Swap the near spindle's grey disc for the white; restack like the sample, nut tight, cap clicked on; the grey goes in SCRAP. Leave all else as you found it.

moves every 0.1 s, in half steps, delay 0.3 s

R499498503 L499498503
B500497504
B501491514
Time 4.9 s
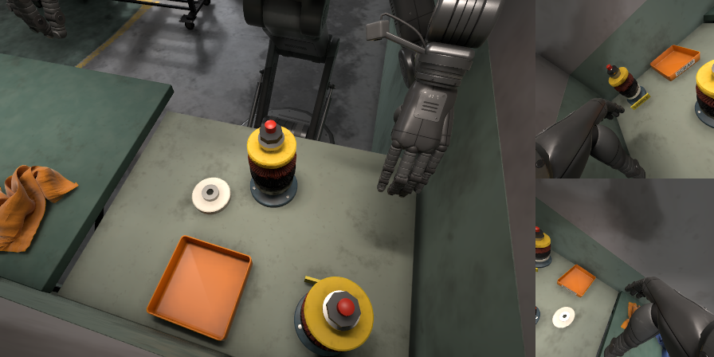C560 R437549347500600500467500406096t515488623i521606624m504606625r487607622l472604602e396524428 L547608323500600500533500594096t515512623i521394624m504394625r487393622l472396602e582614393

B501482527
B502472540
L493494505 B503464552
B505458561
B505453568
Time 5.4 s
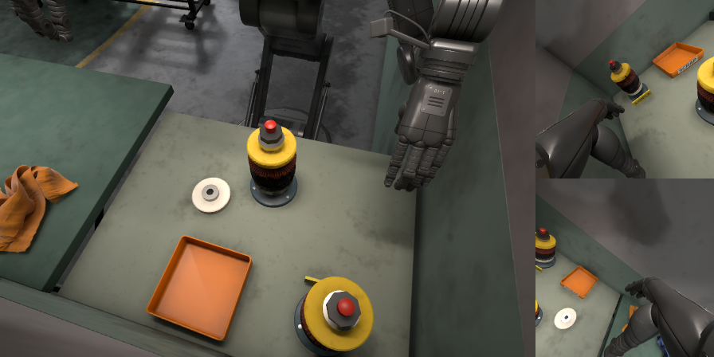C560 R441549343500600500476500403096t515488623i521606624m504606625r487607622l472604602e392524422 L552608330500600500524500597096t515512623i521394624m504394625r487393622l472396602e580614400

B506450573
B506449575
B506450574
B506452571
B505456565
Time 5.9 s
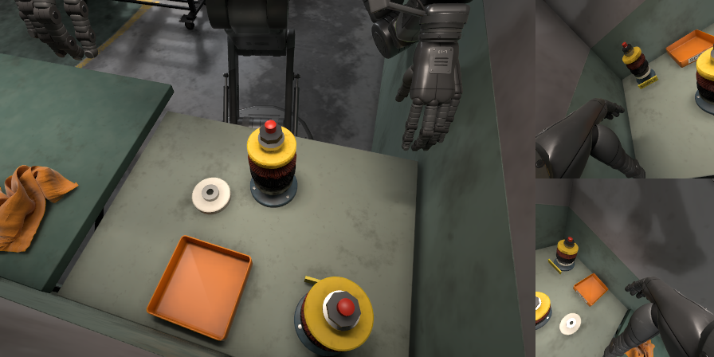C560 R448549336500600500499500400096t515488623i521606624m504606625r487607622l472604602e382524399 L560607349500600500501500600096t515512623i521394624m504394625r487393622l472396602e569614426

B504462556
B503468546
B502476535
B501486522
hold
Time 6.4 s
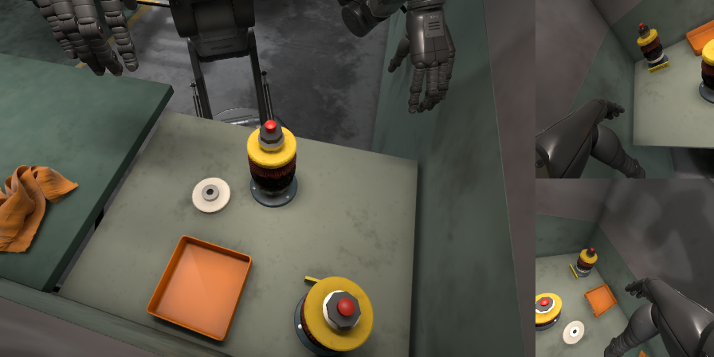C560 R456549330500600500522500403096t515488623i521606624m504606625r487607622l472604602e379524377 L562607369500600500478500598096t515512623i521394624m504394625r487393622l472396602e555614447

hold
hold
hold
hold
hold
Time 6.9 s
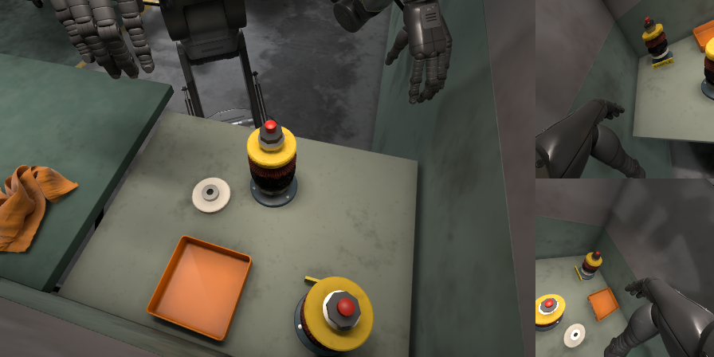C560 R460549330500600500526500403096t515488623i521606624m504606625r487607622l472604602e379524374 L564608373500600500474500597096t515512623i521394624m504394625r487393622l472396602e552614450

R496504501 L496502501
R501514502e502520495 L499514503e508512505
R500530500e503540490 L501530502e515526505
R499546498e501556487 L500546500e517540504
R497554499e501560485 L497554499500500500500e514546508
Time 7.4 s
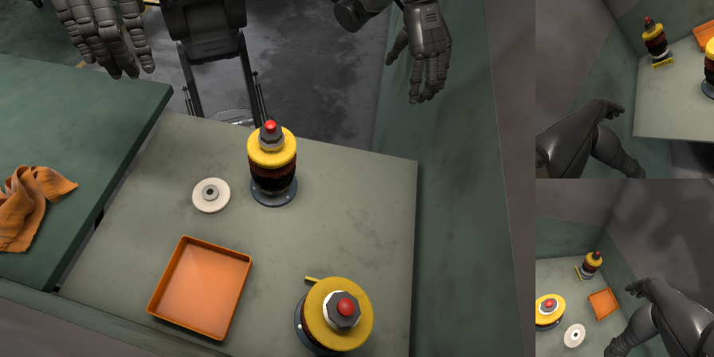C560 R459550330500600500526500403096t515488623i521606624m504606625r487607622l472604602e379525373 L563609373500600500474500597096t515512623i521394624m504394625r487393622l472396602e552615450

R496556501502500499500e499560485 L498554501e512548508
R496552501e499558485 L497552503e511546507
R498546501e501554487 L497546503500500500500e511544502
R499542503e501552487 L498542501e513544500
R499544503e501552485 L498542501e512544498
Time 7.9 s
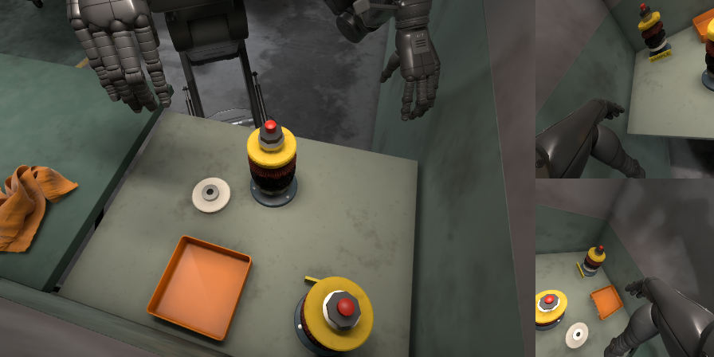C560 R459565329500600501526501403096t515488623i521606624m504606625r487607622l472604602e379540370 L563624373500600501474499597096t515512623i521394624m504394625r487393622l472396602e556627453

R496542501e501552485 L498540501e512544498
R496540501e501550485 L498540501e515542499
R497538503e503550484 L498538501e516540498
R497538503e503550484 L499538503e517540500
R497530503498500501500e503548484 L499530503e520536497
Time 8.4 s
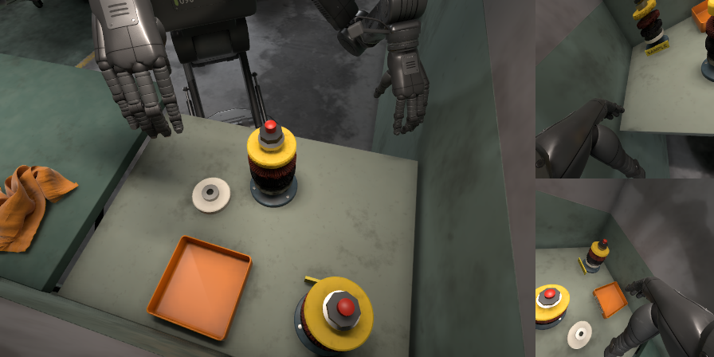C560 R459576329500600501526501403096t515488623i521606624m504606625r487607622l472604602e379553366 L563634372500600501474499597096t515512623i521394624m504394625r487393622l472396602e559638453

R496516506e505538485 L497518503e522526496
R496502506 L497502503e519508499
hold
hold
hold
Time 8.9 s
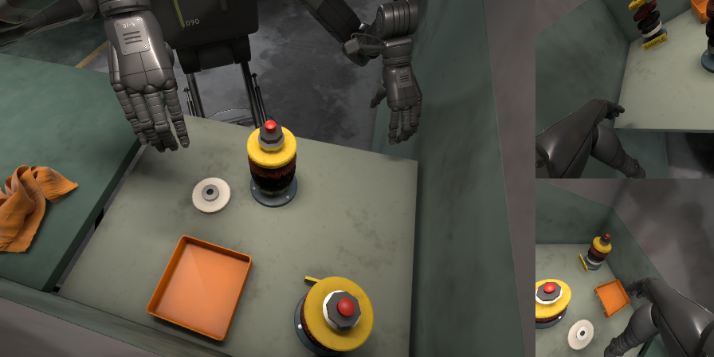C560 R459582330500600500526500403096t515488623i521606624m504606625r487607622l472604602e379563363 L563641373500600501474499597096t515512623i521394624m504394625r487393622l472396602e564645452

L498500501500500500500
L497500499
hold
Ri501500500r500489501l500498501
Ri502500500m501500500r500458494l502476507
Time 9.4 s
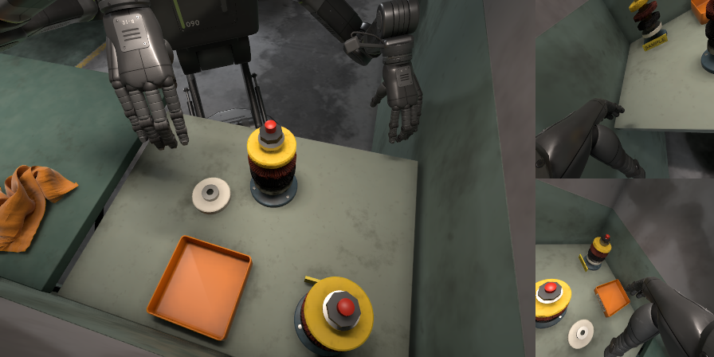C560 R459582330500600500526500403096t515488623i521606624m504606625r487607622l472604602e379563363 L563640373500600500474500597096t515512623i521394624m504394625r487393622l472396602e564645453

Ri502500500m502500500r502437467l506446496
Rm502500500r503451448l507440468
Rl505463455
Rl501490466
Rl500500486
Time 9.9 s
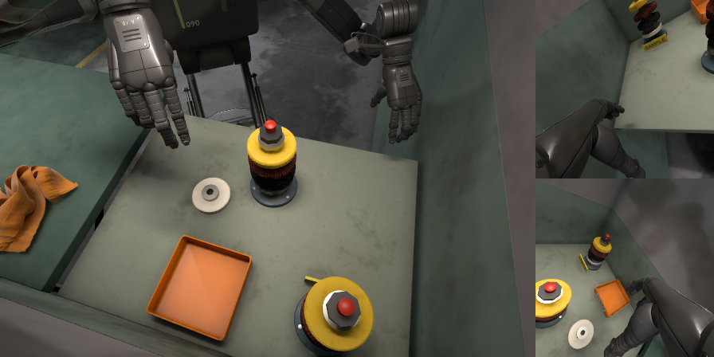C560 R459582330500600500526500403096t515488623i523605624m506606625r489542589l477548596e379563363 L563641373500600500474500597096t515512623i521394624m504394625r487393622l472396602e564645453

Rr500500495l500501494
hold
Li501500500r500511501l500502501
Li502500500m501500500r500542494l502524507
Li502500500m502500500r502563467l506554496
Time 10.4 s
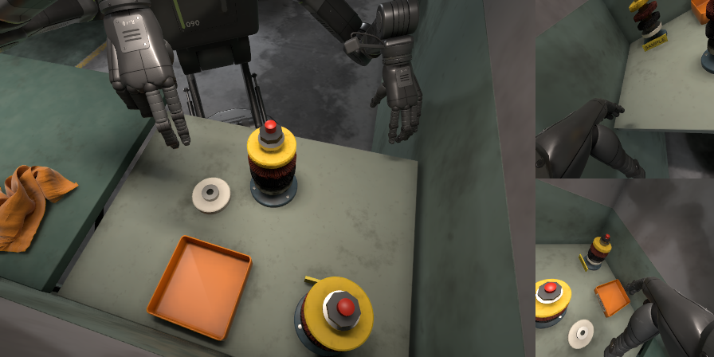C560 R459582330500600500526500403096t515488623i523606624m506606625r490540567l479539560e379563363 L563641373500600500474500597096t515512623i521394624m504394625r487393622l472396602e564645453

Lr503549448l507560468
Lr502522458l505537455
Ll501510466
Ll500500486
Ri500498501 Li500502501r500499495l500499494
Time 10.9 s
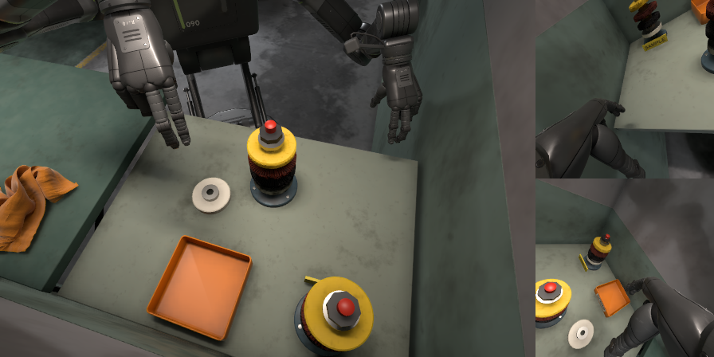C560 R459582330500600500526500403096t515488623i523606624m506606625r490540566l479539560e379563363 L563641373500600500474500597096t515512623i523394624m506394625r490460574l479462576e564645453

R490500508t500506501i500491501m500494500 L488490496t500494501i500509501m500506500e507492495
R480500516499498498500t500511501i500486501m500488500 L470478488t500489501i500514501m500512500e514478486
R460502530499494498500t500512501i501488500m500488500 L446462475t500488501i501512500m500512500e525458469
R441506541500492500500t500506500i501497500m500495500 L423448465497500499500t500487500i501510500m500512500e528442449
R427508551500492500500t500505500i500499500m500495500 L410438459497498499500t500488500i500511500m500512500e526432433
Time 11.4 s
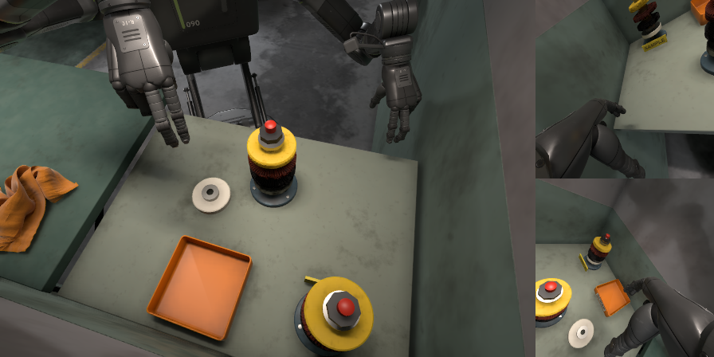C560 R458582331500600500526500404089t515494624i523596626m506600625r490540566l479539560e378563363 L561639371500600500474499597089t515506624i523404626m506400625r490460567l478461560e565643451

R424508554500492500500t500506501i500497500m500497500l500500499 L407434458t500487500i500511500m500512500e517426421
R436506547500494500500t500518500i499490500m500491499r500500498l500500498 L410434459498498501500t500494500i500504500e507424416
R453504535500494500500t500504500i500499500m500498500r500501500l501500500 L410436459498498501500t501487499i500504499m500505499r500500498l501500499e496422414
R474500521t500495499i500503500m500501500 L409436457t500499500i500503500m501502500r500500499e487418413
Rr500500501l500500501 L409434457498498501500t500501500i500501500e479412416
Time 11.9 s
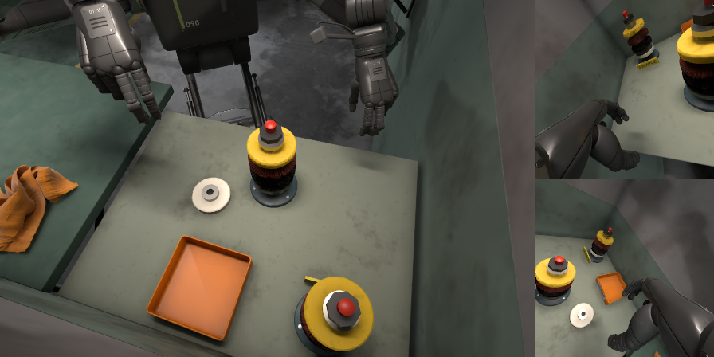C560 R442584343500600499533499405065t515508625i524587626m506590625r490540566l478539559e361567368 L540625361501600499473501596053t515488624i524420626m506419625r490460566l478461560e570626434

Rt500495500 L409434457496498500500t501485497i499509499m500510498r500500499l500500499e473408421
L409434457496498500500t500498500i500501500m500502500r500500501l500500501e466402427
L408434460497498499500t500489498i500505499m500505499r500500499l500499500e460398434
R499498503 L408434460498498501500t499507501i500496500m500497501r500500501l500500501e452394441
L413438460496498501500e448396451
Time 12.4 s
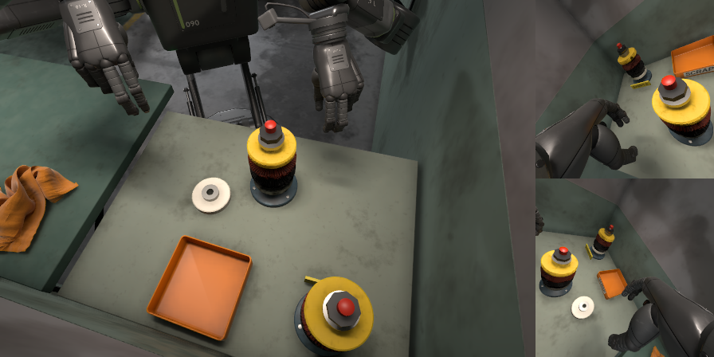C560 R439585345500600500534499406072t515503624i524590626m506590625r490540566l479539560e357568369 L517609350501600497471503596034t516476623i523427625m506426624r490460565l479461559e564603413

L418446462496498500500i500497501e448398464
L438464472e460424479
L465486485498498501500
L488500496
L498504501
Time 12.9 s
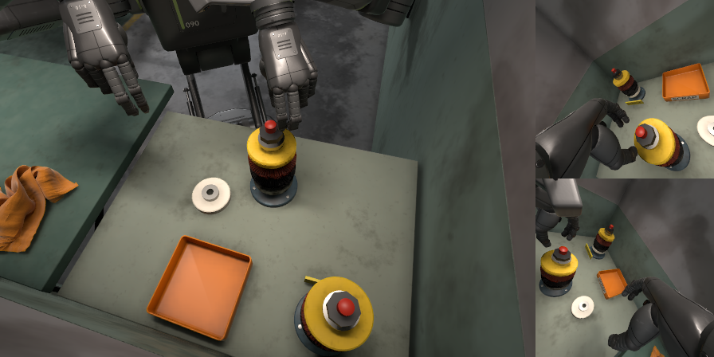C560 R438585345500600500534499406072t515503625i524590626m506590625r490540566l478539560e357568369 L496596340502600496469505595044t515482624i523423625m506423625r490460566l479461560e552578402

hold
hold
hold
hold
hold
R501496504 L501496504
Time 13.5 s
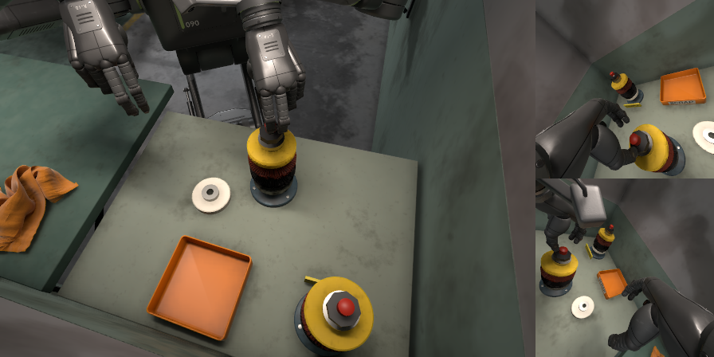C560 R438585345500600500534499406072t515503625i524590626m506590625r490540566l478539560e357568369 L495596340501600495469505595044t515483624i523423626m506423625r490460566l479461560e551578402

R502494506 L502496506
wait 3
L501512502t500497500i500504500m500503500
L501526502t500495500i500506500m500505500
L501536502
L501532502t500496500i500506500m500505500
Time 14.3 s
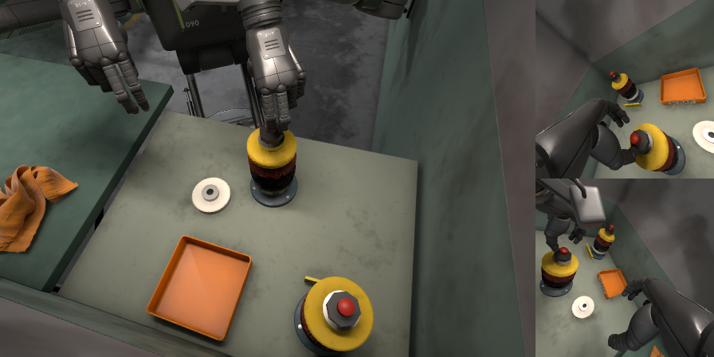C560 R439584345500600500534499406072t515503625i524590626m506590625r490540566l478539560e357568369 L495597340501600495469505595043t515482624i523424626m506424625r490460566l479461560e551578402

L501522502t500497500i500506500m500505500
Lt500497500i500506500m500505500
Lt500497500i500506500m500505500
Lt500496500i500506500m500505500
Lt500496500i500506500m500505500
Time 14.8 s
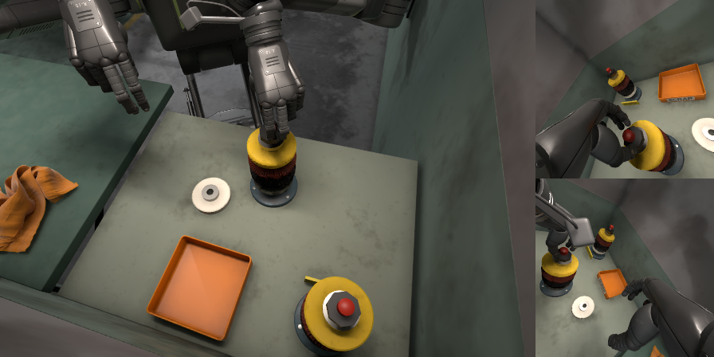C560 R439584345500600500534499406072t515503625i524590626m506590625r490540566l478539560e357568369 L495603340501600495469505595029t515477624i523433626m506432625r490460566l479461560e552582402

Lt500496500i500506499m500505500
Lt500496500i500501499m500505500
Lt500496500m500505500
Lt500501500m500505500
Lt500494499i499504499m500502499
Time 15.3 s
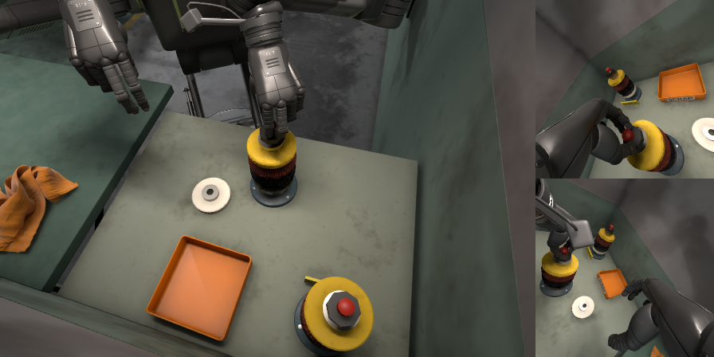C560 R439584345500600500534499406072t515503625i524590626m506590625r490540566l478539560e357568369 L495603340501600495469505595016t515471624i524441626m506439625r490460566l479461560e552582402

Lt501483495i498510497m499507496r500500498l500500498
Lt503474490i498513495m499511493r500500497l501500497
Lr500500497
Lt503476491i498513495m500511494r500500497l501499497
Lm500512495r500500497
L501496502r500500497l500500498
Lr500500497l500500498
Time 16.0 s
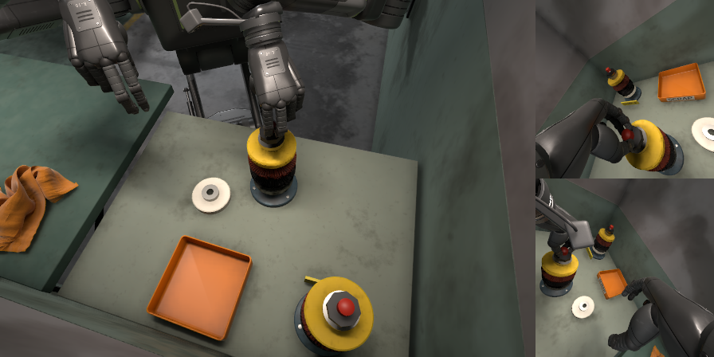C560 R439584345500600500534499406072t515503625i524590626m506590625r490540566l478539560e357568369 L495604340501600495469505595011t515468624i524442625m506442625r490460563l479461557e552582402

hold
Li497512496r500499497l500499498
hold
hold
Lt504476491i497513495r500499499l500499499
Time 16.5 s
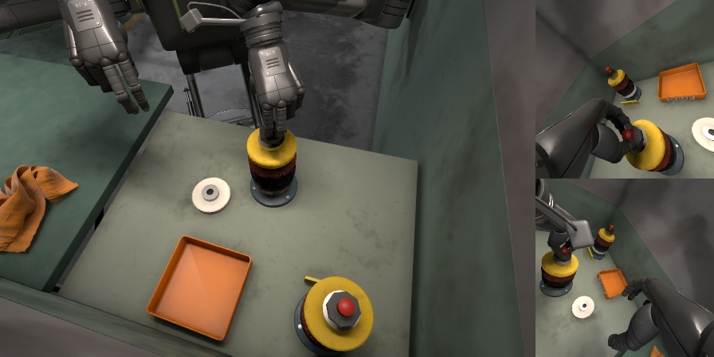C560 R439584345500600500534499406072t515503625i524590626m506590625r490540566l478539560e357568369 L495604340501600495469505595011t515468624i524442625m507442625r490460558l479460553e552582402

hold
hold
Lr499499499
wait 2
L501492502
L501486502
L499480503
L499472503t504473490i498514495m498513493r500499500l500500499
L500474504t503472488i497515494
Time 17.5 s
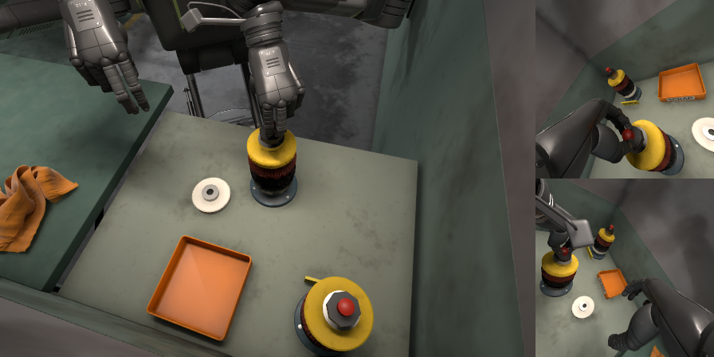C560 R439584345500600500534500406072t515503625i524590626m506590625r490540566l478539560e357568369 L495603340501600495469505595011t515469624i524441625m507443625r490458556l478458551e552582402

L501476502t502475491i497513495m499511494
L501482502t500481494i498511496m500508496r500499499
L501492502
hold
hold
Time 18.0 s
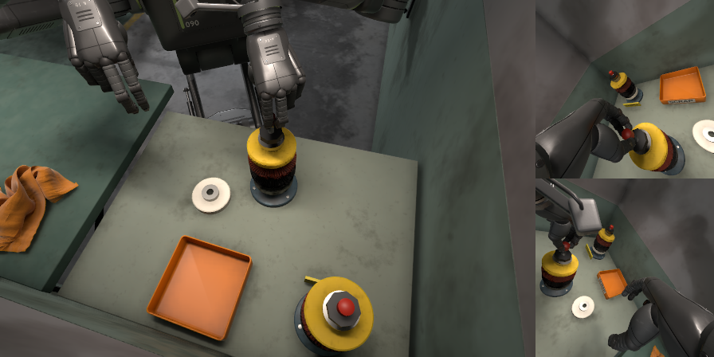C560 R439584345500600500534499406072t515503625i524590626m506590625r490540566l478539560e357568369 L495597340501600495469505595011t517468624i524441625m505443625r490457556l478458551e551579402

L508494504t499484495i498509497m501507497
R503498503 L521494505500498500500t498487495i498508497m501506497
R520496501500502500500 L547510510498494501500t498488496i498507498m501505498
R542496499500506500500 L569536519499490503500t499489497i498506498m500505498e554526542
R573504496500516500500 L579564528500486504500t499489497m500505498
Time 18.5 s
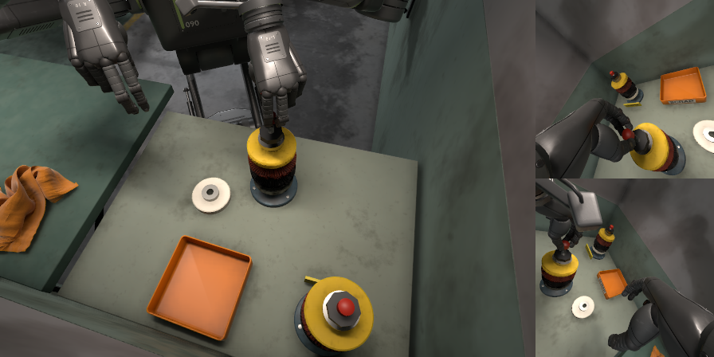C560 R439584345501600500534499406072t515503625i524590626m506590625r490540566l478539560e358568369 L496597340502600495468505595011t516468624i525442625m506443625r490457555l478458550e552579402

R597514496500526500500e594464478 L572582537500486504500t499490497
R600522495500534500500e606454486 L553596540499488503500i499505498m500504498
R596524494500540500500e608446498 L541602540499490503500t500491497
R592524494500540500500e612454503 L525604540499490503500
R590526494498540501500e615460511 L518608538499490503500t500491498
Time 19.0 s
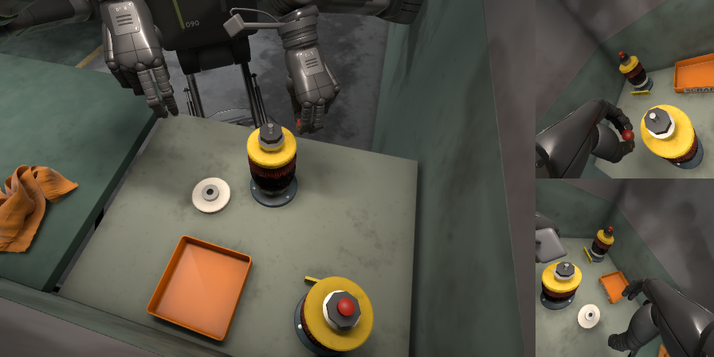C560 R457587344500600500518500402072t515503625i524590626m506590625r490540566l478539560e376561364 L513613347499600494458505591012t515469624i524442625m507442625r490457555l478458550e566589414

R592528494498540501500e620468517 L509610535500492500500
R595528492499540498500e627486519 L506612532500494500500i499504499
R597528492499538498500 L500610523
R589532492499534498500 L498606518500498500500
R563534496497522499500 L497582510500498500500
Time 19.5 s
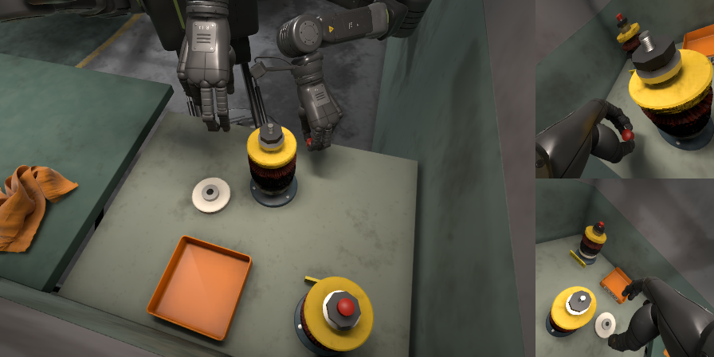C560 R481594341500600500483500401072t515503625i524590626m506590625r490540566l478539560e406551367 L517641355498600493452505588012t515470624i524442625m507442625r490457555l478458550e572603424

R533528496497512499500e548528501 L498552505e498520507
R508516499e518522496 L496522501
hold
Lt502490497i498505498
Lt502489497i498506498m499506497
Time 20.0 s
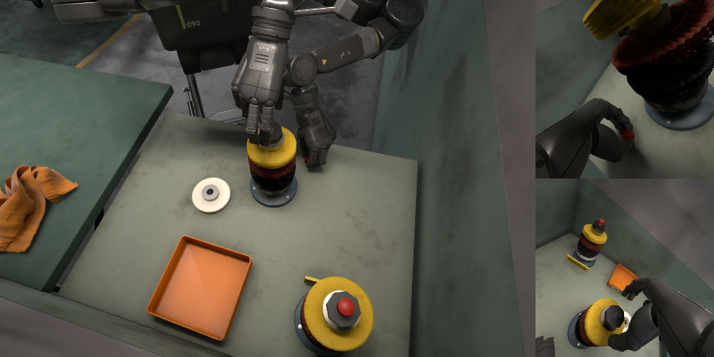C560 R495601340500600500465500406072t515503625i524590626m506590625r490540566l478539560e424557370 L518659358498600493451505587012t514469624i524442625m507442625r490457555l478458550e572611427

Lt503488497i498507498m499507497
hold
hold
R496498500
hold
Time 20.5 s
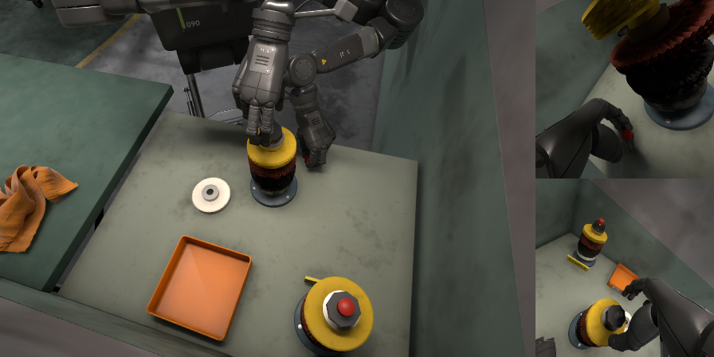C560 R495602340500600499466500406072t515503625i524590626m506590625r490540566l478539560e424557369 L518659358498600493451505587012t515469624i524442626m506442625r490457555l478458550e572611427

R496498500
hold
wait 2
L498498501
hold
hold
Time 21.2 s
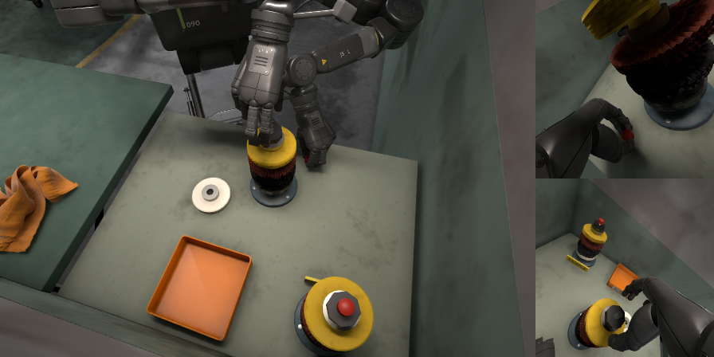C560 R495602340500600499466500406072t515503625i524590626m506590625r490540566l478539560e424557369 L518659358498600493451505587012t515469624i524442626m506442625r490457555l478458550e572611427

hold
hold
hold
hold
hold
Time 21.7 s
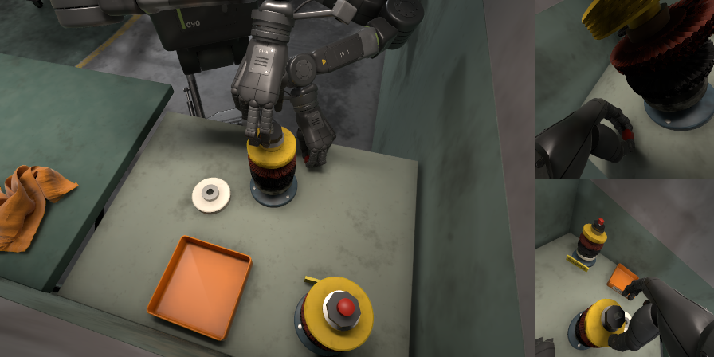C560 R495602340500600499466500406072t515503625i524590626m506590625r490540566l478539560e424557369 L518659358498600493451505587012t515469624i524442626m506442625r490457555l478458550e572611427

R498510501t500503500i500498500m500497500 L498500501500502500500t500491497i499505498m500504498
R498524501t500504500i500496500m500495500 L498502501500504500500t500498500i500501500m500501500
R498532501t500504500m500495500 L498504501500504500500t500501500i500499500m500499500
R498528501t500504500i500496500m500495500 Lt500502500i500499500m500499500
R496516501t500504500i500496500m500495500 Lt500503500i499499499m500499499
R496506501t500504500i500496500m500495500 Lt500504500i499498499m500498499
Rt500504500i500496500m500495500 Lt500508501i500492500m500492500r500501502l500501501
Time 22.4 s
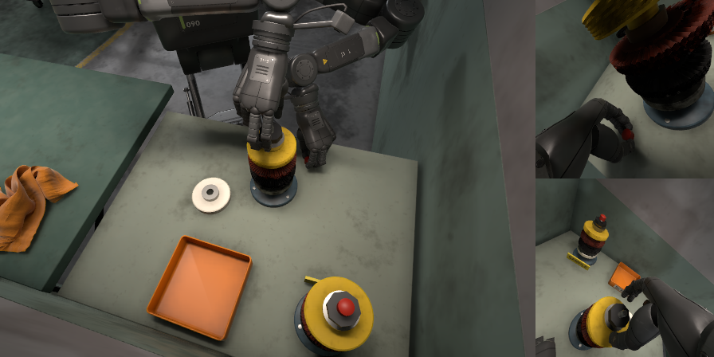C560 R495607340500600499466500406062t515508625i524586626m506585625r490540566l478539560e424560368 L518659358497600493453505588014t515469624i524440626m506440625r490457555l478458550e573611428

Rt500504500i500495500m500495500 L499500503t500515501i500485500m500485500r500502504l500501503
Rt500504500i500495500m500495500 L499484503t500523500i500483499m500482500r500503505l501502506
Rt500504500i500495500m500495500 L500466504t500525500i500489500m500488500r500501506l501500504
Rt500504500i500494500m500495500 L508446510498504501500t500512499m501495500r500501503l501500502
Rt500504500i500494500m500495500 L520438518499508503500t500497500r500500502l500500502
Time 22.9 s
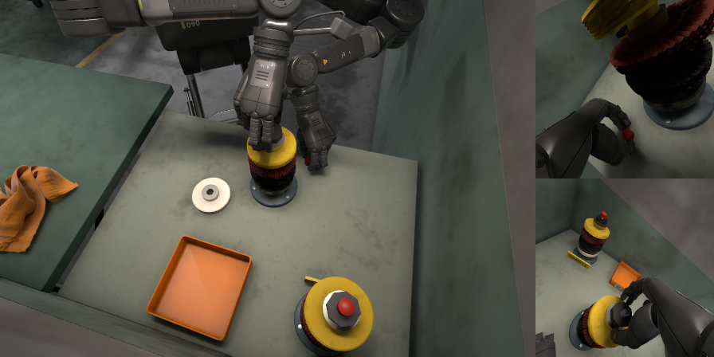C560 R495608340500600500466500406047t515514625i524578626m506576625r490540566l478539560e424560368 L518658358497600493453505588049t515486624i523423625m506423625r490459560l478460555e573611428

Rt500499500i500494500m500495500 L537426525498516507500t500492501i500501500r500500502
Ri500494500m500498500 L550418531500524511500r500500502
Rt500507499i500497499m500498499 L557408526499528513500r500500502l501500502
R499498503502494499500t501519497i499492498m500493498r500500497l500501498 L556404518497530514500r500500502
R499498503502468499500t502528493i498487496m500488495l501500497 L553404504497532514500e518458572
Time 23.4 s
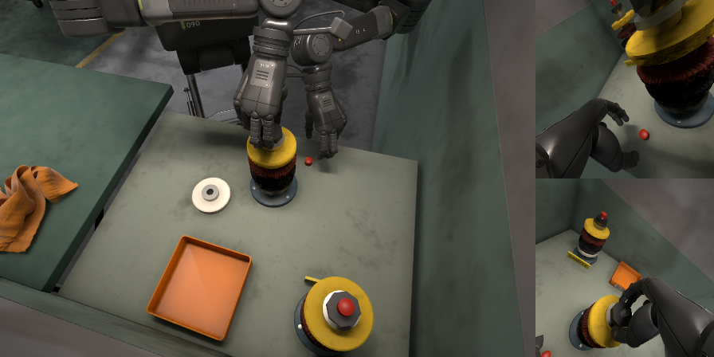C560 R495608339500600499466500406041t515515625i524571626m506571626r490540566l478539560e424560368 L525643362493599493462503592051t515487624i524421625m507421625r490460564l478460557e579603439

R498498501500438500500t502528493i498485496m500486495r500500497l501501497 L548402491497534514500l500501501
R496498501500418500500t501528493i498483496m500484495r500500497l501501498 L542402476497534516500
R496498501500414500500t501528492r500500497l501500498 L535404463497534516500
R496498501500414500500r500500497l500500498 L531406450497534514500
R496498501500414500500r500500497l500500498 L524408444496530512500
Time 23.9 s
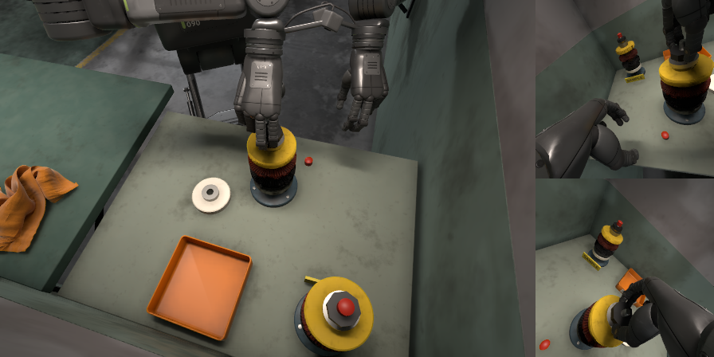C560 R495608340500600500508500400036t516519624i524570626m506570625r490540562l479540556e415560365 L538617361477597495491503600050t515486625i524421625m507421625r490460566l478461560e584594454

R496498501502414499500 L520412439498526511500
R496498501502414499500r500501497l500501498 L519418437497522510500
R496498501501414497500 L518434451498514505500
R496498501499420498500 L517452470499506503500
R496498500499448498500t500529492r499501499l500501498 L510472488
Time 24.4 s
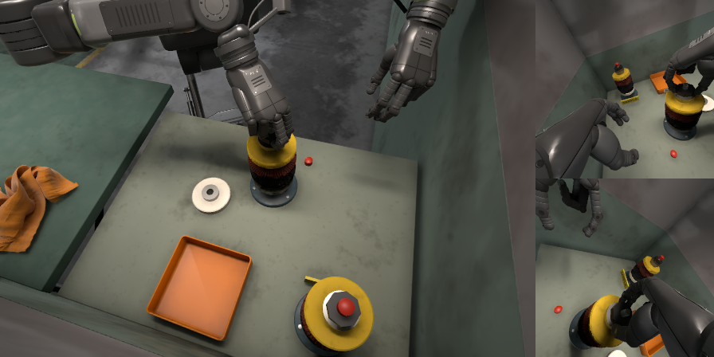C560 R495608340500600500568500427036t516519624i524570626m506570625r491540558l479540553e399567360 L544597347467594500513505599050t515486625i524421625m507421625r490460566l478461560e580590438

R496498500
hold
Rt499528492r500502499
hold
hold
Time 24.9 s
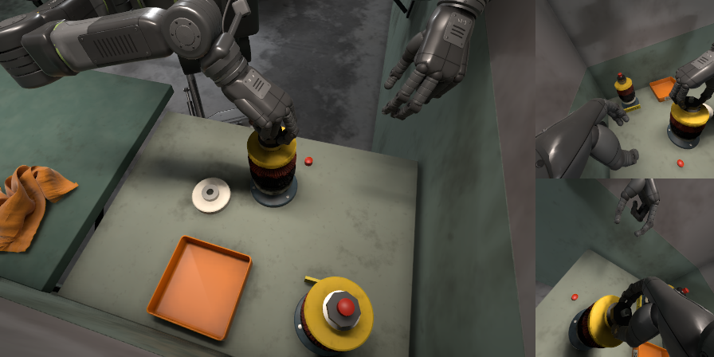C560 R495608340501600500590499457036t517519624i524570626m506570625r490541556l478542551e395574358 L546591343465594500515505599050t515486625i524421625m507421625r490460566l478461560e577587433

L496498501
L494498500e500494500
hold
hold
R496498500501500502500
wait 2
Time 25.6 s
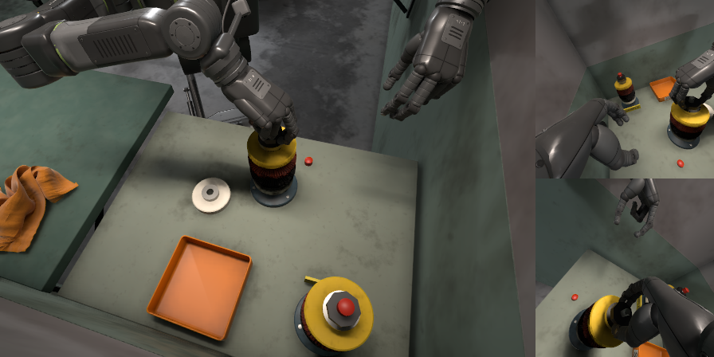C560 R495608340501600500590499457036t516519624i524570626m506570625r490543556l478542551e395574358 L546591343466594500515505599050t515486625i524421625m507421625r490460566l478461560e577586433

Li500498500
Lt500510500i500487498m500494500r500500503
Lt497528497i499471494m499477497r499495523l501502509
Lt500541488i498461487m498466492r497465546l497485537
Lt500537484i498466485m498462487r495428540l493445542
Lt500523485i498478487r498419513l488419516
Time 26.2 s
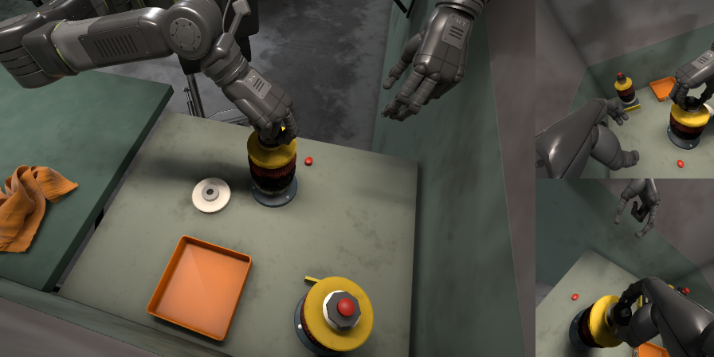C560 R495608340500600500591500458036t516519624i524570626m506570625r490543556l478542551e395574358 L546591343465594500515505599073t514498625i523406624m507412625r490460573l479462562e578586433

Lt501509492i499490493m499484491r501451495l492434489
Lt501503496r502482493l499470482
Lt501501498r501491494l502491491
Rt499517497i499491498m500491497 Lt500496504i500504504m500506505r500501502l503505505
R496498500500504500500t500503500i500498500m500498500 Lt500489509i500510509m500512510r500509508l502505505
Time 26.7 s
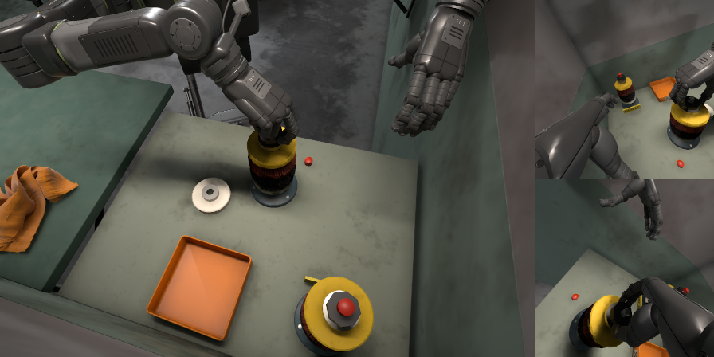C560 R495608340500600500591500458036t516519624i524570626m506570625r490543556l478542551e395574358 L546591343465594500515505599096t515536607i521371607m504371610r487376609l469382591e578586433

R500498489500506500500t500499500i500501500m500501500 Lt500489509i500512510m500512510
R516498462t500499500i500501500m500501500 Lt500490507i500512508m500506504r500504503l501504503
R532498443500506500500t499500500i499502500m500502500 Lt500494504m500505503r500504503l500503502
R545498449502508499500t499504499i500503500m500503500 Lt500498502i500501501m500502501
R552498474502508499500t501505500i500509500m500508500r500498502l500499502 Lt500501499i500504502m500504502
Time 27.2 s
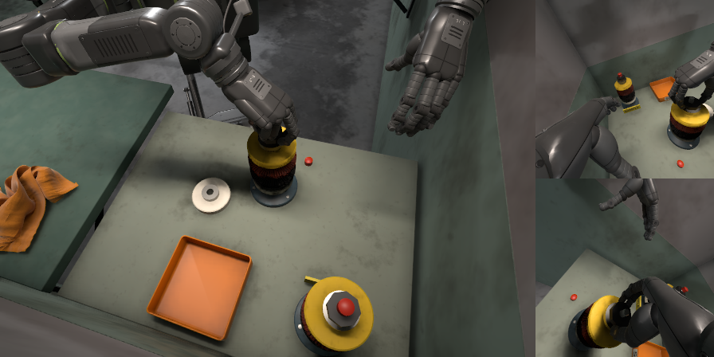C560 R496608335500600500589500455048t517509625i524571626m506571626r490543556l478542551e397574358 L545591343466594500515505599096t515523617i521384618m504383619r488382615l472388596e578586433

R551498506500510500500t504500500i500512500m500512500r500499504l500499503 L499498503t500504497i500501501m500501501
R542496531498510501500t505498500r500497505l501498506 Lt500500499
R519496551499512498500t507497500r500499506l500499504 Lt500493503i500502501m500502501
R492498554499512498500t510493500i500501499r500500504 Lt500499501i500499500m500500499
R464500546500512500500t509488501r500501503l500500502 Lt501499500m500500499
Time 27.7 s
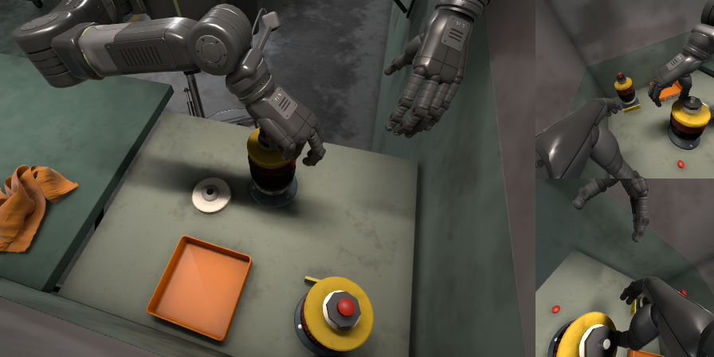C560 R507608331500600500587500450054t509514624i524583626m506583626r490541560l478540554e410573359 L546591343465594500515505599096t515523617i521387620m504386621r488385617l472389597e578586433

R446502520501512502500t504484501r500500502 L494496500t500501499i500499499
R441500490502512499500t498485500r500500502
R453500466502510499500t494490499l500500501
R475500450500510500500t493495499r500500501
R500500449501510502500t491501500l501500501
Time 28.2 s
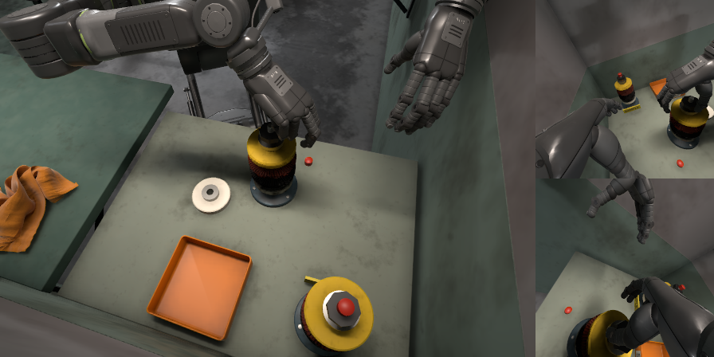C560 R499607338501600500581499442066t524503624i524584625m506584626r490541565l478540558e402571359 L546591343466594500515505599096t515520618i521387620m504386620r488385617l472389597e577586433

R525498459501510502500t492505500
R543498478500510500500t495508500
R549498505499510498500t500509500l500499501
R539498530499510498500t505508501
R519496551500512500500t510506501
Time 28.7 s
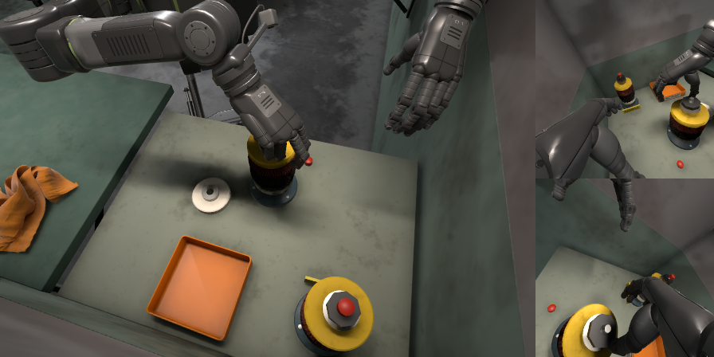C560 R501607328500600501577500436068t508501623i524584625m506584626r490541566l479540559e406571359 L546591343465594500515505599096t515520618i521387619m504386620r488385617l472389597e577586433

R496498557500512500500t514499502
R469500550500512500500t514490502
R448504526500512500500t510482502
R438502493500512500500t502480501
R449502466503512501500t496484500
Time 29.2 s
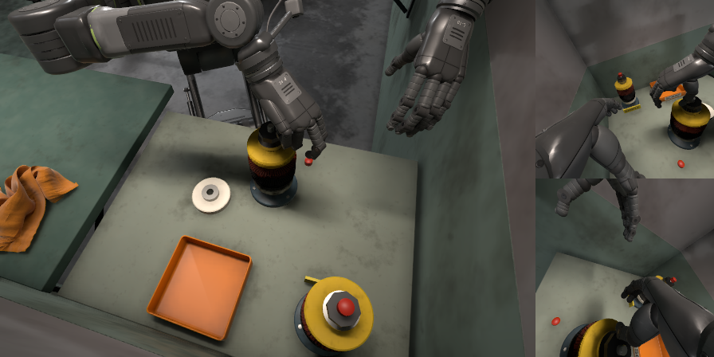C560 R504607338501600500571499430049t522520624i524584625m506584626r490541566l479539560e408568360 L547591343465594500515506599096t515520618i521387619m504386620r488385617l472389597e578586433

R472502448503512501500t494490500
R499500447500510500500t490499500
R525498459498510501500t492505500
R543498478500510500500t494511500
R551498506500510500500t500512500
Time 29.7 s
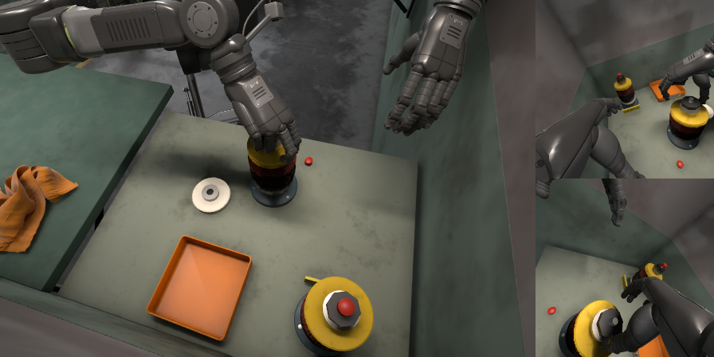C560 R496607330501600501565500424075t519494624i524584625m506584626r490541566l479539560e402569360 L545591343466594500515505599096t515520618i521387619m504386620r488385617l472389597e577586433

R542498531499512498500t507510501
R522498554499512498500t513506501
R495500560500512500500t515497502e496480506
R465502549500512500500t513488502
R444502523500512500500t505483502
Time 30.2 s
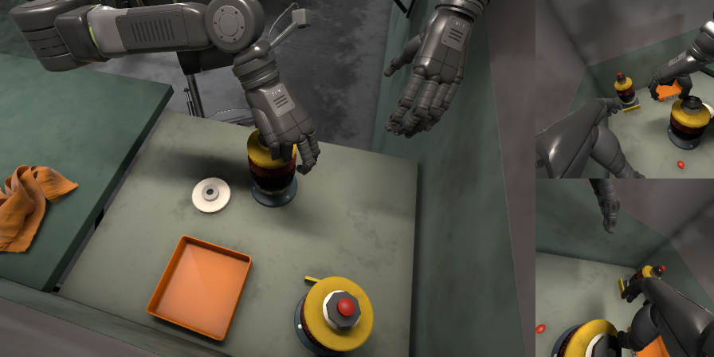C560 R505606330501600500559500419048t508521622i524584625m506584626r490541566l479539560e411567361 L546591342465594500515505599096t515520618i521387619m504386620r488385617l472389597e578586433

R439500491500512500500t498484500
R449500468500512500500t495488500
R473500450500510500500t494495500
R499500447500510500500t492502500
R526500456500510500500t491508500
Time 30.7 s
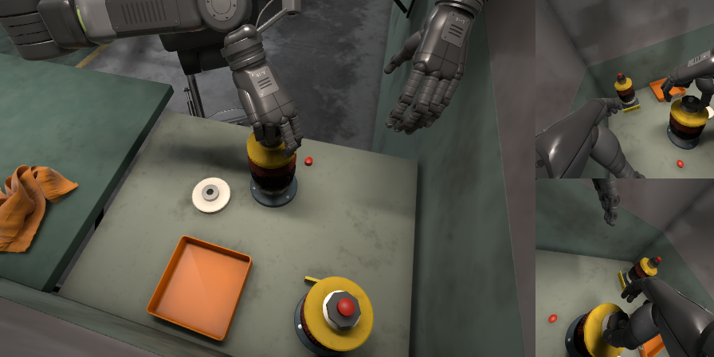C560 R496606335501600500552499414069t525500624i524584625m506584626r490541566l479539560e403564361 L545591343466594500515505599096t515520618i521387619m504386620r488385617l472389597e577587433

R545500477500512500500t496512500
R550498509500512500500t503510500
R541496536500512500500t508507501
R518496555500510500500t511499502
R489498555500512500500t507492501
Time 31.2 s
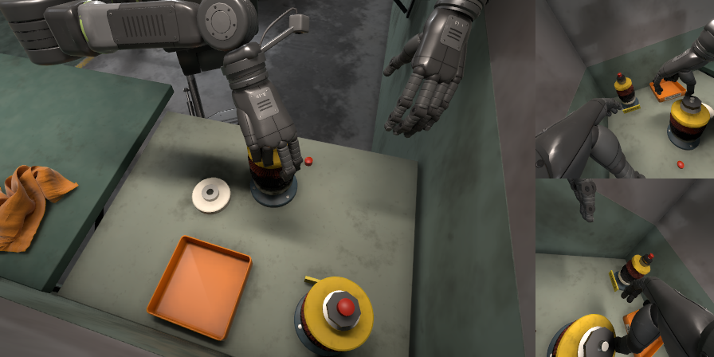C560 R502606326500600500544500410054t507515623i524584625m506584626r490541566l479539560e411565362 L546591342465594501515505599096t515520618i521387619m504386620r488385617l472389597e577587432

R460498541500512500500t502488501
R444498517500512500500t498489500
R441500490500510500500t494493500
R453500466500510500500t492499500
R476498451500510500500t494503500
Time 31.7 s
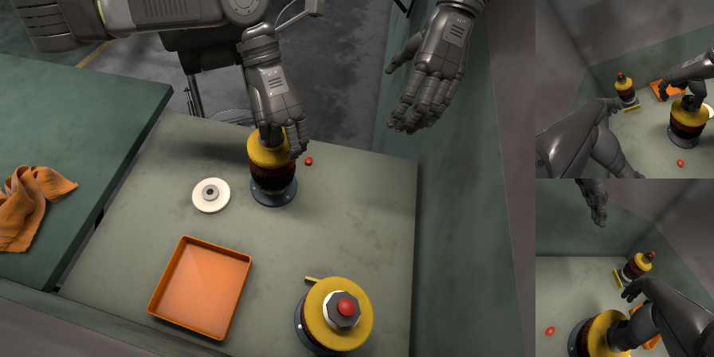C560 R497606336500600500536500407066t521503624i524584625m506584626r490541566l479539560e409562363 L546591343466594500515505599096t515520618i521387619m504386620r488385617l472389597e578587433

R503498450500512500500t497506500
R529498464500510500500t500507500
R543498484500510500500t504508501
R547498510500510500500t507506501
R537498535499512498500t511501501
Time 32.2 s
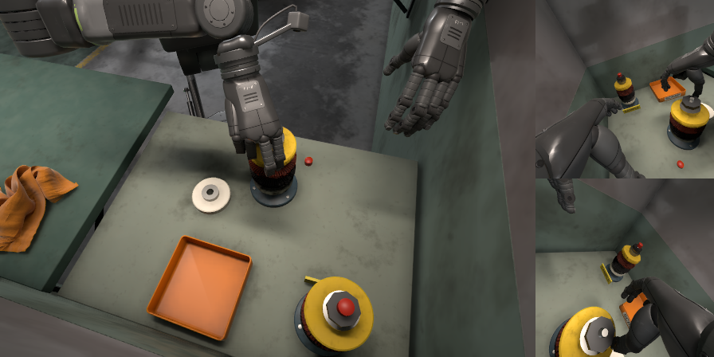C560 R494606326500600500529500404065t508505623i524584625m506584626r490541566l479539560e408563362 L546591343465594500515505599096t515520618i521387619m504386620r488385617l472389597e578587433

R516496554499512498500t509494501
R486498559500512500500t505490501
R456498559500512500500t499488500
R447498547500510500500t496491500
R464498528t495496499
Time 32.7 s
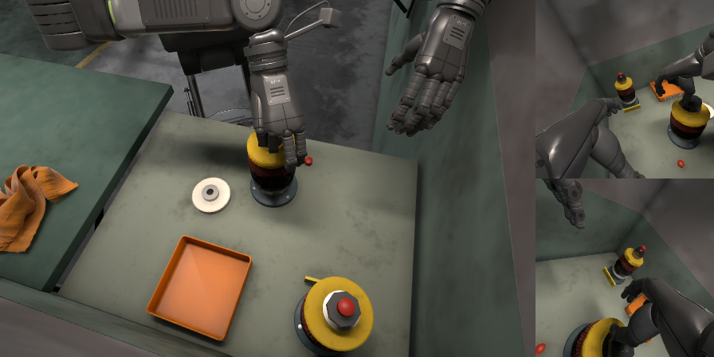C560 R502606333501600500521500402056t521513625i524584625m506584626r490541566l479539560e416561364 L546591343465594500515505599096t515520618i521387619m504386620r488385617l472389597e578587433

Rt496502500
hold
Rt499504500
hold
hold
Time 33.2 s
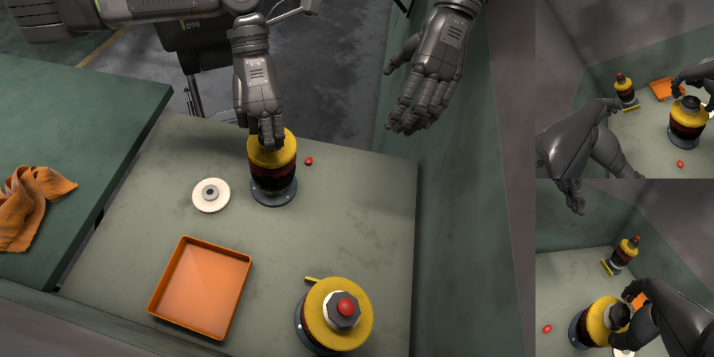C560 R495606340501600500517500401062t515508624i524584625m506584626r490541566l479539560e410560364 L546591343465594500515505599096t515520618i521387619m504386620r488385617l472389597e578587433

hold
R496498501 L494496502
hold
hold
hold
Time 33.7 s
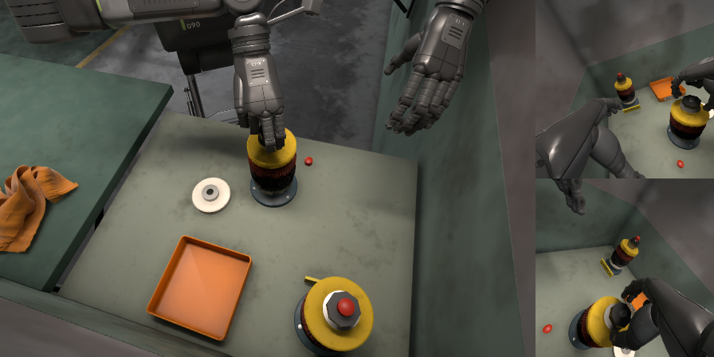C560 R495606340501600500517500401060t515509624i524584625m506584626r490541566l479539560e410559364 L546591343465594500515505599096t515520618i521387619m504386620r488385617l472389597e578587433

R483500472
R471502445
R475502433
R497500439
R527498458t503506501 L500498500
R545498479t504505501
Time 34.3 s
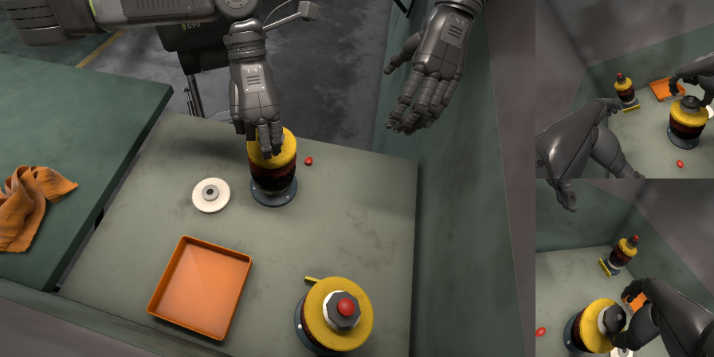C560 R491606331500600500517500401065t512504624i524584625m506584626r490541566l479539560e407561363 L545591343466594500515505599096t515520618i521387619m504386620r488385617l472389597e577587433

R550496507
R543496531t506498500
R523496549t505494500
R498498558t503489500
R471498547t498487500
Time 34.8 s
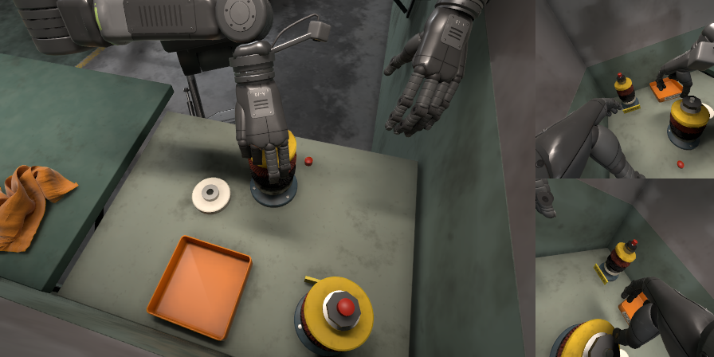C560 R500606326500600500517500401051t515519624i524584625m506584626r490541566l479539560e416563364 L546591343465594500515505599096t515520618i521387619m504386620r488385617l472389597e578587433

R450498527t495489500
R444496498t492494500
R452498473t491501500
R473498457t493505500
R499498451t497508500
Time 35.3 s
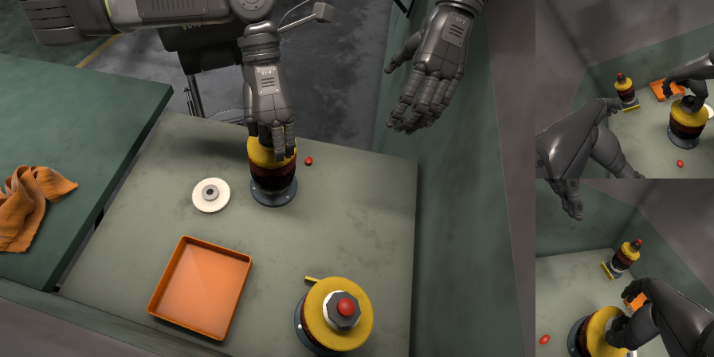C560 R494606335501600500517500401069t519501624i524584625m506584626r490541566l479539560e410561363 L545590343466594500515505599096t515520618i521387619m504386620r488385617l472389597e577587432

R525496463t501508500
R542496480t503507500
R548496508t506505501
R543496531t508500501
R523496549t507495501
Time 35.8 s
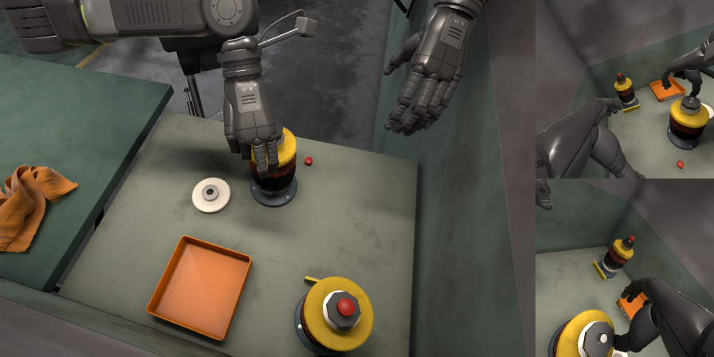C560 R495606325500600500517500401058t508512623i524584625m506584626r490541566l479539560e412563363 L546591343465594500515505599096t515520618i521387619m504386620r488385617l472389597e577587433

R496496559t503491500
R468498563t499489500
R449498557t495489500
R457498533t493494500
R480498516t496499500
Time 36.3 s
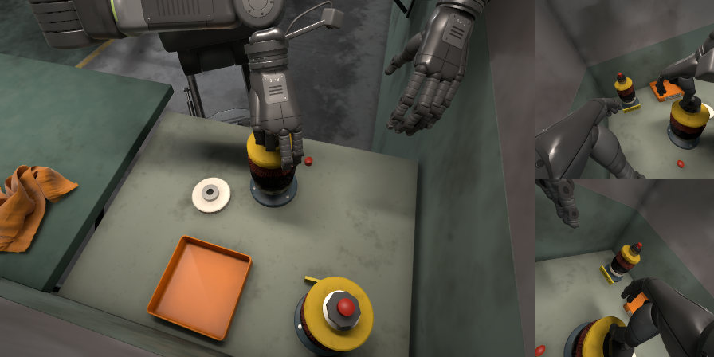C560 R500606335501600500517500401058t522511624i524584625m506584626r490541566l479539560e415561364 L546591343465594500515505599096t515520618i521387619m504386620r488385617l472389597e578587433

Rt498502500
R500498504t499503500
hold
R494498502t500506500i500494500m500495499
R496502501
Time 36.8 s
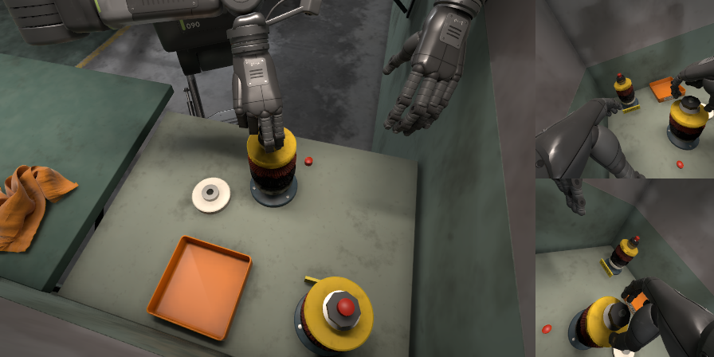C560 R495606340500600500517500401062t515508624i524584625m506584626r490541566l479539560e410560364 L546591343465594500515505599096t515520618i521387619m504386620r488385617l472389597e577587433

R498504501t500505500i500495500m500495500
Rt500504500i500495500m500496500
R499500503t500504500i500495500m500496500
Rt500504500i500496500m500495500
Rt500504500i500496500m500496500
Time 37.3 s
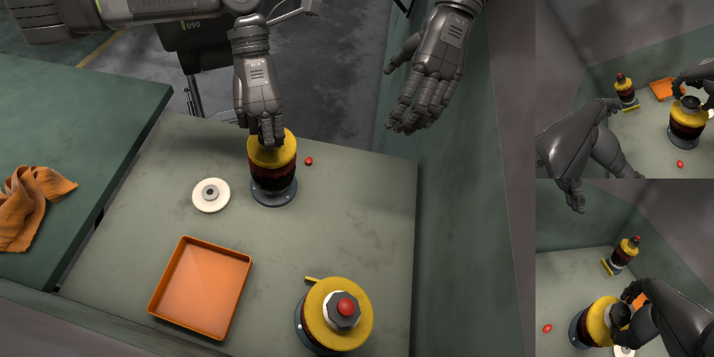C560 R495606340500600500517500401050t515514624i524578625m506579625r490541566l479539560e410560364 L546591343465594500515505599096t515520618i521387619m504386620r488385617l472389597e577587433

Rt500504500i500496500m500496500
Rt500500501i500496500m500500501
Rt500506499i500498499m500497499l500500499
Rt501514497i499495499m500494498r500500497l501500498
Rt502521495i499492498m500491497l501500497
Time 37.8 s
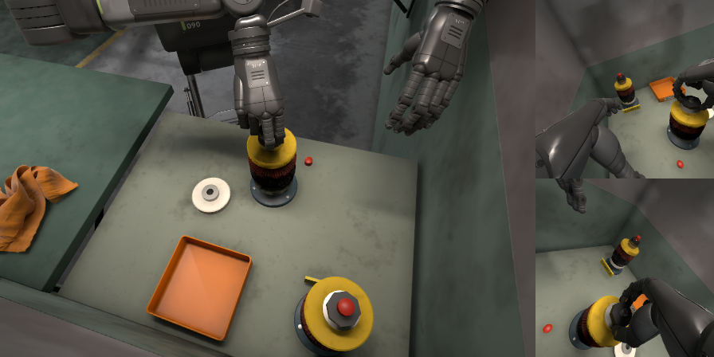C560 R495607340501600500517500401040t515518625i524572625m506574625r490541566l479539560e410560364 L546591343465594500515505599096t515520618i521387619m504386620r488385617l472389597e577587433

R498496501500492500500r500500497
R498494501500476500500t501519496i499489498m499490497r500500497l501500497
R496492501500464500500r500500497
R496490501500460500500r500500497l500500498
R496482501500468500500r500500497l500500498
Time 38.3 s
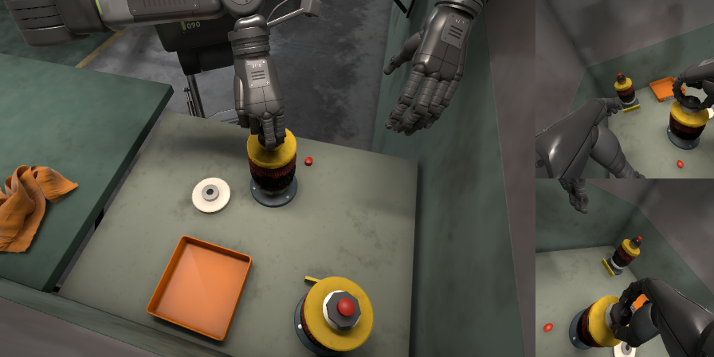C560 R495607340500600500524500403037t515520624i524572625m506573625r490540562l479539556e409561363 L546591343465594500515505599096t515520618i521387619m504386620r488385617l472389597e577587433

R498466501
R494452502r500501497l500501498 L488500502
R489446504 L471508502500498500500
R467460510t501517496i499492498m501492498 L448518498500490500500
R441482518499504498500t501513498i499493499m501494499r499501499l500501499 L424526496500478500500e501504502
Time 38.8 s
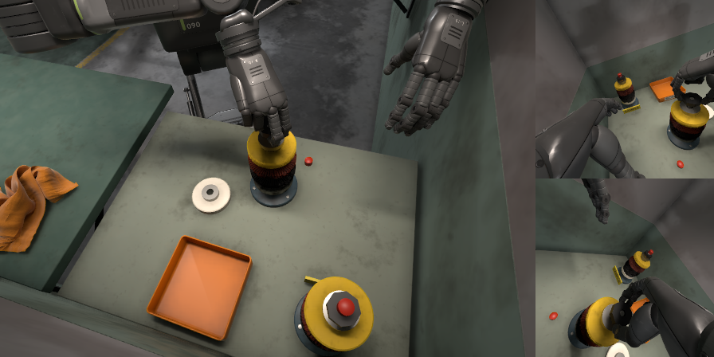C560 R495601340500600500544500410037t515520624i524572625m505572625r491540558l479539553e404560363 L545591343465594500515505599096t515520618i521387619m504386620r488385617l472389597e578587433

R419514530 L413528496500468500500e500500500
R417544540500506500500t501516497i498492499m500492498r499501499l500501499 L414526498499464498500e495494491
R426566542t502518496i498491498m500491497r500502499l500501499 L422524497500462500500
R441578543501504502500t502520495i498490497m500490497 L427522498498462501500
R452590543503504501500r500501500 L427526498500462500500
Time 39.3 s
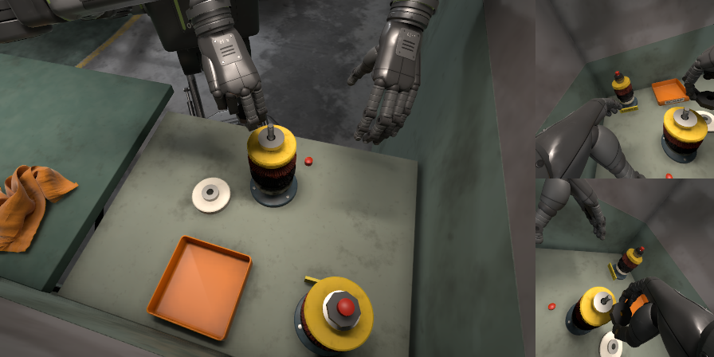C560 R481600345501600500541499409037t515520624i524572625m506573625r490542556l478541551e391559363 L528597342467594494496505600096t515520618i521387619m504386620r488385617l472389597e577587432

R458594541500504500500i499490498 L425526498500462500500
R463596539500504500500 L420528498500462500500
R470598539e496540489 L418532498500462500500
R477600536e504544488 L418540498500464500500e448494430
R482602532500502500500e510552486 L425548498500468500500e448500434
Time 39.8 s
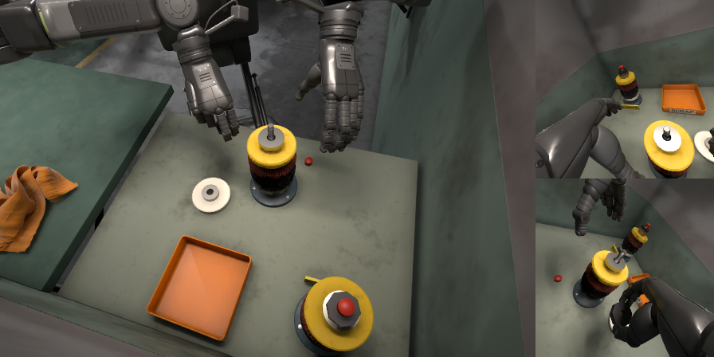C560 R469623355500600500538500407037t515520624i524572625m506572625r490543556l478542550e382568361 L510604341470594483463505593096t515520618i521387619m504386620r488385617l472389597e572586422

R486602526e514560486 L442550498498476501500e455510448
R491602521500502500500e517562487 L470548500501486502500e477520472
R496586512 L492534501
R498560507 L501516502500500500500
R501530502
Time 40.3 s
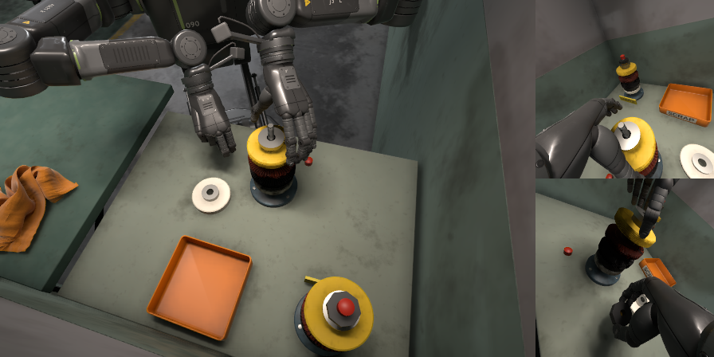C560 R464652363500600500536500407037t515520624i524572625m506572625r490543556l478542550e384581357 L494617340475594476442505581096t515520618i521387619m504386620r488385617l472389597e561587408

R499510503
hold
hold
hold
hold
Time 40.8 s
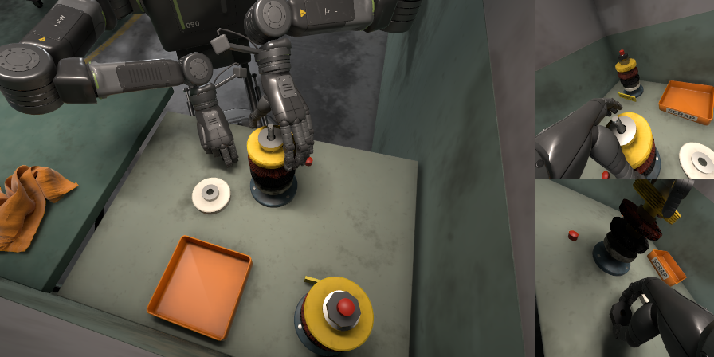C560 R464658363500600500536500407037t515520624i524572625m506572625r490543556l478542550e385587356 L494619340475594476442506582096t515520618i521387619m504386620r488385617l472389597e561588408

R500498500
R502498499 L503498501
R503498501
hold
L499498503
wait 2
Lt499499501i501507503m500507502
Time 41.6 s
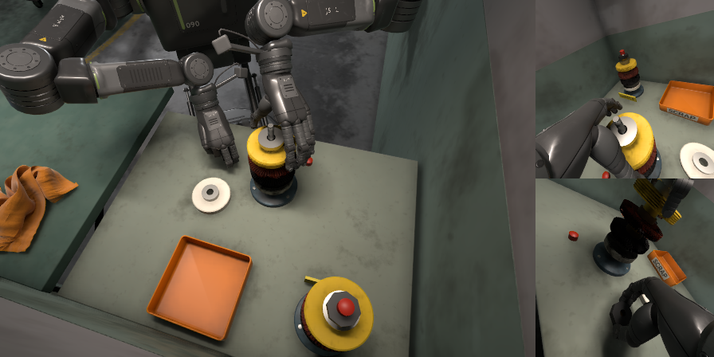C560 R465658363500600500536500407037t515520624i524572625m506572625r490543556l478542550e386587356 L495619340475594476442506582096t515520618i521387619m504386620r488385617l472389597e561588409

Lt500490504i501509503m499509502
Lt501491504i502509503m499509502
Lt502493503i501509502m499509501
Lt502489504i500509502m500508501
Li499509502m500507501
Lt501488503i499509501m500507501
Lt502483503
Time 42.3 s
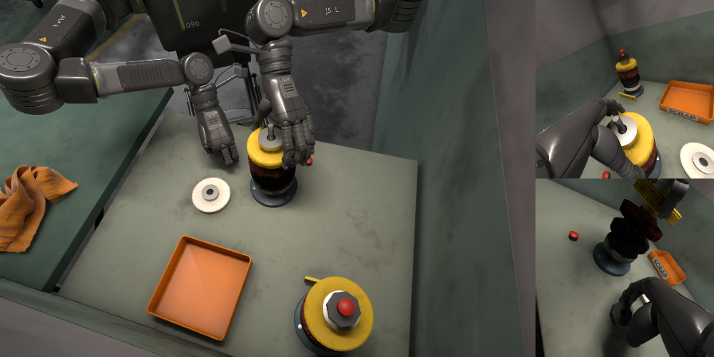C560 R465658363500600500536500407037t515520624i524572625m506572625r490543556l478542550e386587356 L495619340475594476442506582096t516511622i523399623m503399623r488385617l472389597e561588409

Lt502481503
Lt501481503
Lt499483503i500509502m501507501
Li500510502
hold
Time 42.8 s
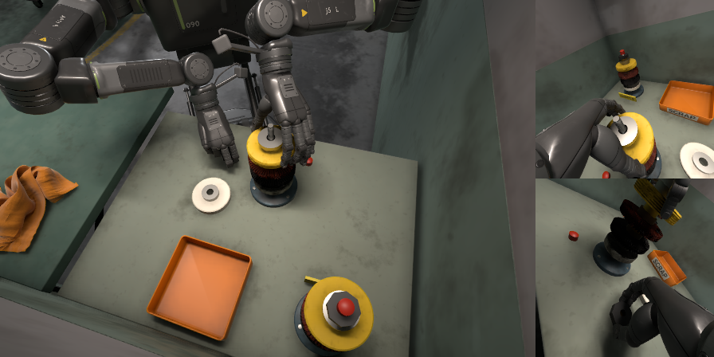C560 R465658363500600500536500407037t515520624i524572625m506572625r490543556l478542550e386587356 L495619340475594476442505582093t519508624i522401623m503399623r488385617l472389597e561588409

R498498501500502500500t501510498i499494499m500495499 L498488501
R498498501500504500500t500501500i500499500m500499500 L498470501
R499498503500504500500t500499500i500501500m500501500 L498440501
Rt500499500i500502500m500502500 L499410503
Rt500499500i500503500m500503500 L501398502e492446501
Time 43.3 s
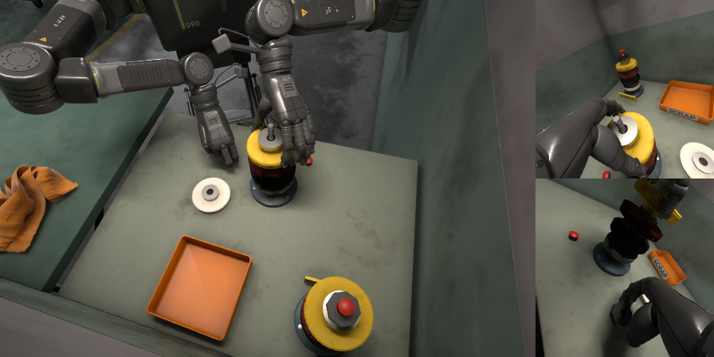C560 R465658363500600500535500406038t515519624i524572625m506573625r490543556l478542550e386587356 L495617340475594476442505582093t517508624i522401624m503399624r488385617l472389597e561587409

Rt500498500i500503500m500503500 L503412503500502500500
R500498500t500493500i500508500m500508500r500498503l501498502 L517430504500510500500
Rt500489500i500512500m500512500r500499503l501498505 L537442503500522500500
R501488502r500498506l500499504 L559452504500532500500
R501468502m500505500r500499504l500499506 L569464506500536500500
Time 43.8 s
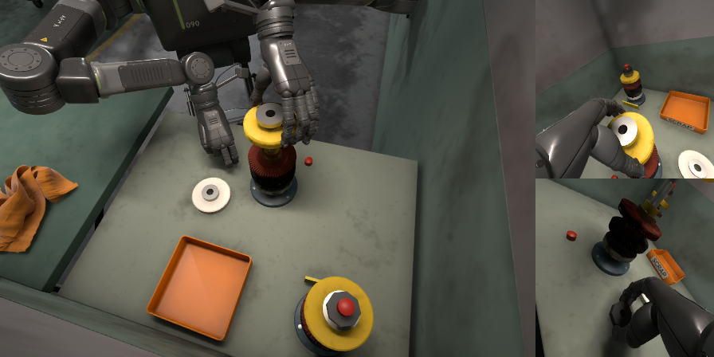C560 R465658363500600500534500406045t515516624i524576625m506577625r490543556l478541551e386587356 L495598340475594477443505582093t517508624i522401624m503399624r488385617l472389597e560577409

R500444496500504496500 L570480506498538501500
R502426482500512489500r500500502 L570492506498538501500
R506420470500520483500r500500502l501500502 L572502505500538500500
R509426462499526479500r500500502 L572510505500538500500e529524545
R512434457500528477500r500500502 L577516506500538500500
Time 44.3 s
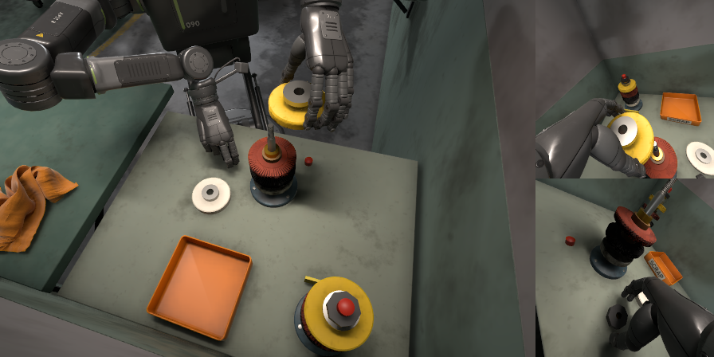C560 R465651362502600500532500405066t515506624i524587625m506587626r490541562l478539558e384582357 L511590341469594485469505595093t517508624i522401624m503399624r488385617l472389597e571582422

R514440456499528475500 L584522507500538500500
R514440452499530475500 L590514507499536498500
R516442451499530475500r500499501 L595502507499532498500
R519448453501524478500 L579486507499522498500
R516460458501516485500 L553478506500512500500
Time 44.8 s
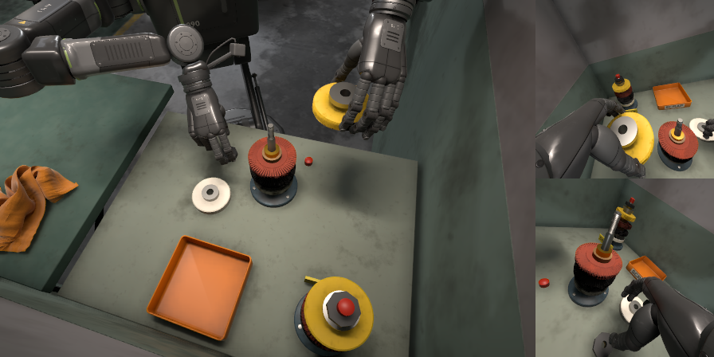C560 R469634352521598497510495401066t515506624i524587625m506587626r490541565l479539560e380578358 L531594342465594496502505600093t517508624i522401624m503399624r488385617l472389597e577588432

R510474471499508492500 L526476505
R503486486499504496500 L508484504
hold
hold
hold
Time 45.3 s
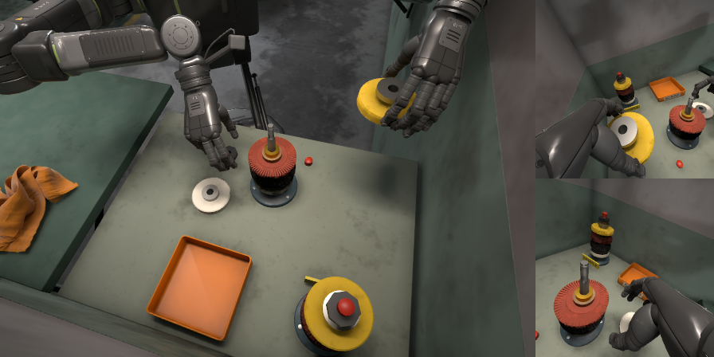C560 R474624341533594493493495400066t515506624i524587625m506587626r490540566l479539560e381577358 L546591343465594501516505599093t517508624i522401624m503399624r488385617l472389597e577588432

hold
R496500501
L496494501
R494500502
hold
L496496501
hold
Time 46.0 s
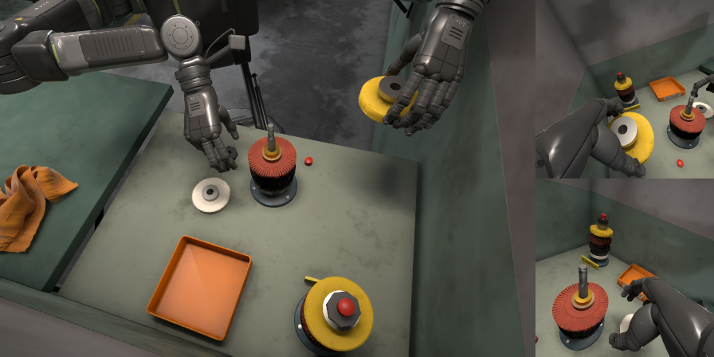C560 R474624341533594493493495400066t515506624i524587625m506587626r490540566l479539560e381577358 L546591343465594501515505599093t517508624i522401624m503399624r488385617l472389597e577588432

hold
Rt500499501i500503500
Rt500489500i499514497m500508499r500500504l500500501
Rt498475495i498527491m499518496r498510529l500500515
Rt499466487i497535484m498534488r496544547l497520540
Rt501470482m498532485r496579535l492562538
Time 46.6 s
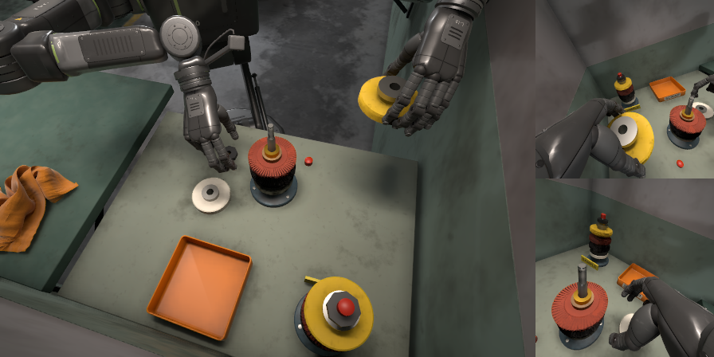C560 R473624341533594493493495400080t514499625i524596624m506592625r490540569l479538561e381577358 L546591343465594501515505599093t517508624i522401624m503399624r488385617l472389597e577588432

Ri499515490r499572510l490583506
Rm499510493r502541493l493562484
Ri500503498r502517493l499524484
Rr500510494l500507492
R509490501t500505505i500495505m500495505r500498503l503495505
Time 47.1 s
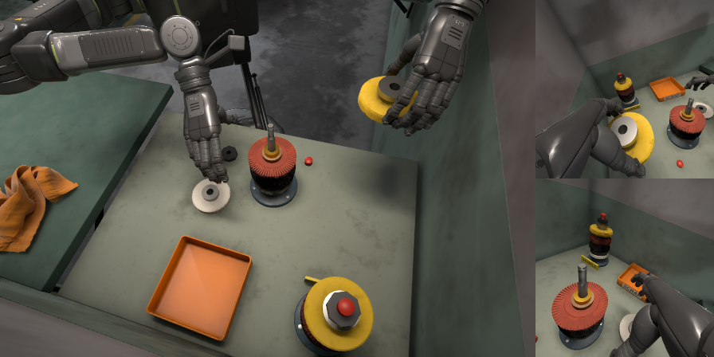C560 R474624341533594493493495400096t515464606i521629607m504628609r487620610l469617592e381577358 L546591343465594501515505599093t517508624i522401624m503399624r488385617l472389597e577588432

R525478499t500511510i500489510m500489510r500490509l502493507
R552470498t500511509i500488510m500488510l502493508
R581468495t500509506i500493504m500495504r500496503l501498503
R589486499t500502502i500497501r500498501l500498502e587486499
R573516501t500499499i500496502m500499500
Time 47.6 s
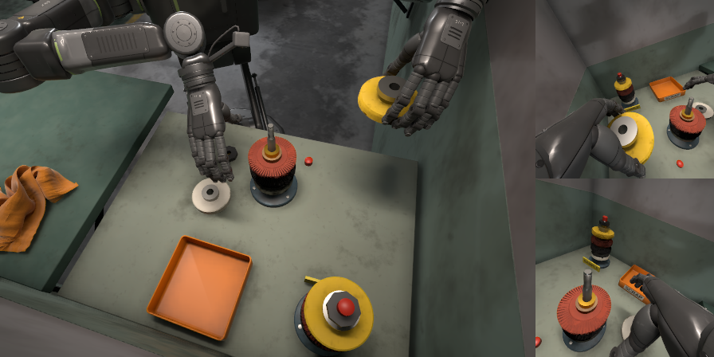C560 R481620340533594493493495400096t515474615i521619617m504619618r488618615l472615594e386575358 L546591343465594501515505599093t517508624i522401624m503399624r488385617l472389597e577588432

R544542503t500496497i500499501m500497501
R520554501t500501500i500499501
R503544501t500504502m500499500
Rt500509504i500495502m500498501
Rt500501501i500501500m500500501
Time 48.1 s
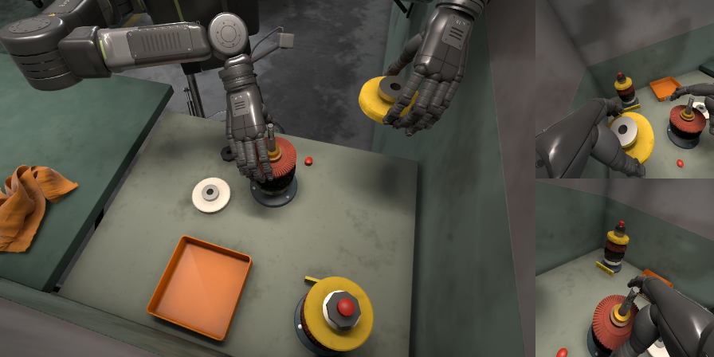C560 R495626340533594493493495400096t515475615i521616618m504617619r488617615l472612597e402577357 L546591343465594501515505599093t517508624i522401624m503399624r488385617l472389597e577588432

Ri500501500
Ri500502499
R498498501
hold
R498498501
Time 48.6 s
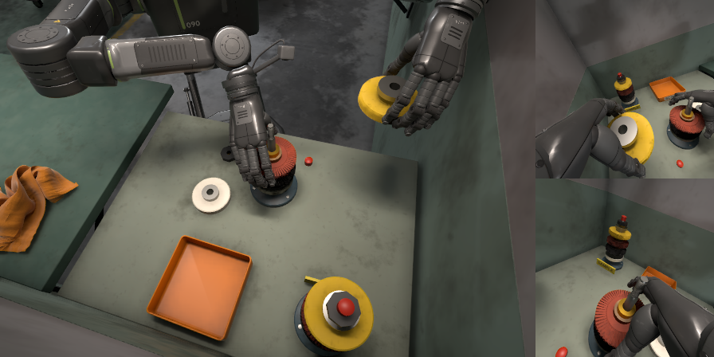C560 R495629340533594493493495400096t515478618i521615618m504616620r488617615l472612597e402578357 L546591343465594501515505599093t517508624i522401624m503399624r488385617l472389597e577588432

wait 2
Rt494502501i501495502m500493502
Rt495511504i501492503m500491502
Rt497510504i501492503m499491502
Ri501491502m499491501
Rt502509503i500491502m500492501
Rt502509503i500491502m500493501
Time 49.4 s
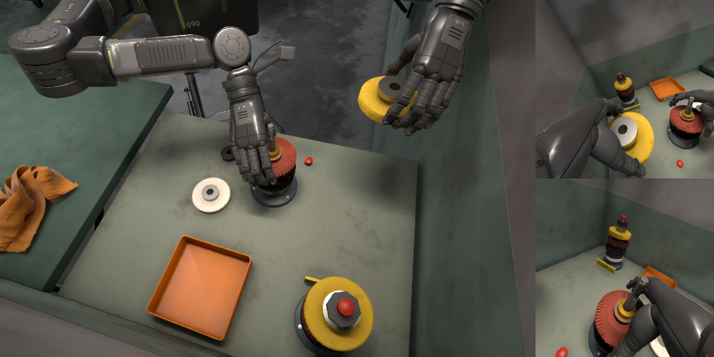C560 R495629340533594493493495400096t510486621i522608621m504608622r488617615l472612596e402578357 L546591343465594501515505599093t517508624i522401624m503399624r488385617l472389597e577588432

Rt502510503i500491501m500494501
Rt502515504i500491501m500493501
R498498501t503516504
Rt504517504
hold
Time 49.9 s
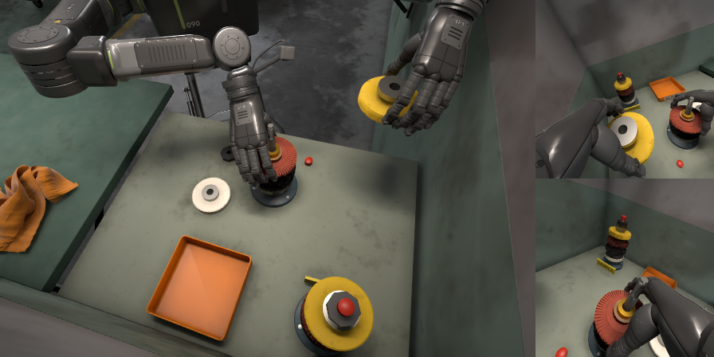C560 R495629340533594493493495400096t512489623i523601622m503602623r488617615l472612596e402578357 L546591343465594501515505599093t517508624i522401624m503399624r488385617l472389597e577588432

Rt502517504
hold
R498486501
R498466501
R500434500
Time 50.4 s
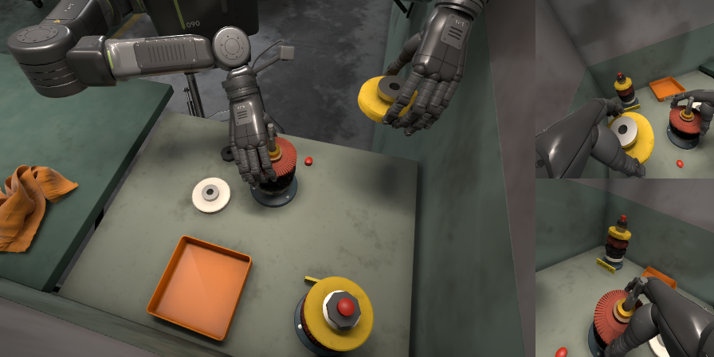C560 R495629340533594493493495400096t514489623i523601622m503602623r488617615l472613596e402578357 L546591343465594501515505599093t517508624i522401624m503399624r488385617l472389597e577588432

R498404501
R498386501
R498384501
R496400501
R487428500500502500500
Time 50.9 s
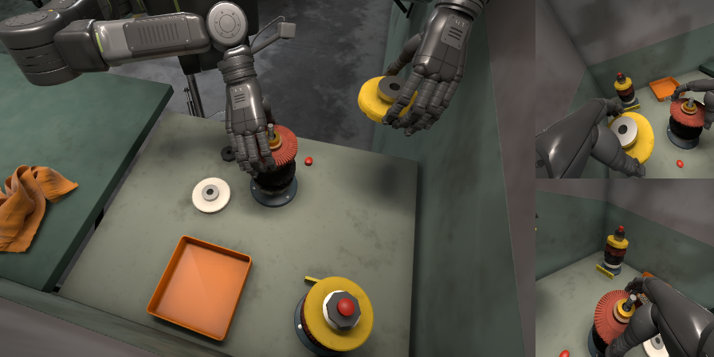C560 R495613340533594493493495400096t514489623i522602622m503602623r488617615l472613596e401570359 L546591343465594501515505599093t517508624i522401624m503399624r488385617l472389597e577588432

R466456495500506500500
R438476489500510500500
R415496483500512500500
R398514478499516498500
R393530476500516500500
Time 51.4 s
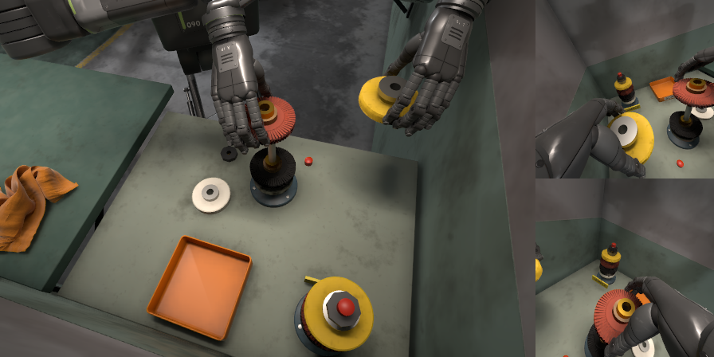C560 R489597339533594492489495401096t515490624i523602622m503602623r488617615l472613596e397563361 L546591343465594501515505599093t517508624i522401624m503399624r488385617l472389597e577588432

R394540473500516500500
R400546473500516500500
R402554472502516499500
R407560473502514499500
R411566473501512502500
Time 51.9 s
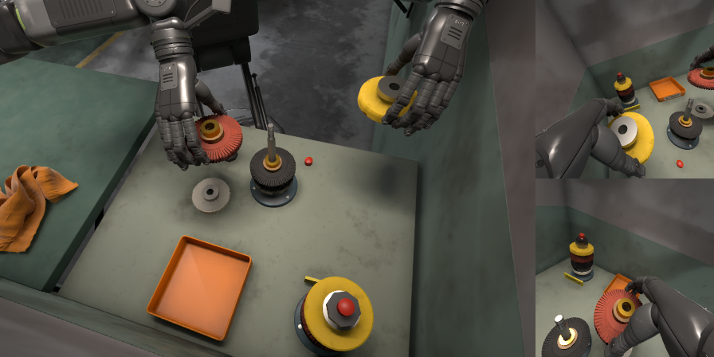C560 R461606331532594486474495404096t515490624i523602622m503602623r488617615l472613596e375569362 L546591343465594501515505599093t517508624i522401624m503399624r488385617l472389597e577588432

R416572474501512502500
R417574473501512502500
R420580474500512500500
R427582476500512500500e451538523
R434588478500510500500
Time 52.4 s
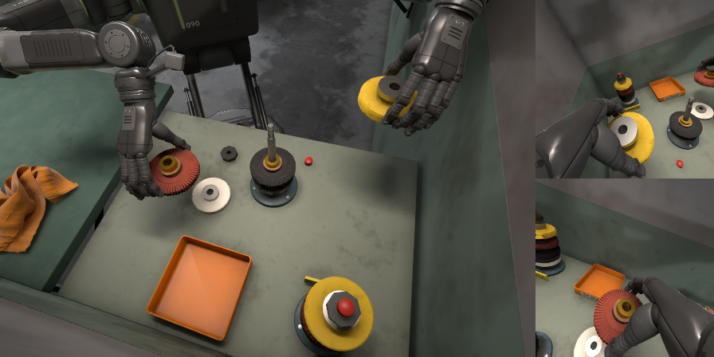C560 R440625324530594484464496407096t515490624i523602622m503602623r488617615l472613596e357580366 L546591343465594501515505599093t517508624i522401624m503399624r488385617l472389597e577588432

R438590478500508500500
R448596481500508500500
R463596486
R478584493
R489560498
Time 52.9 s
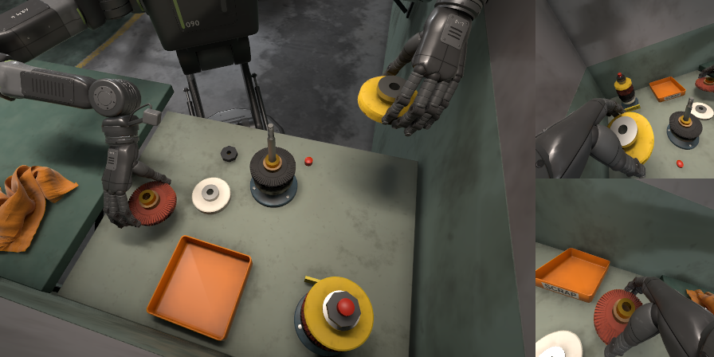C560 R425648318529594482457496410096t515490624i523602622m503602623r488617615l472613596e347590371 L546591343465594501515505599093t517508624i522401624m503399624r488385617l472389597e577588432

R496532501
hold
R501500502
hold
hold
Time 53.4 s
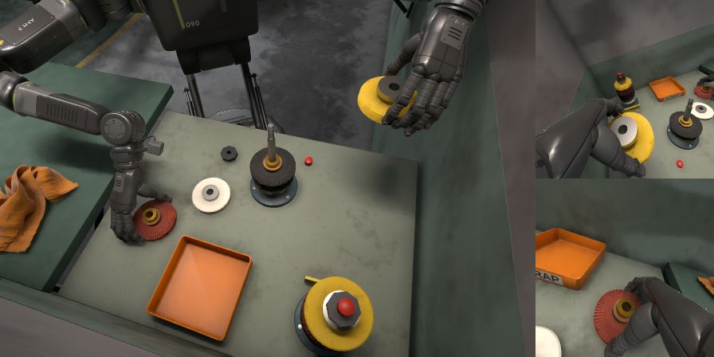C560 R423660318529594482456496410096t515490624i523602622m503603623r488617615l472613596e346597372 L546591343465594501515505599093t517508624i522401624m503399624r488385617l472389597e577588432

Rt500508502i500495501m500496500
Rt500501500i500500501m500500501l500501500
Rt500499500i500501500m500501500r500501499l500501499
R499500503t500498499i500502500m500502500r500502498l500502499
Rt500498499i500502499m500503500r500503498l500503498
R499498503t500497498i500503499m500503500r500504498l500502498
R501480502t500491495i499507500m500510499r500508494l500504496
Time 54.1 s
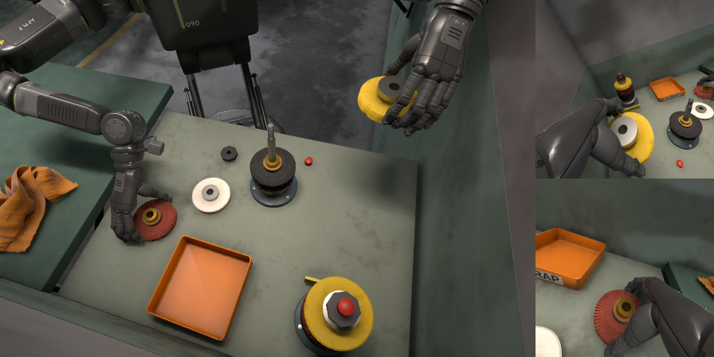C560 R423660318528594482456496410096t515487623i523604622m503604623r488618615l472613596e346597372 L546591343465594501515505599093t517508624i522401624m503399624r488385617l472389597e577588432

R508460504t500487493i499514495m500516495r500508493l499506494e501480497
R532444512499492498500t499489494i499509496m500511496r500508493l500503497e515470488
R562446522500486500500t499496497i499504497m501503498l500499501e532474477
R588450529500482500500t500501500i499500500r500501500l501496504e551480466
R602454532498480501500t501503502m500498501r500498502l501496504e567482462
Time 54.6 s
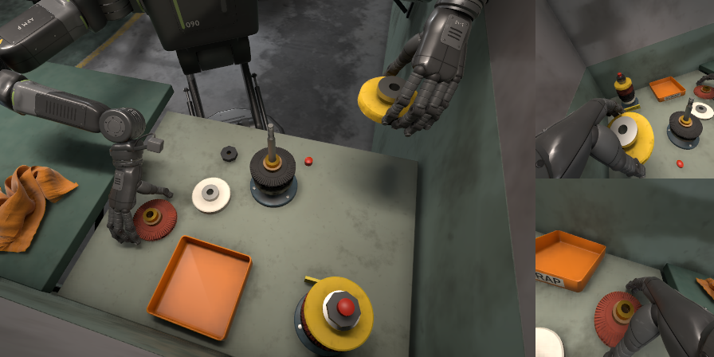C560 R425654318529594482458496409096t515475616i522617618m503619619r488628606l471620589e347593371 L546591343465594501515505599093t517508624i522401624m503399624r488385617l472389597e577588432

R607460535498480501500t501503502i500499500r500496503l500496504e577484461
R609458534499482498500i500499500r500495504e580480464
R605460536500484500500r500495504
R607456535500484500500r500496504
R608456537499484498500r500496503
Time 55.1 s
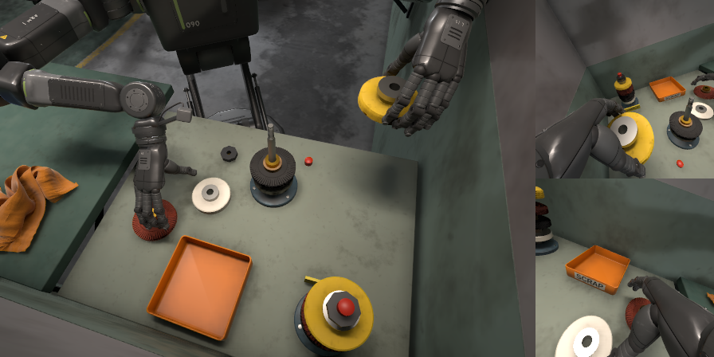C560 R448644325531594486472495404096t515477617i521616618m504617619r488627607l472614595e364588362 L546591343465594501515505599093t517508624i522401624m503399624r488385617l472389597e577588432

R607460535499486498500t501500500r500496503
R605466536500486500500t500500499r500496503
R605472536500486500500t499500500r500496503
R593490532499488498500t499500500
R576510527499492498500
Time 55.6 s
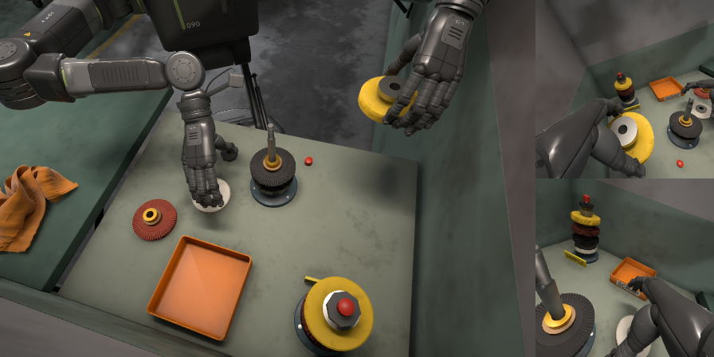C560 R476634334533594490485495401096t516478618i521616618m504617620r488620613l472614596e387583356 L546591343465594501515505599093t517508624i522401624m503399624r488385617l472389597e577588432

R542530516499494498500
R517538506
R501528502
hold
hold
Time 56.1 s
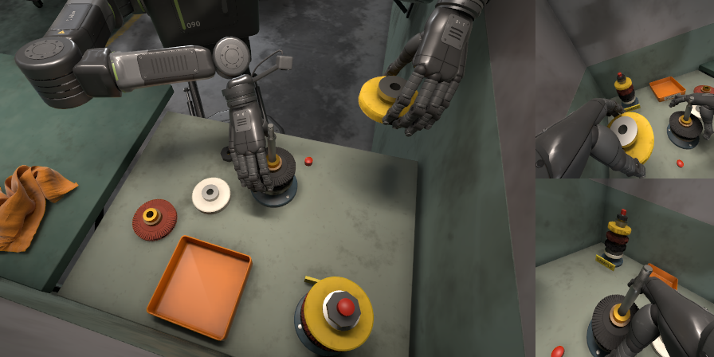C560 R495636340534594493493495400096t515478618i521616618m504617620r488617616l472614596e402586356 L546591343465594501515505599093t517508624i522401624m503399624r488385617l472389597e577588432

R496498501
hold
hold
Rt496500500i501497502m500497503
Rt496507503i501492503m500491502
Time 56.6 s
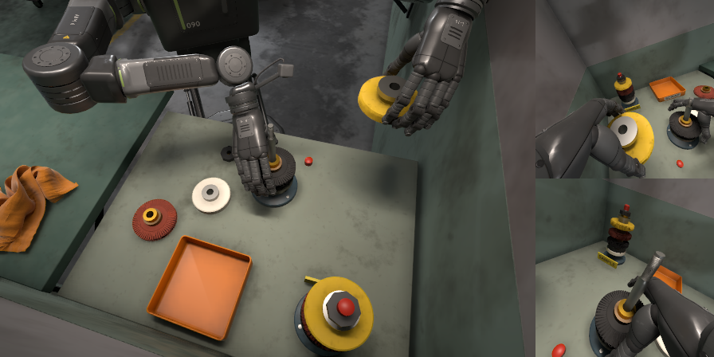C560 R495638340534594493493495400096t515478618i521616618m504617620r488617616l472614596e402587356 L546591343465594501515505599093t517508624i522401624m503399624r488385617l472389597e577588432

Rt497513505i502492503m500491502
Rt499505503i501491503m500491502
Rt501509503i500491502m500491501
Rt501509503i500491502m500491501
Rt501512503i500491502m500492501
Rt502513504i500491502m499492501
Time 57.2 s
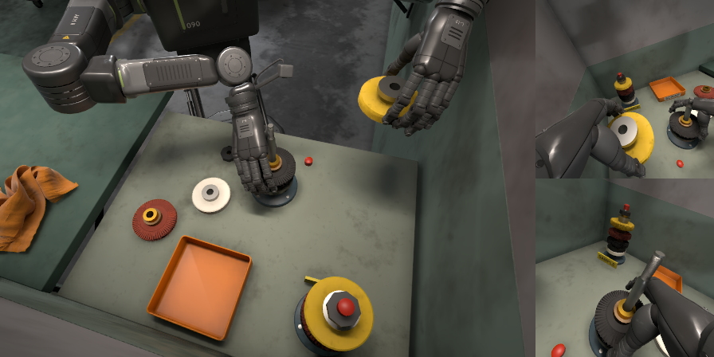C560 R495638340534594493493495400096t511487622i523605622m504606623r488617616l472614596e402587356 L546591343465594501515505599093t517508624i522401624m503399624r488385617l472389597e577588432

Rm499491500
Ri499492501
Rt500515503m500493500
Rt499515503
Rt498515503
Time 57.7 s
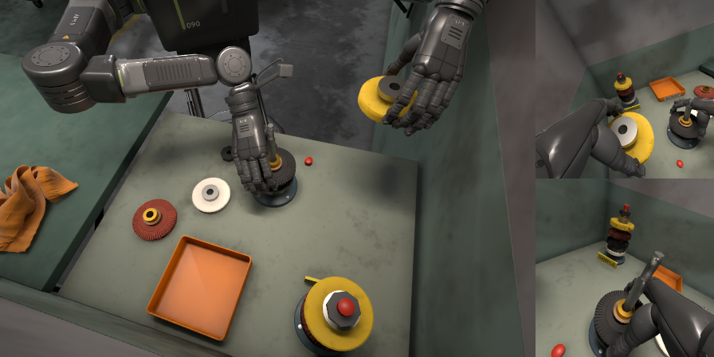C560 R495638340534594493493495400096t513488623i522601623m503601623r488617616l472614596e402587356 L546591343465594501515505599093t517508624i522401624m503399624r488385617l472389597e577588432

R499486503
R499466503
R498432501
R496400501
R496382501
R497378503
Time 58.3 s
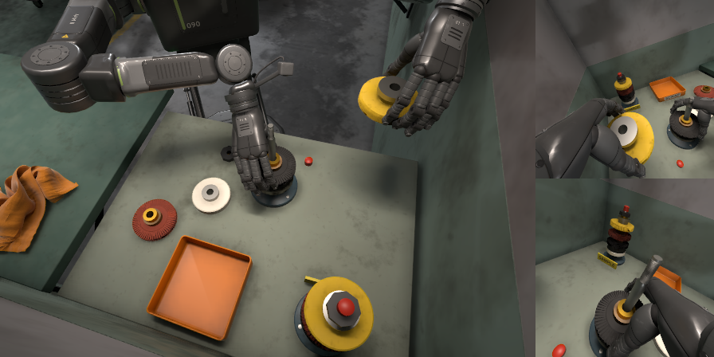C560 R495635340534594493493495400096t511489623i522601623m503601623r488617616l472614596e402583356 L546591343465594501515505599093t517508624i522401624m503399624r488385617l472389597e577588432

R499380503
R498382501
R491398503500504500500
R478424508500508500500
R456460514500514500500
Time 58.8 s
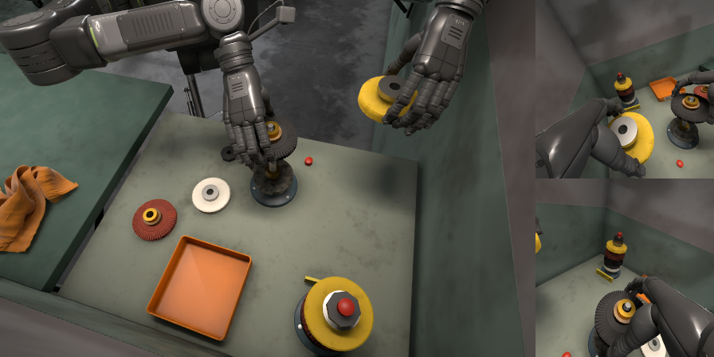C560 R495606340534594493493495400096t511489623i522601623m503601623r488617616l472614596e402568359 L546591343465594501515505599093t517508624i522401624m503399624r488385617l472389597e577588432

R433494521500522500500
R415528525500530500500
R407548526500532500500e451498501
R405562527500532500500e445488506
R405568527500530500500e447480511
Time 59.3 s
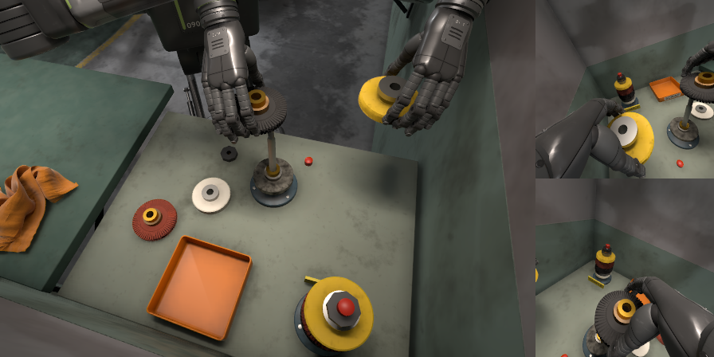C560 R485595343533594489481495402096t511489623i522601623m503601623r488617616l472614596e395563361 L546591343465594501515505599093t517508624i522401624m503399624r488385617l472389597e577588432

R407574526500530500500e454490509
R411576525502528499500e459492509
R413578524503528501500e467504504
R417576523501526502500e475504503
R417582523501526502500e478510499
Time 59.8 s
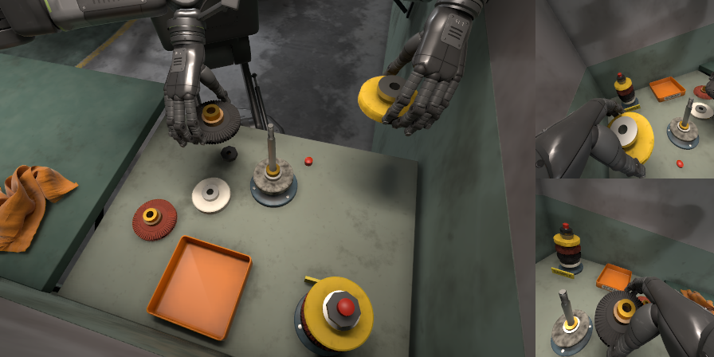C560 R460614349529593480453495412096t511489623i522601623m503601623r488617616l472614596e383561363 L546591343465594501515505599093t517508624i522401624m503399624r488385617l472389597e577588432

R420582519500524500500e482524496
R424590520500522500500e481544488 Le499502496
R432590517500520500500
R442594515500516500500
R456598512500512500500
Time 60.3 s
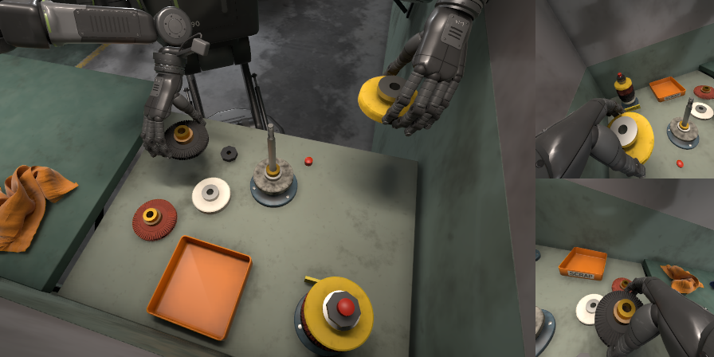C560 R442633354524594474437495423096t511489623i522601623m503601623r488617616l472614596e376565362 L546591343465594501515505599093t517508624i522401624m503399624r488385617l472389597e577588432

R471586509500508500500
R486562503
R496534501
hold
R499500503
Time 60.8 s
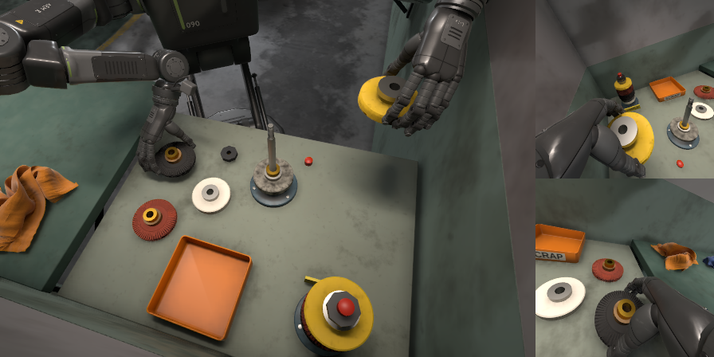C560 R430658356521594472428496430096t511489623i522601623m503601623r488617616l472614596e376581359 L546591343465594501515505599093t517508624i522401624m503399624r488385617l472389597e577588432

hold
hold
R500500500t500507502i500496501m500496500
Rt499500500i500499500m500500501
Rt500499499i500501500m500501500r500501499l500501499
R499500503500500500500t500499499i500502500m500502500r500502498l500502498
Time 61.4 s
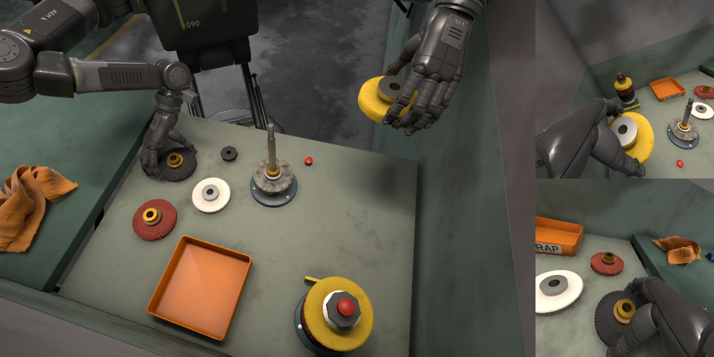C560 R430659356522594472428496430096t511489623i522601623m503602623r488617616l472614596e376582358 L546591343465594501515505599093t517508624i522401624m503399624r488385617l472389597e577588432

Rt500499499i500502500m500502500r500503498l500503497
R498498501t500498499i500503500m500503500r500504498l500504496
R498488501t501491495i499505500m500512497r500508494l498508493
R498474501t505485492i499514494m500518494r500511491l497510489
R496454501t504489494i499511495m501511496r500507493
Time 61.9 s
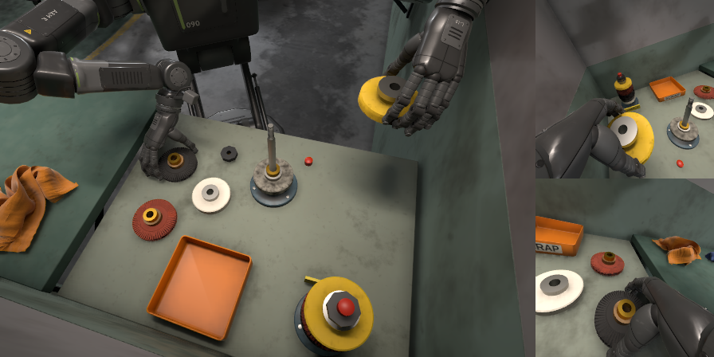C560 R430659356521594472428496430096t511486621i522604623m503604623r488620613l472614595e377582358 L546591343465594501515505599093t517508624i522401624m503399624r488385617l472389597e577588432

R496442501t502496498i500506496m501503499r500502498l499504496
R496448501t500502501m501498501r500498502l500501499e487460511
R499462503t503503501m500498501r500496504l501499501 Le500492500
Rt500504501r500496504l501497503
R498492501t501503501r500495504l501497503
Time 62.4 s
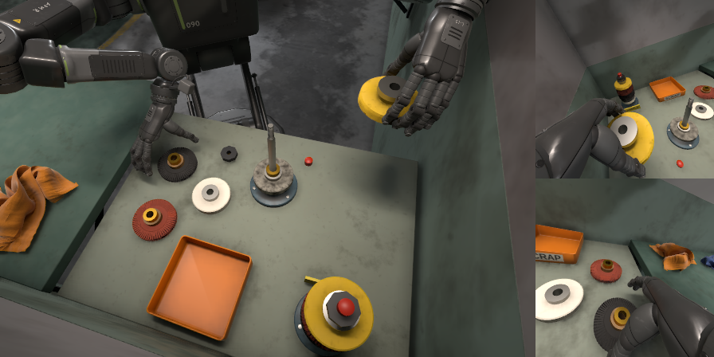C560 R430649356521594472428496430096t515474616i521616618m504618619r488629606l470622587e374575360 L546591343465594501515505599093t517508624i522401624m503399624r488385617l472389597e577588432

Rr500495503l501497503
Rr500495503l501497503
Rr500496503l501496504
Ri500499501m500498500
Rt502501502i498497503m500483502r499490504l500497503
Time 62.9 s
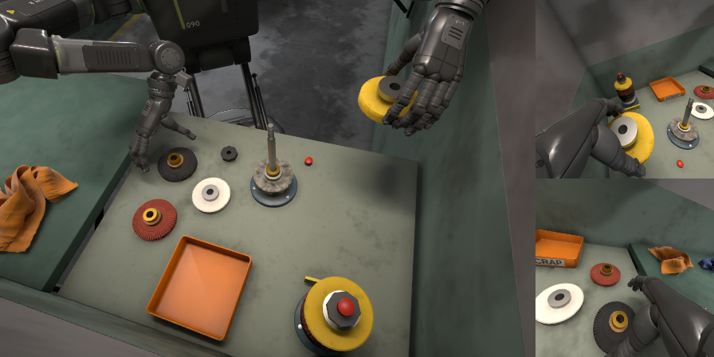C560 R430647356521594472428496430096t516478617i521616618m504617619r488621612l472618592e373573361 L546591343465594501515505599093t517508624i522401624m503399624r488385617l472389597e577587432

Rt501505504i496493505m500448491r499463503l501478512
Rt499508505i495491505m502435467r501428477l504444507
Rt498508504i496492503m502453458r502437456l507430478
Rt498505502m502480469r502465456l505452456
Rt499503501r500492474l502482461
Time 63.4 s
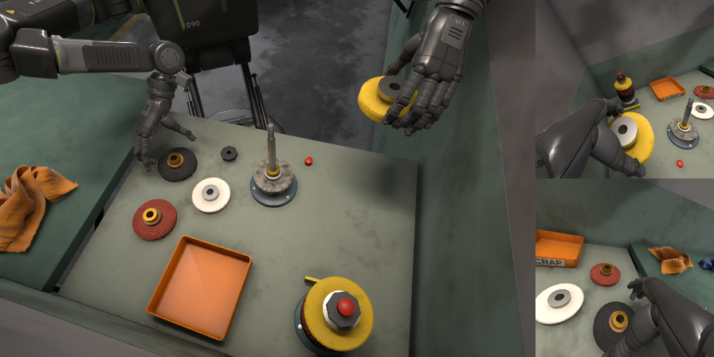C560 R430647356521594472428496430090t517482621i517610622m504564609r488574614l474587607e373573361 L546591343465594501515505599093t517508624i522401624m503399624r488385617l472389597e577587432

Rm500498494r501499493l501498485
Rm500499496r501500498l501500498
R508494499t500505501i500494500r501500497l501501497
R523486493500498500500t500511501i500489500
R537478484499490498500t500512501i500488500
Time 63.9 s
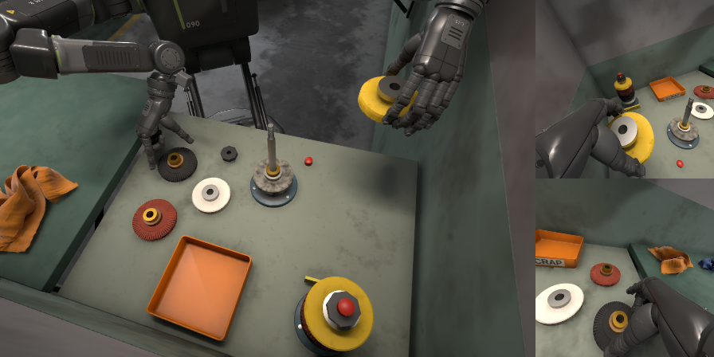C560 R430647356521594472428496430070t515488623i515602625m506544575r490540569l479539563e373573361 L546591343465594501515505599093t517508624i522401624m503399624r488385617l472389597e577587432

R541472474499478496500t500513500i500489500
R544472469499470496500t500512500i500487500
R546476470498464494500t500512500i500489500
R556478473498462494500t500510500i500495500
R567480475498462494500t500504500i500498500
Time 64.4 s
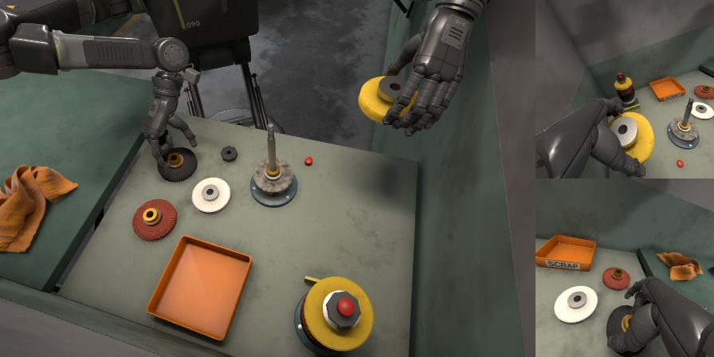C560 R441642351527593476440497420040t515507624i515582625m506543574r490540566l479539560e375570361 L546591343465594501515505599093t517508624i522401624m503399624r488385617l472389597e577587432

R583482477498464494500t500503500
R595482480500464494500t499500500i500497500
R601482479500466494500t500505499i500492499m500500498r500501498l500500498e548494493
R604484481498470494500t500501500i500499500m501500500r499500500l500499500
R605488484498474494500i500503500
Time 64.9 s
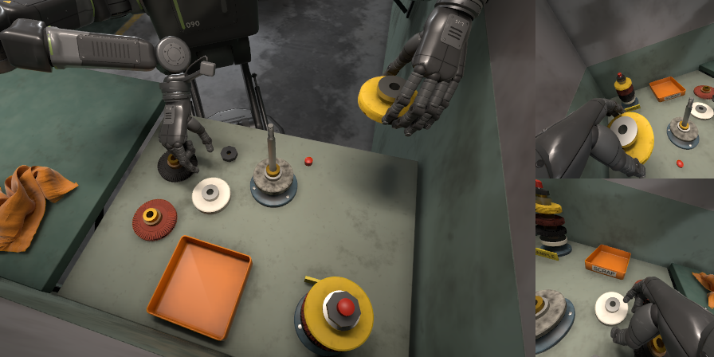C560 R459638345537592484465498406031t515514624i515578625m506543574r490540566l479539560e378569361 L546591343465594501515505599093t517508624i522401624m503399624r488385617l472389597e577587432

R606492486499476496500m500500501r500500501l500500501
R598498489499478496500
R586508491499482496500
R560520495499490496500
R529528498499496498500
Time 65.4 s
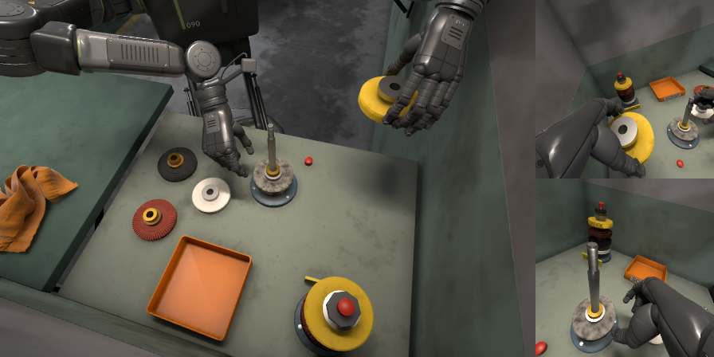C560 R486636341542590493488497401030t515515624i515578625m506543574r490540566l479539560e394569359 L546591343465594501515505599093t517508624i522401624m503399624r488385617l472389597e577587432

R507526502
hold
hold
R496498501
hold
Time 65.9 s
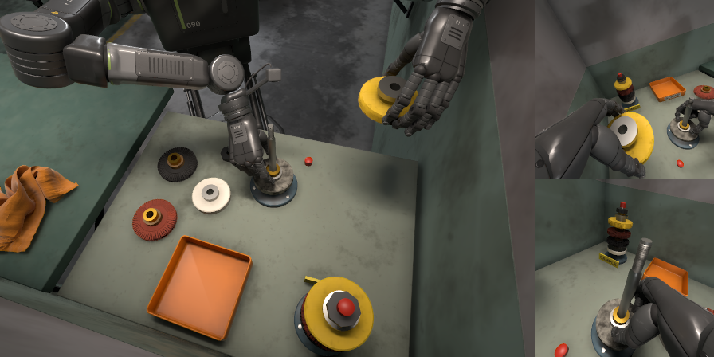C560 R494641340543590494493497400030t515515624i515578625m506543574r490540566l479539560e400574358 L546591343465594501515505599093t517508624i522401624m503399624r488385617l472389597e577587432

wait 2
Rt500506500i500495500
hold
Rt500505500
Rt500504500i500496500
Rt500504500i500496500
Rt500504500
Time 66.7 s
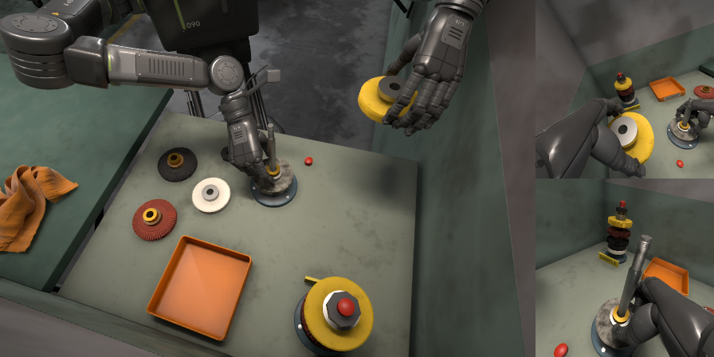C560 R494641340543590494493497400023t515521624i515573625m506543574r490540566l479539560e400574358 L546591343465594501515505599093t517508624i522401624m503399624r488385617l472389597e577587432

Rt500504500i500496500
Rt500505500
Rt499500500i500496500
Rt500501500i499500500
Rt500506498i500496499m500500499r500500499l500500499
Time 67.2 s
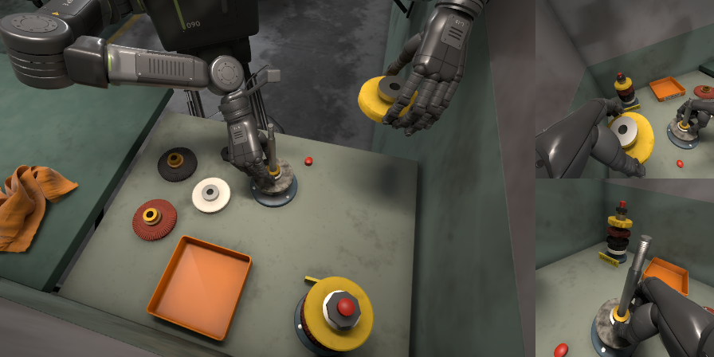C560 R494641340543590494493497400016t515525625i516568625m506543574r490540566l479539560e400574358 L546591343465594501515505599093t517508624i522401624m503399624r488385617l472389597e577587432

Rt501511497i501492498m500500497r500500497l500500497
Rt501513497i501490498l501500497
Rm500500497r500500497
Rm500500497r500500497l501501498
Ri501490497m500500497r500500497l501500498
Rm500500497r500500497l500500498
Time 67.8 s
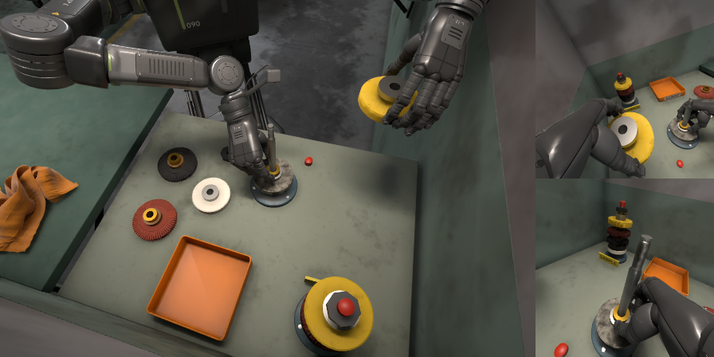C560 R494641340543590494493497400013t515527624i515567625m506543571r490540563l479539557e400574358 L546591343465594501515505599093t517508624i522401624m503399624r488385617l472389597e577587432

Rm500500497r500500497l500500498
hold
R498494501m500500497r500501498l500501498
R498474501
R498448501e495466508
R498414501i502491498m500501498r499501498l500501499e488450513
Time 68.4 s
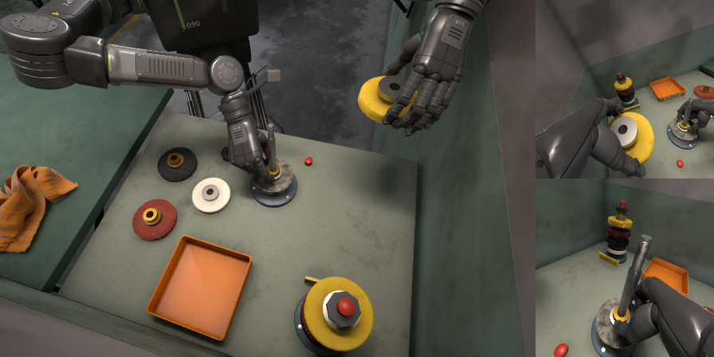C560 R494641340543590495493497400013t515527624i515567625m506543566r490540558l479540553e400574358 L546591343465594501515505599093t517508624i522401624m503399624r488385617l472389597e577587432

R496390501e485438518
R496378501
R498376501m500501500r500502499
R498384501
R496392500
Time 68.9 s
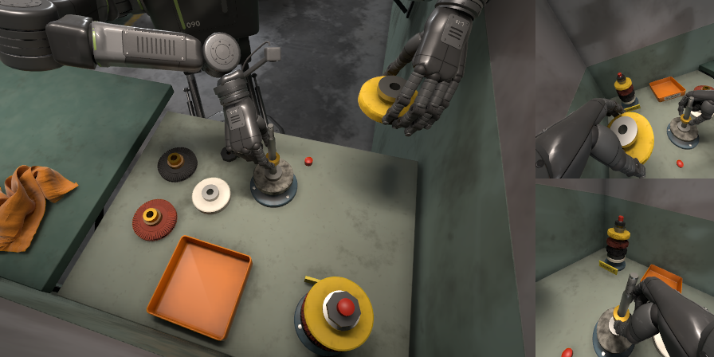C560 R494623340543590494493497400014t515527624i516567625m506544563r490541556l478542551e397562362 L546591343465594501515505599093t517508624i522401624m503399624r488385617l472389597e577587433

R487420494
R474454486
R447498473501504497500
R425536464501506497500
R415568468500506500500e427532493
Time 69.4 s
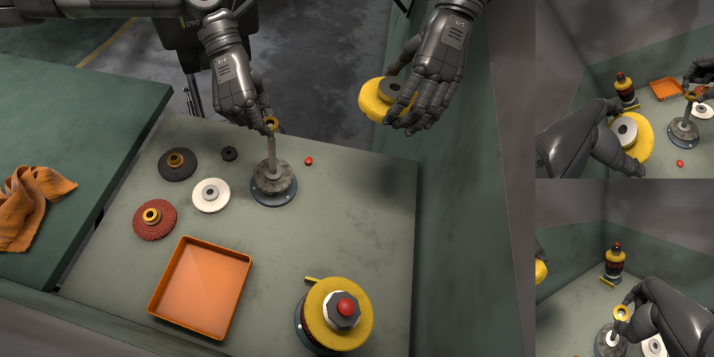C560 R493599339543590494493497400014t515527624i516567625m506545563r490543556l478542551e393553366 L546591343465594501515505599093t517508624i522401624m503399624r488385617l472389597e577587433

R418582479500504500500
R426590489500504500500
R430594496500504500500
R434600501500504500500
R437602504500504500500
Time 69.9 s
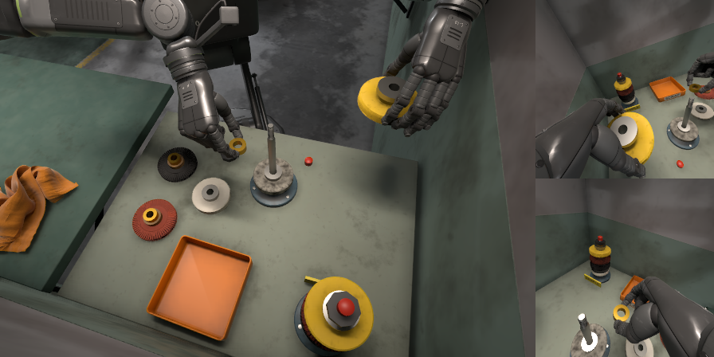C560 R475612332544590493489498401014t515527624i516567625m506545563r490543556l478542551e376561364 L546591343465594501515505599093t517508624i522401624m503399624r488385617l472389597e577587432

R441604507500504500500
R446602509e470558499
R461586510499502498500e480546499
R477562507
R489534504
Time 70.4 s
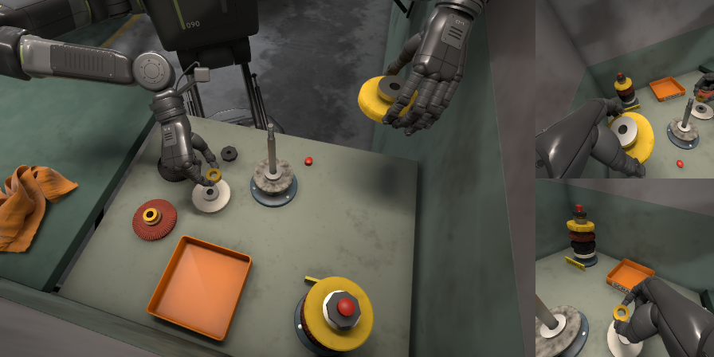C560 R459638332543590492486498401014t515527624i516567625m506545563r490543556l478542551e365576363 L546591343465594501515505599093t517508624i522401624m503399624r488385617l472389597e577587433

hold
hold
hold
hold
R499504503501500502500
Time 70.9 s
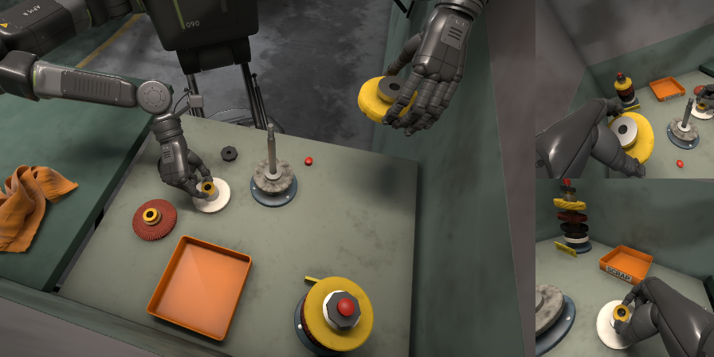C560 R455649333544589491485498401014t515527624i516567625m506545563r490543556l478542551e363581363 L546591343465594501515505599093t517508624i522401624m503399624r488385617l472389597e577587433

R499510503501500504500
R498514501
R498512501
hold
hold
hold
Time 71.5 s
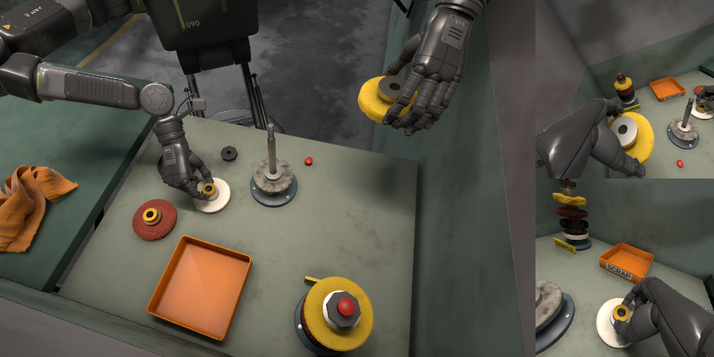C560 R455652333542590492485498401014t515527624i516567625m506545563r490543556l478542551e364582362 L546591343465594501515505599093t517508624i522401624m503399624r488385617l472389597e577587433

R498498501500502500500t500506499i500495499
R498498501500506500500t500499500i500499500
Ri500501500
Rt500499500i500502500
Rt500499500i500502500
Rt500497500i500503500
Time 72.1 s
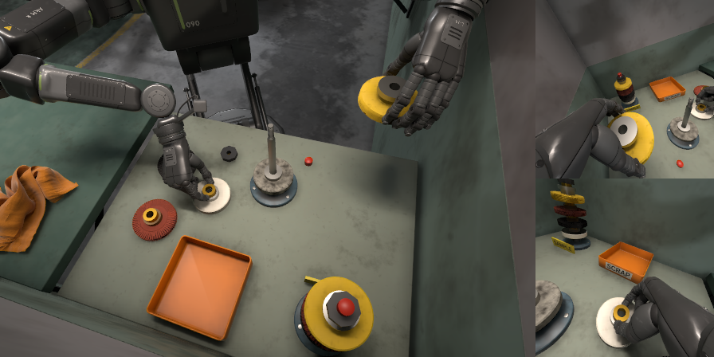C560 R455652333542590491483498401016t515525625i515568625m506545563r490543556l478542551e365582362 L546591343465594501515505599093t517508624i522401624m503399624r488385617l472389597e577587433

Rt500491500i500508500m500499504r500498504l500499502
R499496503t500491500m500500506l501497503
R499480503i500505500m500500506r500498507l501498505
R498464501i500502500m500500506l500499503
R498454501m500499505r500500504l500500502
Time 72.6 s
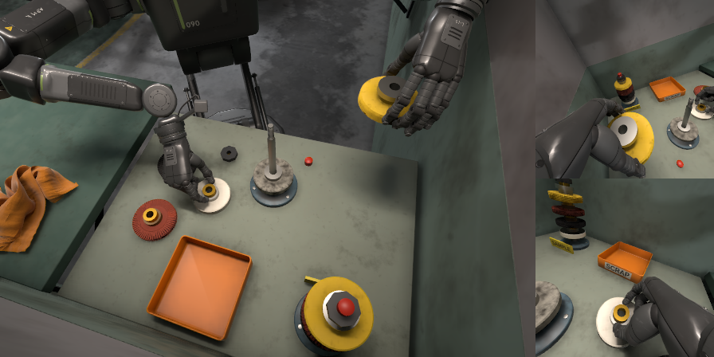C560 R455652333542590491483498402027t515518625i515576625m506544567r490541559l478540553e365582362 L546591343465594501515505599093t517508624i522401624m503399624r488385617l472389597e577587433

R499458503m500499504r500500502l500500502
R499472503r500500502
R498488501r500500502l501500502
hold
Rl500500501
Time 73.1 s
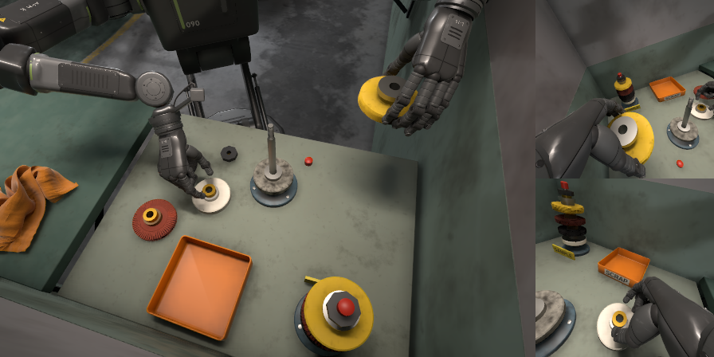C560 R455644333542590491483498402030t515515625i515578625m506544574r490540565l478539558e364578363 L546591343465594501515505599093t517508624i522401624m503399624r488385617l472389597e577587433

Rl500500501
Rt500498500i500504500m500500501
Rt500487501i500517498m499504513r500499505l500500502
Rt499469496i502532493m498525533r498509529l501500515
Rt500459487i505539487m497564537r496543547l497520540
Rt499464483i505532486m499577519r496581533l492562538
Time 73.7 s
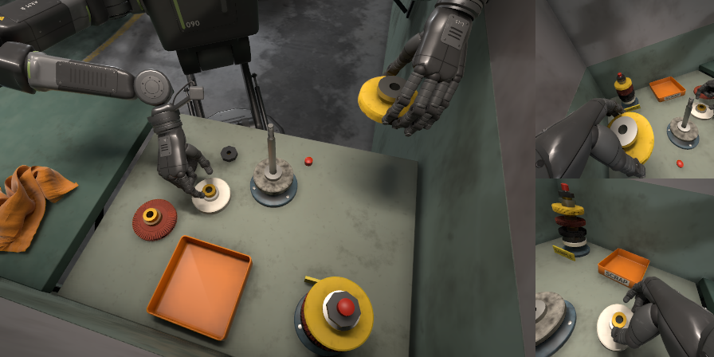C560 R455644333542590491483498402045t515507625i515589624m506545583r490540570l479539561e364578363 L546591343465594501515505599093t517508624i522401624m503399624r488385617l472389597e577587433

Rt499478485i504520488m500555500r498572510l489583507
Rt501491492m501525494r502541493l493562483
Rt501497496m500510495r502517492l499527481
Rr501510495l501508491
R505496502t500505505i500494505m500496505r500498504l503494506
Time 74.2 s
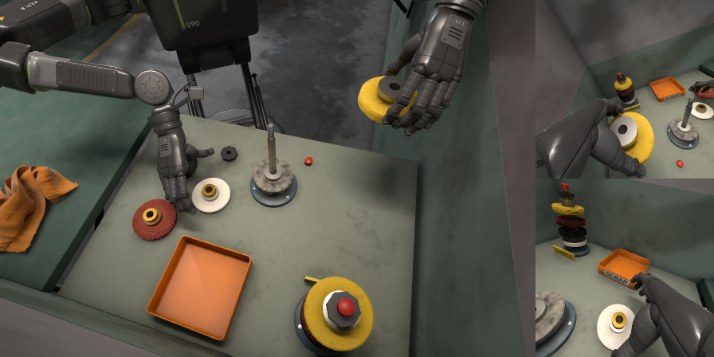C560 R455644333542590491483498402096t514464607i521629607m504626610r487622609l468620589e364578363 L546591343465594501515505599093t517508624i522401624m503399624r488385617l472389597e577587433

R521492505498498501500t500511510i500489510m500489510r500490509l503489511
R546490509498496505500t500511509i500489509m500489509r500488509l501489511
R573490511497492510500t500510507i500488509m500488508r500492505l500495504e582478478
R590488513498490511500t500506503i500493504m500495503r500495504
R598488517499490509500t500504502i500495503m500496503r500496503
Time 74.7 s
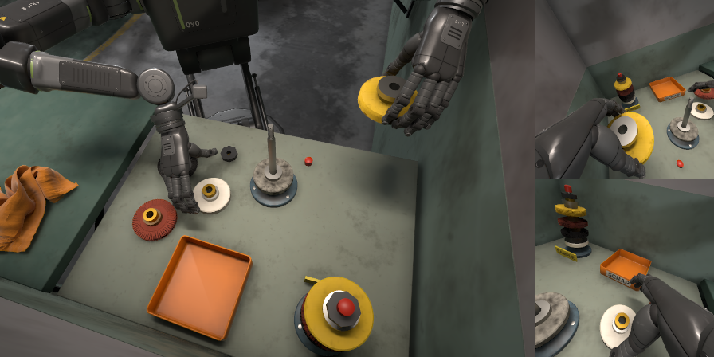C560 R460643334541591491484497401096t515473615i521620616m504620617r488619614l472612597e368577362 L546591343465594501515505599093t517508624i522401624m503399624r488385617l472389597e577587433

R599490521500494506500t500504502m500498501
R596496522500496504500t500499500i500496502m500497502
R589504520499496503500t500495497i500499500m500499500
R570516517499496503500t500502500
R547526512498498501500t500503501
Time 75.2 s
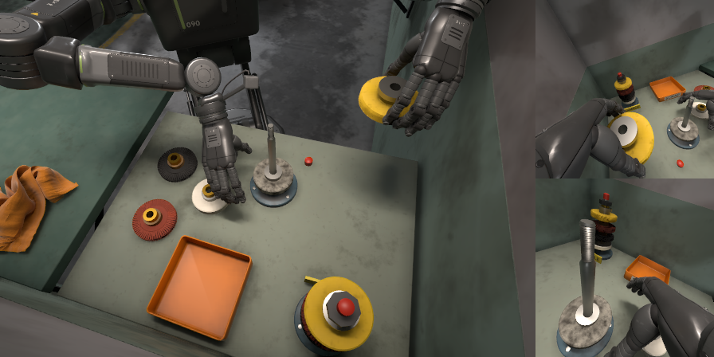C560 R484641338535594493491496401096t515481619i521612621m504612622r488613618l472610598e394574358 L546591343465594501515505599093t517508624i522401624m503399624r488385617l472389597e577587433

R522532507t502504502
R503526501t500501501
R496514501
hold
hold
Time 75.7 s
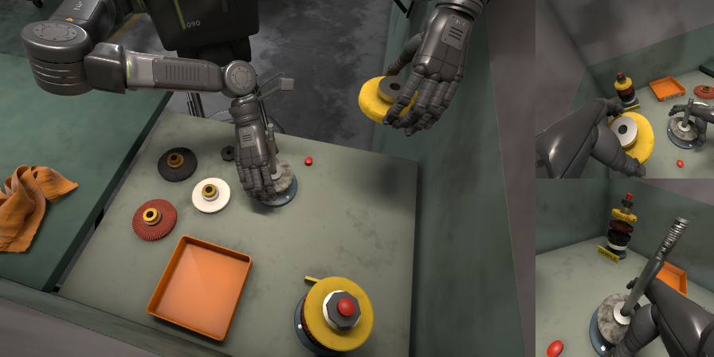C560 R495648340533594493493495400096t516482620i521612620m504612622r488613618l472610598e406579358 L546591343465594501515505599093t517508624i522401624m503399624r488385617l472389597e577587433

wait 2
Rt500507503i500491503m500491502
Rt501507503i501491503m499491502
Rt502509503i501491502m499491501
Rt502512503i501491502m500491501
Rt502511503i500491502m500491501
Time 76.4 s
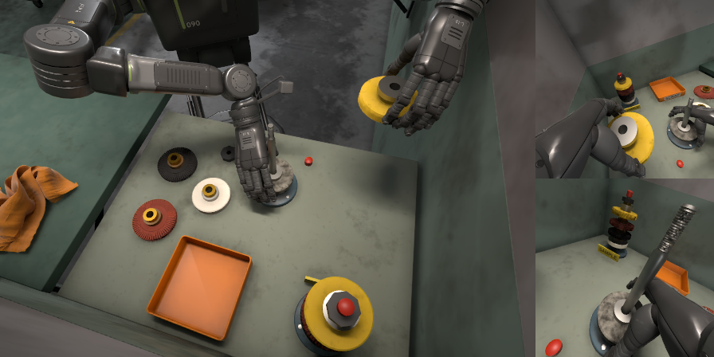C560 R495648340534594493492495400096t515485621i521607622m504607623r488613618l472610598e406579357 L546591343465594501515505599093t517508624i522401624m503399624r488385617l472389597e577587433

Rt501510502i500491501m500492501
Rt502515502i500491501m500491500
Rt502519502m500491500
hold
Rt500518502
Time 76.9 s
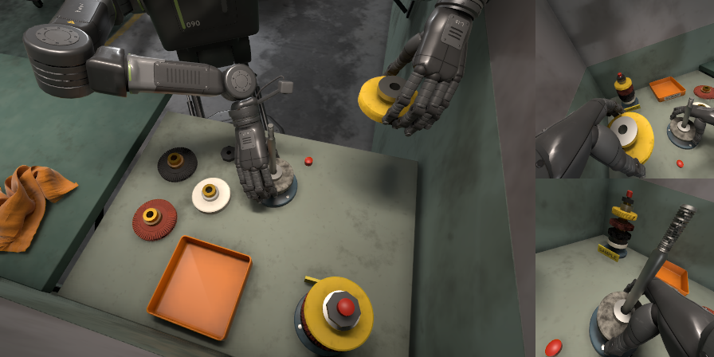C560 R495648340534594492492495400089t517493624i522597624m503598624r488613618l472610598e406579358 L546591343465594501515505599093t517508624i522401624m503399624r488385617l472389597e577587433

hold
hold
R498476501
R498450501
R498416501e491448510
R498394501
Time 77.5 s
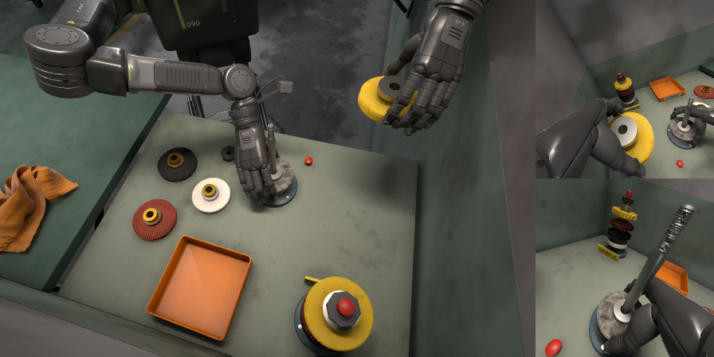C560 R495647340534594493493495400088t518494624i522597624m503598624r488613618l472610598e406578358 L546591343465594501515505599093t517508624i522401624m503399624r488385617l472389597e577587433

R498380501
R498378501
R498378501
R498380501
R498384501
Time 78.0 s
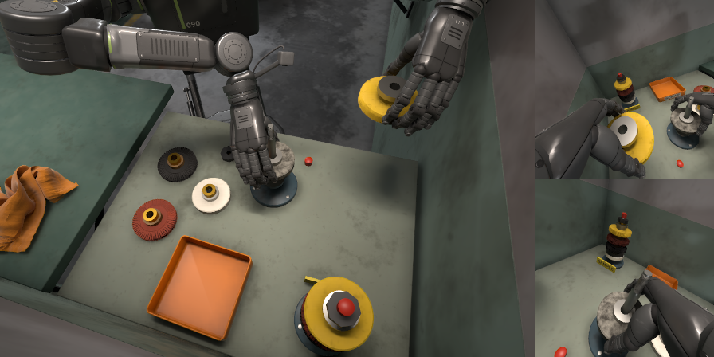C560 R495626340534594492492495400088t518494624i522597624m503598624r488613618l472610598e403564361 L546591343465594501515505599093t517508624i522401624m503399624r488385617l472389597e577587433

R496396500
R487426488
R477456472500502500500
R461492448500504500500
R449518432500506500500
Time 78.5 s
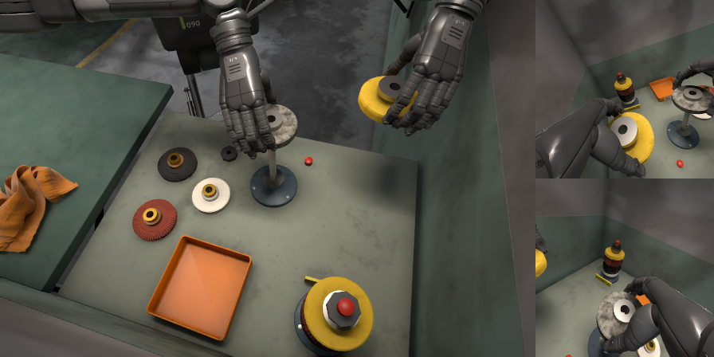C560 R495598339534594492492495400088t518494624i522597624m503598624r488613618l472610598e400553366 L546591343465594501515505599093t517508624i522401624m503399624r488385617l472389597e577587432

R441540422500506500500
R440550420500506500500
R441558422500508500500e461536487
R442562424499508498500
R444562425497508499500
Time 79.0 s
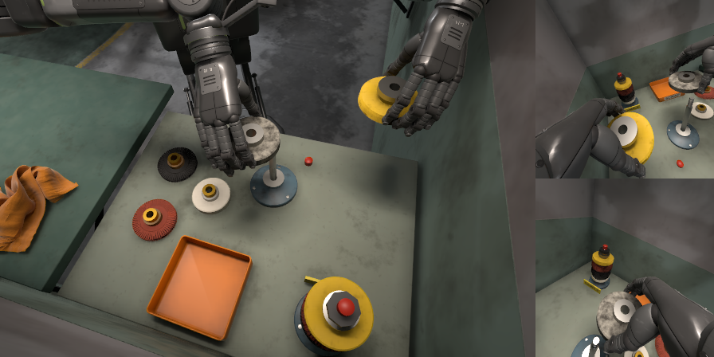C560 R484601324533594492489495401088t518494624i522598624m503598624r488613618l472610598e390559363 L546591343465594501515505599093t517508624i522401624m503399624r488385617l472389597e577587432

R443566423498508501500
R445568427500508500500
R446570429500510500500
R446570430498510501500
R448572430498510501500
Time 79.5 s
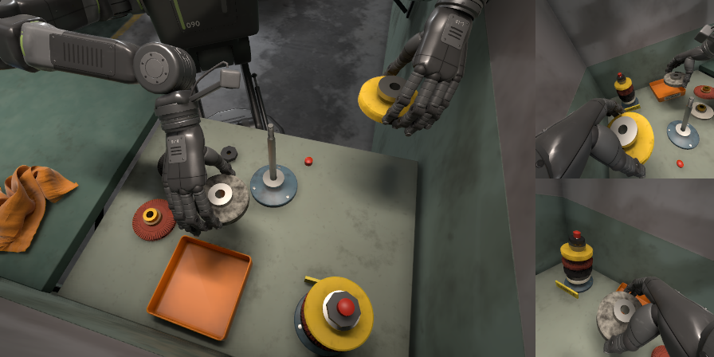C560 R470617304533594489482495402088t518494624i522598624m503598624r488613618l472610598e383570360 L546591343465594501515505599093t517508624i522401624m503399624r488385617l472389597e577587433

R450574433500512500500
R455574442499512498500
R469562462497510499500
R482546481
R492522496
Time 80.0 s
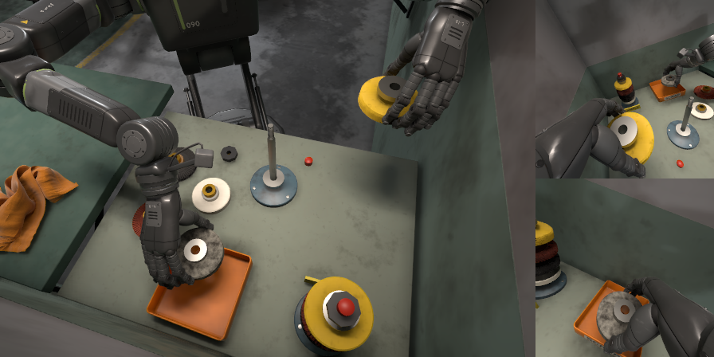C560 R456639285531594486472495404088t518494624i522598624m503598624r488613618l472610598e381581358 L546591343465594501515505599093t517508624i522401624m503399624r488385617l472389597e578587433

R496506501
hold
hold
hold
hold
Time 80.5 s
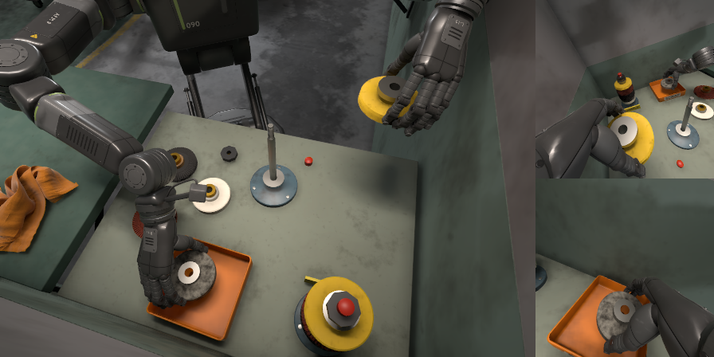C560 R454645282531594485470494405088t518494624i522598624m503598624r488613618l472610598e382585357 L546591343465594501515505599093t517508624i522401624m503399624r488385617l472389597e578587433

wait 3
R499508503
R499524503
R497544503
R497556503
R500548504
R500532504e512514498
R499514503
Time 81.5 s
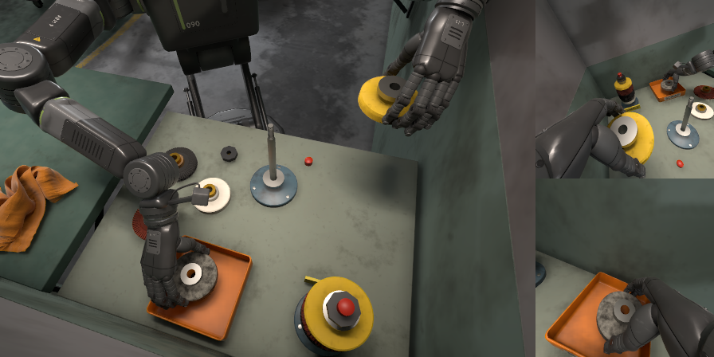C560 R454653282531594485470494405088t518494624i522598624m503598624r488613618l472610598e382589357 L546591343465594501515505599093t517508624i522401624m503399624r488385617l472389597e577587433

hold
hold
hold
Rt500509501i500496500m500496500
Rt499500500i500500501m500500501
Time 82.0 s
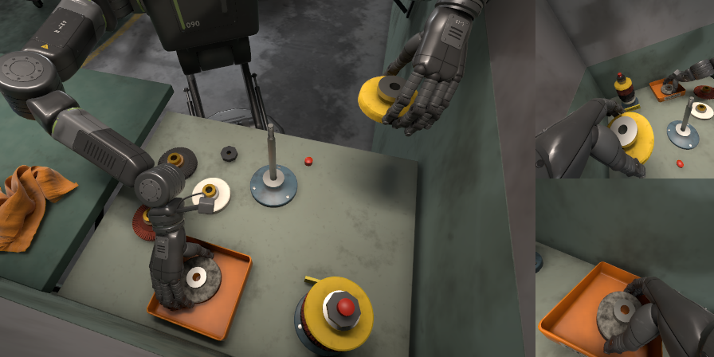C560 R454658282531594485470494405089t518494624i522598624m503598624r488613618l472610598e384591356 L546591343465594501515505599093t517508624i522401624m503399624r488385617l472389597e577587433

Rt500499500i500501500m500501500r500501499l500501499
Rt500499500i500501500m500501500r500502499l500502498
Rt500499501i500502500m500502500r500503498l500503498
R498494501t500498500i500503500m500503500r500504498l500503498
R496478501t499493498i500506500m500508500r500508494l500507494
R497454503t498487494i499512496m501512497r500510492l499507494
R497424510t498491495i499509496m501509497
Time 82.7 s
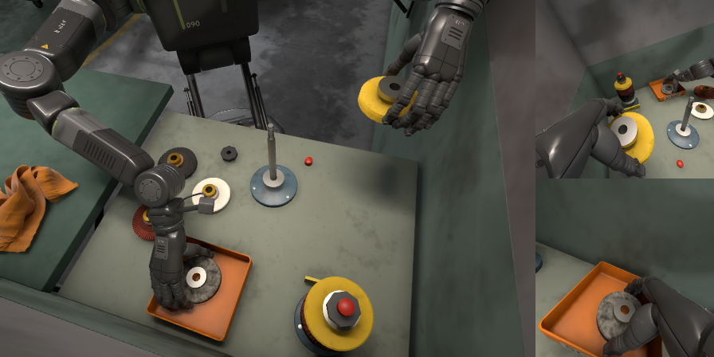C560 R454658282531594485470494405096t518491624i522601624m503601625r487616617l472614595e384591356 L546591343465594501515505599093t517508624i522401624m503399624r488385617l472389597e577587433

R500402517t498497498i499505497r500502498l499503497
R499400537r500498501l500501499
R498416556500496500500t500501500r500496503l500499501
R498450582500494500500t500501500r500496503l501498502
R498482599502494499500r500496504l501497503
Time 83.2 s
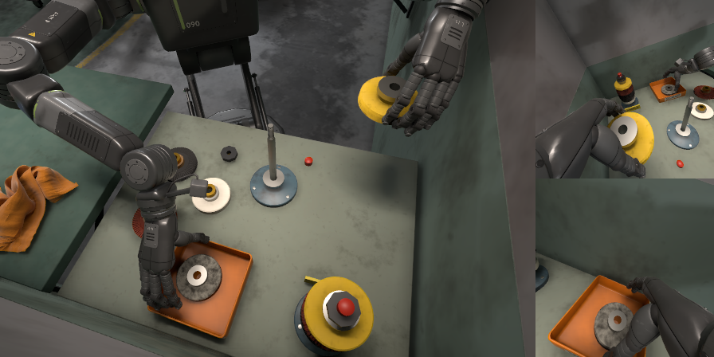C560 R454640286531594484470494405096t515481620i521612620m504612622r487624610l471620589e379582358 L546591343465594501515505599093t517508624i522401624m503399624r488385617l472389597e577587433

R499512607502492499500r500496503l501496503e466492511
R501530606502492499500i500499500r500496503l500496504e475500507
R501542606502492499500r500496503l500496503e484508504
R502546604502490499500r500495503l500496503
R503546599500490500500l500496503
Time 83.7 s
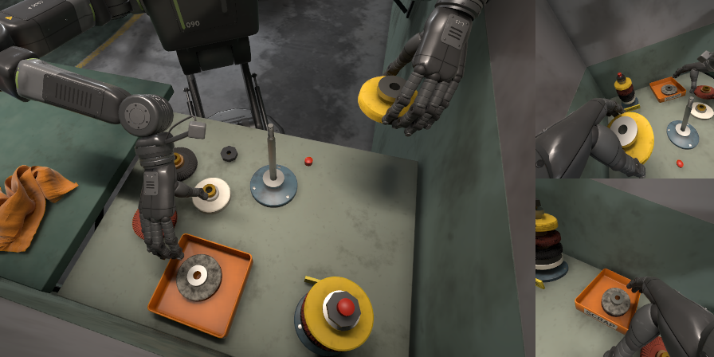C560 R455637309532594486476494403096t515482620i521612620m504613622r488618615l472615594e370577361 L546591343465594501515505599093t517508624i522401624m503399624r488385617l472389597e577587433

R504542590500490500500
R502534563502492499500
R500528534
R499518513
R500506504500498500500
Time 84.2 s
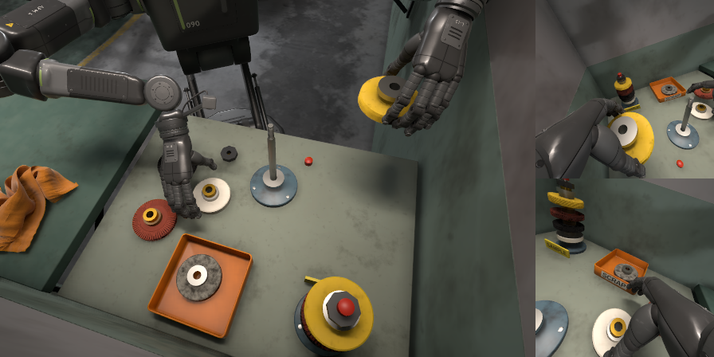C560 R456647332533594489483494402096t515482620i521611620m504613622r488613618l472610598e369581361 L546591343465594501515505599093t517508624i522401624m503399624r488385617l472389597e577587433

hold
hold
hold
R496516501
R496534501
R498544501
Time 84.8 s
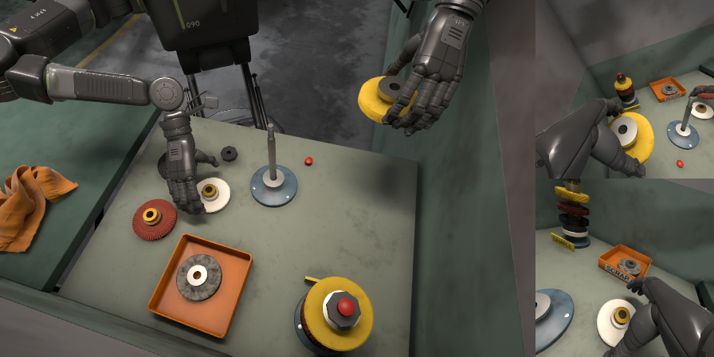C560 R456650333533594490484495401096t515482620i521611620m504613622r488613618l472610598e369583361 L546591343465594501515505599093t517508624i522401624m503399624r488385617l472389597e577587433

R498540501500500500500
R498524501
R499508503
R499498503
hold
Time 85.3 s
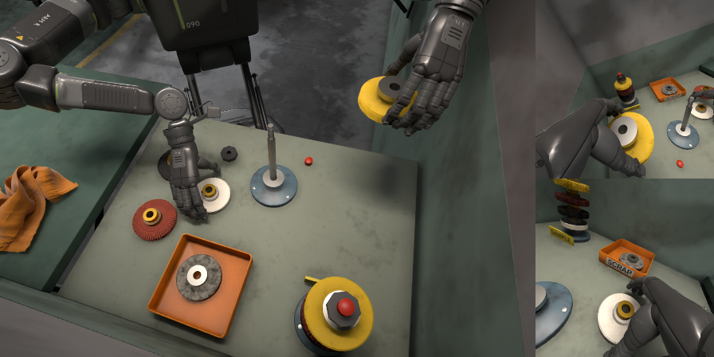C560 R456659333533594490484495401096t515482620i521611620m504613622r488613618l472610598e370588360 L546591343465594501515505599093t517508624i522401624m503399624r488385617l472389597e577587433

hold
Rt500504502i500491503m500491502
Rt501514505i501491503
Rt501505502i501491502m499491501
Rt502511503i501491502m499491501
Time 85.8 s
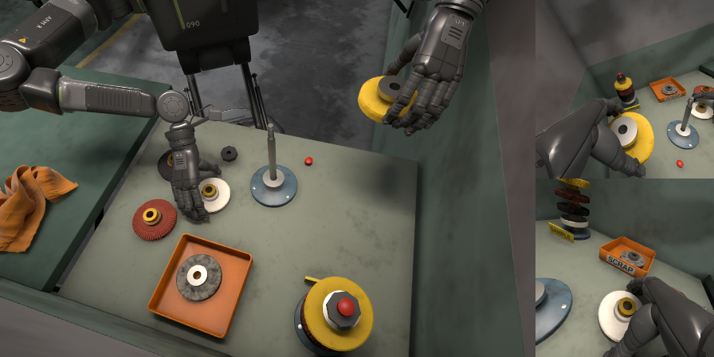C560 R456659333533594490484495401096t515483620i521609621m504610622r488613618l472610598e370588360 L546591343465594501515505599093t517508624i522401624m503399624r488385617l472389597e577587433

Rt501508503i501491502m500491501
Rt501510503i501491502m500493501
Rt502513502i501491501m500492500
Rt501514502m500491500
Rt500513502
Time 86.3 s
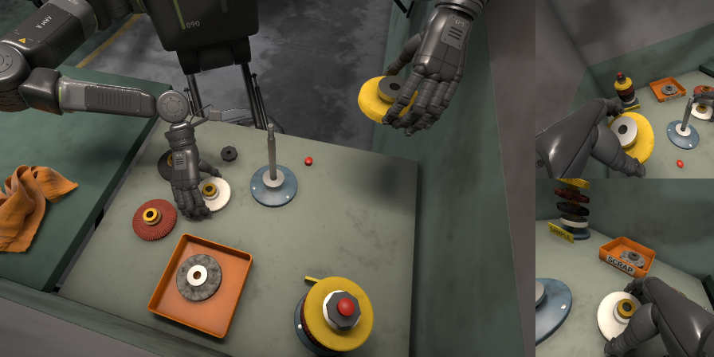C560 R456659333533594490484495401091t517493624i523599624m503598624r488613618l472610598e370588360 L546591343465594501515505599093t517508624i522401624m503399624r488385617l472389597e577587433

Rt499513502i499492501
Rm500493500
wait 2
R498480501
R501458502e501470502
R510424503
R519402506
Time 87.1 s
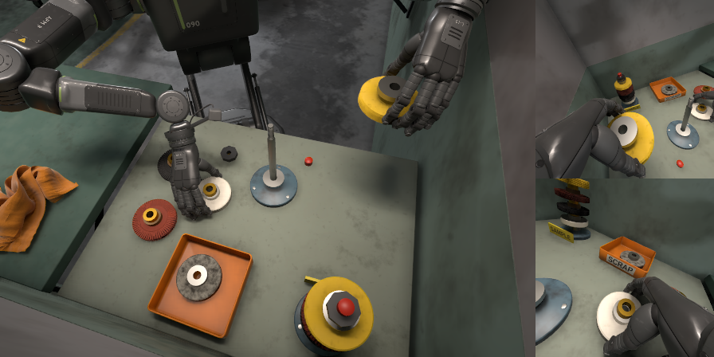C560 R456657333533594490484495401089t518493624i523598624m503596624r488613618l472610598e370588360 L546591343465594501515505599093t517508624i522401624m503399624r488385617l472389597e577587433

R526390505500498500500
R528390507
R533388507500498500500
R534388506500498500500e527440509
R539390507500496500500e530438512
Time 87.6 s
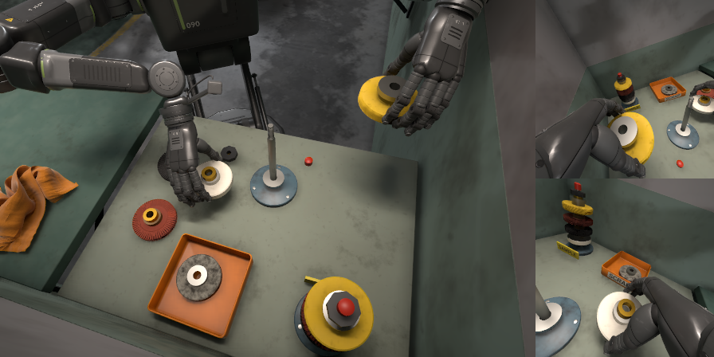C560 R461636334533594490485495401089t518493624i523598624m503596624r488613618l472610598e372575361 L546591343465594501515505599093t517508624i522401624m503399624r488385617l472389597e577587433

R541392508
R547396510500496500500
R554402512500496500500
R564408512500496500500
R571422514500496500500
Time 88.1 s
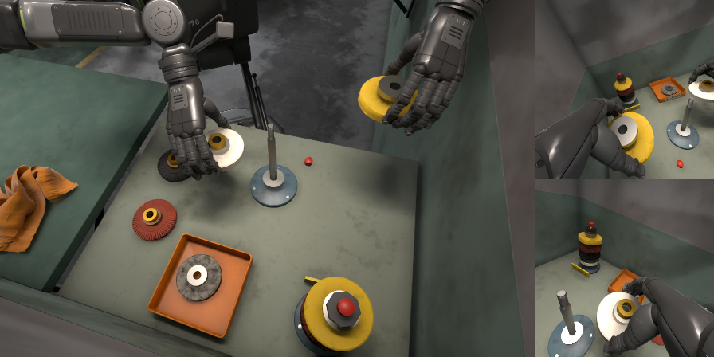C560 R472609336533594491487495401089t518493624i523598624m503596624r488613618l472610598e380560364 L546591343465594501515505599093t517508624i522401624m503399624r488385617l472389597e577587433

R575452517499494498500
R572484516
R553510510499496498500
R532522505
R510518503
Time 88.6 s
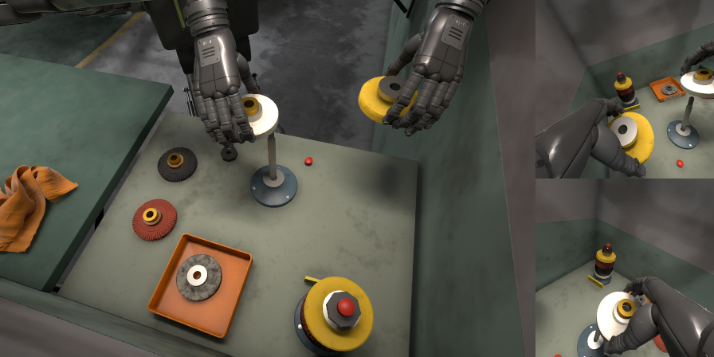C560 R492595339533594493492495400089t518493624i523598624m503596624r488613618l472610598e396553365 L546591343465594501515505599093t517508624i522401624m503399624r488385617l472389597e577587433

R501506502
hold
R497496503
hold
R497502503
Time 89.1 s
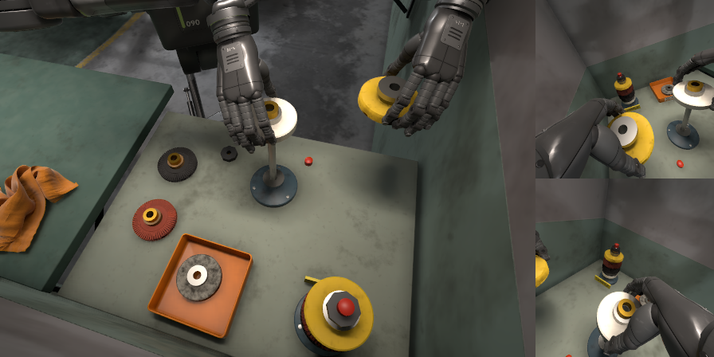C560 R495598340534594493493495400089t518493624i523598624m503596624r488613618l472610598e401555365 L546591343465594501515505599093t517508624i522401624m503399624r488385617l472389597e577587433

R496512501501500502500
R496528501
R499546503
R499560503
R496570501e509526490
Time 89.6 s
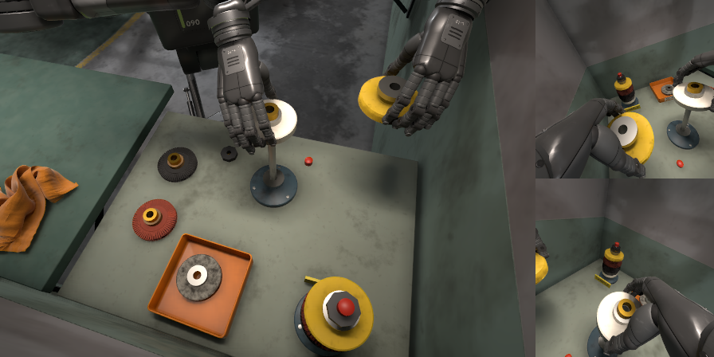C560 R495601340533594493493496400089t518493624i523598624m503596624r488613618l472610598e401556364 L546591343465594501515505599093t517508624i522401624m503399624r488385617l472389597e577587433

R496576501
R496586501
R497590503
R497594503
R496592501
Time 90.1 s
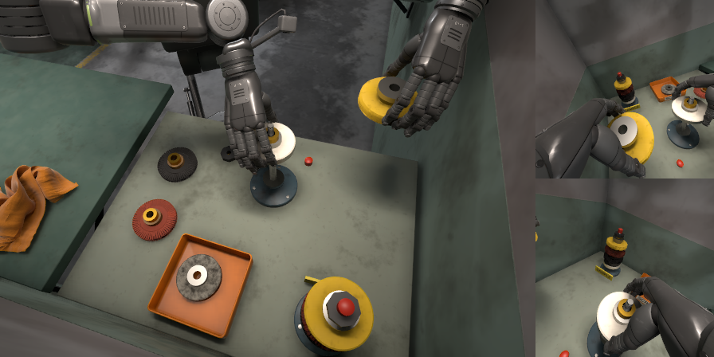C560 R495620340533594493493496400089t518493624i523598624m503596624r488613618l472610598e402564361 L546591343465594501515505599093t517508624i522401624m503399624r488385617l472389597e577588432

R496592501
R496580501
R499558503
R498530501
R496510501
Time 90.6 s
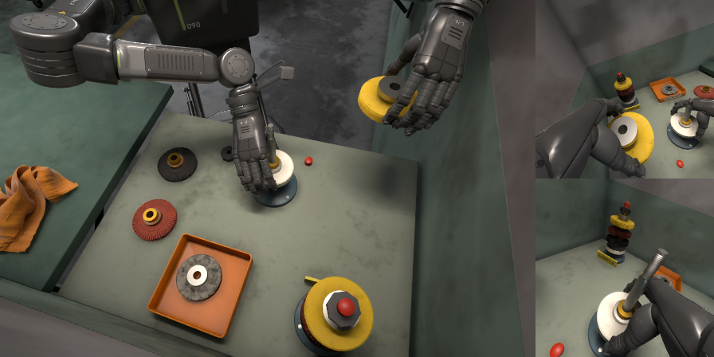C560 R495644340533594494493496400089t518493624i523598624m503596624r488613618l472610598e405576358 L546591343465594501515505599093t517508624i522401624m503399624r488385617l472389597e577588432

R496500501
hold
hold
Rt500507501i500496500m500496500
Rt500501500i500500501m500500501
Rt500499500i500501500m500501500r500501499l500501499
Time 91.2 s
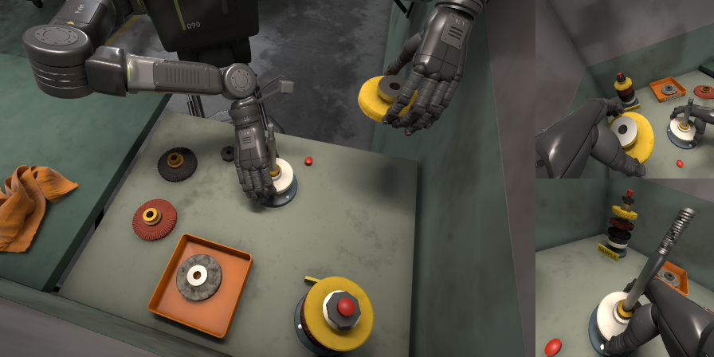C560 R495648340533594493493496400090t518492624i523598624m503596624r488613618l472610598e406579357 L546591343465594501515505599093t517508624i522401624m503399624r488385617l472389597e577588432

Rt500499500i500502500m500502500r500502499l500502498
Rt500498500i500502500m500502500r500503498l500503498
Rt500498500i500503500m500503500r500504498l500503498
Rt499493497i499509499m500509500r500509494l500507494
Rt498489494i499512496m501513497r500513490l499509491
Rt499487493i499512494m501514495
Rt498492496i499508495r500507494l499505495
Rt499498499
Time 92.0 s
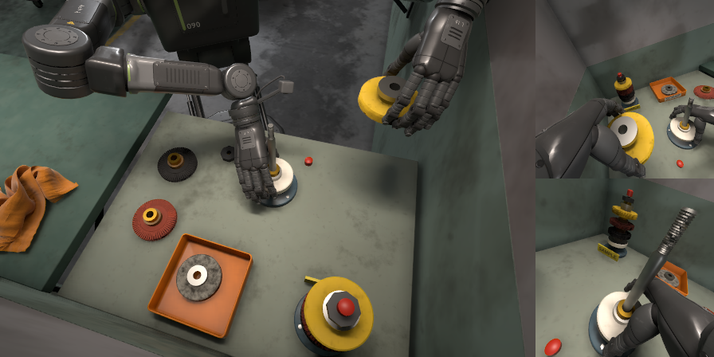C560 R495648340533594493493496400096t517486622i523608623m503605625r487621613l472617592e406579357 L546591343465594501515505599093t517508624i522401624m503399624r488385617l472389597e577588432

Rt499501500r500499500l500501499
Ri500504497r500497502l500498502
Ri500504497r500496503l501497503
Rt502500500i500504497r500496504l501497503
Ri500504497r500496504l501497503
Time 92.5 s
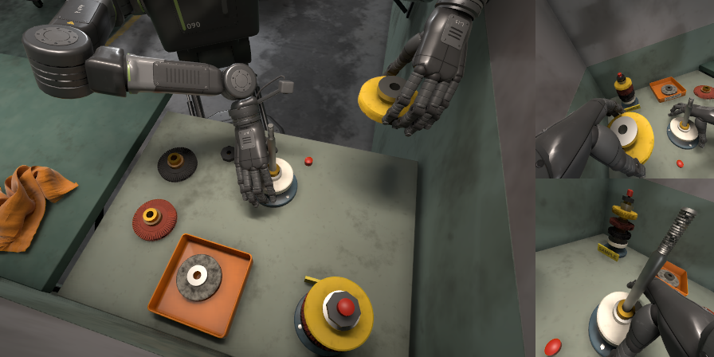C560 R495648340533594493493496400096t515477617i521615620m504616620r487629606l470623586e406579357 L546591343465594501515505599093t517508624i522401624m503399624r488385617l472389597e577588432

Ri500504497r500496504l501497504
Ri500504497r500496503l501496504
R496490501i500504497r500495503l500496504
R496476501i500504497r500495503
R481468505498498501500i500504497r500496503
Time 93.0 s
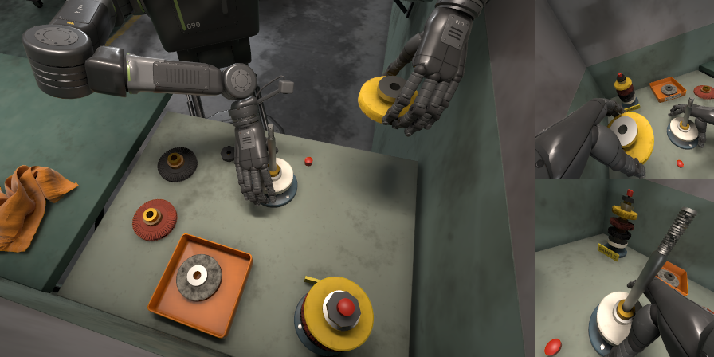C560 R495648340533594493493496400096t517477617i521615620m504616620r488623611l472618592e406579357 L546591343465594501515505599093t517508624i522401624m503399624r488385617l472389597e577588432

R450470510498496501500t499500500i501503497
R419478513500494500500t498500500i501503497
R397486517502492499500i500503497
R388492520500488500500i500504497e385486511
R387498523500488500500i500504497e381492519
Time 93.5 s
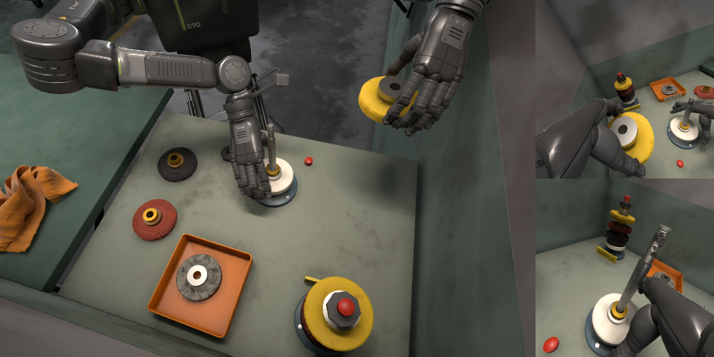C560 R486642341532594494495495400096t516478617i521615620m504616620r488617616l471614595e397575357 L546591343465594501515505599093t517508624i522401624m503399624r488385617l472389597e577588432

R388502525500486500500e378498528
R388508525502486499500
R388508525500486500500
R388512527500484500500
R392516532500482500500
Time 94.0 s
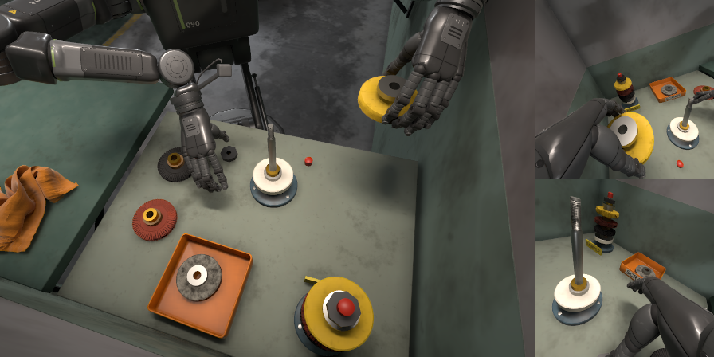C560 R458642347534594497506495400096t515478617i521615620m504616620r488617616l471614595e366574363 L546591343465594501515505599093t517508624i522401624m503399624r488385617l472389597e577587433

R398522536502480499500
R420526532502482499500
R451528523500486500500e440544557
R477522513500492500500e474528527
R491512505
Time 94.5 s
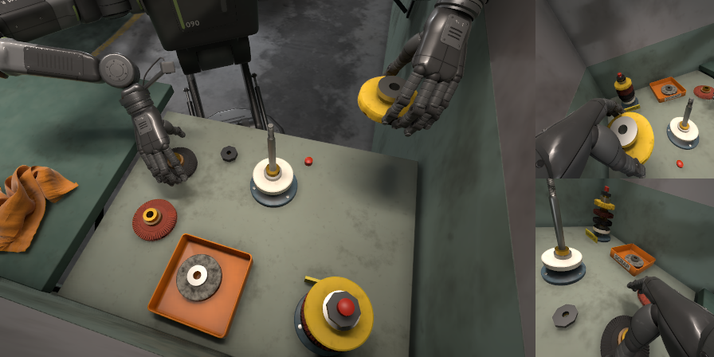C560 R433647355534594503521495402096t515478617i521615620m504616620r488617616l471614595e335582383 L545591343465594501515505599093t517508624i522401624m503399624r488385617l472389597e577587433

hold
hold
hold
R501514502e502514495
R501532502e502526493
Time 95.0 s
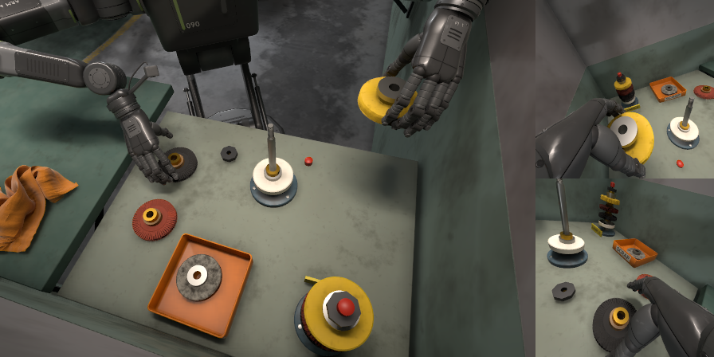C560 R430651356534594504525495403096t515478617i521615620m504616620r488617616l471614595e331586386 L546591343465594501515505599093t517508624i522401624m503399624r488385617l472389597e577588432

R499544503e504530492
R499540503
R501524502
hold
R499500503
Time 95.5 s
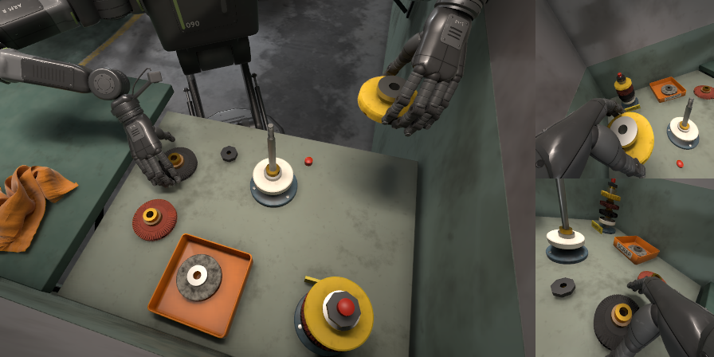C560 R430657357534594504525495403096t515478617i521615620m504616620r488617616l471614595e332591385 L546591343465594501515505599093t517508624i522401624m503399624r488385617l472389597e577588432

hold
hold
Rt494503501i501494502m500493502
Rt495511505i501492504m500491502
Rt497509504i502492503m499491502
Rt500507503i501491503m499491501
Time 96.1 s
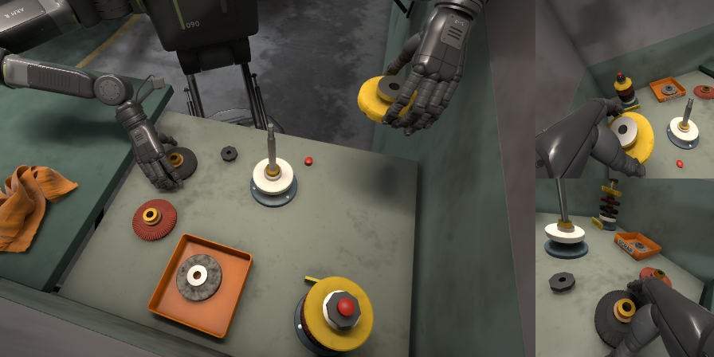C560 R431659357534594504525495403096t515478617i521614621m504616620r488617616l471614595e332592385 L546591343465594501515505599093t517508624i522401624m503399624r488385617l472389597e577587432

Rt502511503i500491502m500492501
Rt501514504i499491502m500493501
Rt502517505i499491502m500494502
Ri499491502m500494502
hold
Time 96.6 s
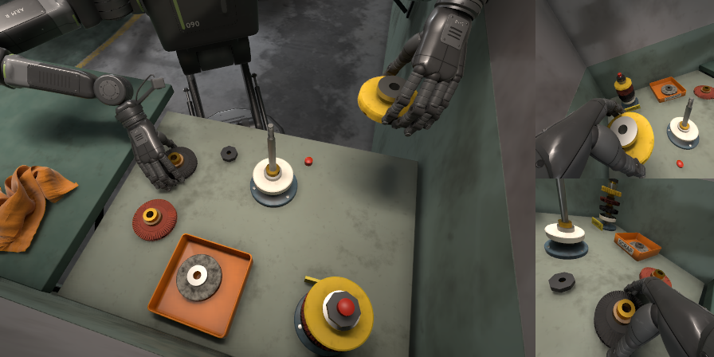C560 R431659357534594504525495403096t511488622i522601626m503602622r488617616l471614595e332591385 L546591343465594501515505599093t517508624i522401624m503399624r488385617l472389597e577587432

hold
Rt501517504
hold
hold
R500480500
R504454499
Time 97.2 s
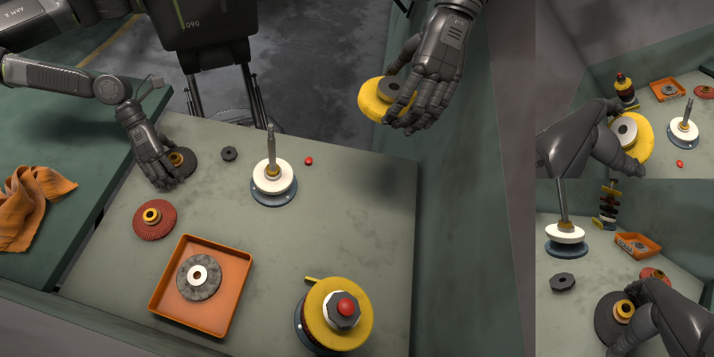C560 R430659357534594504525495403096t512488623i522601626m503601624r488617616l471614595e332591385 L546591343465594501515505599093t517508624i522401624m503399624r488385617l472389597e577588432

R516420496497502499500
R528398496499504498500
R542390493500506500500e539440468
R552394489500508500500e551430460
R561398486500508500500
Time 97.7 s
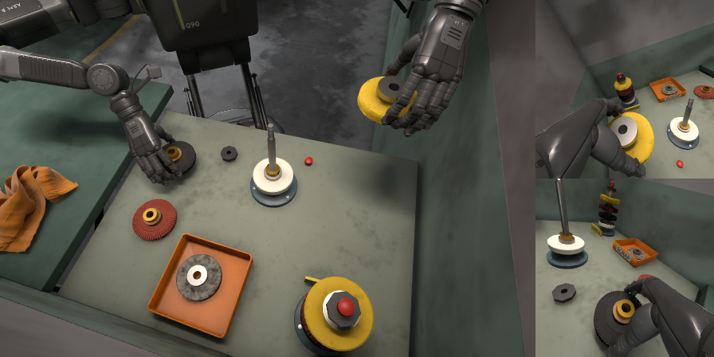C560 R433646356535594503523495403096t512489623i522601626m503602624r488617616l471614595e333586384 L545591343465594501515505599093t517508624i522401624m503399624r488385617l472389597e577587432

R567402484500508500500
R571406484500510500500
R575410483500510500500
R578416481499512498500e588434473
R582422480499512498500
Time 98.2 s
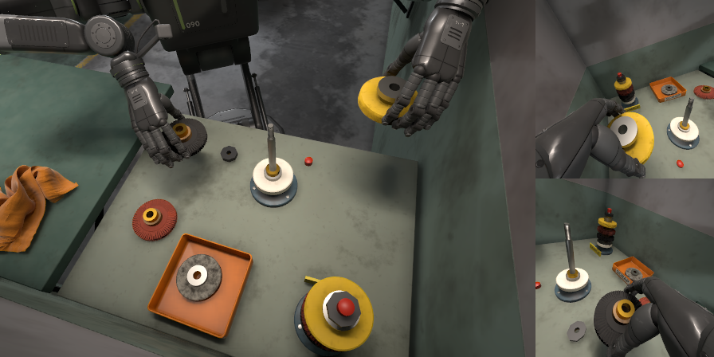C560 R449621352534594501516495401096t512489623i522601626m503602624r488617616l471614595e349569374 L546591343465594501515505599093t517508624i522401624m503399624r488385617l472389597e577587432

R589426480499512498500
R592432478500514500500
R596442477500514500500
R598450476499516498500
R594466478499514498500e609476500
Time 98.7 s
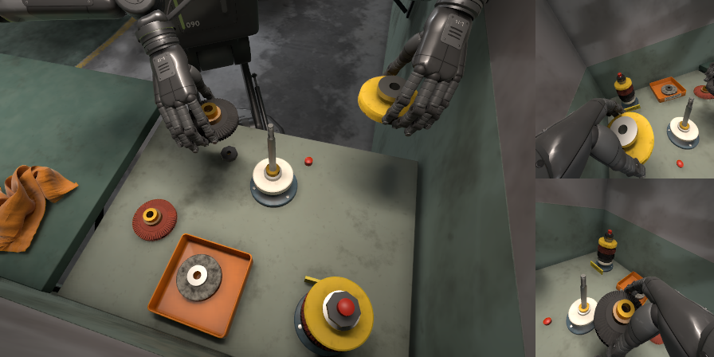C560 R471602346534594498505496400096t512489623i522601626m503602624r488617616l471614595e373555368 L546591343465594501515505599093t517508624i522401624m503399624r488385617l472389597e577587432

R582484480499514498500
R557502487499510498500
R531514493
R509510497497502499500
hold
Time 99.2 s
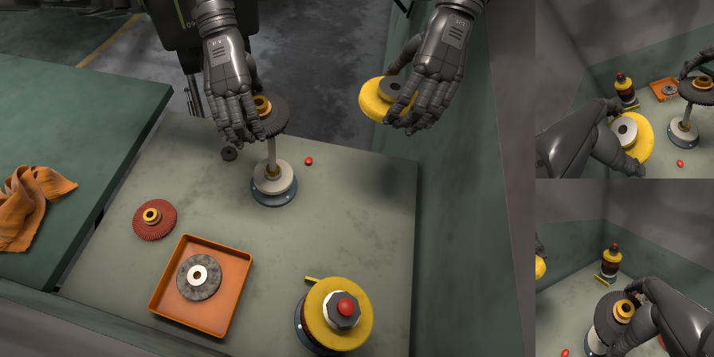C560 R493596340534594494493496400096t512489623i522601626m503602624r488617616l471614595e398550368 L546591343465594501515505599093t517508624i522401624m503399624r488385617l472389597e577587433

hold
R497498503500500500500
R498498501
hold
hold
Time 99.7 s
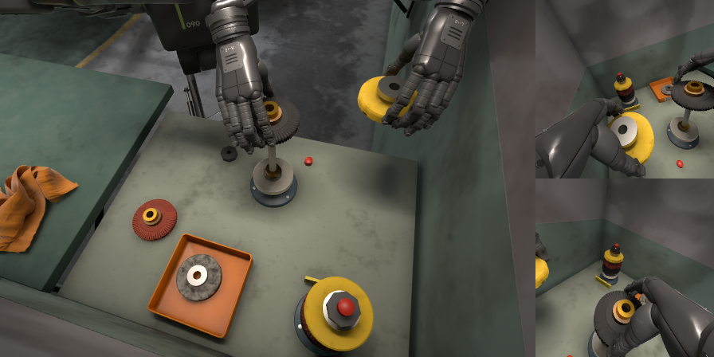C560 R495598340534594493492496400096t512489623i522601626m503602624r488617616l471614595e400550367 L546591343465594501515505599093t517508624i522401624m503399624r488385617l472389597e577587433

hold
R497498503501500502500
R495502504
R495512504499500503500
R497522503
R499540503
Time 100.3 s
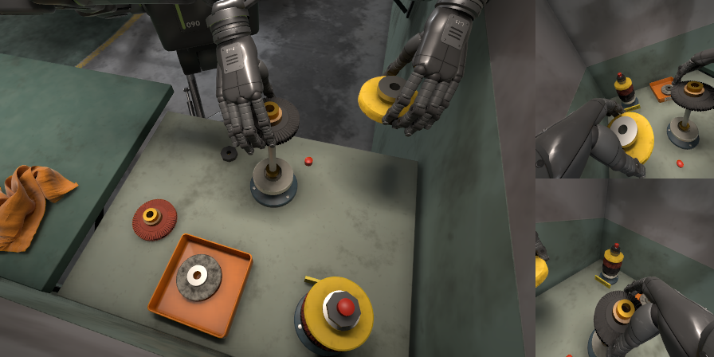C560 R495598340533594494493496400096t512489623i522601626m503602624r488617616l471614595e400550367 L546591343465594501515505599093t517508624i522401624m503399624r488385617l472389597e577587433

R499554503
R496566501
R496572501
R496578501
R497584503
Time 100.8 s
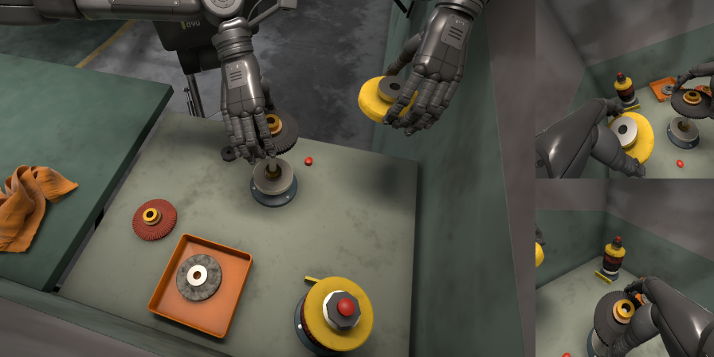C560 R495612340533594493493495400096t512489623i522601626m503602624r488617616l471614595e402555365 L546591343465594501515505599093t517508624i522401624m503399624r488385617l472389597e577587432

R497588503
R496582501e517540487
R496564501e516530492
R497542503
R497520503
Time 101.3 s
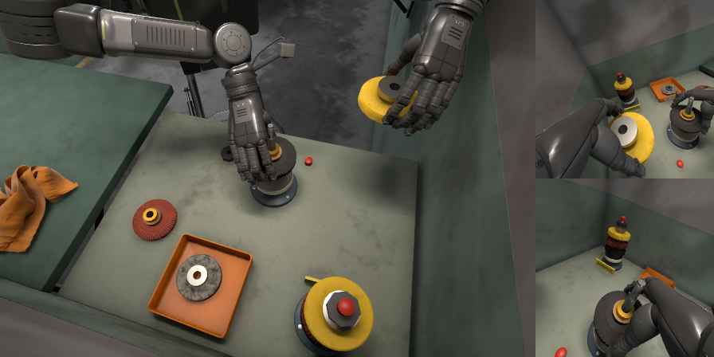C560 R494634340533594493493495400096t512489623i522601626m503602624r488617616l471614595e405565361 L546591343465594501515505599093t517508624i522401624m503399624r488385617l472389597e577587433

R498502501
hold
hold
hold
R498498501t500508502i500495501m500497500
Rt500501500i500499500m500500501
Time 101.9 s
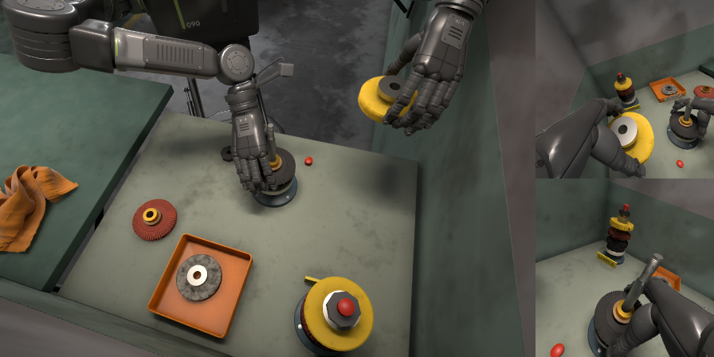C560 R494638340533594493492495400096t512489623i522601625m503602624r488617616l471614595e406568360 L546591343465594501515505599093t517508624i522401624m503399624r488385617l472389597e577587433

Rt500499500i500501500m500501500r500501499l500501499
Rt500499499i500502500m500502500r500502498l500502498
Rt500498499i500502500m500502500r500503498l500503497
R497494503t500497498i500502499m500503500r500504498l500504496
R496480501t501492496i500510495m500511496r500508494l498508493
R491466499t501490494i499512493m501512494r500508493
R469464492500504500500t499493497m501509496r500505496l499504496
R443472485500506500500t500498499r500501500l500502498
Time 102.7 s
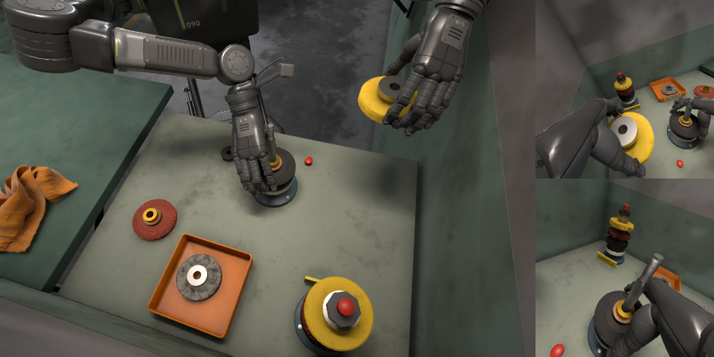C560 R494637340533594493493495400096t512485621i522605624m503606624r488621613l472615594e406567360 L546591343465594501515505599093t517508624i522401624m503399624r488385617l472389597e577587432

R414486475500510500500r500497502l500500499
R399500469500512500500r500496503l500499501
R392512468500514500500t503500500m500499500r500495503l501498502
R394518469500514500500r500496504l501497503e417508505
R394524469500514500500r500496504l501496504e416512510
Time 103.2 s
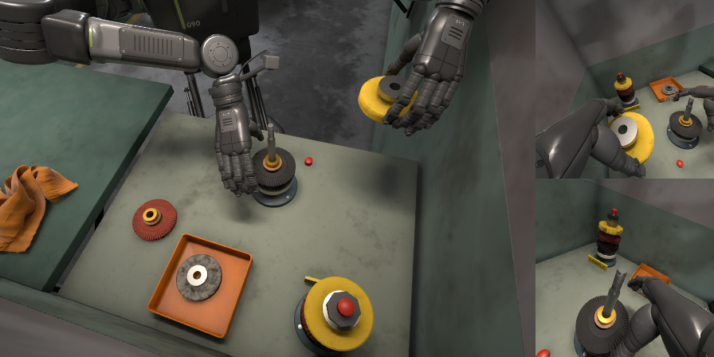C560 R482631336532594491487495401096t512478618i521616618m504617619r488625609l471620589e391565361 L546591343465594501515505599093t517508624i522401624m503399624r488385617l472389597e577587432

R394524469500514500500t501500500r500496503l500496504e416516514
R394526469500516500500r500496502l500497503e418524516
R394526469499516498500e422524520
R394530469500518500500e427522523
R398528468498518501500
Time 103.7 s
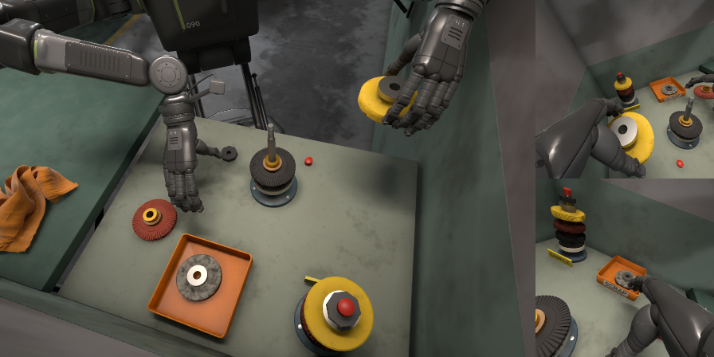C560 R455637327531594488475495403096t515478618i521616618m504616619r488619615l472615594e369568364 L546591343465594501515505599093t517508624i522401624m503399624r488385617l472389597e577587433

R401530469498518501500
R407534475500518500500
R434534482500514500500
R464532490500510500500
R488518496
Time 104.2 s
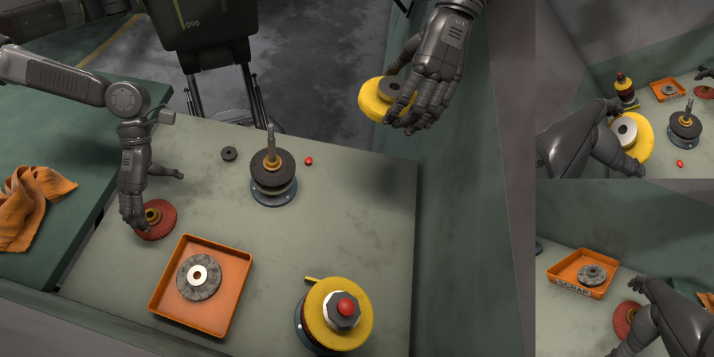C560 R428646319529594482460495409096t515478618i521616618m504616619r488617615l472614595e352575370 L546591343465594501515505599093t517508624i522401624m503399624r488385617l472389597e577587433

hold
hold
hold
R499514503
R499532503
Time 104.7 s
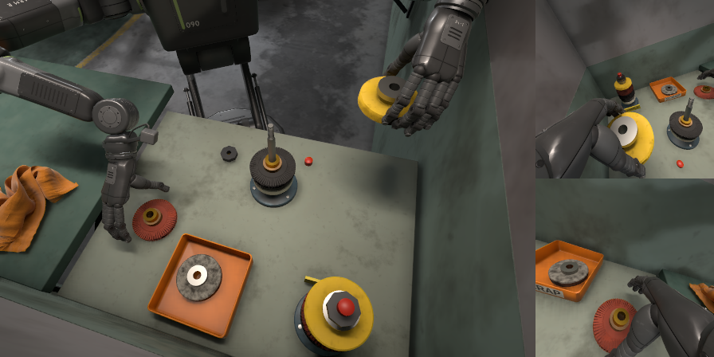C560 R423650317528594481456495411096t515478618i521616618m504616619r488617615l472614595e350578371 L546591343465594501515505599093t517508624i522401624m503399624r488385617l472389597e577587433

R499544503e513518489
R501540502e513516489
R501524502497498499500e506510493
R499510503
hold
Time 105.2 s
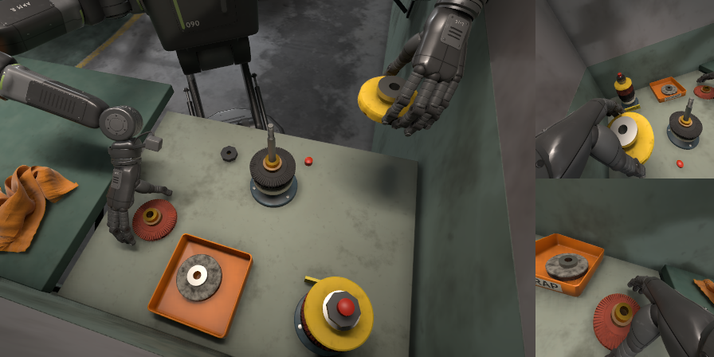C560 R423659317528594481456495410096t515478618i521616618m504616619r488617615l472614595e352581369 L546591343465594501515505599093t517508624i522401624m503399624r488385617l472389597e577587433

hold
hold
Rt498500501i501497502m500494502
Rt499509504i501492503m500491502
Rt497508504i501492503m499491502
Rt498512504i501491503m499492502
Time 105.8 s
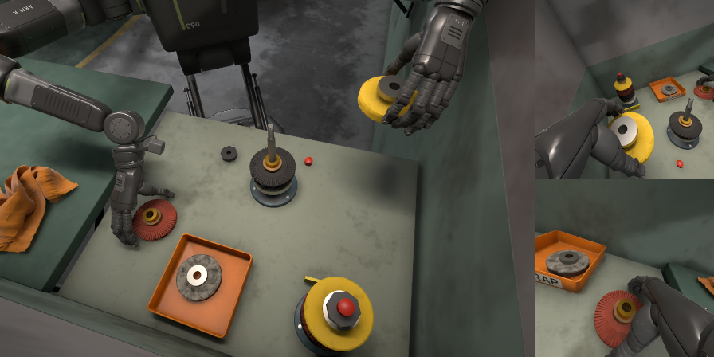C560 R423659317529594480456494410096t515478618i521616618m504616619r488617615l472614595e352581369 L546591343465594501515505599093t517508624i522401624m503399624r488385617l472389597e577588432

Rt499514504i500491503m500493502
Rt500516503i500491502m500493501
Rt499517503i499491502m500493501
Rt499518503i499491502m500492501
Rt499518503
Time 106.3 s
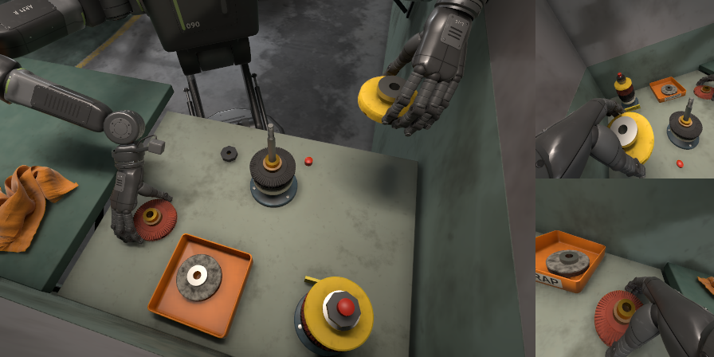C560 R423659317529594480456495410096t513489623i523603623m503603623r488617615l472614595e352581369 L546591343465594501515505599093t517508624i522401624m503399624r488385617l472389597e577588432

Rt500518503
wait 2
R498482501
R501458502
R514426508i500491501m501492500
R529406515500496500500t500515502i500496500
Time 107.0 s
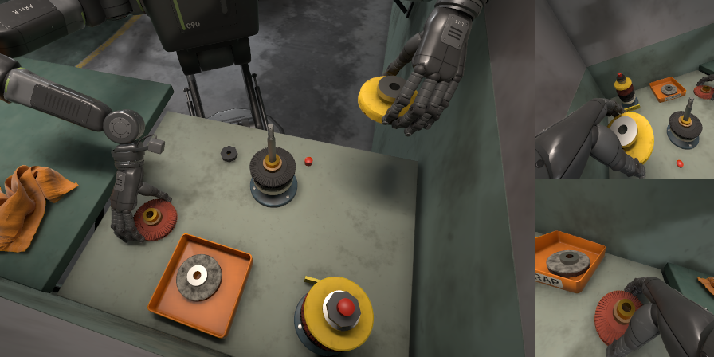C560 R423657317529594481456495410095t512492624i522601623m503603623r488617615l472614595e352581369 L546591343465594501515505599093t517508624i522401624m503399624r488385617l472389597e577588432

R544396520500494500500m501489500
R553400523500492500500i499496501e526442501
R561408526500492500500t500513502i499495501m501488501
R564412528500490500500
R569416530500490500500
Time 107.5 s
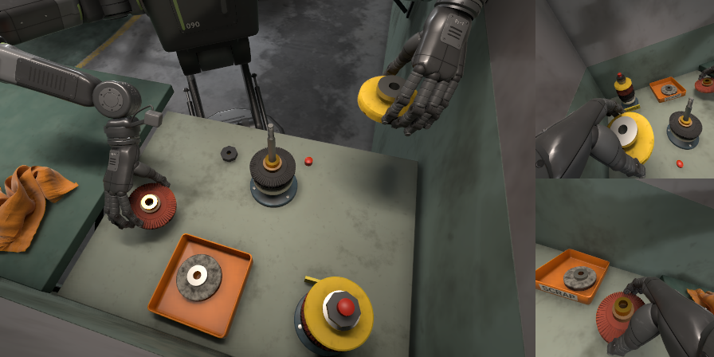C560 R433635321530594481460495409091t512494624i522597624m503605623r488617615l472614595e353570370 L546591343465594501515505599093t517508624i522401624m503399624r488385617l472389597e577588432

R571418529500490500500
R575422530500488500500
R579424528500488500500
R581430529500488500500e564456500
R583434529499486498500e565460502
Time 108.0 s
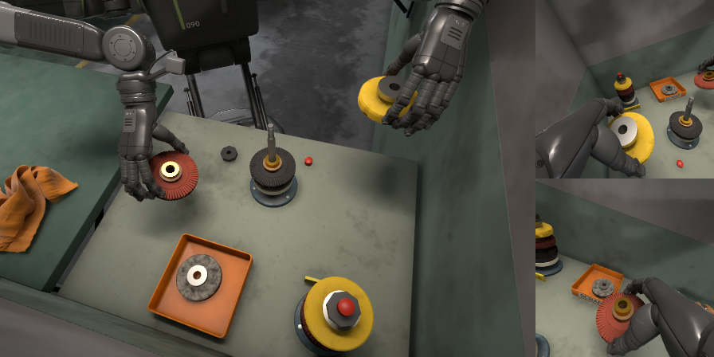C560 R449616328531594484467495406092t512494624i522596624m503605623r488617615l472614595e365558369 L546591343465594501515505599093t517508624i522401624m503399624r488385617l472389597e577587432

R588440529499484498500e568468500
R590444528499484498500e573474501
R594452529500484500500
R596460528500484500500
R590474524499484498500
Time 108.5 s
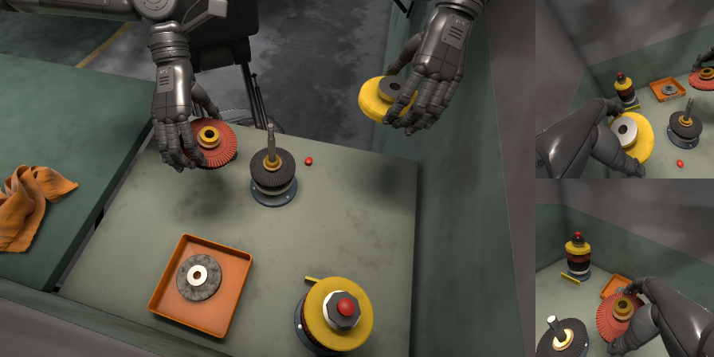C560 R474600335533594488481495402092t512494624i522596624m503605623r488617615l472614595e382549369 L546591343465594501515505599093t517508624i522401624m503399624r488385617l472389597e577587433

R580488519499486498500
R559508516499490498500
R537520514500492500500t501508501m502483502
R513516506t499510501m501490501
R501510504t500509500m500497500
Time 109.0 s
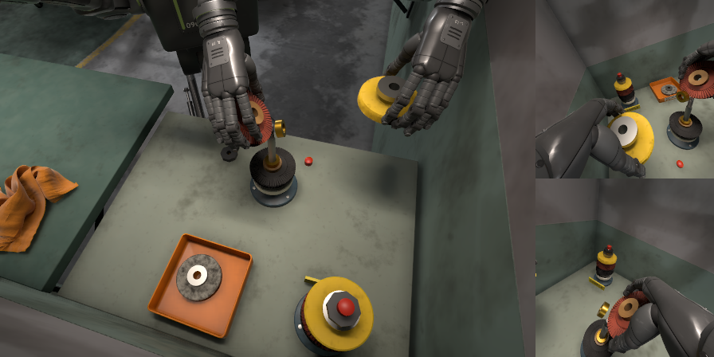C560 R493596339534594491491494401083t512500625i521592625m503603623r488617615l472614595e399547369 L545591343465594501515505599093t517508624i522401624m503399624r488385617l472389597e577587432

hold
Rt501504500
hold
hold
hold
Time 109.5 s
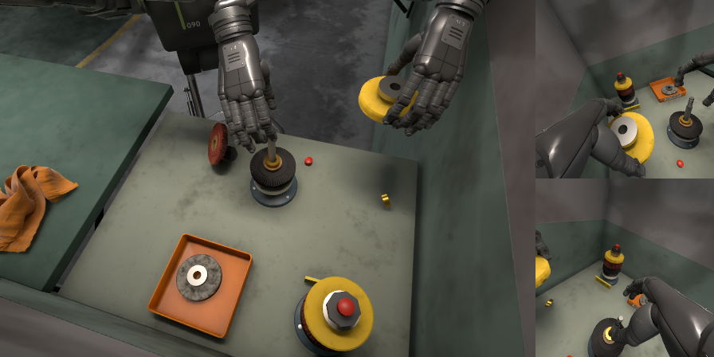C560 R495598340534594492493494400065t513513626i521592625m504593624r488617615l472614595e401548369 L546591343465594501515505599093t517508624i522401624m503399624r488385617l472389597e577587432

hold
hold
hold
hold
hold
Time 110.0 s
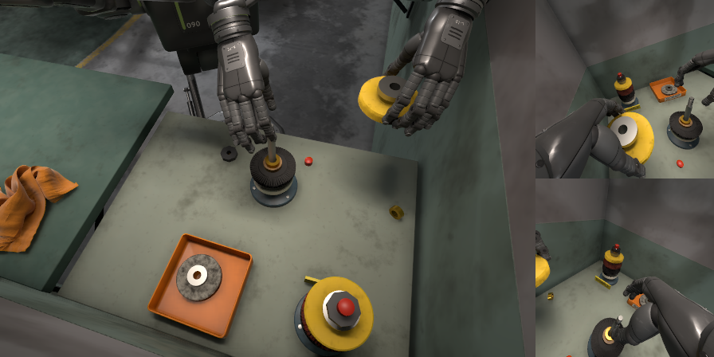C560 R495598340534594492493494400064t513513626i521592625m504593624r488617615l472614595e401548369 L546591343465594501515505599093t517508624i522401624m503399624r488385617l472389597e577587432

hold
hold
hold
R478502508500498500500t502489499i500502501m500501502r500486505l500492506 L485506501
R454504515499496503500t502481499i500507501m500506502r500483506l500487509 L470514500500498500500
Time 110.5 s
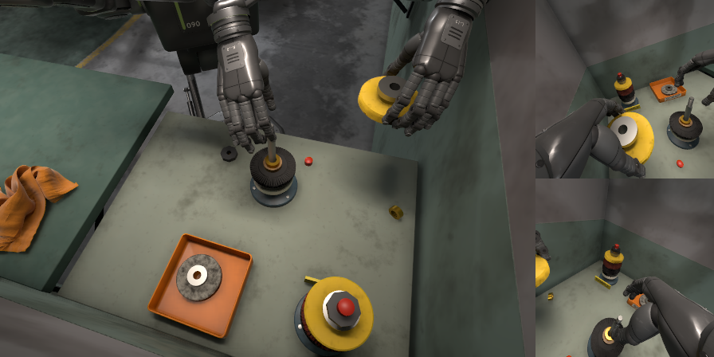C560 R495598340534594492493494400064t513513626i521592625m504593624r488617615l472614595e401548369 L546591343465594501515505599093t517508624i522401624m503399624r488385617l472389597e577587432

R423494522500488511500t502478497i500511499m500511501r500492505l500493505 L444516498500490500500
R404480527500480517500t501480495i500515496m500515498r500506500l500502499 L419506496499480498500
R399470531502474523500t500482493i500516493m500517494r500514495l500509493 L407492496499472498500
R400470531502472527500t500488494l500508494 L407478496499466498500
R404472529502470527500l501504497 L416474497500462500500
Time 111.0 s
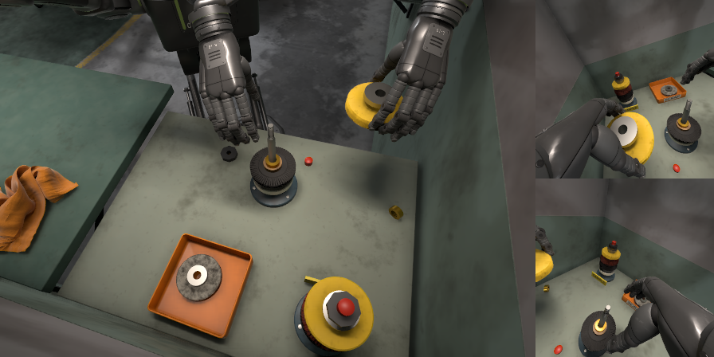C560 R482597344528596494501494400096t515490623i521604624m504605625r488606621l472605602e388547369 L536594342465594498509505600093t517508624i522401624m503399624r488385617l472389597e577589432

R404478529502470527500l500504497e420500526 L422478497502462499500e475464462
R399480531501472525500t502499499e416504531 L422484497502462499500
R397480532499476522500t500499500e414510534 L425488498502464499500
R412480528501484515500 L425498500502464499500
R437482519501492508500 L429504499499464498500
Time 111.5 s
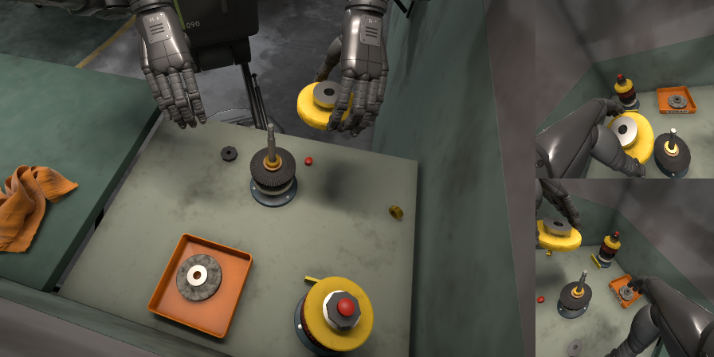C560 R456592352507600499526497404096t516478618i521615618m504617620r488617616l472613596e366547376 L516590341469594488477504597093t517508624i522401624m503399624r488385617l472389597e572582424

R467488510 L431518498499464498500
R489494504 L437528498500466500500
L453530500502474499500
L473526502500484500500
L488516502500492500500
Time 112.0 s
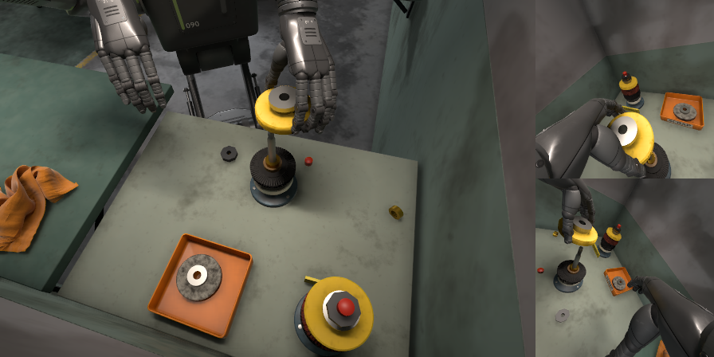C560 R442589356500600500534500406096t515477618i521615618m504617620r488617616l472614595e355549381 L498594340475595480449505586093t517508624i522401624m503399624r488385617l472389597e561576411

hold
hold
hold
hold
hold
R501498504 L501496504
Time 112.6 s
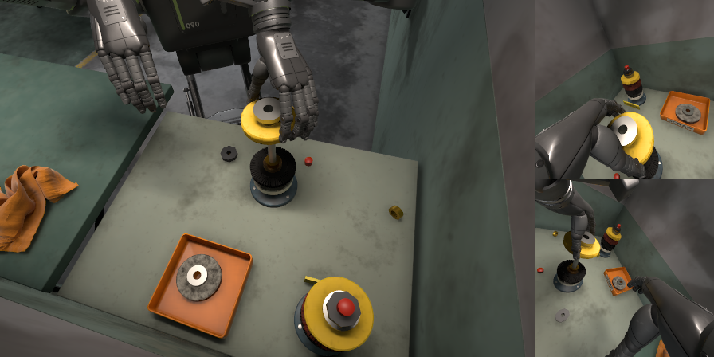C560 R442589356500600500534500406096t515477618i521615618m504617620r488617616l472614595e355549381 L494598340477595479442504582093t517508624i522401624m503399624r488385617l472389597e558577407

L503496503
L503496503
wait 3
L500506504
L500520504
L501538504e508516504
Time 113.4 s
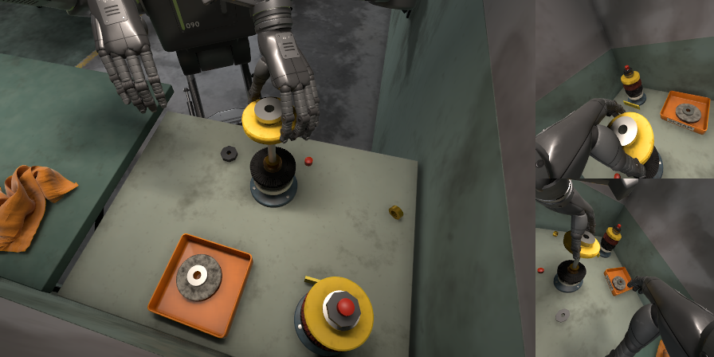C560 R443589356500600500534500406096t515477618i521615618m504617620r488617616l472614595e355549381 L495598340477595479442504582093t517508624i522401624m503399624r488385617l472389597e558577407

L503552503e510524505
L501564504e510534503
L499572503e509542501
L501578502e507542502
L501582502e508542504
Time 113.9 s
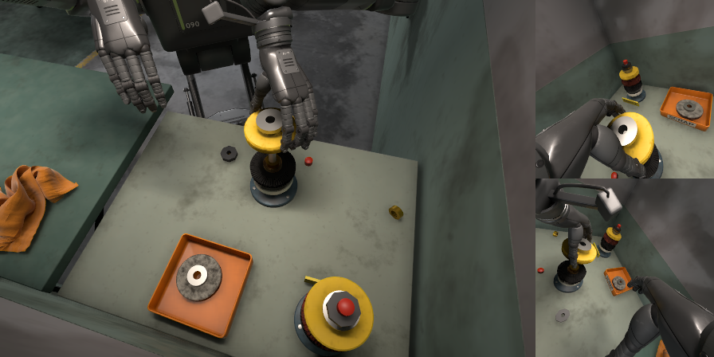C560 R443589356500600500534500406096t515477618i521615618m504617620r488617616l472614595e355549381 L495609340477595479442504582093t517508624i522401624m503399624r488385617l472389597e560582408

L501566502e505534502
L499546503e503524501
L499520503
hold
L501498504
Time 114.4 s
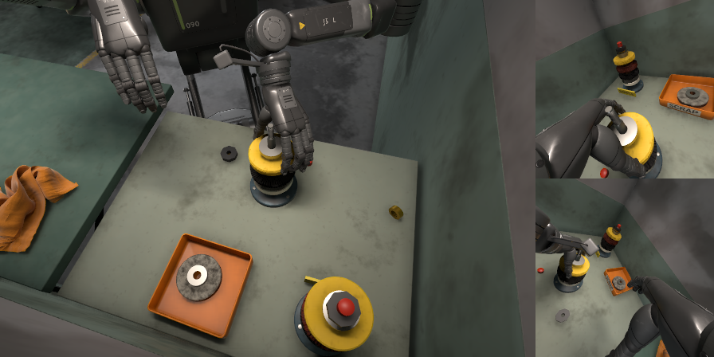C560 R443589356500600500534500406096t515477618i521615618m504617620r488617616l472614595e355549381 L495628340477595479442504582093t517508624i522401624m503399624r488385617l472389597e561591408

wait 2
Lt500491502i500505501m500504500
Lt499500500i499500500m499500500
Lt500501500i500499500m500499500r500499499l500499499
Lt500501500i500498500m500498500r500498499l500498498
Lt500501500i500498500m500498500r500497498l500497498
Lt500501500i500498500m500497500r500496498l500497498
Lt499507496i500491498m500493499r500492494l500494494
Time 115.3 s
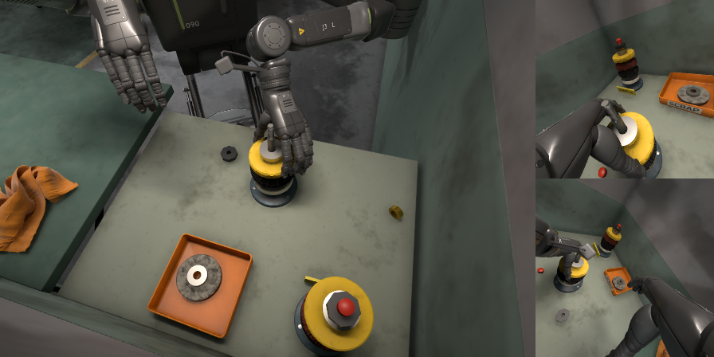C560 R443589356500600500534500406096t515477618i521615618m504617620r488617616l472614595e355549381 L495628340477595479442504582096t517511623i522398624m503397624r487383616l472386595e561592409

Lt498510494i499489496m501491497r500492494l499493493
Lt498507496i499493497m501493498r500494495l499495495
Lt499501499r500498498l500499500
Li499500500m500499500r500502501l501503503
Lr500503503l501504504
Li500501500r500504503l501503503
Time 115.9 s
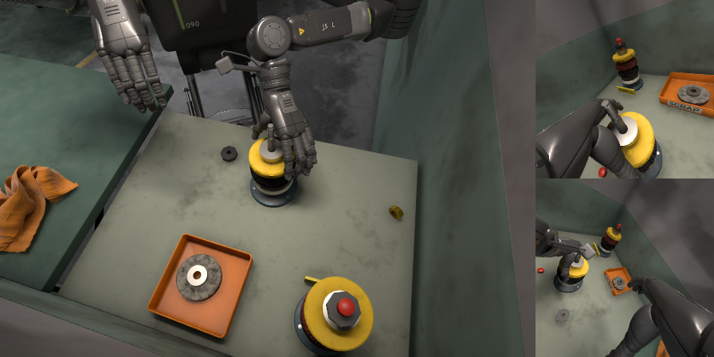C560 R443589356500600500534500406096t515477618i521615618m504617620r488617616l472614595e355549381 L495628340477595479442504582096t515520619i522387621m504388622r487374609l471379588e561592409

Lt501500500r500504503l500502502
L498488501t500500501r500505503l500502502
L499466503t501500500r500505503l500503503
L503442509501500502500t499500500r500504503l500504503
L513426523503498503500r500504503l500504503
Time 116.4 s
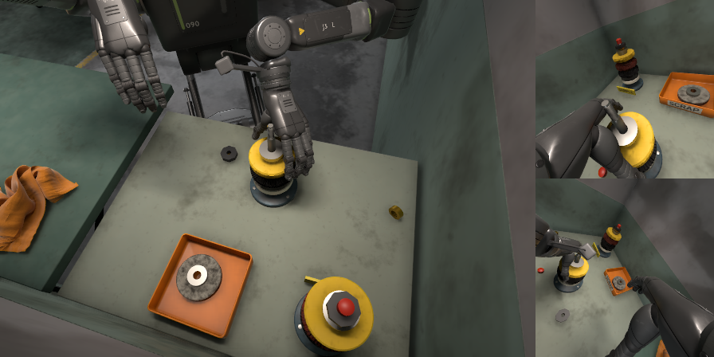C560 R443589356500600500534500406096t515477618i521615618m504617620r488617616l472614595e355549381 L495628340477595479442504582096t516518620i521388621m504387622r487379613l472385594e561591409

L528430545510498505500r500504503
L540450573520500508500e536470546
L549480593529502508500
L550508599535504508500
L545532598537508508500
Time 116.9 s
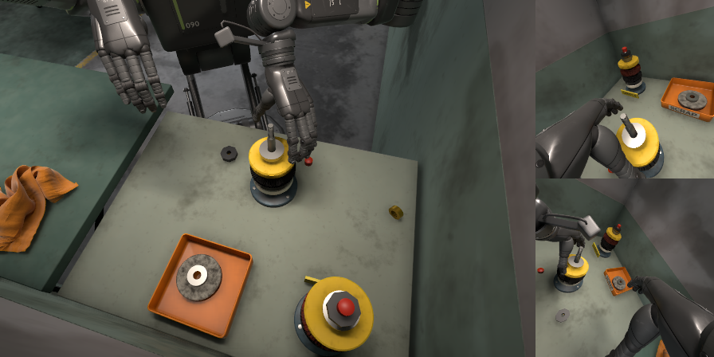C560 R442589356500600500534500406096t515477618i521615618m504617620r488617616l472614595e355549381 L499613348474595485442497581096t515518620i521388620m504387622r488386618l472390598e565584414

L538548597540512509500
L532560593540514509500
L526566586539516507500
L518572583536518506500
L511580581536520506500e518528542
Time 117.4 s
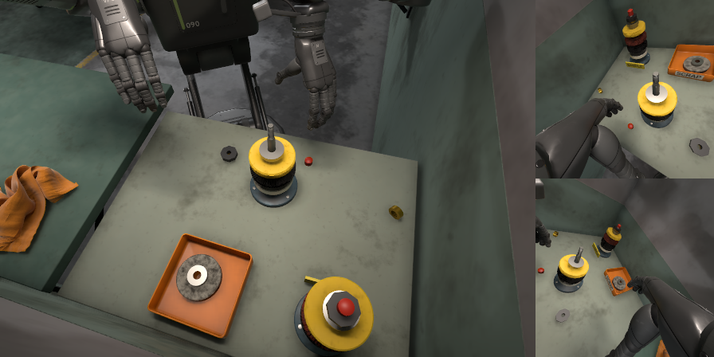C560 R443589356500600500534500406096t515477618i521615618m504617620r488617616l472614595e355549381 L510621374467593517449467579096t515518620i521388620m504387622r488387618l472390598e576588430

L505586577534522506500e513528536
L498590573531526508500
L490594570528528507500
L484596566524528506500
L476598562520528508500
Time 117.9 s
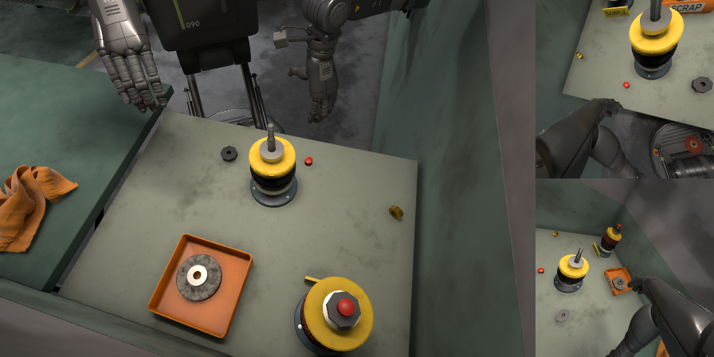C560 R443589356500600500534500406096t515477618i521615618m504617620r488617616l472614595e355549381 L513639393468582547463444574096t515518620i521388620m504387622r488387618l472390598e580596440

L470600558518528508500
L463602554514530508500
L458600548509530507500e482550481
L452598543503530509500e476552477
L447598541502530510500e473556474
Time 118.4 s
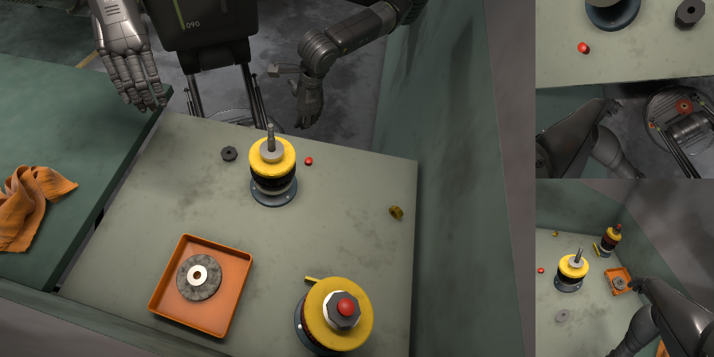C560 R443589356500600500534500406096t515477618i521615618m504617620r488617616l472614595e355549381 L508664409477569569486428568096t515518620i521388620m504387622r488387618l472390598e579609440

L443598536498530511500
L440596533496532512500
L435596531492530514500
L431594528488530513500
L428592525486530514500
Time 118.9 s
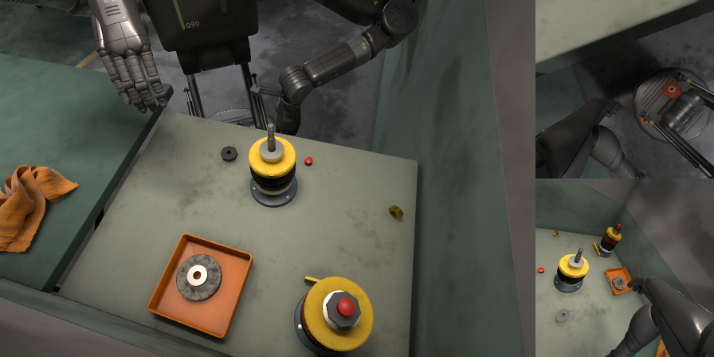C560 R443589356500600500534500406096t515477618i521615618m504617620r488617616l472614595e355549381 L496690420491565575510426566096t515518620i521388620m504387622r488387618l472390598e572624434

L427590521484530514500e446562482
L425588517483528517500e443560485
L425586515481526518500e443558491
L425584515478526517500
L424584513478526517500
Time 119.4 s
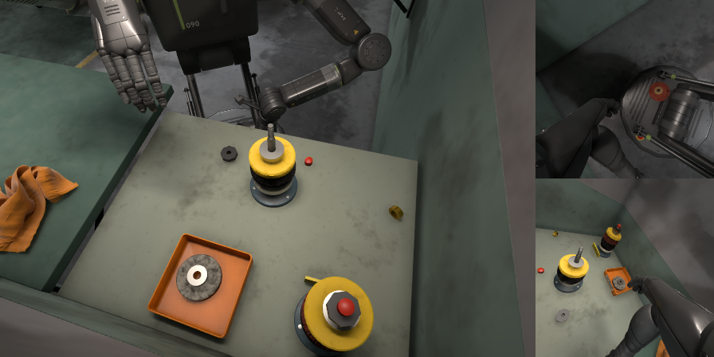C560 R443589356500600500534500406096t515477618i521615618m504617620r488617616l472614595e355549381 L479714426503572569537435566096t515518620i521388620m504387622r488387618l472390598e558640429

L423582512477526517500
L423580512477524519500
L426580513477524519500
L428582512475524520500
L428584512475522520500e428542518
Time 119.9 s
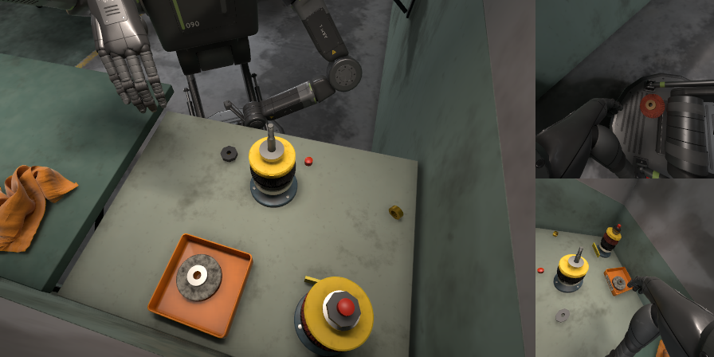C560 R443589356500600500534500406096t515477618i521615618m504617620r488617616l472614595e355549381 L459736429506584555561454564096t515518620i521388620m504387622r488387618l472390598e542655430

L429588516477520519500e421542523
L439588519480516516500e421540529
L454582526485512512500e429536537
L470570524490508508500e440526535
L485554523e454518530
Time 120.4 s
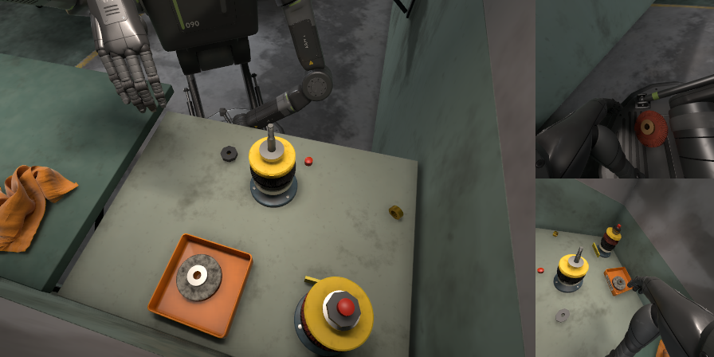C560 R442589356500600500534500406096t515477618i521615618m504617620r488617616l472614595e355549381 L441758432500593537580477556096t515518620i521388620m504387622r488387618l472390598e523666435

L495534515496500501500e472512521
L498514507e489506511
hold
hold
hold
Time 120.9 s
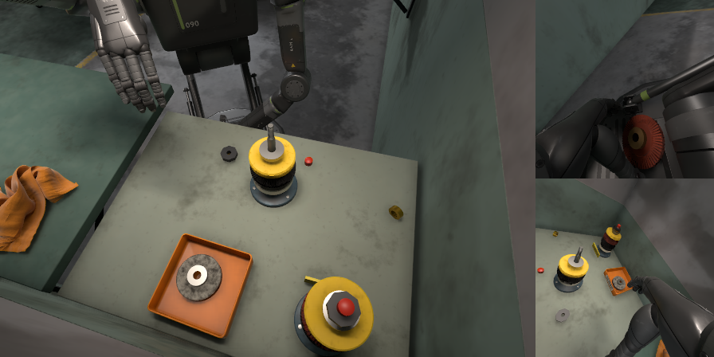C560 R442589356500600500534500406096t515477618i521615618m504617620r488617616l472614595e355549381 L435773437498595531583485553096t515518620i521388620m504387622r488387618l472390598e513670440

hold
hold
L502500499
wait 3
L501500502
L500504504
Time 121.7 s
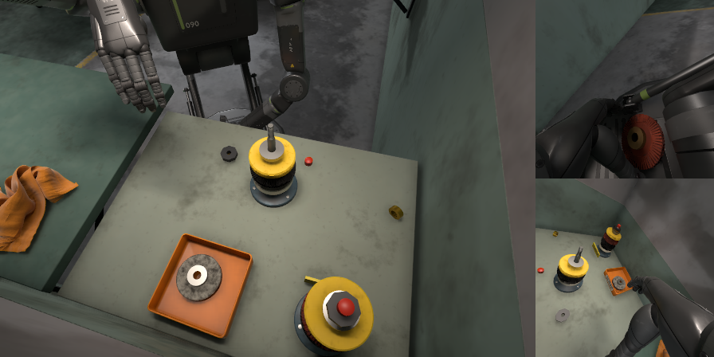C560 R442589356500600500534500406096t515477618i521615618m504617620r488617616l472614595e355549381 L435773436497595531583485554096t515518620i521388620m504387622r488387618l472390598e513670440

L500508506
L500510506
L500510506
L500510506
L500508506
L500508506
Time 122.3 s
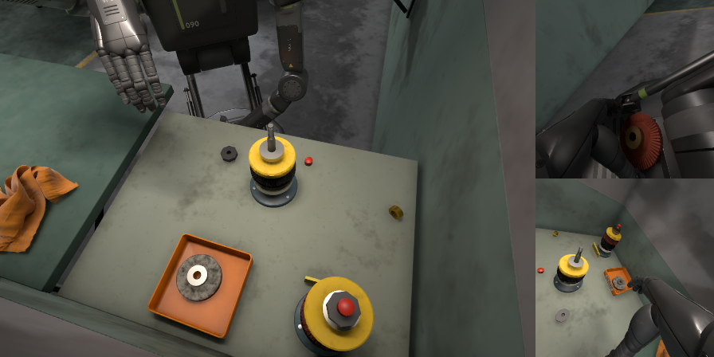C560 R442589356500600500534500406096t515477618i521615618m504617620r488617616l472614595e355549381 L435775438497595531583485554096t515518620i521388620m504387622r488387618l472390598e511670442

L498508507499500498500
L498510507
L500510506
L500510504
L500510504
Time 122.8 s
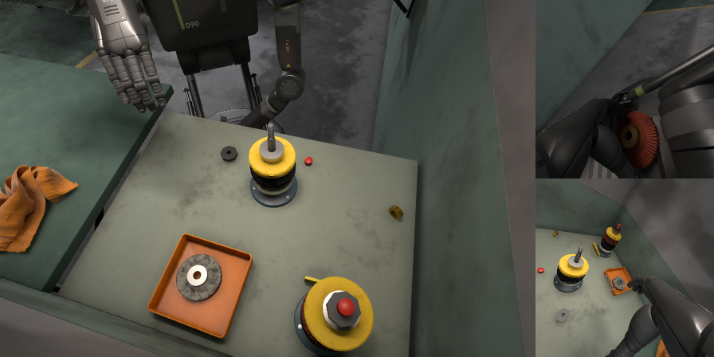C560 R442589356500600500534500406096t515477618i521615618m504617620r488617616l472614595e355549381 L434778439498595531583484554096t515518620i521388620m504387622r488387618l472390598e508671443

L498508505
L498510507
L498510507
L500508506
L501504502
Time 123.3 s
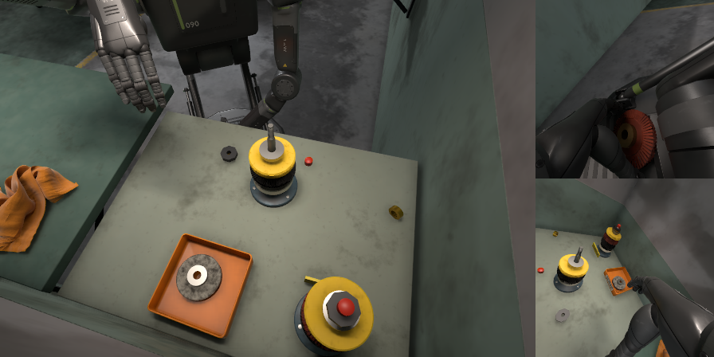C560 R442589356500600500534500406096t515477618i521615618m504617620r488617616l472614595e355549381 L434781440498595531583484554096t515518620i521388620m504387622r488387618l472390598e505672444

R503498501
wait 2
Lt500499501i500503502m500506502
Lt501489504i501509503m500509502
Lt501494503m499509502
Lt502489503i501509502m499509501
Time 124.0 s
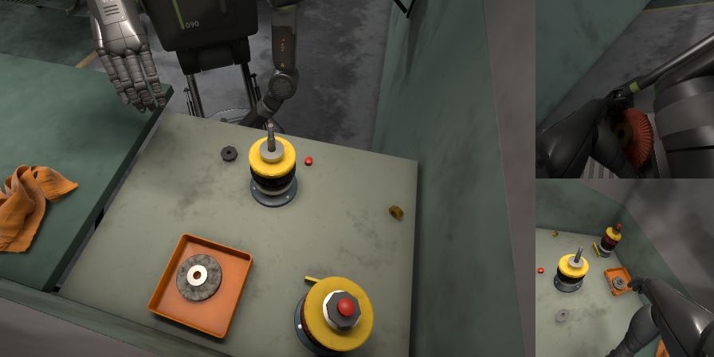C560 R442589356500600500534500406096t515477618i521615618m504617620r488617616l472614595e355549381 L434782441498595531583484554096t515518620i521388621m504387622r488387618l472390598e504672445

Lt502488503i500509502m500509501
Lt503482504i500509502m500509501
Lt503481504m501509501
Lt503479503
hold
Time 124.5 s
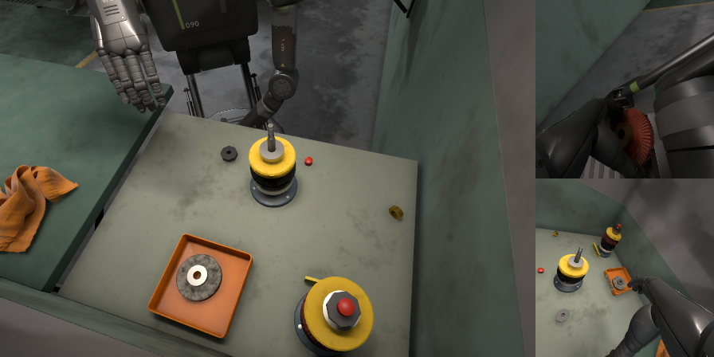C560 R442589356500600500534500406096t515477618i521615618m504617620r488617616l472614595e355549381 L434782441498595531583484554096t517510623i522398624m503399625r488387618l472390598e504672445

Lt502480503i500509502m500509500
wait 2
L499492498
L502484493
L504478488
L506474487
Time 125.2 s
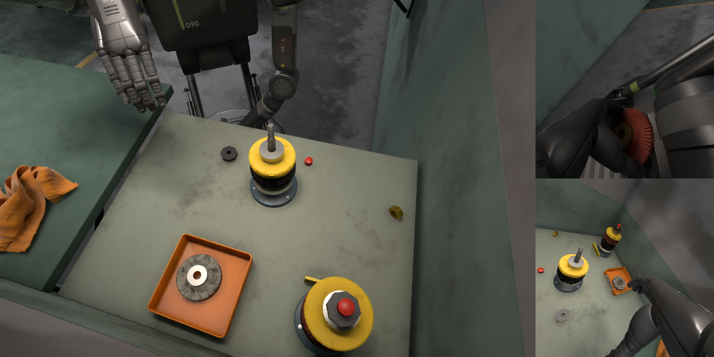C560 R442589356500600500534500406096t515477618i521615618m504617620r488617616l472614595e355549381 L434781441498595531583484553096t519510624i523397623m503399624r488387618l472390598e504672445

L505474490
L503476490
L502486495
hold
hold
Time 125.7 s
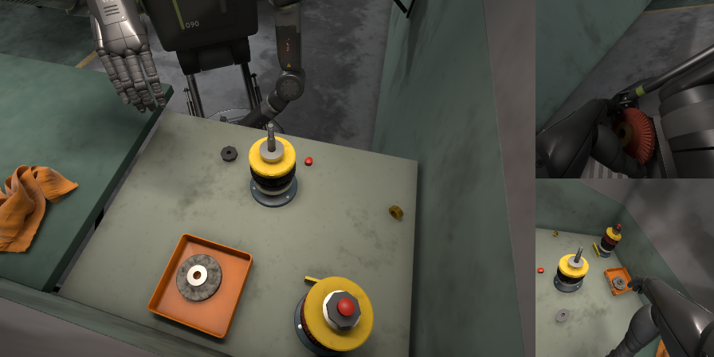C560 R442589356500600500534500406096t515477618i521615618m504617620r488617616l472614595e355549381 L435775438498595531583484554096t519510624i523397623m503399624r488387618l472390598e510671443

hold
R487506488501502497500 L504484492
R470514471502504495500 L505468485
R445524450503506490500 L514448474
R429532435504508488500 L520430469
R419536426503510486500e426566525 L535414461501502497500e570464453
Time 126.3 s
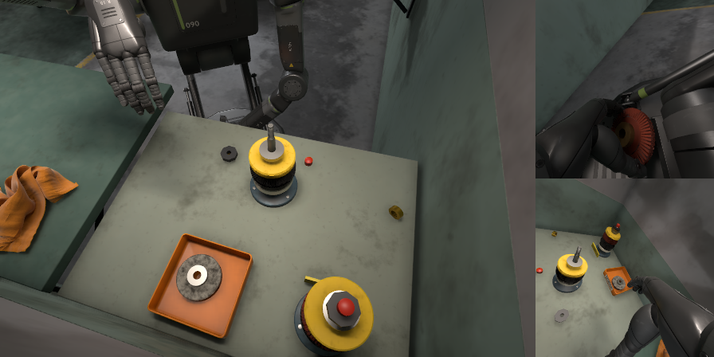C560 R440590353502600501533500405096t515477618i521615618m504617620r488617616l472614595e352552381 L435773436498595531583484554096t519510624i523397623m503399624r488387618l472390598e514670441

R419538426503510486500e433562531 L545406460502502495500e573454445
R419536426503510486500 L557404459502502493500e577448448
R419538426503510486500 L566408465503500490500e576444457
R419536426503510486500 L572410469503502490500e575438461
R421534431503510486500 L578414473503502490500e573434466
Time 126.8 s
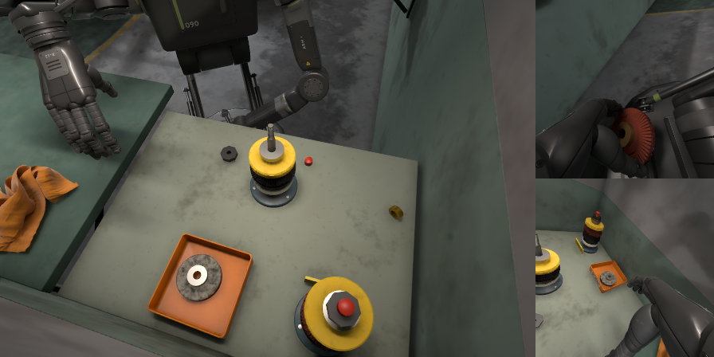C560 R420599335514599504525500403096t515477618i521615618m504617620r488617616l472614595e336568387 L445752427501595531583481553096t519510624i523397623m503399624r488387618l472390598e531661431

R437528445502508489500 L583418476503502490500e573430473
R456520461501506491500 L586420479503502490500e571424480
R478508481499504496500 L587422482504502492500
R492500495 L590422484504502492500
L593424487504502492500
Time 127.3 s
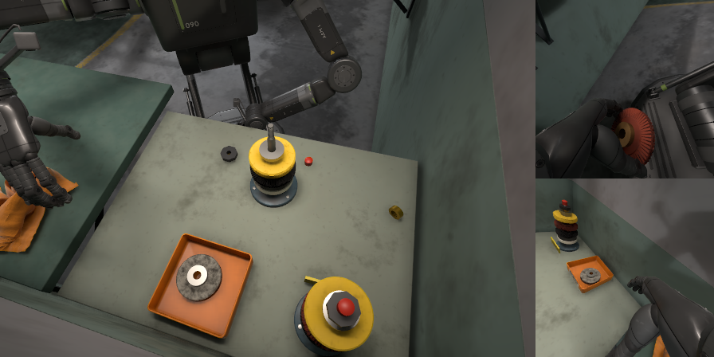C560 R402608319526596505518500402096t515477618i521615618m504617620r488617616l472614595e328578392 L467729419510594533581473552096t519510624i523397623m503399624r488387618l472390598e550644424

L591422487504502492500
L591422487504502494500
L588420491502502495500e558408530
L588418491503500497500e556408541
L586414491e552410553
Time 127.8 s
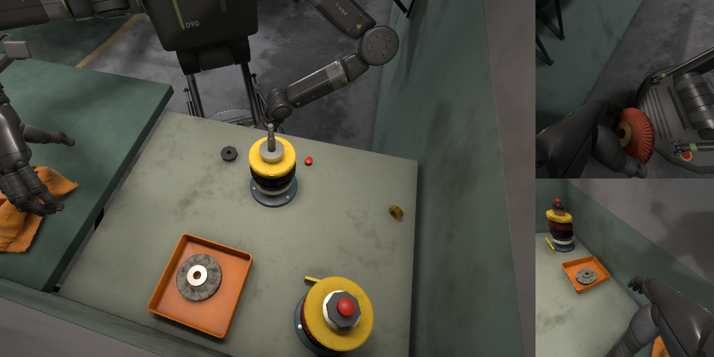C560 R402608318526597504517500401096t515477618i521615618m504617620r488617616l472614595e328578393 L488711416516592535580467550096t519510624i523397623m503399624r488387618l472390598e568623427

L584410490
L577406490501500502500
L570402489501498504500
L561398486501498508500
L549390482500496511500
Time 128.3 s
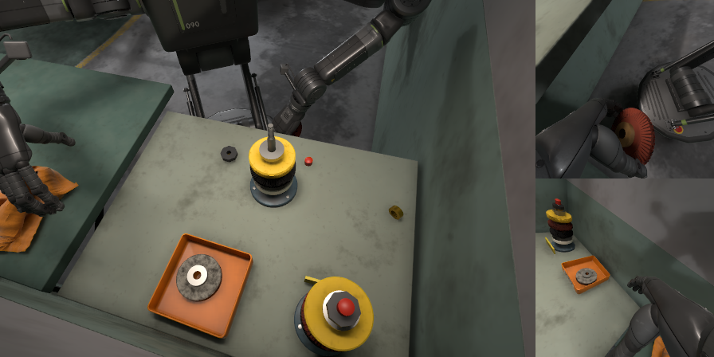C560 R402608318526597504517500401096t515477618i521615618m504617620r488617616l472614595e328578393 L511687413516592536580467550096t519510624i523397623m503399624r488387618l472390598e581601442

L537386478498494511500
L518386474496492512500e503472544
L501386470497488514500e500474523
L482388462495486515500e499474503
L468396459492484514500e497474486
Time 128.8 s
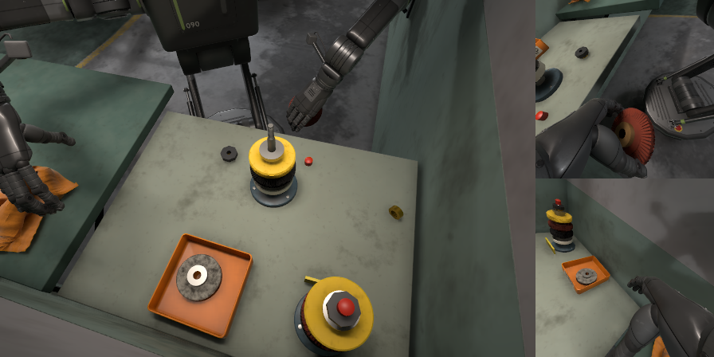C560 R402608318526597504517500401096t515477618i521615618m504617620r488617616l472614595e328578393 L520662408506594534580475554096t519510624i523397623m503399624r488387618l472390598e585592460

L452404452490484512500
L440414448489482511500
L430424443489480506500
L422432439489478504500
L417444437488478502500e472452414
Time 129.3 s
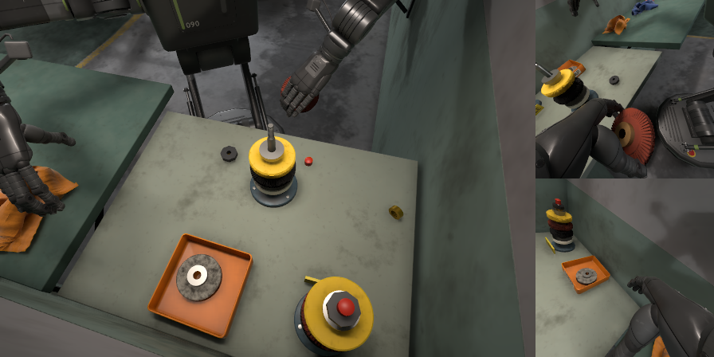C560 R402608318526597504517500401096t515477618i521615618m504617620r488617616l472614595e328578393 L508635394490596526573489567096t519510624i523397623m503399624r488387618l472390598e584585456

L414452434487478500500e464446409
L411464433486478497500e448440402
L408474432487476494500e437438400
L408486430488474492500e420440395
L409496427487474488500e408444398
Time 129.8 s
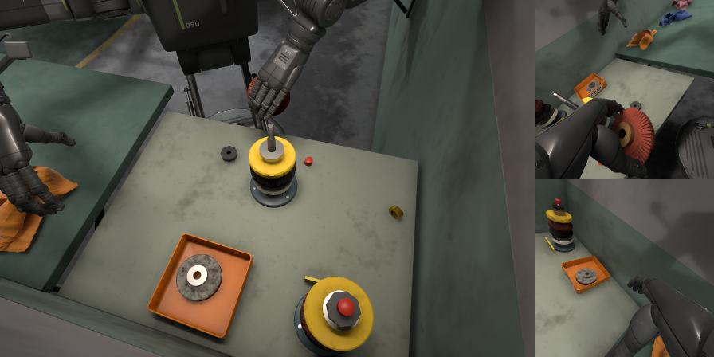C560 R402608318526597504517500401096t515477618i521615618m504617620r488617616l472614595e328578393 L489624379487598515561496579096t519510624i523397623m503399624r488387618l472390598e576572434

L408506425488474485500
L410518425489474483500
L414534425489472481500
L421546427490474478500e364494416
L429564430492474478500e363512425
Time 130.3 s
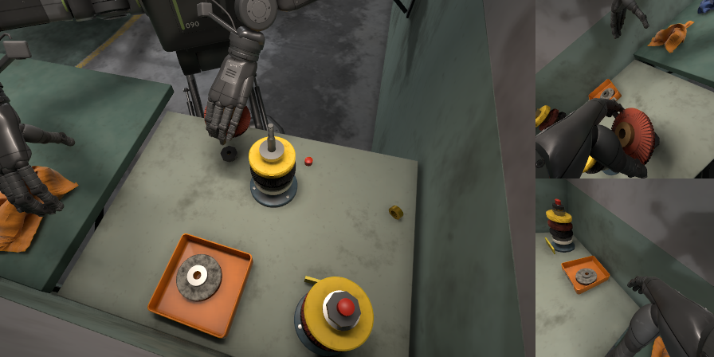C560 R402608318526597504517500401096t515477618i521615618m504617620r488617616l472614595e328578393 L466624360496600504542498591096t519510624i523397623m503399624r488387618l472390598e551560409

L438576438492476479500e369530436
L451592450493480481500
L466600461494486485500e420586453
L483596477496492489500e458606462
L496582489498496494500e486604475
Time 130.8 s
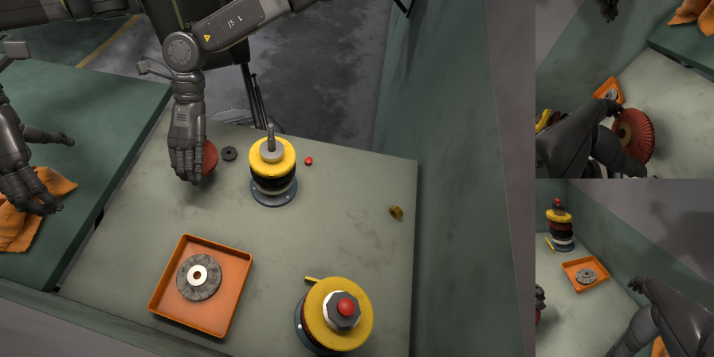C560 R402608318526597504517500401096t515477618i521615618m504617620r488617616l472614595e328578393 L447643342515599499521498598096t519510624i523397623m503399624r488387618l472390598e519564391

L503558497499498498500e500578487
L503538503e502552493
L501518504e499528496
hold
hold
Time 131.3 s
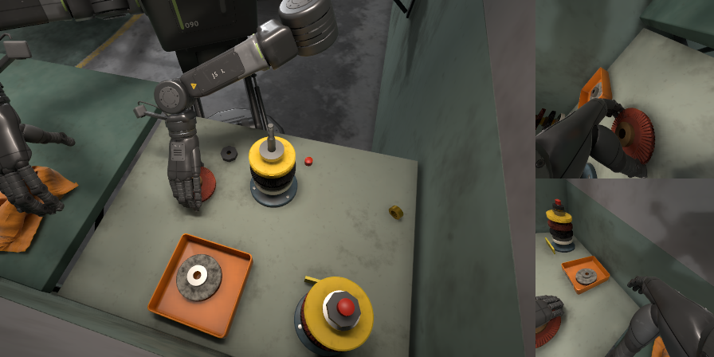C560 R402608318526597504517500401096t515477618i521615618m504617620r488617616l472614595e328578393 L446659340518598498518498598096t519510624i523397623m503399624r488387618l472390598e514585385

L503502503
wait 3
R503496501
R505496502
hold
hold
R501498502
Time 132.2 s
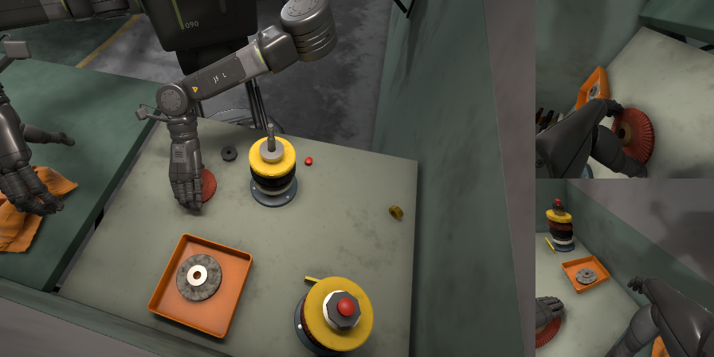C560 R402608318526597504517500401096t515477618i521615618m504617620r488617616l472614595e328578392 L445659340518598498518499598096t519510624i523397623m503399624r488387618l472390598e514586385

hold
Lt500490502i500505501m500505500
Lt501500500i500500501m500501500
Lt500501500i500499500m500499500r500499499l500499499
Lt500501500i500499500m500498500r500498499l500498498
Lt500501500i500498500m500498500r500497498l500497498
Lt500501500i500497500m500497500r500496498l500497498
Lt498506497i500493497m500493499r500492494l500493494
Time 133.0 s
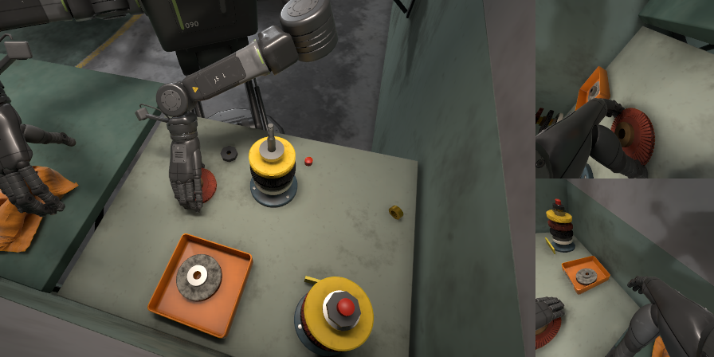C560 R402608318526597504517500401096t515477618i521615618m504617620r488617616l472614595e328578392 L446660340518598498518499598096t519512623i523395623m503398624r488386618l472390598e514586385

Lt497510494i499489494m501489496r500488490l499493494
Lt496509494i498488492m501489495l498491490
Lt498505497i499495497r500495496l499495495
Lt499501499i500501500r500500501l499497497
Lr500502502l500500501
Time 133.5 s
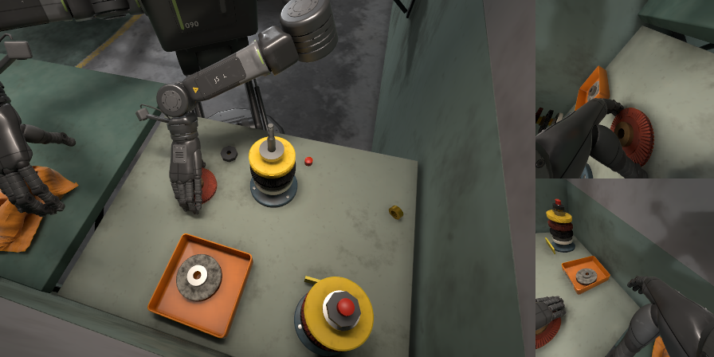C560 R402608318526597504517500401096t515477618i521615618m504617620r488617616l472614595e328578392 L446660340518598498518498598096t517520619i522385619m504388622r487375609l471382591e515586385

Li500502501r500504503l501502502
Lt501499500r500504503l501503503
Lt500499500r500505504l501503503
Lr500504504l501504504
L501492502r500504503l500504504
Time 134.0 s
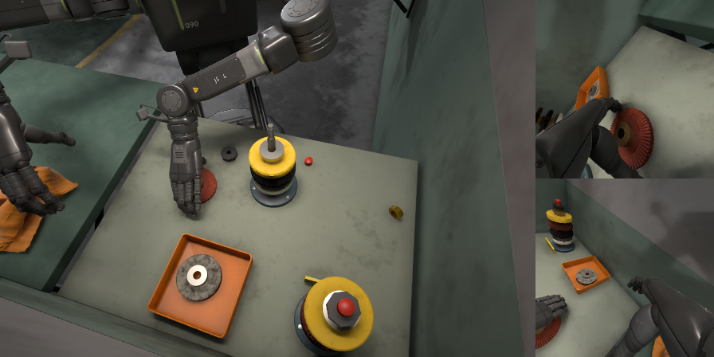C560 R402608318526597504517500401096t515477618i521615618m504617620r488617616l472614595e328578392 L446660340518598498518498598096t515523617i521384618m504383619r487375610l471380589e515586385

L501480502r500504503l500504503e502502499
L501464502l500502502e509506501
L501448504r500502501e513514501
L503444503t500501500e513510501
L503454503e507502502
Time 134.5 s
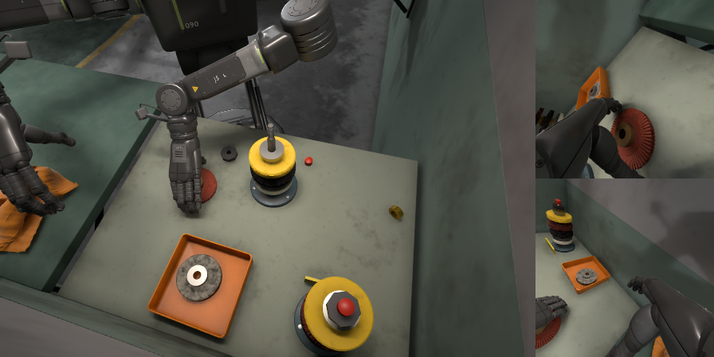C560 R402608318526597504517500401096t515477618i521615618m504617620r488617616l472614595e328578392 L445658340518598498518499598096t515522617i521384618m504383619r488382615l472386595e516586385

L503472501
hold
L501496502
hold
hold
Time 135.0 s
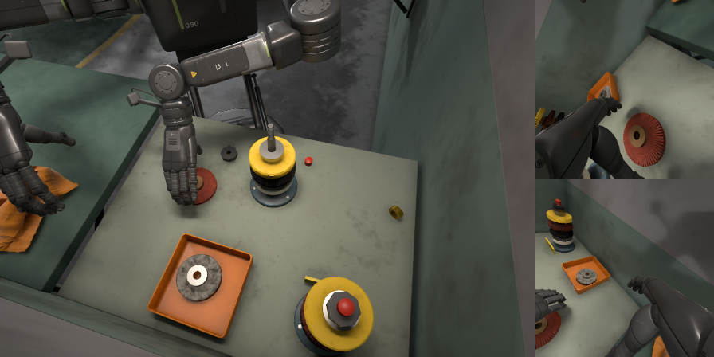C560 R402608318526597504517500401096t515477618i521615618m504617620r488617616l472614595e328578393 L446647340518598498518498598096t515522617i521384618m504383619r488383616l472386595e518586386

hold
hold
hold
L503496503
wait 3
Lm500502501
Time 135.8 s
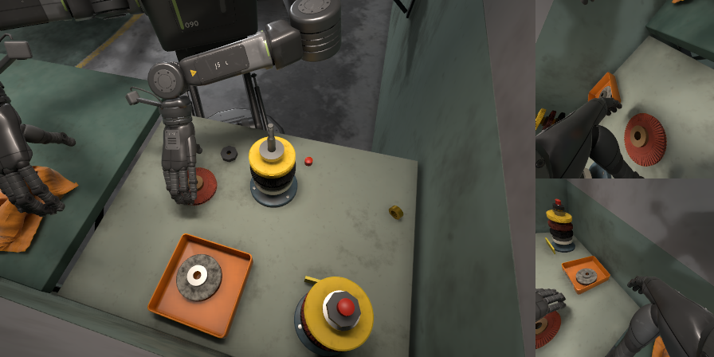C560 R402608318526597504517500401096t515477618i521615618m504617620r488617616l472614595e328578392 L446647340518598498518498598096t515522617i521384618m504383619r488383616l472386595e518586386

Lt500498502i498503502m500517502r500509503l500502501
Lt500494504i496507504m500552491r499536502l501521510
Lt500491505i495509505m501565467r501570476l505556505
Lt500492504i496508504m502547458r502563456l507569477
Li498505502m502520469r502533456l505548456
Lm501505487r501507473
Lm500502494r501501493l500502485
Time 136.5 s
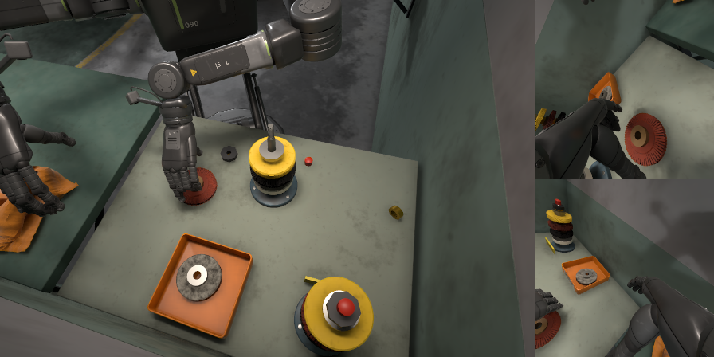C560 R402608318526597504517500401096t515477618i521615618m504617620r488617616l472614595e328578392 L446647340518598498518498598078t515515622i516392623m505451590r489453594l477444599e518586386

Lm500501496r500500498l500500495
L509496497500496500500t500494502i500510502r500500497l501499497
L523492487500492500500t500489502i500516502l501499497
L546482470503486501500t500488501i500515501
L569474451503480503500t500489500i500511500
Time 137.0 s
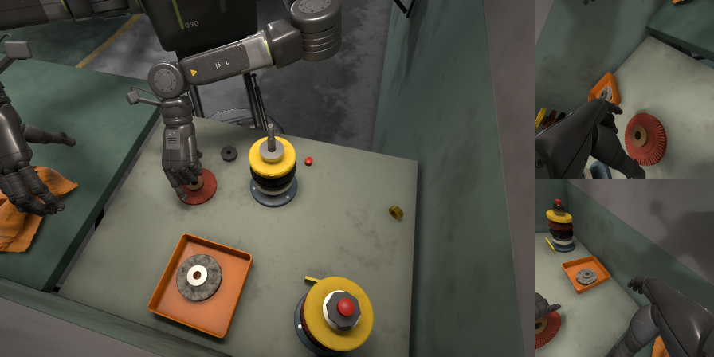C560 R402608318526597504517500401096t515477618i521615618m504617620r488617616l472614595e328578393 L447647339518598499516498599066t515510624i515401625m506456574r490460568l479461560e518586386

L583468435502474506500t500491499i500510499
L586468427503474507500t500489500i500510500e529492508
L585468430501474508500t500488500i500505500e524490508
L588470433498474507500t500498500e522494507
L594476442499476503500t500495499i500507499m500500499r500500498l500500499e522494509
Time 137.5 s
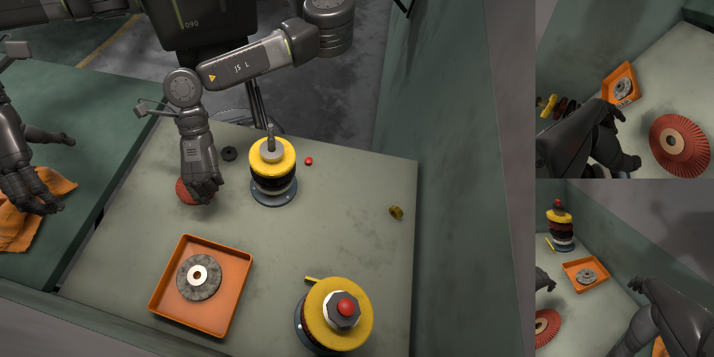C560 R402608318526597504517500401096t515477618i521615618m504617620r488617616l472614595e328578392 L462642326515599504500496600040t515493624i516419625m506456574r490460567l479461559e525585388

L601482451501478497500t500498500i500502500m500501500r500500499l500500501
L606486465502480493500t500496500m500500501l500500501
L611490478503480486500t500496500i500502500m500499500l501500500
L613496488504482482500t500498500i500499500m500499500
L613500494505484479500e518492508
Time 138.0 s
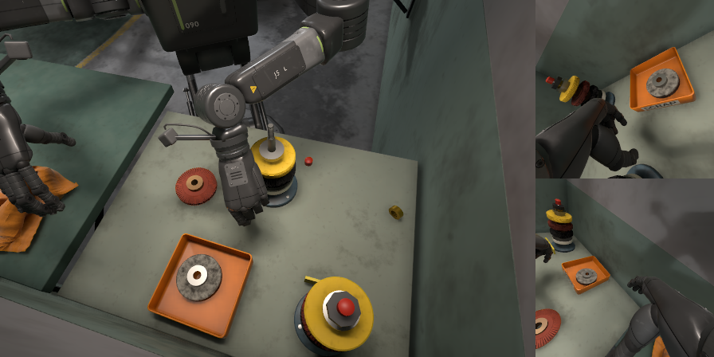C560 R402608318526597504517500401096t515477618i521615618m504617620r488617616l472614595e328578393 L486637312512599508479495598030t515485624i516424625m506457574r490460566l479461560e531583390

L611502501506484476500
L612504507508486476500
L611508512510486475500
L611510512511486472500
L610512514511486472500e508502504
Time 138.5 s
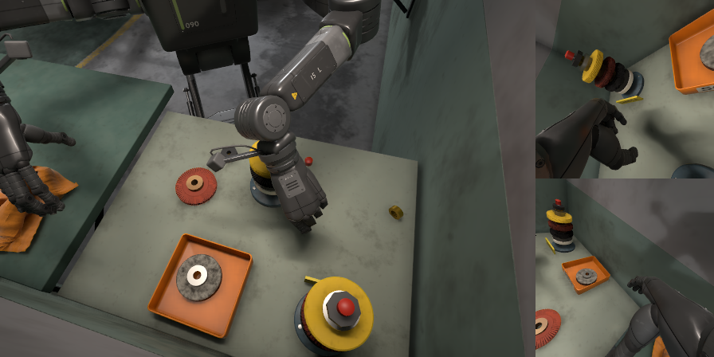C560 R402608318526597504517500401096t515477618i521615618m504617620r488617616l472614595e328578393 L518637311530594517463495593029t515483624i516423625m506456574r490460566l479461559e537582392

L609514517511486472500e507504502
L610516519511486472500e507510502
L608524522512486470500e504520500
L604528521511486472500e501526497
L596538522511488472500e497532497
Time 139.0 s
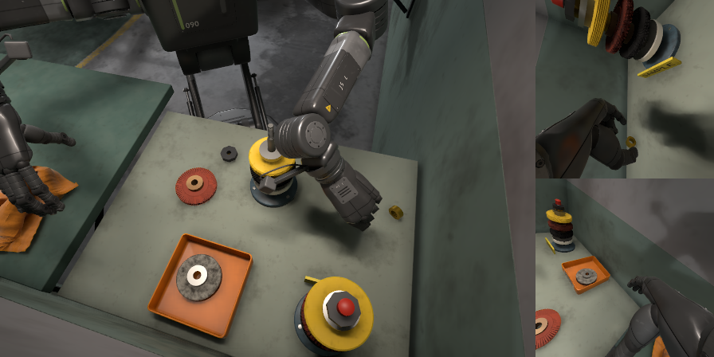C560 R402608318526597504517500401096t515477618i521615618m504617620r488617616l472614595e328578393 L544640314547583529452496588029t515483624i516423625m506456574r490460566l479461559e540584394

L575542517509490479500
L543540512504496488500
L517528506500498496500
L506514504
hold
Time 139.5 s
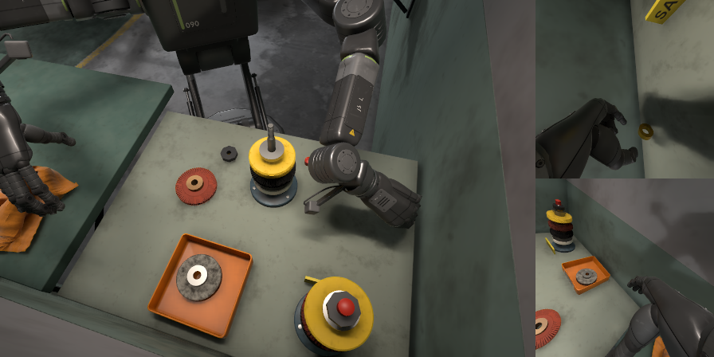C560 R402608318526597504517500401096t515477618i521615618m504617620r488617616l472614595e328578393 L565650319559570541444499583029t515483624i516423625m506456574r490460566l479461559e540591393

hold
L499512503
L497526503499500498500
L497534503
L499530503
L501518502
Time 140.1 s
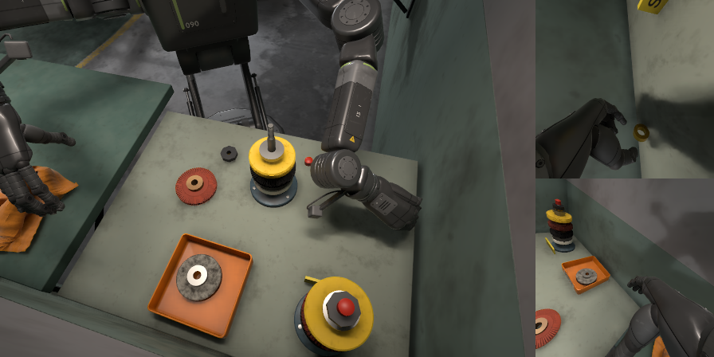C560 R402608318526597504517500401096t515477618i521615618m504617620r488617616l472614595e328578393 L565653319559570541443500582029t515483624i516423625m506456574r490460566l479461559e539594393

hold
hold
hold
Lt500495500i500505500
hold
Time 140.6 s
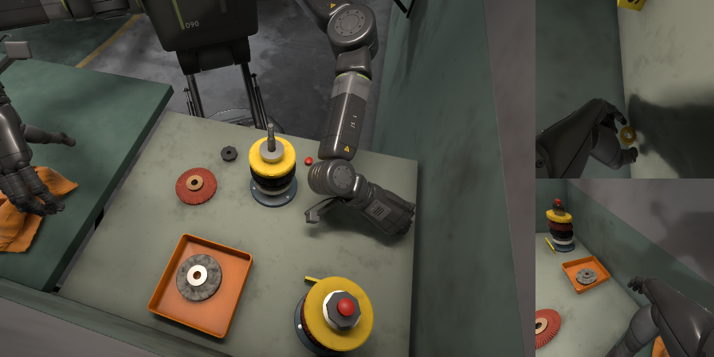C560 R402608318526597504517500401096t515477618i521615618m504617620r488617616l472614595e328578393 L565658319560569541443500582029t515483624i516423625m506456574r490460566l479461559e538597393

Li500505500
Lt500496500i500505500
Li499505500
Lt499496500i499505500
Lt500496500i500505500
Lt500496500i500506500
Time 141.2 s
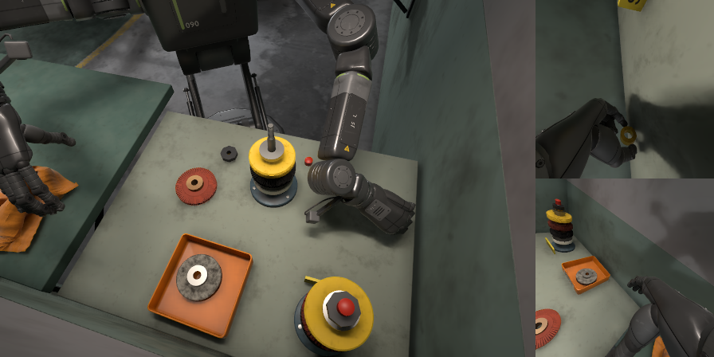C560 R402608318526597504517500401096t515477618i521615618m504617620r488617616l472614595e328578393 L565658319559569541443500582018t515477624i515431626m506456574r490460566l479461559e538597393

Lt500498499i500504499
Lt500492498i501508497m500501498r500499499l500500499
Lt501486497i502513496m500500497r500500497l500500497
Lt501485496i502513496m500500497r500500497
Lt501485496m500500497r500500497l501500497
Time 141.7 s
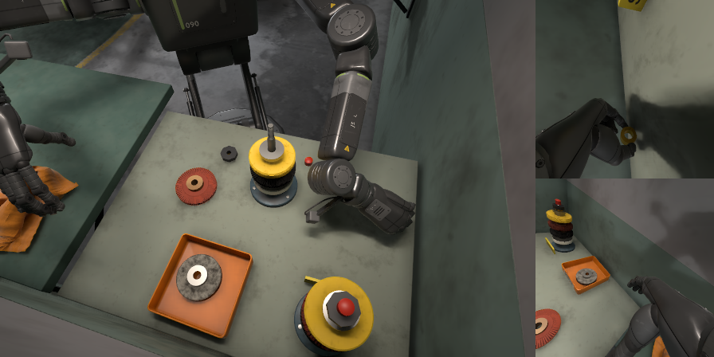C560 R402608318526597504517500401096t515477618i521615618m504617620r488617616l472614595e328578393 L565658319559569541443500582015t515475624i515435625m506456574r490460565l479461559e538597393

Li502513496m500500497r500500497
Li502514496m500500497l501499498
Lm500500497r500500497l500500498
hold
L499496503m500500497r500499497l500500498
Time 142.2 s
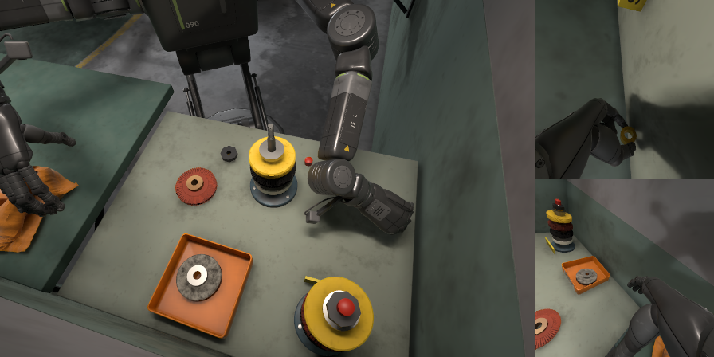C560 R402608318526597504517500401096t515477618i521615618m504617620r488617616l472614595e328578393 L565658319559569541443500582014t515474624i515435625m506456569r490460561l479461555e538597393

L497484503
L493470505m500500497l500499499
L493462505
L491466505m500499498r500499499l500499499
L495476504
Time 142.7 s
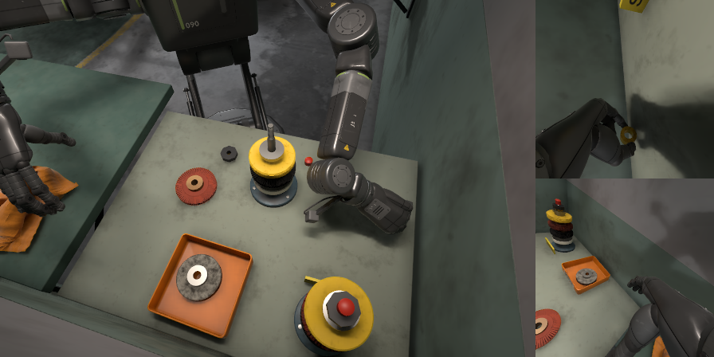C560 R402608318526597504517500401096t515477618i521615618m504617620r488617616l472614595e328578393 L564656319560569541443500582014t515474624i515435625m507456565r490459557l479460552e539595393

hold
Lr499499499l500499499
hold
hold
L485490499496500506500
L466482495492500512500e497482499
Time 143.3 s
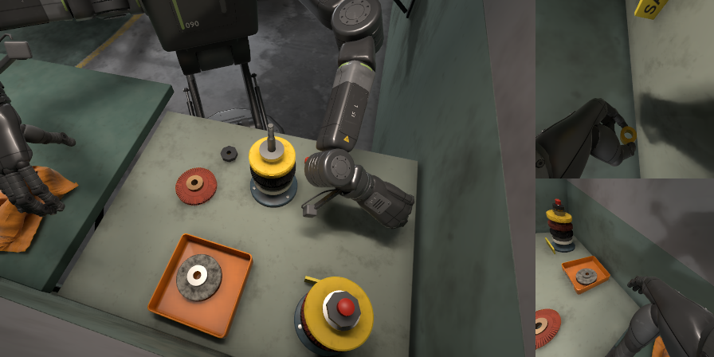C560 R402608318526597504517500401096t515477618i521615618m504617620r488617616l472614595e328578393 L563651319559569541443500582014t515474624i515435625m507455563r490458556l478458551e540592393

L443470489485500518500
L422460484479500525500
L409454480477500530500
L404454478477502530500
L402458477476506528500e488478496
L400458478476508526500e488478496
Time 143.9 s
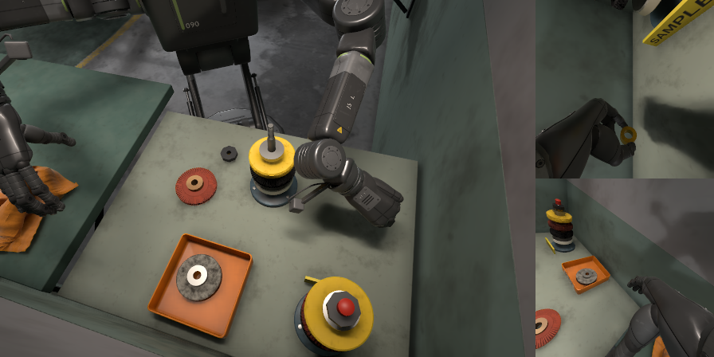C560 R402608318526597504517500401096t515477618i521615618m504617620r488617616l472614595e328578393 L549646316549581532443502582014t515474624i515435625m507455563r490458556l478458551e540587393

L400460478477510525500e485482495
L399466480479512525500e485490493
L399468482479512525500e485492495
L398472489479514525500e490498497
L397474493478514527500e492500496
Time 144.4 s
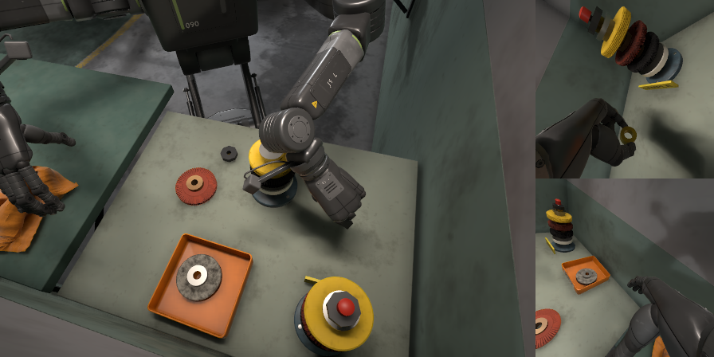C560 R402608318526597504517500401096t515477618i521615618m504617620r488617616l472614595e328578393 L521635309527596510449505586014t515474624i515435625m507455563r490458556l478458551e537582393

L396480501481516529500e495504498
L397486509481516530500e499510498
L397492517481516530500e502516499
L403500526482514532500e506522500
L406504535485514533500e511526502
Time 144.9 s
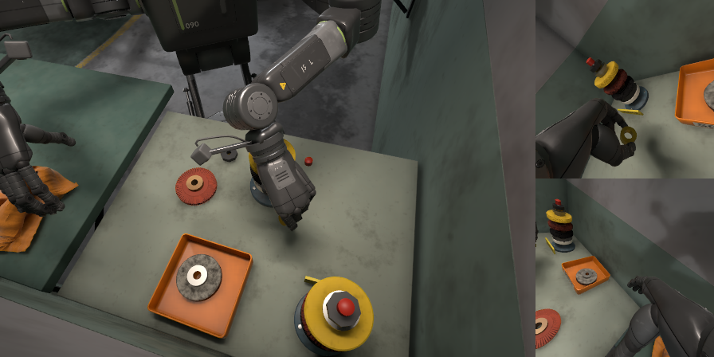C560 R402608318526597504517500401096t515477618i521615618m504617620r488617616l472614595e328578393 L496631306507600493457509590014t515474624i515435625m507455563r490458556l478458551e536582392

L412512544487512535500e514534503
L418516550488510536500e517540506
L424524558491510538500e518546508
L429530567493510539500e521554511
L435536573495508538500e520564514
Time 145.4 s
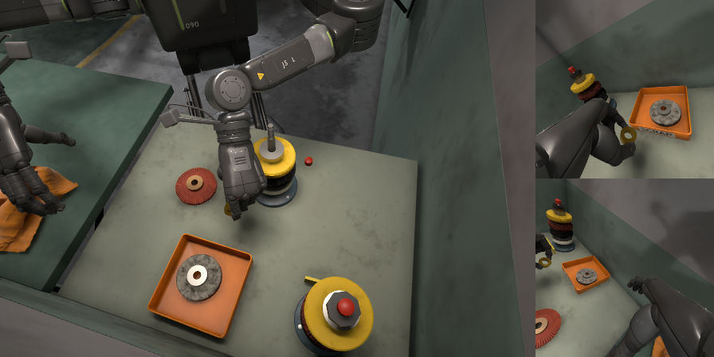C560 R402608318526597504517500401096t515477618i521615618m504617620r488617616l472614595e328578393 L468632315474594480465511593014t515474624i515435625m507455563r490458556l478458551e539589393

L441544575497506537500e519572516
L450550576499504537500e517578522
L457554574500504534500e515582524
L473550555500502523500e510568522
L487542533500502513500e504548516
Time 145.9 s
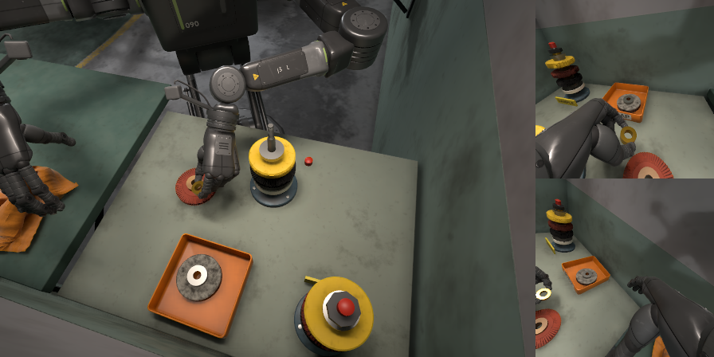C560 R402608318526597504517500401096t515477618i521615618m504617620r488617616l472614595e328578393 L452641331446582478469505595014t515474624i515435625m507455563r490458556l478458551e544605396

L497522514e501522508
Le500508504
L501500502
hold
hold
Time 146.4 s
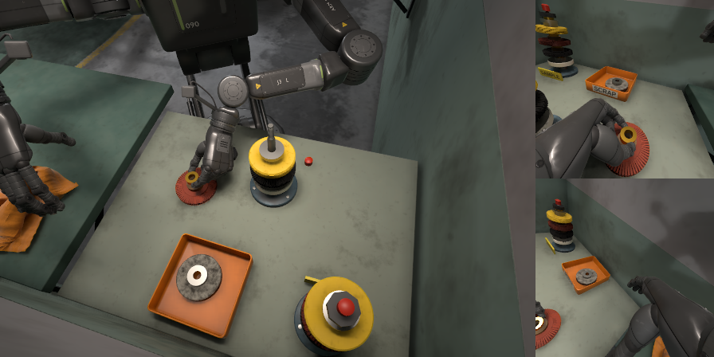C560 R402608318526597504517500401096t515477618i521615618m504617620r488617616l472614595e328578392 L447651340435573479470500595014t515474624i515435625m507455563r490458556l478458551e545616400

L503504501499500503500
L502510499500500504500
L504512499
L503510501
hold
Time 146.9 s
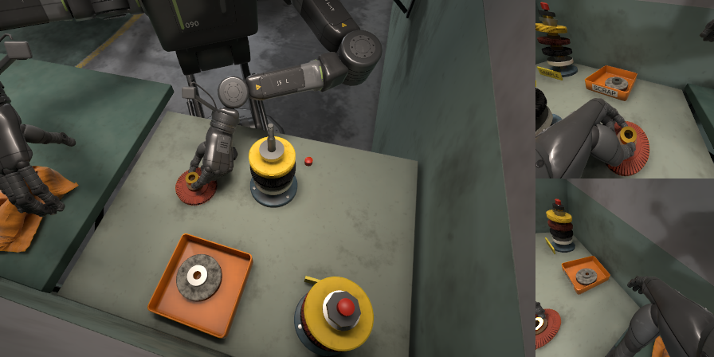C560 R402608318526597504517500401096t515477618i521615618m504617620r488617616l472614595e328578393 L447652340434572480470499595014t515474624i515435625m507455563r490458556l478458551e545618401

hold
L501504502
hold
hold
L501498502500500500500
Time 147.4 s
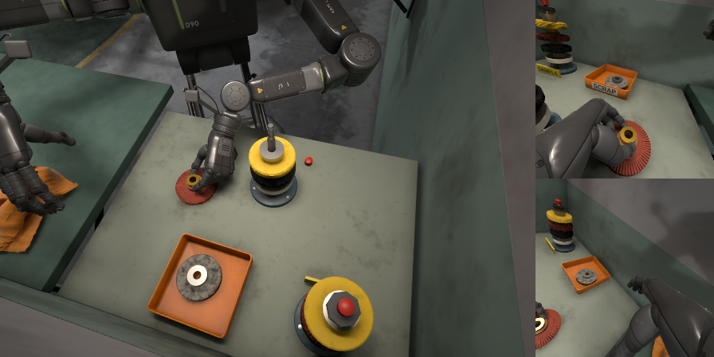C560 R402608318526597504517500401096t515477618i521615618m504617620r488617616l472614595e328578392 L447653340433572479470500595014t515474624i515435625m507455563r490458556l478458551e545619401

hold
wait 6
L503500501500502500500t501490498i501509498r500499500
L503504501500504500500t500497500i500503500r500499500
Lt500501500i500499500r500501500
Lt500501500i500498500r500501500
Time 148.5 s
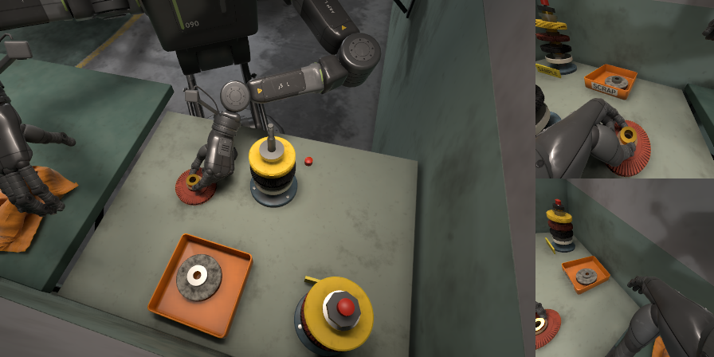C560 R402608318526597504517500401096t515477618i521615618m504617620r488617616l472614595e328578392 L446653340433571479470500596014t515474624i515435625m507455563r490458556l478458551e545619401

Lt500501500i500497500
Lt500501500i499497500
Lt500505499i499491500m500501502r500500502l500501501
Lt501509499i499485500m500501506l501503503
L501488502t501507500i500489500r500501506l500501504
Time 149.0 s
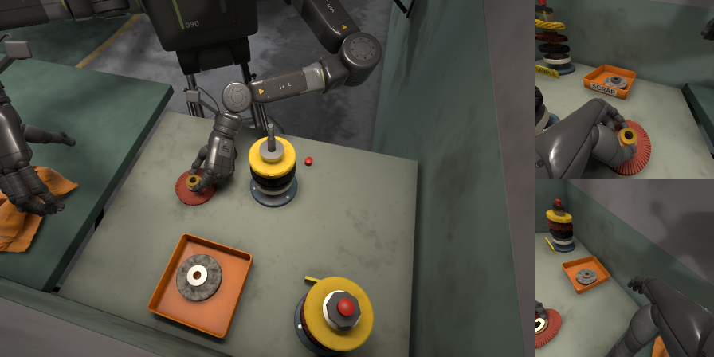C560 R402608318526597504517500401096t515477618i521615618m504617620r488617616l472614595e328578392 L447653340433571480472500596019t514478624i516433625m507455563r490458556l478458551e546619402

L501472504t500503500i500496500m500500506r500501504l501501503
L501452504m500500506l501500505
L501442504r500500502
L501446502r500500502l500500504e502464489
L501462502m500500501r500500502l500500502
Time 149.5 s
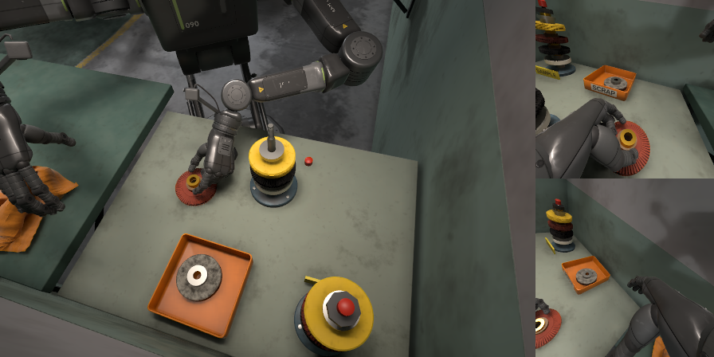C560 R402608318526597504517500401096t515477618i521615618m504617620r488617616l472614595e328578393 L447649340433572480472500596031t515485624i515421625m507456571r490459561l479461556e546616401

L501480502r500500502
Lr500500502
Lr500500502
hold
hold
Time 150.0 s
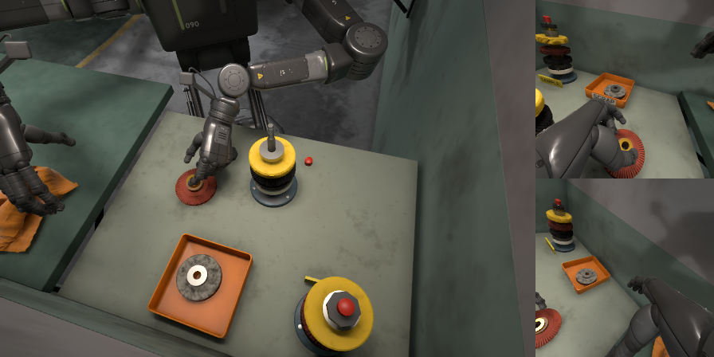C560 R402608318526597504517500401096t515477618i521615618m504617620r488617616l472614595e328578392 L447641340433572480472500596031t515485624i515421625m507456574r490459565l479461559e547611399

Lt500502501i500497500m500500501
Lt500513501i501484498m499496513r500501505l500501502
Lt498530497i503466492m498476534r498491529l501502514
Lt499540488i505458485m497436537r495456548l497480540
Lt500535484i505471487m499422519r496422535l492438538
Lt501522485i504482489m500444500r499422507l489416507
Lt501510492m500475494r502458493l494437484
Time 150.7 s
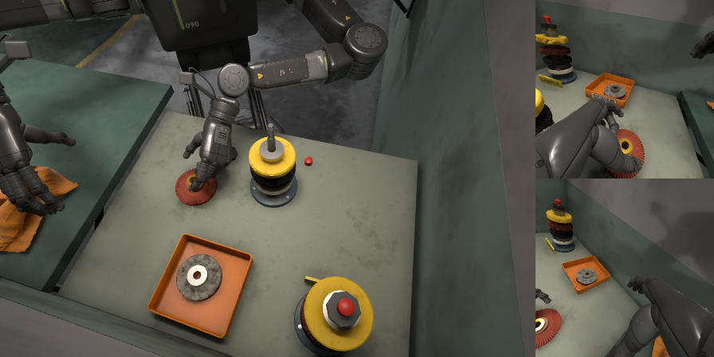C560 R402608318526597504517500401096t515477618i521615618m504617620r488617616l472614595e328578392 L447641340433572480472500596090t513514622i517388618m504430610r488449599l479461579e547611399

Lt501504496m500490495r502483492l499473481
Lr501493495l500493492
R509502507 L507488502t500493506i500505505m500505505r500503504l503508508
R522514513 L515470501t500488509i500511509m500511509r500511509l502511511
R543532523500504500500 L529444498501498497500t500488509i500512510m500512510r500512509l502510510
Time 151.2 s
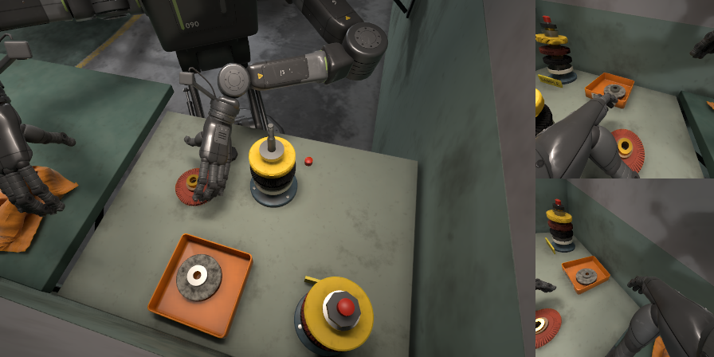C560 R402608318526597504517500401096t515477618i521615618m504617620r488617616l472614595e328578392 L447641340433572480472500596096t515536607i521370607m504370609r487372606l469376585e547611399

R562550530499508498500 L545420494t500491506i500511508m500505504r500505504e526438507
R575560536499512498500 L557404492502494493500i500506504m500505504r500504503e529424510
R579564541499514496500 L560400490503492490500i500502501m500501501e526422512
R579566541499516496500 L562402490504490488500t500504498i500503501m500503501e519424512
R579566541498518494500 L567406486505488485500t500506496i500501500e518426515
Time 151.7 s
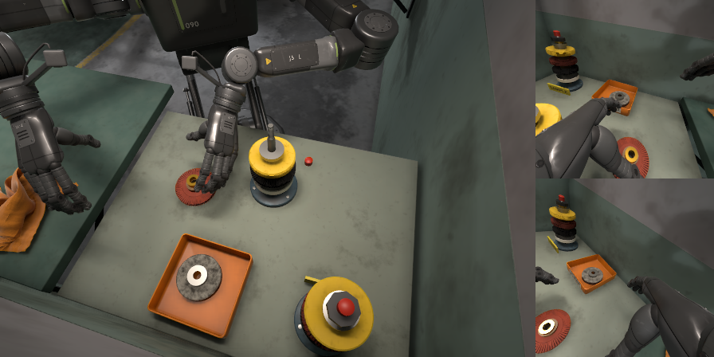C560 R416619324527596502511499401096t515477618i521615618m504617620r488617616l472614595e331578389 L456625338436574479469500595096t515521618i521385619m504383620r487384616l472388597e552600401

R579566541500520494500 L575412489506486483500t500501500m500502501e515430518
R577566542500522494500 L583424493507482478500t500495502m500501500e514434520
R576568542498524494500 L587444499508480476500t500488505i500504502m500502501e512444521
R570572540498526494500 L588478508509478473500t500499500i500500501m500500501e515460522
R558566534498522494500 L581516517509478473500t500498501i499500500m500501501
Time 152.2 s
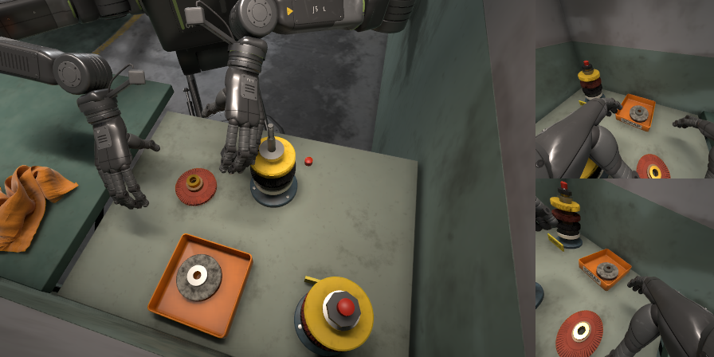C560 R433635333531595498496499400096t515477618i521615618m504617620r488617616l472614595e343578376 L473605335449582476458500591096t515523618i521387619m504386620r487385617l472388597e557582405

R538556522500514496500 L569554524508480476500t500503499i500498499m500499500
R518536513499508496500 L551584524506484481500
L531600520504490488500
R499502503500500500500 L516594515502494493500e510540503
L505574509e504530500
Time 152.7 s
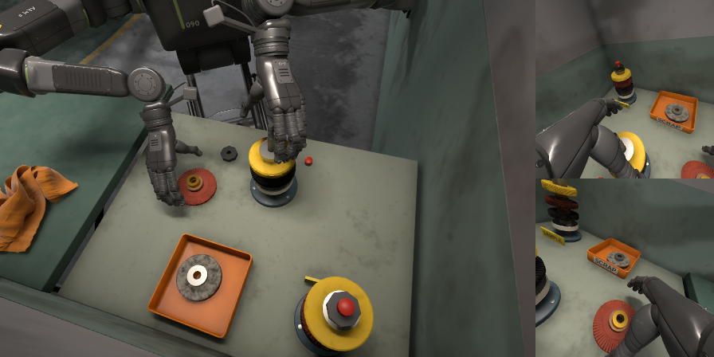C560 R446650339533594491481498402096t515477618i521615618m504617620r488617616l472614595e358585365 L493612338471592475444504583096t515519619i521387620m504386621r487385617l472388597e561579410

L501546504
hold
R501498502 L501504502
hold
hold
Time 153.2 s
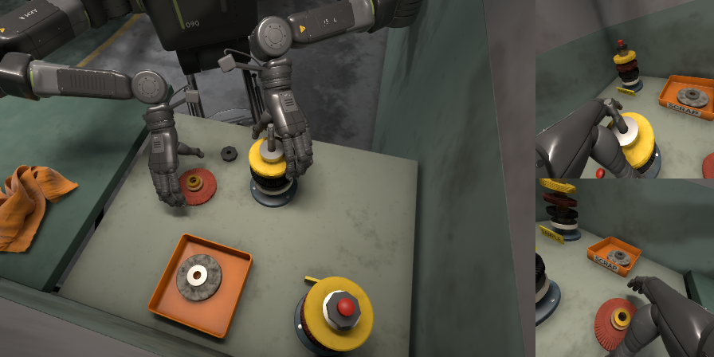C560 R446651339533594492481498402096t515477618i521615618m504617620r488617616l472614595e359585365 L495629340474593475442505581096t515520619i521387620m504386621r487385617l472388597e562587410

hold
hold
R496498501 L498498501
hold
hold
R501498502
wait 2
Lt500495503i500508503m500509502
Lt501487505i501509503
Lt501494503i501509503m499509502
Lt502489503i501509502m499509501
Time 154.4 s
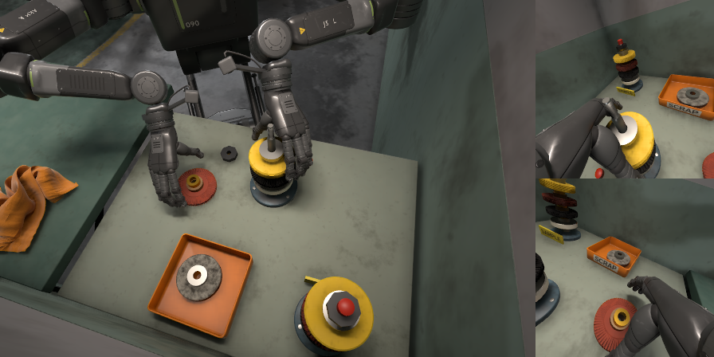C560 R446651339533594492481498402096t515477618i521615618m504617620r488617616l472614595e358585365 L495629340474594476442505581096t515520619i521387620m504386621r487385617l472388597e562587410

Lt502491503i500509502m500509501
Lt501490503i500509502m500508501
Lt501487502i500509501m500509500
Lt502484503
Li500508501m501508500
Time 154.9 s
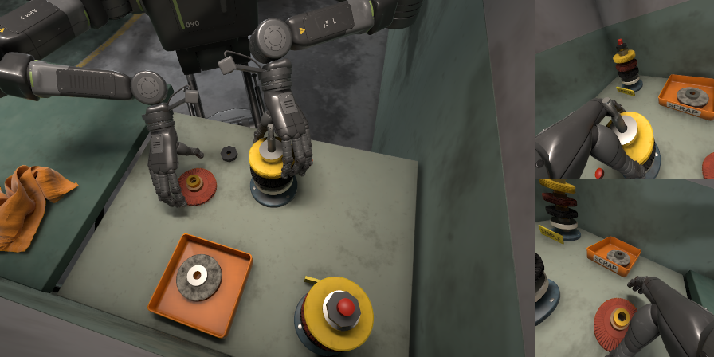C560 R446651339533594492481498402096t515477618i521615618m504617620r488617616l472614595e358585365 L495629340474594476442505581094t517509624i522400624m503399624r487385617l472388597e562587410

hold
Lt500484503
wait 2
R499516503 L500478500
R499532503 L500454500
R499542503 L498422501
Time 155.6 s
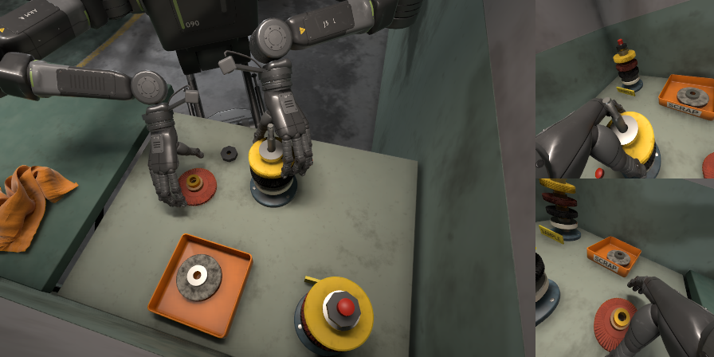C560 R446651339533594492481498402096t515477618i521615618m504617620r488617616l472614595e358585365 L495629340474594476442505581093t518509624i522401624m504400624r487385617l472388597e562587410

R501538502 L499398503
R501524502 L499386503e491440503
R499510503 L501388502
L503408503500502500500
L512428504500508500500
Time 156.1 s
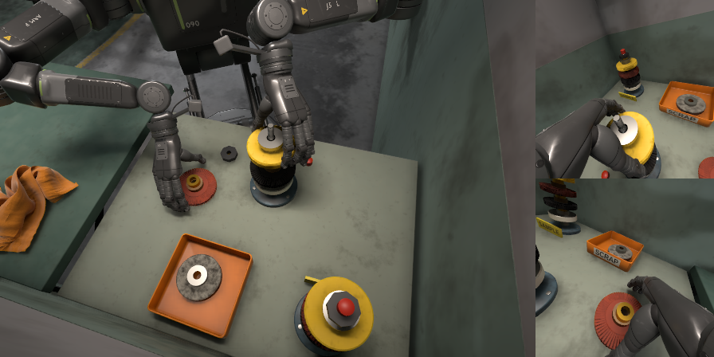C560 R446659339533594492481498402096t515477618i521615618m504617620r488617616l472614595e360590364 L495613340474594475442505581093t517509624i522401624m504400624r487385617l472388597e561578411

L534442505500518500500
L555448505500528500500
L568462505500534500500
L569476506498538501500e547522557
L570490506498538501500e541526553
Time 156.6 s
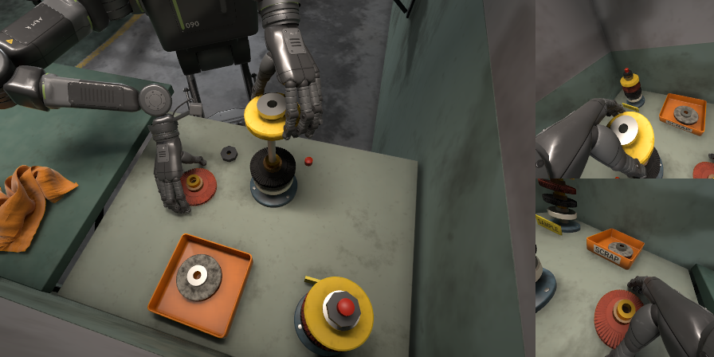C560 R445660339533594492481498402096t515477618i521615618m504617620r488617616l472614595e359591364 L499594340473594478449505586093t518509624i522401624m504400624r487385617l472388597e565572416

L572498505498538501500e535528549
L574510504500538500500
L576514504500538500500
L581520506500538500500
L586520506498538501500
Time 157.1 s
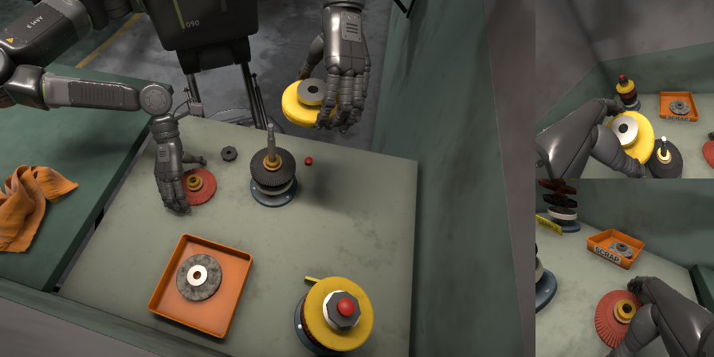C560 R445660339533594492481498402096t515477618i521615618m504617620r488617616l472614595e359590364 L517591341466593488479505598093t518509624i522401624m504400624r487385617l472388597e575579429

L592510506497534499500
L590496507499526498500
L567480507499516498500
L540474504500508500500
L516480503
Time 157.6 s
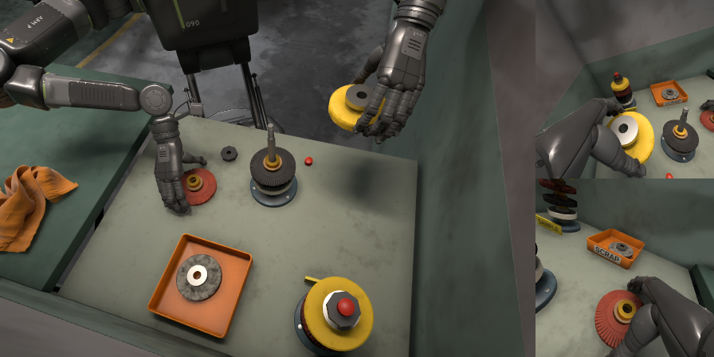C560 R446660339533594492481498402096t515477618i521615618m504617620r488617616l472614595e359590364 L541595342464593499512506599093t518509624i522401624m504400624r487385617l472388597e578586435

hold
hold
hold
hold
L497494503
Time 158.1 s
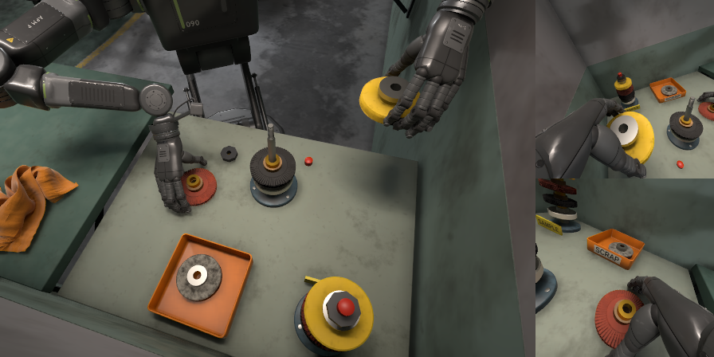C560 R446660339533594492481498402096t515477618i521615618m504617620r488617616l472614595e359590364 L546592343464593500515506599093t518509624i522401624m504400624r487385617l472388597e578585435

L494494502
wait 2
L499496503
hold
Rt494500500i500497502m500497503
Rt495508503i500492503m500491502
Rt497514506i501492503m499491502
Rt500507503i501491503m500497503
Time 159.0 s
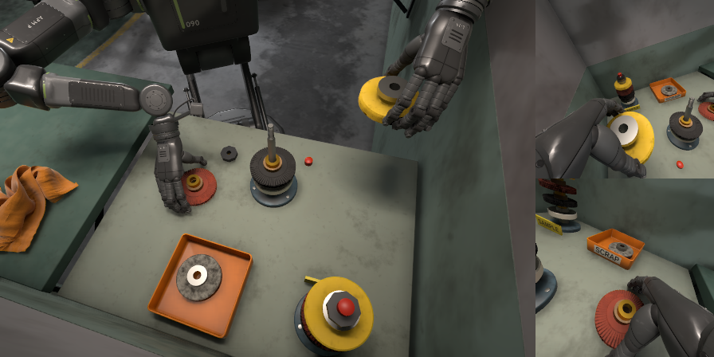C560 R446660339533594492481498402096t514477618i521615619m504616620r488617616l472614595e359590364 L546592343464593500515506599093t518509624i522401624m504400624r487385617l472388597e578585435

Rt502512504i501491502m500498502
Rt502513503i500491502m500492501
Rt501511503i500491502m500491501
Rt501511502
Rt502512502m500495501
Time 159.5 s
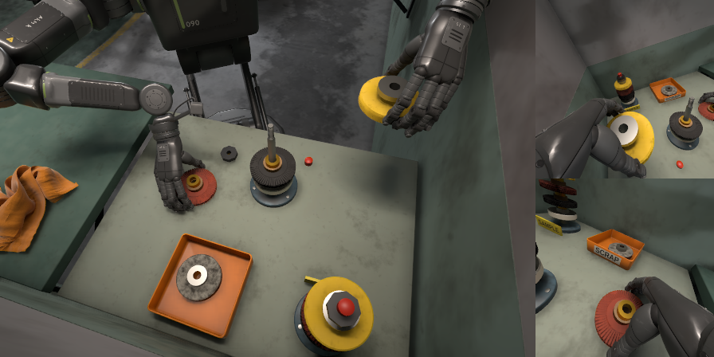C560 R446659340533594491481497402096t511490623i523603623m504609624r488617616l472614595e359590364 L546592343464593500515506599093t518509624i522401624m504400624r487385617l472388597e578585435

Rt503515502m500496501
Rt505520503
Rt506519503m500497501
Rt506519503
hold
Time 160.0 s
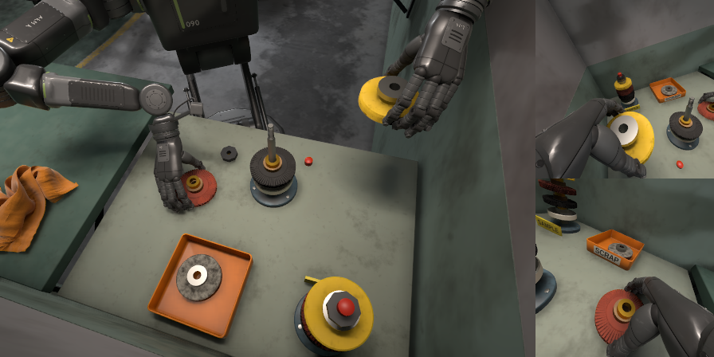C560 R445659339533594491481497402096t514494624i523604623m504606623r488617616l472614595e360590364 L546592343464593500515506599093t518509624i522401624m504400624r487385617l472388597e578585435

R499496503
R498488501
R500482500
R500476500m500495501
R499480503m500494501
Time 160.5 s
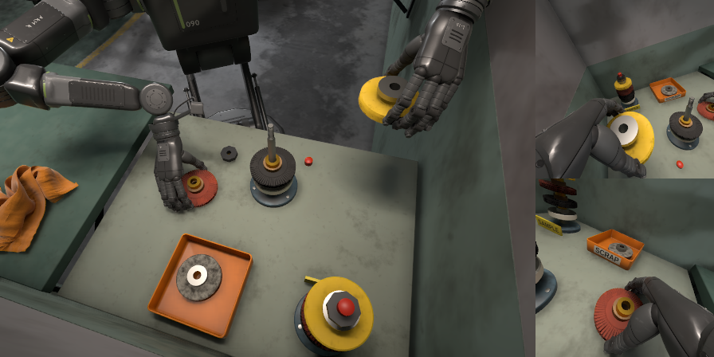C560 R446658339533594491481498402096t518495625i523605622m504607624r488617616l472614595e359590364 L546592343464593500515506599093t518509624i522401624m504400624r487385617l472388597e578585435

Rm500493501
R498494501
hold
R498496501
hold
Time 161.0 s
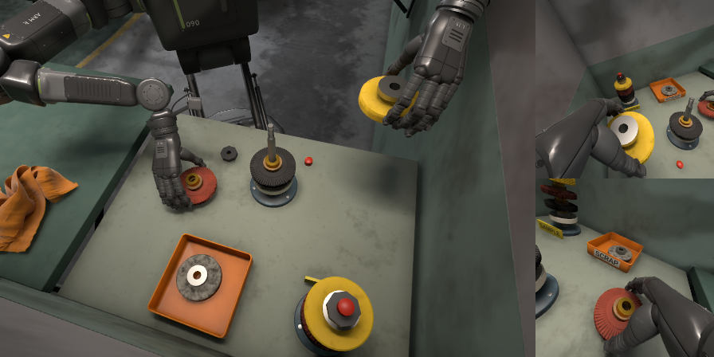C560 R446656339533594492481498402096t519495625i523605622m504606624r488617616l472614595e359588364 L546592343464593500515506599093t518509624i522401624m504400624r487385617l472388597e578585435

hold
hold
R496496501
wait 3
R499502503499500503500
R501506502500500504500
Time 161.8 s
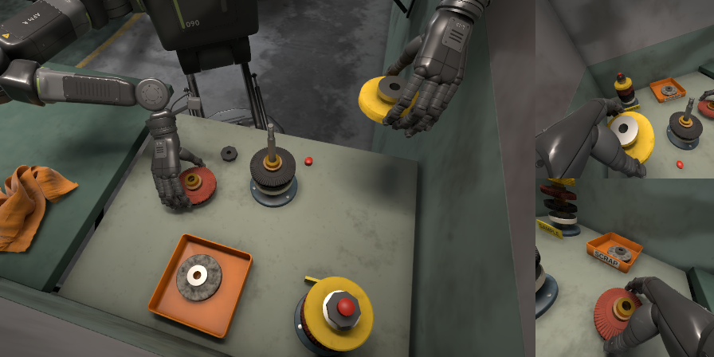C560 R445655339533594492481498402096t519495625i523605622m504606624r488617616l472614595e359588364 L546592343464593500515506599093t518509624i522401624m504400624r487385617l472388597e578585435

R501508502499500509500
R500508500499500509500
R501510502500500506500
R499512503
hold
R496500501498500501500
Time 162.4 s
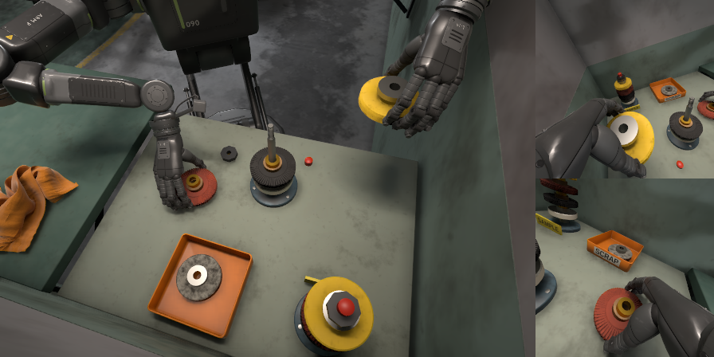C560 R446658339528596491481496402096t519495625i523605622m504606624r488617616l472614595e362589363 L546592343464593500515506599093t518509624i522401624m504400624r487385617l472388597e578585435

R498498501
hold
hold
Rt500509501i500494501m500497500
Rt501500500i500500501m500500501
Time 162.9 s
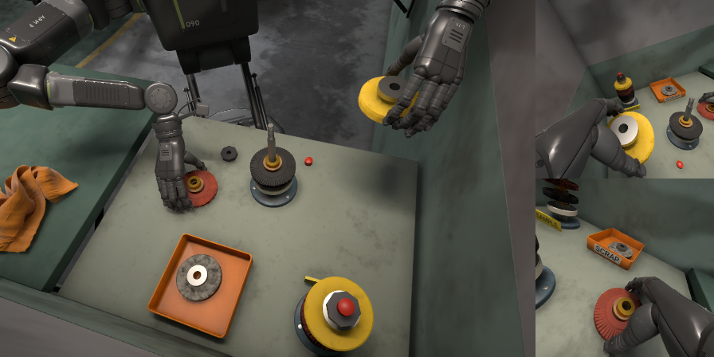C560 R446659339527596491481496402096t519495625i523605622m504606624r488617616l472614595e363589362 L546592343464593500515506599093t518509624i522401624m504400624r487385617l472388597e578585435

Rt500499499i500501499m500501500r500501499l500501499
Rt500499499i500502499m500502500r500502498l500502498
Rt500498499i500502498m500502500r500503498l500503497
Rt500497499i500503498m500503499r500504498l500504496
Rt499496499m500503499r500501500l499503498
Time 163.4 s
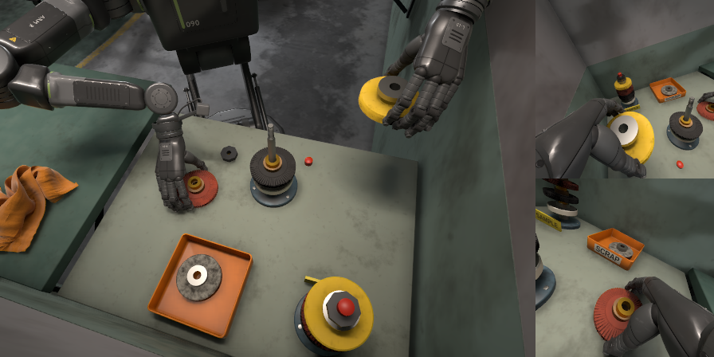C560 R446659339527596491481496402096t519493624i523607622m503607624r488618615l472614595e363589362 L546592343464593500515506599093t518509624i522401624m504400624r487385617l472388597e578585435

Rt498494498i499504499m500506497r500498501l499501499
Rt497493498i498503500m500504498r500495503l500499501
Rt498494497r500495503l500497503
R498498501t498496498i499500501m501500500r500496503l500496503
R497498499501500502500t499497499
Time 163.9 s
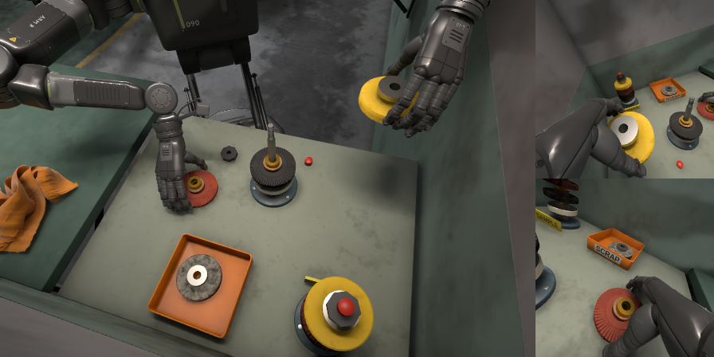C560 R446659339527596491481496402096t517486621i522613620m503614622r488618615l472615594e363589362 L546592343464593500515506599093t518509624i522401624m504400624r487385617l472388597e578585435

R499498496503500503500e509490497
R500498496503502503500r500499500 Le500494500
R500498496501502504500
R499496496
R497498499501500502500
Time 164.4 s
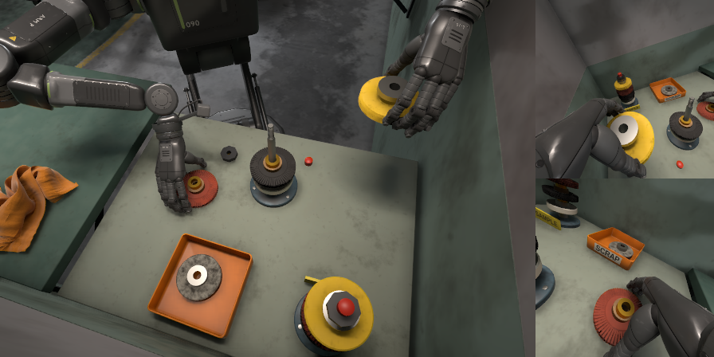C560 R446660339525596492481497402096t515481620i521613621m504614622r488614618l472611597e364588362 L546592343464593500515506599093t518509624i522401624m504400624r487385617l472388597e578585435

hold
hold
hold
Rt500506503i500491503m500491502
Rt501510504i501491503m499491502
Ri501491503m499491502
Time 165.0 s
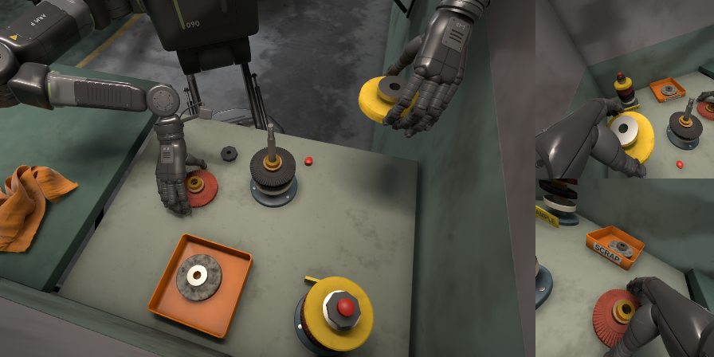C560 R446660338524597493480497402096t515481620i521613621m504614622r488614618l472611597e365588362 L546592343464593500515506599093t518509624i522401624m504400624r487385617l472388597e578584435

Rt502513503i501491502m499491501
Rt502515503i500491502m500491501
Rt502517503i500491502m499491501
Rt503522503
Rm500491501
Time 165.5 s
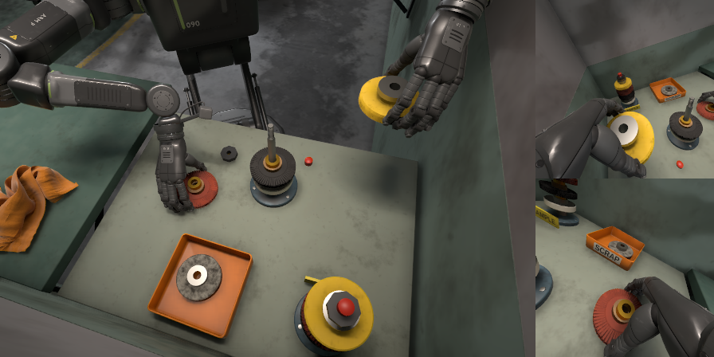C560 R446659338524597492480497402096t517491624i523602624m503603624r488614618l472611597e365587362 L546592343464593500515506599093t518509624i522401624m504400624r487385617l472388597e578584435

Rt501520502i499490502
Rt499519502i499489502
hold
hold
R498490501
R498482501
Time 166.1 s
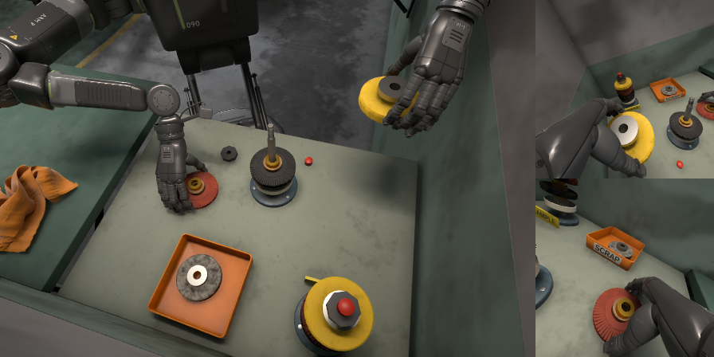C560 R446659338523597492480497402095t519493624i523604624m503603624r488614618l472611597e365587362 L546592343464593500515506599093t518509624i522401624m504400624r487385617l472388597e578584435

R498476501
R498478501500500500500
R498484501
hold
hold
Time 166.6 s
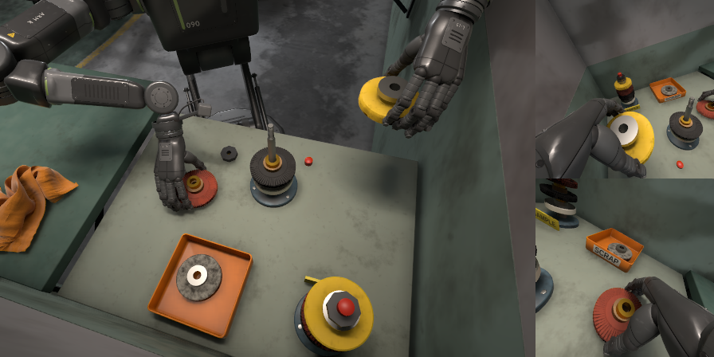C560 R446656338523597493480497402095t518493624i522604623m503603624r488614618l472611597e364586362 L546592343464593500515506599093t518509624i522401624m504400624r487385617l472388597e578584435

hold
R505478502
R512456504
R525428504
R534408505
R540396504500498500500
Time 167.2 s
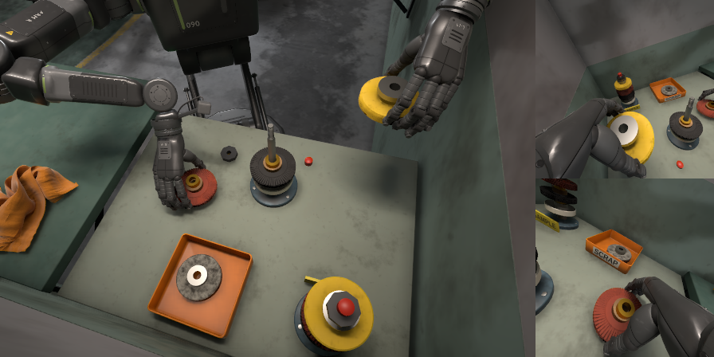C560 R447652338523597493480497402095t518493624i522604623m503603624r488614618l472611597e365583362 L546592343464593500515506599093t518509624i522401624m504400624r487385617l472388597e578584435

R542396504e533438503
R544396503500496500500
R546398504500496500500
R549400505500496500500
R555402505500496500500
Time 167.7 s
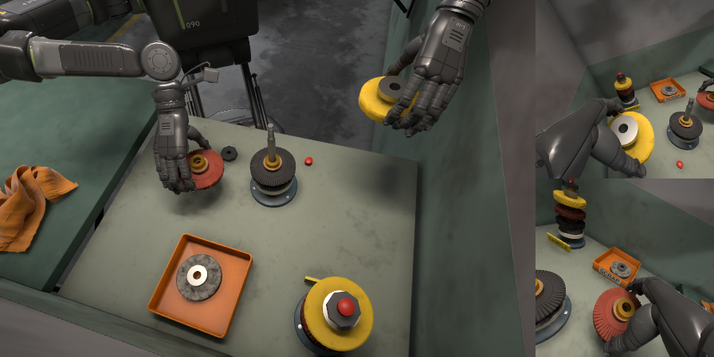C560 R456630338523597493481497402095t518493624i522604623m503603624r488614618l472611597e372570362 L546592343464593500515506599093t518509624i522401624m504400624r487385617l472388597e578584435

R560408505500494500500
R566412505500492500500
R575420506498492501500
R582432508498492501500
R586456508500492500500
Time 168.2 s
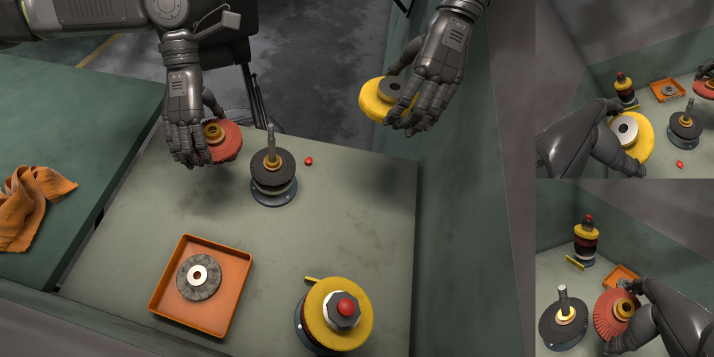C560 R470606339523597494486498401095t518493624i522604623m503603624r488614618l472611597e385558364 L546592343464593500515506599093t518509624i522401624m504400624r487385617l472388597e578584435

R581482506500492500500
R557506504500494500500
R531514503500496500500
R509510501
R501502502
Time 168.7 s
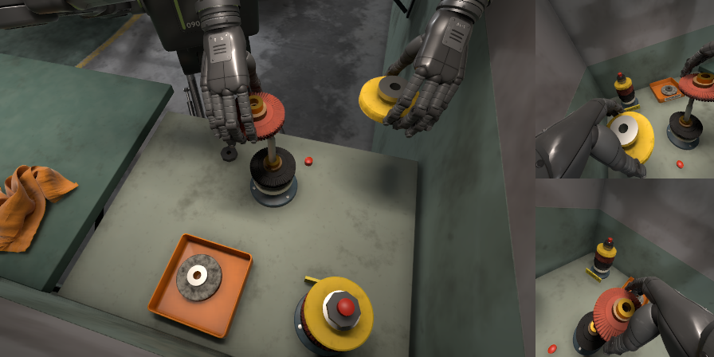C560 R491596340522597496493498400095t518493624i522604623m503603624r488614618l472611597e403555365 L546592343464593500515506599093t518509624i522401624m504400624r487385617l472388597e578584435

hold
hold
hold
R496508501497500499500
R496522501
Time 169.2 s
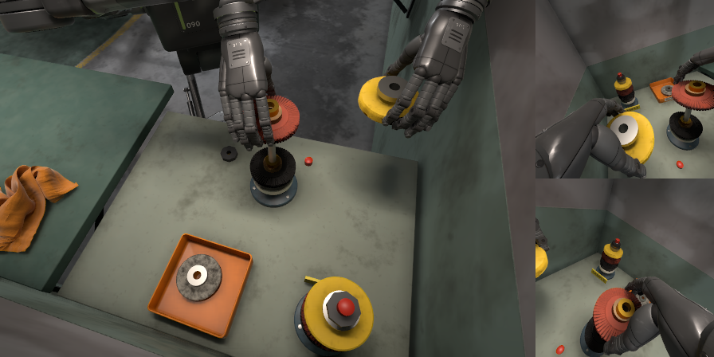C560 R494598341522597496494498400095t518493624i522604623m503603624r488614618l472611597e405555365 L546592343464593500515506599093t518509624i522401624m504400624r487385617l472388597e578584435

R496536501
R498542501e500514494
R498542501
R496538501
R497536503
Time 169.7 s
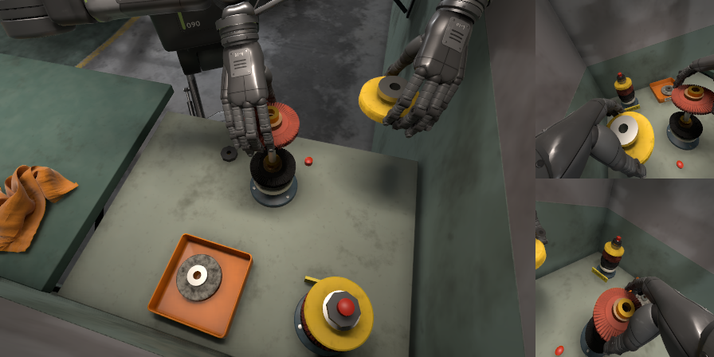C560 R494605340522597495494497400095t518493624i522604623m503603624r488614618l472611597e405558364 L546592343464593500515506599093t518509624i522401624m504400624r487385617l472388597e578584435

R494536502499500496500
R494540502500500494500
R494544502501500491500
R496540501500500494500
R496534501
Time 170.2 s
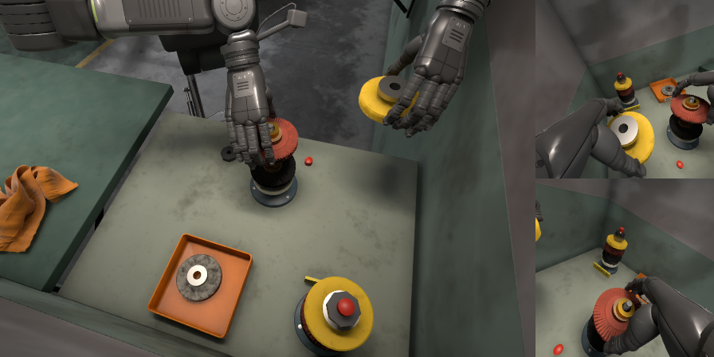C560 R494615340524597495494497400095t518493624i522604623m503603624r488614618l472611597e404562362 L546592343464593500515506599093t518509624i522401624m504400624r487385617l472388597e578585435

R496530501499500498500
R496530501
R498528501
R498524501
R499514503
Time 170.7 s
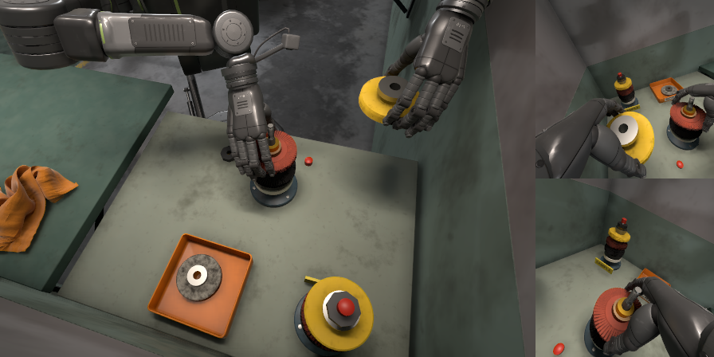C560 R494625340527596495494497400095t518493624i522604623m503603624r488614618l472611597e404568360 L546592343464593500515506599093t518509624i522401624m504400624r487385617l472388597e578585435

hold
hold
R496498501
hold
Rt500510502i500495502m500495501
Rt499500500i499500500m500500501
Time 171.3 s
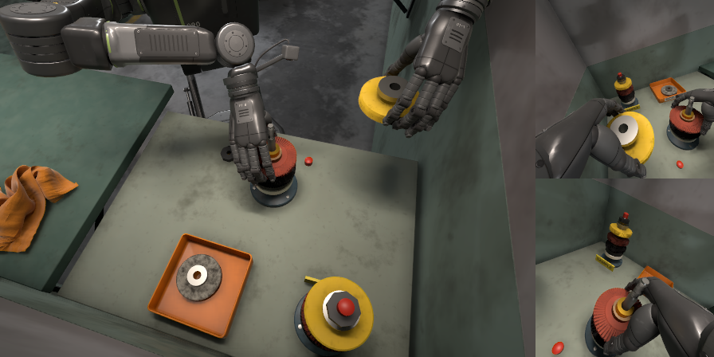C560 R494628340527596495494497400095t518493624i522604623m503603624r488614618l472611597e404570359 L546592343464593500515506599093t518509624i522401624m504400624r487385617l472388597e578585435

Rt500499500i500501500m500501500r500501499l500501499
Rt500499500i500501500m500501500r500502499l500502498
Rt500499500i500502500m500502500r500503498l500503498
Rt500498500i500502500m500503500r500504498l500503498
Rt499494498i499506498m501507498r500508494l500506494
Rt498489494i499509495m501511494r500512490l499507493
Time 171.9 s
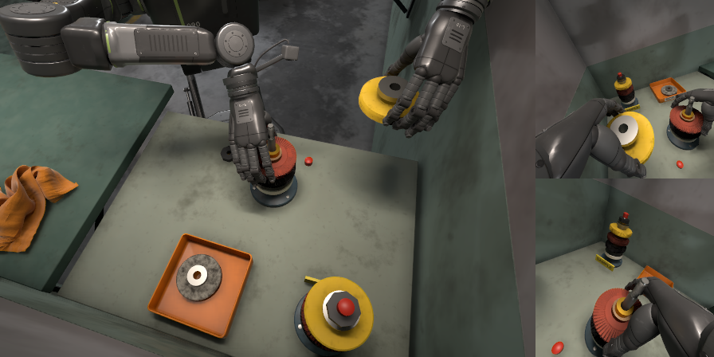C560 R494628340527596495494497400096t518490624i523607623m502605624r488616617l472613595e404570359 L546592343464593500515506599093t518509624i522401624m504400624r487385617l472388597e578585435

Rt498489494i499508495m501509495l498508492
Rt498493496i499504497r500505496l499504496
Rm501501500r500500501l500500499
Rr500498502l501498502
Rr500496503l501497503 L492502501
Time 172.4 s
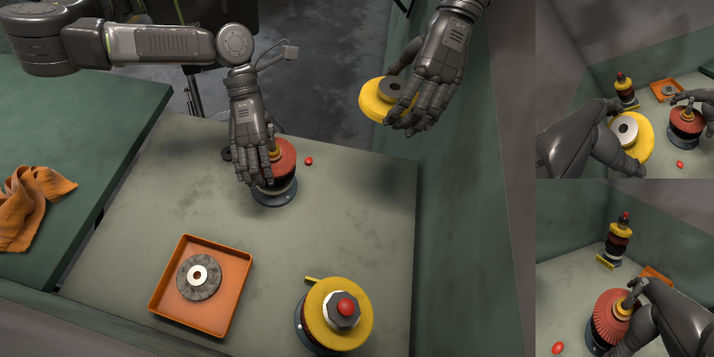C560 R494628340527596495494497400096t516478618i521616618m503617619r488628606l470623586e404570359 L546592343464593500515506599093t518509624i522401624m504400624r487385617l472388597e578585435

Rr500496503l501497503 L481510501
Rt501501500r500495504l501497504 L459516498500494500500
Rr500496504l501497503 L431514498500486500500
R496488501t500501500r500496503l500496504 L411502497499476498500e495488493
R494470502t499500500r500496503l500496504 L407486496499468498500e490474485
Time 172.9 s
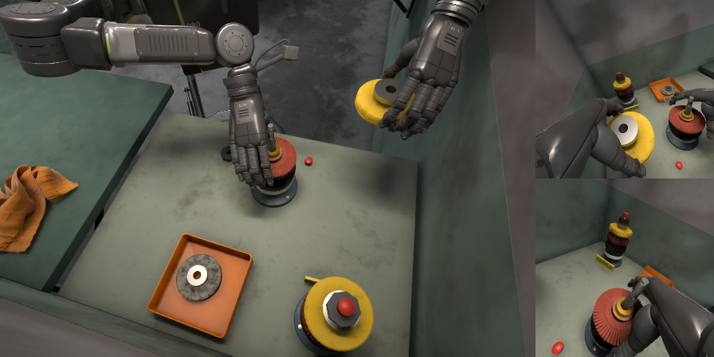C560 R494628340527596495494497400096t516478617i521616618m504617619r488622612l471618591e404570359 L541595342464593499512506599093t518509624i522401624m504400624r487385617l472388597e578586435

R479462501499496503500r500496502 L412474499500464500500
R451472501498488507500 L416474499501462502500
R423496505500480513500 L420480498500462500500
R404520517500474517500 L422484497500464500500
R403536538499470520500 L427494498500464500500
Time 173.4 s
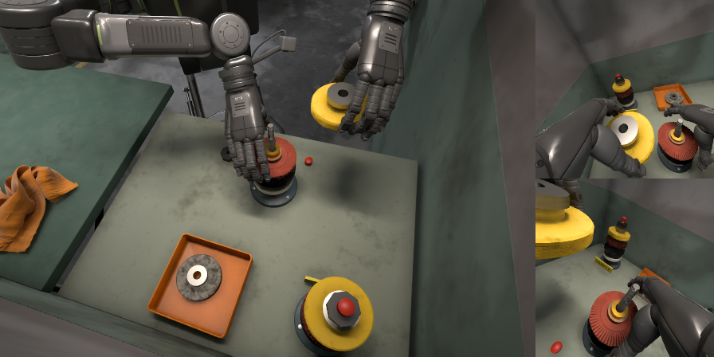C560 R490623341525597496497496400096t515478618i521616618m504617619r488617615l472614595e399566360 L522592341465593490487505599093t518509624i522401624m504400624r487385617l472388597e576580431

R415546557498466522500 L429502499500462500500
R436550575498466524500 L430512501500462500500e458470450
R459552590500468523500 L432524502500464500500e453474447
R477550581500474517500 L445530501500470500500e457484454
R492544554500484511500 L462530501503480501500
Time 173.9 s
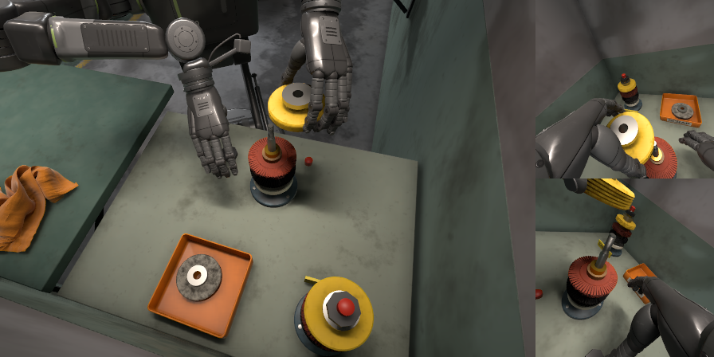C560 R468632351509600499524497403096t515478618i521616618m504617619r488617615l472614595e381567361 L503592340471593480456506590093t518509624i522401624m504400624r487385617l472388597e567573419

R500532528 L479520501501490502500
L493510503500496500500
R500502504
hold
hold
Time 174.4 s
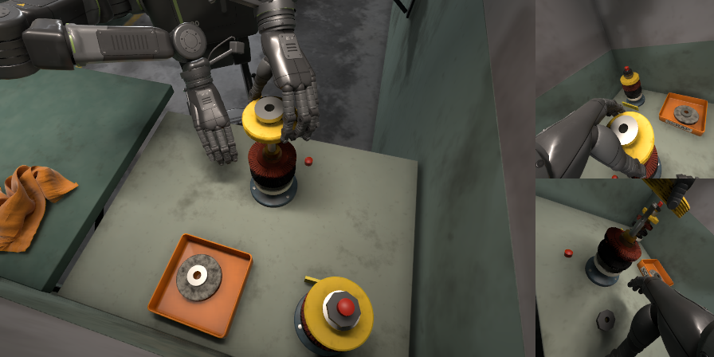C560 R465642363500600500536500407096t515478618i521616618m504617620r488617615l472614595e385570359 L495599340474593476443505582093t518509624i522401624m504400624r487385617l472388597e560571412

hold
Rt500501501i501498501m500499500r500498501
Rt501503503i501495503m501497502r499482503l501492505
Rt502507504i502492505m501493504r500440491l503462511
Rt500509504i502492505m502492505r502429462l506433493
Rm501493504r503451449l506439462
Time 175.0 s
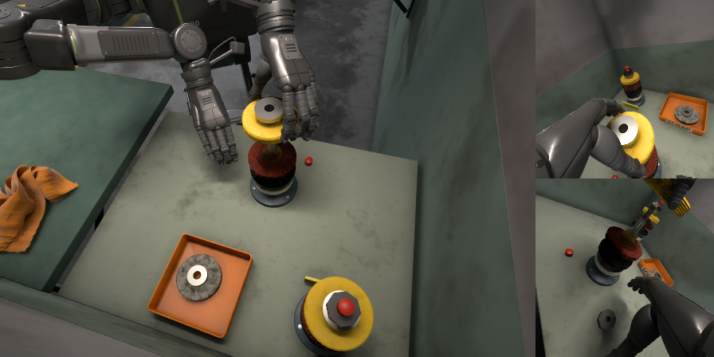C560 R465642363500600500536500407096t515478618i521615619m504616620r488615616l472613596e385570359 L495599340474594476443505582093t518509624i522401624m504400624r487385617l472388597e560571412

Rm501496502l504469457
Rl502493475
Rr500500496
Rl501500498
R498502501t500511502i500494501m500494500l500501496 L498502501
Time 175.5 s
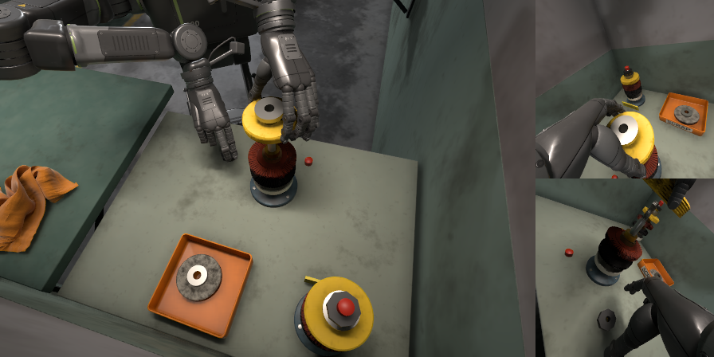C560 R465642363500600500536500407096t515488623i523605625m506607625r490540568l478539564e385570359 L495599340474594476443505582093t518509624i522401624m504400624r487385617l472388597e560571412

R498512501t500515502i500489501m500489500 L499512503
R499526503t500510501i500490500m500488500 L499528503
R501538502m500490500 L501544502
R501540502t500503500i500500499m500495500 L501560502
R498532501t500502500m500499500 L499568503e508530499
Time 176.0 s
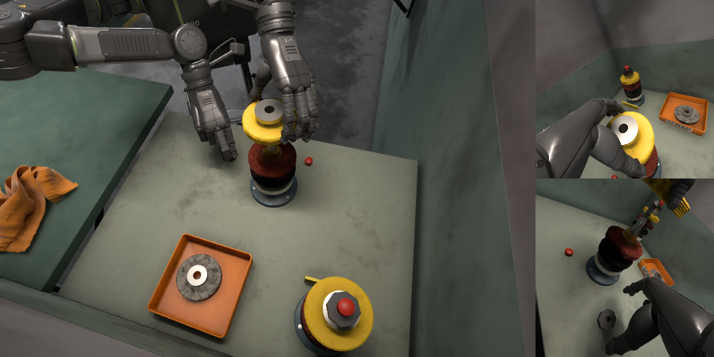C560 R465644363500600500536500407082t515499625i523595627m506598625r490540566l479539560e385572359 L495601340474594476443505582093t518509624i522401624m504400624r487385617l472388597e561573411

R498520501t500509500i500497500m500497500r500500498l500500499 L499560503
Rt500501500i500499500m500499500r500500499 L499546503
Rt500508500i500495500m500494500r500500499l500500499 L499528503
Rt500497500i500499500m500501500r500500501l500500501
Rm500501500 L499500503
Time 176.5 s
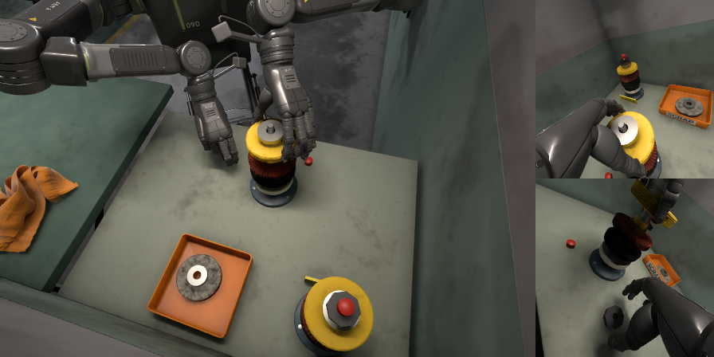C560 R465652363500600500536500407069t515507625i523591626m506590625r490540565l478539559e387577357 L495617340474594476443505582093t518509624i522401624m504400624r487385617l472388597e562580411

hold
hold
R501510502t500501500i500498500m500497500 Lt500488502i500506501m500506500
R501524502t500503500i500496500m500495500e512510498 Lt500496501i500502500m500502500
R499530503i500496500m500495500e509516497 Lt500501500i500499500m500499500
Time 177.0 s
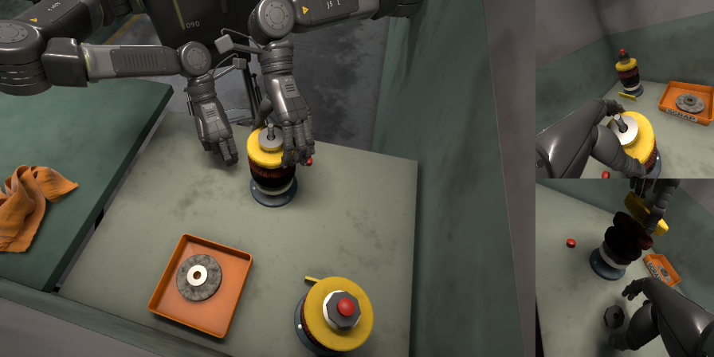C560 R465652363500600500536500407071t515504625i523589626m506590625r490540566l478539560e387577358 L495619340474593476443505582093t518509624i522401624m504400624r487385617l472388597e562581411

R499526503t500503500i500496500m500495500 Lt500502500i500499500m500499500r500498499l500498499
R499516503t500503500i500496500m500495500 Lt500501500i500498500m500498500r500497498l500497498
Rt500503500i500496500m500495500 L498496501t500501500i500498500m500498500r500496498l500497497
Rt500503500i500495500m500495500 L501480502t500503499i500495500m500495500r500494496l499494495
R498498501t500503500i500495500m500495500 L503462503t498510495i499490497m500491499r500490492l498492492
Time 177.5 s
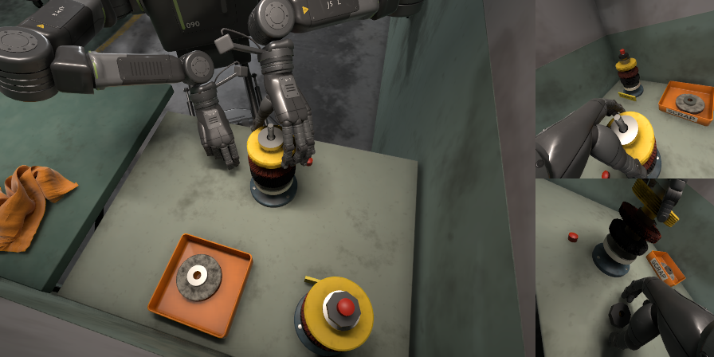C560 R465658363500600500536500407060t515508625i523584626m506583625r490540566l478539560e389580357 L495619340474594476443505582096t518512623i523398623m504398624r487383616l472387596e562581411

Rt500504500i500495500m500495500 L513460512503500497500t498511494i499489496m500489497l498491491
Ri500495500m500495500 L527478520506502493500t498506496i499493496r500493494l499494493
Rt500504500i500495500m500495500 L544512533508504488500t499500499i499497498m501497498r500498498l500498497
Rt500504500i500495500m500495500 L557546543511504483500r500501501l500500501e534510539
Rt500505500i500495500m500495500 L561570548514504480500r500503503l500501502e531518538
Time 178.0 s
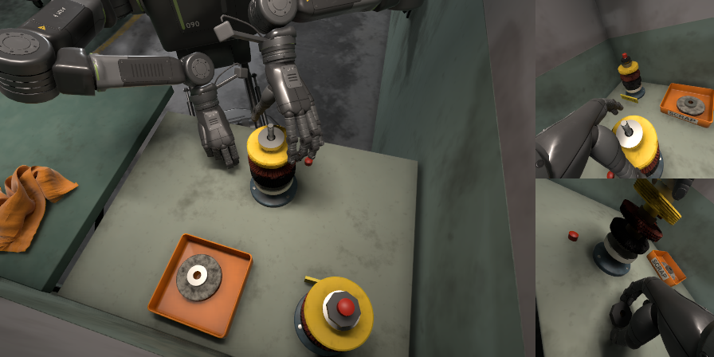C560 R465658363500600500536500407047t515513625i523575626m506574625r490540566l478539560e389580357 L499613343477595478443505582096t516522618i522386619m503385621r487371607l470377585e563578413

Rt500505500i500495500m500495500 L557578545513506478500i500501500r500504503l501502502e528522534
Rt500501500i500494500m500500499 L552584542516506475500r500505503l501503503
R498496501t500504499i500498499m500498499 L545584541516506475500r500505503l501503503
R498478501t500510499i500497499m500496499r500500499l501500498 L528570530514506480500r500504504l500502502
R497454499t501516497i500495498m500493498r500500497 L513554519508504486500r500504504l500501501
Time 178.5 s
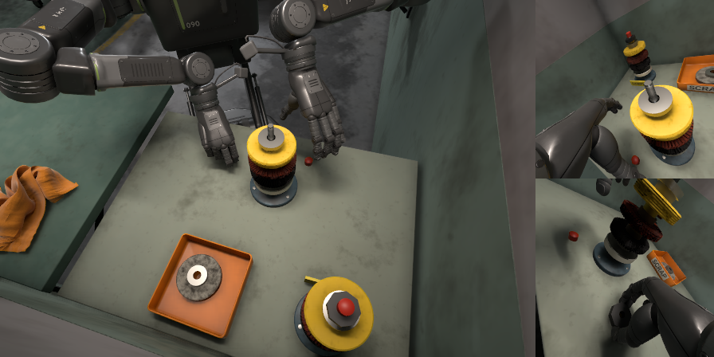C560 R465658363500600500536500407040t515515625i523569626m506570625r490540566l478539560e389580357 L514632354494599491448505585096t516520618i521387619m504386621r487377611l471382591e571583422

R495422493t501517497i499493498l501500497 L503528507r500504503l500502502
R493398488i499492498m500491497r500500497 L500510504r500505503l500502502
R493386481i499491498r500500497l501500497 L498498501r500504502l500503503
R493386477500502500500r500500497
R498390471m500492498r500500497l500500498e474442527
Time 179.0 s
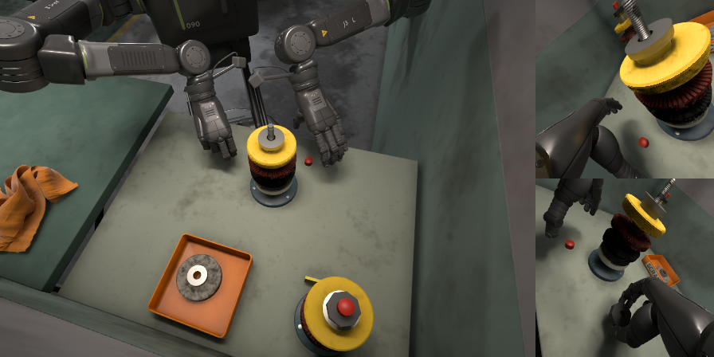C560 R464642361500600500536499407037t515518624i524570625m506569625r490540563l479540557e384572359 L518642357502600496451505587096t516520619i521387619m504386620r487383616l472386595e572587422

R501388470500504500500r500501497l500500498e478442527
R507388467500504500500
R513392467500504500500t502516497r500501498l500501498
R525394465500504500500
R534398464500504500500
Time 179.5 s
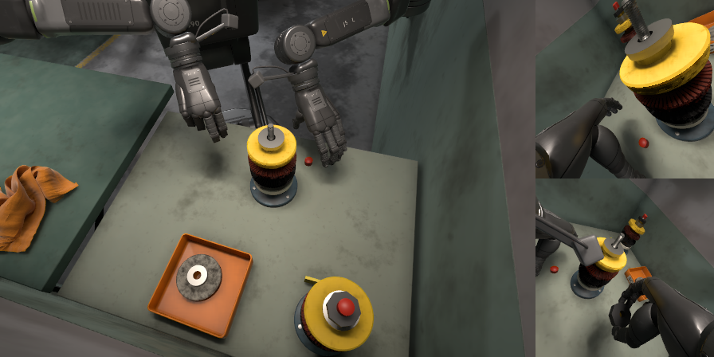C560 R464617354500600500534500406037t515517624i524569625m506569626r490541559l479540554e378557365 L518642357502600496451505587096t516520618i521387619m504386620r488385617l472388597e572587422

R549406465500506500500r500501499l500501499
R563416464498506501500
R580438468498506501500
R592462472500506500500r499501499l500501499
R589500482499506498500
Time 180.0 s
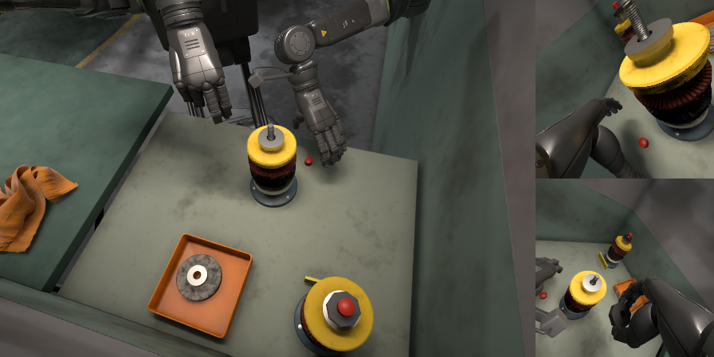C560 R475593345500600500530500405037t515517624i524569625m506569626r490542557l478541552e388549368 L518642357502600496451505587096t516520618i521387619m504386620r488385617l472388597e572587422

R575532489e577512501
R543548495
R516544498
R500528500
hold
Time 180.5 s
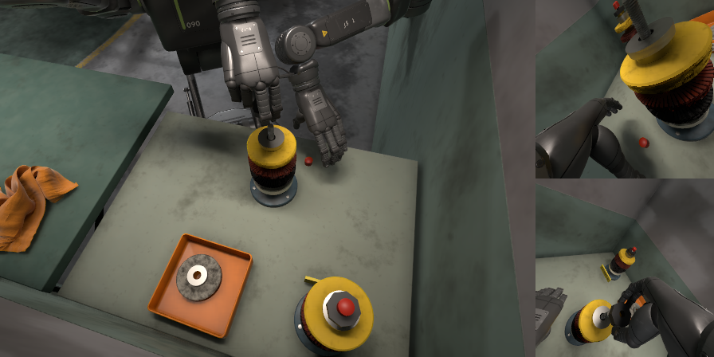C560 R495596340500600500526500404037t515517624i524569625m506569626r490542556l478542551e408550369 L518642357502600496451505587096t516520618i521387619m504386620r488385617l472388597e572587422

hold
hold
hold
hold
Lt500499501i500501502m500500501r500502501
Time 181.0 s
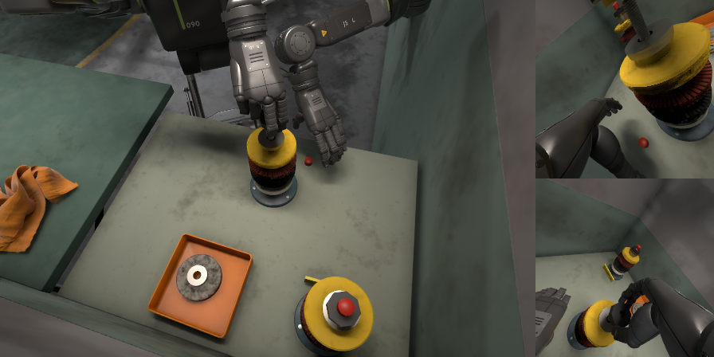C560 R495598340500600500526500404037t515517624i524569625m506569626r490542556l478542551e408551368 L518642357502600495451505587096t516520618i521387619m504386620r488385617l472388597e572587422

Lt500497502i501503503m500502502r499518503l500507505
Rt503516497r500501500 Lt500494503i502506504m501505503r500557491l503537510
Lt500492504i502507504m502507504r502569461l506566492
Lm502506503r503548448l506561462
Lt500497501i501503501r502517465l505531454
Lr501502489l501507474
Lr500500498
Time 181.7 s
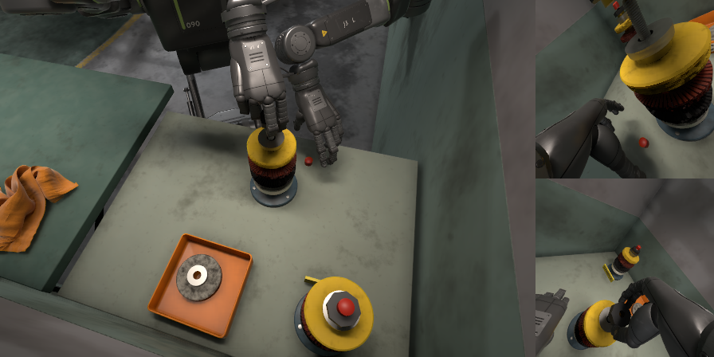C560 R495598340500600500526500404037t517517624i524569625m506569625r490543556l478542551e408551368 L518642357502600496451505587096t515514622i523392624m506391625r489454593l475445599e572587422

Lt500499501i500499500r500499496l500499497
R498498501497500503500t500516497i498491498 Lt500488502i500504500m500506500
R497500499495502508500 L498500501t500483502i500510500m500512500r500500497
R497500499495502508500 L498504501i500511500m500512500l501500499
R498498501498500505500 L498506501t500490500i500510500m500512500
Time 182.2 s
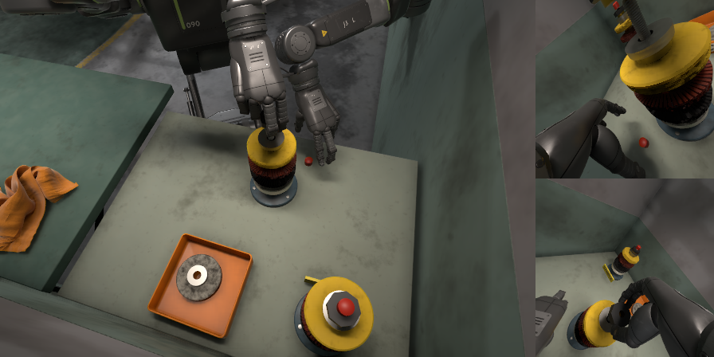C560 R495598340500600499526499404037t517517624i524569625m506569625r490543556l478542551e408551368 L518642357502600495451505587096t515511623i523397625m507394625r490460568l478461561e572587422

R496500501 L498508501t499490500i500511500m500512500
R496508501 L498512501t500489500i500511500m500512500
R496518501 L498516501t500497500i500510500m500511500
R498528501 L498518501t500498500i500504500m500505500
R499530503 L498518501t500498500i500503500m500504500e499504498
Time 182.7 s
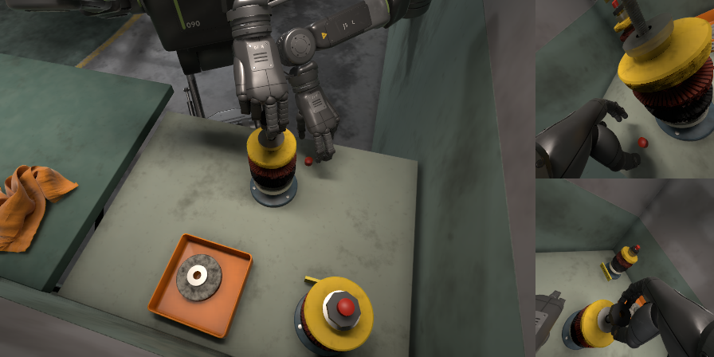C560 R495599339495600497526498403037t516517624i524569625m506569625r490543556l478542551e410551369 L518644357502600496451505587059t515489625i523416626m506414625r490460566l479461559e572589422

R499526503 L499520503
R499516503500518500500 L499518503t500500499i500502499
R498506501500546500500 L497516503t500494499i500504499m500504499r500500499l500500499
R499500503498568501500 L499514503t500499500i500499500m500500499r501500500l500500501
R499498503498574501500e569522513 L499510503m500499500r500500501
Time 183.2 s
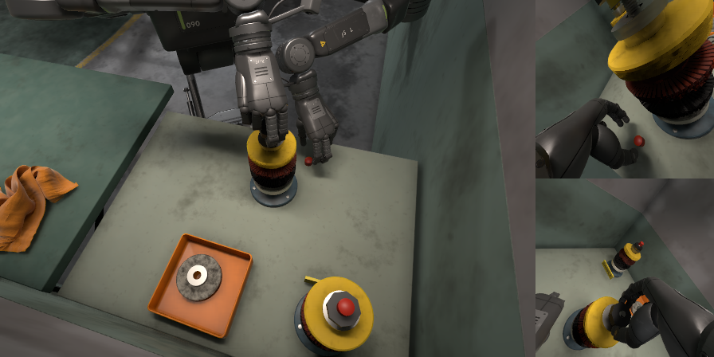C560 R495607339495600497522498403037t516517624i524569625m506569626r490543556l478542551e412553367 L518650357502600496451505587046t515484625i523424625m506423626r490460566l479461559e572591422

R499498503500558500500e553532504 L498506501r500500501l500500501
R498498501499530498500 L497504499
Rt505516498
R499496503500502500500
L499498503
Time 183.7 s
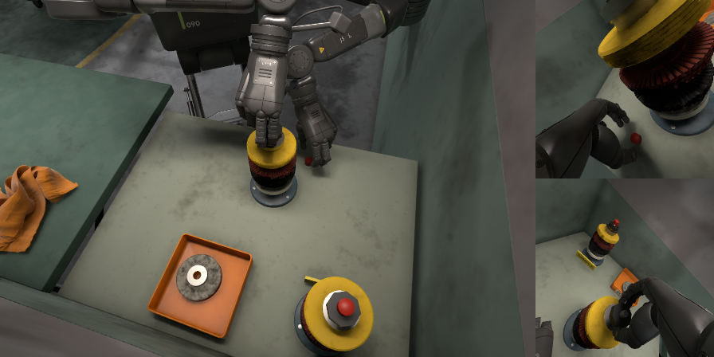C560 R495607339494600499475498403037t513517624i523569625m506569626r490543556l478542551e424556370 L518653357502600496451505587045t515483625i523423625m506423625r490460567l479461560e572592421

R501498502
hold
Rt504512499i499495499m500494498 L498500501t500495500i500503500m500503500
R501498502500502500500t501503500i500498500m500498500e505512496 L498512501t500494500i500505500m500505500
R502498495t500499500i500501500m500501500e508520493 L498524501t500494500i500505500m500505500
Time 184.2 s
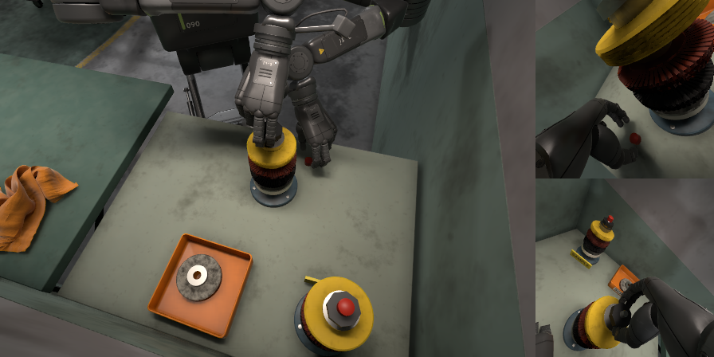C560 R494607339494600499474498403037t514517624i523569625m506569626r490543556l478542551e425556370 L518653357502600495451505587045t515483625i523423625m506423625r490460567l479461560e572592422

R515498471500494500500t500499500i500501500m500501500e514528493 L498528501t500495500i500505500m500505500
R523496447499484498500t501499500i500502500m500502500 L498526501t500495500i500505500m500505500
R514498435499480498500t502502500i500503500m500503500 L498518501t500495500i500505500m500505500
R494498438499482498500t502504500i500508500m500508500r500499502l500499501 Lt500495500i500505500m500505500
R468498454500482500500t498502500i500513500m500513500r500498503l500499502e461514476 Lt500494499i500505500m500505500
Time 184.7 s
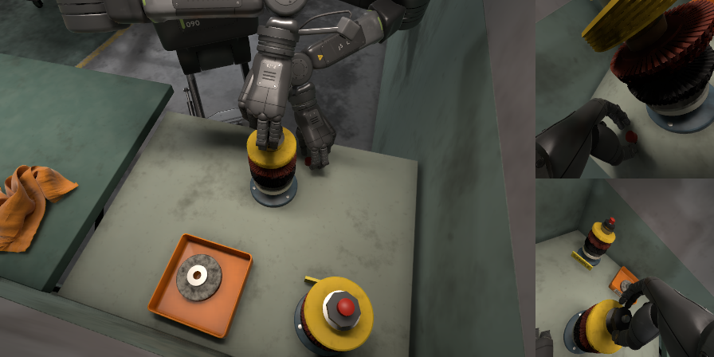C560 R498607335494600500478498402049t513506625i524570625m506571626r490543556l478542551e427561369 L518658357502600496451505587030t515475625i523430625m506431625r490460567l479461560e571595421

R452498475498482501500m500511499r500497504l501498505 Lt500493499i500505500m500505500
R448498502498482501500t489500499m500506499r500499506l501499503 Lt500494499i500505500m500505500
R455500529500480500500t488495500r500500504l501499505 Lt500495500i500505500m500505500
R479502553501478502500t485488499r500500502l501499504 Lt501495500i500506500m500505500
R507502559501478502500t491484499r500500502 Lt502498499i500502499m500501499
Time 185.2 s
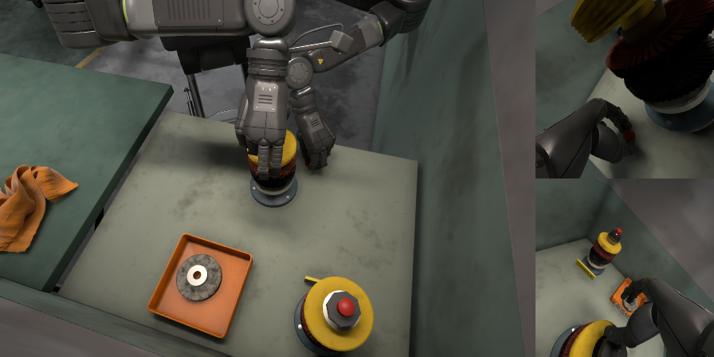C560 R493606325495600498492497400052t525517624i524584625m506584625r490540561l478540555e418563365 L518659357502600496451505587017t514471625i523438626m506438625r490460567l479461560e571595421

R535500549500480500500t497484499r500500502 L501500504500500500500t503492498i499504498m500504498r500500498l500500498
R551498528500482500500t502489500r500500502l500500501 L501496504t502485495i499507497m499506496r500500497l501500497
R553500499500482500500t505494500r500500502 L501478502t501482495i499509497m499507497r500500497
R545500477500482500500t506499501 L503454501r500500497l501499497
R523498459500482500500t507503501 L510426509500504500500t502484495i498510497m500507498r500500497e512460521
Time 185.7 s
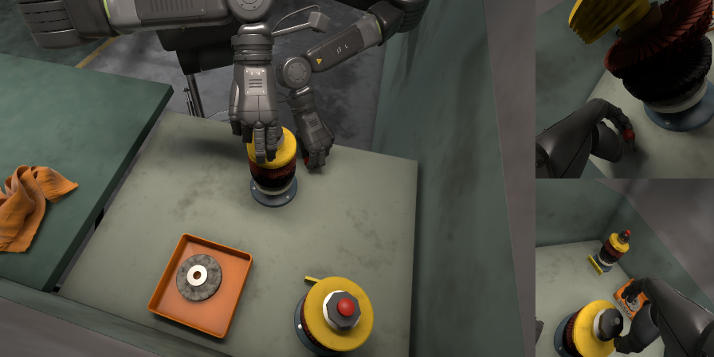C560 R495607335495600497509498400068t507501623i524584625m506585625r490541565l479539559e416562364 L518659357502600496451505587013t515469624i524440625m506441625r490460565l479461558e571596421

R501498451499484498500t505507501 L522408518500508500500m500507497r500500497l500500498e525450544
R475500456499484498500t501510501 L540404526502512499500r500500497l500500498
R455500470500482500500t494511500 L551406532502516499500
R445500495498482501500t488511500 L558410534502522499500r500499497l500499498
R445500518498480501500t479506500 L558410530502526499500
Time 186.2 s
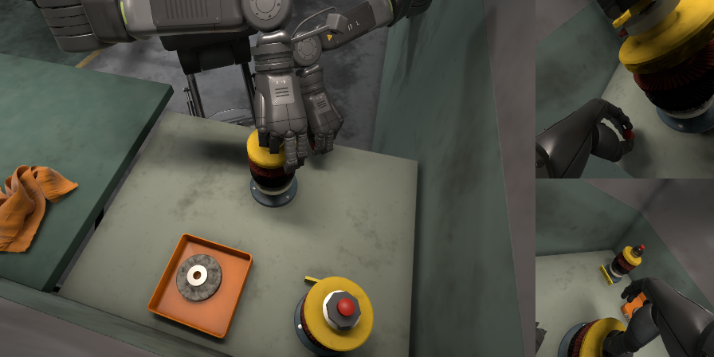C560 R502607328496600497523499403071t527499624i524584625m506585625r490540566l479539559e418564364 L523642360502600496455505589012t514468624i524440626m506441625r490460560l479460555e576587429

R464502546499478503500t478493501 L557408521502528499500l500499498
R490506559501478502500t483482501 L558406513502530499500r499499498l500499498
R527504556500480500500t494480501 L559408499503534501500
R549502535500482500500t500484500 L558412483503538501500e501482521
R557500509500482500500t505490500 L547414459503538501500t501484494r500498499e495476487
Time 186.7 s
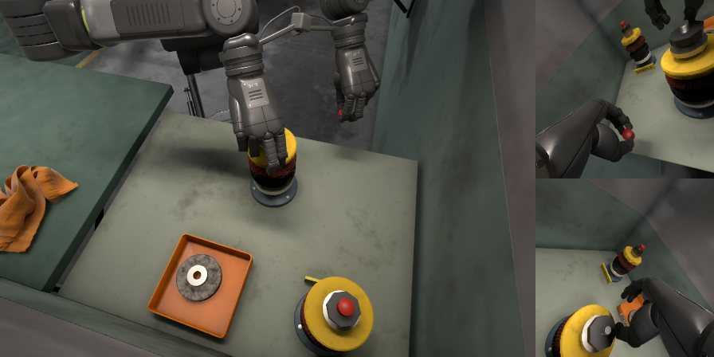C560 R493607332496600496537498407053t507516623i524584625m506585625r490540566l479539559e406564362 L538619366502600497476503597012t514468624i524440626m506442625r490459557l478459552e583582451

R547500483500482500500t509498501 L535420440502538499500e488470457
R528500460499482498500t510504501 L523434423504536499500
R506502447499482498500t506509501 L518448416502532499500
R478502453499482498500t499511500 L517472432502520499500
R456500467498482501500t492511500 L519490454499510498500
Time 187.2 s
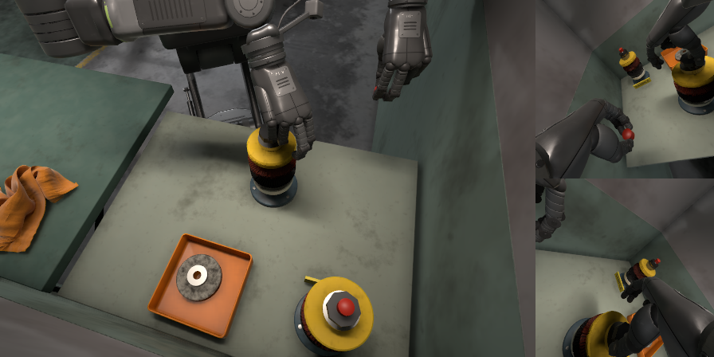C560 R506607333496600496553498415074t520496624i524584625m506585625r490540566l479539559e414565363 L550598353500600500510500599012t513468624i524440626m506441625r490457555l478458551e581577447

R440498495498482501500t485508500 L510498481499504498500
R441500520498480501500t483497501
R462504546500480500500t484486501
R491504561500480500500t492481501
R524502557500480500500t498484500
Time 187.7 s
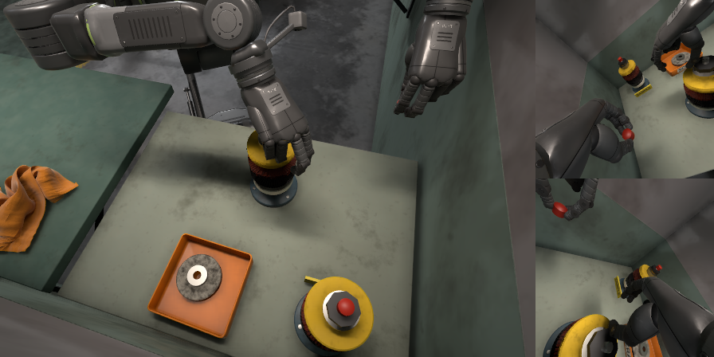C560 R498607328497600495563498422046t515523623i524584625m506585625r490540566l479539559e404567360 L553596344500600501518499598012t513468624i524440626m506441625r490457555l478458551e578575438

R545500541500480500500t504489500
R552500515500482500500t507495500 Lt503484495i498511496
R550500490500484500500t510501501
R532500465500484500500t507508501
R510502452499482498500t501511501
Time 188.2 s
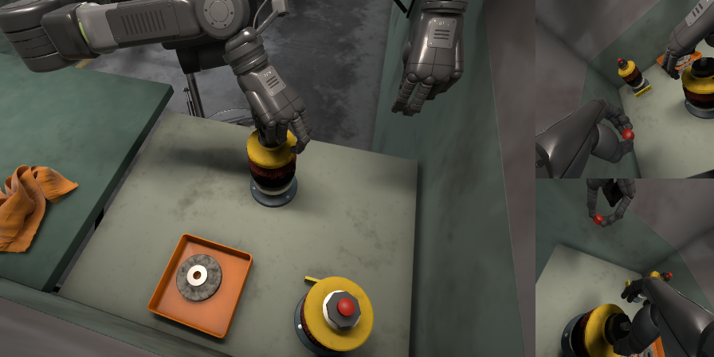C560 R504608338498600495576498435075t512494623i524584625m506585625r490540566l479539559e407568360 L553596345500600500518500598011t514468624i524441626m506441625r490457555l478458551e578575438

R480500452499482498500t495511500
R454498464499482498500t488510500
R440500488500482500500t485502500
R437504519500480500500t486490501
R442506551506480500500t489482501
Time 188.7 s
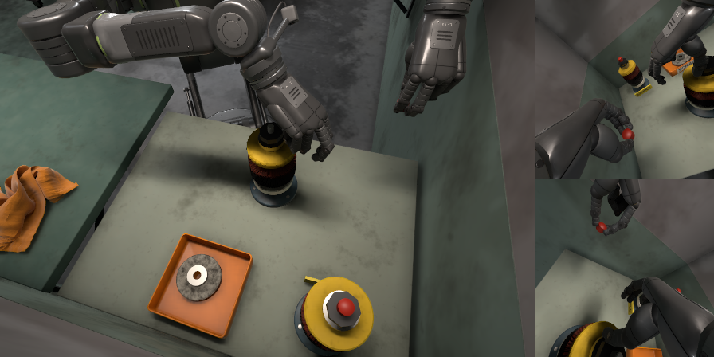C560 R505607330499600495584498446048t524521623i524584625m506585625r490540566l479539559e408572359 L554596345500600500517500598011t514468624i525441625m506442625r490457555l478458551e578575438

R455508568511482500500t496475501
R475502552508488499500t502480500
R491498522t505495500
Rt506505501
Rt505508501
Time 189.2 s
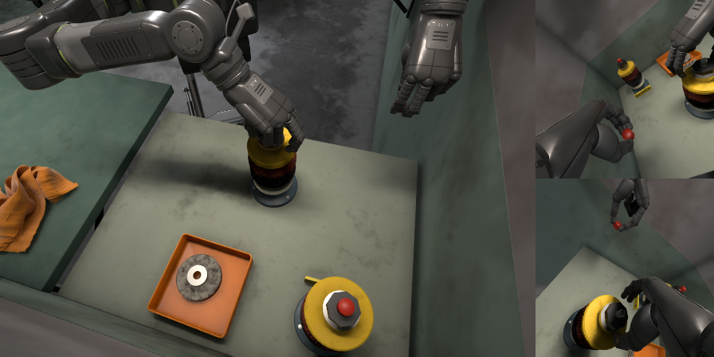C560 R495608340500600499590500457068t509501624i524584625m506585625r490540566l479539559e396574358 L553596345500600500518500598011t514468624i525441625m506442625r490457555l478458551e578575438

R496498500
hold
hold
R496496501 L497496503
L496496501
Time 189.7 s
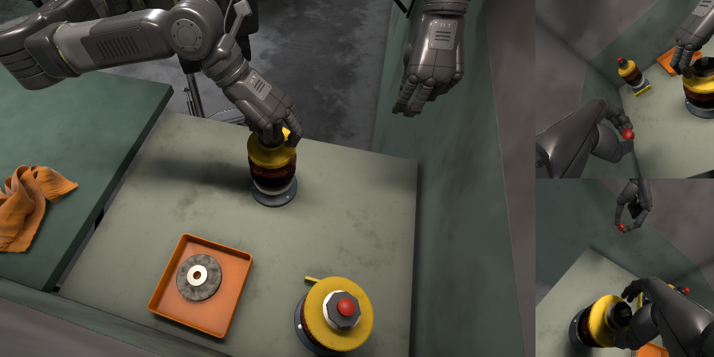C560 R495608340500600500590500457061t515509625i524584625m506585625r490540566l479539559e396574358 L553596345500600500518500598011t514468624i525441625m506442625r490457555l478458551e578575438

hold
R496498501
hold
Rt500499500 Li497511496m500506498
Rt500504500i500495500m500495500
hold
Rt500504500i500495500m500495500
Rt500504500i500495500m500495500
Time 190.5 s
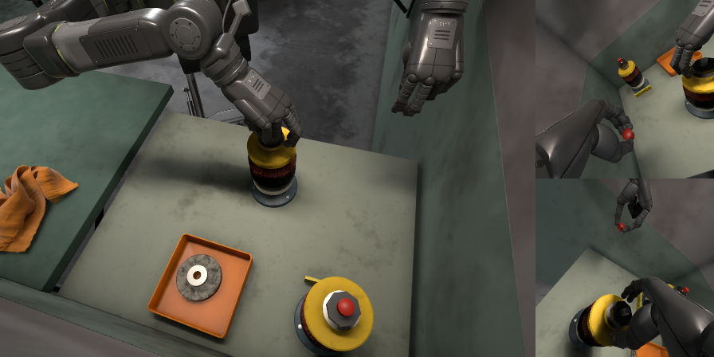C560 R495608340500600500590500457061t515509625i524584625m506584625r490540566l479539559e395574358 L553596345500600500518500598012t514468624i524441626m506441625r490457555l478458551e578575438

Rt500504500i500495500m500495500
Rt500504500i500495500m500495500
Rt500504500i500495500m500495500
Rt500504500i500499500m500495500
Rt500505500m500495500
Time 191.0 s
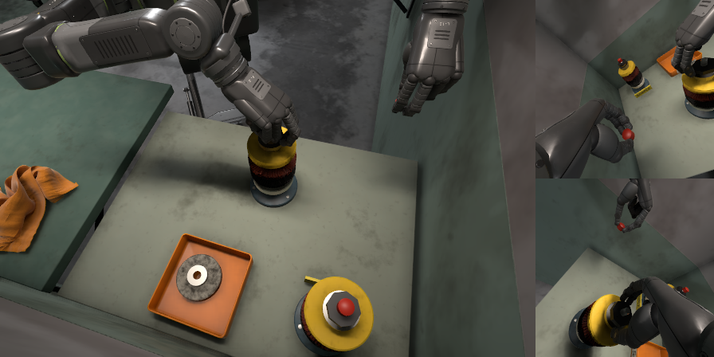C560 R495608340500600500590500457045t515515625i524575625m506576625r490540566l479539559e395574358 L553596345500600500518500598012t514468624i524441626m506441625r490457555l478458551e578575438

Rt500507499i500495499m500497499
Rt501519496i499488498m500492497r500500497l500500498
Rt502525494i498485497m500489496l501500497
R496498501500518500500t502524494i498487497r500500497
R496498501500546500500t502525493i498485497m499487496r500500497l501501497
R496496501500566500500t503527492i498484496m499486495r500500497
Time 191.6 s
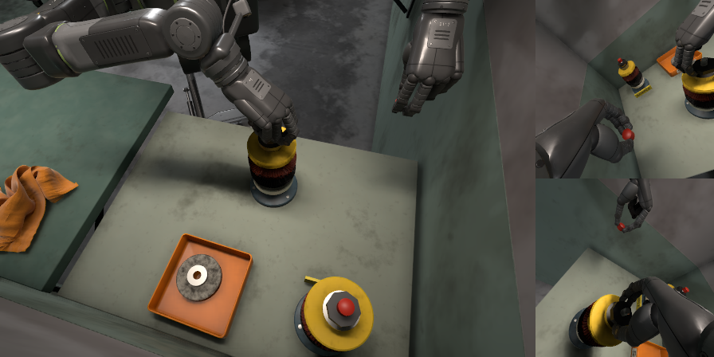C560 R495608340500600500590500457037t515520624i524572625m506571625r490540564l479539558e395574358 L553596345500600500518500598012t514468624i524441626m506441625r490457555l478458551e578575438

R496496500500574500500t506530491i498483496m499484495r500500497l500500498
R496496500500578500500t508533489i497482495m499482493r500500497l500500498
R496496500500578500500t509535488i497481495m499481493l500500498
R496496500498566501500r500501497l500501498
R496496500498546501500t510535488l500501498
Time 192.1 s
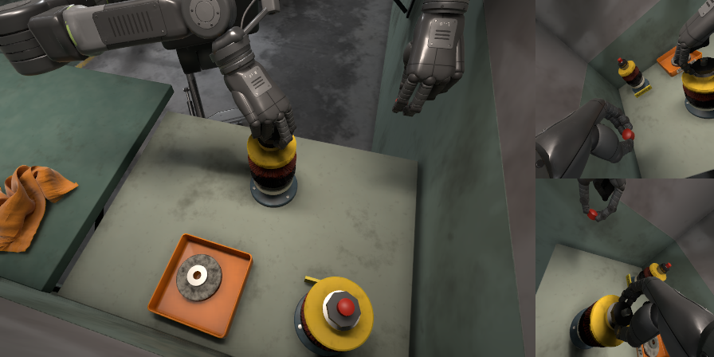C560 R495608340500600500552500415036t511521624i525571625m506572625r490540559l479540554e401567360 L553596345500600500517500598012t514468624i524441626m506441625r490457555l478458551e578575438

R494496500500532500500
R494496500500528500500
R494496500500528500500t513535488r500501499l500501499
R494496500501528502500
R494496500501528502500
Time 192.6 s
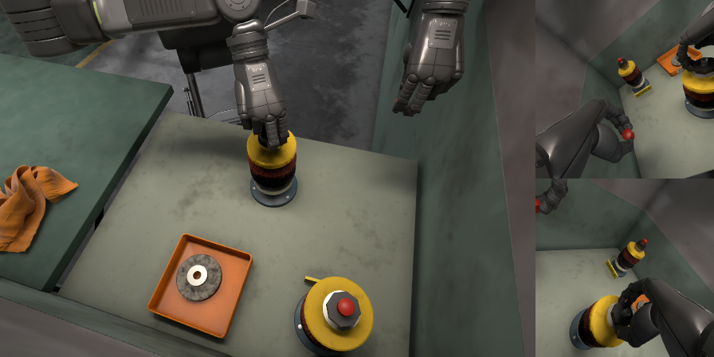C560 R495608340500600500522500403035t510521624i525570625m507572625r490541557l478541551e409563362 L553596345500600500518500598012t514468624i524441626m506441625r490457555l478458551e578575438

R496498501499490498500
Rt514536488r499501500
Lt502485496i497512495
R499498503
hold
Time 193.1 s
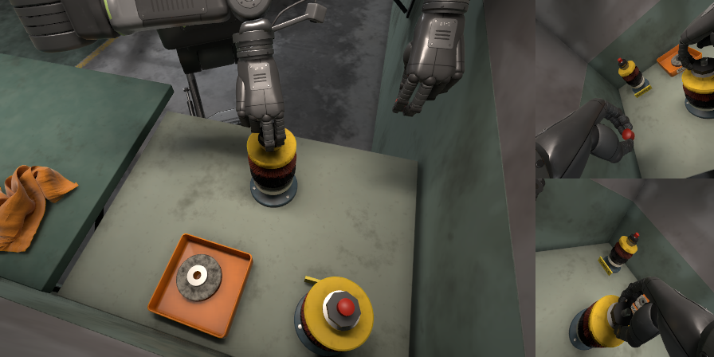C560 R495608340501600499518499402036t514520624i525571626m506571625r490542556l478542551e409563363 L553596345500600500518500598012t514468624i524441626m506441625r490457555l478458551e578575438

R499498503500504500500t505519496i498490498m500491497 Lt503483495i499510496
R499498503500506500500t500499500i501500500m500499500
R499498503500506500500i500501500m500501500
Rt501499500i500502500m500501500
Rt501499500i499502500m500502500
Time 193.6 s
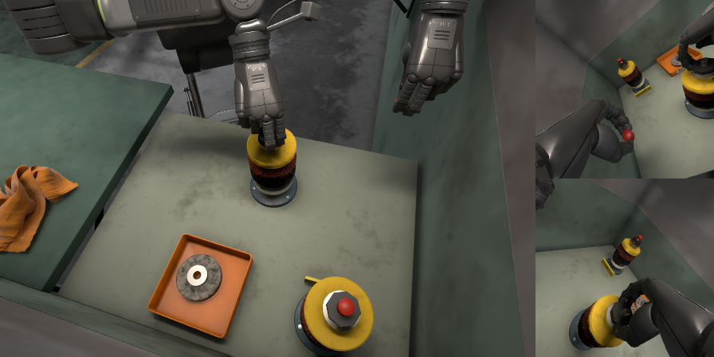C560 R495608340501600500517500401037t514519625i526571626m507572625r490543556l478542551e410563363 L553596345500600500518500598012t513469624i523442625m506442625r490457555l478458551e578575438

Rt501498500i500503500m500502500
Rt500493500i499507500m500508500r500498503l500498503
Rt500490500i499511500m500511500r501497504l500499503
Rt500493500i499508500m500508500r500499506l501498506
Rr500500504l501500504
R496484501r500500502l500500503
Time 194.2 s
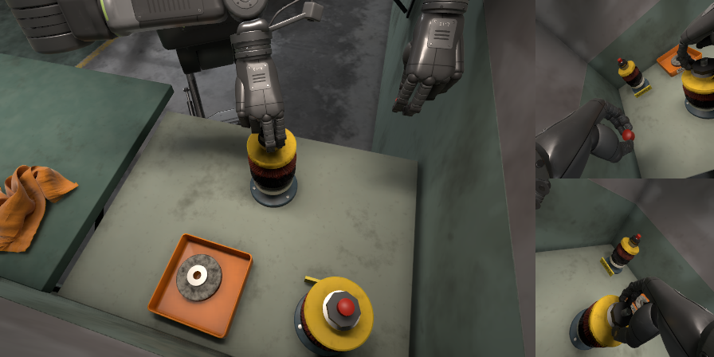C560 R495608340500600500516500401054t515512625i525580626m507581626r490541559l478541553e411562363 L553596345500600500518500598012t513469624i524442625m506442625r490457555l478458551e578575438

R496464501t500501500r500500502l500500502
R493448503t500501500r500500502
R488446507r500500502
R462450512500498500500r500500502l501500501 L487498500
R427460523500496500500 L470498499500498500500
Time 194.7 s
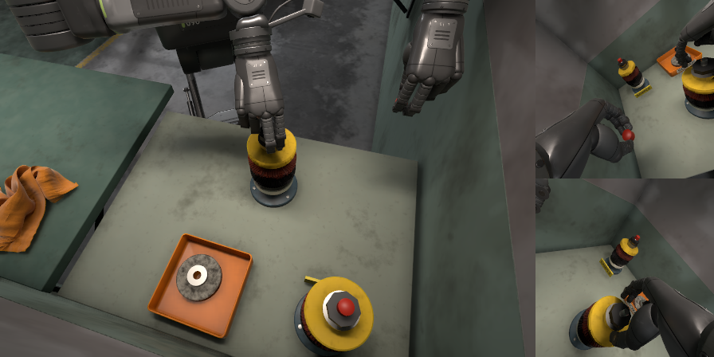C560 R495604340501600500516500401060t515509625i524584626m507584626r490540563l478540558e411560364 L553596345500600500518500598012t513469624i524442625m506442625r490457555l478458551e578575438

R400468531500494500500l500499501 L443498496498494501500
R387474536500492500500l500499501 L415494495496486501500
R385478536501488502500 L398492495496478501500t504482494
R384482537501486502500 L389492494495472504500e477474462
R384484537501486502500 L388492493493468505500e469468456
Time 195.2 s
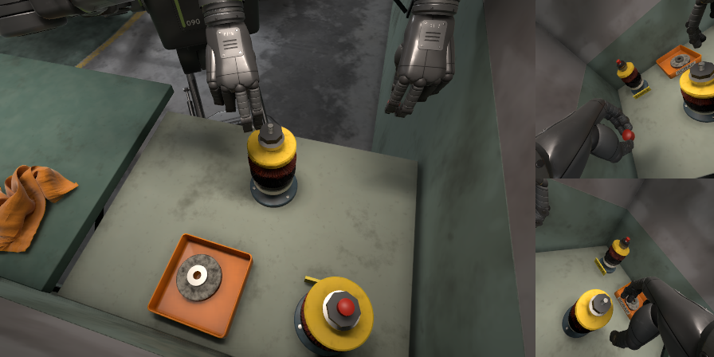C560 R480594345501600499519499402060t515509625i524584626m507584626r490540566l479539559e393556364 L545596344500600500515500599012t513469624i524442625m506442625r490457555l478458551e577574436

R384486537501484502500 L388492493494466507500e461466448
R399486533503486501500 L388494493494468507500e452466441
R424482524503492501500 L388496493495470504500
R453484517501496502500 L395504492495472504500
R479488508 L405508493495476504500
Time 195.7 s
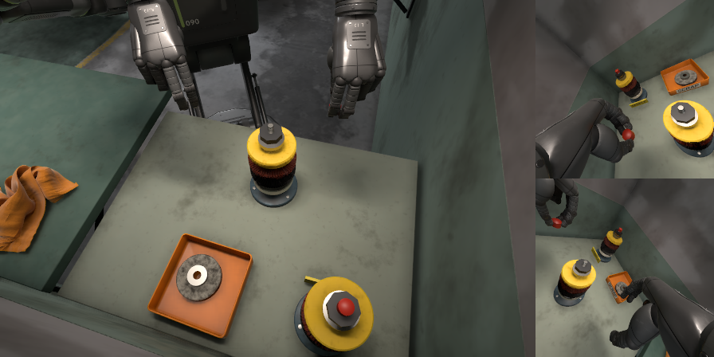C560 R451590354500600499530499405060t515509625i524584626m507584626r490540566l479539560e364558370 L518595342497600495489505599012t514468624i524441625m506442625r490457555l478458551e568566424

R495496504 L430516496497482503500
L461522499499490503500
L485520501
L499510503
hold
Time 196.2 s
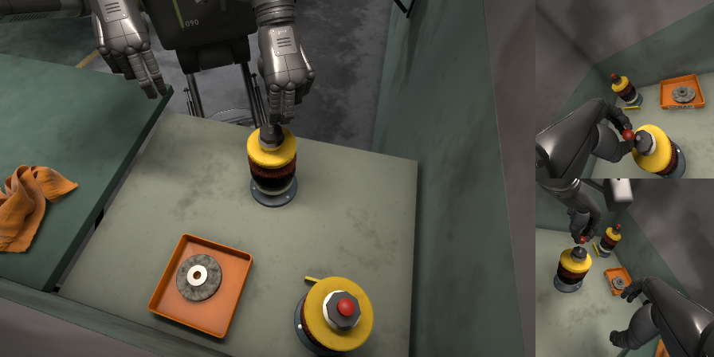C560 R443588356500600500533500406060t515509625i524584626m507584626r490540566l479539560e358559372 L495597340496599490469508595012t514468624i524441625m506442625r490457555l478458551e556562411

hold
hold
hold
hold
R503498501 L501498502
R505498502 L504500500
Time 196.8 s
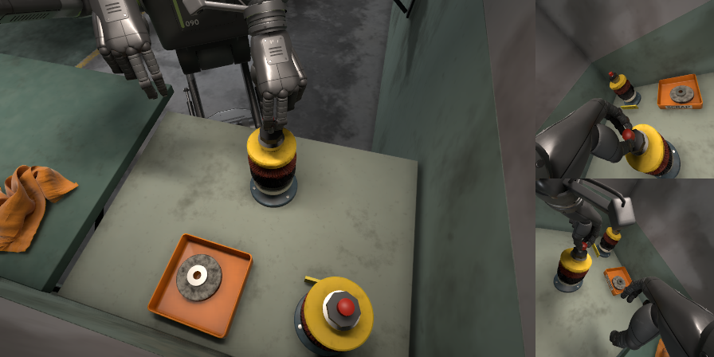C560 R443588356500600500533500406060t515509625i524584626m507584626r490540566l479539560e358559372 L494599340495599490468508595012t514468624i524441625m506442625r490457555l478458551e556563411

hold
hold
Lt503484495m500506497
hold
Lt502483495i497511496
L500498504501500497500t503478492i497513495m499508496
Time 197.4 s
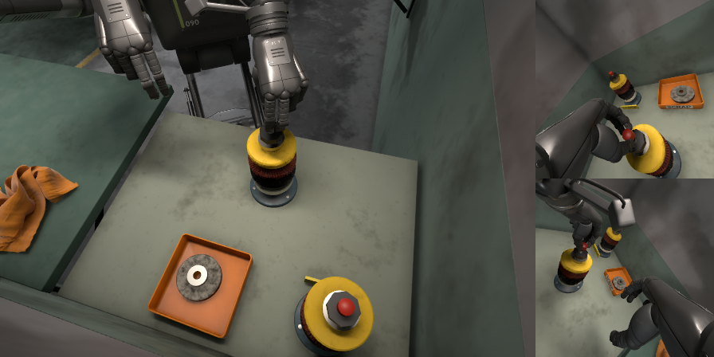C560 R444588356499600500533500406060t515509625i524584626m507584626r490540566l479539560e359559372 L495600340495599490468508595012t514468624i524441625m506442625r490457555l478458551e556563411

L500498504505500496500e490488497
L499500503505500496500
hold
R499500503 L501504502
L503506501
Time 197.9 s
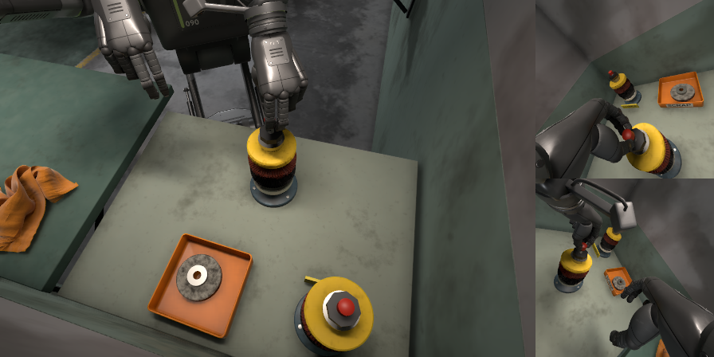C560 R444588356500600500533500406060t515509625i524584626m507584626r490540566l479539560e359559372 L495600340497600493469506595011t514468624i523441625m506442625r490457555l478458551e555562411

L501510502
L501512502
L499514503
L501514502
L501514502
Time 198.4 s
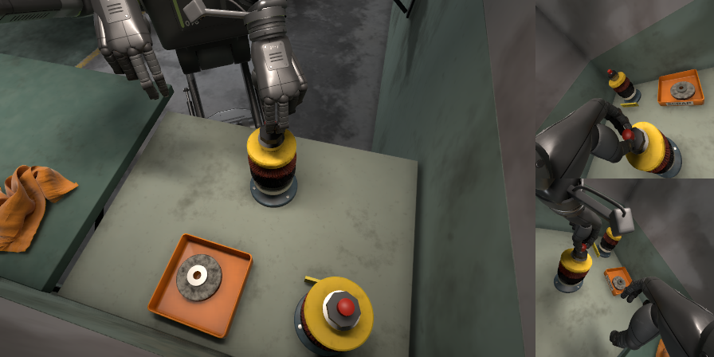C560 R443588356500600500533500406060t515509625i524584626m507584626r490540566l479539560e359559372 L495602340497600493469506595011t514468624i523441625m506442625r490457555l478458551e555563410

L501518502
L501520502
hold
hold
hold
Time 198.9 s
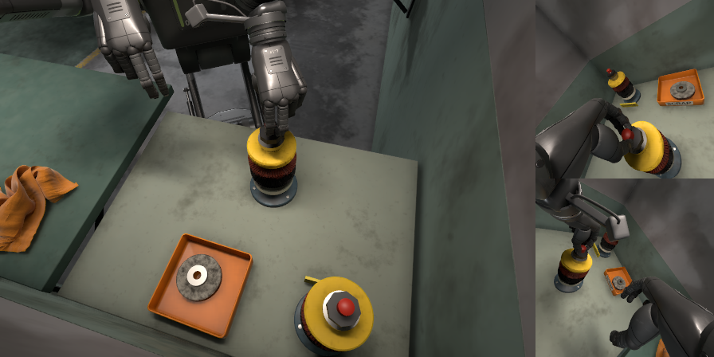C560 R443588357500600500533500406060t515509625i524584626m507584626r490540566l479539560e359559372 L495604340497600492469507595011t513468624i523441625m506442624r490457555l478458551e556564410

L501520502t503475490i498515494m500509496
L501522502t504471488i498517493m500511495
L501526504t506469487i498515494m500513494
L501528504t506469487
hold
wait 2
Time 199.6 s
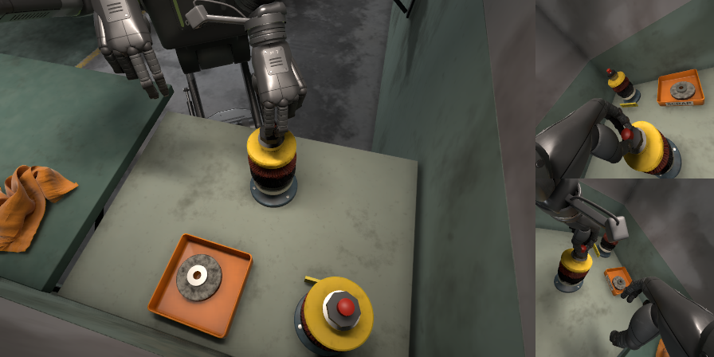C560 R443588357500600500533500406060t515509625i524584626m507584626r490540566l479539560e359559372 L495604340497600491468508595010t513467624i524441625m507443624r490457555l478458551e556565410

L499520503
L499514503
L499508503
L499502503
L497498503
L497492503
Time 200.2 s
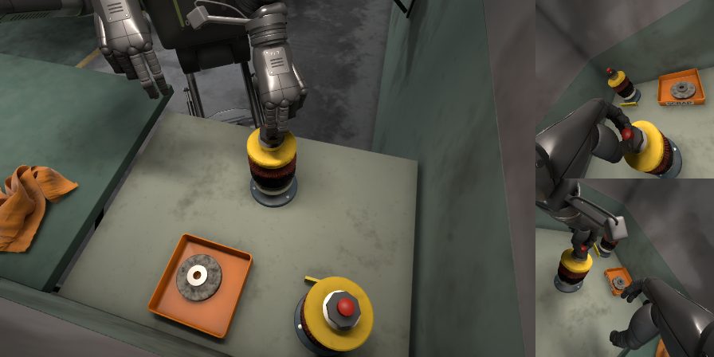C560 R444588356499600500533500406060t515509625i524584626m507584626r490540566l479539560e359559372 L495604340497600492468507595011t513468624i524441625m508443624r490457555l478458551e556565410

hold
hold
L497494503498502501500t504476491i498512496m498510495
L499494503498504501500t501492498i499504499m499504499
L499494503t500501500i500499500m501500500
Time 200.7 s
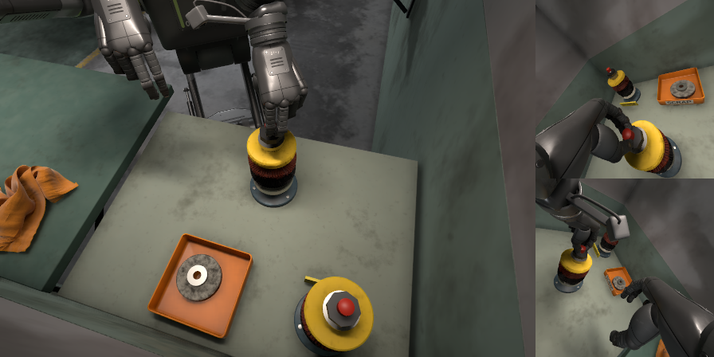C560 R444588356499600500533500406060t515509625i524584626m507584626r490540566l479539560e359559372 L495604340497600493468506595011t513467624i524441625m508442625r490457555l478458551e555564410

L499496503500502500500t500501500m501499500
L499496503t500501499i500499499m501498499
Lt500502499i500498499m500498499
Lt501505500i500495500m500493500r500501501l500501501
L499494503t501510501i500488501m500487500r500501502
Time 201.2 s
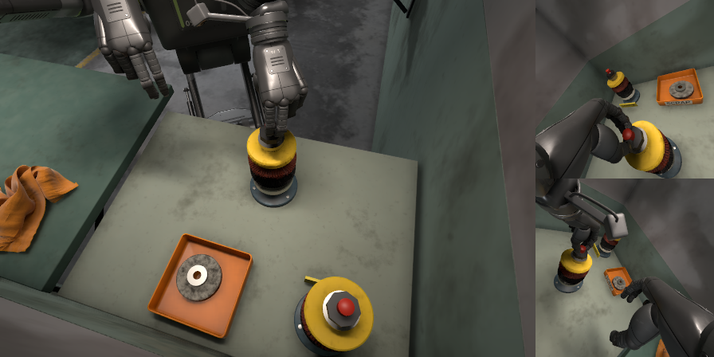C560 R444588356499600500533500406060t515509625i524584626m507584626r490540566l479539560e359559372 L495603340497600493470506595016t513470624i524439625m508440625r490457555l478458551e556564411

L499478503t501510501i500488501m498485500r500501505l501502505
L501458504t501507500m498491500r500501504l501501504e496478508
L510436515t501503500m499498500r500501506l501502504e500468517
L520426531r500501505l501501503e510470528
L538432556500498500500r500501505e528476545
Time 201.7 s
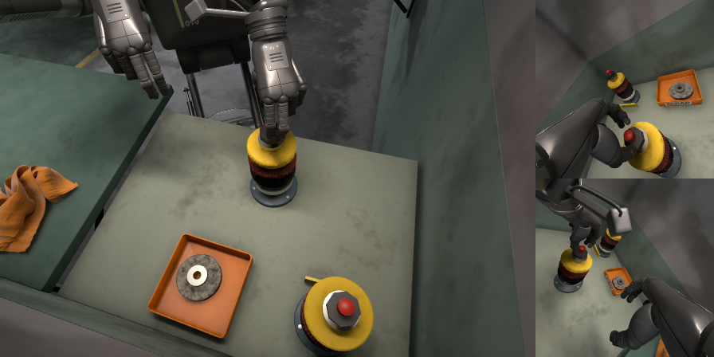C560 R443588356500600500533500406060t515509625i524584626m507584626r490540566l479539560e359559372 L495599340497600493470506595041t514481624i524426626m507424625r490458560l479460555e555562411

L551450573500496500500r500500502l500500502
L549462567r500500501
L534474551l500500501
L517486528
hold
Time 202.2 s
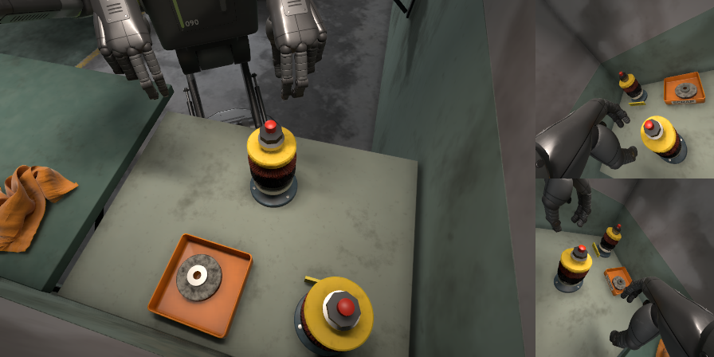C560 R444588357500600500533500406060t515509625i524584626m507584626r490540566l479539560e359559372 L505584354497600492469507595042t515482624i524425626m507425625r490460566l479461559e563557422

hold
hold
hold
hold
hold
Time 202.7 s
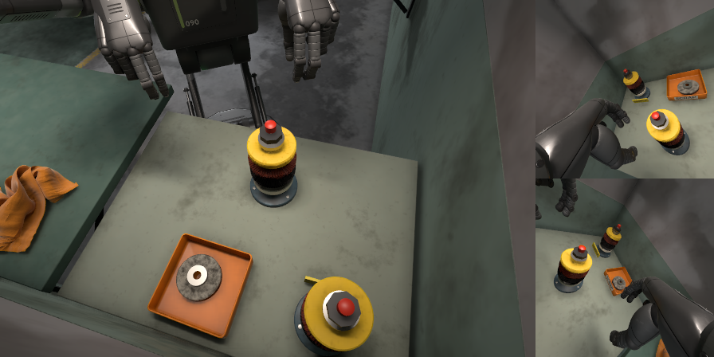C560 R444588356500600500533500406060t515509625i524584626m507584626r490540566l479539560e359559372 L506583356497600492469506595042t515482624i524425626m507425625r490460566l479461559e565557425

hold
hold
hold
hold
hold
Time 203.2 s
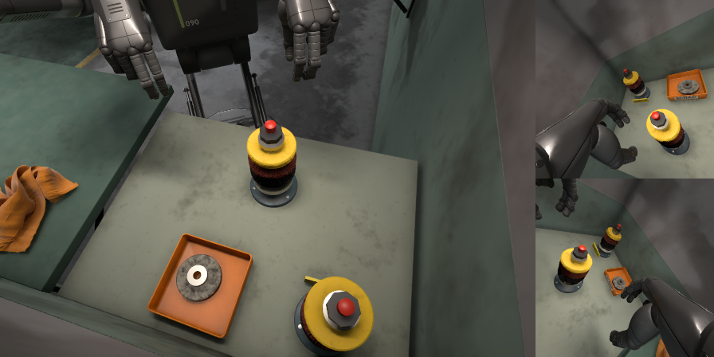C560 R444588356499600500533500406060t515509625i524584626m507584626r490540566l479539560e359559372 L506583356497600492469506595042t515482624i524425626m507425625r490460566l479461559e565557425

hold
hold
hold
hold
hold
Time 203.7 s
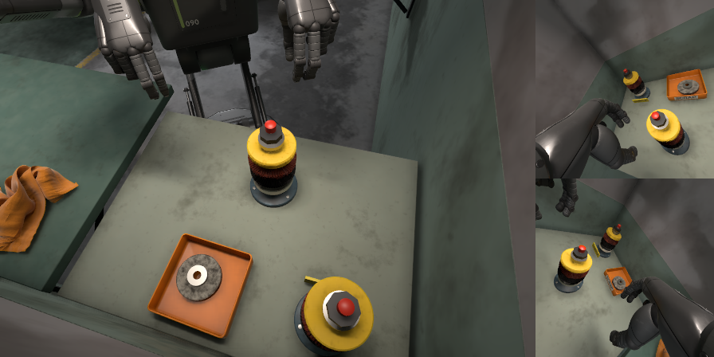C560 R444588356499600500533500406060t515509625i524584626m507584626r490540566l479539560e359559372 L506583356497600492469506595042t515482624i524425626m507425625r490460566l479461559e565557425

done
